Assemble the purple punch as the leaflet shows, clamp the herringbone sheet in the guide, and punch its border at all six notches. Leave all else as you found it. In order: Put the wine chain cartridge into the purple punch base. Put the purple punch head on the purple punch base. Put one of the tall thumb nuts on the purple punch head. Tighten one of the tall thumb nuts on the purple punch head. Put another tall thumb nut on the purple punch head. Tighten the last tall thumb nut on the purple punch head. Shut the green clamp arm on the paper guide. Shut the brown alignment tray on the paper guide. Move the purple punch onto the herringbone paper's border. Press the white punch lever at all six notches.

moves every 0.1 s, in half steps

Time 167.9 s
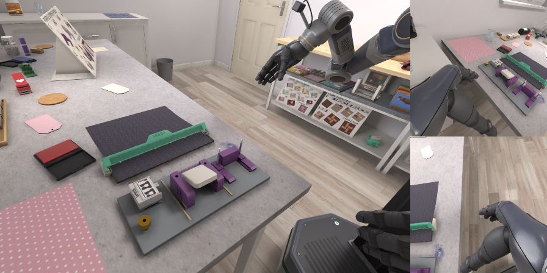C535 R558554420454574451470539587096t515488623i521606624m504606625r487607622l472604602e639554460 L565546287479568570596500529096t515512623i521394624m504394625r487393622l472396602e651571265

R502498500 L502498500
B500498501
L502500500 B500495505
B501489510
B502483514
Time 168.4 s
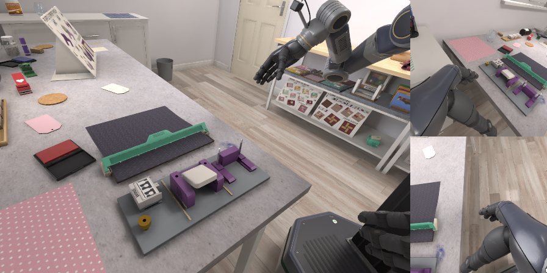C535 R556554421455574450468538587096t515488623i521606624m504606625r487607622l472604602e636554461 L566546287478568570595500531096t515512623i521394624m504394625r487393622l472396602e651571267

B502478518
R500502504 B502473523
B503468528
B504463532
B504458536
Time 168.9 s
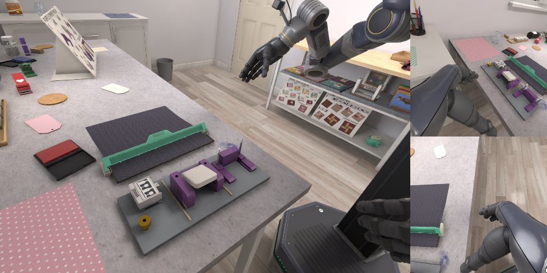C535 R543554424460574446459538583096t515488623i521606624m504606625r487607622l472604602e621554472 L567546293470568567591500541096t515512623i521394624m504394625r487393622l472396602e654571280

B505454539
B506450543
B506447546
B506443549
B507440552
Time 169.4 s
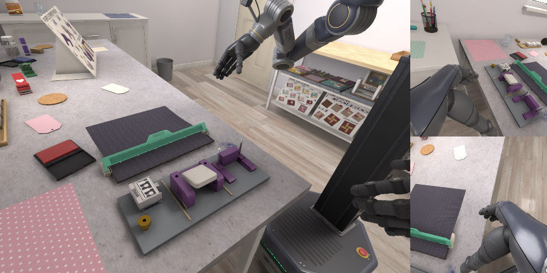C535 R521554427471574440445538574096t515488623i521606624m504606625r487607622l472604602e590554488 L568546302459568561583500556096t515512623i521394624m504394625r487393622l472396602e656571304

B508437554
B508435556
B508433558
B509431559
B509430560
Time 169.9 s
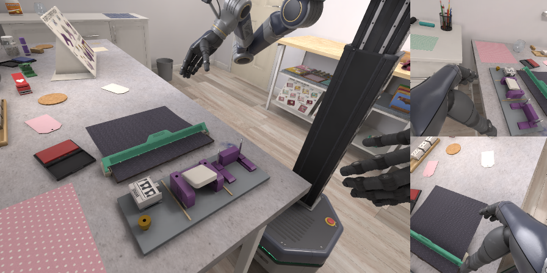C535 R493554425485574434430539560096t515488623i521606624m504606625r487607622l472604602e547554499 L566546314446568550568500573096t515512623i521394624m504394625r487393622l472396602e652571335

B509429561
B509429561
B509429561
B509430561
B509431560
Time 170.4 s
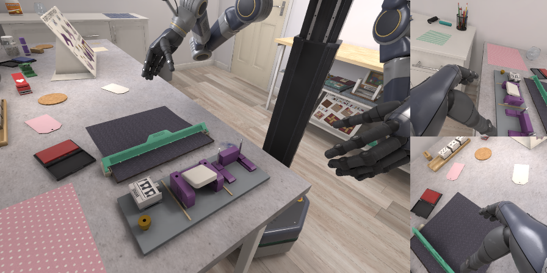C535 R464554416501574433418539541096t515488623i521606624m504606625r487607622l472604602e500554501 L562546325436568536549500587096t515512623i521394624m504394625r487393622l472396602e640571366

B509432559
B508434557
B508436555
B508438553
B507441551
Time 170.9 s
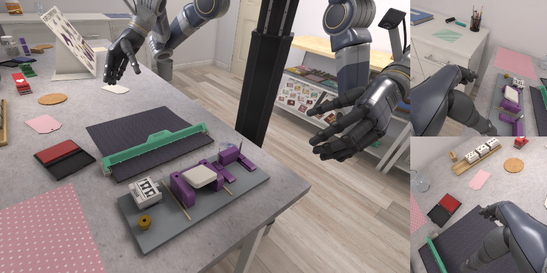C535 R441554402515574434411539523096t515488623i521606624m504606625r487607622l472604602e457554492 L556546334430568521529500596096t515512623i521394624m504394625r487393622l472396602e623571392

B506445548
B506448545
B505452541
B504456537
B504461534
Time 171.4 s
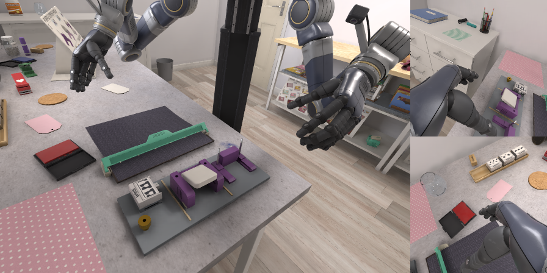C535 R426554388526574438408539508096t515488623i521606624m504606625r487607622l472604602e425554479 L550546340428568510513500599096t515512623i521394624m504394625r487393622l472396602e607571409

B504466530
B503470525
B502475521
B502481517
B501486512
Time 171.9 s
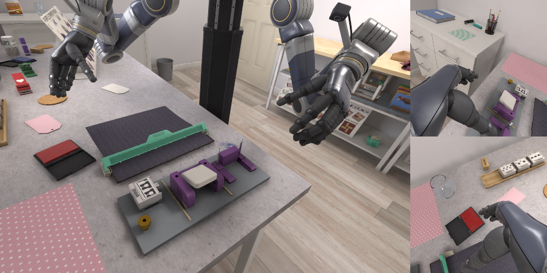C535 R419554380531574440408539500096t515488623i521606624m504606625r487607622l472604602e409554470 L547546343427568503504500600096t515512623i521394624m504394625r487393622l472396602e597571417

B500491507
hold
hold
hold
hold
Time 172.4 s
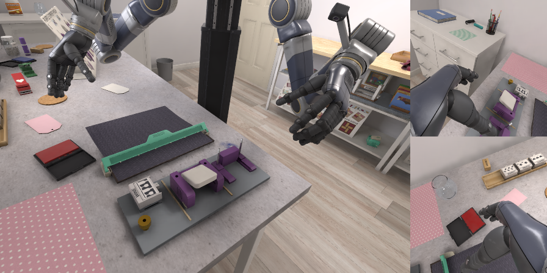C535 R419554380531574441408539499096t515488623i521606624m504606625r487607622l472604602e407554469 L547546343427568503503500600096t515512623i521394624m504394625r487393622l472396602e595571418

hold
hold
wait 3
Li501500500r500508501l500501501
Li502500500m501500500r500538496l502520507
Lm502500500r502563471l505552498
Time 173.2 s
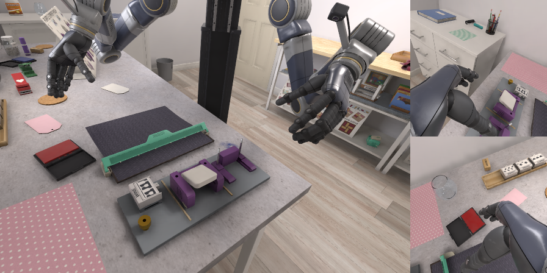C535 R418554380532574441408539499096t515488623i521606624m504606625r487607622l472604602e407554469 L547546343427568503503500600096t515512623i522395624m504394625r487407623l472401605e595571418

Lr502553450l507562471
Li501500500r502526452l505541452
Lr501505473l502514462
Ll500500483
hold
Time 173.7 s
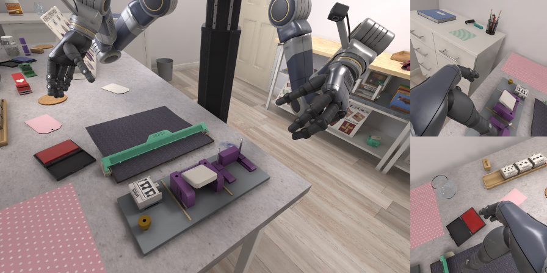C535 R418554380532574441408539499096t515488623i521606624m504606625r487607622l472604602e407554469 L547546343427568503503500600096t515512623i524395624m506394625r490460567l478462562e595571418

Lr500499499l500499498
Ri501500500r500492501l500499501 Ll501499499
Ri502500500m501500500r500462496l502480507 Ll501499499
Rm502500500r502437471l505448498
Rm502500500r502447450l507438471
Ri501500500r502474452l505459452
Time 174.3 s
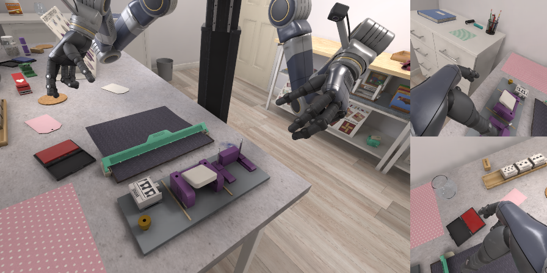C535 R418554380532574441408539499096t515488623i523606624m506606625r489544594l477552599e407554469 L547546343427568503503500600096t515512623i524395624m506394625r490460566l479461560e595571418

Rr501496473l502487464
Rl500500483
hold
R502500502498496502500t500508501i500489501m500492500r500500499l501501497 L492502499500498498500t500492501i500508501m500508500
R506500500498488506500t500512501i500485501m500488500r500500499 L478506498500494496500t500488501m500512500
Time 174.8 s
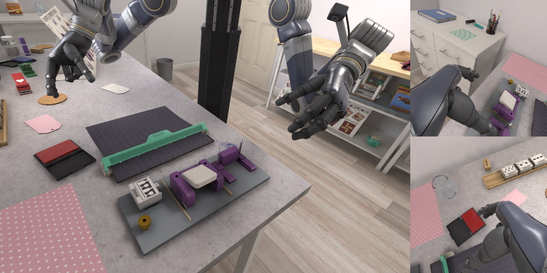C535 R418554380532574441408538498096t515490624i524602625m506605625r490540567l479539561e407554469 L546546343427569502503500600096t515510624i524397625m506396625r490460566l479461560e595571417

R512500501495478512500t500512501i500487500m500488500 L454514495502488494500t500492501i500507501m500511500
R518502499491464519500t500512500i500489500m500488500l500500499 L429524489503482490500t500495500i500505500m500505500
R518504499490458523500t500513500i500488500m500488500e527510546 L419526486503478488500t500496501i500503500r500500499
R516504499490462521500t500513500i500488500m500488500e532518534 L427522488503480488500t500487501i500506501m500504500r500500498l500500498
R518502499491466517500t500511500i500495500m500489500e568562499 L435520489501482490500t500497500i500501500m500502500r500500499l500500499
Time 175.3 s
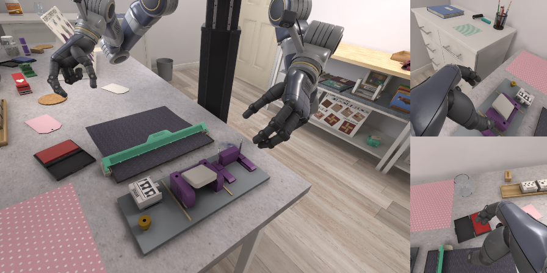C535 R423556379537576446408521466057t515510624i524580625m506584625r490540566l479539560e414557478 L528552340434575494487497599076t515497625i524407626m506407625r490460566l479461560e588572413

R520502500491464517500t500504500i500496500m500495500e609598464 L431524487503482490500t500503499m501500500r500500501
R522504498490456523500t500503500m500496500e628594449 L417528486503478488500r500500501l500500501
R524506498488450527500t500501500e616568453 L405532483503474486500m500499500
R524504500488450529500t501510499i500494500m500494499r500500498l500500498e591542463 L401532483503474484500t500501500
R524504500488450529500t500502500i500499500m500499500r500500499l501500500e567526467 L399532482503474484500
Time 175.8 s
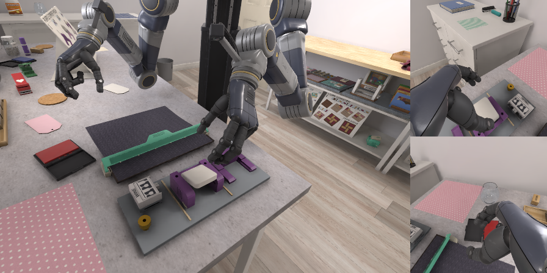C535 R429557378541579455429497430043t515518624i524575625m506576625r490540566l479539559e443578467 L505561334447583483466497594078t515500624i524407626m506407625r490460566l479461560e576566401

R526504498488448527500i500501500r500500501l500500501e548516470 L401534483503474486500
R526506498488448527500t499496500r500500501l500500501e530510474 L407538485505474486500
R526504498488448527500e516506477 L415542486505474486500
R526504500488448527500t500499500e505504480 L429540489503478490500
R528504500488448527500e497500482 L452530492501486492500
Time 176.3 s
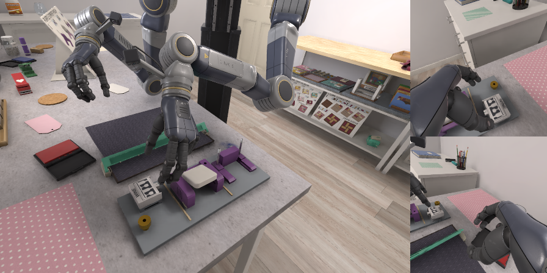C535 R436559378539585466475475407044t515517624i524576625m506576625r490540566l478539560e451580460 L480572329463590476444499583078t515500624i524407626m506407625r490460566l479461560e552555391

R528504498488450527500e483498489 L476518496500492496500
R528502498486450529500 L492506499
R528504498486448527500
R528504498488448527500
R528504500488450527500
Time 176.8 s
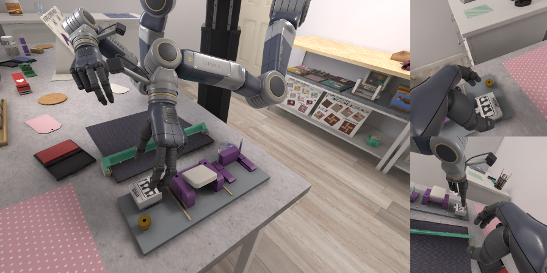C535 R443560377531591473530464412044t515517624i524576625m506576625r490540566l478539560e443579458 L477575328466591475441500581078t515500624i524407626m506407625r490460566l479461560e548553391

R528504500488452525500e452484498
R524502500490460521500e454484499
R516502501493472516500
R510502501495484508500
R506500500498494502500
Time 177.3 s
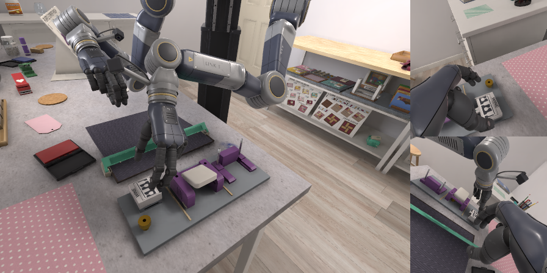C535 R447562377523594474563466430044t515517624i524576625m506576625r490540566l478539560e435576457 L477575328466591475441500581078t515500624i524407626m506407625r490460566l479461560e548553391

hold
R502498502
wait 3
R502496504 L504498502
R504496504
hold
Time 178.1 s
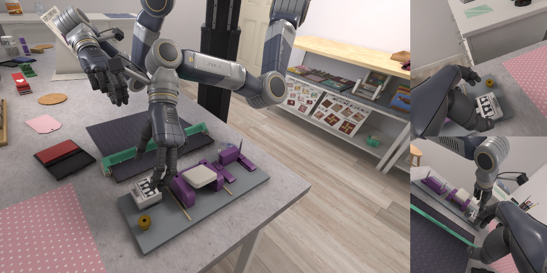C535 R448561377523594474563465430044t515517624i524576625m506576625r490540566l478539560e435576457 L477575329466591475441500581078t515500624i524407626m506407625r490460566l479461560e548553391

hold
hold
L500514502t500497500m500501500
L496528500t500491501i500503500m500504500r500500499l500500499
L494542498t500496500i500501500m500502500r500501500l500501500
L494548498t500501500i500501500r500500501
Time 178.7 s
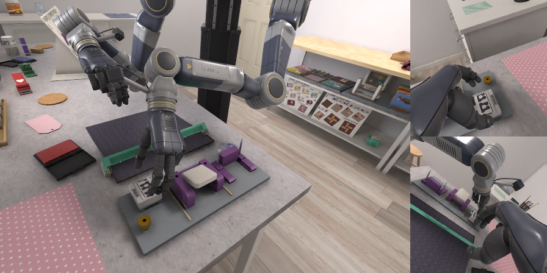C535 R448561377523594474563465430044t515517624i524576625m506576625r490540566l478539560e435576457 L476581328466591475441500581070t515494625i524409626m506410625r490460565l478461559e548555392

L494546498500500500500m500499500r500500501
L496540498l501500500
L498530500
L500520500
hold
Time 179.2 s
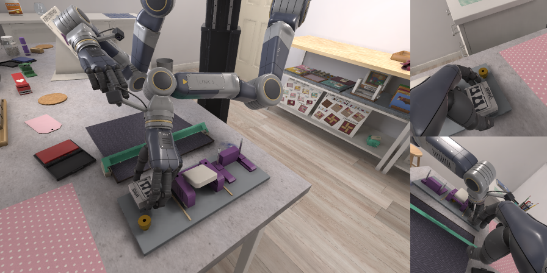C535 R448561377523594474563465430044t515517624i524576625m506576625r490540566l478539560e435576457 L474591327466591476441500581073t515497625i524409626m506409625r490460566l479461559e547556394

L502504500
hold
hold
Lt500497500i500503500m500504500
Lt500489500i500511500m500512500
Lt500489500i500511500m500512500
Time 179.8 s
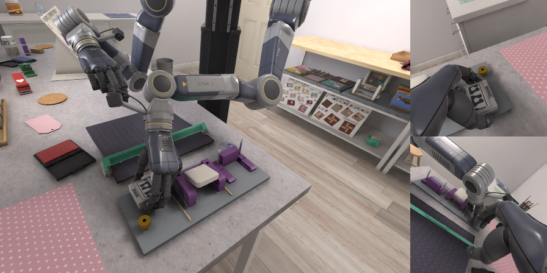C535 R448561377523594474563465430044t515517624i524576625m506576625r490540566l478539560e435576457 L474591327466591475441500581060t515491625i524415626m506416625r490460566l479461559e547556394

Lt500490500i500510500m500505500
Lt500497500i500500499r500500499
Lt501485498i499504499m500507498r500500497l500499498
Lt502474496i499510499m500512497l500500497
Lt502473495i499512499m500514497r500500497
Lt501471494i499516498m500517496r500500497l500500498
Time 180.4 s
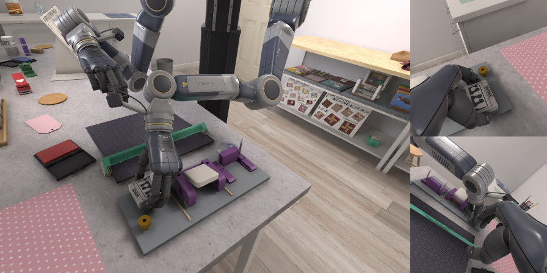C535 R448561377523594474563465430044t515517624i524576625m506576625r490540566l478539560e435576457 L474591327466591476441500581055t516488624i523417625m506418625r490460563l479461557e547556394

L502488502r500500497l501499498
L502476502r500500497l501499498
L502456500t502471494r500500497l500499498e501484486
L504440502500502500500
L514432507500510500500r500499497l500500498
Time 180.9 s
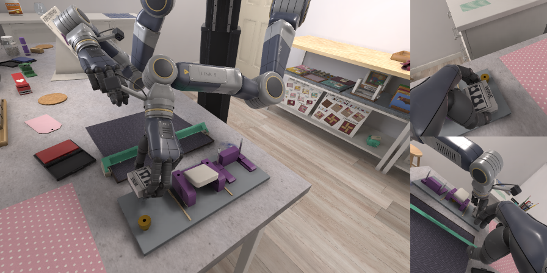C535 R448561377523594474563465430044t515517624i524576625m506576625r490540566l478539560e435576457 L475581328466591476442500582055t515488624i523418625m506418625r490460559l479460554e547554392

L527430512498522500500
L545436519500538500500l500499498
L560448525500550502500
R508498501 L570470529500558502500r499499499e599534519
R516500501502498502500 L576488534500560500500e598534529
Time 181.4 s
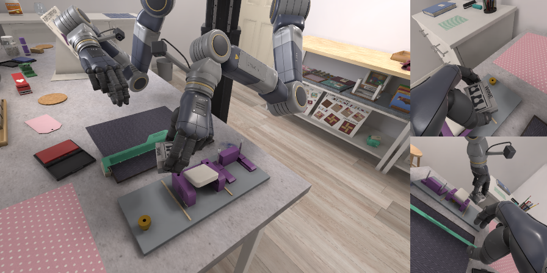C535 R449561377523594475563466430044t515517624i524576625m506576625r490540566l478539560e435576457 L490568334458590492482500598055t515488624i523418625m506418625r490459557l478459551e566560393

R538500501504498504500 L578498536500562498500e589532539
R562500499504498504500 L576500536500562500500r500498499e579526544
R580502498506496506500 L576498536500562500500
R588502499506496506500 L578498536500562500500
R592500497506496506500 L578500534500562500500
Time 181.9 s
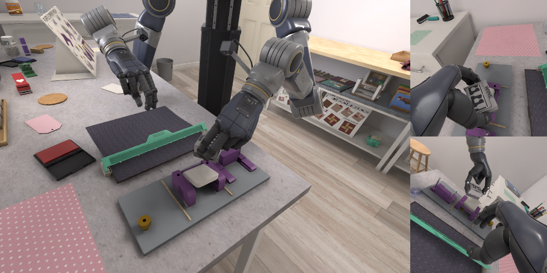C535 R468562376519596480567473431044t515517624i524576625m506576625r490540566l478539560e437577454 L511568345461591516540501592055t515488624i523418625m506418625r490457556l478459551e587566404

R592500497506496506500e488494469 L574502534502560500500
R590502499506496504500e483492463 L566510531502554500500
R590502499506496504500 L558520528502548500500
R588502499506496506500 L548532524502538498500
R582502498504496506500 L537538519500526498500
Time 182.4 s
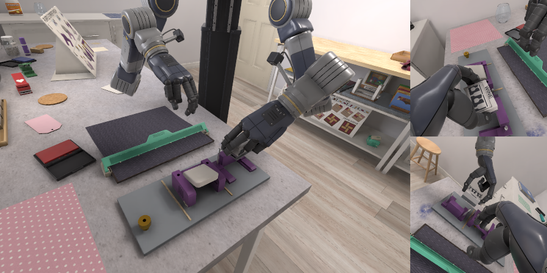C535 R493563375513598487571482432044t515517624i524576625m506576625r490540566l478539560e432574440 L527573353472591531576501565055t515488624i523418625m506418625r490457556l478459551e596567409

R562500499502498502500 L525532514500518500500
R538500501502498500500 L515522509500510500500
R518500501 L506510506500504498500
hold
hold
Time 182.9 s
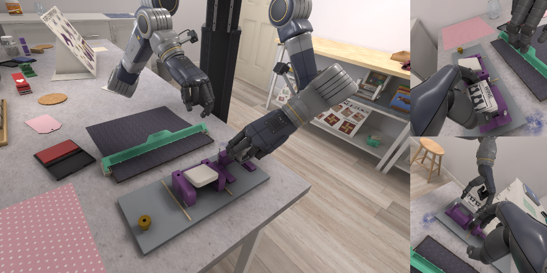C535 R500563375512599488572483433044t515517624i524576625m506576625r490540566l478539560e433572432 L530578354475591533580501560055t515488624i523418625m506418625r490457556l478459551e596568412

hold
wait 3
R498500502
hold
hold
L498512502496502504500
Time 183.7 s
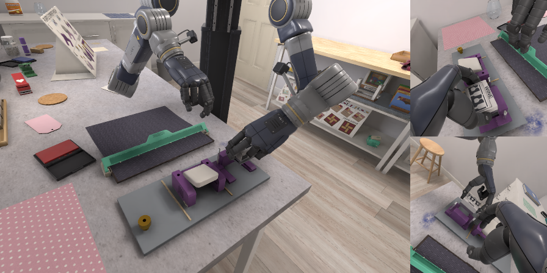C535 R500563375513599488572483433044t515517624i524576625m506576625r490540566l478539560e433572433 L530578354475591533580500560055t515488624i523418625m506418625r490457556l478459551e596568412

L496528500489504509500
L498536502487502511500
L502536504489500511500
L502530506493500508500
L500522506498500504500
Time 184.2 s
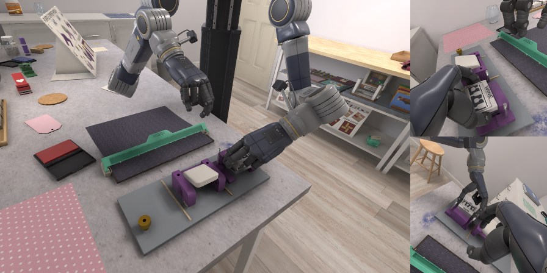C535 R500563375513599488572483433044t515517624i524576625m506576625r490540566l478539560e433572433 L530587354467591525580513558055t515488624i523418625m506418625r490457556l478459551e592574421

L502512506
L504504506
L502502504504500494500
L498504502509500487500
L496506500511500485500e514482471
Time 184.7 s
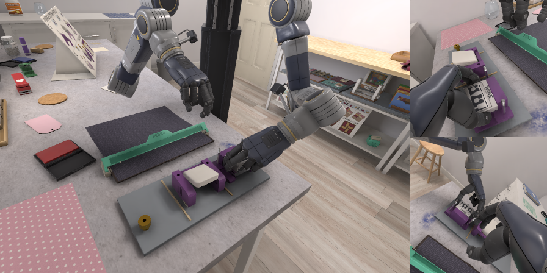C535 R500563375513599488572483433044t515517624i524576625m506576625r490540566l478539560e433572433 L530589355471591528581507559055t515488624i523418625m506418625r490457556l478459551e592573421

L496506500509500487500
L498502500505500492500
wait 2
Lt501485499i500507500m499509499
L500498502t501500500i500501500m500501500
Lt500501500i500498500m500499500
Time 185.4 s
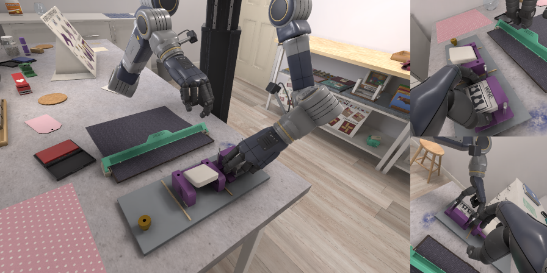C535 R500563375513599488572483433044t515517624i524576625m506576625r490540566l478539560e433572433 L530590355477592532581500559057t515490625i524418625m506418625r490457556l478459551e594571417

L500494502t500502500i500497500m500497500
L500480500t500503500i500496500m500496500
L502464498t500508500i500493500m500492500r500501502l500501502
L504444496i500494500r500503503l500501504
L505428492r500501505l500501503
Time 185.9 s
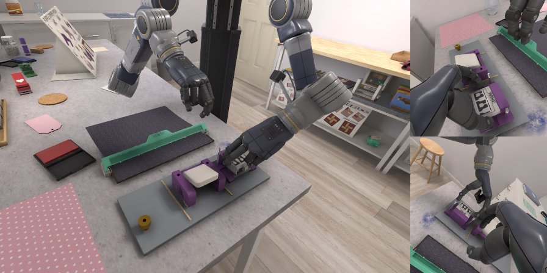C535 R500563375513599488572483433044t515517624i524576625m506576625r490540566l478539560e433572433 L530580354477592532581500559073t515498625i524410625m507409625r490459558l478460554e595569413

L495424488496500498500t500501500r500501503l501501505
L481432481492500493500
L452464466483498487500r500499504l501501504
L423496454473498480500r500499504l500500502e476466442
L409512451470500478500e464466443
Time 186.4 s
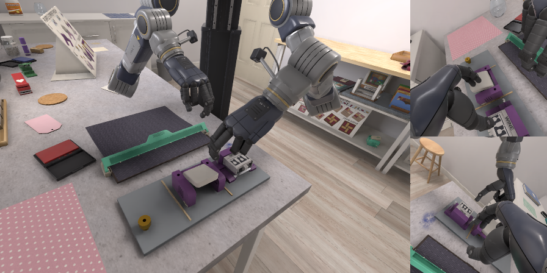C535 R500563375513599488572483433044t515517624i524576625m506576625r490540566l478539560e433572433 L518570344488598518580499559074t515498625i524409625m507409625r490458564l479461559e594559399

L411516451469498480500r500501501l500500501e454468448
L427514460473498482500r500501501
L446510472481500487500
L473506486488500493500r500501501
L492502495
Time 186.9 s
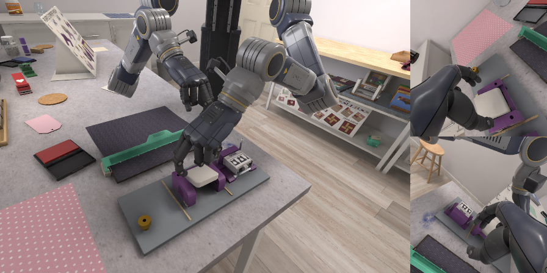C535 R500563375513599488572483433044t515517624i524576625m506576625r490540566l478539560e433572433 L504573335501600501580499560074t515498625i524409625m507409625r490460566l478461560e584553389

hold
L502500502
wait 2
Lt500501500i500497500
Lt500510499i500487497m500493499r500500506l500500501
Lt498523494i499475491m499480494r498492527l501501514
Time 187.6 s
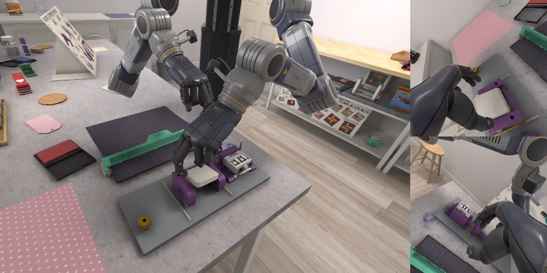C535 R500563375513599488572483433044t515517624i524576625m506576625r490540566l478539560e433572433 L504573335501600500580499560079t515500625i524405625m507407625r490460567l478461560e584553389

Lt498531487i498468484m498469488r496457547l497480540
Lt500527484i497478488m498471486r493421535l492437538
Lt500516488i498485490r496425512l490416508
Lt502506493m499491493r502451491l494439487
Lt501503497i500497497r504483493l499475483
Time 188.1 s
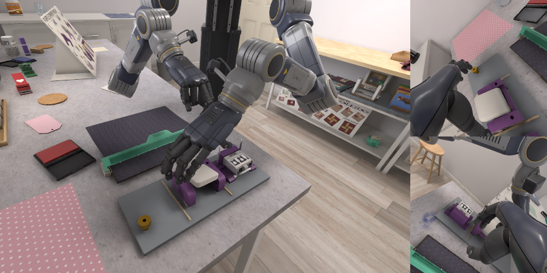C535 R500563375513599488572483433044t515517624i524576625m506576625r490540566l478539560e433572433 L504573335501600500580499560096t514535608i521371608m504372610r484378609l470383593e584553389

Lt501501498r503491495l500492491
L500508506t500494506i500510508m500509508r502507507l502506507
L499524512500502502500t500488509i500512510m500511510r500510509l502506507
L499538514500504502500i500511509m500511509r500512509l502509509
L497550516500506500500t500491506i500505504m500505504r500506504l501505504
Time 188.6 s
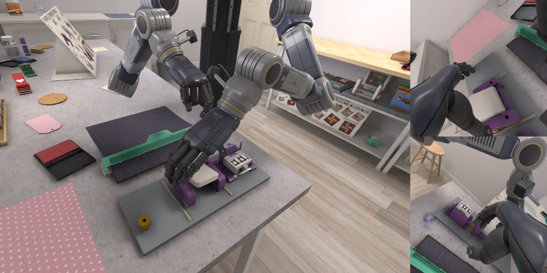C535 R500563375513599488572483433044t515517624i524576625m506576625r490540566l478539560e433572433 L503578337500600500581500559096t515527614i521381616m504380617r487381615l472385594e584556392

L497548514i500505503m500505503r500504502
L499536508t500496503m500504503
L500520502t500502499m500501500
L500508500498500500500t500497500i500507503m500504501
Lt500503499i500500501m500501501
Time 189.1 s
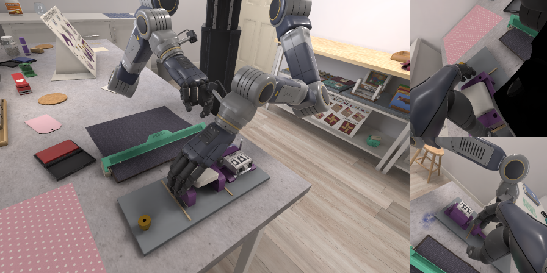C535 R500563375513599488572483433044t515517624i524576625m506576625r490540566l478539560e433572433 L503587338500600500582500557096t515521618i521387620m504385620r487385617l472388597e584560395

Lt500497501i500499499m500499500
Lt500490504i500503501m500502501
L502498502t500493504i500507504m500507504r500506504l500508506
Lt500491505i500508505m500511505r500511505l500511507
Lt500493503i500509504m500511503r500511504l500510507
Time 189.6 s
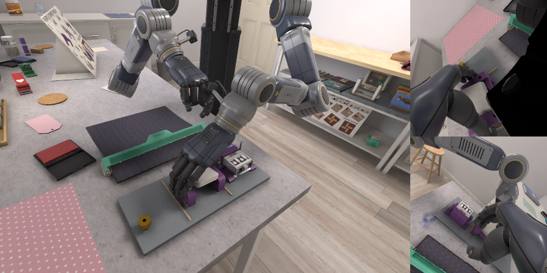C535 R500563375513599488572483433044t515517624i524576625m506576625r490540566l478539560e433572433 L503587338500600500582500557096t515514622i521393623m504392624r487391620l472395601e584560396

Lt500497500i500505501m500499500l500504502
Lt500493501i500504501m500498499
Lt500484503i500507502m500501500r500503501
Lt500478504i500510503m500505501r500504501
Li500511503
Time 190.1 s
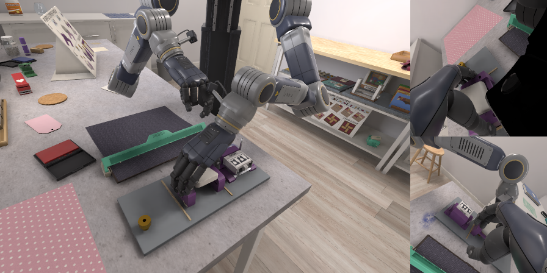C535 R500563375513599488572483433044t515517624i524576625m506576625r490540566l478539560e433572433 L503587338500600500582500557096t515509623i521395624m504395625r487396621l472399604e584560396

L500494502t501480504i500513504m500505502l500501501
L500484502m500504501
L500468502
L502452502t500479503e504478478
L506436506e508472477
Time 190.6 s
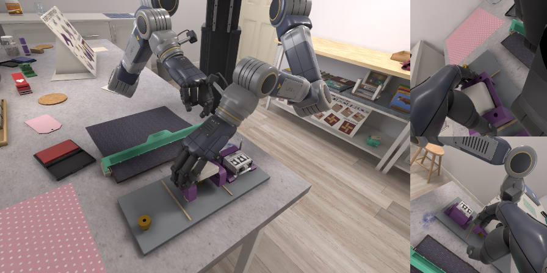C535 R500563375513599488572483433044t515517624i524576625m506576625r490540566l478539560e433572433 L503581338500600500582500557096t515511623i521395624m504396626r487397622l472400604e585558393

L513426513e508472479
L524432522e515482487
L540448533
L551468542502498500500
L560488551502496500500
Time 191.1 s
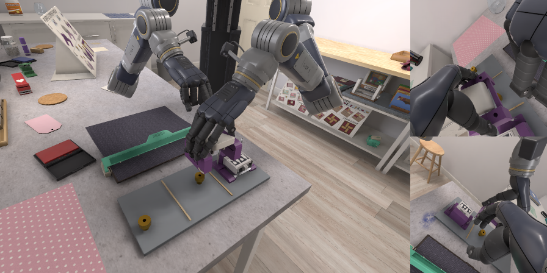C535 R500563375513599488572483433044t515517624i524576625m506576625r490540566l478539560e433572433 L511565345500600500582500558096t515511623i521395624m504396626r487397622l472400605e590555392

L564500553
L562504553500498500500
L551504544502498500500
L534502531502498498500
L519502517
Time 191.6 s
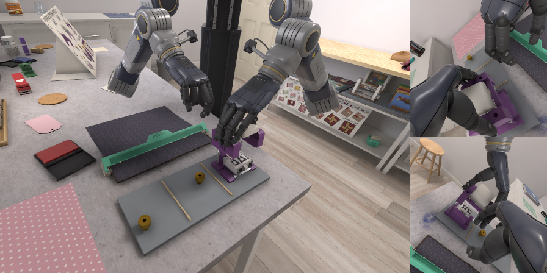C535 R500563375513599488572483433044t515517624i524576625m506576625r490540566l478539560e433572433 L526566357499600500580500560096t515511623i521395624m504396626r487397622l472400605e598563405

hold
hold
hold
L500500502502500502500t499478503i499513503m500502500r501504501
L502504502504500504500
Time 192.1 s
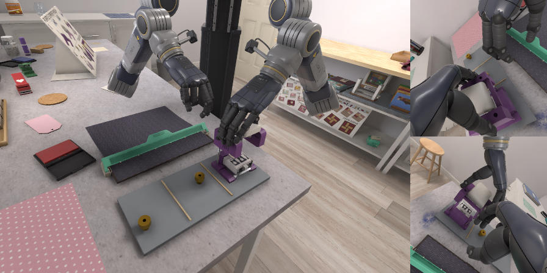C535 R500563375513599488572483433044t515517624i524576625m506576625r490540566l478539560e433572433 L527566358499600501580500560096t515511623i521394624m504396626r487397622l472400605e598563406

L502506502504500504500
L502504502504500504500
hold
hold
hold
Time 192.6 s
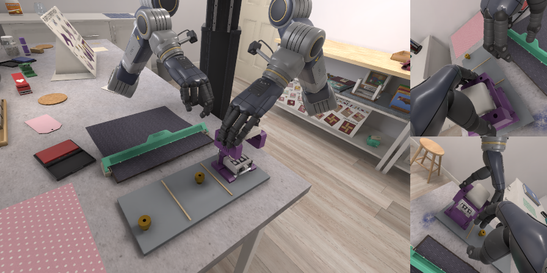C535 R500563375513599488572483433044t515517624i524576625m506576625r490540566l478539560e433572433 L527567358496600504580501560096t514511623i521395624m504397625r488397622l472400605e598564407

L498502500502498502500
L498508500t501477504r500503501
L498510502
L500510502500500502500
L500508502
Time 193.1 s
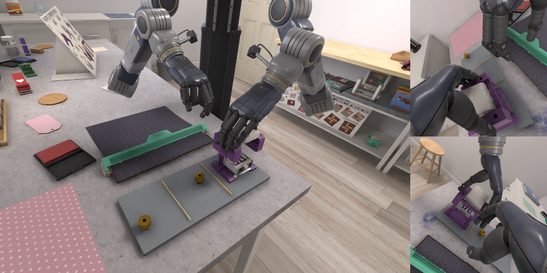C535 R500563375513599488572483433044t515517624i524576625m506576625r490540566l478539560e433572433 L527570358495600505579501561096t514512623i521396625m504397625r487398622l472400605e598566409

L500508502t502475504i499511503r500501500
hold
hold
hold
L500510502e504500506
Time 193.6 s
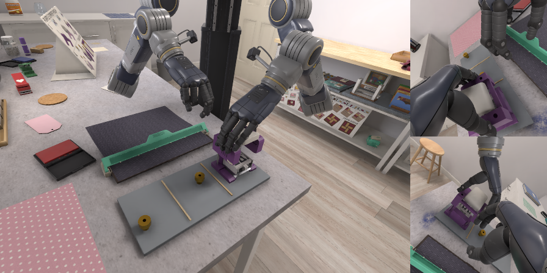C535 R500563375513599488572483433044t515517624i524576625m506576625r490540566l478539560e433572433 L527571358495600505579501561096t515512623i521395624m504397625r487397622l472400605e597567410

L500522502
L502532502
L502538502
L500536502500500498500
L500528502
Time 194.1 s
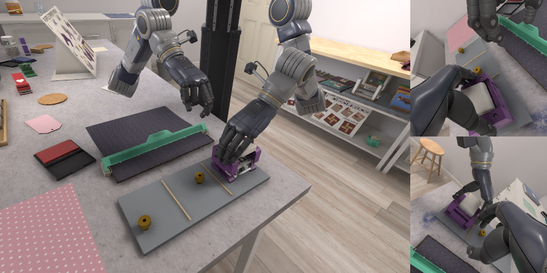C535 R500563375513599488572483433044t515517624i524576625m506576625r490540566l478539560e433572433 L527581358495600505579501561096t515511623i521395624m504397625r487397622l472400605e596570416

L502520502
L502512502
L500504502
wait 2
Rt500501500i500499500m500499500 Lt501488503i500506502m500501500
L500500502t500499500i500499500m500501500r500501500
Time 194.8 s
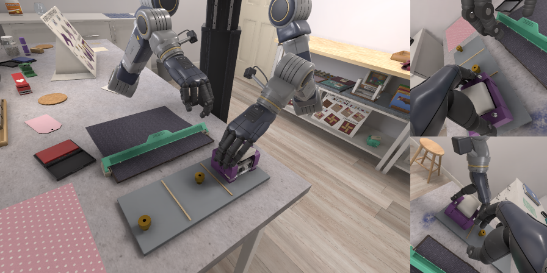C535 R500563375513599488572483433043t515518624i524576625m506576625r490540566l478539560e433572433 L527583358495600505579501561096t515512623i521395624m504397625r487397622l472400605e596571419

R498500498 L500498502t500501500i500498499m500498500r500498500l500499499
R495502490500500502500 Lt500502499i500497499m500497500r500497500l500498499
R488506469502500502500 L500496502t500503499i500496498m500495499r500495499l500496498
R482514445504500502500 Lt500506497i500492495m500492496r500492496l500493496
R476520424504500504500 L500498500504500502500t500507496i500490494r500493496
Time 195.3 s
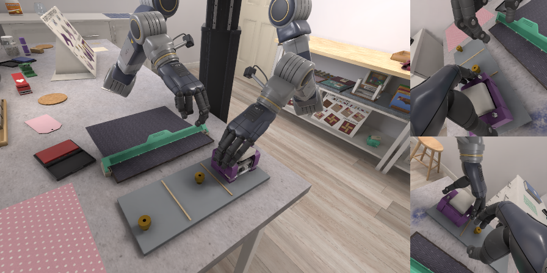C535 R497566365511599491573486433042t515518624i524575625m506575625r490540566l478539560e431569429 L527583358495600505579501561096t515518621i521391623m504390623r487390620l472394601e596571418

R471522410504502506500e479468456 L502498498508500507500t500504498i500492496r500495497l500496497
R469524405504502506500e482464452 L504500496515500511500t502501499m500498499l500496497
R467524405504500504500e487466453 L506504494521500516500i501496498
R467524405504500504500e496466452 L506504494525500520500
R467526405504500506500e502462448 L509504493527500520500t499500500l499497498
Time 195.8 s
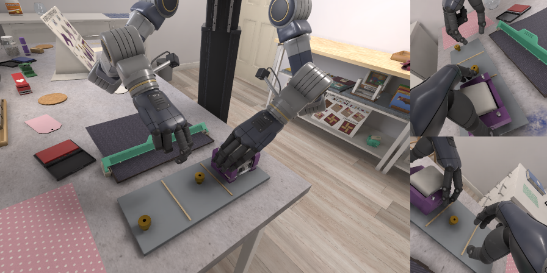C535 R488573338505600496573493432042t515518624i524575625m506575625r490540566l478539560e427560416 L528583357481595523579500561096t517520619i521387621m504387621r487386618l472391599e596570417

R469526403504500506500e506460446 L509504493527500520500i500497498
R469524405502500504500e512458445 L506504494527500520500l500498499
R469522407502502504500 L506504494527500520500
R472522416504502504500 L507506492527500520500
R479516438502500504500 L507506492527500520500
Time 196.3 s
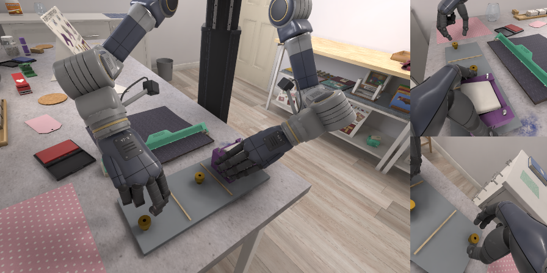C535 R479580313501600500573500431042t515518624i524575625m506575625r490540566l478539560e431548400 L529585355464581547580500561096t516520619i521388622m504387621r487386618l472389598e596569414

R487510461500500504500 L506504494527500520500
R493504483 L506504496525500520500
R498500498 L504504496523500518500
L504504496517500513500
L502504498510500507500i500496497
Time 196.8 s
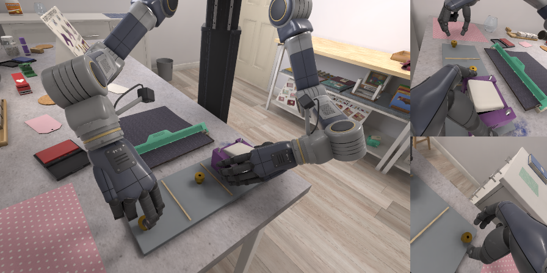C535 R478581309500600500573501431042t515518624i524575625m506575625r490540566l478539560e434545397 L530585354453563562580500560096t516520619i521388622m504387621r487386618l472389598e595568410

L500502500504500502500i500496497
L500498502i500495496
L502498502500500500500i500495496
Li501496497
R500502502t500504500i500496500m500496500 Lt499495503i500509504m500504503r500504502l500503502
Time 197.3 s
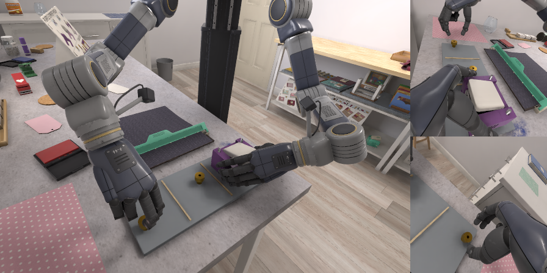C535 R478581309499600500573501431042t515518624i524575625m506575625r490540566l478539560e434545397 L530585354453562563580500560096t516520619i521387621m504387621r487386618l472389598e594567410

R500512502i500498500m500498500 Lt499487505i500512504m500512504r500511504l500510506
R502524502t501513498i499493499m500494498r500500498l500500498 Lt499486504i500506502m500512503r500511503l500510506
R502536502t500502500i500498500m500498500r500501500l501500500 Lt500494502m500499499r500506502l500505504
R502542502t501510498i500494499m500494499r500500499l501500499 L500500504t500486504i499509503m500497499
R502532502498500498500t499495501i501502500m500501501r500500501l500500501 Lt500476505i499515504m501500500
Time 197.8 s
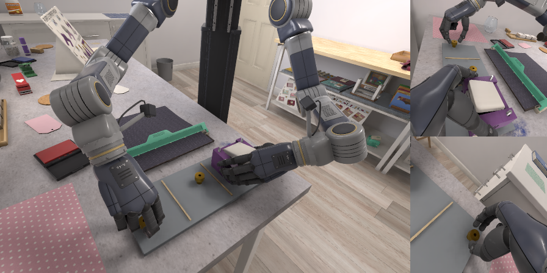C535 R478590309500600500573500431025t516528623i523568625m506568625r490540565l479539559e435548398 L530585354453562563580500560096t516516621i521392623m504393624r487397622l472398603e594567410

R502518502 Lt500467506i499519505m500506501
R498508502500500500500
hold
Lr501506501
hold
Rt500505500i500497500m500496500
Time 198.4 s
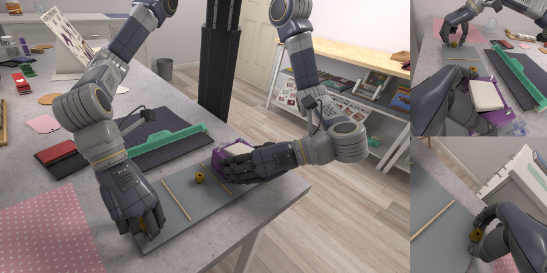C535 R478591309500600500573500431034t515522624i524571625m506571625r490540566l478539560e436549399 L530584354452562563580500560096t516512623i523394624m504396624r488397622l472398604e595567410

Rt500506500i500491500m500495500
Ri500496500m500495500
Rt500505500i500496500m500495500
Rt500503499i499499500m500499499
Rt501515495i499492498m500493497r500500498l501500498 Lt499472504i496517504m501503501
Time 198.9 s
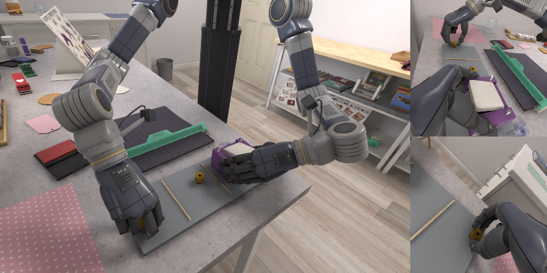C535 R478591309500600500573500431019t515530624i524565625m506564625r490540566l478539559e436549399 L530584354452562563580500560096t516512623i523394624m504397624r488397622l472398604e595567410

Rt500503500i500499500m500498500r499500500l501500500
Rt501511497i499494498m500494498r500500498l500500499
Rt503522492i498489496m500489496r500500497l500500497
Rt503524491i498488496l501500497
R500498502t502514495i499493498m500493497r500500497
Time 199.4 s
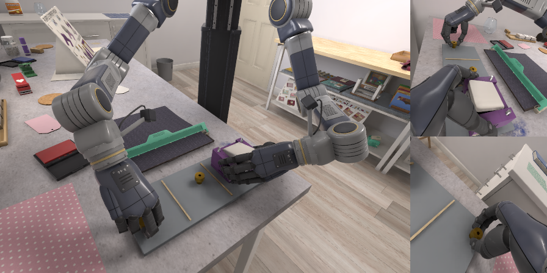C535 R478591309500600500573500431015t515533623i524563625m506562624r490540562l479539556e436549399 L530584354452562563580501560096t516512623i522394624m504397625r488397622l472398604e595567410

R500488502t501512496m500494498r500500497l501501498
R502476502t501511497i499494499m500495498l500500498
R506458506500496500500t500510497r500500497l500500498e491482491
R511442515500490500500t500509497i499495498r500501497l500500498
R524432528500482500500i499495498m500496498l500501498 Lt498473504m501503500r501505501
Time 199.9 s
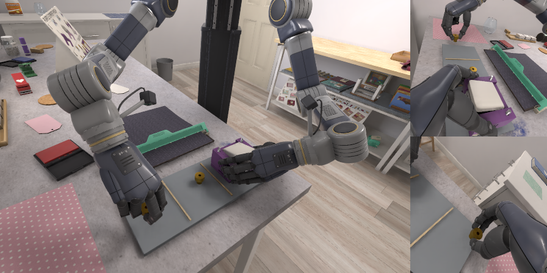C535 R480581311500600500576500435016t515532624i524563625m506562624r490540558l479540553e434546398 L530584354452562563580501560096t516512623i522394624m505397625r488397622l472398604e595567410

R539432541500474500500t501508498i499496499l500501498
R546446552500472500500t501510497i499495499r500501499
R552464560500474500500t501514496i499493498m499494498l500501499
R555484564502480500500t501516495i499492498m499493498r499501499
R559494565502484500500i498492497m500492497r499501499e503514508
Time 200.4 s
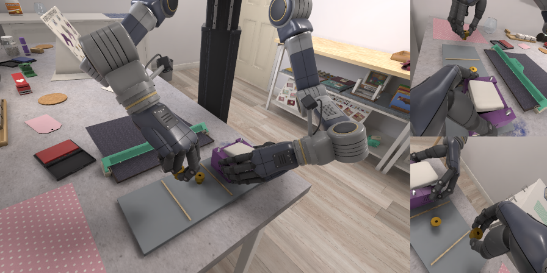C535 R494570327500600500589500454015t515533623i524563625m506562625r490542556l478541551e434546398 L530584354452562563580501560096t516513623i522394624m505397625r488398622l472398604e595567410

R559500565502484498500t501516495i498491497m500491497r500501499e503514508
R559500567500484498500t501514496m500492497r500501499
R559500567500486500500i499492498
R559500567500486500500t501511497i499494499m500495498
R559502565502484500500t501508498i499496499m500496499
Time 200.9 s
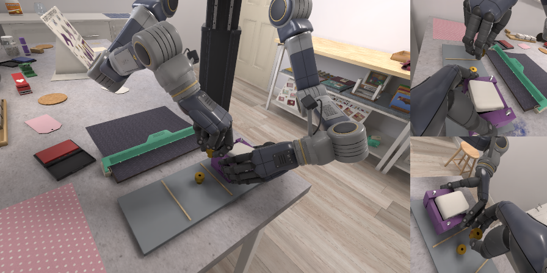C535 R511571345500600499595500468015t515532624i524563625m506562625r490543556l478542551e436551400 L530584354452562563580501560096t516513623i522394624m505397625r488398622l472398604e595567410

R559502565502484500500t500506498m500497499
R559500567500486500500t500505499i499497499
R557500564500486498500t500505499m500497499r500500501e516506497 Lt498474504i496517504r501506501
R557500564502486498500m500498499l501500501
R552500558500486500500i500498499
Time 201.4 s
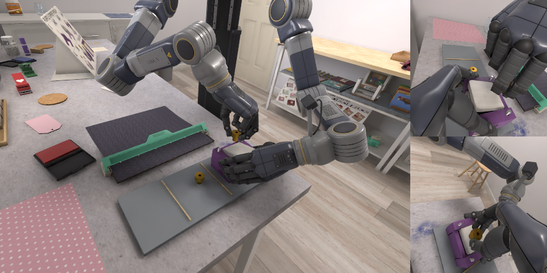C535 R528571363500600500598500482017t515531624i524563625m506562625r490543557l478542551e441553400 L530584354452562563580501560096t516513623i522395624m505397625r488398622l472398604e595567410

R539500545500490500500r500500501
R524500530500494498500t500505499l500499501
R511500513
Rt500506499i499497500m500497499
Rt500506498
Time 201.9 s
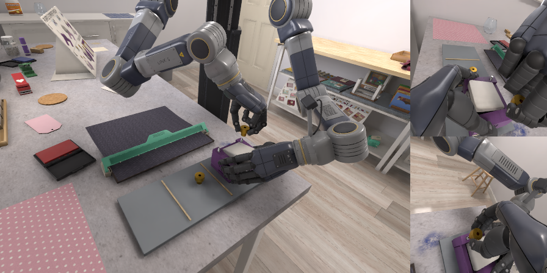C535 R533571368501600500599499486017t515531624i524564625m506562625r490542558l478541553e444554399 L530584354452562563580501560096t516513623i522395624m505397625r488398622l472398604e595567410

R498498502l500501500
Rt500504499
R498504502t500503499i500498499m500498499r500500501l501500500
R500508500498500502500t500504499l501499501
R500510500496500502500 Lt498475504i495516504
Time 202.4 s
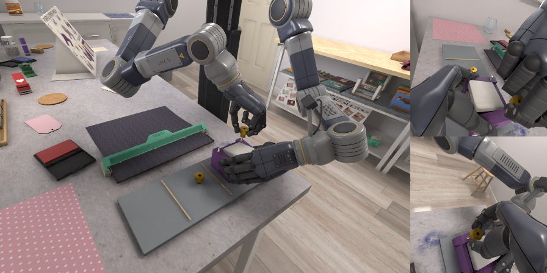C535 R533572367500600499599500486017t515531624i524564625m506562625r490542558l479541553e444555400 L530584354452562562580501560096t516513623i522395624m505397625r488398622l472398604e595567410

R500510502t500506498i499497499m500497499
R498510502t500507498r500500499l500501499
R498510502t500508498i499496499m500496499r500500498
R498510502t500509498m500495498l500501498
R498508500i499495499r500501498
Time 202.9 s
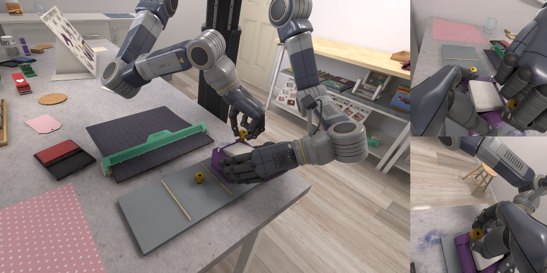C535 R532575368500600498599500486016t515532624i524564625m506562625r490542557l478542552e444556401 L530584354452562563580501560096t516513623i521395624m505397625r488398622l472398604e595567410

R500506500
Rt500508498i499496499m500496498
Rt500508498m500497499
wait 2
R498500500500544500500t501513496i499494498m500495498
R498500502500590498500t501514496m500494498 Lt498476504i497515504m501503501r501507502
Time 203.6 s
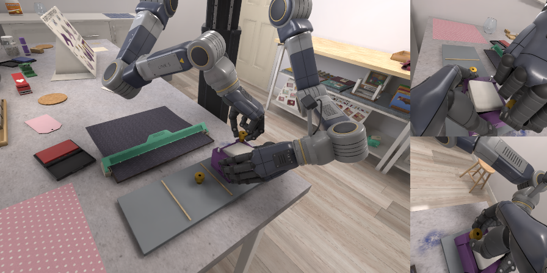C535 R532576368499600498596500472016t515531624i524563625m506561624r490543556l478542551e444558403 L530584354452562563580501560096t516513623i521395624m505397625r488398622l472398604e595567410

R500500502498606498500t501515495i499493498m500493497
R500500500500606498500
R500500500500606498500 Lr501506501
R500500500500608498500e571498485
R500500500500608500500
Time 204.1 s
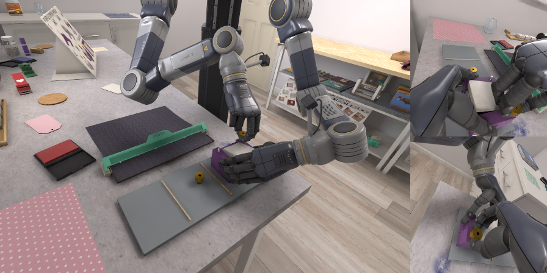C535 R532576368501600499527499404015t515532624i524563625m506561624r490543556l478542551e457564406 L530584354452562562580501560096t515513623i521395624m506397625r488398622l472398604e595567410

R500500500498602500500
R500500500498570500500
R508496501500534498500e526470470
R512494503500520498500t503516495e490410419
R498500500502520502500e477384408
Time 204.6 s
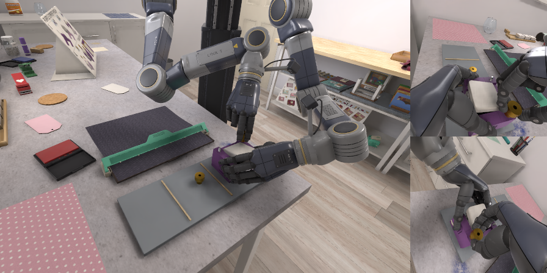C535 R534576368502600497470498405015t513532624i524562625m506562625r490543556l478542551e468554396 L530584354453562563580501560096t514513622i522396625m506398625r488398622l472398604e595567409

R488502497502522502500e490416443
R494500500502522502500e506446468 Lt500476504m499503500
R496500500502520502500e510446473
R496500500502520500500e510448477
R496500500502520500500e511456483
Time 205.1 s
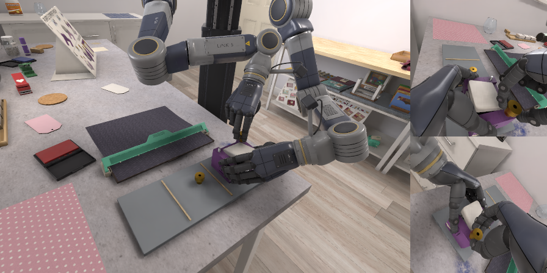C535 R533576368501600497451498413015t514532624i524562625m506561624r490543556l478542551e469536385 L530584354452562562580501560096t515513623i521395624m505397625r488398622l472398604e595567409

R496500500502520500500e513458485
R496500500502516500500
Re506486496
hold
hold
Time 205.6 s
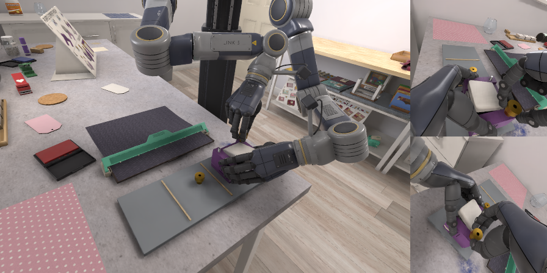C535 R533576368501600497442498418015t514532624i524562625m506561624r490543556l478542551e471530383 L530584354452562562580501560096t515512623i521395624m505397625r488398622l472398604e594567410

hold
R496500500502496502500t502509498i499496499m500496499
R496500500500486502500t500501500i500499500m500499500e488482493
R498500500500450502500t500499500i500501500m500501500
R498500500502412502500t500498500i500503500m500503500e421470490
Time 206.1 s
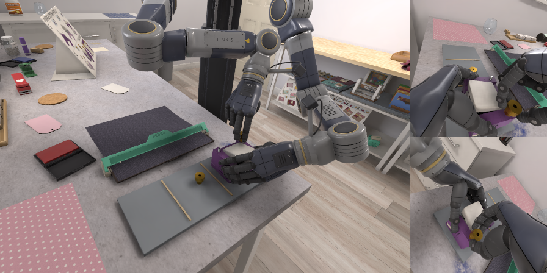C535 R533576367500600498466498406018t515529624i524563625m506562624r490543556l478542551e467527382 L530584354452562562580501560096t516512623i521395624m505397625r488398622l472398604e594567410

R496500500502394502500t500497500i500504500m500504500e398466496
R496498502500392502500m500504500e389466506
R498498504500392502500t499498499i500502500
R498498504500394502500m500502500r500499501l500500501e400468523
R498498502500404502500t500499500i500501500m500502500r500497503
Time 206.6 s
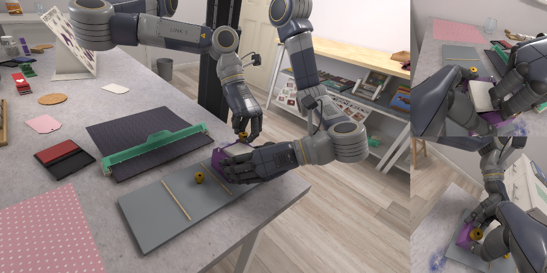C535 R532576368499600498562499422026t514526624i524567625m506567624r490542557l478542552e440518384 L530584354452562562580501560096t516512623i521395624m505397625r488398622l472398604e595567410

R498498500500416500500i500502500r500497504l501498505e449462516
R498500500502424500500m500502501r500499506l500499503
R498498500500430500500t500499500r500500504l501498505
R500498498500434500500r500499503l500499504
R500498498500436500500r500500502
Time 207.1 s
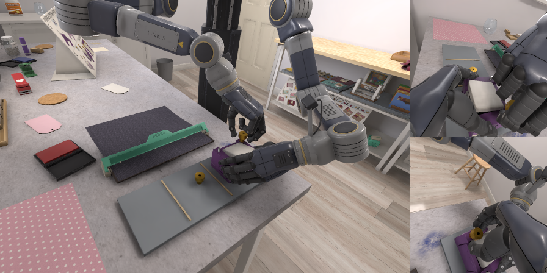C535 R532576367499600498598501480029t514525624i524569625m506569625r490540563l479539558e432511387 L530584354452562562580501560096t516512623i521395624m505397625r488398622l472398604e595567410

R500498500500432500500r500500502l500500502e512554501
R500496500500426500500r500500502e526582502
R500498502500420500500r500500502
R500502502500408502500
R500500502500398504500 Li497514504r501507502
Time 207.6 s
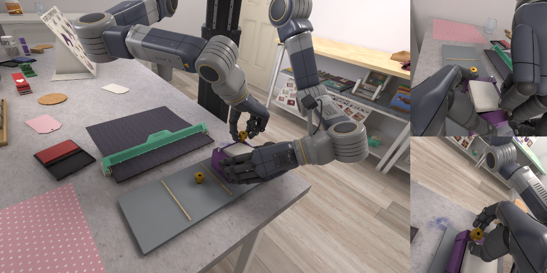C535 R532576368500600498583501555029t514525624i524569625m506569625r490540566l479539559e441525385 L530584354452562562580501560096t516512623i521395624m505397625r488398622l472398604e595567410

R500500502500392502500
R500500500500402502500e602480480
R500498500498444502500
R498498500498482502500
Lm499505501r501507501
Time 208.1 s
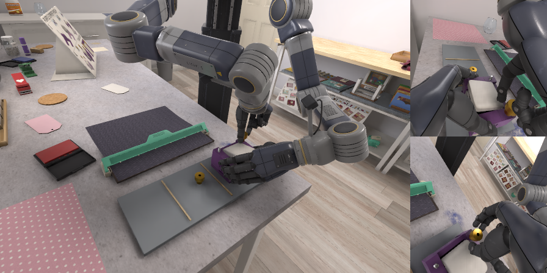C535 R532576368500600498541502591029t514525624i524569625m506569625r490540566l479539559e460522381 L530584354452562562580501560096t516512623i521395624m505397625r488397623l472398604e595567410

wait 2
Rm500499500
R498500502500502500500t501504500i500496500m500495500
R498500504500506500500
R498500504500512500500t500504500i500496500m500495500
R498500502500524498500t500503500i500496500m500497500
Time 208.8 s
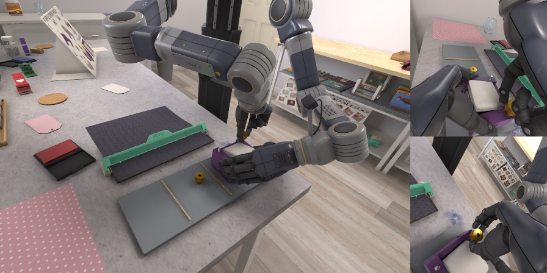C535 R532576368500600498545502589022t515528624i524565625m506564625r490540566l479539559e458523381 L530584354452562562580501560096t516512623i521395624m504397625r488397622l472398604e595567410

R498500500500556498500t500503500e443512510
R498500502500588498500t501505499i499499500m500497499
R496498502500604498500t502516495i498494498m500492496r500500498l500500498e404512527
R498498502500604498500t503526490i498489496m500486494r500500497l501500497
R498498502500592496500i499489496e432488523
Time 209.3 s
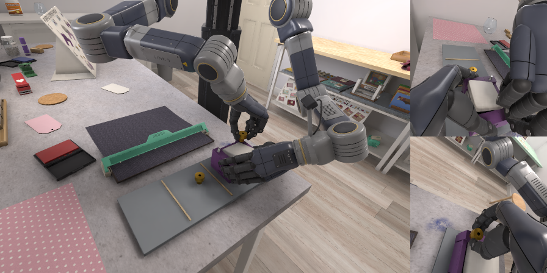C535 R532577368499600498595502531016t515532623i523562625m506563625r490540564l479539558e438525386 L530584354452562562580501560096t516512623i521395624m504397625r488397622l472398604e595567410

R500496502498582496500i499488496m499485493r500500497l501501497
R500496502500576498500t502521493i498490497m499486494r500500497
R500498502500574498500t502519493i498491497m499487494l500500498e488494505
R500498502500572498500t502517495i498492498m500490496r500500497l500500498
R500498502500574498500t502514496i499494498m499491497l500500498 Lt497478504i498515504m501505501r500507502
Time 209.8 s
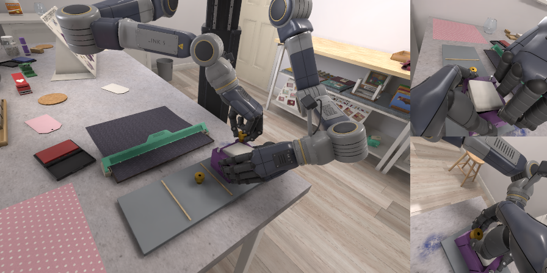C535 R532577368499600498594500465015t514532624i524561625m506562625r491540561l479540554e430522389 L530584354452562562580501560096t516512623i521395624m504397625r488397622l472398604e594567410

R502498502500582498500t502512496i499495498m499492497r500501497l500501498
R500498502500588498500t502510497i499496498m500493497l500501498
R500498500500596498500t502508498i499497499e572530481 Lt497471505i498519504m500511502r500506501l500502501
R500498500500602500500t502509498i499495499r499501499l500501499 Li498520503r500505501l500505502
R500498500500606500500t502512497m500492497e608524482
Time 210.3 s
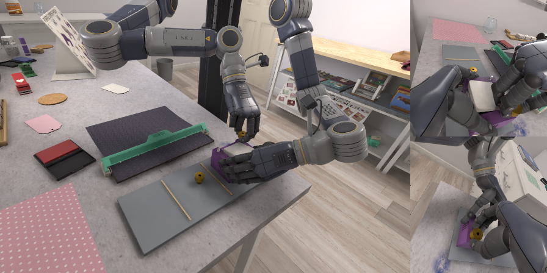C535 R532576368501600498528498404016t515531624i524562625m506562625r490541557l479541551e446530385 L530584354452562562580501560096t516514623i522397625m505398626r488398623l472400605e595567410

R500500500500608500500r499501499
R500500502500608500500t502511497m499493497r500501499e613512496 Li498516503m500509501
R498500502502602500500t502510497i499497499m499494497r500502499e597480493
R498498502500566502500t503509498i499498499m500495498e559472492
R498498502500524502500t503508498
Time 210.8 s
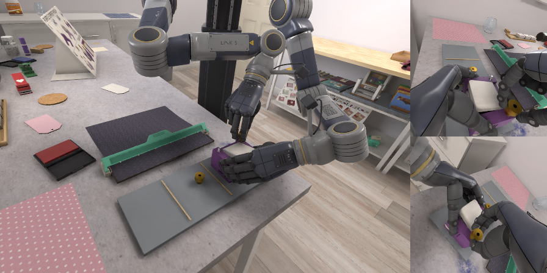C535 R533576368501600497443498418016t514531624i524561625m506561625r490543556l478542551e471530383 L530584354453562563580500560096t516513623i521397625m505397626r488397623l472403606e595567409

hold
Rt502509497
hold
Rt502510497i499497499
Rt502513497i499495499m499493497
R498498500t502515496i499494498m499492496
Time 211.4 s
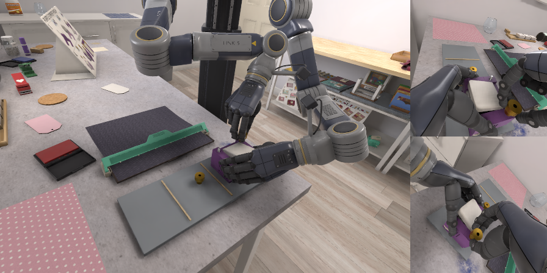C535 R532576368500600498442498419016t515531624i524562625m506561625r490543556l478542551e471530383 L530584354453562563580500560096t516513623i521397625m505397626r488397623l472403606e595567409

hold
Rm500492497
Rt503514496
hold
R498498500500498500500t501508498i499497499m500496498
R498498500500494500500t500501500i500499500m500500499e494486496
R498498502500472500500t500499500i500501500m500502500e477478492
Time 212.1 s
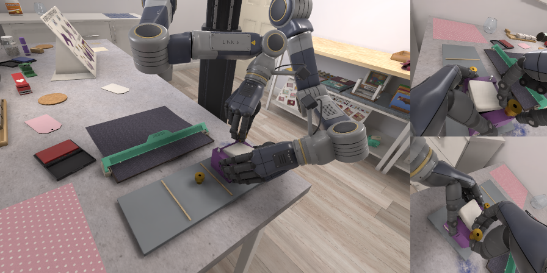C535 R532576368500600498446498416017t515529624i524561625m506561625r490543556l478542551e471529383 L530584354453562563580500560096t516513623i521397625m505397626r488397623l472403606e595567409

R498498502500432502500t500498500i500503500m500503500
R498498502500404502500t500497500i500504500m500504500e410470493
R498498502500394502500t499496500i500505500m500506500r500499502l500499501
R498500502500392502500r500497503e389468510
R498500504500392500500i500503501r500498506l500498505 Lt496471505i499518503m499510501r501506501
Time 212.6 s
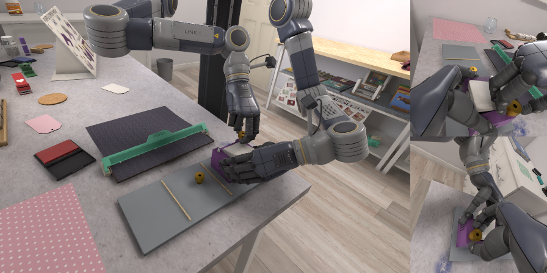C535 R532576367499600498535498406028t515525624i524567625m506568625r490541558l478541552e448521382 L530584354453562562580500560096t516513623i521397625m505397626r488397623l472403606e595567410

R498498504500398500500r500500505l500499503e410466523
R498498502500410500500r500500503l501498504
R500500502500420500500r500500502l501499503
R500500502500426500500r500500502
R500498498500432500500t500501500r500500502
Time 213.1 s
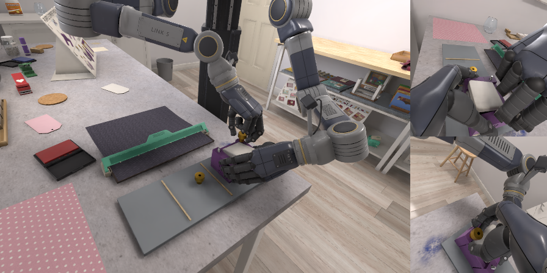C535 R532576368499600497592500461030t515524625i524568626m506569625r490541564l479539558e432512387 L530584354453562563580500560096t516514622i522398625m505398626r488398623l472403606e595567409

R500498498500436500500r500500502l500500502
R500498500500434500500
R500498500500428500500e516564501
R502498502502424500500r500499501e532582500
R500500502500416502500
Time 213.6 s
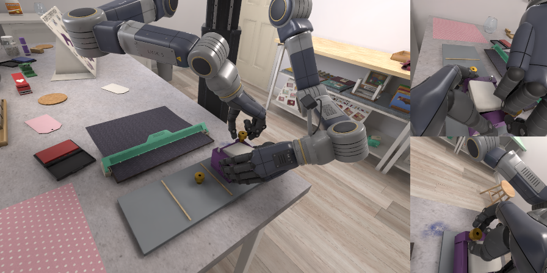C535 R532576368500600498596500528029t515525624i524568626m506569625r490540566l478538559e435523387 L530584354453562563580500560096t516514622i522398625m505398626r488398623l472403606e595567409

R500502502500404502500
R500500502500394502500
R500500502498392502500e606482474
R500498502498418502500
R500498502500460502500
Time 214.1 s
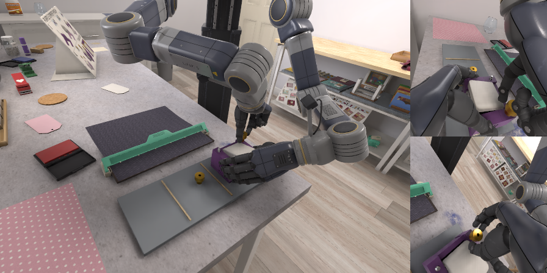C535 R532576368501600499542501591029t515525624i524568626m506569625r490540566l478538559e458523381 L530584354453562563580500560096t516514622i522397625m505398626r488398623l472403606e595567409

hold
R498500500498500502500
hold
hold
hold
R498500500500502500500t500505500i500494500m501496500 Lt495470505i499516503r500506501
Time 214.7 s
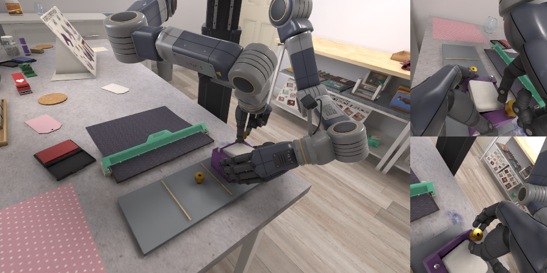C535 R532576368500600498541502591029t515525624i524568626m506569625r490540566l478538559e460523381 L530584354453562563580500560096t516514622i522397625m505398626r488398623l472403606e595567409

R498500500500506500500m501495500
R498500502500512500500t500505500i500494500m500495500
R500498502500524500500t500503499i499497499m500498499e474502504
R498500502500556498500t501511497i499494498m499495498r500500498l500501498
R498500500498588498500t502517495i498491497m500492497r500500497l501500497e410514519
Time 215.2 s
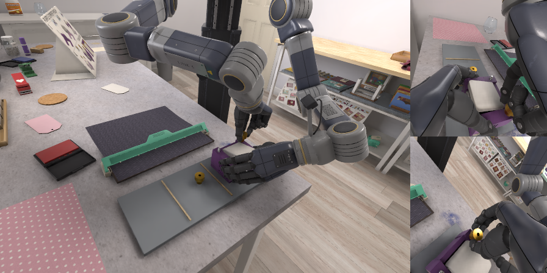C535 R532576368500600498562502579017t514531624i524562625m506564625r490540566l478539559e452524382 L530584354453562563580500560096t516513623i522397625m505398626r488397623l472403606e595567409

R498498500498604498500t503518494i498491497m500492497r500500497l501501497
R498498500500604496500t503518494i498490497m500492497r500500497l501501497e416502528
R500498500500594496500t503517495r500500497
R500498500500582496500t502515495r500500497l500500498
R500498500500578496500t502513496i498491497m500493497r500500497l500500498
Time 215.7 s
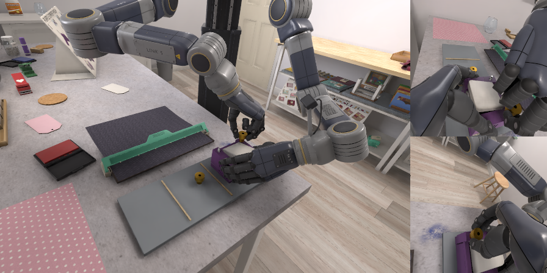C535 R532576368500600498600500499015t515533624i524562625m506563625r490540561l479540555e432523388 L530584354453562563580500560096t516513623i522397625m505398626r488397623l472403606e595567409

R500498500500576498500t501511497i499493498m500495498l500500498e488486503
R500498502500574500500t501510497r500501497l500501498
R500498502500574498500t501509497m500496498l500501498
R500498500500580498500t501508497i498494498
R500498500500586498500r500501499l500501499
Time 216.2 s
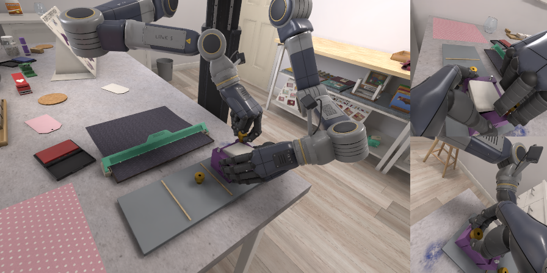C535 R532576368500600498574499433016t514532624i524562625m507563625r490541557l478541552e433524388 L530584354453562563580500560096t516513623i522397625m505398626r488397623l472403606e595567409

R500498500500594498500t502509497e570528481
R500498498500602498500t503513496i498492497m499494498r499501499
R500498498498604500500t503516495i498491497m499493497r499501499e606524482
R498498500498606500500t503518494i498491497m500493497r499502499
R498498500500606500500i499490497m500493497e607510496
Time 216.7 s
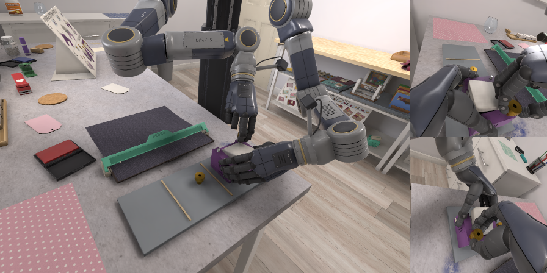C535 R532576368501600498487498401015t515532624i524561625m506562624r490542556l478542551e458533384 L530584354452562563580500560096t516513623i522397625m505397626r488397623l472403606e595567409

R498500500502600500500e593484495
R498498500500566500500i498490497e557474494
hold
Rt503516495i498492497m500494498
R498498502500500500500m500495498
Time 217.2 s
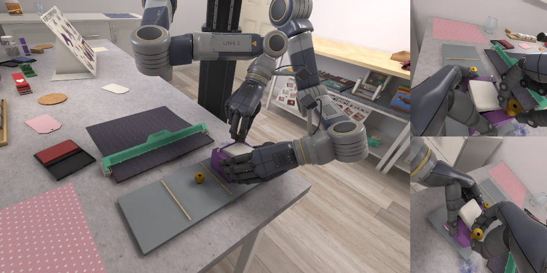C535 R532576368500600498441498419015t514532624i524561625m506562624r489543556l478542551e471530383 L530584354452562563580500560096t516513623i522397625m505397626r488397623l472403606e595567409

R498498502t502515495i498492497
Rt502511497i499494498m500496499
R498498500500496500500t501504499i499498499m500498499
R498498500500486500500t500499500i500501500m500501500e486482493
R498498500500452500500t500498500i500502500m500502500
R498498502500414502500t500498500i500503500m500503500e423470490 Li498518503m501510500r500507502
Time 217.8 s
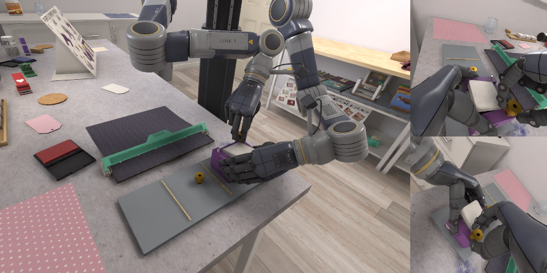C535 R532576367500600498456498410019t515529624i524562625m506564625r489543556l478542551e467527382 L530584354452562563580500560096t516513623i522397625m505397626r488397623l472403606e595567410

R498498502500396502500t500497500i500504500m500504500
R498500502500392502500i500504500m500503500e389470506
R498500504500392502500t499498500e389464514
R500498504500392500500t500499500i500503500m500501500r500498503l500499503
R500498504500402500500r500499503e420466522 Li499517503m500509501r500506501
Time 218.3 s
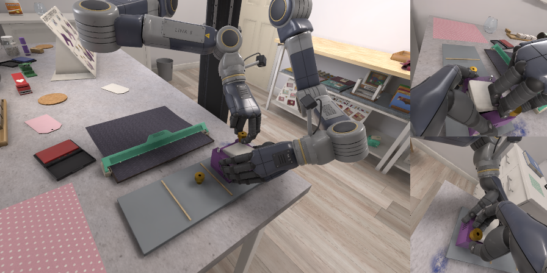C535 R532576368499600498553499415027t514526624i524567625m506567625r490543556l478541552e440518384 L530584354453562563580500560096t516513623i522397625m505397626r488397623l472403606e595567410

R500498502500416500500m500501500r500498506l501498506
R500498500500422500500t500499500l500499503
R500498500500428498500l500500503
R500498500500434498500r500500502l500500502
R500498500500436500500r500500502
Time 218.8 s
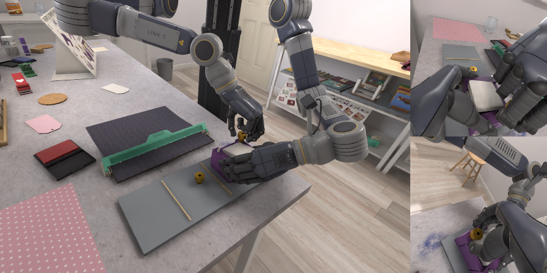C535 R532576368499600498596500473028t514525624i524568625m506568625r490541563l478540557e431512387 L530584354453562563580500560096t516513623i522397625m505397626r488397623l472403606e595567409

R502498500500432500500r500500502
R502498500500426500500r500500502l501500501e526574500
R500500502500420502500e544578497
R500502502500408502500l501500501
R500500502500398502500r500499501
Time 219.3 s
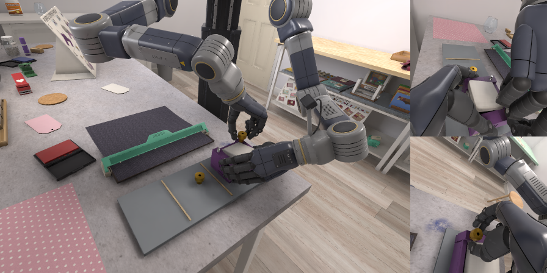C535 R532576368500600498589501545029t514525624i524568625m506568625r490541565l479540559e441526386 L530584354453562563580500560096t516513623i522397625m505397626r488397623l472403606e595567410

R500500502500394502500e600482471
R500500502498400502500
R500498500498438502500
R500498500
R498498500498496502500
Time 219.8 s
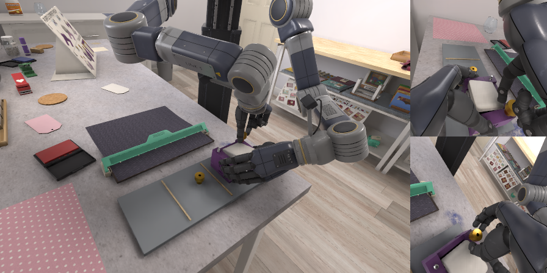C535 R532576368501600498541501591029t514525624i524568625m506568625r490540566l479540559e459523381 L530584354453562563580500560096t516513623i522397625m505397626r488397623l472403606e595567410

hold
hold
hold
hold
R498500502500504500500t501504500i500496500m500496500
R498500502500506500500
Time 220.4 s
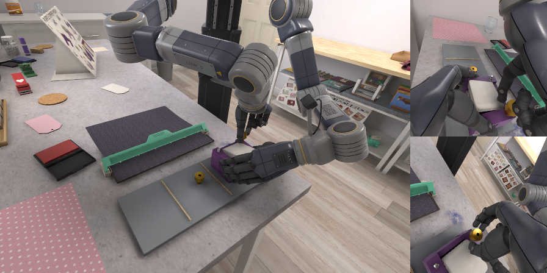C535 R532576368500600498541502591027t515526624i524568625m506568625r490540566l479539559e460523381 L530584354453562563580500560096t516513623i522397625m505397626r488397623l472403606e595567410

R500500500500512500500i500496500
R500500500500524500500t500503500i500496500m500496500e474502504
R498500502500556498500t500503500
R498500502500588498500t500499500i499500500m500501500e410516519
R498498502500604496500t501513496i498494498m500496498r500501498l500500499
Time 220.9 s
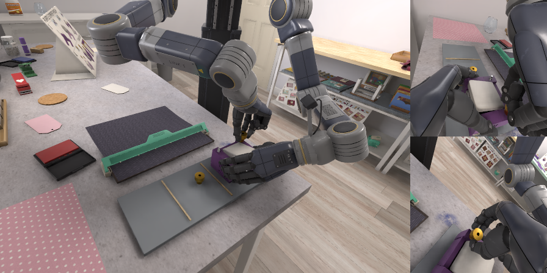C535 R532576368499600498575502566019t515529624i524563626m506563625r490540566l479540559e447525383 L530584354453562563580500560096t516513623i522397625m505397626r488397623l472403606e595567409

R498498500500604496500t503525490i498487495m500489495r500500497l500500497e412502529
R500498502500594496500t504529488i498485495m500486494
R500498502500584498500t504527489i498486495r500500497
R500496500500578498500t503526490m499486494r500500497l501501498e471484510
R500498500500574498500t503524491m499487495l501501498
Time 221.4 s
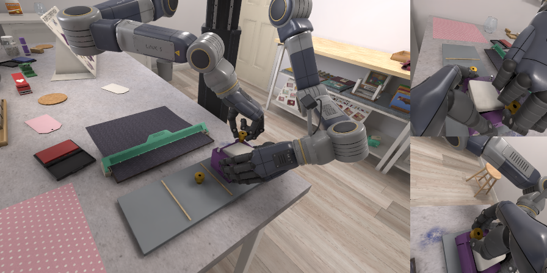C535 R532577368500600498599500484015t515532623i524561625m507563624r490540562l479540556e431522389 L530584354453562563580500560096t516513623i522397625m505397626r488397623l472403606e595567409

R500498502500572498500t503522492i498489496m499488495r500500497l501501498
R500498500500572498500t503519493i498491497m499490496l500500498
R500498500500578498500t502516494i498492497m499491496r500501497l500500498
R500498500500584498500t502515496i498493498l500500498
R500498500500592498500t502514496m499492497r500501498l500501498e570528481
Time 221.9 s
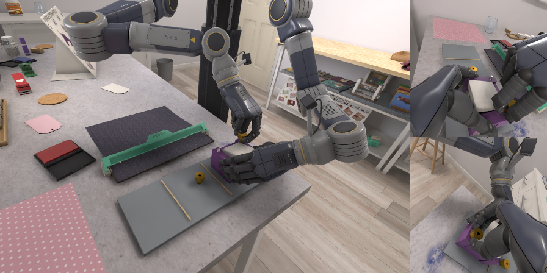C535 R532577368500600499563499422016t515532623i524562625m506563625r490541558l478541553e436526388 L530584354453562563580500560096t516513623i522397625m505397626r488397623l472403606e595567409

R500498498500602500500r500501498 Lm499510501
R500498498500606500500r500501499l500501499e606526482
R500498498498606498500i499493498r500501499
R498500500498606500500e607514496
R498500502500604500500e597484493
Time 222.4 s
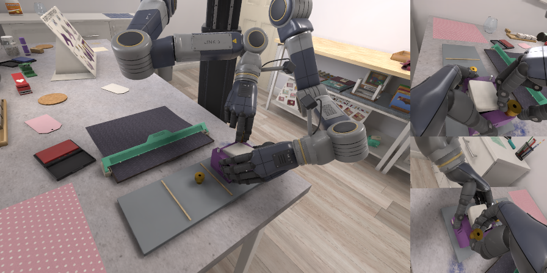C535 R532576368501600498469498405016t515531624i523561625m506562625r490542556l478542551e463533384 L530584354453562563580500560096t516513623i522397625m505397626r488397623l472403606e595567409

R498498500500570500500t502514496i499494498m500494497r500501499e563476495
R498498500500526500500
hold
hold
R498498502500496500500t501508498i500497499m500496499e496488496
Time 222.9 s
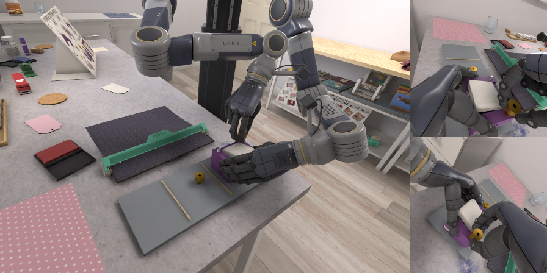C535 R532576368500600498441498419016t515531624i523561625m506562625r490543556l478542551e471530383 L530584354453562563580500560096t516513623i522397625m505397626r488397623l472403606e595567409

R498498502500484500500t500501500i500499500m500499500e485476491
R498498500500448502500t500499500i500501500m500501500
R498500500500410502500t500498500i500502500m500503500e420472492
R498500502500394502500t499497500i500504500m500504500
R498500502500392502500t500497500i500504500m500504500e389466506
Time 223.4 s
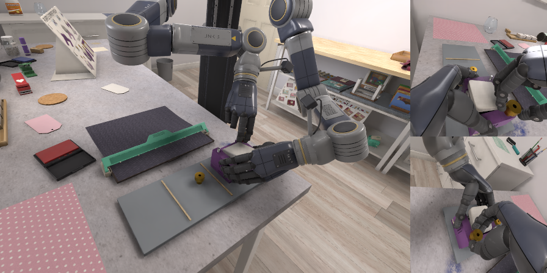C535 R532576367500600498496498400022t515528624i524564625m506565625r490543556l478542551e456523382 L530584354453562563580500560096t516513623i522397625m505397626r488397623l472403606e595567410

R498498502500392502500
R498498504500392502500i500502500r500498502l501498502e400466523
R500498504500404500500t500499500i500502500m500501500r500499504l501498503
R500498502500416500500r500498507l501498506
R500498502502422500500m500501500
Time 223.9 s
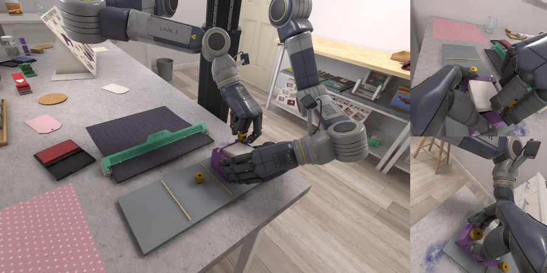C535 R532577368499600498578500438028t515525624i524568625m506568625r490541560l479540554e434514386 L530584354453562563580500560096t516513623i522397625m505397626r488397623l472403606e595567410

R500498500500428498500
R500498498500434498500r500500502l500500502
R500498498500436500500r500500502l500500502
R502498500500430500500r500500502
R502498502500424500500r500500502l500500501e528578500
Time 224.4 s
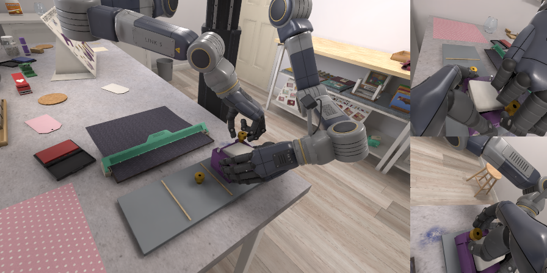C535 R532576367499600498600501499029t515525624i524568625m506568625r490540565l479539559e432516387 L530584354453562563580500560096t516513623i522397625m505397626r488397623l472403606e595567409

R500498502500420500500e546576495
R500502502500408502500
R500500502500398502500
R500500502500394502500e602482472
R500500500498402502500
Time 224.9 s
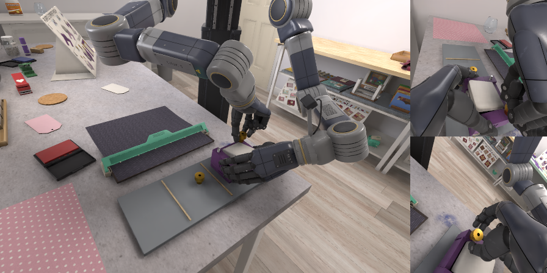C535 R532576368500600499562501578029t515525624i524568625m506569625r490540566l479539559e452524382 L530584354453562563580500560096t516513623i522397625m505397626r488397623l472403606e595567410

R500498500498442502500
R500498502
hold
hold
hold
hold
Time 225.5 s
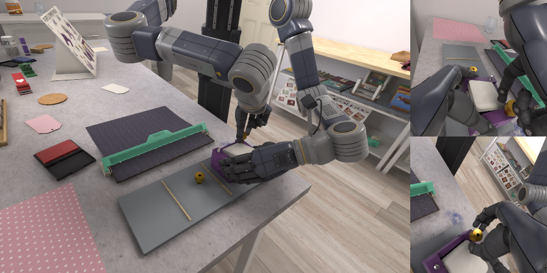C535 R532576368500600498541502591029t515525624i524568625m506569625r490540566l479539559e460523381 L530584354453562563580500560096t516513623i522397625m505397626r488397623l472403606e595567410

R500500500
hold
R498500500500498500500
R498500502
hold
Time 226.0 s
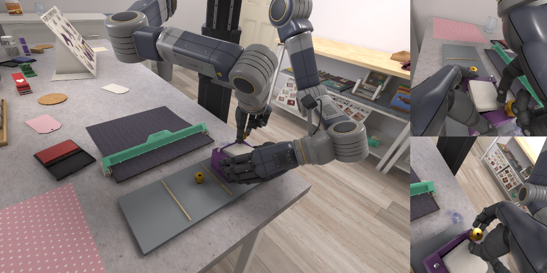C535 R532576368500600498540502592029t515525624i524568625m506569625r490540566l479539559e460523381 L530584354453562563580500560096t516513623i522397625m505397626r488397623l472403606e595567410

Rt500501500
R498500502500502500500t500505500i500495500m500496500
R498500502500504500500
R498500502500510500500t500505500i500495500m500496500
R498500504500516498500t500501500i500499500
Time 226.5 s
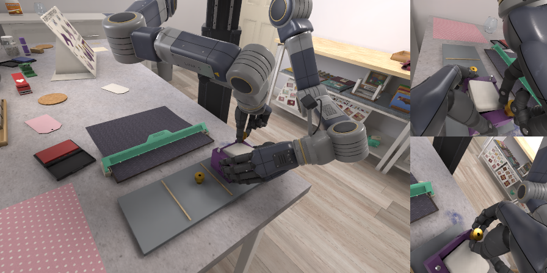C535 R532577368500600498545502589020t515529625i524563625m506564625r490540566l479539559e459523381 L530584354453562563580500560096t516513623i522397625m505397626r488397623l472403606e595567410

R498500504500542498500t501509498i499497499m500497499r500500499l500500499e453506507
R498500502500578498500t502520493i499491497m500492497r500500497l500500497
R498498502500600498500t503528489i498488496m500489495l501500497e404514525
R498498502500604498500t503524490r500500497
R500498502500598496500t503523491i498488496m499487495r500500497l501501498e428494525
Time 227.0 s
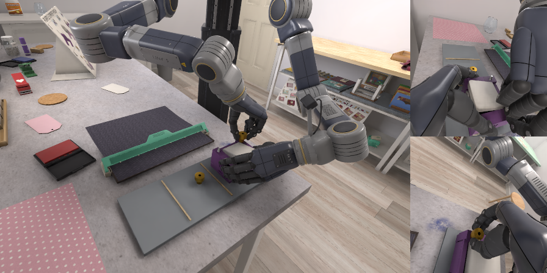C535 R532577368499600498596501529015t515533623i523562625m506564625r491540562l479539556e439526386 L530584354453562563580500560096t516513623i522397625m505397626r488397623l472403606e595567410

R500496502500588496500t502522492l501501498
R500496502500580498500t502520493i498489497m500489496r500500497l500500498
R500498500500574498500t502518494i498491497m500490496l500500498e481488507
R500498500500572498500t502516495i499492498m500491497r499500497l500500498
R498498502500572498500t501514496i499493498m500493497l500501498
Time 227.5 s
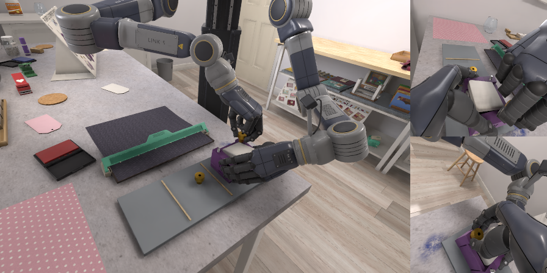C535 R532577368500600498590499457015t515533624i524562625m506564625r490540558l479540553e430522389 L530584354453562563580500560096t516513623i522397625m505397626r488397623l472403606e595567410

R498498500500576500500t501512496i499494498r500501498
R500498500500582498500t501510497i499494498m500494497l500501499
R500498500500590498500t501508497i499495498r500501499l500501499e559532484
R500498500500598498500r499501499
R500498500500604498500t501510497i499494498m500493497e600526479
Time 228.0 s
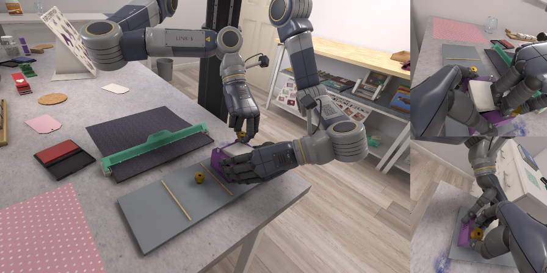C535 R532577368501600499527498404016t515532624i524562625m506564625r490541556l478542551e443530386 L530584354452562563580500561096t516513623i522397625m505397626r488397623l472403606e595567410

R498498500500606500500t502514496i499493498m500492497r500502499
R498498500500606500500t502519494i498491497m499490496e611522496
R498500500500606500500e603496496 Lt494471504i499518503m500510501r501506501
R498498502500586500500m499490496e577472492
R496498502500542502500t502518494
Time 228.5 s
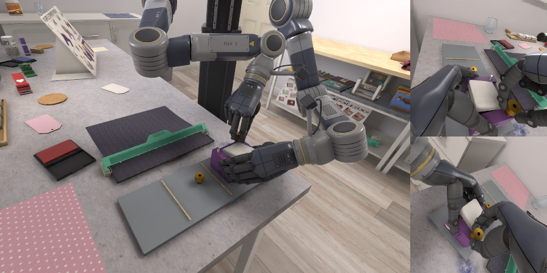C535 R532577368501600498445499416015t515532624i523561625m506563624r490543556l478542551e470531383 L530584354452562563580500561096t517512623i522397625m505397626r488397623l472403606e595567410

R496498502500510502500t502517495m500491497
hold
Rt501515495i499493498m500492497
R498500502500500500500
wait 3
R498500502500500500500
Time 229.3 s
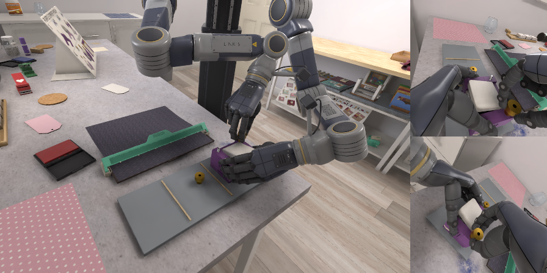C535 R532577368500600498441498419015t516532624i524561625m506563625r490543556l478542551e472530383 L530584354452562562580500561096t516512623i522397625m505397626r488397623l472403606e595567410

hold
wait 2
R498498502500494500500t500511497i499495499m500494498
R496498502500484500500t500504499i500498499m500498499e482482493
R496498502500448500500t500499500i500501500m500501500
R498498500500410500500t499498500i500502500m500502500e417468490
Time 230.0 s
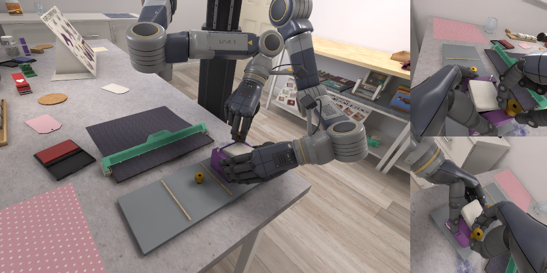C535 R532577368500600498457498410017t517530624i524562625m506563625r490543556l478542551e467528382 L530584354452562562580500561096t516512623i522397625m505397626r488397623l472403606e594567410

R498498502500394502500t499497500i500503500m500504500
R496498502498392502500t499497500i500504500m500505500e389464506
R498498502500390500500t499496500i500504500r500498504l500498504
R500498504500392502500t499497500i500504500r500499504l500499503e400466523
R500498504500404500500r500498507l501498506
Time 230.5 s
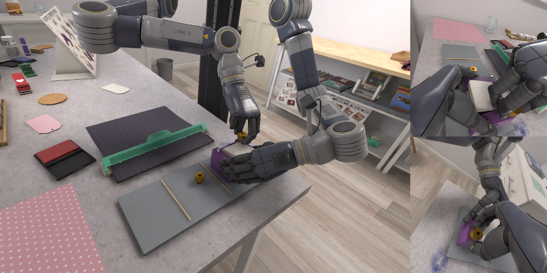C535 R532577368499600498555499416028t515525624i524568625m506568625r490541559l478540554e439518384 L530584354452562562580500561096t516512623i522397625m505397626r488397623l472403606e595567410

R500498502500416500500
R500498500500422500500r500500503l501499504e463464511
R500496500500428498500r500500502
R500496498500434498500r500500502l500500502
R500498498498436500500
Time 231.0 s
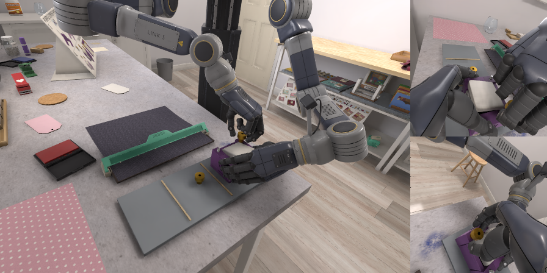C535 R532577368499600498596500474029t515525624i524569625m506568625r490541565l479539559e431512387 L530584354452562563580500561096t516512623i522397625m505397626r488397623l472403606e595567410

R502498500498430500500r500500502e510548501
R502496500500424500500e528578500
R500500502500420500500e546574495
R500502502500408502500
R500500500500398502500
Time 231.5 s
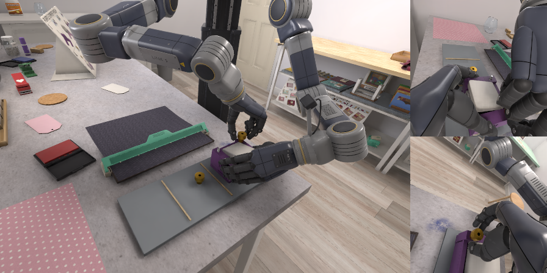C535 R532577368500600498588501547029t515525624i524569625m506569625r490541566l479539560e441526385 L530584354452562562580500561096t516512623i522397625m505397626r488397623l472403606e595567410

R502500502500392502500e602482472
R500500502498402502500
R500498500498444502500
R500498500500482502500
hold
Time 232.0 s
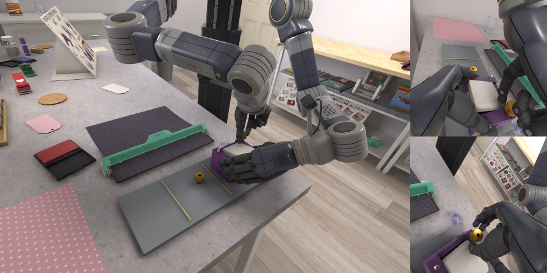C535 R532577368501600499540501592029t515525624i524569625m506569625r490541566l479539560e459523381 L530584354453562563580500560096t516512623i522397625m505397626r488397623l472403606e595567410

hold
R498500502498502502500t500505500i500495500m500496500
R498500502498506500500
R498500500500512500500t500505500i500495500m500496500
R500500500500524500500t500502500i500498500
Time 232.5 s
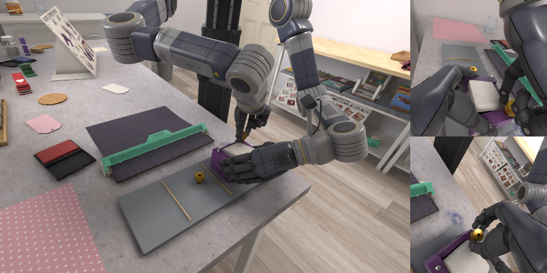C535 R532577368500600498543502590021t515529624i524565625m506565625r490541566l479539560e458523381 L530584354453562563580500560096t516512623i522397625m505397626r488397623l472403606e595567410

R500500502498556498500t501509498i499496499m500496499r500500499l500500499e441508510
R498500502500590498500t502521493i498490497m500491496r500500497l500500497
R496498502500604498500t503530488i498486495m500486494l501500497e404512527
R498498502500604496500t503525489m500488494r500500497
R500498502500594496500t504523491m499487495r500500497l501501497e432488523
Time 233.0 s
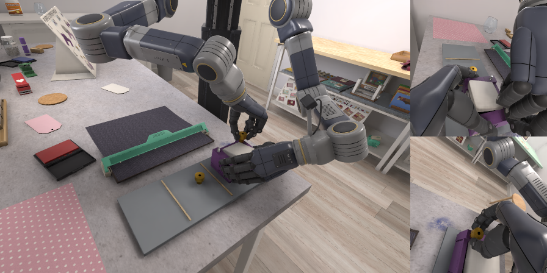C535 R532577368499600498595501531014t514534623i524562625m506563624r490541563l479539557e437526387 L530584354453562563580500560096t516513623i522397625m505398626r488397623l472403606e595567410

R500498502500584496500t503520492i497488496m499488495
R500498502500578498500t503518494i497490497m500490496r500500497l500500498e471484510
R500498502500574498500t503516495i498491497m500492497r500500497l500500498
R500498502500572498500t502514495l500500498 Lt495471504m501510501r499507501
R500498502500572498500t502513496i498492497m500493497r499501497l500501498
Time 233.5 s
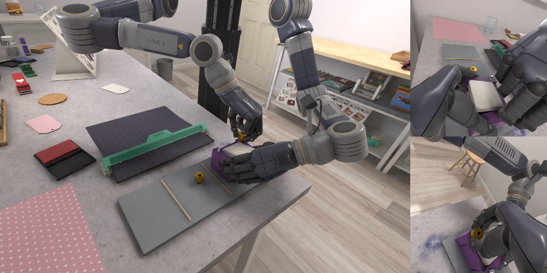C535 R532577368500600498591499458014t515533624i524562625m506563625r491540559l479540553e430522389 L530584354453562563580500560096t516513623i522397625m505398626r488397623l472403606e595567409

R500500502500578498500t502511497i498492498m500494498
R500498500500584498500l500501499
R500498500500592498500r500501499l500501499e570528481
R500498500500602498500t501511497
R498498498500606498500t501510497i499493498m500495498r500501499l500501499e606528484
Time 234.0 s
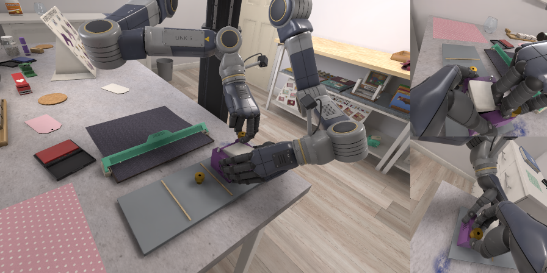C535 R532577368501600498529498404015t516532624i524562625m506562625r490542557l478541551e445530385 L530584354453562563580500560096t516513623i522397625m506398626r488398623l472403606e595567409

R498500498500606500500t501509497i499494498r500501499
R498500500500606500500t500508497i499495498m500497498e609514496
R498500502500604500500m501498499e597484493
R498498502500570500500t501510497m501497499e563472493
R496498502500526500500t501515496i498493498m500494498
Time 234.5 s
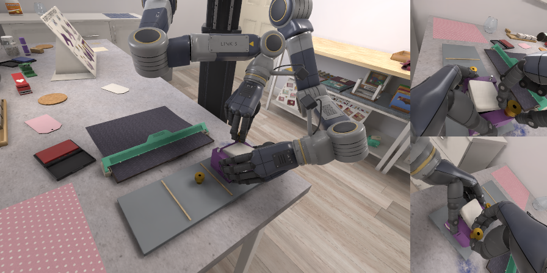C535 R532577368501600498443499418016t515532624i524562625m506562625r490543556l478542551e471531383 L530584354453562563580500560096t516512623i522397625m506397626r488398623l472403606e595567409

Rt502519494i498490497m499492497 L498506504
hold
R498500502500500500500t502517494i498491497m500493497
hold
hold
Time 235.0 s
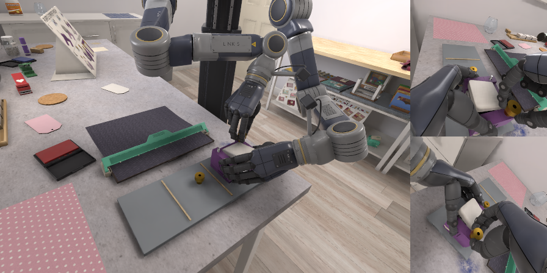C535 R532577368501600498441499419015t515532624i524562625m506561624r490543556l478542551e471530383 L530584354452562562579500561096t516512623i522397625m506398626r488398623l472403606e595567410

hold
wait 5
R498498502500496500500t501511497i499494498m500496498 Lm499510501r501507502
R498498500500484502500t500503500i500499500m500499500e486482493
R498498500500448502500t500499500i500501500m500501500
R498498500500412502500t500498500i500502500m500502500e421468490
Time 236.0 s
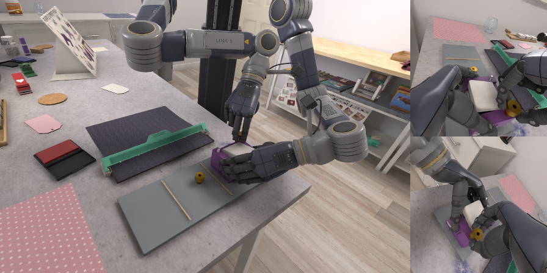C535 R532577368500600498466498406018t516530624i524563625m506562625r490543556l478542551e467527382 L530584354452562562580500561096t516512623i522397625m505398626r488397623l472403606e595567410

R498498500500396502500t500497500i500504500m500504500e398466496 Lr500506501
R498498502500392500500t499497500i500504500m500504500e389464506
R498498502500392500500t499498499
R498498502500394500500i500502500m500502500r500500501l500500501e402466523
R500498502500404500500t500499500r500500503l500498504
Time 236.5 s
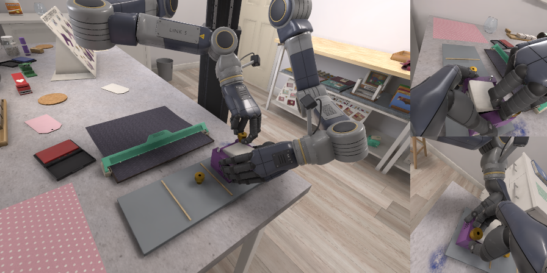C535 R532577368499600498562499422026t515527624i524568625m506567625r490543556l478542551e439518384 L530584354453562563580500560096t516513623i522397625m505398626r488398623l472403606e595568410

R500498502500416500500t500499501i500501500m500502501r500499504l500499503
R500498502500424500500t500499501r500499502l501497503e465464511
R500496500500430498500r500497504l501498503
R500496498500434498500t500499500m501500500r500498504l500500502
R500498496500434500500l500500502
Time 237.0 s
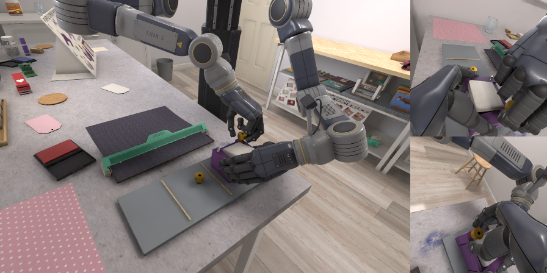C535 R531577368499600498598500480028t515525624i524568625m506568626r490540563l478539556e431511387 L530584354452562563580500560096t516513623i522397625m505398626r488397623l472403606e595567410

R502498498500430500500r500500502l501500502e510554501
R502498502500426500500r500500502l501500502e526586502
R500500502500420500500r500500502
R500502502500408502500l500500502
R500500500498398502500r500501501
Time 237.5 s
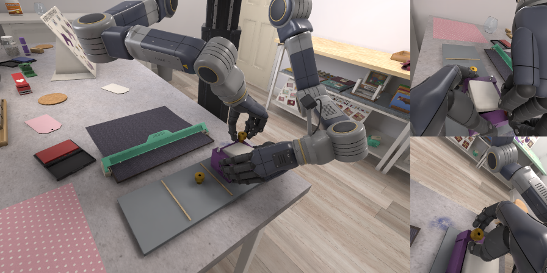C535 R532577368500600498583501556029t515525624i524568625m507568625r490540565l479539559e441525385 L530584354453562563580500560096t516513623i522397625m505398626r488398623l472403606e595567410

R500500502498394502500
R500498502500402502500e602476478
R502498500500442502500
R500498500498482502500
hold
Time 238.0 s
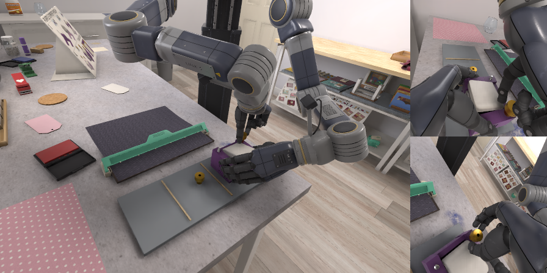C535 R532576368501600498540501592029t515525624i524568625m507568625r490540566l479539560e459522381 L530584354453562563580500560096t516513623i522397625m505398626r488397623l472403606e595567410

hold
hold
Rt500501500i500499500m500499500
R500500500500502500500t500505500i500495500m500495500
R500500502500506500500m500495500
R498500502500512500500t500505500i500495500m500495500
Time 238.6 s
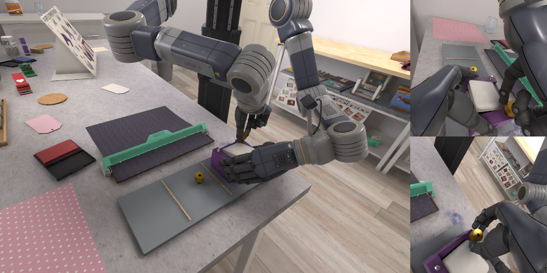C535 R532577368500600498543502590021t515529625i524564625m507564626r490540566l479539560e459522381 L530584354453562563580500560096t516513623i522397625m505398626r488397623l472403606e595567410

R498500502500524500500t500503499i499498499m500498499
R498500502500556500500t501513496i499494498m499493497r500500498l500500498
R498500500500588498500t502515495i499494498r500500497l501500497e412516519
R498498502500602496500t502512497i499495499
R498498502500604496500t502514496i499493498m500493497r500500497l501501497e414500528
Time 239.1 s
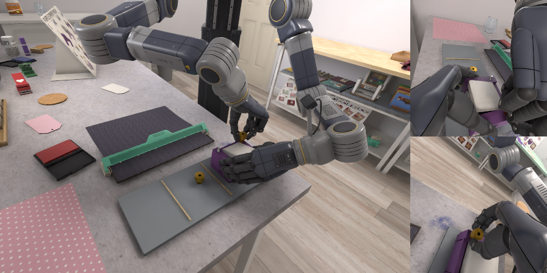C535 R532577368499600498591501541016t515532624i524563625m506563625r490540563l479539557e442526385 L530584354453562563580500560096t516513623i522397625m505398626r488398623l472403606e595567410

R500498502500594496500t502516495i498491497m500492497r500500497
R500498502498584498500t503517494i498490497m500491496l500500498
R500498502500578498500t503519493i498489496m500490495r500500497l500500498
R498498502500574498500t503521492i498488496m500489495l500500498e486488505
R498498502500572498500t502520493r500501497l500501498
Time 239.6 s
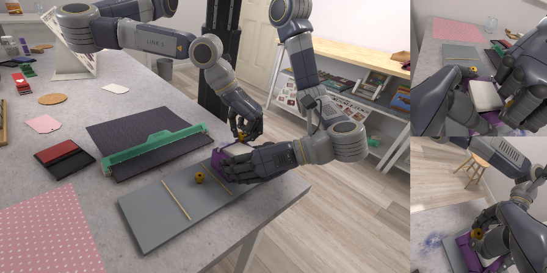C535 R532577368500600498594500465015t515533623i524562625m507562625r491540559l479540553e430521389 L530584354453562563580500560096t516513623i522397625m505398626r488397623l472403606e595567410

R500498502500574498500m499489496l500501498
R500498502500578498500t502518494
R500498500500584498500t502517494i498489496m499490496r499501499l500501499
R498498500500592498500t502516495i498490497m500491496r499501499l500501499e570526481
R498498500500600500500t502515495
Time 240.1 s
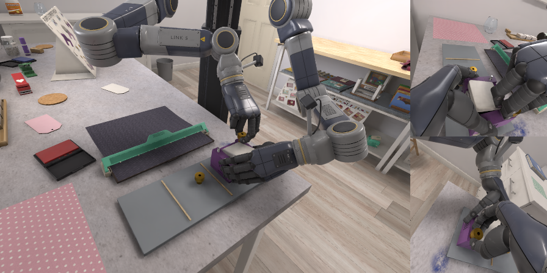C535 R532577368500600498539498408015t516532624i524562625m506562625r490542557l478542551e440528386 L530584354452562562580500561096t516512623i522397625m505398626r488397623l472403606e595567410

R500498500500606500500t501514496i498491497m500492497r500501499
R500498500500606498500t501514496m500493497e611526490
R498500500500606498500t501514496e605510496
R496500502500604500500t501512496i499493498m500495498e597488495
R498498502500570502500t500510498i499495499m500496499e563478495
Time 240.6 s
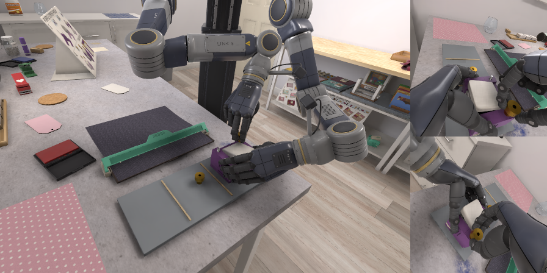C535 R532577368501600498446499416016t515531624i524562625m506562625r490543556l478542551e468532384 L530584354452562563580500561096t516512623i522397625m505397626r488397623l472403606e594567410

R498498502500526502500t500511497i499494498m500496498
Rt500508498i499495499
Rt501509497i499494498m500496498
Rt501508498i499495499
R498498502500496500500t500504499i500498499m500499499e494494498
R498500502500488500500t500499500i500501500m500501500e486482493
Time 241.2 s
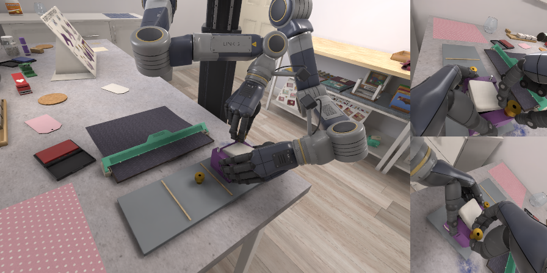C535 R532577368500600498442498419017t515531624i524562625m506562625r490543556l478542551e471530383 L530584354452562563580500561096t516512623i522397625m505397626r488397623l472403606e595567410

R498500502500454500500t500498500i500502500m500502500
R498498500500416502500t500497500i500503500m500503500e423472490
R498498502500398502500t500496500i500504500m500504500e400466495
R498500502500394502500t500496500i500504500m500504500r500500503l500499503
R498500502500392500500m500503500r500499504e389470516
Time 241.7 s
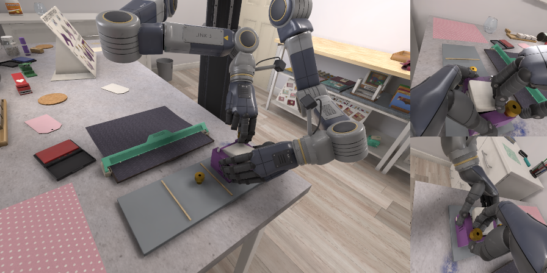C535 R532577368499600498513498401026t515526624i524567625m506567625r490542557l478542551e451522382 L530584354453562563580500560096t516512623i522397625m505398626r488397623l472403606e595567410

R498498502500392500500t500499500r500497504l501498506
R498498502500402500500m500502501r500498505l500499503e420464522
R500498502500414500500r500500504l500500503
R500498500500422500500r500500504l500500502
R500498500500430498500
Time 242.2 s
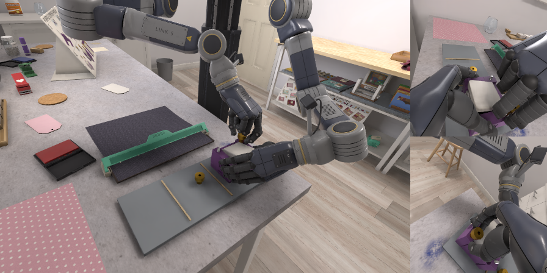C535 R532577368499600498582500442029t515525624i524568625m506569625r490540563l478540557e432512387 L530584354453562563580500560096t516512623i522397625m505398626r488397623l472403606e595567410

R500498498500434498500r500500502
R500498498500436500500l500500501
R502498498500434500500
R502498500500428500500e524572500
R500498502500422500500l501499501e538580499
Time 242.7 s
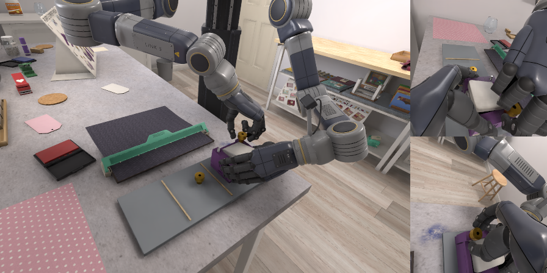C535 R532577368500600498599500510029t515525624i524568625m506569626r490540566l478540559e433520387 L530584354453562563580500560096t516512623i522397625m505398626r488397623l472403606e595567410

R500500504500412502500
R500502502500400504500
R500500500500394502500e603488470
R500500500498396502500
R500498500498430502500
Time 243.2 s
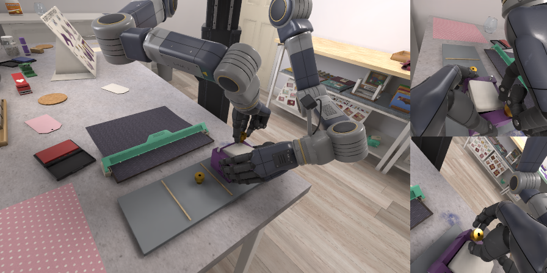C535 R532577368501600498551501586029t515525624i524568625m506569626r490540566l479539560e456524382 L530584354453562563580500560096t516513623i522398625m505398626r488398623l472403606e595567410

R500498502500472502500
hold
hold
R498500500498502500500t500502500i500498500m500497500
R500500500498506500500t500505500i500495500m500494500
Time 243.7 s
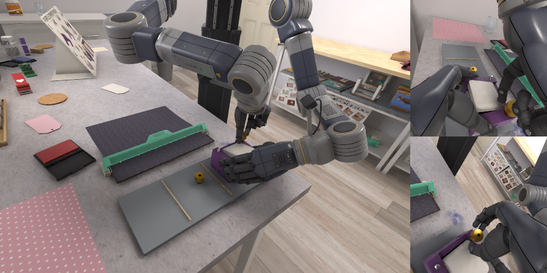C535 R532577368500600498540501592028t515525624i524568625m506569626r490540566l479539560e459523381 L530584354453562563580500560096t516512623i522397625m505398626r488397623l472403606e595567410

R500500500500512500500
R498500500500524500500t500504500i500495500m500495500e476500502
R498500500500558500500t500501500i500499500m500499500
R498500500500590498500t501511497i499495498m500494497r500500499l500500499e410514519
R496500500498602496500t502521493i498490497m500490495r500500497l500500497
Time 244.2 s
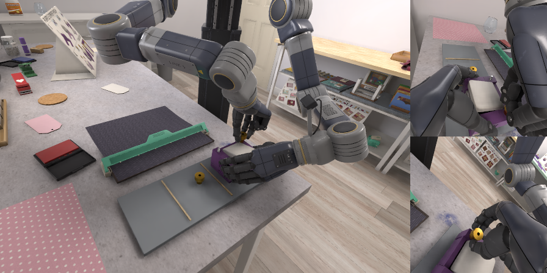C535 R532577368500600498575502566018t515530624i524563625m506563626r490540566l479539559e447525383 L530584354453562563580500560096t516513623i522398625m505398626r488397623l472403606e595567410

R498498502500604498500t503525490i498487495m499487494l501500497
R500496502500596496500t504522492i498488496m499488495r500500497e432488523
R500496502500584496500t504521493i498488496m499487495r500500497l501501497
R500496502500576498500t504518494i498489497m500489496e471484510
R500498502500574498500t503515495i498491497m500491496r500500497l500500498
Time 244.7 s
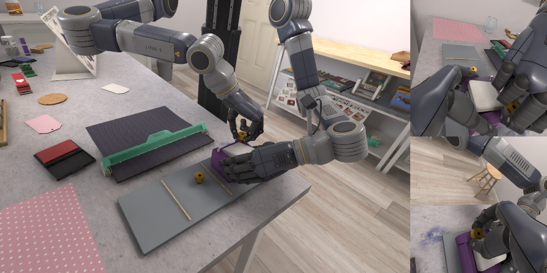C535 R532577368499600498599500485015t514532624i524562625m506562625r490540561l479540555e431522389 L530584354453562563580500560096t516512623i522397625m505398626r488397623l472403606e595567409

R500498502500572498500t503509497i499494498m500494497r500500497l500500498
R498498502500574498500t502508498i499495499m500495498l500500498
R500498502500578498500r500501498l500501498
R500498500500584498500t503510497i499493498m500493497
R500498500500594498500t503512497m500492497r499501498l500501499e572530481
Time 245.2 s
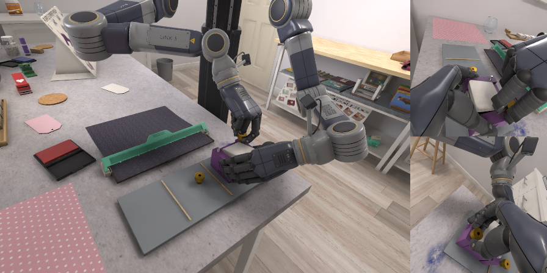C535 R532577368500600499563499423017t514531624i524562626m506563626r490541558l479540552e436526387 L530584354453562563580500560096t516512623i522397625m505398626r488397623l472403606e595567410

R500498500500602500500r499501499l500501499
R500498498500606500500e606528482
R498498500500606500500r500502499l500501499
R498500500500606500500t503512497m499495498e605514496
R498500500500604500500t503511497i499495499e599486495
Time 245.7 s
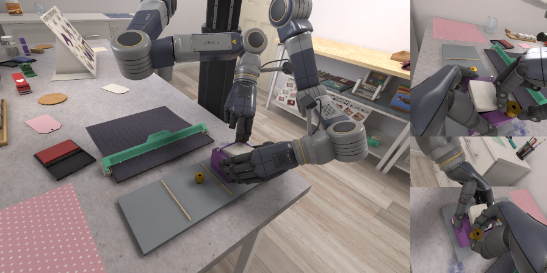C535 R532577368501600499470499405017t515530624i524561625m506562625r490543556l478542551e463533384 L530584354453562563580500560096t516512623i522397625m505398626r488397623l472403606e595567409

R498498500498570500500t503510497i499496499e565478495
R498498500498528500500m500496498
Rt503509498i499497499
Rt503511497m500497499
Rt503510498
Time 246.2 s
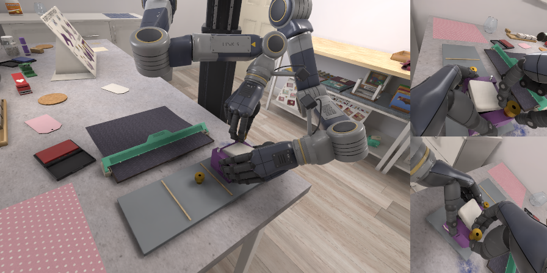C535 R532577368500600497441498419017t515529624i524561625m506561625r490543556l478542551e471531383 L530584354453562563580500560096t516512623i522397625m505398626r488397623l472403606e595567409

R500500502502496500500t501504499i500499500m500499500e496492498
R498500502502488500500t500499500i500501500m500501500e488480493
R498500500500456502500t500498500i500502500m500502500
R500500500500418502500t500497500i500503500m500503500e429474491
R498500502500400502500t500496500i500504500m500504500
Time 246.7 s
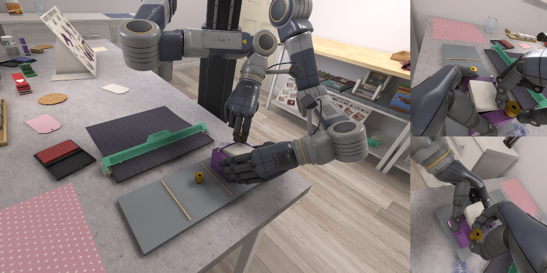C535 R532577367500600498471498404021t515527624i524563625m506563625r490543556l478542551e463526382 L530584354453562563580500560096t516512623i522397625m505398626r488397623l472403606e595567409

R498500504500396502500i500506500m500505500r500498503l500499503e393470504
R500498504500396502500t500499500r500497504
R500498502502396502500r500498506l501498506e396468520
R498498502502402500500m500502500l500499503e416462522
R500500502500412500500l501498503
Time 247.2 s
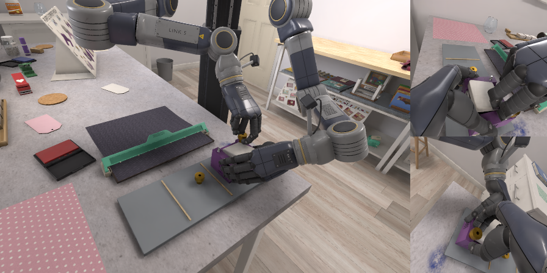C535 R532577368499600498563499423029t515525624i524569625m506567625r490540562l478540556e437516385 L530584354453562563580500560096t516513623i522398625m505398626r488397623l472403606e595567409

R500500502500420500500r500500502l501499503
R500498500500428498500m501502501r500500502
R500496498500434498500m501500500r500500502
R500498498500438500500r500500502l500500501
R500498498500434500500m500499500
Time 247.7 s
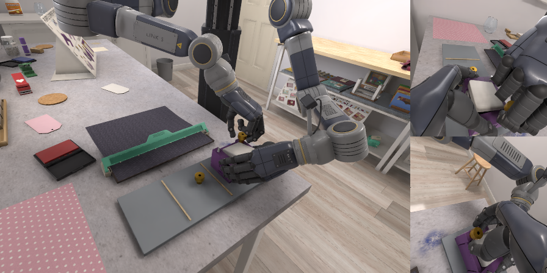C535 R532577368499600498598500480030t515525624i524569625m507569625r490540565l479539559e431512387 L530584354453562563580500560096t516512623i522398625m505398626r488397623l472403606e595567409

R502498500500430500500
R502498502500426500500e534568497
R500500502500414502500
R498502502500408502500
R502500502500440500500
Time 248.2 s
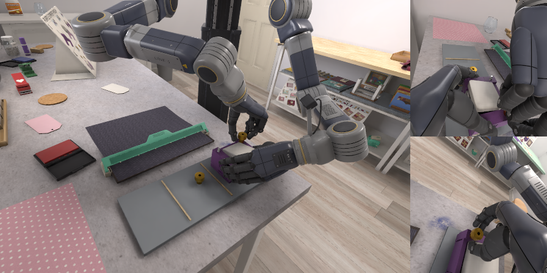C535 R532577368500600498584501554029t515525624i524569625m507569625r490540566l479539559e442525385 L530584354453562563580500560096t516512623i522398625m505398626r488397623l472403606e595567409

R502498502500480500500
hold
hold
Rt500505500i500496500m500496500
R498500500500506500500i500495500m500495500
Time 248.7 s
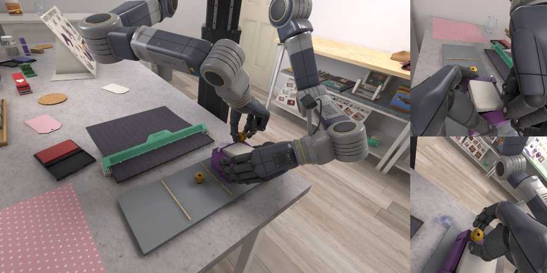C535 R532577368500600498579501561028t515526624i524568625m507568625r490540566l479539559e445525384 L530584354453562563580500560096t516512623i522398625m505398626r488397623l472403606e595567409

R498500500500514500500t500505500i500495500m500495500 Li499518503m501510501
R500500502500524500500t500502500m500499500
R498502502500552500500t501507498i499497499m499496498e457494513
R498502500498580500500t502514496i499495498m499493497r500500497l501500498
R498498502498586498500t502515495i499494498
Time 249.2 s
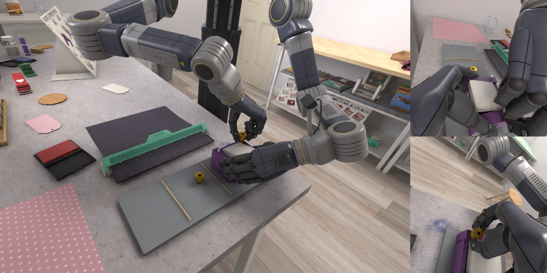C535 R532577368499600498597501525017t514532624i524564625m506564625r490540565l479539559e436524387 L530584354453562563580500560096t516513623i522398625m506398626r488397623l472403606e595567409

R500496502500578496500t503516494i499492497m500492496r500500497l501500497e461470511
R500498502500572496500t503517494i498491497m500491496r500500497l501500497e477476506
R500498502500570498500t503518494i498490497m500490496
R500498502500570498500t504520493i498489497m499489496r500500497l500500498
R500498502500572498500t504522491i498488496m499488495r500500497l500500498
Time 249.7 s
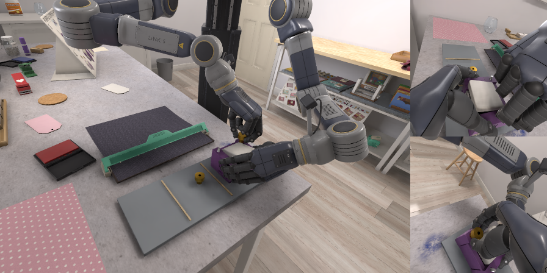C535 R532577368500600498590499456015t514533623i523563625m506563625r490540560l479539555e430519388 L530584354453562563580500560096t516512623i522398625m506398626r488397623l472403606e595567409

R500498502500578498500l500500498
R500498500500586498500t504520492m500489495r500501498l500501498
R500498498500594498500e572534481
R500498498500600498500t504519493i499489496m500490496r500501498l500501499
R500498498500602500500e604524482
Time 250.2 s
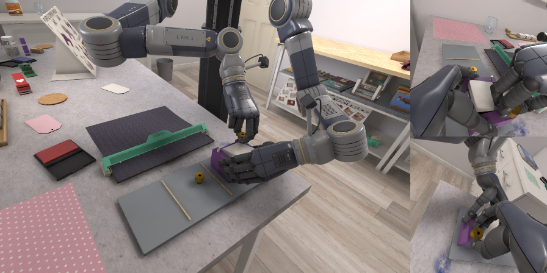C535 R532577368501600498527498404015t514533623i523563625m506562624r490541557l479540552e446528385 L530584354453562563580500560096t516512623i522398625m506398626r488397623l472403606e595567409

R498498498500604500500t503518494m500492497r499501499l500501499
R498498500500604500500i498491497e605514496
R498500500500600500500t503518494m500493497r499502499l500501499e595480493
R498498500500568500500t503517494i498492497e561468493
Rl500501500
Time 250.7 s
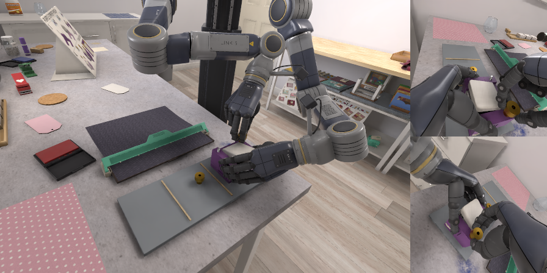C535 R532577368501600498444498417015t514532623i524563625m506562625r490543556l478541551e471528383 L530584354453562563580500560096t517512623i522397625m506397626r488397623l472403606e595567409

R494498500500506502500
hold
Rt504519493
R498500502500500500500
hold
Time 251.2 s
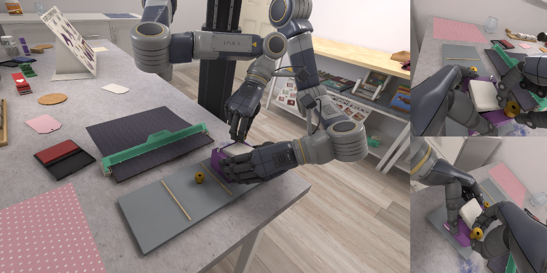C535 R532577368500600497441498419015t514532623i523563624m506562624r490543556l478542551e471528383 L530584354453562562580500561096t517512623i522397625m506397626r488397623l472403606e595567409

hold
R498498500
R498500502500500500500
hold
hold
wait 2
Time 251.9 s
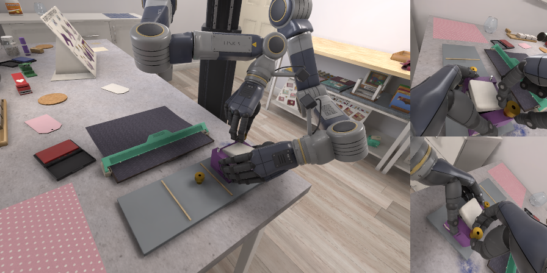C535 R532577368500600497441497419015t515533623i524563624m506562624r490543556l478542551e472528383 L530584354453562563580500561096t517512623i522397625m506397626r488397623l472403606e595567409

R498498500502494500500t501510497i499495498m500496498
R498496498502484500500t500501500i500499500m500499500e483472491
R498496498500454500500t500499500i500501500m500501500e465436483
R498498500500422502500t500498500i500503500m500503500e435434485
R496500502502406502500t500498499i500504500m500504500
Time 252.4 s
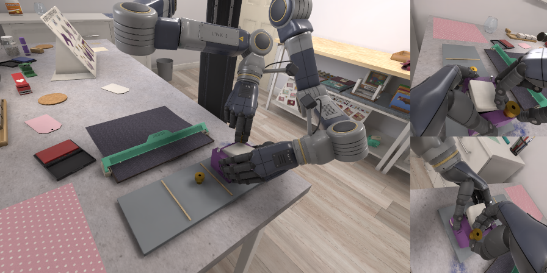C535 R532577368500600497481497402021t515529624i524565624m506564625r490543556l478542551e464518380 L530584354453562563580500560096t517512623i522398625m506398626r488397623l472403606e595567409

R498500502502404502500
R498498502500404502500i500499500
R498500502500404502500e404474519
R500500502500404500500t500498500i500500501m500502500r500499502l500500502
R500498504500410500500t500498501r501497503l500500503e434464521
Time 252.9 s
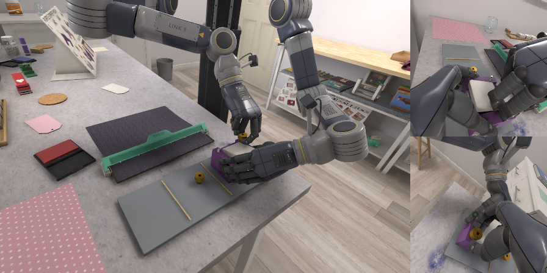C535 R532577368499600498565499424024t515527623i524567625m506566624r490542557l478542552e439511384 L530584354453562563580500560096t517512623i523398625m506398626r488397623l472403606e595567409

R500498502500444498500m500503501r501497503
R500498500500480498500t500499501i500501500r500498503
Rl501498503
Rt500499500i500501500r500501504l501499502
Rt500503500i500496500m500497500r500501506l501498505
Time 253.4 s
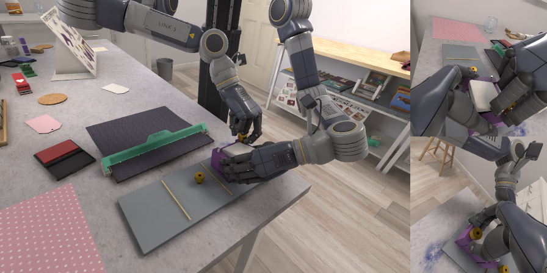C535 R532577368500600498577499436028t515526624i524568625m506569625r490540562l478540556e435508385 L530584354453562563580500560096t517512623i523398625m506398626r488397623l472403606e595567409

Rt500505500i500495500m500495500
R502500500500504500500t500504500i500495500r500500503
R504500500500512500500t500504500i500499500m500495500
R502500500500520498500t500499500i500499500m500499500
R502500502500540498500t502513497i499493498m500495498r500500499l500500499e521518492
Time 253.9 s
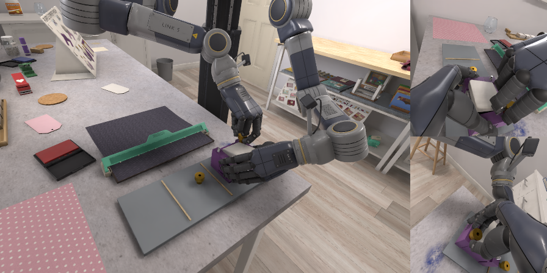C535 R532577368501600498568498426020t514529624i524563626m506563625r490540566l479539559e436509385 L530584354453562563580500560096t517512623i523398625m506398626r488397623l472403606e595567409

R500500502500560500500t504526490i498486495m499489495r500500497l500500497
R500500500500570500500t504529488i498485495m499487494l501500497e561520483
R500498500500572498500t505529488i497485495m499485494r500500497
R500498500500574498500t505526489m500487494r500500497l501501498 Lt495471504i498518503m499510501r501506501
R500498498500574500500t505524491i497487495m500489495l500500498e575518490
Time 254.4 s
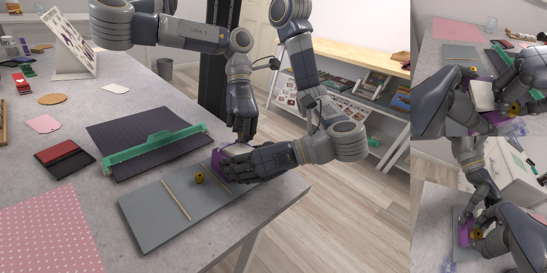C535 R532577368501600498507498400014t513533624i524561625m506561625r490540562l479540556e451516381 L530584354453562563580500560096t517512623i522398625m505398626r488397623l472403606e595567409

R500498500500572500500t505520493i498489496m500491496r500500497l500500498
R498498500500572500500t505516495i499491497m500493497r500500497l500500498
R498500500500572500500t505514496i499493498m500494498l500501498e566508501
R498500502500570500500t504508498i499496499m500497499r500501497l500501498e566482501
R498498502500544500500t504507498i498497499m500498499l500501498
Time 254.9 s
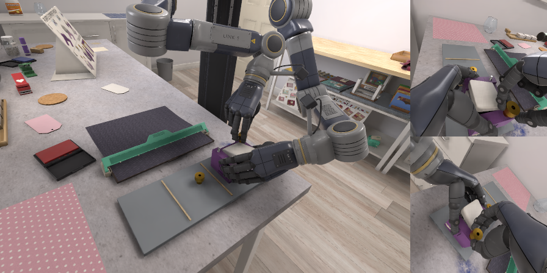C535 R533577368500600498444498417015t513531624i525561625m506562625r490541558l479541552e470518380 L530584354453562563580500560096t517512623i522398625m505398626r489397623l472403606e595567409

R498500502500516500500t505507498e512488499
Rm500497499r499501499l500501499
Rt505511497i498494498m500495498
R498500502500502500500t505517495i498491497m500492497r499502500
R498500502502522500500t505521493i498489496m500491496r500502500e520486501
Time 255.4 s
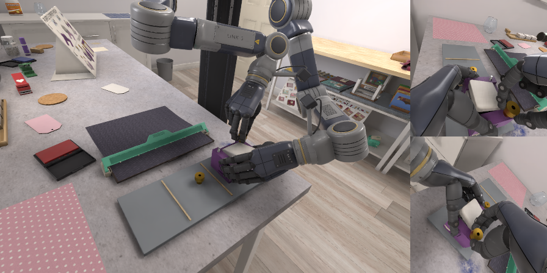C535 R533577368500600498439498421015t514532624i524561625m506562625r490542557l478542551e473517380 L530584354453562563580500560096t517512623i522398625m505398626r489397623l472403606e595568409

R498500502502546500500m500491496e538468503
R498500502500558500500t505520493r500500499e548460506
R498498502500558498500r500500499e542460505
R496498502500538498500t506519494i498491497
R496498502500514500500
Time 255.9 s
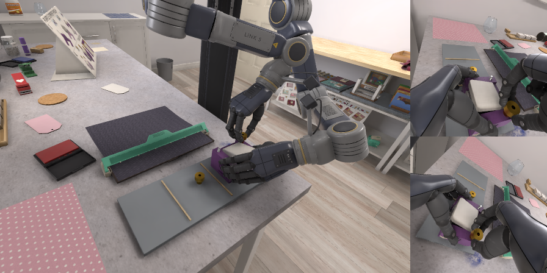C535 R533577367500600497411499454014t512532624i525560625m506562625r490543556l478542551e482508381 L530584354453562563580500560096t517512623i522398625m505398626r489397623l472403606e595568409

Rt508518494m499492497
Rt508517494i497493498
Rt507514496i498494498m500494498
Rt503505499i499498499m501498499
Rt500499500i501500500m501501500e502490500 Le498502502
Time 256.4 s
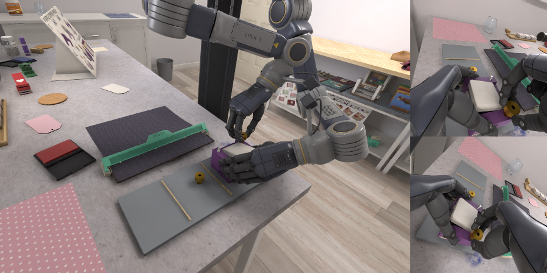C535 R533577367500600498411499454016t512531624i525561625m507562625r490543556l478542551e483508382 L530584354453562563580500560096t517512623i522398625m505398626r489397623l472403606e595568409

R498496502t500498500i500502500m500502500
Rt500498500i500503500m500503500
R498492502t500497500i500504500m500504500
R498486500500496500500t501490500i500512500m500511500r500500503l500499501
R494478496500484500500t502490500i499511500r500499504l501498505
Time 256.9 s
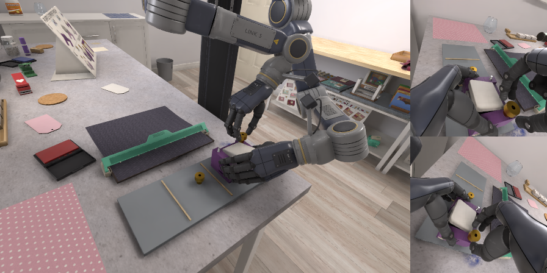C535 R532574367500600498413499451032t513523624i525570625m507571625r490543557l478541552e483506382 L530584354453562563580500560096t517512623i522398625m505398626r489397623l472403606e595568409

R489474491500472500500r500496505l500499504
R481478485500456500500t502497500r500498505l500499503e452470492
R476484478500444500500r500500504l501498503e438464493
R470490476502440500500r500501503l501498503e430464497
R468496474502438500500r500500502
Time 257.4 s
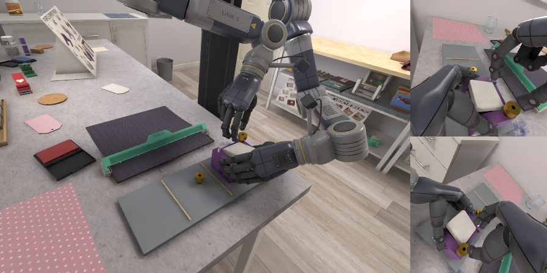C535 R526570362501600499445499416042t515518624i524575625m506575625r490541564l479538558e469498380 L530584354453562563580500560096t517512623i522398625m505398626r489397623l472403606e595568409

R466498471500438500500r500500502
R466500471500438500500r500500502l500501501e411480509
R466500471500438500500r500500501e413482515 Lt494471504m501510501r499506501
R466498471500438500500l500501501e406482523
R466498471500438500500e408486529
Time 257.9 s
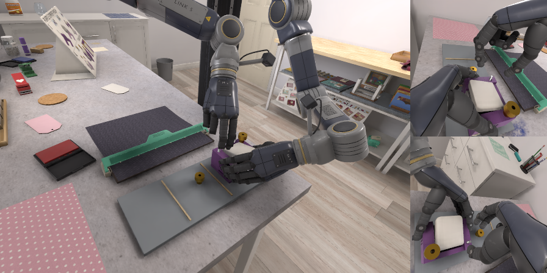C535 R517570353500600500503500400042t515518624i524575625m506575625r490541566l479539559e444492384 L530584354453562563580500560096t517512623i522398625m506398626r488398623l472403606e595568409

R468500472500438500500e415494532
R468504470500438500500e423500532
R466510469500438498500e431502533
R466524471500442498500e448510526
R466540469500448500500
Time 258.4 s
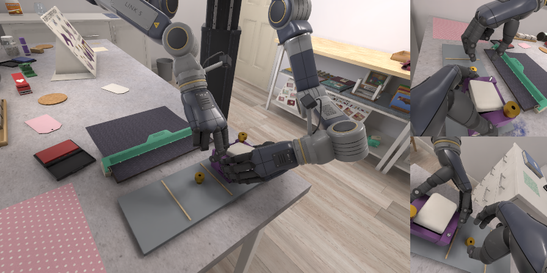C535 R508574345500600501557501418042t515518624i524575625m506575625r490541566l479539559e425492392 L530584354453562563580500560096t517513623i522398625m506398626r488398623l472403606e595568409

R472542474500458500500
R479532480498470498500
R489520489498482498500
hold
hold
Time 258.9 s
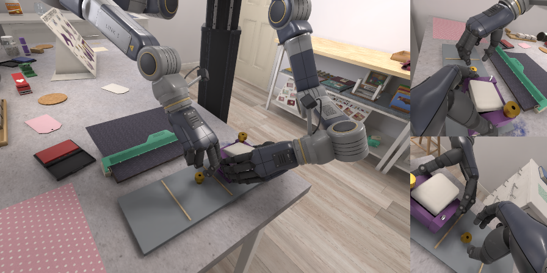C535 R504581341501600500572500431042t515518624i524575625m506575625r490541566l479539559e421499393 L530584354453562563580500560096t517513623i522398625m506398626r488398623l472403606e595568409

hold
hold
R500514502500500502500t500504500i500496500m500496500
R502528502t501507500i499497500m500497500r500500499e509510493
R502538500t500503500r500499500e511516491 Lt493470504r501506501
R502540500t500507499i499497500m500497500r500500499e511522491
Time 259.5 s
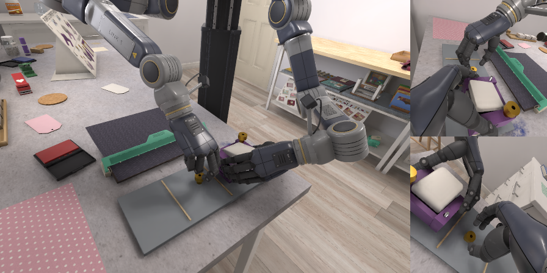C535 R504586341500600500572500431034t515523624i523572625m506572625r490540566l479539559e423501392 L530584354453562563580500560096t517512623i522398625m506398626r488398623l472403606e595568409

R502534502t501515497i499492499m500492498r500500497l500500498
R500520502t500503500i500499500m500499500r499500500l501500500
R500508502t500494501i501502501m500503501r500500501l500500501
Rt499489502i501504501r500500502
R500500502t500494501
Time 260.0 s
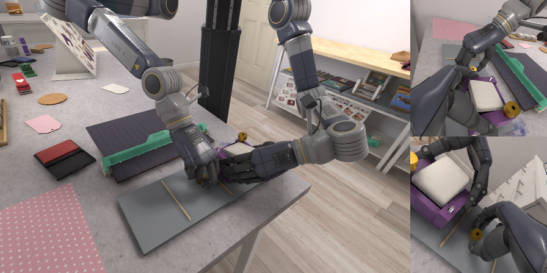C535 R504591341500600500572500431032t515524624i524571626m506571625r490540566l478539560e423504391 L530584354453562563580500560096t517513623i522398625m506398626r489398622l472403606e595568409

hold
Rt500506500i500495500m500495500
Rt500507500i500494500
Ri500494500m500494500
Rt500505500i500495500m500494500
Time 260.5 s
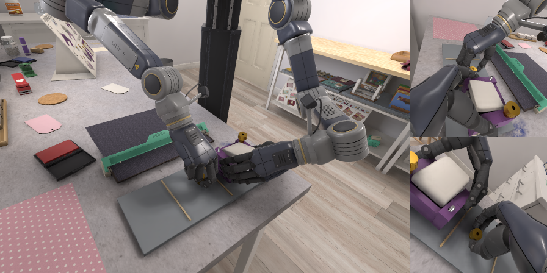C535 R504591341500600500572500431022t515529625i524565626m506566626r490540566l478539560e423504391 L530584354453562563580500560096t517513623i522398625m506398626r489398622l472403606e595568409

Rt501508498i499495499m500496499r500500499l501500499
Rt500502500i500498500m500498500r500500501l501500500
Rt500504499i500496499m500498499r500500499
Rt500508498i499494498m500496498r500500498l500500498
R500498500t501510497i499494498m500495498r500500497
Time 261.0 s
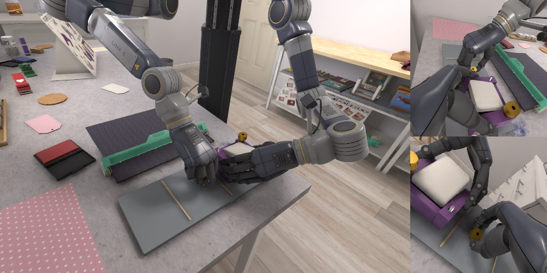C535 R504591341500600500572500431017t515531624i524563625m507562625r490540564l479539558e423504391 L530584354453562563580500560096t517513623i522398625m506398626r489398622l472403606e595568409

R500490500t501507498i499496499m500497499r500500497l501500497
R500476502t501507498i499495499r500500497l501501497
R502458504500496502500r500500497
R504442504500490500500r500500497l500500498e493470508
R505434508500482500500t501506499i500495499r500500497l500500498
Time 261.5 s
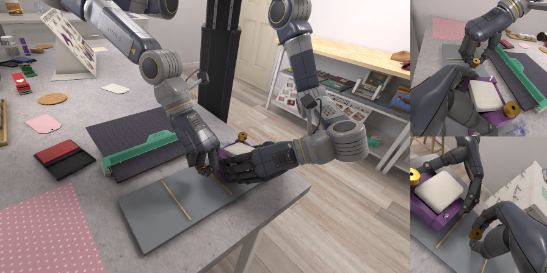C535 R505581342500600500576500435017t515531624i523563626m507562625r490540560l479540554e422500393 L530584354453562563580500560096t517513623i522398625m506398626r489398622l472403606e595568409

R509434513500474500500r500501498
R515448519500466500500l500501499
R520464526500464500500t501505499i499497499m500499500r499502500
R524482532500464500500t501504499l500500501
R527498536500464500500t501503499i499498499r500500502e507524492
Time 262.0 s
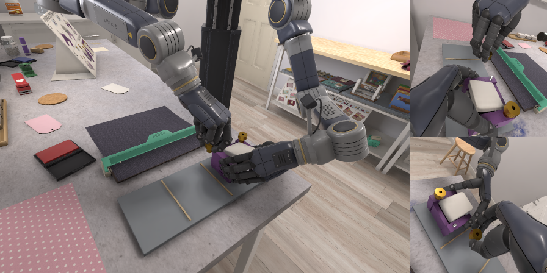C535 R510570348499600499593500463018t515530625i524563626m507562625r490542559l478541554e419502394 L530584354453562563580500560096t517513623i522398625m506398626r489398622l472403606e595568409

R529504536500466500500m500499500r500499503l501499502e513524489
R528502534502468500500t501502499l501499502e511524491
R520502528502476500500t501504499r500500502e513516491
R513500517500486500500t501505499i500497499
R505500508500492500500t501508498i500495499m499498499r500500499l500501499
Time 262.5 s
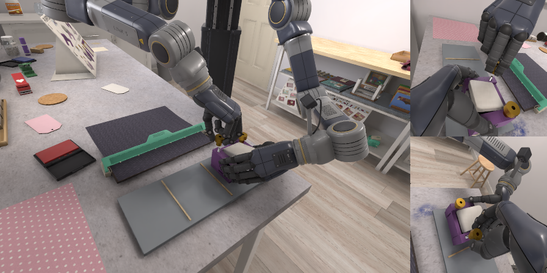C535 R516571355499600500599501485018t515530624i524563625m507562625r490541562l479539556e422506392 L530584354453562563580500560096t517513623i522398625m506398626r489398622l472403606e595569409

Rt501509498m499497499r500500497l500501498
R500500500t501508498i499495499
Rt501507499r500501497l500501498
Rt501505499m500499499
R500504502498502498500t500504499i499496499r500501500
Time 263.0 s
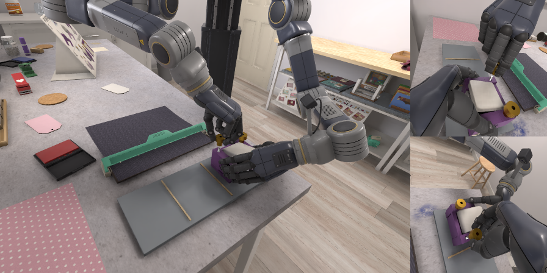C535 R516571355500600500599500485017t515531624i524563626m506562625r490542558l478541553e422507392 L530584354453562563580500560096t517513623i522398625m506398626r489398622l472403606e595568409

R500508500t500503499i499497499r500500501l501499501
R500510500498500500500m501500500r500499502l501499502
R500512500r500499503
R500512502t501506499i500496499m500499500r500500502
R500510502498500498500t501507499r499500500
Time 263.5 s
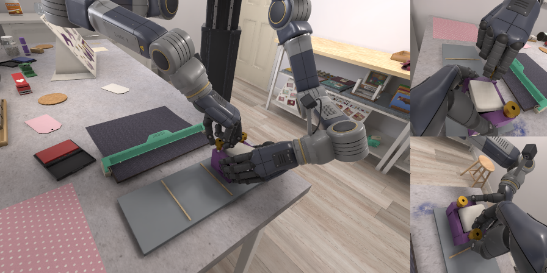C535 R516575355500600499599500485017t515530624i524563626m506562625r490541561l479540555e422509392 L530584354453562563580500560096t517513623i522398625m506398626r489398622l472403606e595568409

R500508500r500501498l500500499
R500508500500500500500t501505499i499496499 Lt494471505i499518503m499510501r500507502
R500506502t501504499r500500499
Rt500503499i499497499r500500501l500500501
Rt500502499m500501500r500499502 Lt494470505m500509501r500505501
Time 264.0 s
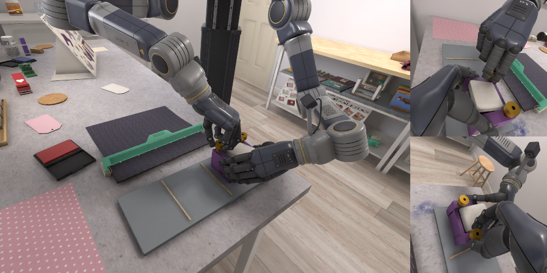C535 R516576355501600498599499485017t515530624i524563626m506562625r490542560l478540555e422510392 L530584354453562563580499560096t517515622i523398625m505398626r488398623l472403606e595568409

Rl500500502
Rr500499502
R500500500500512500500t501507498i499496499m500497499e502480498
R500500500500532500500t502512497i499493498m500494498r500500499l501500499e504450498
R500500500500544500500t502517495i499491497m500493497r500500497l501501498
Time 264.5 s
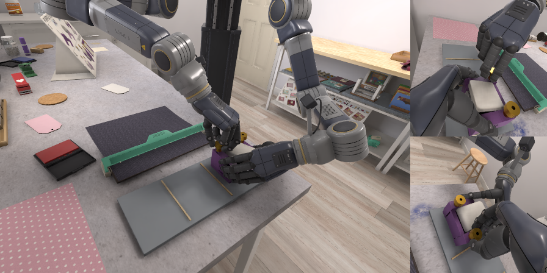C535 R516576355500600498595499469016t515531624i524562625m506561625r490541561l479540555e422504392 L530584354453562563580500560096t517513623i523398625m505398626r488398623l472403606e595568409

R500500502500546500500e520424498
R500500502500548498500i498491497r500500497l500501498
R502500502500548498500m500495498l500500498e520464496
R502500502502548498500t503514496r500501498l500500498
R500500502500548498500
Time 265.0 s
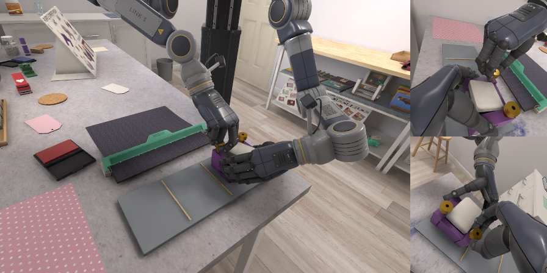C535 R516576355501600499572499431015t514531624i524562625m506561624r490541558l479541552e427491391 L530584354453562563580500560096t517513623i523398625m505398626r488398623l472403606e595568409

R500500502500550500500i499492498r499501499l500501498
R502500500502566500500t503513496r499501499
R502500500500586498500m499496499e550534470
R502500500500600498500t503512497i498493498r500501499
R502500500500606498500t503512497r500501499e593528463
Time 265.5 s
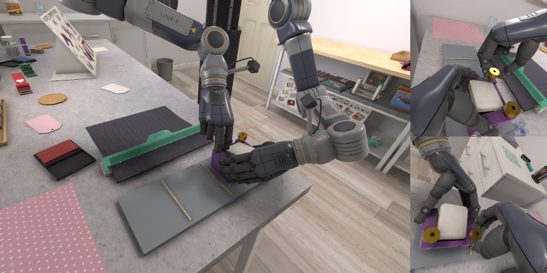C535 R516576355501600499504499400016t514531624i524562625m506561625r490542556l478542551e437500385 L530584354453562563580500560096t517513623i523398625m505398626r488398623l472403606e595568409

R502500500500606500500t503511497i499494498m500497499
R500500500502606500500i499495498m500498499e596532477
R500500500502578500500t503510497
R500500500500534502500t503510498i499496499m500499499 Lt493470505r500506501
Rt504510498i499495499m500498499
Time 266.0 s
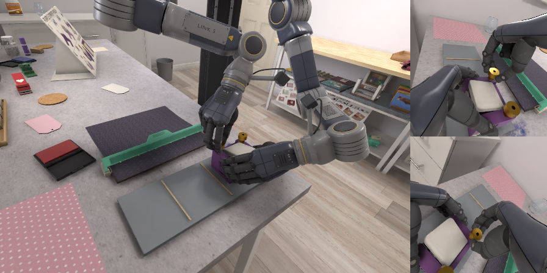C535 R516576355500600498442498418016t514530624i524562625m506561625r490543556l478542551e456506380 L530584353453562562580500561096t517514622i522398625m505398626r488398623l472403606e595569409

R498500502502502500500t504513497i499494499m500497499
Ri499493498 Lt493470505
Rt503510497i499494498
R500500500500498500500t501505499i499497499m500499500
R500500500500492500500t500499500i500501500m500501500
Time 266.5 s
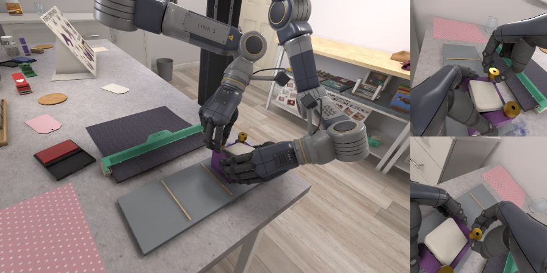C535 R516576355500600498443499418017t515530624i524563626m506561625r490543556l478542551e456506380 L530584353453562562579500561096t517514623i522398625m505398626r488398623l472403606e595569409

R498500500500464500500t500498500i500502500m500502500e472486504
R498502500500424500500t500497500i500503500m500503500
R498502502500400500500t500497500i500504500m500504500e408470523
R498500504498392502500t500496500i500505500m500505500r500499502l500499502
R500498502498396502500t500497500r500499504l500499503e411474535
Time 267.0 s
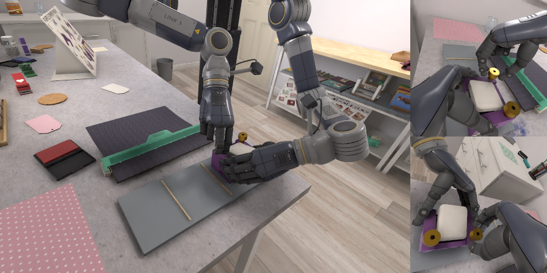C535 R516576355500600498519498402027t515525625i524568626m506567625r490542557l478541552e438500384 L530584353453562563580499561096t517514623i522398625m505398626r488398623l472403606e595569409

R500498502500402500500r500497505l501498506 Lt492470505i498518503m501509501r501506501
R500498504500412500500m501502501r500499506l500499503e452458530
R498498502500432498500r500500504e482450521
R500498500500448498500r500500504l500500502 Lt492470505i499517503
R500498500500452500500r500500502
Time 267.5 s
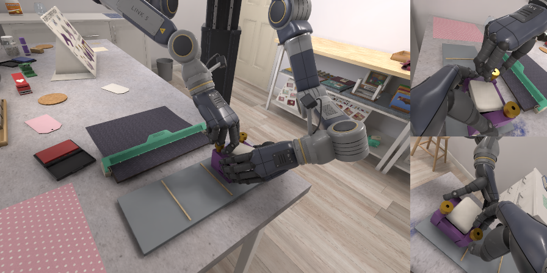C535 R516576355500600499577499437030t515524625i524569626m507569626r490540564l478540556e428490391 L530584354453562563580499560096t517514622i522398625m506398626r489398623l472403606e595568409

R500498498498454500500r500500502
R500498498498452500500r500500501l500500502e468566504
R500500500500448500500e464608503
R500500502500446500500e476616504 Le498502502
R500500502498446500500l501499501e494604504
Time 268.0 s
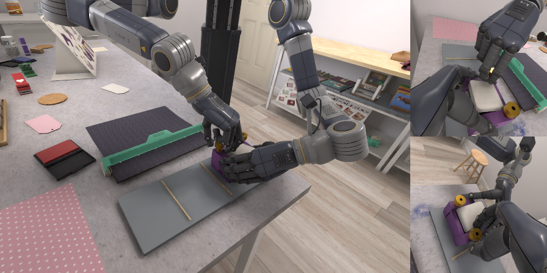C535 R516576355501600499598499480030t515524625i524569626m507569626r490540566l478540559e422508392 L530584354453562563580499560096t516514622i523398625m506398626r489398623l472403606e595568409

R500500502498432502500e518600497
R500500502500414502500
R500502502500402502500
R500500500498396502500
R502500500498392504500e606482456
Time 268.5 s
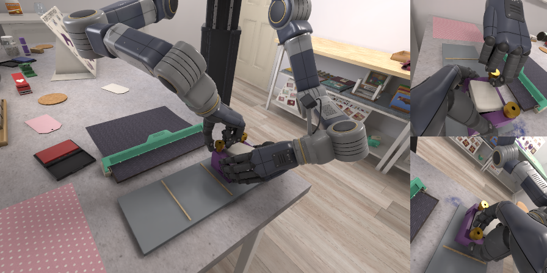C535 R516576355501600499578500562030t515524625i524569626m507569626r490540566l479539560e436524387 L530584354453562563580499560096t516514623i523398625m506398626r489398623l472403606e595568409

R502500502498392504500e615466459 Lt493470505i498517503
R502498500498418502500
R500496500498460502500
hold
hold
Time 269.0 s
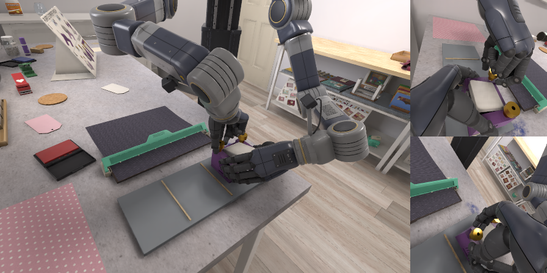C535 R516576355501600499540501592030t515524625i524569626m507569626r490540566l479539560e453519381 L530584354453562563580499560096t517514622i523398625m506398626r489398623l472403606e595568409

R500500500
R500500500500502502500t500506500i500494500m500494500
R500500500500504500500
R500500502500508500500i500494500m500494500
R498500502500516500500t500503499i500498499m500498499e486498501
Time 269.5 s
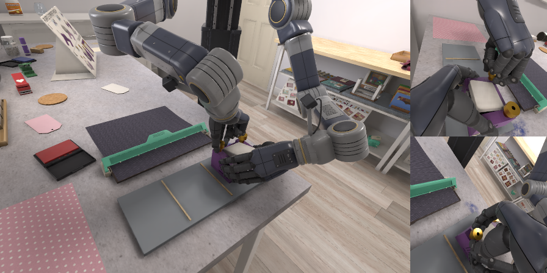C535 R516576355501600499544501590019t515530625i524564626m507563626r490540566l479539560e452519381 L530584354453562563580499560096t517514622i523398625m506398626r489398623l472403606e595568409

R498500500500540500500t501510497i499494498m499495497r500500498l500500498
R498500500500574498500t502516495i499492497m499493496r500500497l501500497e422512520
R498500502500598498500t503518494i498490497m499491496
R498498502500606498500t503520492i498488496m500491496r500500497l501501497e401508541
R498498502500602496500r500500497e415494540
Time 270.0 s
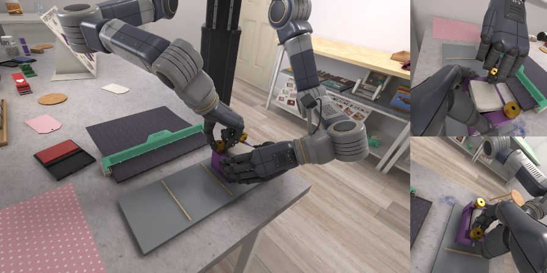C535 R516577355500600498595501531015t514533623i524563625m506562624r490540562l479540556e432521388 L530584354453562563580499560096t517514622i523398625m506398626r489398623l472403606e595568409

R500498500500594496500t503521493i498487496m500490497l500500498e429474535
R500496500500586498500r500500497l500500498e454448521
R500498500500572498500l500500498
R502498500500560498500t503518493i498489496m500492496r500501497l500501498e492440503
R502498502500556498500t502513496i499492498m500495498l500501498
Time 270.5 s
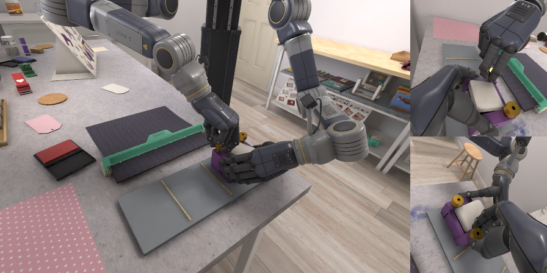C535 R516576355500600498592499461015t514532624i524563625m506561625r490541558l479540553e421508393 L530584354453562563580499561096t517514622i522398625m506398626r489398623l472403606e595568409

R502498502500554498500t502506498i499496499m500498499r500501498e519428493
R500498502500554498500m500499500r500501498l500501499
R502500502502554500500t502506498l500501499
R502500502502554500500m500498499r499501499
R500500502500562498500t502509498i499495498m500497498r499502500
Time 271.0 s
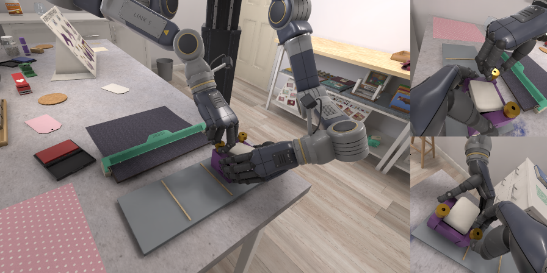C535 R516576355500600499561499420017t515531624i524563625m506562625r490542556l478542551e425499391 L530584354453562563580499560096t517514622i522398625m506398626r489398623l472403606e595568409

R500500500500582498500t502513497i499493498m500496498e544528473
R502500500500598498500t503516495i499491497m499494497r500501500
R502498498500604500500t503518494i499490497m499493497e589528461
R500498498502606500500i499491497
R500498500500606500500m500495498e598532473
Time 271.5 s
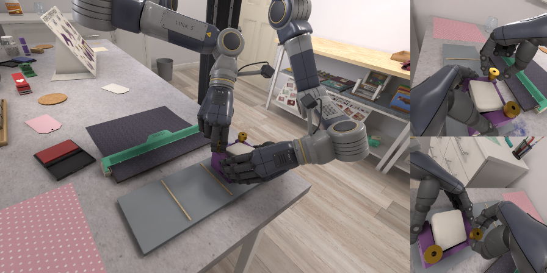C535 R516576355501600499472499404015t514531624i524562625m506561624r490543556l478542551e444507382 L530584353453562563580499561096t517514622i522398625m506398626r489398623l472403606e595568409

R500500502500594500500t504516495i498492498e588524483
R500498502500554502500
Rt505515496i498493498m500496499
R498500500502502500500t505514496
Rt504513497i499493498m500496499
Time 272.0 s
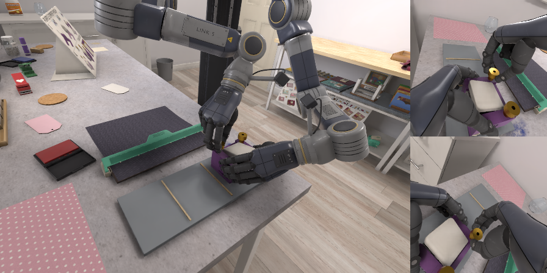C535 R516576355501600498442499419015t514531624i523562625m506561625r490543556l478542551e455510380 L530584354453562562579499561096t517514622i522398625m506398626r489398623l472403606e595568409

Rt504512497i499494498m500497499
Rt503508498i499496499m500498499
R498500500502496500500t501502500i500499500m500499500
R498500500502478500500t500499500i500501500m500501500
R500500500500440502500t500498500i500502500m500503500e449482506
R500500502500408502500t500497500i500504500m500504500
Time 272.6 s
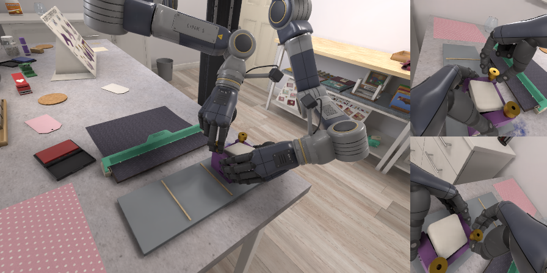C535 R516576355501600498471498404021t514528625i523564626m506563625r490543556l478542551e450508381 L530584354453562563579499561096t517514622i522398625m506398626r489398623l472403606e595568409

R498500504500396502500t500496500i500506500m500506500r500500501l500500501e404472527
R496500504500394502500t501496500r500498503l500499504
R496500502500398502500t501498500r500499503l500499503e413472540
R498500502500406500500r500498506l501498505e437464535
R500498502500422500500l500500503e464452525
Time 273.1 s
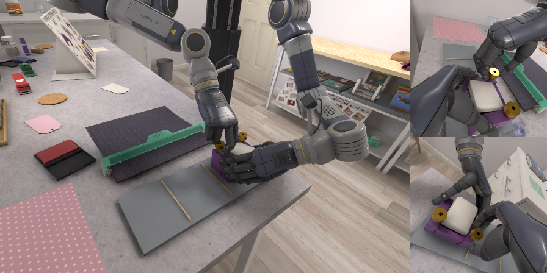C535 R516576355500600499560499420030t515524625i523569626m506568625r490541561l478540556e428500389 L530584354453562563580499560096t517514622i522398625m506398626r489398623l472403606e595568409

R500498500500440498500r500500504l500500503
R500498500500450498500r500500502l500500502
R498498500500452500500r500500502
R498500498500450500500
R500500498498446500500r500500502l501500501e473584506
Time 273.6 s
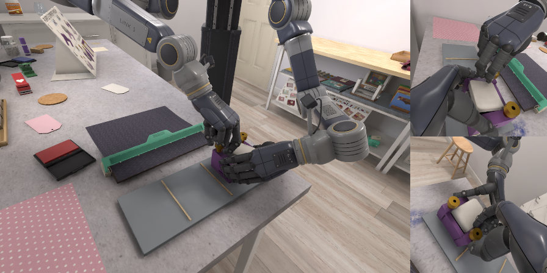C535 R516576355500600498591499459030t515524625i523569626m506568625r490541565l478540558e424497392 L530584354453562563580499560096t517514622i522398625m506398626r489398623l472403606e595568409

R500498500498444500500e482606505 Le498504502
R500500502500444502500
R500500502500434502500l500499501
R500500502500420502500
R500500502498410502500e563528469
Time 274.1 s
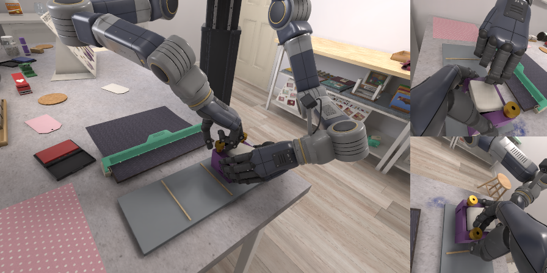C535 R516576355500600499597500523030t515524625i523569626m506568625r490541566l478539560e426518390 L530584354453562563580499560096t517514622i522398625m506398626r489398623l472403606e595568409

R502500502498400502500
R502500502500394502500e601498459
R500502502500392502500
R500500500498410502500e598482473
R500498500498452502500
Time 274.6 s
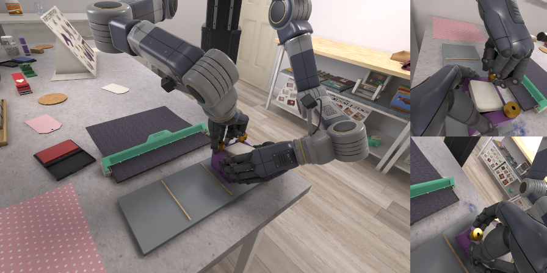C535 R516576355502600499542500591030t515524625i523569626m506568625r490541566l478539560e451518381 L530584354453562563580499560096t517514622i523398625m506398626r489398623l472403606e595568409

hold
hold
Lt492470505i499516503m499508500r500506501
Rt500506500i500495500m500496500
R500500502500502502500
R500500502500508500500t500506500i500494500m500496500
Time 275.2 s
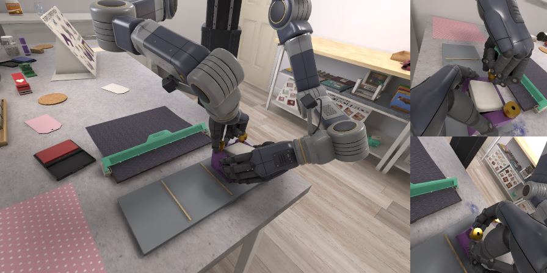C535 R516576355500600499541501591022t515528625i523565626m506565625r490541566l478539560e453517381 L530584354453562563580499560096t517514622i523398625m505398626r488398623l472403606e595568409

R498500502500514500500t500502500i500498500m500499500
R498500500500532500500t501510497i499494498m500496498r500500498l501500498
R498500500500568498500t502514495i499493497m500494497r500500497e431512517
R498500500500594498500t502509497i499495498m500497499l501500497
R498498502500604498500t502509497i499494498m500497499r500500497l501500497e401506539
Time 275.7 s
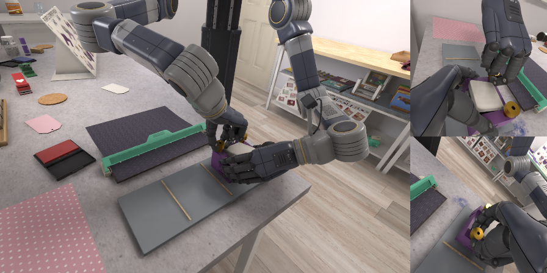C535 R516577355500600498579501561016t514532624i524564625m506563624r490540564l479539558e438520385 L530584354453562563580499560096t517514622i523398625m505398626r488398623l472403606e595568409

R500498502500604496500t503513496i499491498m500495499r500500497e411490539
R500498502500596496500t503518494i499489497m500492497r500500497l500500498
R500496500500588498500t503521492i498488496m500492496r500500497l500500498e452446522
R500498500500574498500t504523491m500491496l500500498
R500498500500558498500i498487496r500501497l500501498e494434504
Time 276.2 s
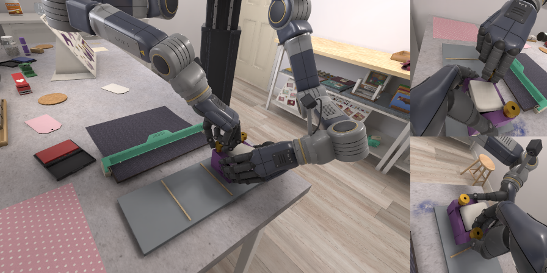C535 R516577355500600498598500479015t514533623i524563625m506562624r490540560l479539554e422509392 L530584354453562563580499560096t517514622i523397625m505398626r488398623l472403606e595568409

R502498500500552498500t503520493i498488496m499492497l500501498
R502498502500550498500t503513496i498491497m499495498r500501498e520424496
R502498502500550498500t503512497i498492498m500496499r500501498l500501499
R502498502502550498500t503511497i499493498m500497499l500501499
R502498502502550498500r499501499l500501499e519492491
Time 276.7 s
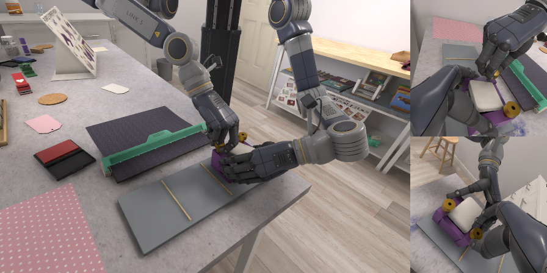C535 R516577355500600499577499436016t514532624i524563625m506562624r490542557l478541552e426493391 L530584354453562563580499560096t517514622i523397625m505398626r488398623l472403606e595568409

R500498502500550500500r499501499l500501499
R502500500500560500500t503513496
R502500500500580498500t503514496i498492498m500496499e540532473 Lm501509501
R500498500500596498500r500501500
R502498498500604500500e585530462
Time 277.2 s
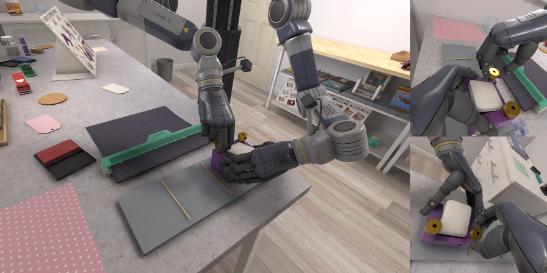C535 R516576355501600499520498402016t514532624i524563626m506562625r490543556l478542551e435499385 L530584354453562563580499560096t517514622i523397625m506398626r488397623l472403606e595568409

R500500498500606500500t503513496e597524467
R500500500502606500500t503512497i499494498m500497499
R500498500502590500500t504511497m500498499e577528484
R498500502500550502500t504510497i499495498
R498500502
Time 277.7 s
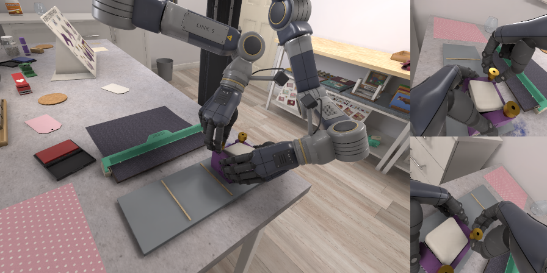C535 R516576355501600498443499418016t514531624i524562625m506561625r490543556l478542551e456505380 L530584353453562563579499561096t517514623i523397625m506397626r488397623l472403606e595569409

R498500502502502500500
Rt504512497i499493498m500497499
Rt502508498i499496499m500498499
R498498500500494500500t500501500i500499500m500499500
R498498500500476500500t500499500i500501500m500501500
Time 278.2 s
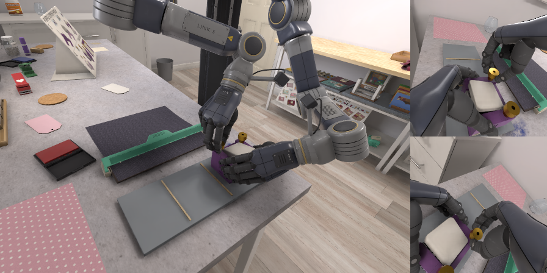C535 R516576355501600498444499417017t515531624i523563625m506561624r490543556l478542551e456505380 L530584353453562563579499561096t517514623i523397625m506397626r488397623l472403606e595569409

R498500500500436502500t500498500i500503500m500503500e445480510
R500500502500404502500t500497500i500504500m500505500e418470518 Le496498502
R498498502500394502500t500497500i500504500e408470527
R498498502498396500500t500497500m500503500
R498500504498400500500e417478538
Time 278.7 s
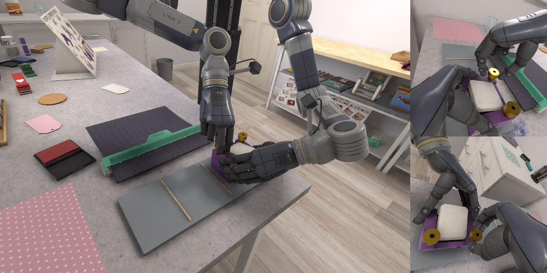C535 R516576355500600498523498403026t515526624i524568625m506567625r490543556l478542551e435499385 L530584354453562563580499560096t517514623i523397625m506397626r488397623l472403606e595568409

R500500504500406500500i500501500m500501500r500500503l500499501e443462534
R500500502500426500500m500501501r500498506l501498505e478450522
R500498500500446500500m500501501r500499504l500499504
R500498502500454500500r500498505l501499506
R500500500500456498500r500498503
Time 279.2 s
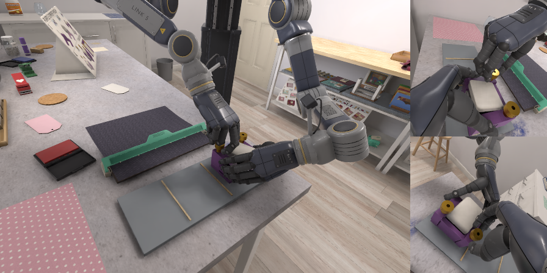C535 R516577355500600499578499438028t515525624i523568625m506568625r490542561l478540555e429489391 L530584354453562563580499560096t517514623i523397625m506397626r488397623l472403606e595568409

R498498498500454500500r500499503l501499503e472548504
R500498500498450500500r500500502e460594505
R500500502500446500500r500500502l500500501e467612506
R500500502500446502500m500501500l500500501e486610505
R500500500498438502500e510604499
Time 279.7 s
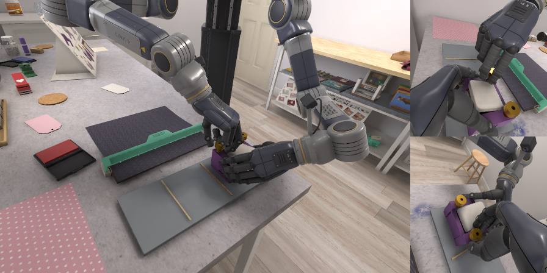C535 R516576355500600499598499481029t515525624i524569625m506568625r490540565l479539559e422511392 L530584354453562563580499560096t517514623i523397625m506398626r488397623l472403606e595568409

R498500500498422502500e535584489
R500502502500406502500
R500502502500398502500
R502500502498394502500e600492455
R502500502498392502500e609474458
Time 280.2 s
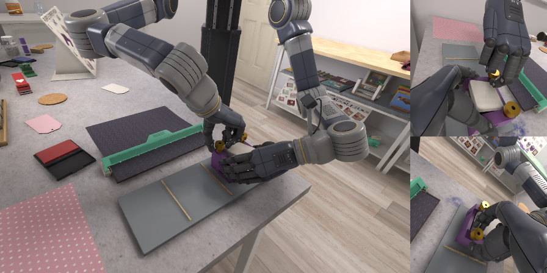C535 R516577355501600499577500564029t515525624i524569625m506569625r490540566l479539559e439523385 L530584354453562563580499560096t517514623i523397625m506398626r488397623l472403606e595568409

R500498500498402504500e607464466
R500496500498442504500
hold
R498500500500498502500
hold
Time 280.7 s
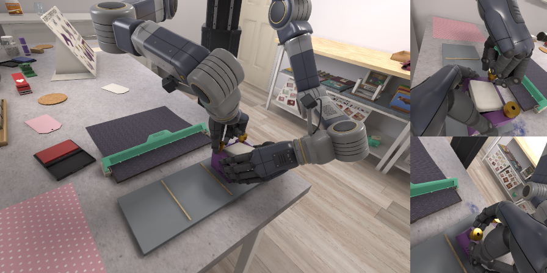C535 R516576355501600499540501592029t515525624i524569625m506569625r490540566l479539559e453518381 L530584354453562563580499560096t517514623i523397625m506398626r488397623l472403606e595568409

hold
R498500500498502500500t500505500i500495500m500495500
R498500500498506500500
R498500502500512500500t500505500i500495500m500495500
R500500502500524500500t500503499i500498499m500499499
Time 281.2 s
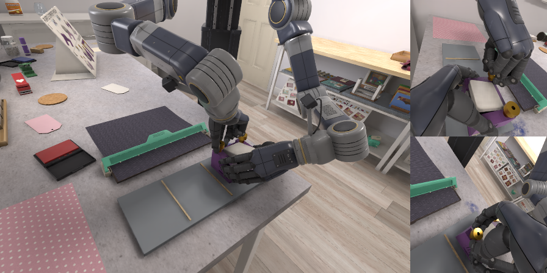C535 R516577355500600498544501590020t515530624i524564626m506564626r490540566l479539559e452518381 L530584354453562563580499560096t517514623i523397625m506397626r488397623l472403606e595568409

R500500500500556498500t501512496i499494498m500495497r500500498l500500499
R498498500500588498500t502517494i499492497m500493496r500500497l501500497e410514527
R496498502500604498500t502514496m500494498e399508537
R498498502500604498500t503518494i498489497m500492497r500500497l501501497e405496541
R500496502500598496500t504521492i498488496m500490496r500500497
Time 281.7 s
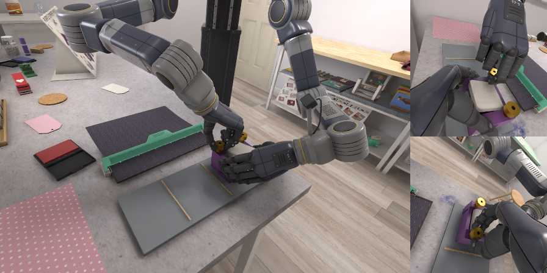C535 R516577355499600498595501531015t514533623i524563625m506562624r490540562l479539556e430520389 L530584354453562563580499560096t517514623i523397625m506398626r488397623l472403606e595568409

R502496502500592496500t505524491i498487496m499489496l500500498e440460530
R502496502500580498500t505525489i498486495m499489495r500500497l500500498e465440515
R502498502500564498500t505526490i497485495m499489496l500500498e486436505 Lt493470505i497516503
R502498500500554498500t504523491i497486495m500490496r500501497l500501498
R502496500500552498500t504521492i498488496m500492496l500501498e512436495
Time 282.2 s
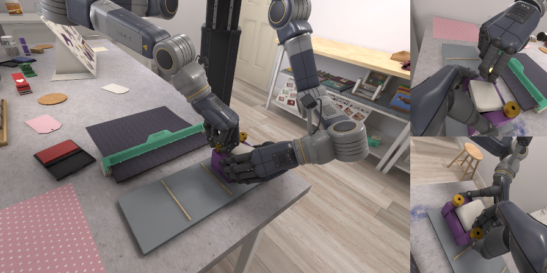C535 R516577355500600498592499462014t514533624i523563625m506561624r490540558l479540553e421506393 L530584354453562563580499560096t517514623i522397625m506397626r488397623l472403606e595568409

R502498502500554498500t503516495i499491498m500494498r500501498e519438493
R502498502500554498500t503510497i499493498m500497499r500501499l500501499
R502498502502554498500l500501499e515494491
R502498502502556498500r499501499
R502500500500570500500r499501499
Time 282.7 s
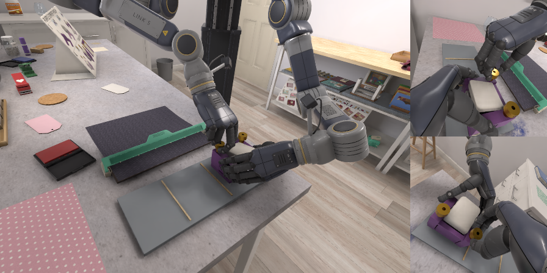C535 R516577355501600499562499421016t514532624i524563625m506561625r490542556l478542551e426499390 L530584354453562563580499560096t517514623i522397625m506398626r488397623l472403606e595568409

R502498500500588500500t503513497m500496498r500502499e555530468
R500498500500600498500t503514496
R502498500500606498500t503515496i499492498m500495498r500501500e591530463
R500498498502608500500i499493498e603528466
R500498500502606500500t504514496e602528476
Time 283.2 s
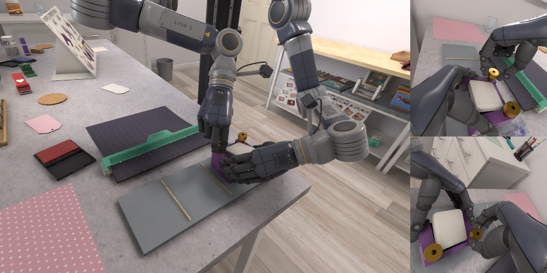C535 R516576355502600498474499403015t514531624i524562625m506561624r490543556l478542551e446507381 L530584353453562563580499561096t517514623i522397625m505397626r488397623l472403606e595568409

R500500502500578502500t504513496i499494498m500496498
R500498502500536502500t504512496
R498498502t504511497i499495498m500497499
hold
Ri499494498m500496498
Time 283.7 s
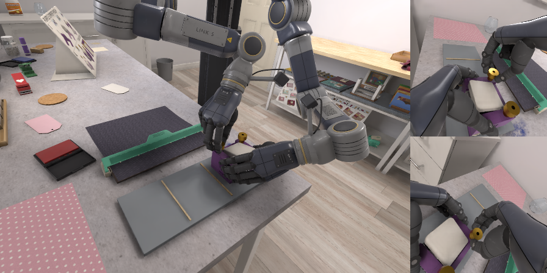C535 R516577355501600497442499418016t514531624i524563625m506562625r490543556l478542551e455510380 L530584353453562562579500561096t517514623i522397625m505397626r488397623l472403606e595569409

R498498500502498502500t502506499i499497499m500498499
R498498500502494502500t499500500i500500501m500500499
R498500502502466500500t500499500i500502500m500502500 Lt492470505i499516503
R498500502500424502500t500498500i500503500m500503500e433478511
R498500502500400502500t500497499i500504499m500504500e412464521
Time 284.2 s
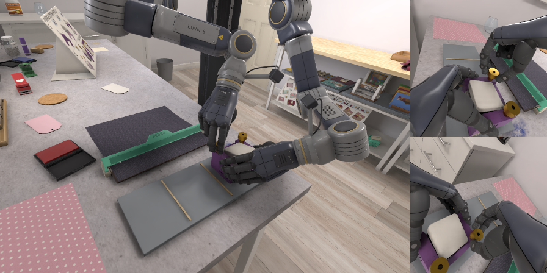C535 R516576355501600498469498405020t514529624i524564625m506564624r490543556l478542551e448508381 L530584353453562563580500561096t517514622i522397625m505397626r488397623l472403606e595568409

R496500502500394502500t500497500i500504500m500504500
R496500504500396502500t500497499e403478539 Lt491470505i499516503
R498500504500402502500t501498500r500499502l500499501e425472536
R498500502500412500500r500498505l501497503e450462530
R498498500500432500500m500501501r500499504l500499504e474454520
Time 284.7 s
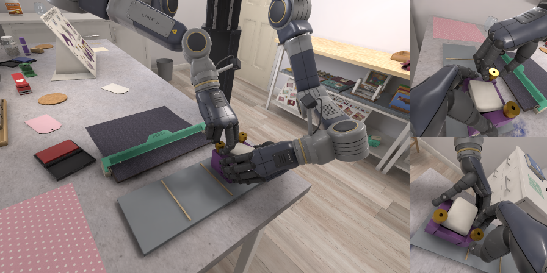C535 R516577355500600498560499420028t514525624i524568625m506567624r490542558l478540552e427498390 L530584354453562563580499561096t517514622i522397625m506397626r488397623l472403606e595568409

R498500500500446500500l501499503
R500500500500450500500i500501500r500498504
R498500498500452500500l500500502
R498498498500450500500l500500502e478560504
R500498500500446500500r500500502e476600504
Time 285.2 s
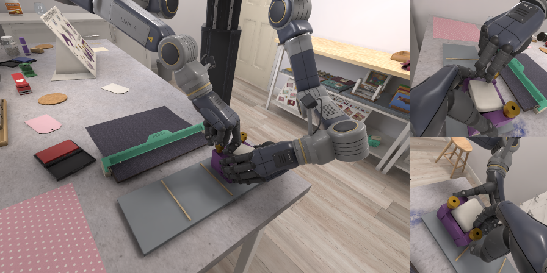C535 R516576355500600498591499458029t514525624i524569625m506568625r490540564l478540556e423499392 L530584354453562563580499560096t517514622i522397625m506397626r488397622l472403606e595568409

R498500502500444500500l501500502e486598505
R500500502498440500500r500500502
R500500502498428502500l500500502
R500500502500416502500r500500501
R500500502500406502500e571522465
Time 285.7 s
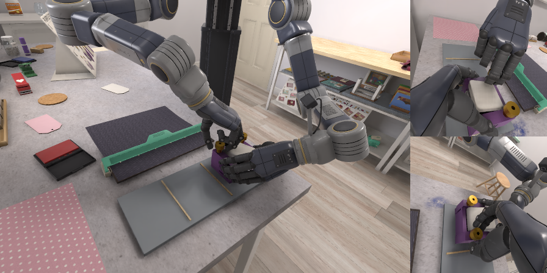C535 R516576355501600499598500521029t514525624i524569625m506568625r490540566l478539559e427519390 L530584354453562563580499560096t517514622i522397625m506397626r488397623l472403606e595568409

R500500502498396502500l501500501
R502500500498392502500e609492458
R502502500498394504500
R500500500498426504500
R500498502500470502500
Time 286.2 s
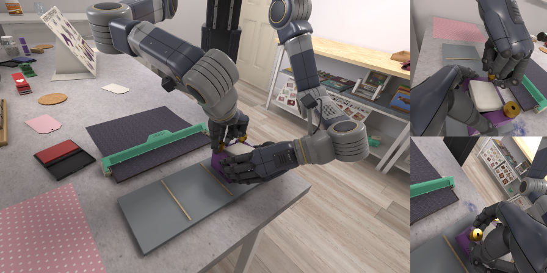C535 R516577355501600499543500590029t514525624i524569625m506568625r490540566l479539560e452518381 L530584354453562563580499560096t517514622i522397625m506397626r488397622l472403606e595568409

hold
hold
R498500500498502502500i500499500m500498500
R498500500498506502500t501503501i500496500m500495500
R498500500500512500500e490496501
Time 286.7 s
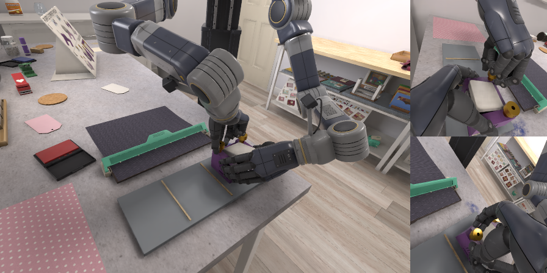C535 R516576355500600498543501590027t514526624i524568625m506566625r490540566l479539560e452518381 L530584354453562563580499560096t517514622i522397625m506397626r488397622l472403606e595568409

R500500502500524498500t501504500i500495500m500495500
R498500502500556500500t500505500i500496500
R498500502500588500500t501509498i499496499m500496498r500500499l500500499e410512527
R498500500500602498500t502519494i499492497m500491496r500500497l500500497e399504537
R498498500500604496500t503524491i498490496m500487494
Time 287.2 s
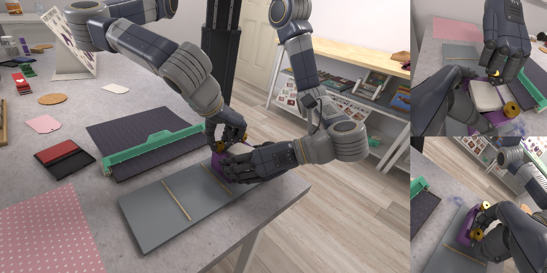C535 R516577355499600498587501549017t515531624i523563625m506563625r490540565l479539558e435519386 L530584354453562563580499560096t517514622i522397625m506398626r488397623l472403606e595568409

R500498500500600496500t502520493i499491497m499488495r500500497l501500497e421484538
R500498500500592496500i499491497r500500497l501501498e442448528
R500496500500578498500m499488495r500500497l501501498
R500498500500562498500t502518494r500500497l500500498e490436505
R502498500500554498500t501517494i498492498m500489496r500500497l500500498
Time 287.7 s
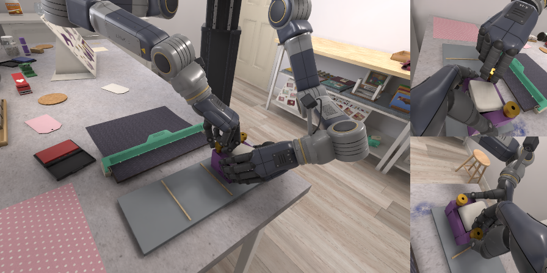C535 R516577355500600499596500472015t515532624i524562625m506562625r490540560l479540555e422506392 L530584354453562563580499560096t517514622i522397625m506397626r488397622l472403606e595568409

R502498502500550498500t501510497i498496499m500493497l500500498e514430497
R502498502500550498500r500501498l500501498e531422494
R500498502500550498500t501509498m500494498l500501498
R500498502502550498500r500501498
R500498502502550500500i500496499r499501499l500501499
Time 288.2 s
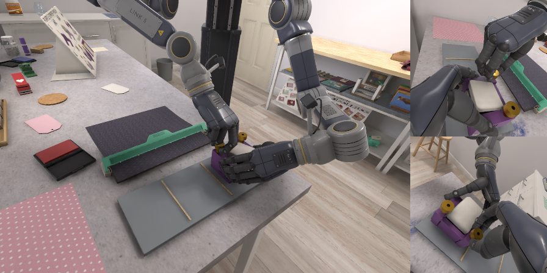C535 R516577355501600499572499431017t515531624i523562625m506562625r491541557l479541552e427492391 L530584354453562563580499560096t517514622i522397625m506397626r488397622l472403606e595568409

R500498500500554500500
R500500500500574498500t501509497i500497499r499502499e536528477
R502500500500592498500t500508498m500495498
R502498500500602498500e579526464
R500498500500606498500t501510497i499497499m500494497
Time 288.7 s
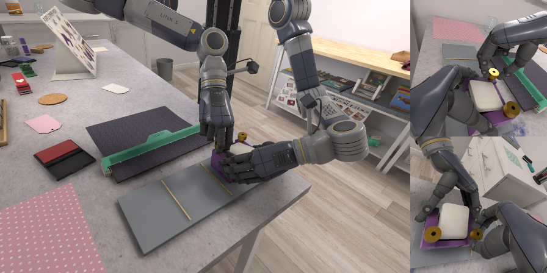C535 R516577355501600499506499400017t514530624i524562625m506562625r490542556l478542551e439500384 L530584354453562563580499560096t517514622i522397625m506397626r488397622l472403606e595568409

R500500500502606500500t503512496m500493497e598530471
R500500500502598500500t504513496i499496499 Le498500502
R500500502500560502500t504514496
R500498502500520502500t504516495i499495498
R500498500502504500500m500493497
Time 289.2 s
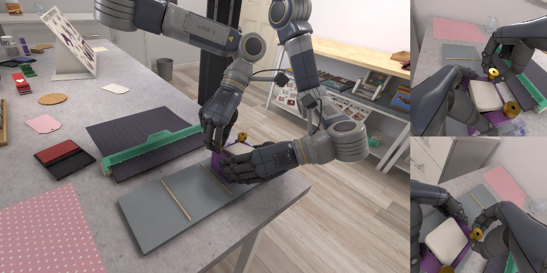C535 R516577355500600498442498418016t514531624i524562625m506561625r490542556l478542551e456506380 L530584354453562563580499561096t517514623i522397625m506397626r488397622l472403606e595568409

Rt503514496m500494497
Rt503516495i499494499m500493497
Rt502512497i499495499m500494498
R498498502500496500500t501504499i500498499m500498499
R498500500500484500500t500499500i500501500m500501500e490490501
R500500500500448500500t500498500i500502500m500502500 Le496502502
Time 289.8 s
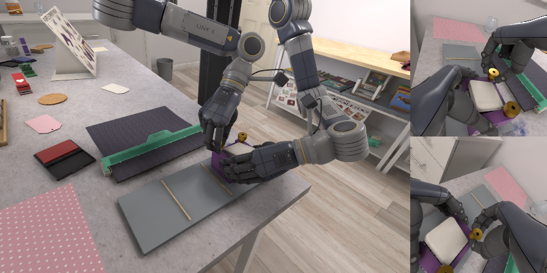C535 R516577355500600499447499416018t515529624i524562625m506561625r490542556l478542551e455505380 L530584354453562563580499561096t517514623i522397625m506397626r488397622l472403606e595567409

R500500500500412500500t500497500i500504500m500504500e423472516
R498498502500396502500t500497500i500504500m500504500e408468525
R498496502498394502500i500502500m500503500e405470533
R498500504498398500500i500501500m500503500r500499502l500499501
R500500506500404500500i500501500r500499504l500498503e433470535
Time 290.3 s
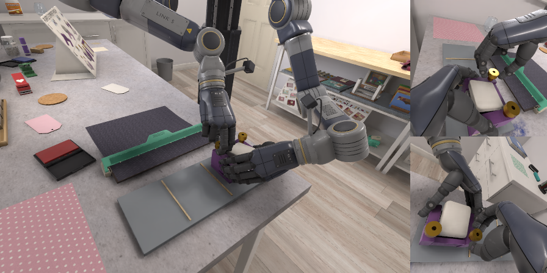C535 R516577355500600498536498407026t514526624i524566625m506567625r490542556l478542551e433498387 L530584354453562563580499561096t517514623i522397625m506397626r488397622l472403606e595568409

R500500504500420500500i500502500m500502500l501498506e468450526
R500498500500440498500i500502501r500499506l500499504 Li499515503m500509501
R500498500500452498500l500500502
R498498500500456500500i500502501r500499504l500500502
R500500500500456500500
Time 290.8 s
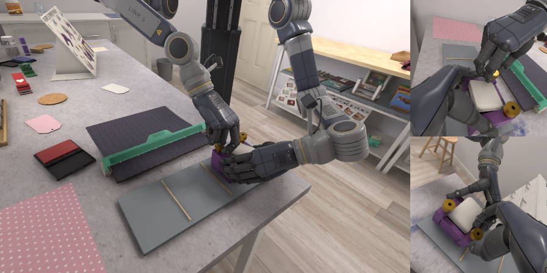C535 R516577355500600499582499442028t514526624i524568625m506569625r490540564l478540557e428488391 L530584354453562563580499560096t517514623i522397625m506397626r488397622l472403606e595568409

R500500498498452500500t501499500e466574503
R500500502500448500500r500500501l501500501e464614503
R500500502500446502500e475620506
R500500502498444502500e502608500
R500500502498430502500l500499501e525596494
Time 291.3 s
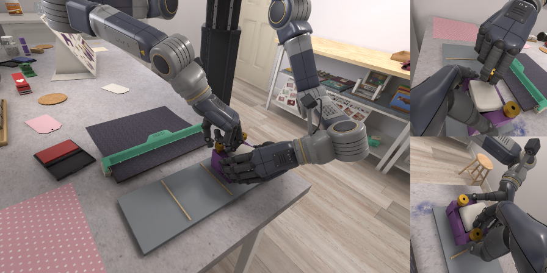C535 R516577355500600498599499488029t515525624i524569626m506569625r490540565l479540558e422514392 L530584354453562563580499560096t517514623i523397625m506397626r488397622l472403606e595568409

R500500502500412502500
R500502502500400502500
R500500500498394502500e593498457
R500500500498392502500
R500498500498394504500e613468462
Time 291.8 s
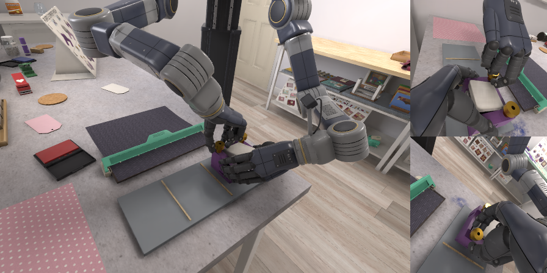C535 R516577355502600498568500573029t515525624i524569626m506568625r490540566l478539559e443522384 L530584354453562563580499560096t517514623i523397625m506397626r488397622l472403606e595568409

R502498502500426504500
R502496500500470502500
R496500500498492502500
hold
R500498500t500501500i500497500m500499500
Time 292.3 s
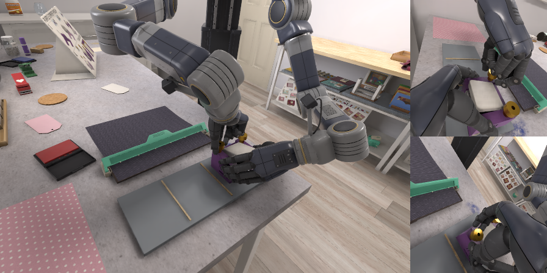C535 R516577355501600499540501592029t515525624i524569626m506568625r490540566l478539559e453519381 L530584354453562563580499560096t517514623i523397625m506397626r488397622l472403606e595568409

R500498500500502500500t500505500i500494500m500496500
R500500502500506500500i500494500
R498500502498510500500t500504500i500495499m500496500
R498500502500518500500i500498499m500499500
R498500500500546500500t501510497i499494498m500496498r500500499l501501499e453502511
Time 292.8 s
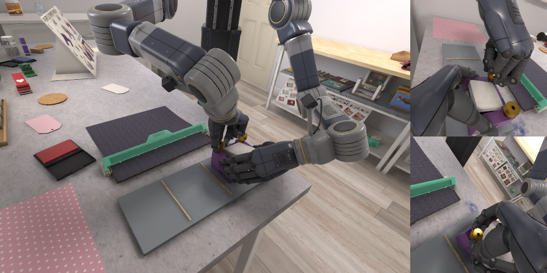C535 R516577355501600499547501588019t515529624i524562625m506564625r490540566l478539559e451519381 L530584354453562563580499560096t517514623i523397625m506397626r488397622l472403606e595568409

R500500500500582500500t501518494i498491497m500493497r500500497l501501497
R498500502500600498500t502518494i498490497m500492497e399510535
R498498500500604496500t502517494i498490497m500491497r500500497l501500497
R500498500500600496500t503519493i498489496m500490496r500500497e417492540
R500498500500594496500t503521493i498488496l500500498e435466531
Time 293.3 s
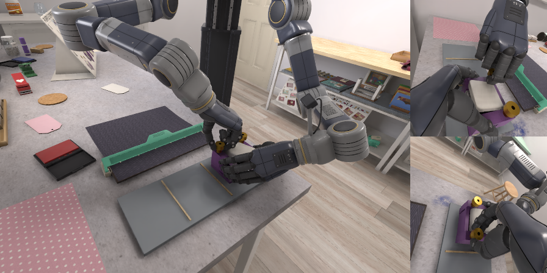C535 R516577355500600498598500519015t515532623i524561625m506563624r490540562l479540555e427520390 L530584354453562563580499560096t517514623i523397625m506397626r488397622l472403606e595568409

R500498500500584498500t503522492i497487496m499489496r500500497l500500498
R500498500500568498500t503521492i497488496m499490496l500500498e479436508
R500498500500558498500t503518493i498489496m499491496r500501497l500501498
R500498500500554498500t502512496i499492497m500494497l500501498
R500498500500552498500t501508498i499494498m500496498r500501498e521436494
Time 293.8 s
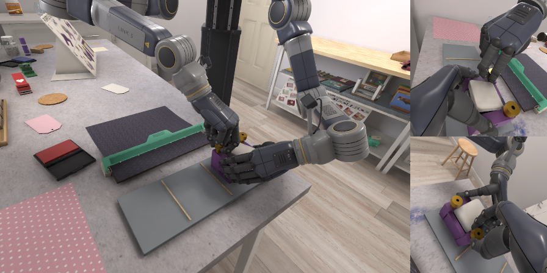C535 R516577355500600498589499455014t515532623i525561625m505562624r490541558l478541552e422503392 L530584354453562563580499561096t517514623i522397625m505397626r488397622l472403606e595568409

R500498500502552500500t501508498m501497499r500501498l500501499
R502498502502554500500l500501499
R500498502500554498500r500502499
R500500500500560498500
R500500500500580500500e540530473
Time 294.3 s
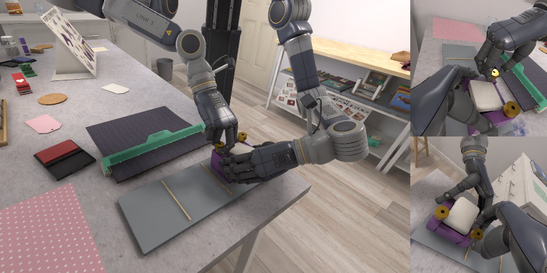C535 R516577355501600499555499416016t515532624i524561625m506563625r490543556l478542551e427500390 L530584354453562563580499560096t517514623i523397625m506397626r488397622l472403606e595568409

R500498500500596500500e571524463
R500498498500604498500t502510497i498493498
R500500498500606498500t503512496i498492497m499495498e597530467
R500500500500606500500t503515495i498492497m499494497
R500498502500592500500e584524482
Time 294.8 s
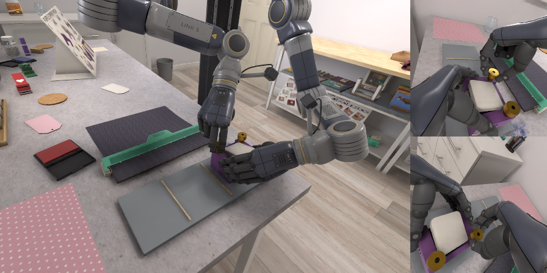C535 R516577355501600498462499408015t515531624i524560625m506562624r490543556l478542551e449509381 L530584354453562563580499561096t517513623i523397625m506397626r488397622l472403606e595568409

R498498502502552500500t503517494i498491497 Le498502502
Rt503517495
R498498502500502502500t503512497i498493498m501497499
R498498502t503514496i498492498m501496499
R498498500500500500500t503513496
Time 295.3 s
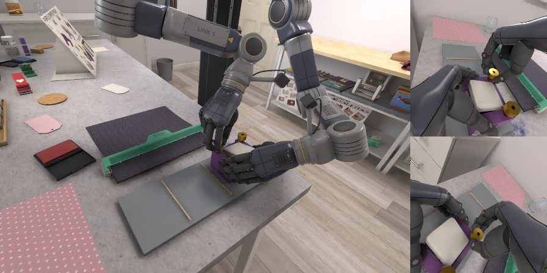C535 R516577355500600498442499419015t515532624i524561625m506562624r490543556l478542551e456509380 L530584354453562563580499560096t517513623i523397625m506397626r488397622l472403606e595568409

Rt502509498i499494498m500497499
R498498500500496500500t500502499i500499499m500499499
R498498500500478500500t500499500i500501500m500501500
R500500500500440500500t500498500i500503500m500503500
R498500502500408502500t500498500i500504500m500504500e414478518
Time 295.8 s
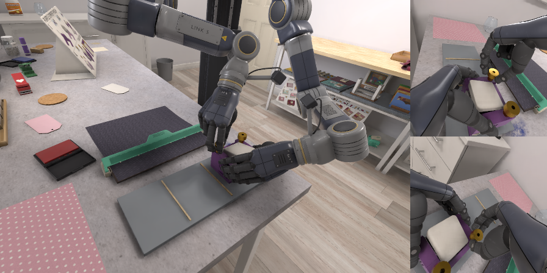C535 R516577355501600499461499408019t516529624i524562625m506564624r490543556l478542551e450508381 L530584354453562563580499560096t517513623i523397625m506397626r488397622l472403606e595568409

R498498502498394502500t500497500i500505500m500504500e400470529
R498500502500392500500i500503500m500502500e403472537 Le498502502
R500500504500398500500
R500498504500406500500i500502500r500498503l500499501e439466534
R502500504500422500500t500499500m500501500r500498506l501498505e468448524
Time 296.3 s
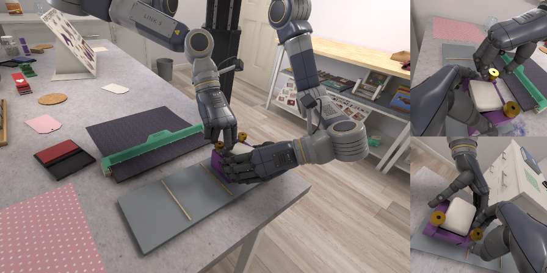C535 R516577355499600499554500416026t515526624i524567625m506567624r490542556l478541551e428500389 L530584354453562563580499560096t517513623i523397625m506397626r488397622l472403606e595568409

R502498500498442498500m500501501r500498506l500499504
R502498502500450498500i500501500r500500503l500499503
R502498502500452500500r500500502l500500502
R500500498498452500500i500502501r500500502
R500500498500448500500l501500502e474582504
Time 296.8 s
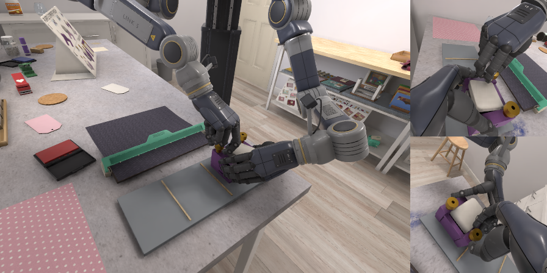C535 R516577355500600498588499453028t515525624i524568625m506568625r490541563l478540556e424496392 L530584354453562563580499560096t517513623i523397625m506397626r488397622l472403606e595568409

R500500500500446500500r500500502e475610506
R498500502500446500500
R498500502500436502500l500500501
R500500502498422502500
R502502502498412502500r500500501l500500501e558530470
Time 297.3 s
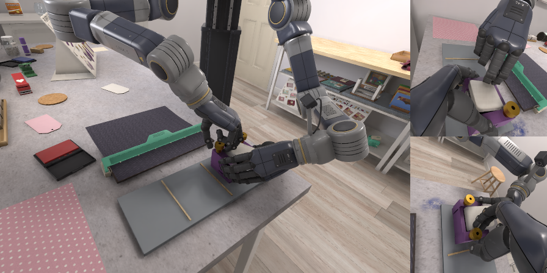C535 R516577355501600498599500512028t515525624i523569626m506568625r490541565l479540558e425518391 L530584354453562563580499560096t517514623i523397625m506397626r488397622l472403606e595569409

R502502500498402502500m500501500
R502500500498394502500l500500501e599504459
R500500502500392504500
R500500502500404504500e609484470
R500498502498444502500
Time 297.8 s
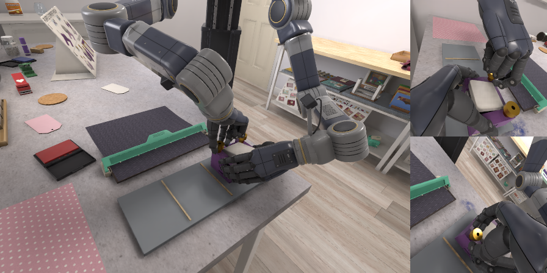C535 R516577355501600499548500588029t515525624i523569626m506569625r490541566l478540559e451518381 L530584354453562563580499560096t517513623i523397625m506397626r488397622l472403606e595568409

R498498500498482502500
hold
hold
Rt500504500i500494500m500495500
R500500500500504500500
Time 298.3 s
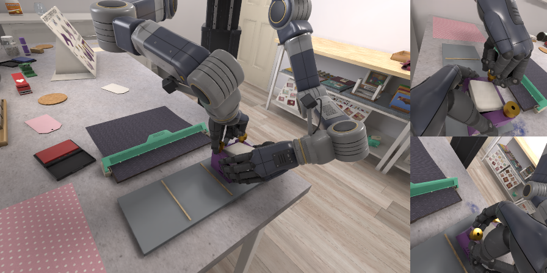C535 R516577355501600499541501591024t515527624i524566626m506567625r490541566l478540559e453517381 L530584354453562563580499560096t517513623i523397625m506397626r488397622l472403606e595568409

R500500502500512500500t500504500i500494499m500495500
R498500502500524500500t500504500m500496500 Li498514502m501509500r501507502
R498500500500558500500t500504499i500496499m500498499e441508514
R498500500500590498500t501513496i499492498m500494497r500500498l501500498
R498500500500602498500t502520493i498488496m500491495r500500497e399508537
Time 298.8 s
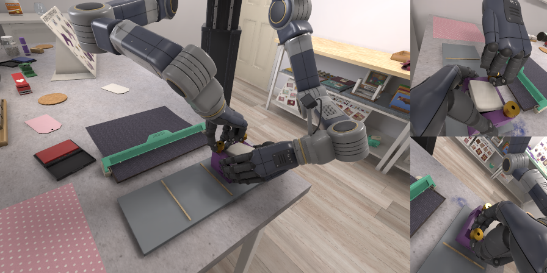C535 R516577355500600499582501558016t515532624i524562625m506563625r490541565l479540558e440520384 L530584354453562563580499560096t517513623i522397624m506397626r489397623l472403606e595568409

R498498500500604498500t503520493m500490496l501500497e407492539
R500498500500598496500t503521493i498487496m499489496r500500497
R500496500498592496500r500500497l500500498e446452526
R500496500498578498500t503520493m499491496l500500498
R500498502500562498500t503517494i497490496m500493497r499500497l500500498e490432505
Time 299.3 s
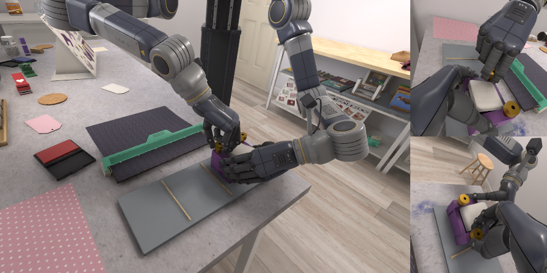C535 R516577355500600498597500477014t515532624i525561625m505561624r491540561l479540555e422510392 L530584354453562563580499560096t517513623i522397624m506397626r489397623l472403606e595568409

R500498500500552498500t503513496i497491497m501495498l500501498
R502498500500550498500t502510497i498493498m501496499r500501497l500501498e518428495
R502498502500550498500t501508498i498493498m500497499l500501498e531422494
R500498502502548498500t501508498i499494498m500498499r500501498l500501498
R500500502502548500500t502507498r500501499
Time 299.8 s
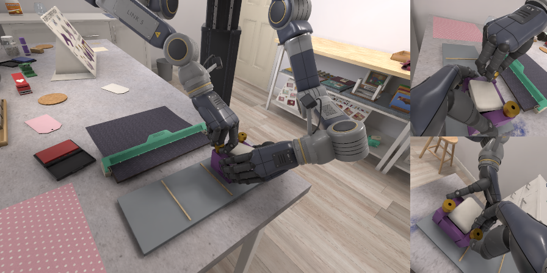C535 R516577355500600499577499436016t515531624i524562625m506562625r490541557l478541551e427492391 L530584354453562563580499560096t517513623i522397624m506397626r489397623l472403606e595568409

R500500502500548500500t502507498m500498499r499501499e517506489
R500498502500550498500
R500500500500568498500t502509498i498493498m500497499r500501499e528530480
R502500500500590498500t502511497i498492498m500496499r500501499
R502498500500602498500e575528464
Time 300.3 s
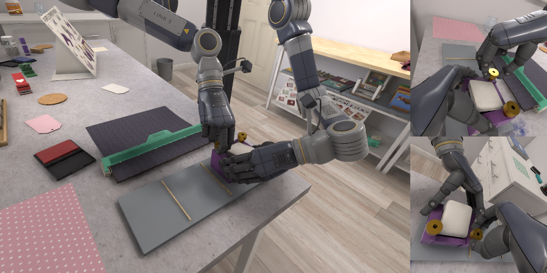C535 R516577355501600498520498402015t515531624i524561626m506561625r490543556l478542551e434498386 L530584354453562563580499560096t517513623i522397624m506397626r489397623l472403606e595568409

R500498500502606498500
R500500500502606500500t503510498i498493498m500497499e594526471
R500500500502602500500t503509498i498494498m500498499
R500498502500570500500t503508498m500499499 Li499515503r500506501
R500500502500528502500t502506498i499496498m500500499
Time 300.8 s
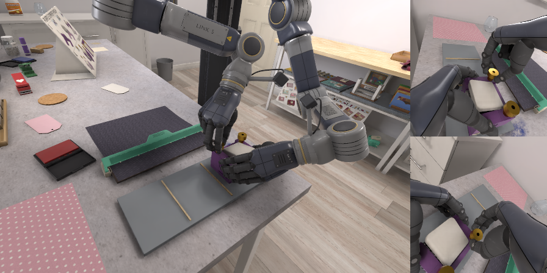C535 R516577355501600498442499418016t515530624i524561626m506561625r490543556l478542551e455505380 L530584354453562563580499560096t517513623i522397624m506397626r489397623l472403606e595569409

Rt502505499m501500500r500500501
R498498502502500500500t502506498l500500501
Rt502510497i499493498m500498499
Rt502511497m500496499
R500498502500496500500t501504499i499497499m500498499
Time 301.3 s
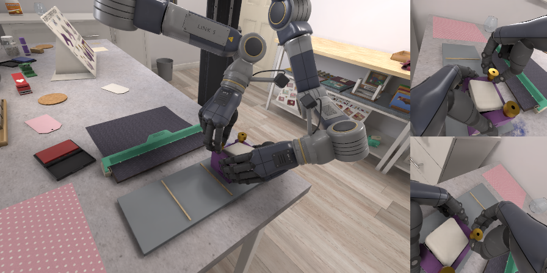C535 R516577355501600499442499418016t515531624i524561625m506562625r490543557l478542552e456506380 L530584354453562563580499560096t517513623i522397624m506397626r489397623l472403606e595569409

R500498502500490500500t500499500i500501500m500501500l500500499
R500498500500456500500t500497500i500502500m500503500e465480505
R500498500500416500500t500496500i500503500m500504500
R498500502498398502500t500496500i500505500m500504500e408470523
R498500504498394502500t500497500e409470531
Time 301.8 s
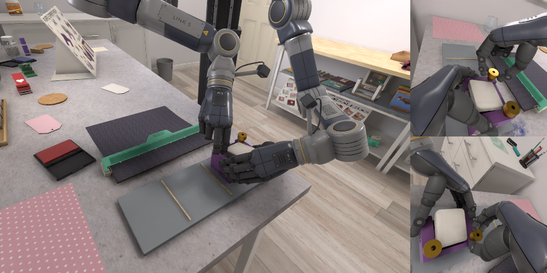C535 R516577355500600498503498400026t515526624i524566625m506567625r490543557l478542551e443500383 L530584354453562563580499560096t517513623i522397624m506397626r489397623l472403606e595568409

R500500504500398500500i500503500m500503500l501500501
R500500502500402500500i500502500r500500502l501499504e427470537
R498500502500416500500r500497504l500499503e464452527
R500498500500438500500r500498506l501498505e489450517
R502498500500452498500l500500503
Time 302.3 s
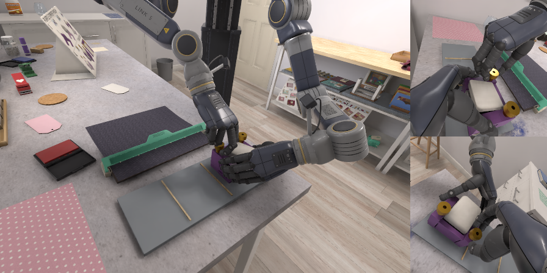C535 R515577355499600499569499428029t515525624i523568625m506569625r490540561l478540555e429490390 L530584354453562563580499560096t517513623i522397624m506397626r489397623l472403606e595568409

R502498502500456498500r500500504
R502498502500456500500l500500502
R500500500498454500500i500502500e470564502
R500502500500450500500e456606505
R498500500500448500500l501499501e470620504 Lt492471504i500515503m499510501r500507502
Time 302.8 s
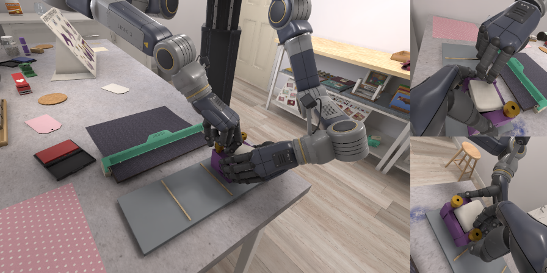C535 R516577355501600499595499469029t515525624i523569625m506569625r490540565l478540558e423500392 L530584354453562563580499560096t517513623i522397624m506397626r489397623l472403606e595568409

R500500502498446502500e494610502
R500500502498434502500e516606497
R500500502500416502500r500500501
R500502500500402502500
R500500500498396502500
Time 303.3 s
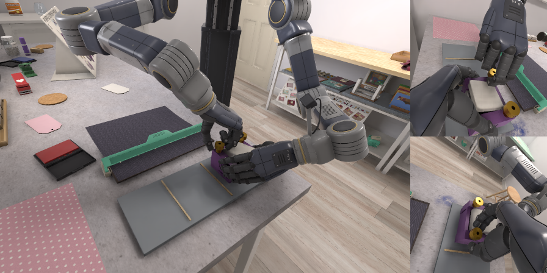C535 R516577355501600499590500543029t515525624i523569625m506568625r490540566l479539559e430523389 L530584354453562563580499560096t517513623i523398625m506397626r489397623l472403606e595568409

R502500502498394502500e604488456
R502500502498392504500e613464458
R500498500498412504500
R500496500498456502500l500500501
hold
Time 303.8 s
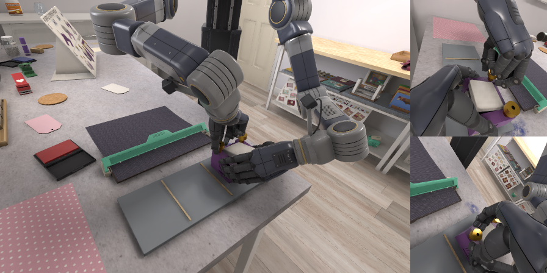C535 R516577355502600499540501592030t515525624i523569625m506569625r490540566l479539560e453519381 L530584354453562563580499560096t517512623i523397625m506397626r489397623l472403606e595568409

R498500500
R500500500500500502500
hold
hold
R498500500500502500500t500504500i500496500m500496500
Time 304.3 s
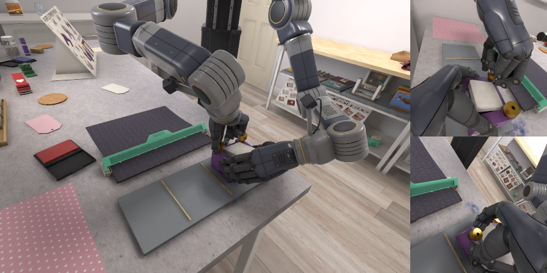C535 R516577355501600499540501592029t515525624i523569625m506569625r490540566l479539560e453519381 L530584354453562563580499560096t517512623i523397625m506397626r489397623l472403606e595568409

R498500500500506500500
R498500502500512500500m500496500
R500500502500524500500t500503500i500496500m500496500 Lt493471504i499515503m500510501
R500500500498556500500t500503500e441504514
R498500500500588498500i500497500
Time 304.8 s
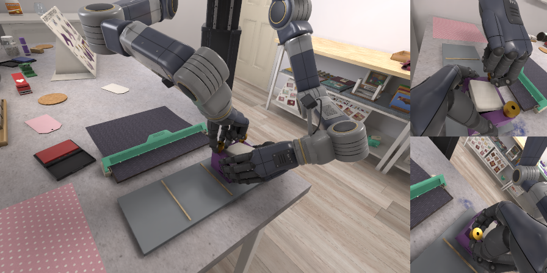C535 R516577355500600498568502573019t515530624i524564625m506563625r490540566l479539560e446519382 L530584354453562563580499560096t517512623i523397625m506397626r489397623l472403606e595568409

R496498502500604498500t500505499m500498499l500500499e397512538
R498498502500606498500t502517494i499492497m500492496r500500497l500500498e405498541
R500498502500598496500t503527489i498487495m499487494l501500497
R500498500500592496500t503525490r500500497e442458528
R500498500500578496500t503524491m499487495r500500497l501501497e465436515
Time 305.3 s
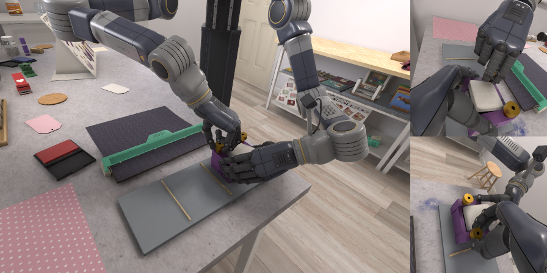C535 R516577355500600499599500489015t515533623i524563625m506561624r490540563l479539557e423516392 L530584354453562563580499560096t517512623i523397625m506397626r489397623l472403606e595568409

R502496502500562498500t503523491m500489495r500500497
R502498502500554498500t503519493i498490497m500491496r500500497l500500498
R502498500500552498500t502513496i499493498m500494497r500500497l500500498e510430497
R502498502500552498500t502515495m500493497l500500498
R502498502500552498500t502511497i499494498m500495498r500501497l500501498
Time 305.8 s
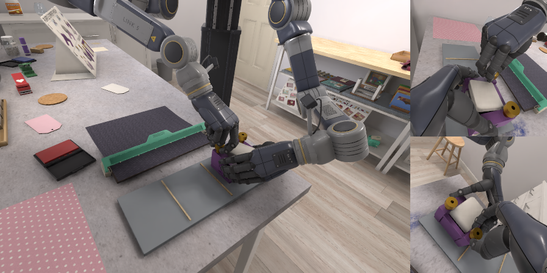C535 R516577355500600498581499441016t515532624i524563625m506561625r490540559l479540553e424498392 L530584354453562563580499560096t517512623i523397625m506397626r489397623l472403606e595568409

R502498502502552498500l500501498e517490491
R502498502502552500500t502513496i498493498m499494497
R502498502500562500500t503517495i498492498m499492497r499501499l500501499
R502498500500582498500e542534473
R500498498500598498500t503519494i499490497m500491497r500502499l500501499
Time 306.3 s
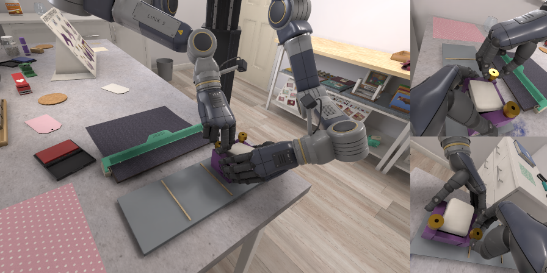C535 R516577355501600499530499405016t515531624i523563625m505561625r490542556l478541551e430501388 L530584354453562563580499560096t517512623i523397625m506397626r489397623l472403606e595568409

R502498498500604500500m500492497e591528461
R502498500500608500500t502517494i499492497m500493497
R500500500500608500500t502516495i499493498m500494497e600534473
R500500502502590500500t503514496i499494498
R500498502502550500500m500495498r499500500
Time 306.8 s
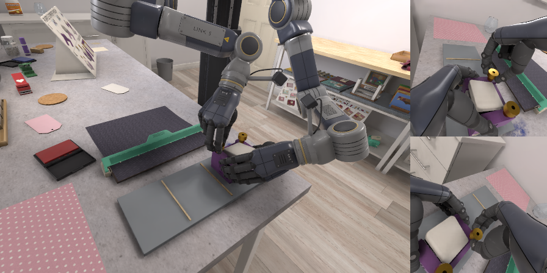C535 R516577355501600498444499417016t514531624i524562625m506561625r490543556l478542551e454509380 L530584353453562563579500561096t517512623i523397625m506397626r488397623l472403606e595568409

hold
hold
hold
R498498502502496502500t502508498i499497499m500496499
R498498502502484502500t500501500i500499500m500499500e488490501
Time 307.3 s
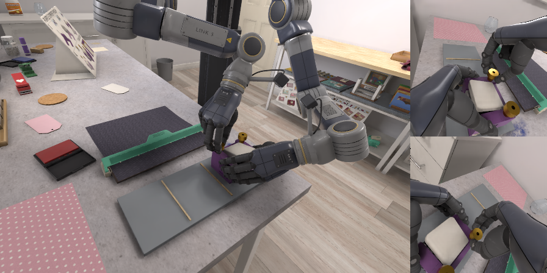C535 R516577355501600498445499417017t515531624i523563625m506561625r490543556l478542551e455510380 L530584353453562563579500561096t517512623i523397625m506397626r488397623l472403606e595568409

R498500500500450502500t500499500i500501500m500501500
R498500500500412502500t500498500i500502500m500503500e421474516
R498500502500396502500t500497500i500504500m500504500e406468525
R496500504500394502500t500497500i500504500m500504500
R498500504500398502500t499497500e411474537
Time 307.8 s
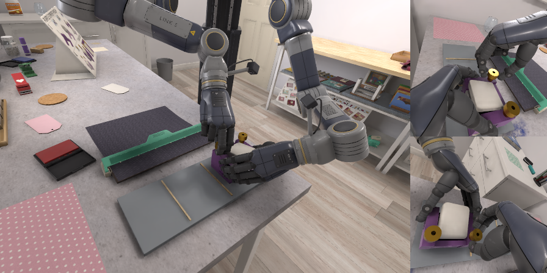C535 R516577355500600499527499404025t515526624i524567625m506566625r490543556l478542551e436503385 L530584354453562563580500561096t517512623i523397625m506397626r489397623l472403606e595568409

R498500504500404500500m500503500r500499501l500499501e435466535 Li498516503m501510501
R498498502500422500500t500499500i500501500r500499502e466450526
R498498500500440498500i500501500r500498506l501498505
R500500500500450498500l501499504
R502500500500454500500i501502500
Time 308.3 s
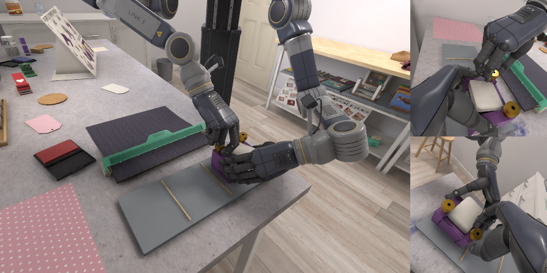C535 R516577355500600498580499440028t514525624i523567625m506568625r490541561l478540555e426493391 L530584354453562563580499560096t517512623i522397625m506398626r489397623l472403606e595568409

R500500500500454502500r500500502l500500502
R500500500500450500500i501503501r500500502e474572504
R500500500500446500500l500500502e469610506
R498500502500446500500l501500501
R500502502498440502500
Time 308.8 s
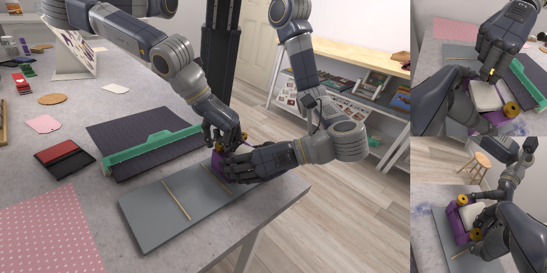C535 R516577355501600499599499485029t514525624i524569626m506568625r490541564l478540557e422510392 L530584354453562563580499560096t517513623i522398625m506398626r489397623l472403606e595568409

R500502502498426502500
R500500502500414502500
R500500500500406502500i500499500r500500501l500500501e575524464
R500500500498398502500e591502459
R502500502498392502500m501502500
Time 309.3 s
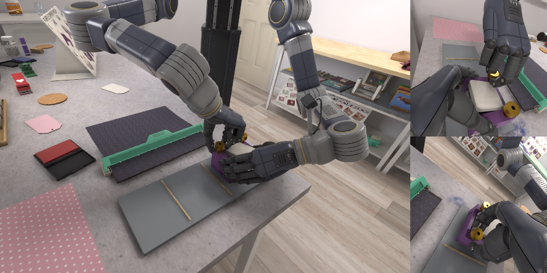C535 R516577355501600499574500567029t514525624i524569626m506568625r490541565l478540558e437519385 L530584354453562563580500560096t517512623i522397625m506398626r489397623l472403606e595568409

R502500502498394502500e617484465
R500500500498430504500m500501500r500500501
R498498500498474504500l500499501
hold
hold
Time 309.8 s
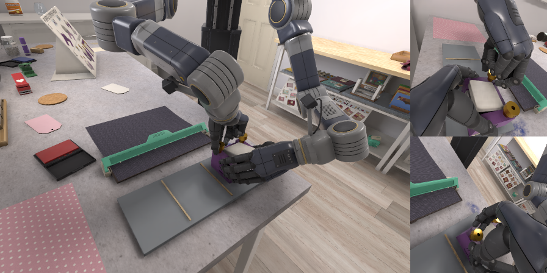C535 R516577355501600499540501591029t514525624i524569626m506569625r490540565l478539559e453517381 L530584354453562563580499560096t517513623i522397625m506398626r489397623l472403606e595568409

R500500500500502500500t501503500i500496500m500498500r500500501
R500500500500506500500t501505500i500494500m500495500
R500500502500512500500i500494500
R498500502500524500500t500504500m500495500
R498500500500556500500t500503499i499497499m500499499
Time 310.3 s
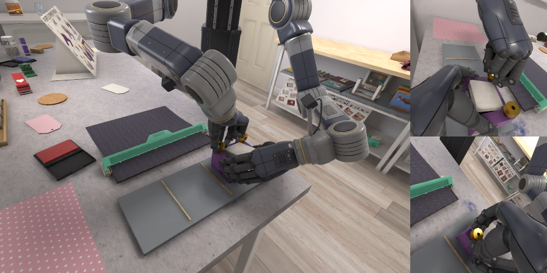C535 R516577355500600499555501584019t515529624i524563626m506564625r490540566l478539559e450518381 L530584354453562563580500560096t517512623i522397625m506398626r489397623l472403606e595568409

R498500500500588498500t501514496i498492497m500495498r500500498l501501499e410510525
R498498502500602498500t503523492i498487496m500491496r500500497l501501497
R498498502500604498500t503524491i498487496m500489496e407494539
R500498500500598496500i498487495m499488495r500500497l501500497
R500496500500592496500t504521493i497488496m499489496r500500497l501501498e446452526
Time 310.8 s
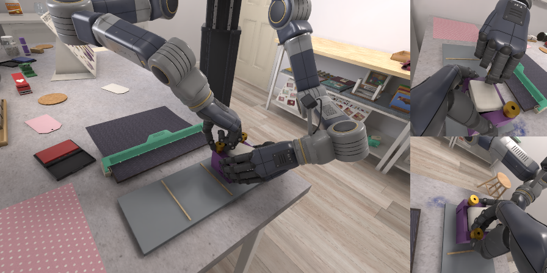C535 R516577355500600499600500505015t514532624i524561625m506563624r490540562l479540556e426518390 L530584354453562563580500560096t517512623i522397625m506398626r488397623l472403606e595568409

R500496500500578498500t504519493m499490496l501501498
R500498500500562498500t503518494i498490497m500491497r500500497l500500498e490432505
R500498500500552498500t503515495i499491497m500493497l500500498
R500498500500550500500t502513496i499492497m500494498r500501497l500500498
R502498500500550500500t502510497i498493498m500495498r500501497l500501498e535418493
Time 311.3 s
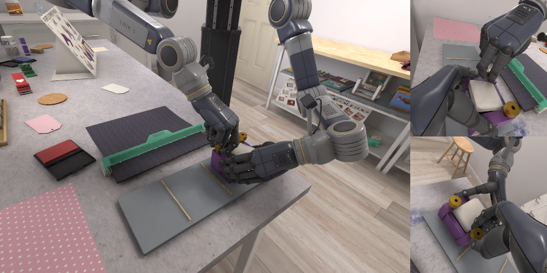C535 R516577355500600499587499451015t515532624i525561625m506563625r490541558l479540553e423498392 L530584354453562563580500561096t517512623i522397625m506397626r488397623l472403606e595568409

R502498502500548498500t502509497i498494498
R500498502500546498500m500496498r500501498l500501499
R500498500500548498500l500501499e513508491
R500500500500550500500t502512497i498493498m500494498r500501499
R500500500500566500500t503515496i498493498r500501499e526530480
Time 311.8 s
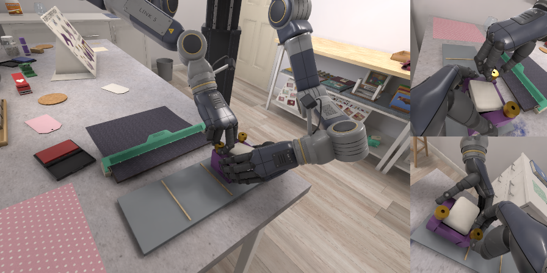C535 R516577355500600499555499416016t515531624i524561625m506563625r490542556l478542551e429493390 L530584354453562563580500560096t517512623i522397625m506397626r489397623l472403606e595568409

R500498500502588498500i498492497m500493497e548532472
R500498498500600498500
R500498498500604500500t502512496i499492497m500494497e589528465
R500498500500606500500i499494498m500495498e599526469
R500498500500606500500e592526479
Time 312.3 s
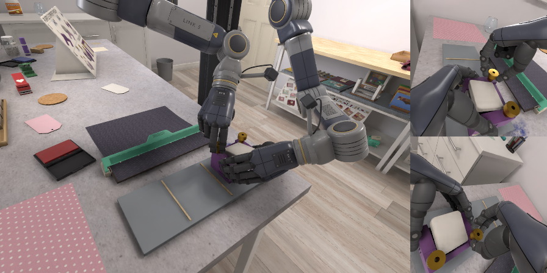C535 R516577355501600498463499407015t512531624i524560625m506562624r490543556l478542551e449502381 L530584354453562563580500560096t517512623i522397625m506397626r489397623l472403606e595568409

R498500502502574500500t505513497m500496499
R498498502502530500500t507513496
Lt494471504m499511501r501506501
R496500502500502502500
Rt508512497
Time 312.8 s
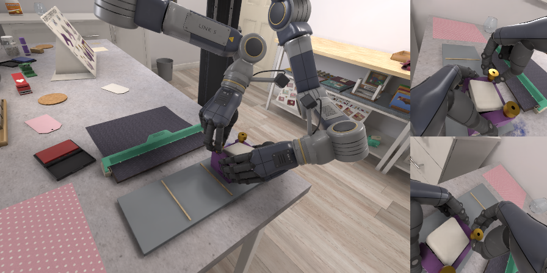C535 R516577355500600498442498419015t513532624i524560625m506562625r490543556l478542551e457505380 L530584354453562563580500560096t517512623i523397625m506397626r489397623l472403606e595569409

Rt506511497
R496500500502496500500t503505499i499498499m500498499
R498500500502492500500t499500500i500501500m500501500
R498498500500464500500t500499500i500502500m500502500
R498500500500428500500t500498500i500503500m500503500e437476511
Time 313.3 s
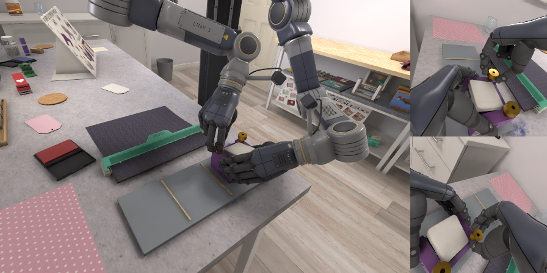C535 R516577355500600498460499408019t513529624i524562625m506564625r490543556l478542551e454504380 L530584354453562563580500560096t517512623i522397625m505397626r489397623l472403606e595569409

R498500502500410500500t500497500i500504500m500504500
R498500504500404500500t499497499i500504500e412474527
R498500504500402502500
R500500502500402502500t500499500i500503500r500499502l500499501e425478534
R500500502500416500500t502499500m500501500r500499504l500498504e446472530
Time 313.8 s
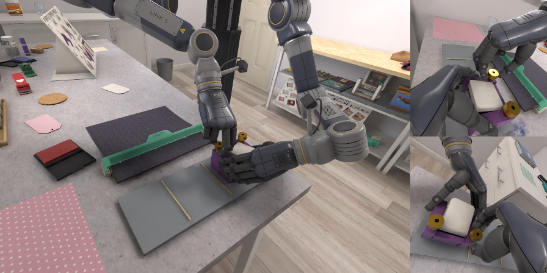C535 R516577355499600499547499412027t512525624i524567625m506567625r490542557l478541551e432497387 L530584354453562563580500560096t517512623i522397625m505397626r489397623l472403606e595569409

R500498502500432498500t502500501r500498507l501497504e472468522
R500500502500440498500i499501501r500499506l501499505e495456516
R502498502500452498500r500499504
R504498502498474498500t501500500i500502500l500500503
R504498504r500500502
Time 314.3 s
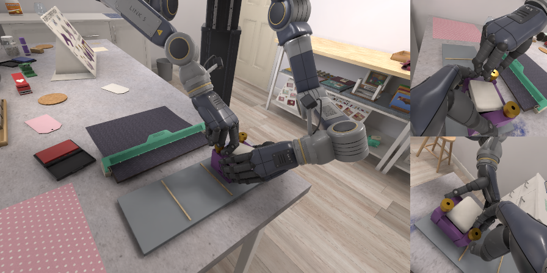C535 R515577355500600498578498438027t515525624i523566625m506568625r490540564l479539558e429488391 L530584354453562563580500560096t517512623i522397625m505398626r489397623l472403606e595569409

Ri501504500
Ri501503501
Rt500505500i501498501m500496501r500500501l500500502
R502502502502502500500
R502502502502506500500i500496500m501496500
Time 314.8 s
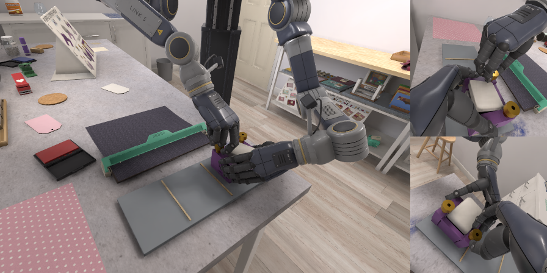C535 R516577355501600499578499437022t515528624i524565625m506565626r490540566l478539560e429488391 L530584354453562563580500560096t517512623i522397625m505398626r489397623l472403606e595569409

R502502504500514500500t500499500i500495500m501495500
R502502504500526500500t501507498i499497499m500497498l501500499
R502502504502548500500t502519494i499493497m499492496r500500497l501500497e499546488
R502500502500566500500t504529489i498489496m499488494
R500500500498572500500t505532486i498486495m499484493r500500497l501500497
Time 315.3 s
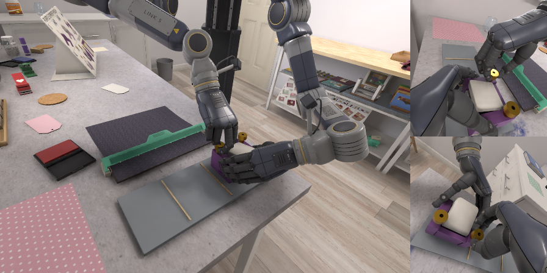C535 R516577356501600499545499411014t513533623i523560624m506563625r490540563l479539557e430496389 L530584354453562563580500560096t517512623i522397625m505398626r489397623l472403606e595569409

R500498498500574500500m499483492r500500497l501500497e552524472
R498498498500576498500t506528488i498490496m499484492
R498500498500576500500m499483492r500500497l500500498e564514475 Lt493471504i499517503m501511501r499506501
R496500500500574500500t508525490i498493497m499485493r499500497l500500498
R496498500500574500500t510522492i499495498m499487494l500500498e565516483
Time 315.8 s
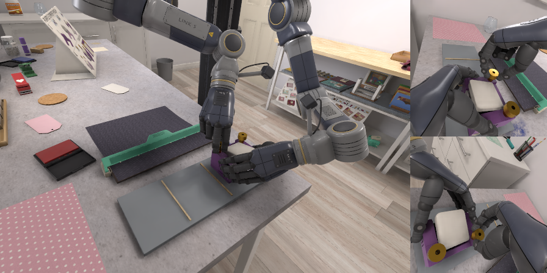C535 R517577356502600498476499403013t508534623i523558624m505564625r490540559l479539554e446502382 L530584354453562563580500560096t517512623i523397625m506397626r488397623l472403606e595569409

R496500500502576500500t511519493i499496498m500487494r500501498l500501498e567508487
R496498502502566500500t512517495i499496499m500488495r500501498 Le498500502
R496498502500536502500t513516495i498497499l500501499
R496500502500512502500r500501499l500501499
Rt514516495
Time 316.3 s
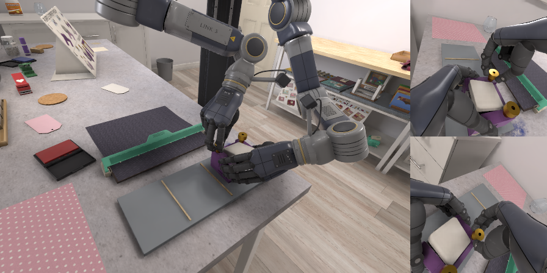C535 R517577355501600498442499418014t508533623i524559624m506564625r490541557l478541552e458503380 L530584354453562563580499560096t517512623i523397625m506397626r488397623l472403606e595569409

Rr500502499l500501499
Rt510511497i499498499m500492497r500501500
R494498502t502503500i500499500m500498500r500499500l500500501
R494498502t494499499i500502500m500501500l500499501
R494496504t493497500i500503501m500502500
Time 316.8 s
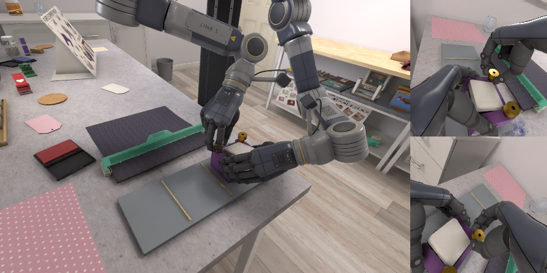C535 R517577355501600498442499419017t512530624i524560624m506565625r490541557l478541552e458503380 L530584354453562563580499560096t517512623i523397625m506397626r488397623l472403606e595569409

R496494504t494497499i500504500m500504499
R498484502t498495500i500505500m500506500r500500501
R494474500500496500500t502487500i500514500m500511500r500499502l501499504
R482464495502490502500t505489501i500513501m500508500r500499506l501499503
R475464492502488504500t505493501r500499504
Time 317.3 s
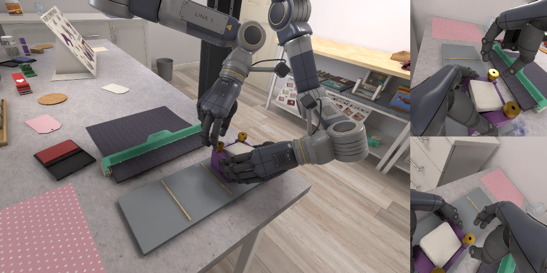C535 R514570354499600499445498416042t512518624i524575625m506576625r491540561l479540555e455500380 L530584354453562563580499560096t517512623i523397625m506397626r488397623l472403606e595569409

R482480495r500500503l501499503 Le478512504
Rm501500500r500500502 Le462518505
Rt501500500 Le460516505
R500500502r500500502l500500502 Le462514503
Rr500500502 Le462514503
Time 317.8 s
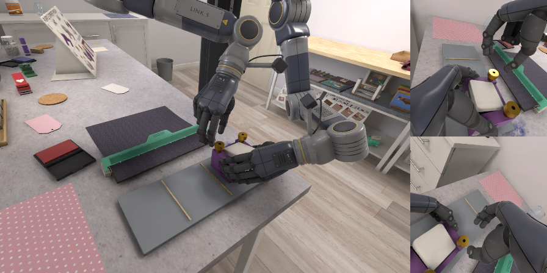C535 R512569354498600499447498415044t515517624i524576625m507576625r491540564l479539558e452498381 L530584354453562563580500560096t517512623i523397625m506398626r488397623l472403606e587572410

Le462512501
Rr499500502l500500501 Le462510501
Rr499501501 Le462508501
Le464506499
R482492495500492502500 Lm500510501r501506501e472504500
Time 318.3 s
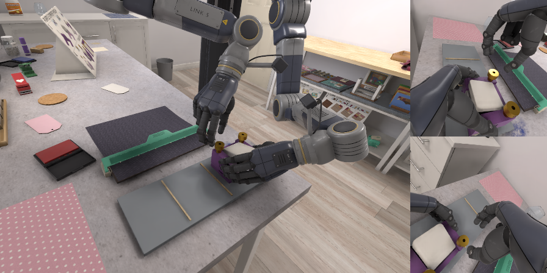C535 R512568354498600499447498415044t515517624i524576625m507576625r490540566l479539559e452498381 L530584354453562563580499560096t517512623i523397625m506398626r488397623l472403606e577574410

R451480482499476508500e447472516 L498506504
R428472473501466512500e422460528 L500504506500496502500
R420472472501464512500e417464536 L502504506500490502500
R422478474501466512500e417472540 L503504508500480502500
R424488474501466512500e420478544 L507504513500470502500
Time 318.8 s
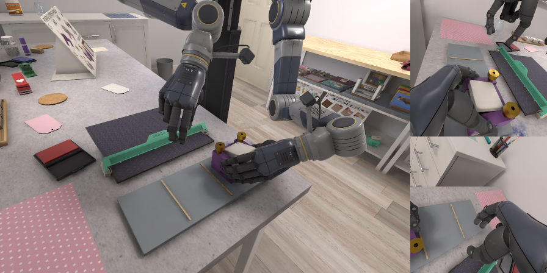C535 R492562346488599498477495403044t515517624i524576625m507576625r490540566l479539559e433490389 L531584354446562557572499569096t516512623i523398625m506397626r489397623l472403606e575576413

R424494474501464512500e424484548 L509504515500464502500
R424498472501464512500e432488549 L507506515498464502500
R424498472501466512500e430504551 L505506512498464502500t496471505
R424498474501466512500e430528551 L503506510500462502500
R422498472499464512500e430542555 L501506512500462502500
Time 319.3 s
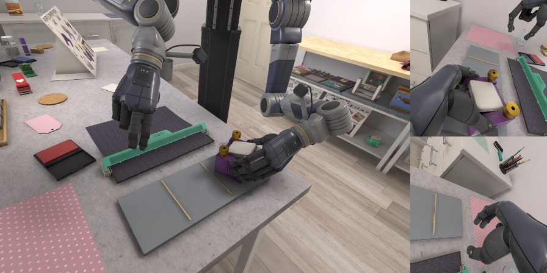C535 R470561338478597493512496401044t515517624i524576625m507576625r490540566l479539559e413490403 L532584356430562536544499590096t517514622i523398625m506398626r489397623l472403606e573582429

R422498472499464512500e442528556 L501506512498464502500t495471505m500510501
R422500474501464512500e452526553 L499506512498464502500
R424498474501464512500e458530549 L499506512498462502500
R432498477499468510500 L499506512498462500500
R447498482499476508500 L499506512500464500500
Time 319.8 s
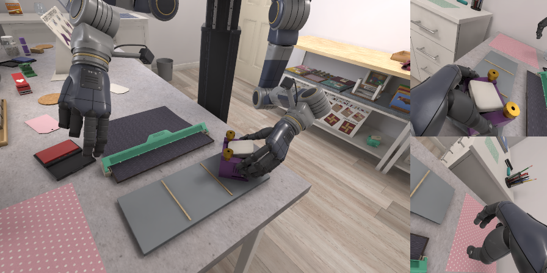C535 R449561331471595485543499410044t515517624i524576625m507576625r490540566l479539559e400497417 L532584357422562509511499599096t516513623i523398625m506398627r489397623l472403606e569584447

R467500489500484506500 L499506512500464502500
R486500495 L499506510498464502500
L499506510498462500500
L497506512498462500500t496471505r500506501
L497506512498464500500
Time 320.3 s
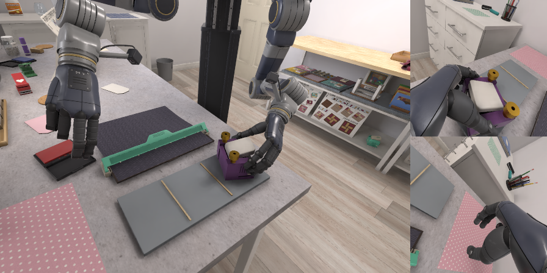C535 R446561329470594484547500412044t515517624i524576625m507576625r490540566l479539559e399497419 L532584359423562482477499597096t516513623i523398625m506398627r489397623l472403606e567582465

L495506512500464500500
L495506510500462500500
L495506510498462500500
L495506510498464500500
L493506510500464500500
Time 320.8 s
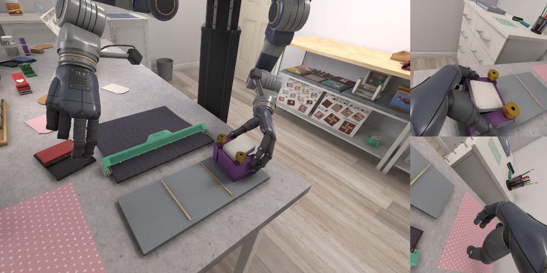C535 R446561329470594484547500412044t515517624i524576625m507576625r490540566l479539559e399497419 L532584360434562458445499584096t516514623i523398625m506398627r489397623l472403606e565578477

L491506507500464500500
L491506507498464500500e470488520
L493506508498462500500e469488516
L493506508500462500500e463490507
L492506505500464500500e470496496
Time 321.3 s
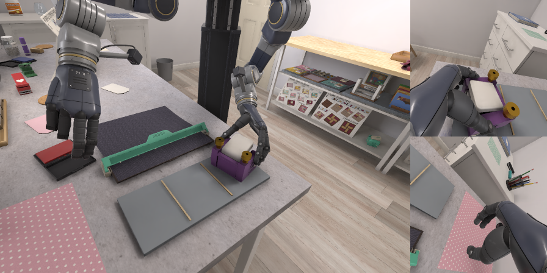C535 R446561329470594484547500412044t515517624i524576625m507576625r490540566l479539559e399497419 L530584361452562437420498560096t516514623i523398625m506398627r489397623l472403606e557574482

L492506503500464500500e488508479
L494504504498466498500e498514470
L496504502498474498500
L498504502500484500500
hold
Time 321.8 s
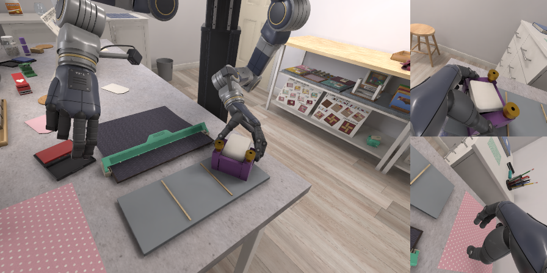C535 R446561329470594484547500412044t515517624i524576625m507576625r490540566l479539559e399497419 L529584361467561428408499540096t516514623i523398625m506398627r488397623l472403606e554576476

L500504500498498498500t498471505i498516503
hold
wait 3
R504498502
hold
hold
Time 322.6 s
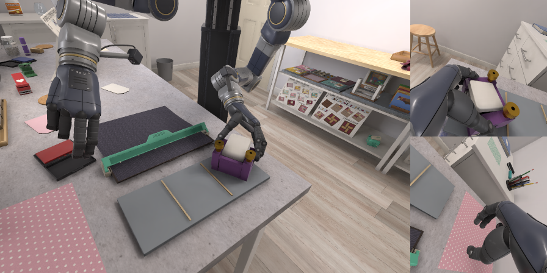C535 R446561329470594484547500412044t515517624i524576625m507576625r490540566l479539559e399497419 L529584361468561428408499540096t517513623i522398625m505398627r488398623l472403606e554576476

hold
Lt498486504i499508502m500505501r500503501
L502502500t500499500i500501500m500501500r500500501
Lt500501499i500499500m500498499r500498500l500498500
L500500500t500501499i500497499m500497498r500497498l500497499
Lt499501499i500497499m500496498r500496497l501499500
L502496502t499505497i500491495m500491496r500491495l500493496
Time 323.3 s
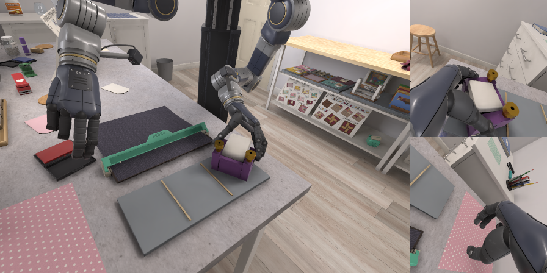C535 R446561329470594484547500412044t515517624i524576625m507576625r490540566l479539559e399497419 L529584361468561428408499540096t517518620i522394624m505395625r488395622l472401605e554577476

R504498502 L504484506t498508495i499491495l500491495
L505470510502500500500t498505496m499494497r500494497l500490493
L505452514504504498500t499499500i499498499
L501440516506510494500t500496502l500495496
L489436515515522489500r500499500
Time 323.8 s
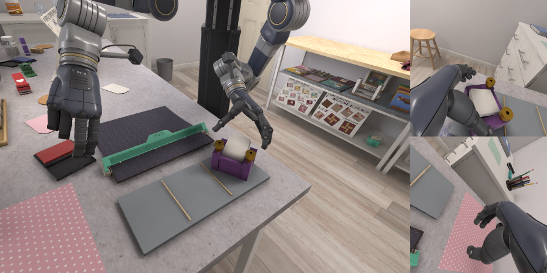C535 R446561329470594484547500412044t515517624i524576625m507576625r490540566l479539559e399497419 L530574364467564431410500543096t515521619i521386619m504386621r488386617l472389597e552577475

L477440516523532482500e449502458
L466454520530540478500e429490461
L458468521532544476500m500499500e405466479
L460476519526540480500
L469484516517530483500
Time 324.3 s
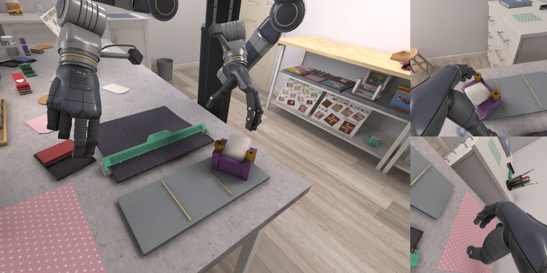C535 R446561329470594484547500412044t515517624i524576625m507576625r490540566l479539559e399497419 L520563370463585463430501572096t515520618i521386620m504386621r488385617l472388596e531571467

L483492509511518491500
hold
L502500502
hold
hold
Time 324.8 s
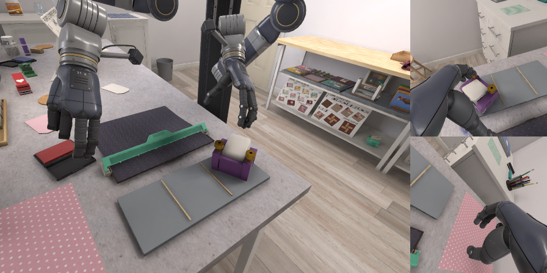C535 R446561329470594484547500412044t515517624i524576625m507576625r490540566l479539559e399497419 L517562371464589471436500577096t516520618i521386620m504385621r488385617l472388596e527568466

hold
hold
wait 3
Re498522498
Re494546500
Re496540500
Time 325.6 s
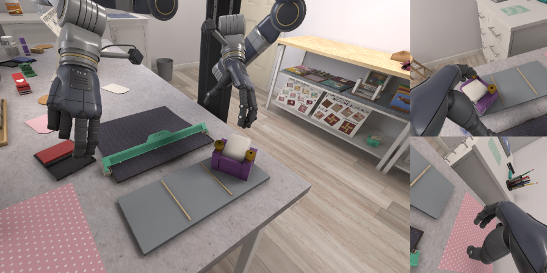C535 R446561329470594484547500412044t515517624i524576625m507576625r490540566l479539559e398502419 L517562371464588470436500577096t516520618i521386620m504385621r488385617l472388596e528568466

hold
L504500502
hold
hold
hold
B497498501
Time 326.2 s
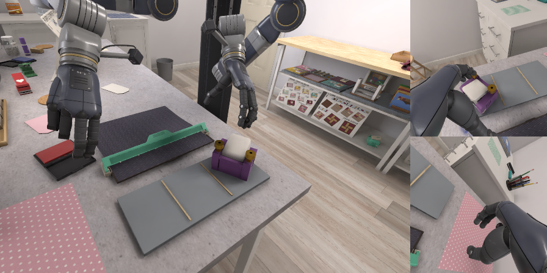C535 R446561329470594484547500412044t515517624i524576625m507576625r490540566l479539559e398504419 L518562371464588470436500577096t516520618i521386620m504385621r488385617l472388596e527569467

B487492505
B474484511
R497494510 B463477515
B456473517
R498498504500500500500 B454472517
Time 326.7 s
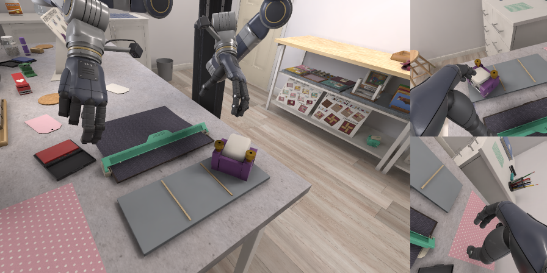C535 R444561343471594483551500414044t515517624i524576625m507576625r490540566l479539559e391504431 L514562388465588469433500574096t516520618i521386620m504385621r488385617l472388596e520569483

B458473517
L504502494 B466478514
B477486509
B490494504
hold
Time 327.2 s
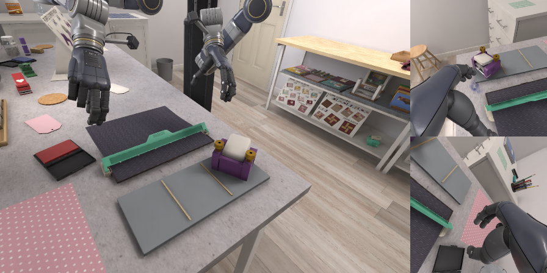C535 R440561357472594481555500416044t515517624i524576625m507576625r490540566l479539559e385504441 L508562405467588467430500571096t516520618i521386620m504385621r488385617l472388596e509569500

hold
hold
hold
hold
hold
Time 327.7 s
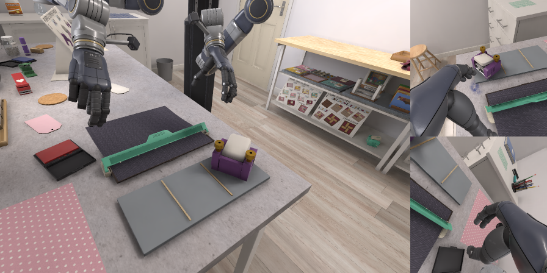C535 R440561356472594482555500416044t515517624i524576625m507576625r490540566l479539559e385504441 L508562404467588467430500571096t516520618i521386620m504385621r488385617l472388596e510568500

hold
hold
hold
hold
Lt499499501i499501501m500506501r499501500
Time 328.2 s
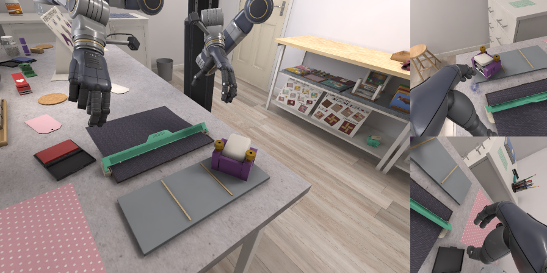C535 R441561356472594482555500416044t515517624i524576625m507576625r490540566l479539559e385504441 L508562404467588467430500571096t516520618i521386620m504385621r488385617l472388596e510568500

Lt499497502i497503502m499532499r499519503l500507505
Lt500493504i496506503m500557482r500552494l502536511
Lt500492504i495507503m502559461r502569465l506566494
Lm503536457r503551449l507563464
Lt500497501m502514476r502521458l505534456
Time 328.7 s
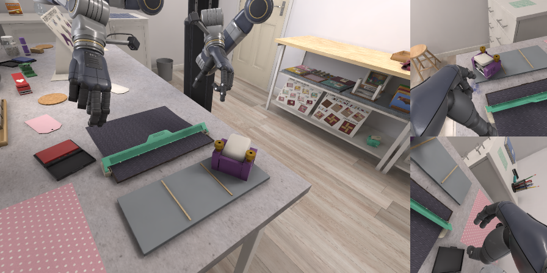C535 R441561356472594482555500416044t515517624i524576625m507576625r490540566l479539559e385504441 L508562404467588467430500571074t515513623i515393623m506453586r489457587l477454591e510568500

Lm500503492l502508471
Lm500501495
Lt500501500r500500498
Rt500498500i499503501m499498499 Ll500500498
Rt500490501i497512502m498485491 Lr500500499
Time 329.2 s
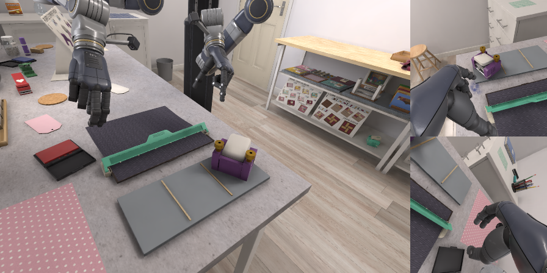C535 R441561356472594482555500416044t515517624i524577625m506576625r490540566l479539559e385504441 L508562404467588467430500571072t515513623i515394623m506456574r490460567l479462562e510568500

Rt500480501i495520501m499472474
Rt501475499i495522499m500471457 Ll500500499
Rt501480498i494517497m502483464
Rm501495481 Ll500499499
Rm500498493
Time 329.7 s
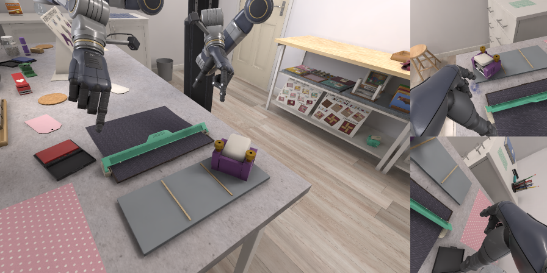C535 R441561356472594482555500416070t515489623i516604624m506543579r490540566l479539559e385504441 L508562404467588467430500571072t515513623i515394623m506456574r490460566l479461560e510568500

Rm500501495
Rt500502500i500499500m500501496 Lt500497501i500503501e516494503
R509502509t500508501i500495501 L506510506t500486502i500516502
R521508520i500495501 L515526511t500492502i500509503
R530512530t500508502 L523538518t500485503i500515503m500500498r500499498l501500498e568536509
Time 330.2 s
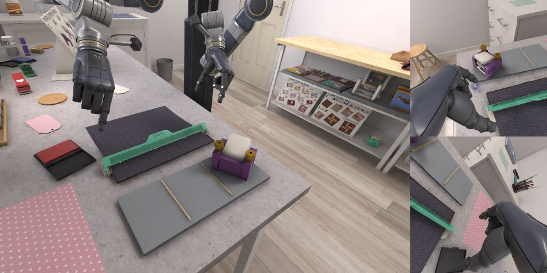C535 R442562358472594482555500416060t516495624i515596627m506544574r490540566l479539559e385504441 L509565405467588467430500571057t515503625i515405626m506456574r490460566l478461560e516570501

R535514537t500515502i500492501m500500497r500500498l500501498 L525546520t500497499i500503499m500501500r500500499l501500500e594544505
R539518541t500503501i500504499m500500499r501500500l500501500 L527550520t500496499i500505499m500500501e602536510
R545520545t500508501i500499500m500500499r500500499l500500499 L527548520t500499500i500498500m500500501l500500501e578516526
R556526558t500513500i500493500m500500497r500500497l500500498 L523540518t500502499i500498499r500500501e545498539
R565532569t500518500i500486501l501500497 L519532515t500497500i500502500e519490542
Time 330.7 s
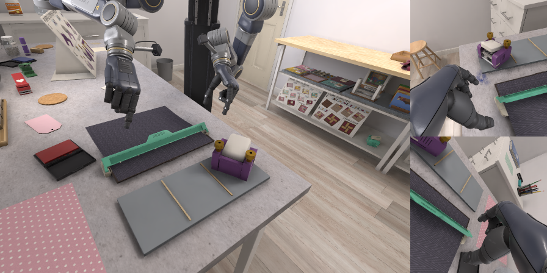C535 R454568370472594482555500416043t516508626i516587628m506544572r490540564l478539558e386507439 L516578409466588467430500571050t515498625i515409627m506456574r490460566l479461560e538577507

R569534571t500512500i500492501m500500497r500500497 L511518509500500500500t500486500i501514500m500500498r500499498l500500498e506494525
R563530565t499482499i499518497m500499503r500500502l501499502 Lt500501500i500498500m500500499r500500499l500500499
R545520547r500501503 Lt500497500i500502500
R528512528l500500502 Lt500506499i500494499m500500501r500500501l500500501
R513506515m500501502r500500502l500500501 Li500498499r500500501
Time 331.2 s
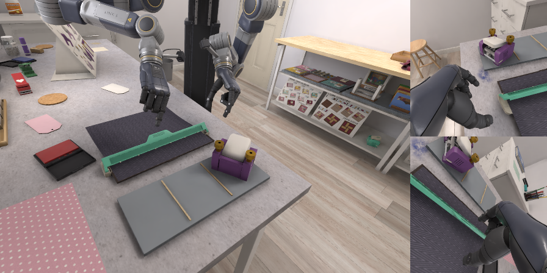C535 R468575384472594481555500416054t515498625i515592627m506543573r490541565l479539558e392515432 L517580410466588467430500571043t515493625i515414626m506456573r490460565l478461559e539576510

Ri500506498l500500501 Lm500500501
Ri500505498l500500501 Lt500501500
hold
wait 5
R502502502
R500514504i500504498
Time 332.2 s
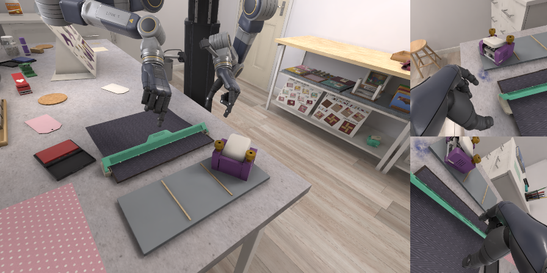C535 R469576385472594482555500416057t514497625i515593627m506544574r490540566l479539560e392515432 L517580410466588467430500571047t515496624i515411625m506456574r490460566l478461560e539576510

R495528508i500504498
R491538511498498502500i500504498e495518510
R491544515i500504498e493520512
R491540515500500500500
R491534513i500505498
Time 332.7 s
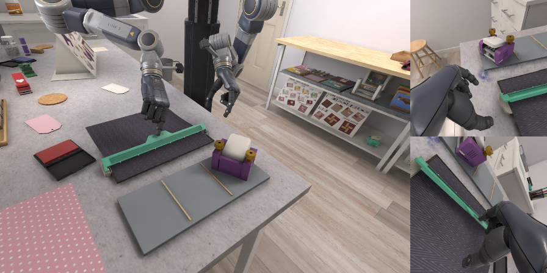C535 R466586388471594481555500417057t514497625i515593627m506544574r490540566l479539560e391521435 L517580410466588467430500571047t515496624i515411625m506456574r490460566l478461560e539576510

R493528512i500505498
R495522510i500504498
R498512506i500504498
R500502502i500504498
R501478490i500504498
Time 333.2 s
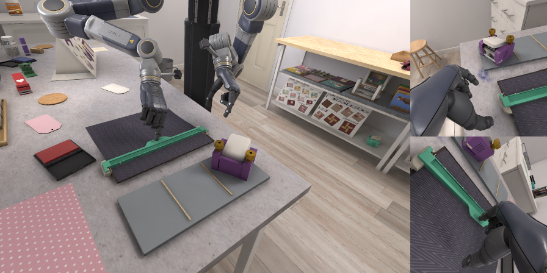C535 R465591389471594481555500417057t514497625i515593627m506544574r490540566l479539560e390525437 L517580410466588467430500571047t515496624i515411625m506456574r490460566l478461560e539576510

R496458476i500504498
R480464452i500504498e494456496 L496504498
R463478429i500504498e490456501 L487512491
R454488416i500504498e492468503 L474522478
R452492414i500504498e496474500 L464530469
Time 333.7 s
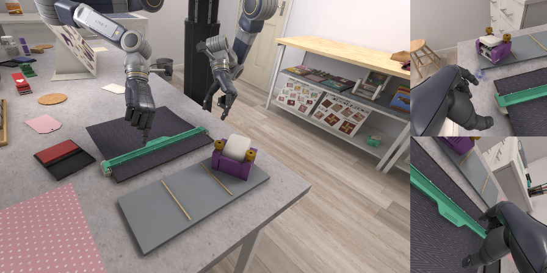C535 R458584374471594481555500417057t515497625i515593627m506544574r490540566l479539560e388515436 L514583408466588467430500571047t515496624i515411625m506456574r490460566l478461560e539577507

R450494414e500472494 L464530471
R452494416i500505498 L472524478
R459496429i500505498 L485512489e501502486
R470496446498500500500
R484498471i500504498
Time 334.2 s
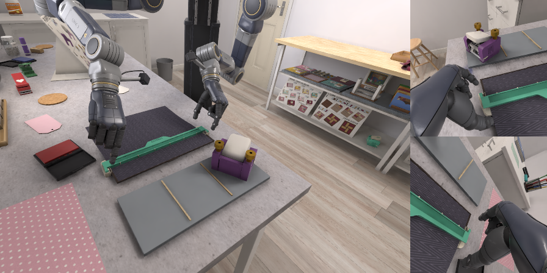C535 R445583352471594481555500417057t515497625i515593627m506544574r490540566l479539560e390509434 L507588402467588467430500571047t515496624i515411625m506456574r490460566l478461560e539579501

Ri500504498
R502498502i500504498
Ri500504498
Ri500504498
Ri500504498
Ri500504498
Ri500504498
Ri500504498
Ri500504498
Ri500504498
hold
Ri500505498
Ri500505498
hold
Ri500504498
Ri500504498
Ri500504498
Ri500504498
Ri500504498
Ri500504498
Ri500504498
Ri500504498
Ri500504498
Ri500504498
Ri500505498
Ri500505498
hold
Ri500504498 Lt500498500i500502500
R504500498i500504498 L500508500t500496500i500505500
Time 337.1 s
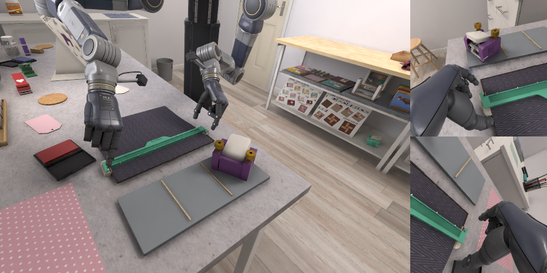C535 R445583351471594481555500417057t515497625i515593627m506544574r490540566l479539560e390510433 L507588402466588467430500571047t515496624i515411625m506456574r490460566l478461560e539579501

R508502497i500504498 L498520500t500499500i500501500
R510504495i500504498 L498528500t500499500
R511504493i500504498 L498532500
Ri500504498 L498528500
Ri500504498 L500518500
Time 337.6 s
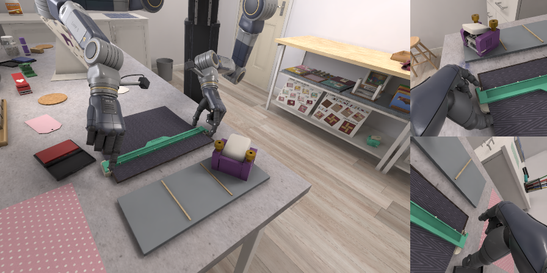C535 R447584349471594481555500417057t515497625i515593627m506544574r490540566l479539560e392511431 L506596402466588467430500571044t515493624i515412625m506456574r490460566l478461560e541579503

Ri500504498 L502508502
Ri500504498
Ri500504498 L500504502t499501500
Ri500504498 Li500501500
Ri500505498
Ri500505498 Lt499492500i500510500
Lt499489500i500512500
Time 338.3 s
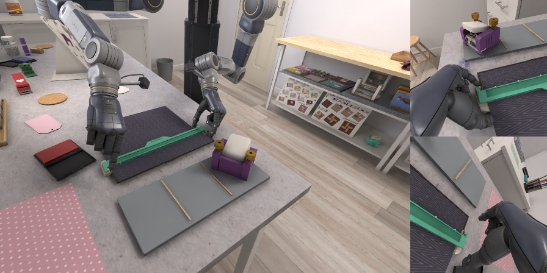C535 R447584349471594481555500417057t515497625i515593627m506544574r490540566l479539560e392511431 L506596402466588467430500571043t516493624i515414625m506456574r490460566l478461560e541579503

Ri500504498 Li500511500
Ri500504498 L502504502500500498500t499492500i500501500
Ri500504498 Li500508499m500500499r500500499l501500499
Ri500504498 L502504500t499486498i501515498m500500497r500500497l501500497
Ri500504498 L502504500t500480497i502522496
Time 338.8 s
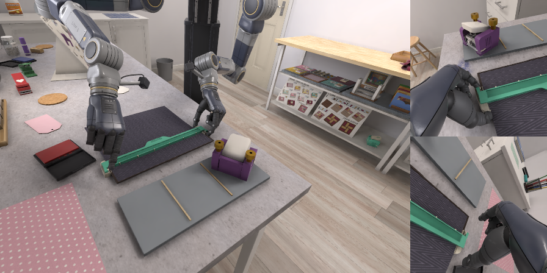C535 R446584349471594481555500417057t515497625i515593627m506544574r490540566l479539560e392511432 L506596402466588467430500572032t516487625i515423625m506456572r490460564l479461558e541579503

Ri500504498 Lt500479496i502521496m500500497r500500497l501500497
Ri500504498 L502504502496500496500t500478496i502521496m500500497r500500497l501500498
Ri500504498 L500502502491500491500m500500497l500500498
R502500500i500504498 L500502504485500487500m500500497r500500497l500500498
R502502500i500504498 L500502504481498483500
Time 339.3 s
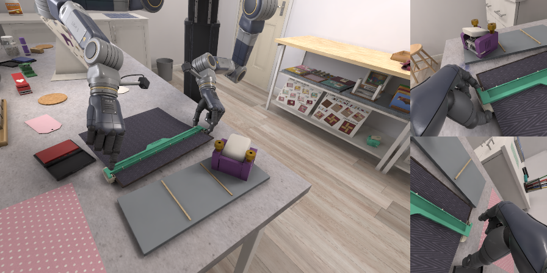C535 R447584349471594481555500417057t515497625i515593627m506544574r490540566l479539560e392511431 L506596402472587460431510572029t517486624i515426625m506456568r490460560l479461554e542578505

R504508498i500505498 L498504504481498483500t499480497m500500497r500499497l500499498
R504518496i500505498 L498506504483500485500
R504522496 L500508502489500489500t499481497i502517496m500500497l500499498
R506524496i500504498 Lr499499498
R506520496i500504498 Lt498482497m500499498l500499499
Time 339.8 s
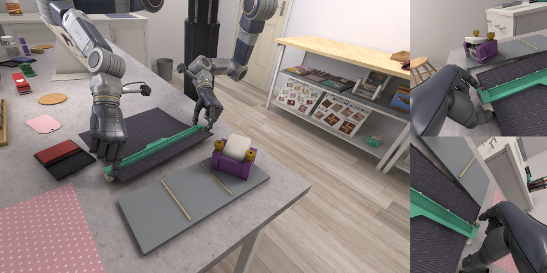C535 R447590348471594481555500417057t515497625i515593627m506544574r490540566l479539560e394515430 L505595403478585452432522570029t518485624i516425625m506456564r490459557l478459552e544577508

R504516496500500500500i500504498e504504496 L502510498r500499499l500499499
R504510498i500504498 Lm500499499r500498499
R502504500i500505498
Ri500506497
Ri500505498
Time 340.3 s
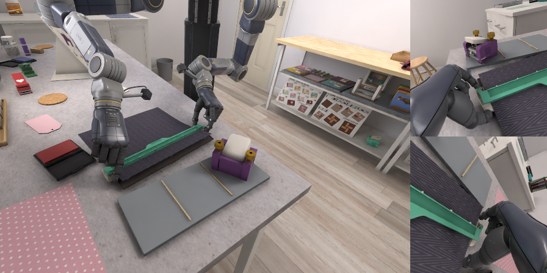C535 R448592348471594481555500417058t515497625i515596626m506544574r490540566l479539560e395516429 L505595403478585452432522570030t518485624i516425625m506455563r490457556l478458551e544577508

Ri500502499
R500498498t501505500i500496500
R496496494t501508500i500491500
R493496489498498496500t500503501i500495501m500500499
R495502490491492489500t500498500i500500499m500499500
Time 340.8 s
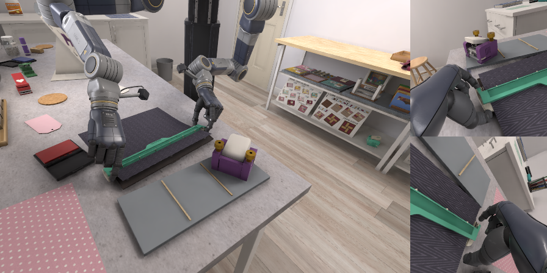C535 R447592346474594479556497417051t515502625i515591626m506544574r490540566l479539560e394515430 L505595403478585452432522570030t518485624i516425625m506455563r490457556l478458551e544577508

R496508494483488485500t500501499i500497499m500499500
R496512496481486485500t500506499i500498499m500500501
R498514498485488487500t500500499i500497500
R502514500492494493500t500508500i500488500m500500498r500500499l500500499
R504512502t500501500i500497500m500500499r499500500l501500500
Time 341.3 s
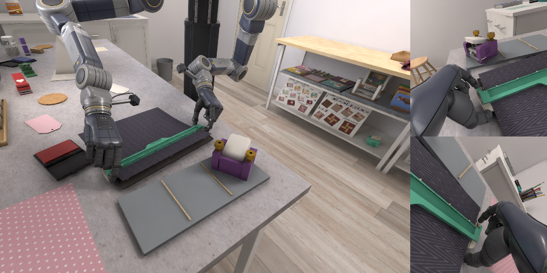C535 R447595345486593466563482424044t513504624i515582625m506543573r490540565l479539559e390522436 L505595403478585452432522570030t518485624i516425625m506455563r490457556l478458551e544577508

Rt501510500i500492500m500500499r500500499l500500499
Rt503502500i500505500m500500501r500500501l500500501
hold
Rt504500500
Rt503507500i500495500
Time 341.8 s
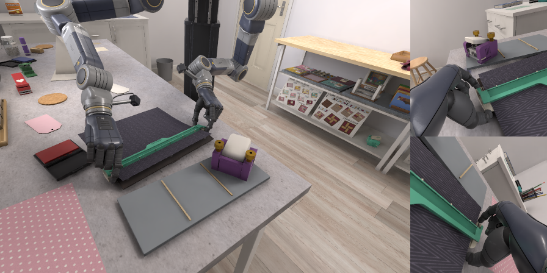C535 R447595345486593466563482424043t512507624i515586625m506543574r490540566l478539560e390523436 L505595403478585452432522570030t518485624i516425625m506455563r490457556l478458551e544577508

Rt503512500i500489500
R502506500498500498500t503506500i500495500r500500499l500500499
R502504500t503513500i501489499m500500497r500500497l501500498
Rt504519498i502482497l501500497
Rt503521497i502480496m500500497r500500497 Lt497481497i502519496
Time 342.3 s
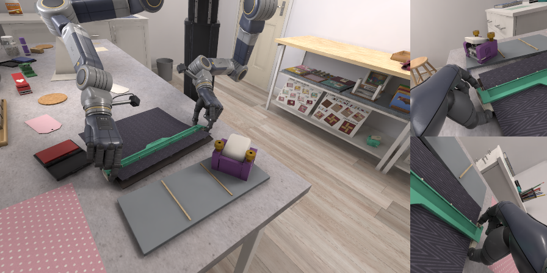C535 R447595345487593465563481425030t513515624i515577625m506543571r490540564l479539558e390523437 L505595403478585452432522570030t518485624i516425625m506455563r490457556l478458551e544577508

R500502504498500498500t504521496i502480496m500500497r500500497l501501497 L500506500496498496500
R495494510493500491500m500500497r500500497 L496498506491498489500
R491484517487502485500m500500497r500500497l501501498 L491490515485500485500
R484474529483502483500m500500497r500500497l500500498 L486480525481500481500t498482497i502518496
R481470535481502483500 L482472531479500480500t500483498i502517497
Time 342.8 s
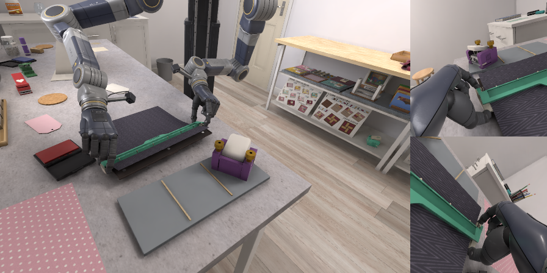C535 R444591349496590456559466427029t513516624i516577625m506543567r490540559l479540554e385530447 L503592406489581443436538567029t516484624i515425625m506455563r490457556l478458551e545577509

R479472535483502483500t503521496m500500497r500501497l500500498 L480472533481502483500t500485498i502516497
R484476531487502487500 L484478529485502485500i501515497
R490486521 L491488519t500487498i501514497
R495492514504502502500m500501498r499501499l500501499 L495494512504502502500
R495494512515502513500 L497494510515502513500t500488499i502513498
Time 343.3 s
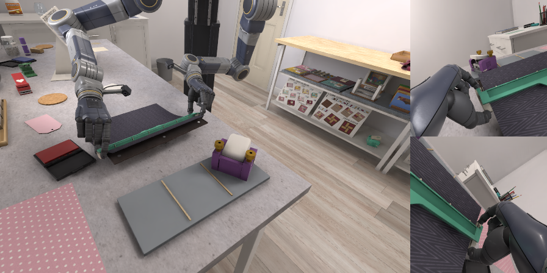C535 R440587355501587451556459428030t513516624i516577625m506544564r490541557l479540552e381535460 L500587411492579439439544566030t516485624i515425625m506455563r490457556l478458551e546577510

R497490514522502522500 L499492510520500522500
R497488514526502526500m500501499r500501499l500501499e496406444 L499490512524500526500
R499490514528502526500e507398436 L499490512524502526500
R499490512528502526500e519406437 L499492510524502526500
R504494506524500524500 L504496504522500522500
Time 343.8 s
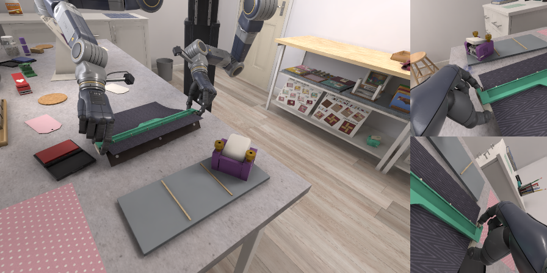C535 R438585358478594474562492422030t513516624i516577625m506545562r490542556l478542551e382512446 L498586414472587459433512573030t515485624i515425625m506455563r490457556l478458551e540574514

R514502495519500517500 L513504493517500517500
R521508484511502511500 L521510484511500511500t501488498
R526510478506502504500 L526510478t502488498
R526510478 L526512478500500502500
R524510480502500502500 L524512480t502487498
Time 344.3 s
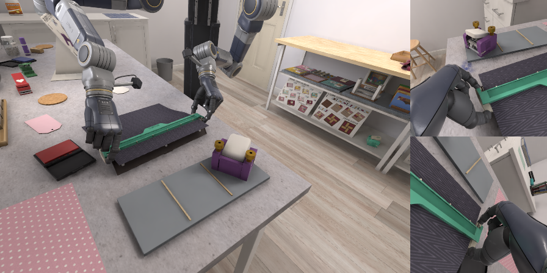C535 R443588353472594481562503421030t512516624i516577625m506545562r490542556l478542551e389508435 L504589409465587465432502573030t516485624i515425625m506455563r490457556l478458551e537575512

R521514484 L519514483t502486498i501515497
R517516489 L515518487t502485498
R508520497 L508520497
R497522508e498514504 L498522506t502486498i502514497
R491522513e496512506 L491524513
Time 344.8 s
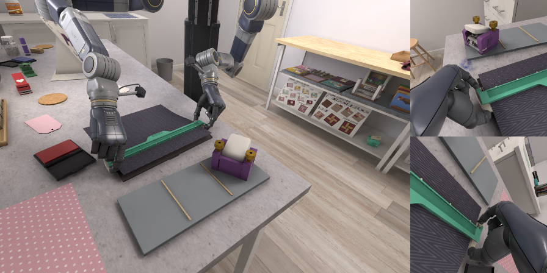C535 R445594352471594481562503421030t513516624i516577625m506545562r490542556l478542551e392512431 L505594408465587465432502573030t515485624i515425625m506455563r490457556l478458551e539574513

R489518515e491510509 L489520517e497494516
R491514513e493510510 L489516513e495492512
R497506508e498506504 L495510508t502484498i502516497
R500506504e502504498 L500510504t502484498i502518496
Re500502500 Lt501483497i502521495
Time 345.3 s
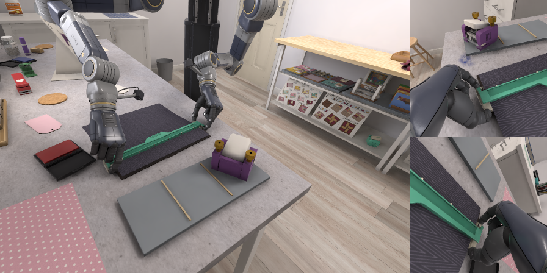C535 R443596354472594481562503422030t512517624i515577625m506545562r490542556l478542551e391514433 L504596410464587465432502574029t517483624i515424625m506455563r490457556l478458551e538573516

hold
hold
Li502520496
R500502504498502498500 L498506502498500496500
R495498508492502493500 L496502504493500489500
R493492510487500487500 L491496507485498483500
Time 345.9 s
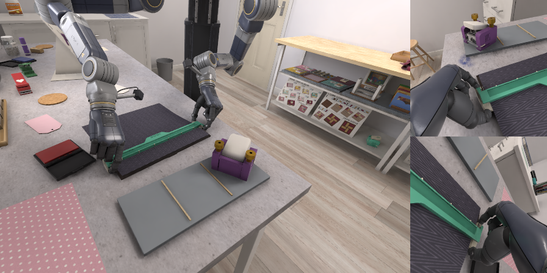C535 R443596354474594478562499421029t512517624i516577625m506545562r490542556l478542551e389515435 L504596410467587463433506574029t517484624i515424625m506455563r490457556l478458551e539573516

R491486511479500480500 L489490511478498478500
R491482513474500476500 L489486513474498476500
R491478513474500476500 L489482513474498476500t502484498i502518496
R491478513478500478500 L491480511476500478500t502485498i502517496
R493480512483500485500 L493482512481500483500t502486498i502516497
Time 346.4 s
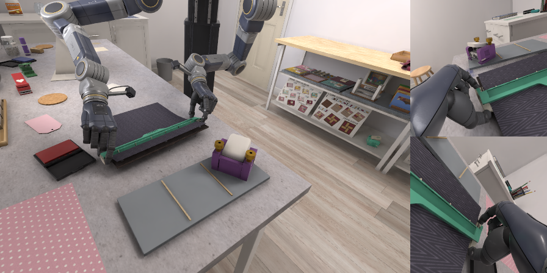C535 R441592356494591458559469425030t512517624i516577625m506545562r490542556l478542551e381530455 L501592412485582445437535569030t516485624i514425625m506455563r490457556l478458551e543573518

R493484512487500489500 L491484511487500487500i502515497
R491484511489502489500 L491484509489500489500
R493484512491502491500 L491486509489500491500
R497488510494500494500 L495490508492498495500
R498492506496500496500t505520497r500501500 L498492506496498498500
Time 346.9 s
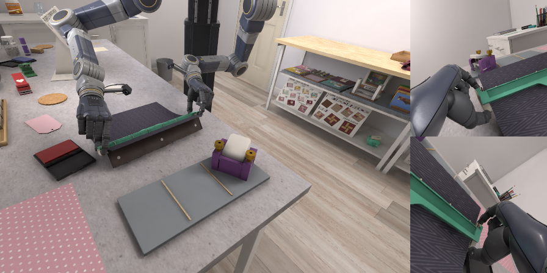C535 R439588358502586449555457429029t512517624i516577625m506545562r490542556l478542551e380535464 L499588414493577436441548565030t515485624i514425625m506455563r490457556l478458551e545574517

R500494504 L500496504498500498500
R500496504 L500498504500500500500
R500496504504500502500 L500496504502500502500
R500496504506500506500 L500496502506500504500
R502494502509502511500t505519497i501481497 L500496502509500511500
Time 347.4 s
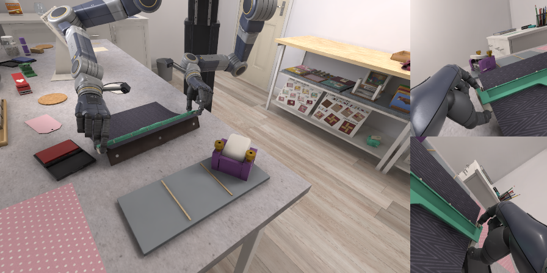C535 R438587359501587450556458429030t512517624i516577625m506545562r490543556l478542551e379533464 L498587415492578438441546566030t516485624i514425625m506455563r490457556l478458551e544574517

R504492502513502511500 L502496502511498513500
R504492502515500513500 L502496502513498513500
R502494502515500513500t505518497i501484497 L502494500513500513500t503484498
R502494500513500513500t505516497i501486497 L502494502513500515500
R504492500513500513500t505514498i501487498e509440457 L502494502513500515500
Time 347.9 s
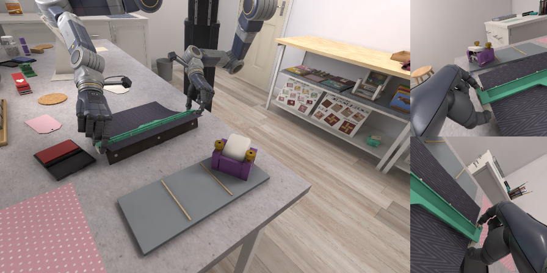C535 R438586359490592462560475424030t512516624i515576625m506545562r490543556l478542551e379519454 L498586415482583448435530570030t515485624i514425625m506455563r490457556l478458551e540572519

R502492502515502513500i501488498 L502494500513498513500
R502492502515502513500t505516498i501486498 L502494500513498513500e487502489
R504494502513500513500t505517497i501485497 L502496502513500513500e500512478
R504494500513500513500i501484497 L502496502513500513500e502514474
R504496502511502511500 L502496500509498511500e500510478
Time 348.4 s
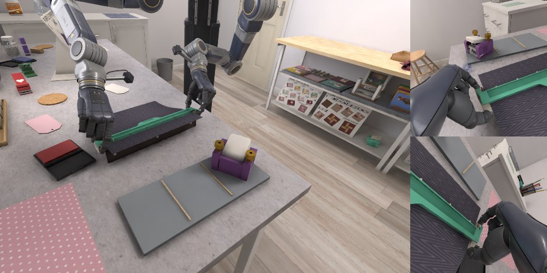C535 R437585359478594474562493422030t513516624i515576625m506545562r490543556l478542551e384503443 L497586416471587459432512573030t515485624i514425625m506455563r490457556l478458551e538573516

R502496502508502507500 L500496502506500506500
L500498502504500502500e499504492
R502496502
hold
hold
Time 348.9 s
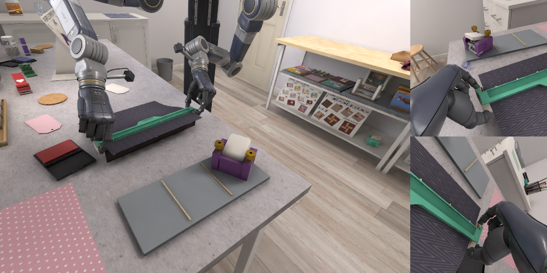C535 R437585359475594477562498422030t512516624i515576625m506545562r490543556l478542551e385500441 L497585416469587462432507573030t515485624i514425625m506455563r490457556l478458551e538574514

R510498497502500504500 L510500497502498504500t505484498
R519500489506500506500 L519500491503498508500
R523500484 L521502486503500508500
R521502484502502504500 L521504484
R519506483 L521506484
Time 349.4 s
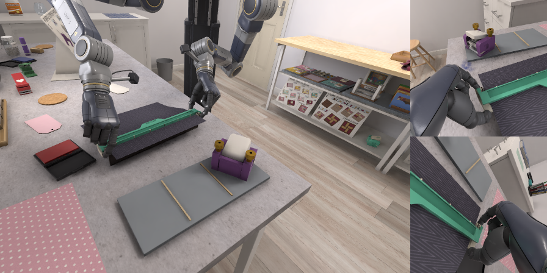C535 R441585356472594480562502422030t512516624i515576625m506545562r490543556l478542551e390499435 L501586412464586464432502573030t516485624i515425625m506455563r490457556l478458551e538574513

R521508484500500500500 L521510484
R519512483e518510479 L519514483
R519512483e520512477 L519514483500498502500
R515514489e513514485 L517516487
R510516495 L508518495
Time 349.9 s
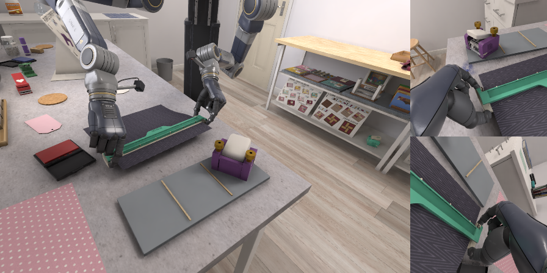C535 R446589351472594480563503422030t513516624i515576625m506545562r490543556l478542551e394502429 L506590408464586464432502573030t516485624i515425625m506455563r490457556l478458551e539575512

R500520504 L500520504
R493520512 L491522511
R489520515 L487522515
R489516515 L489518517500500500500
R495510512 L493512512
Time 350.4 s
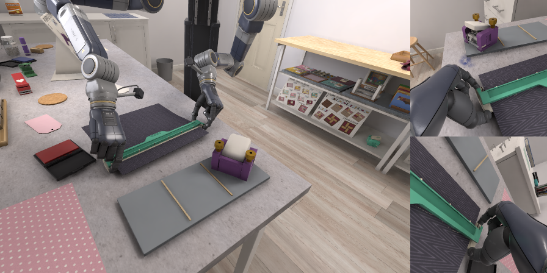C535 R444595353472594480563502422030t512516624i515576625m506545562r490543556l478542551e393507431 L503596410464586464432502573030t516485624i515425625m506455563r490457556l478458551e540574515

R500504506 L500506504
hold
hold
Rt504513498i501488498 Lt502488498i501512498
Rt501504500i500496500 Lt501496500i501504500
R502496500t500499500i500501500 L502498500t500501500i500499500
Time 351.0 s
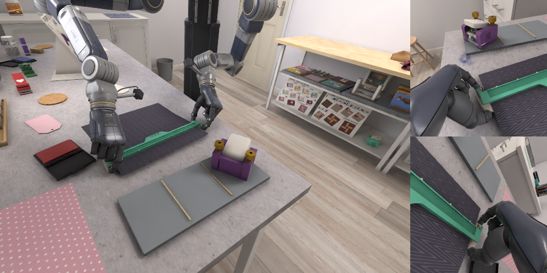C535 R443596354472594480563502422031t512515624i515577625m506545562r490543556l478542551e392508431 L503596410464586465432502573030t516485624i515425625m506455563r490457556l478458551e540574516

R502492500t500498500i500502500 L502494500t500502500i500498500
R500476502t501497500i500503500 L500478502t500503500i500497500
R500464502t501496500i500504500 L502464502t501504500i500496500
R500474502t502494500i500506500m500499505r500498503l500498504e504474496 L502476502t500505500i500492500m500501505r500502504l500501504
R502490502t502496500i500505500m500498507r500497504l500499503e504486496 L502492502t499503500m500501506l500501503
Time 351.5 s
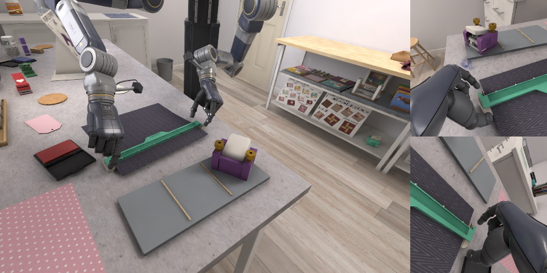C535 R443591354472594480562502422038t513510624i515582626m506545563r490543557l478541552e392503431 L503591410464586464432502573038t517490624i515419625m506455564r490458556l478459552e539574514

Rm500499508r500498507l501498506 Lm500500506r500502507l501502506
Rm500500506 Lm500500506l500501503
Rt501500500m500500505r500499503l500500503 Lm500500505r500500504l500500503
Rr500500502l500500502 Lm500501504r500500502l500500502
R506492502500502498500t501492500i500508500r500500502 L506494498500502500500t499508500i500492500r500500502
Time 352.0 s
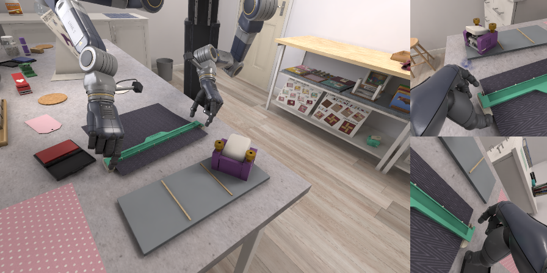C535 R443590354472594480562502422041t515508624i515585626m506543574r490540564l478540558e392503431 L503591410464586464432502573041t515492624i515415625m506456573r490459564l478460558e539574514

R512478503500506494500t500484500i500517499 L512482495500508502500t500516500i501484500m500500501r500500502
R524460504501512486500t500484500i500516499r500500502l501500501 L527468486500516506500t500516500l501500501
R540444507502518476500r500500501 L544454473499528508500t500510499i500491499
R553442510504524468500e496496506 L559446462499536510500i500497499
R562456509505530462500t500499500e498514502 L565444457499540512500
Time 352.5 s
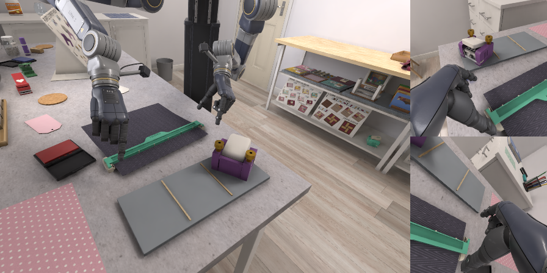C535 R452580355487598485550494414067t515491624i515603625m506543574r490540566l479539559e391501433 L512582404453584473448498585067t515509624i515397625m506456574r490459566l479460559e543578507

R568468509505532458500e498534500 L564448455499542512500e546528401
R569474511505534458500e500552498 L562454452499542512500
R571476513505534456500e504558496 L562462447497542514500
R575476514503536454500e508568497 L563474437497546514500
R579476514503538454500e519580493 L564482427499548514500
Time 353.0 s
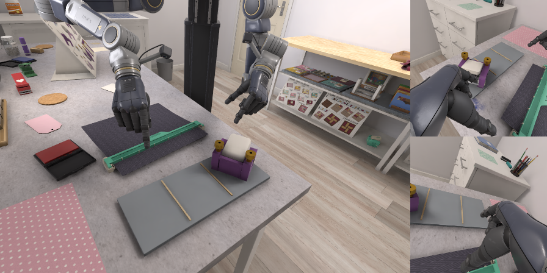C535 R473572358524596488514484402068t515490624i515603625m506543574r490540566l479539559e391515433 L529570390437578495487496599066t515510624i515401626m506456574r490459566l479460559e564581477

R583480516505536454500e529586492 L564488421499548516500
R585488516505534454500e541588489 L560494418499546516500
R591494517505534456500e555590486 L547496413499542514500
R597500519505532458500e571590485 L527500412499536512500
R595506517503530462500e579582488 L505504410497528510500
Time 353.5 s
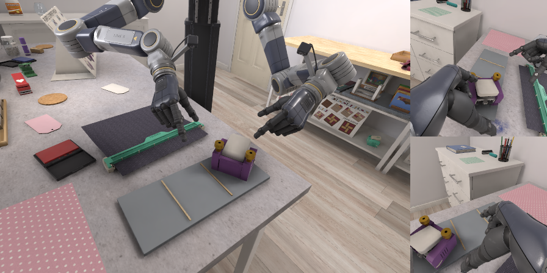C535 R499569362557580479476491403068t515490624i515603625m506543574r490540566l479539559e405539430 L543568367432569523530498596066t515510624i515401626m506456574r490459566l479460559e586566450

R587508517503528466500e577568492 L490508417497520508500
R565504515502520474500 L484508441500512504500
R539500511501512484500 L487508465500506500500
R516500505 L491506485
R504500502
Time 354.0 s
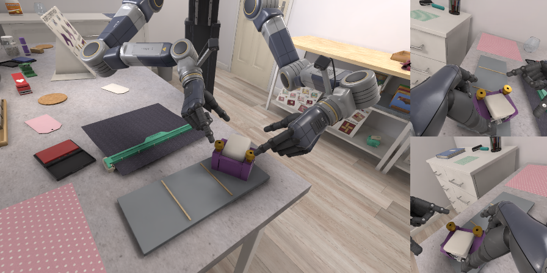C535 R515569364567567470459500409068t515490624i515603625m506543574r490540566l479539559e419551428 L542569352432567530541500591066t515510624i515401626m506456574r490459566l479460559e586555435

L496502502
hold
R498498502
hold
R496496502 L496498504
hold
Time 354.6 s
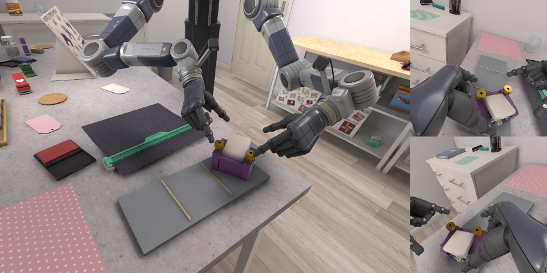C535 R515569364567567470460500409068t515490624i515603625m506543574r490540566l479539559e418551428 L541569352432567530540500592066t515510624i515401626m506456574r490459566l479460559e585555435

L498500502
hold
hold
R498502502t500502500i500499500 L498500502t500499500i500498499
R498514502500500498500 L498512504
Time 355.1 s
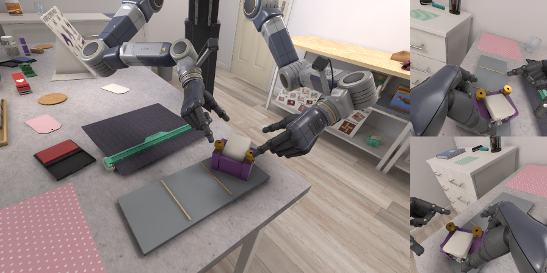C535 R515569364567567470460500409068t515490624i515602625m506543574r490540566l479539559e418551429 L541570352432567530540500592066t515509624i515401626m506456574r490459566l479460559e585555435

R500528502 L496528504500500502500
R502540500e503516510 L494540504
R504548500e505516510 L492546503
R506544498500502498500e509516511 L490544505
R508534499e512512507 L489534507
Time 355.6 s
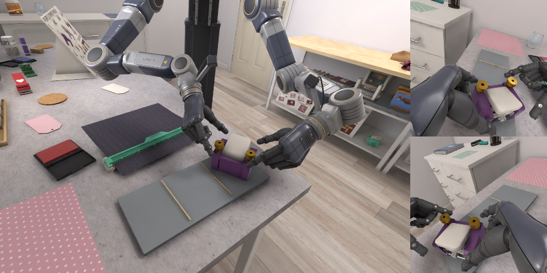C535 R516580363568567470459500409066t515492624i515602625m506543574r490540566l479539559e419556432 L539580353432566530540500591064t515509624i515403626m506456574r490459566l479460559e583558437

R510528499t500499500 L489528507
R510524499 L490522505
R508518499 L492518505i499496499
R504510498 L494510506i499495498
L496504504500502500500i500495498
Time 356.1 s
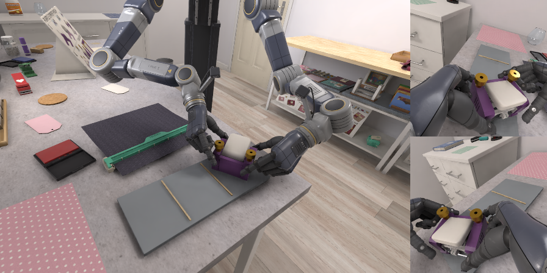C535 R518587362568566470459501409066t515491624i515602625m506543574r490540566l479539559e422558433 L537587354432566530540500592065t515508624i515400626m506456574r490459566l479460559e581561439

R500498502 Li500498499
hold
Li500497499
Li500496499
L498498504i500495498
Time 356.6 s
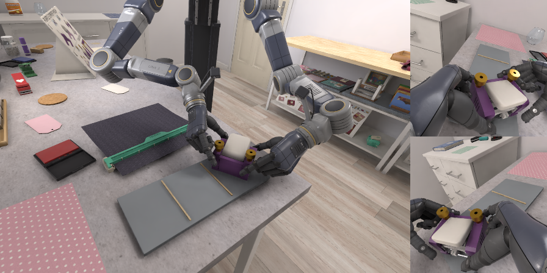C535 R518587362568566470459501409066t515491624i515602625m506543574r490540566l479539559e422558433 L537587354432566531541500591065t515508624i515401626m506456574r490459566l479460559e581560438

Rt500510501i500489501 Lt500489501i500497499
Rt500507502i500493502 Lt500493502i500503501
Rt501519502i501481502m500500498r500500498l500500499 Lt501481502i501516503m500500498r500500498l500500499
Rt500504499i500500499m500500501r499500500l500500501 Lt501469500i501533502m500500497r500500497l500500497
R500500502t500503500i500497500m500500501l500499500 Lt502455496i502543499m500500497
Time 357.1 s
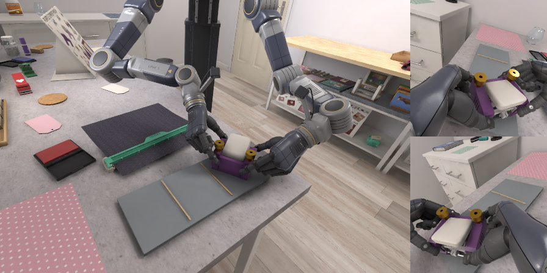C535 R518587362568567470459501409051t515502625i515592626m506543573r490540565l479539559e422558433 L537587354432566531541500591052t515499626i515408627m506456572r490459564l479460558e581560438

Rt500519501i501481501m500500498r500500498l500500498 Lm500500497r500500497l501500498
Rt501536499i502462498 Lt502455493i503537496m500500497r500500497l501499498
Rt502541496i503459495m500500497r501500497l501500497 Lt502457494m500500497l501499498
R500494502t502543494i503459493m500500497r500500497l501501497 L500494502m500500497r500500497l500500498
R500488502t502542494m500500497r500500497 L500486502m500500497l500500498
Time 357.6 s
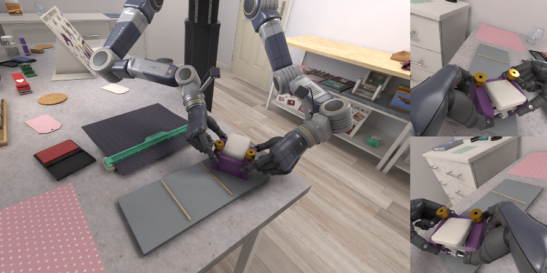C535 R518586362568567470459501409049t515503626i515589626m506543571r490540562l479539556e422558433 L537587354432566531541500591049t515498625i514411627m506456568r490459560l479460554e581560438

R498478504498496500500m500500497r500500497l500500498 L500476506498494500500t502456494m500500497r500499497l500500498
R493470508498488500500m500500497r500500497l500500498 L497468514498488500500
R487472509500480500500e463468489 L494472524500480500500t503457494m500500497r500499498l500499498
R483480511502472500500m500500497r500501498l500501498 L491482533500472500500
R483488513500466500500 L491490539500468500500m500499498r499499498
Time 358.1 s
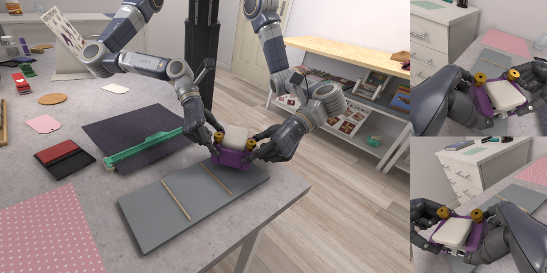C535 R516581364571567479472500404048t514503626i514590626m506544566r490540558l479540553e415552431 L536581358428567520527500596049t514497625i515411627m506456563r490459557l479459551e581567448

R483492513500464500500 L489494543500466500500
R483496513500462500500m500501498r499501499l500501499 L487496545500464500500
R485498513500462500500e460402469 L485498543498466500500
R485498513502464500500 L485500543498466500500
R489500515502464500500m500501499r500501499 L485500543500464500500
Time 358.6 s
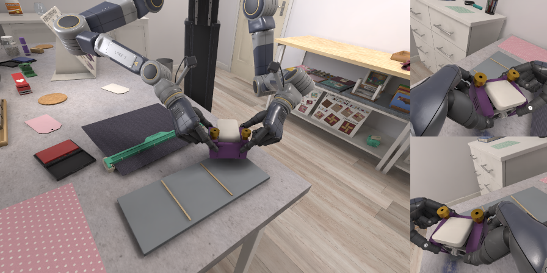C535 R513581367574567503504500400049t514504626i514590626m506544563r490541557l478541551e404530425 L533580368426567497497500600050t514498625i514411627m506455562r490458556l478459551e569579469

R491500513500464500500 L483498543500464500500
R489496509500464498500e581314440 L483498541498466500500
R489492507500464498500e593358457 L481498541498466500500
R491492509500464500500e580420474 L481498543500464500500
R491496513502464502500e555464484 L479500545500464500500
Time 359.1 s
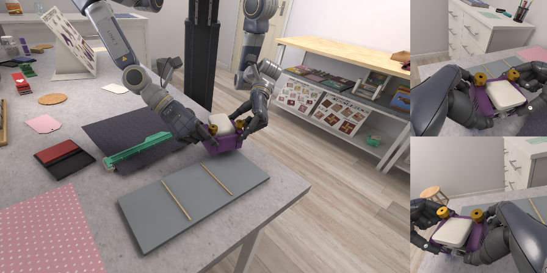C535 R509580371569567530540499408049t514503625i514590626m506545562r490542556l478542551e420494413 L528580379432567469459500591049t514497625i515411627m506455562r490458556l478459551e551582490

R493498514502464502500e537490489 L477500542500466500500
R493502516500466500500e525508490 L477502540500468500500
R493508518500468500500e515520491 L479508541500468498500
R495512516502474500500e509526493 L481512535500476498500
R495512514502484500500e500524496 L488512525498484500500
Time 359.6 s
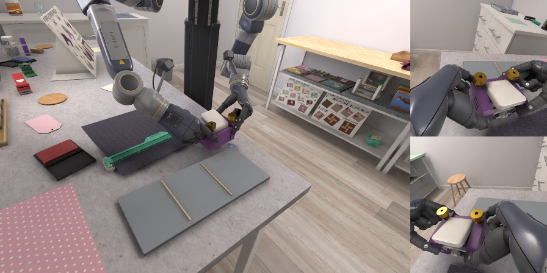C535 R507582375556567550566500425049t514503625i514590626m506545562r490542556l478542551e426495411 L522582389444567451434500575049t515497625i515411627m506455562r490458556l478459551e537576509

R495508510500492500500e498516498 L493508514
Re498506500 L500502506500498500500
hold
hold
R500498502
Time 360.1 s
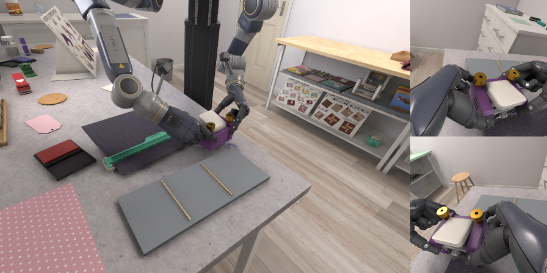C535 R506583376554567551569500427049t514504625i514590626m506545562r490542556l478542551e425497411 L521583391446566449431500572049t515497625i515411627m506455562r490458556l478459551e534574512

R500500502 L502500502
R502510502 L504510502500502500500
R502520504500502502500e496524498 L506520502
R500524504e492528499 L504524502500502500500
R498522506502502502500e494524500 L502522504
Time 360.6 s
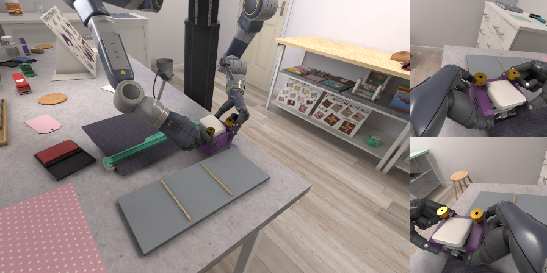C535 R507588377554567551568501426049t514504626i514590626m506545562r490542556l478542551e424501411 L521588391445567450432499574049t515497625i515411627m506455562r490458556l478459551e534574513

R493514510e488516503 L497514510
R489506513500500500500e484510505 L491506513e503496512
R487502515e481506507 L489502515e509500511
R487500515e481504507 L489498515t504456494i503536497r500499500e505498510
Re488504505 L493498510500500500500
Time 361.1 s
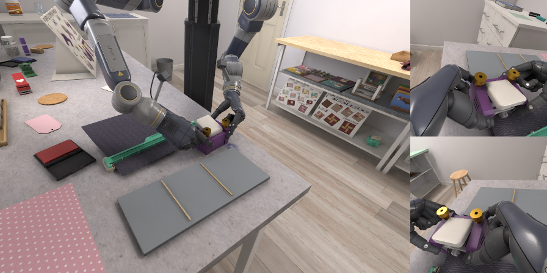C535 R504590380554567551567501426049t514503626i515590626m506545562r490542556l478542551e420504412 L519590394445566450432499574049t515497625i515410627m506455562r490458556l478459551e535572516

R496500504
L502498502
hold
R500498504 L500498504
R493498512 L493498510
R485498519 L487498517e505494514
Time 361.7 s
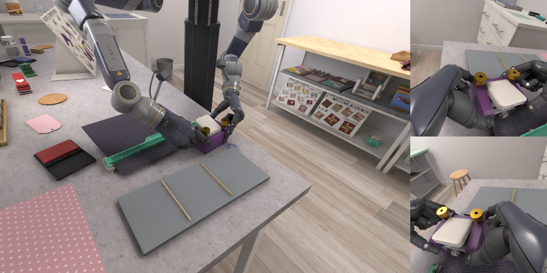C535 R503590381554567551567502426049t515504626i515590626m506545562r490542556l478542551e418504413 L518590394445567450432499574049t515497625i515410627m506455562r490457556l478459551e534571517

R482498521e473504512 L484498521498502500500e509494517
R484498521500500500500e471508514 L485498519e505492516
R487498515e477506510 L489498515e505494510
R491500511500500500500e485504507 L491498511e508498507
R496500506e494502504
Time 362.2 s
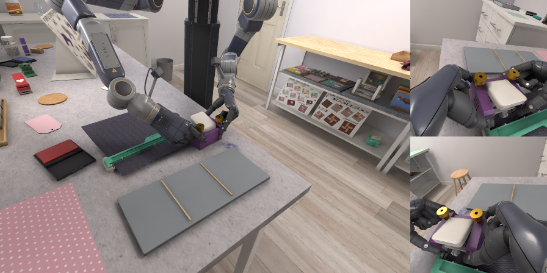C535 R499590385555567550567501426049t515504626i515590626m506545562r490542556l478542551e411505416 L514590399444566450433499574049t516497625i515410627m506455562r490457556l478459551e536570521

Re500500500
hold
hold
R500498502t502531497i503469497r500501499
R500496502t501511501i501489501r500501500e494504504
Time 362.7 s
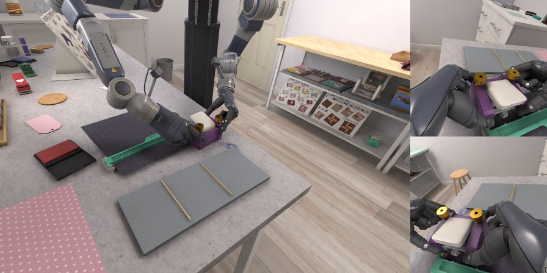C535 R499590385555567550567501426049t515503625i515590626m506545562r490542556l478542551e411505416 L514590399444566450433499574049t516497625i515410627m506455562r490457556l478459551e536569521

Rt500499500i500501500r500499500e490510505
R500492502t500498500i500502500r500499500
R496476498t500497500i500502500
R490456493t500496500i500503500
R487442489t500492499i500508499m500499505r500499502l500499501
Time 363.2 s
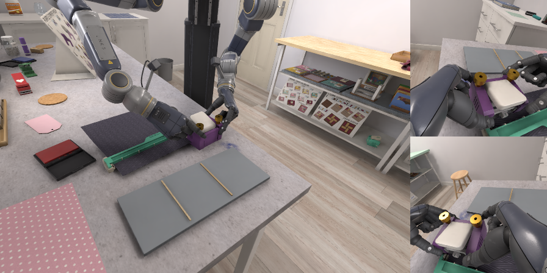C535 R497583384555567550567502426057t515498625i515595626m506545563r490542556l478541551e409502418 L514590399444566450433499574049t515497625i515410627m506455562r490457556l478459551e536569521

R487436489496500500500t500493499i500508499m500498507r500499506l501498505
R494442504478498498500t500495499m500498507r500499505l500499504
R502454520460498499500t500497499m500500506l500499503
R508464531450498498500i500501500m500500505r500500502l500500502
R511472537442496498500r500500502
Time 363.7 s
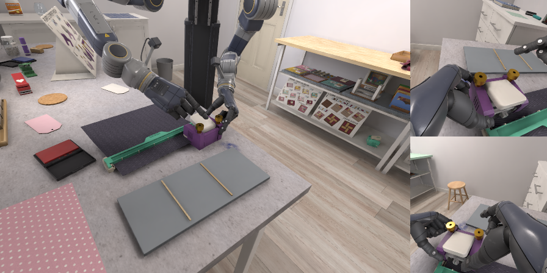C535 R497570386555579527568477430067t514491624i515602625m506543573r490540562l478540556e400495425 L514590399444566450433499574049t516497625i515410627m506455562r490457556l478459551e536569521

R513480539440496498500r500500502l501500502
R511486539440496496500r500500502
R511492539440496496500r500500502l500500502
R511498537440498498500r500500502
R512500531448498498500
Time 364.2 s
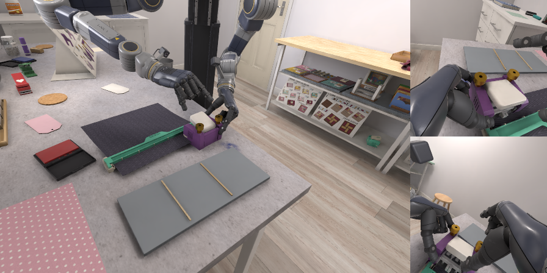C535 R500568395556581482569442456067t515491624i515602625m506543574r490540565l478540559e385519442 L514590399444566450433499574049t515497625i515410627m506455562r490457556l478459551e536569521

R510500525460498497500 Lt502456493
R507500515478498498500 L502500502
hold
hold
Lt502457494
hold
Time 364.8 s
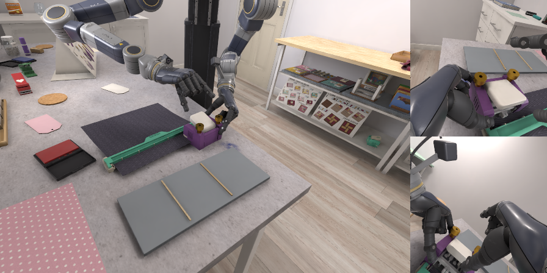C535 R501568396557577471569436466067t515491624i515602625m506543574r490540566l478540559e384531450 L514590399444566450433499574049t515497625i515410627m506455562r490457556l478459551e536569521

hold
R504500504
hold
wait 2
Rt505502501i501504499m500500501
Rt533522501i503515494m499499515r500499505l501500501
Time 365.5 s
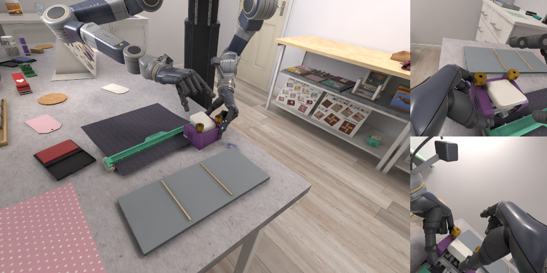C535 R501568397557577471569436465067t518492624i515604624m506543575r490540566l478540559e384531450 L514590399444566450433499574049t515497625i515410627m506455562r490457556l478459551e536569521

Rt556551489i507530483m498528545r498509535l500500517
Rt553577469i509534477m497581544r494551554l493521541
Rt517586454i508523482m499602514r493595531l482563537
Rt485566460m500577486r495589500l478580507
Ri502503497l485558487
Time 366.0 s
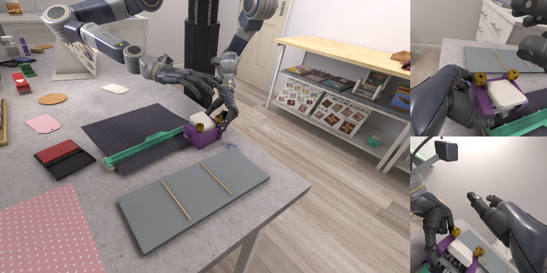C535 R501568397557577471569436465031t565596579i526640601m504645610r483632609l459608597e384531450 L514590399444566450433499574049t516497625i515410627m506455562r490457556l478459551e536569521

Rt489511493i500498502m500507495r500513491
Rt497495505i494477518m500478513r500494504l499503497
Rt495480512i491445528m500431515r502454516l502483511
Rt484466512i492422520m501404481r505414495l512441511
Rt472457502i498432506m502425454r506416458l519424480
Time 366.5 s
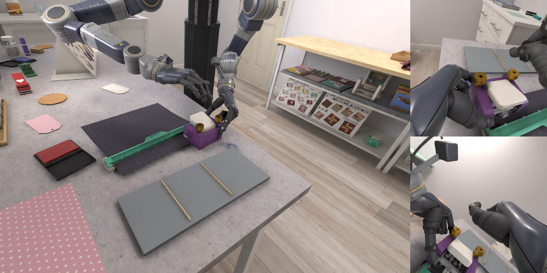C535 R501568397557577471569436465000t547577588i516574629m505560609r486567613l465578604e384531450 L514590399444566450433499574049t516497625i515410627m506455562r490457556l478459551e536569521

Rt472462494i501460497m502466455r505452451l516443459
Rt481477494i501486497
Rt491490497i500495498m500499493l503498484
Rt496497498i500497499r500500494l501500495
R502506502t498498499i500498499
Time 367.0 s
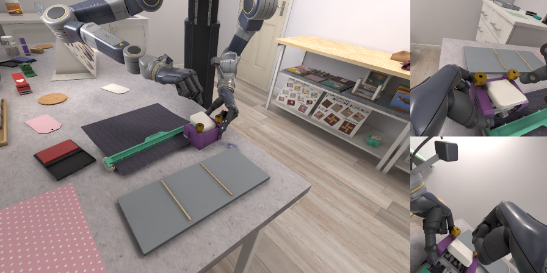C535 R501568397557577471569436465000t524545582i517549625m506544575r490540568l478538560e384531450 L514590399444566450433499574049t516497625i515410627m506455562r490457556l478459551e536569521

R500520502
R498528502498500500500t499500499
R498530502t499500499
R500522504
Rt499501499i500502501 Lt501456493i502535497
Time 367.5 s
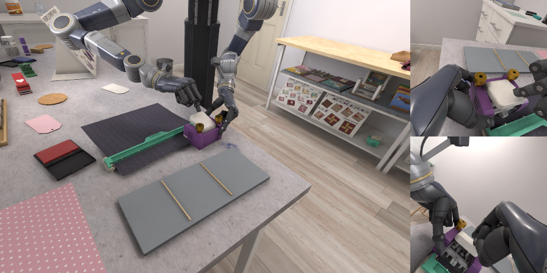C535 R500575397558576471568435466000t522543581i518546624m506544574r490540566l478539559e385538454 L514590399444566450433499574049t516497625i515410627m506455562r490457556l478459551e536569521

Ri500502501
hold
hold
R500508500500498500500
R498516502
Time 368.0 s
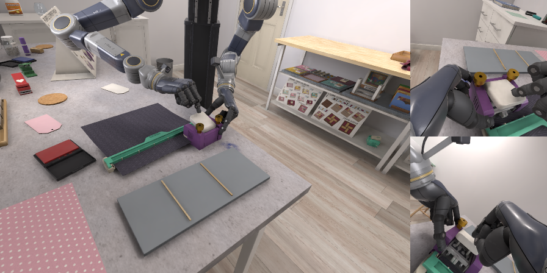C535 R500576397558576471569436466000t521544580i518548625m506544574r490540566l478539559e385538454 L514590399444566450433499574049t515497625i515410627m506455562r490457556l478459551e536569521

R496528506
R493536508
R493538508
R493540508502500502500
R494544504i500497499
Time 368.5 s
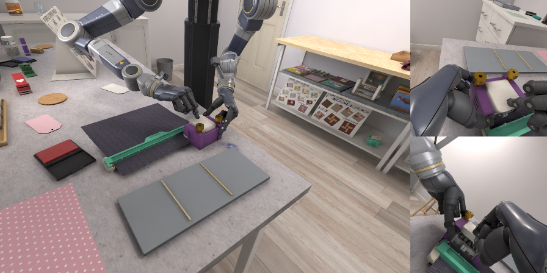C535 R498583399559576472568435467000t521544580i516555627m506544574r490540566l478539559e386544460 L514590399444566450433499574049t515496625i514409627m506455562r490457556l478459551e536569521

R498552502i500495498
R502546498i501490497
R502532494i502487496
R511504489i503482495
R517474487i503481495
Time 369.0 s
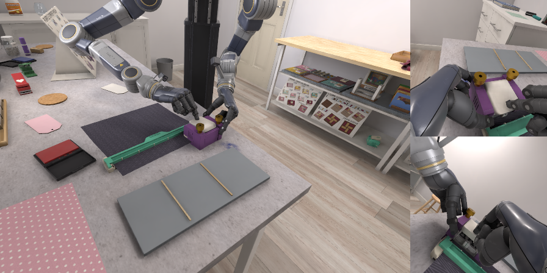C535 R498584399559576472568435467000t521544580i516553626m506544574r490540566l478539559e387545461 L514590399444566450433499574049t515496625i514409627m506455562r490457556l478459551e536569521

R517454487i503483495
R511448489 L500498500t500458494
R499466486 L493498491
R485486481i500499499 L484500479
R472496472i499503501 L472500470t502457494
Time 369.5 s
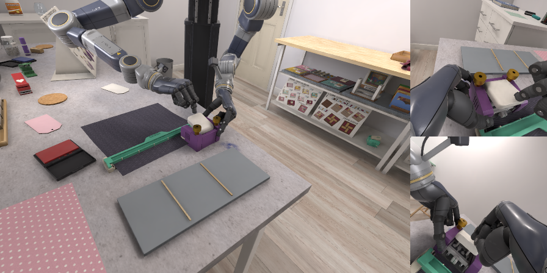C535 R497575394557577472569436466000t521544580i518541622m506544574r490540566l478539559e385536453 L511590396444566450433499574049t514496625i514409627m506455562r490457556l478459551e536571518

R465498465e491496507 L465500465e506530450
R470498472i499503502e493500508 L468500472
R479498482i500503501e496496504 L479500484
R490498493i500503501 L490500493
Ri500502501 L498500500
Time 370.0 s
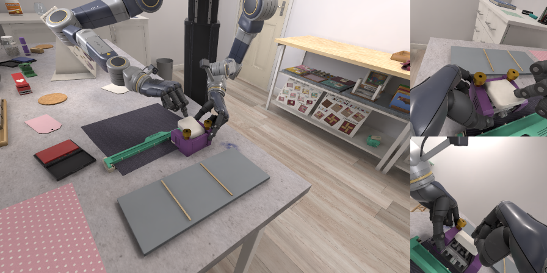C535 R491575388558577472569436466000t521544580i518546624m506544574r490540566l478539559e383534454 L505590390444566450433499574049t515496625i514409627m506455562r490457556l478459551e538576509

Ri499502501 L500500502
hold
hold
R502508504 L498500502
R500518504498502500500 L498500504
R496528506
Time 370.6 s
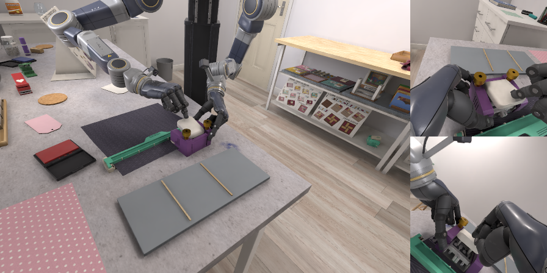C535 R491577388557577471569436466000t521544580i517547624m506544574r490540566l478539559e384536455 L505590390444566450433499574049t515496625i514409627m506455562r490457556l478459551e537576509

R493536510
R493538510 L500500502
R493540508
R494546506
R496552502
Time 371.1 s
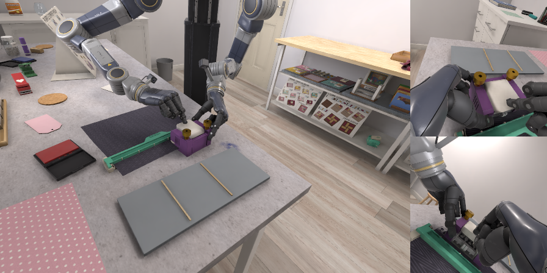C535 R489584391559575470568434467000t521545580i516555626m506544574r490540566l478539559e385543461 L504590391444566450433499574049t515495626i514409627m506455562r490457556l478459551e537576509

R502546498i501494499
R504534494i502489497 Lt500458494
R511506491i503485496
R517474487i503482495
R519454487i502484495
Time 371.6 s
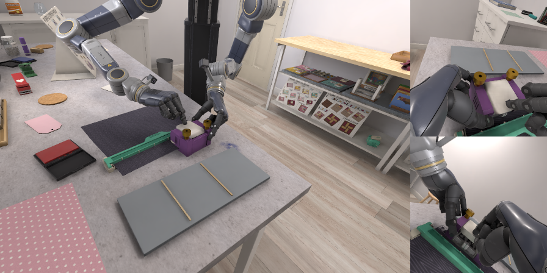C535 R490582390558576471568435466000t521544580i517551625m506544574r490540566l478539559e385541459 L504590390444566450433499574049t515496626i514409627m506455562r490457556l478459551e537576509

R513448489 L498500500
R497466488i501492497 L493500491
R483486483i500498499 L483500481
R472496474i500501500 L474498470
R468498468 L468500466
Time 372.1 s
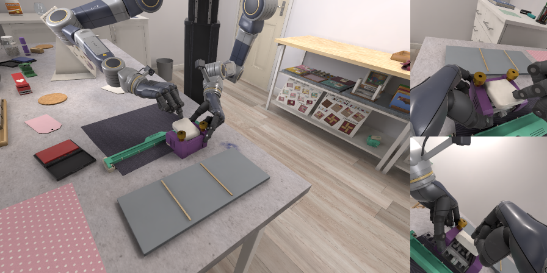C535 R487575385557577471569436466000t521544580i518544623m506544574r490540566l478539559e383534455 L500590386444566450433499574049t514496626i514409627m506455562r490457556l478459551e540579502

R472498472i499504502 L474502474
R479498480 L479502482e486502477
R489498491i500502501 L485500491e483500489
R496500498i500502501 Le492500495
hold
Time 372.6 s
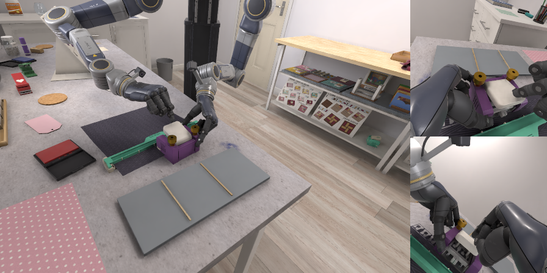C535 R482575380557577471569436466000t521544580i518547624m506544574r490540566l478539559e382533454 L495590382444566450433499574049t514496626i514409627m506455562r490457556l478459551e540580494

hold
R502506502 L498500502
R502516504
R498528506
R493536508
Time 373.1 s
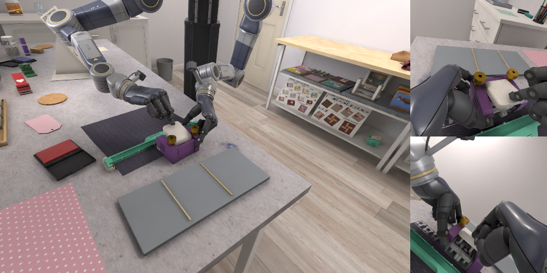C535 R482579380558576471568436466000t521544580i518548625m506544574r490540566l478539559e383535455 L495590382444566450433499574049t514496626i514409627m506455562r490457556l478459551e539580494

R491540507
R491542507
R494546506i500498499
R496552502
R500548498i500493498
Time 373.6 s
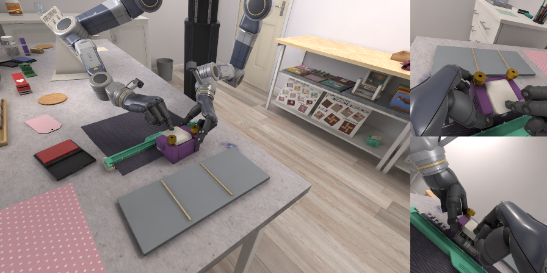C535 R479585382560575470567434467000t521545580i516557627m506544574r490540566l478539559e384541459 L495590382444566450433499574048t514495626i514408626m506455562r490457556l478459551e539580494

R502534496i501491498
R509506493504500506500
R515476489i502487497
R517454487i502488496
R513448489i502489496 L498500500
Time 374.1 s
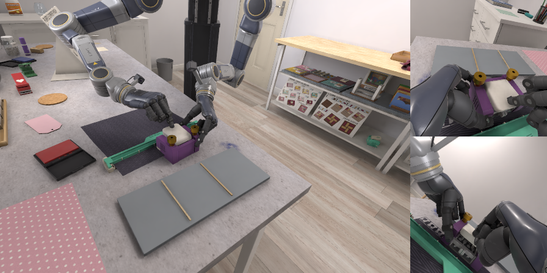C535 R481579380558576472568435466000t521544580i517549625m506544574r490540566l478539559e383536456 L495590382444566450433499574049t514496626i514409627m506455562r490457556l478459551e539580495

R499466486i501491497 L490500493
R483486481i500497499 L481502483
R470496472i499503501 L470502470
R464498467i500503501 L465500465
R470498472i500502501 L468500472
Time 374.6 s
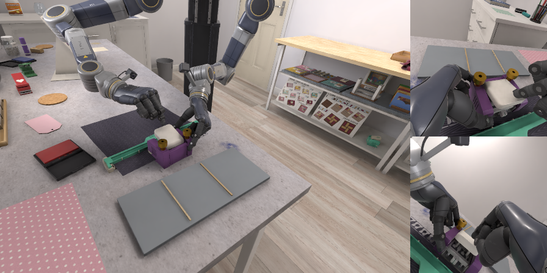C535 R476575374558577472569436466000t521544580i518545624m506544574r490540566l478539559e383531453 L489590376444566451433499574049t514495626i514409627m506455562r490457556l478459551e525577493

R481498481e502504498 L477500480
R492498493i499502501 L491500491
L498500500
hold
hold
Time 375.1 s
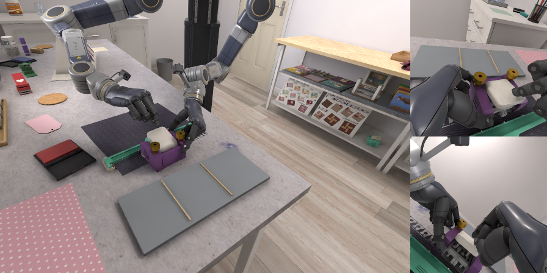C535 R473575371558577472569436466000t521544580i517547624m506544574r490540566l478539559e383531453 L486590373444566450433499574049t514495626i514409627m506455562r490457556l478459551e521575491

R500508500
R500518500
R498530504
R493538508
R491540509i500501500
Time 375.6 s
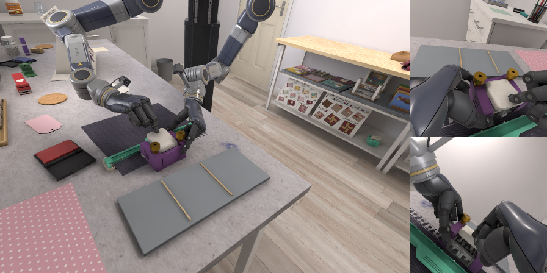C535 R472581371558576472568435466000t521544580i517547624m506544574r490540566l478539559e384535454 L486590373444566450433499574049t514495626i514409627m506455562r490457556l478459551e521575491

R491540507
R494546506i500499500
R496554502
R500548500i501493498
R504536496
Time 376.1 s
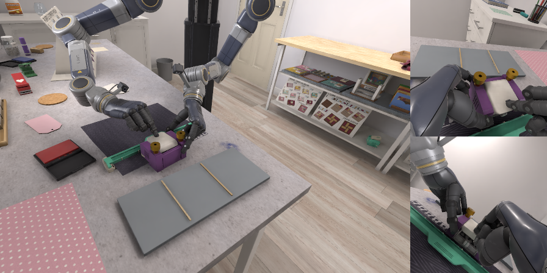C535 R469585373560575471567433467000t521544580i515558627m506544574r490540566l478539559e385540456 L486590373444566450433499574048t515495626i514408626m506455562r490457556l478459551e520574491

R511506493i502487497
R517476489i502486496
R519456487i502487496 L500500500
R513450491 L500500500
R497468488i501492497 L493500491
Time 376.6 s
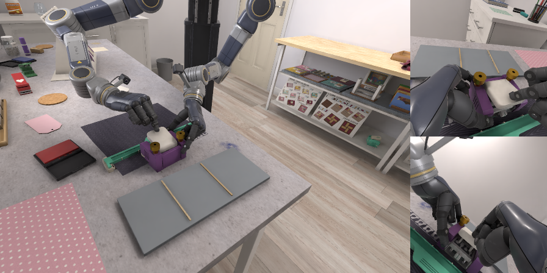C535 R472577371558577472569436466000t521544580i518545624m506544574r490540566l478539559e383533453 L486590373444566450433499574049t514495626i514409627m506455562r490457556l478459551e520575491

R483484481i500499499 L482500479
R472494472i500502501 L472500470
R466498467 L466500465e462478471
R472500472i499503501 L470500474
R481498483i499502501 L481500483
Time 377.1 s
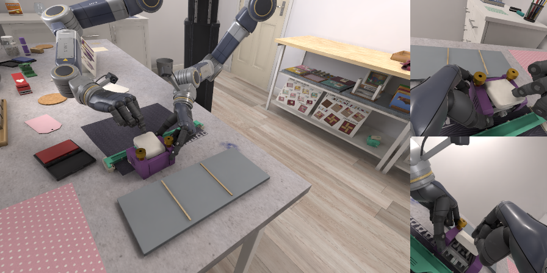C535 R465575363558577472568436466000t521544580i518546624m506544574r490540566l478539559e384531449 L478590365444566450433499574049t514495626i514409627m506455562r490457556l478459551e511570485

R492498493 L490500493
hold
hold
R500506502 Lt500458493
R498516504500500502500
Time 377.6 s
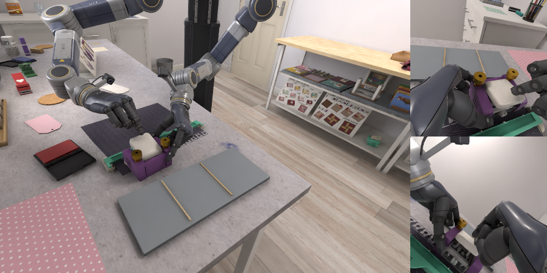C535 R463576362558577472569436466000t521544580i517548625m506544574r490540566l478539559e384531449 L477590364444566450433499574048t514495626i514408627m506455562r490457556l478459551e510569485

R496528506
R495536508
R493540510i500499500
R493542508i500498499
R496544506
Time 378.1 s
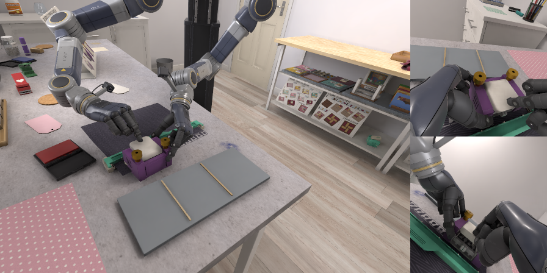C535 R461582364558576471568435466000t521544580i516553626m506544574r490540566l478539559e385535451 L477590364444566450433499574048t515495626i514408626m506455562r490457556l478459551e510569484

R498554502i501494498
R500552500i501492498
R502536498502502506500i502491497
R510508495i502490497
R517476491i502487496
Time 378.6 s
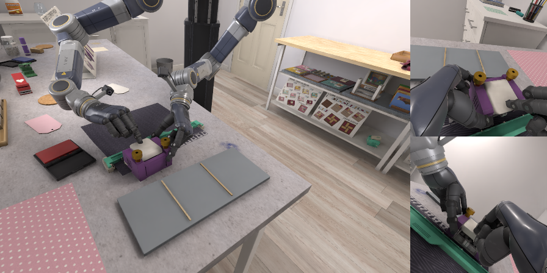C535 R460585364559575470567434467000t521545580i516558627m506544574r490540566l478539559e386537452 L477590364444566450433499574048t515495626i514408626m506455562r490457556l478459551e510569484

R519454489i502487496
R513448491i501490497 L500500500
R499466488i501490497 L493500491
R485484481i500498499 L484500479
R472496472i499503501 L474500468
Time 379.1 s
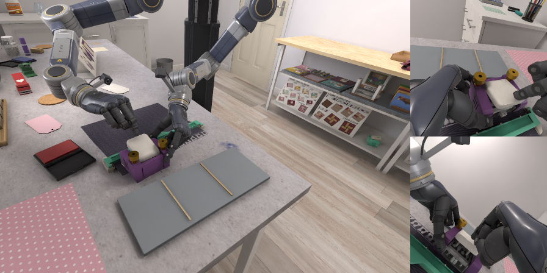C535 R461575360557577471569436466000t521544580i518542622m506544574r490540566l478539559e385530448 L475590362444566450433499574048t514495625i514409627m506455562r490457556l478459551e507567482

R465498465i499505502 L468500466e458462469
R472498472 L470500474e464466475
R481498483i500502501 L477500484
R492498493 L490500495
hold
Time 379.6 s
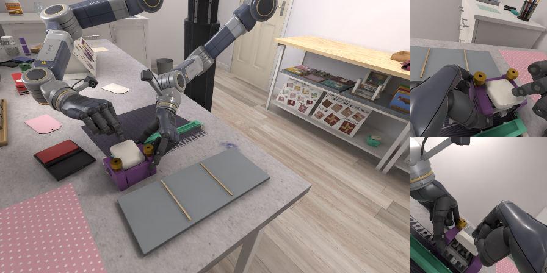C535 R454575353557577471569436466000t521544580i517548625m506544574r490540566l478539559e386529444 L468590355444566450433499574048t514495625i514408627m506455562r490457556l478459551e500561477

R502498500
hold
R502500502
R500506504
R498516504500498500500
R496528506 L500500502
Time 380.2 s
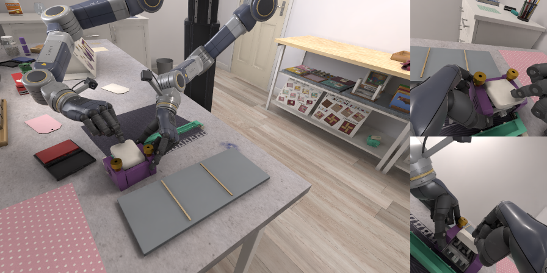C535 R454577353557577471569436466000t521544580i518548625m506544574r490540566l478539559e387531444 L468590356444566450433499574048t514495625i514408627m506455562r490457556l478459551e500561477

R495536508
R493540508
R493542508 L500500502
R496546506
R498552504i500495498
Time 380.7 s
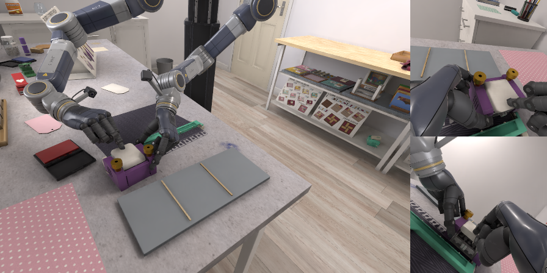C535 R451583355559575471567434467000t521544580i516556627m506544574r490540566l478539559e389535445 L468590356444566450433499574048t514495626i514408626m506455562r490457556l478459551e500560476

R502550500i501490497
R506534498i501488497
R510506495i502485496
R515476491
R517454489i502486495
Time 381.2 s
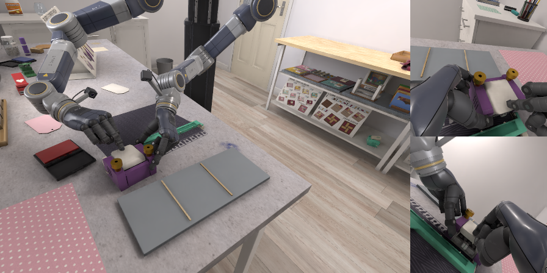C535 R453582355558576471568435467000t521545580i517549625m506544574r490540566l478539559e388534445 L467590356444566450433499574048t514495625i514408626m506455562r490457556l478459551e500561477

R513448493i502491497
R508468499i501494498
hold
R502496502i500501500
Ri499503501
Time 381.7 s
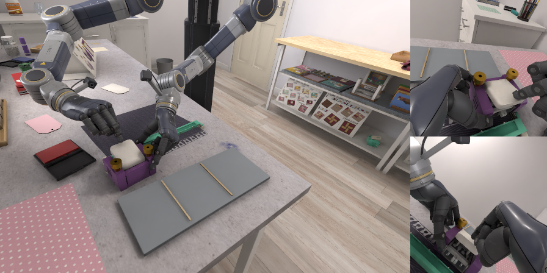C535 R454575353557577472569436466000t521544580i518543623m506544574r490540566l478539559e387530444 L467590356444566450433499574048t514495625i514408626m506455562r490457556l478459551e500561477

Ri499504502
hold
R504492506i500502501 Lt499478499i502519501
R507480517 L502498502t500501500i500501500
R508468529 Lt500501500i500499500
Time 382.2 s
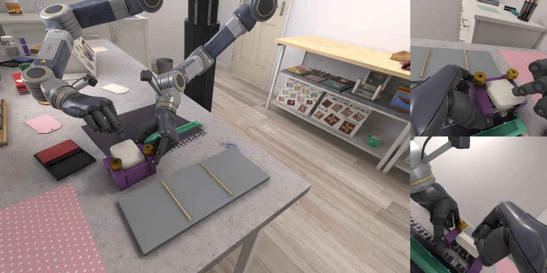C535 R454574354557577472569436466000t521544580i517547624m506544574r490540566l478539559e386529446 L467590356444566450433499574049t514496625i514408626m506455562r490457556l478459551e500561477

R511456537 L500496502t500502500i500498500
R515450543 L504484504t499502500i500497500
R515448545 L507466509
R513454539 L513446511
R512464531 L517430513t500503500m500501502r500501502l500501501
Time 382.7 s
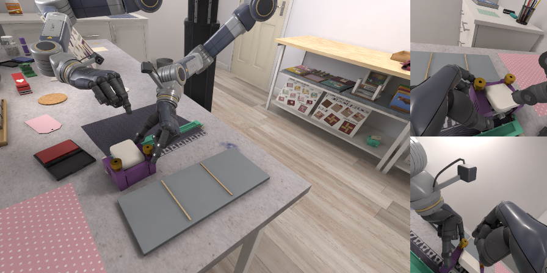C535 R458561365557577471569436466000t521544580i518548625m506544574r490540566l478539559e379521454 L469583357444566450433500574055t514500625i514403626m506455562r490457556l478459551e499559479

R507476519 L514422527t501505500i501498500m500501506l500501503
R503490508 L509422545t501506499i501497499r500502506l500501503e492492529
L504432554t501504499i501497499m500500506r500501504l501501505
L502448552t501503499m500500506
L501468538i500496499m500500505r500500502l500500503
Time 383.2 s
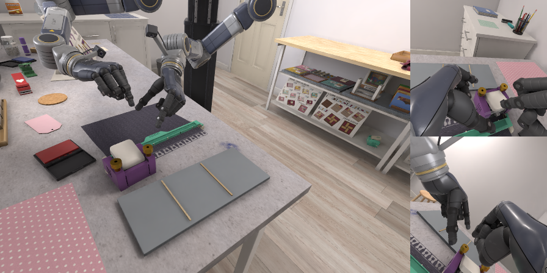C535 R458558368557577471569436466000t521544580i518548625m506544574r490540566l478539559e378519456 L470564368444566450433500574061t515506624i515404626m506456571r490459562l479460556e497557487

L503488518r500500502l500500502
Lr500500502
Lm500500501r500500502l500500501
Lr500500502l501500501
hold
L502498502
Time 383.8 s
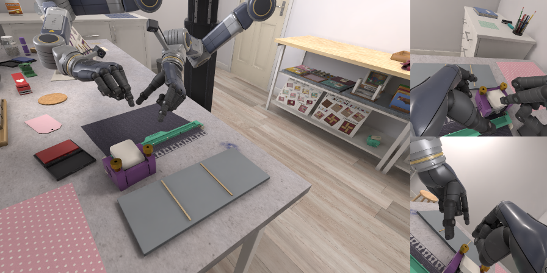C535 R458558368557577472569436466000t521544580i518548625m506544574r490540566l478539559e378519456 L470562370444566450433500574064t515507624i515399625m506456574r490459565l479461559e497557489

L504496502r500501501
hold
hold
hold
R489480509
R475460516
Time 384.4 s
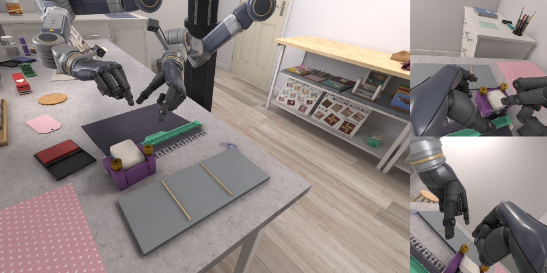C535 R457556368557577471569436466000t521544580i518548625m506544574r490540566l478539559e378518457 L471562370444566450433500574064t515507624i515399625m506456574r490460566l479461559e497557489

R460442523
R454432527
R458440523
R471456518
R485476511
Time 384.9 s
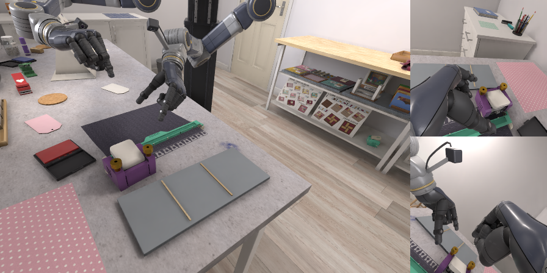C535 R446541374557577471569436466000t521544580i518548625m506544574r490540566l478539559e374508466 L471562371444566450433500574064t515507624i515399625m506456574r490460566l479461559e497557489

hold
hold
hold
Rt500500503i499503501m500500501
Rt499498518i499517504m500501511r500499505l500500501
Rt496481538i500535504m499509531r499502526l501497514
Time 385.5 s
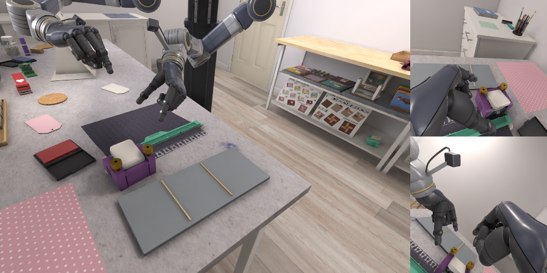C535 R445541374557577472569436466000t521544591i516558627m506543582r490539569l478538560e374507467 L471562370444566450433500574064t515507624i515399625m506456574r490460566l479461559e497557489

Rt495458540i502544500m498538546r498529551l499510539
Rt495448524i504538496m498559537r498557549l495543547
Rt498463507i504526495m499552518r499558527l493562529
Rt499482498m500525502r500534506l496551505
Rt500493498m501509499r500516498l499524494
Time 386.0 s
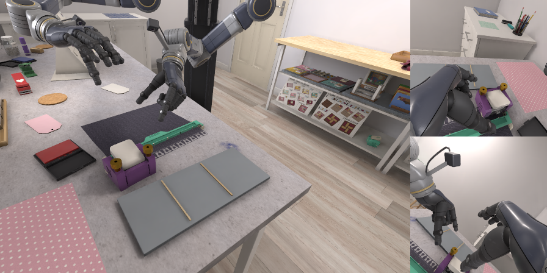C535 R445541374557577472569436466096t515490624i521601626m504603625r488599623l472597606e374507467 L471562370444566450433500574064t515507624i515399625m506456574r490460566l479461559e497557489

Rr500509498l500511495
Rm500503500
Rl499506497
hold
hold
hold
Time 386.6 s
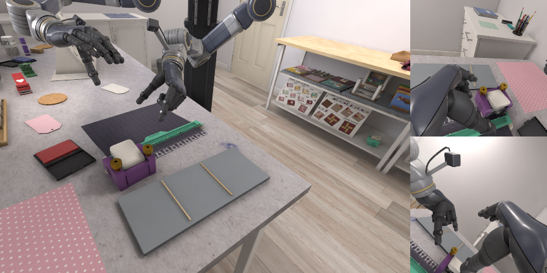C535 R445541374557577472569436466096t515488623i521602626m504606625r488606621l472604602e374507467 L471562370444566450433500574064t515507624i515399625m506456574r490460566l479461559e497557489

hold
Ri500504499
hold
hold
hold
hold
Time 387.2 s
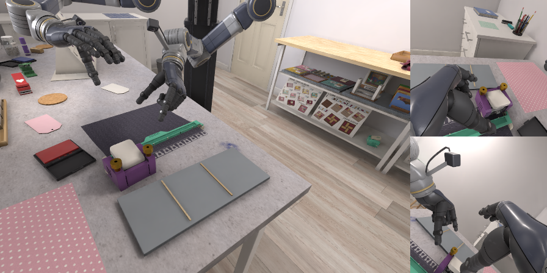C535 R445541374557577472569436466096t515488623i521605624m504606625r488606621l472604602e374507467 L471562370444566450433500574064t515507624i515399625m506456574r490460566l479461559e497557489

hold
hold
hold
hold
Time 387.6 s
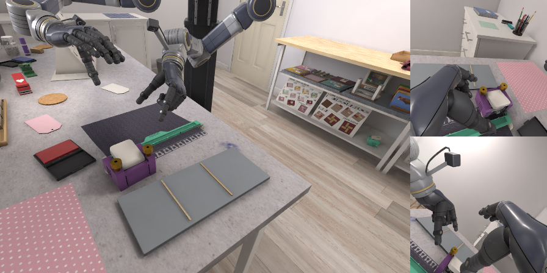C535 R445541374557577472569436466096t515488623i521605624m504606625r488606621l472604602e374507467 L471562370444566450433500574064t515507624i515399625m506456574r490460566l479461559e497557489

hold
hold
hold
hold
hold
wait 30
done
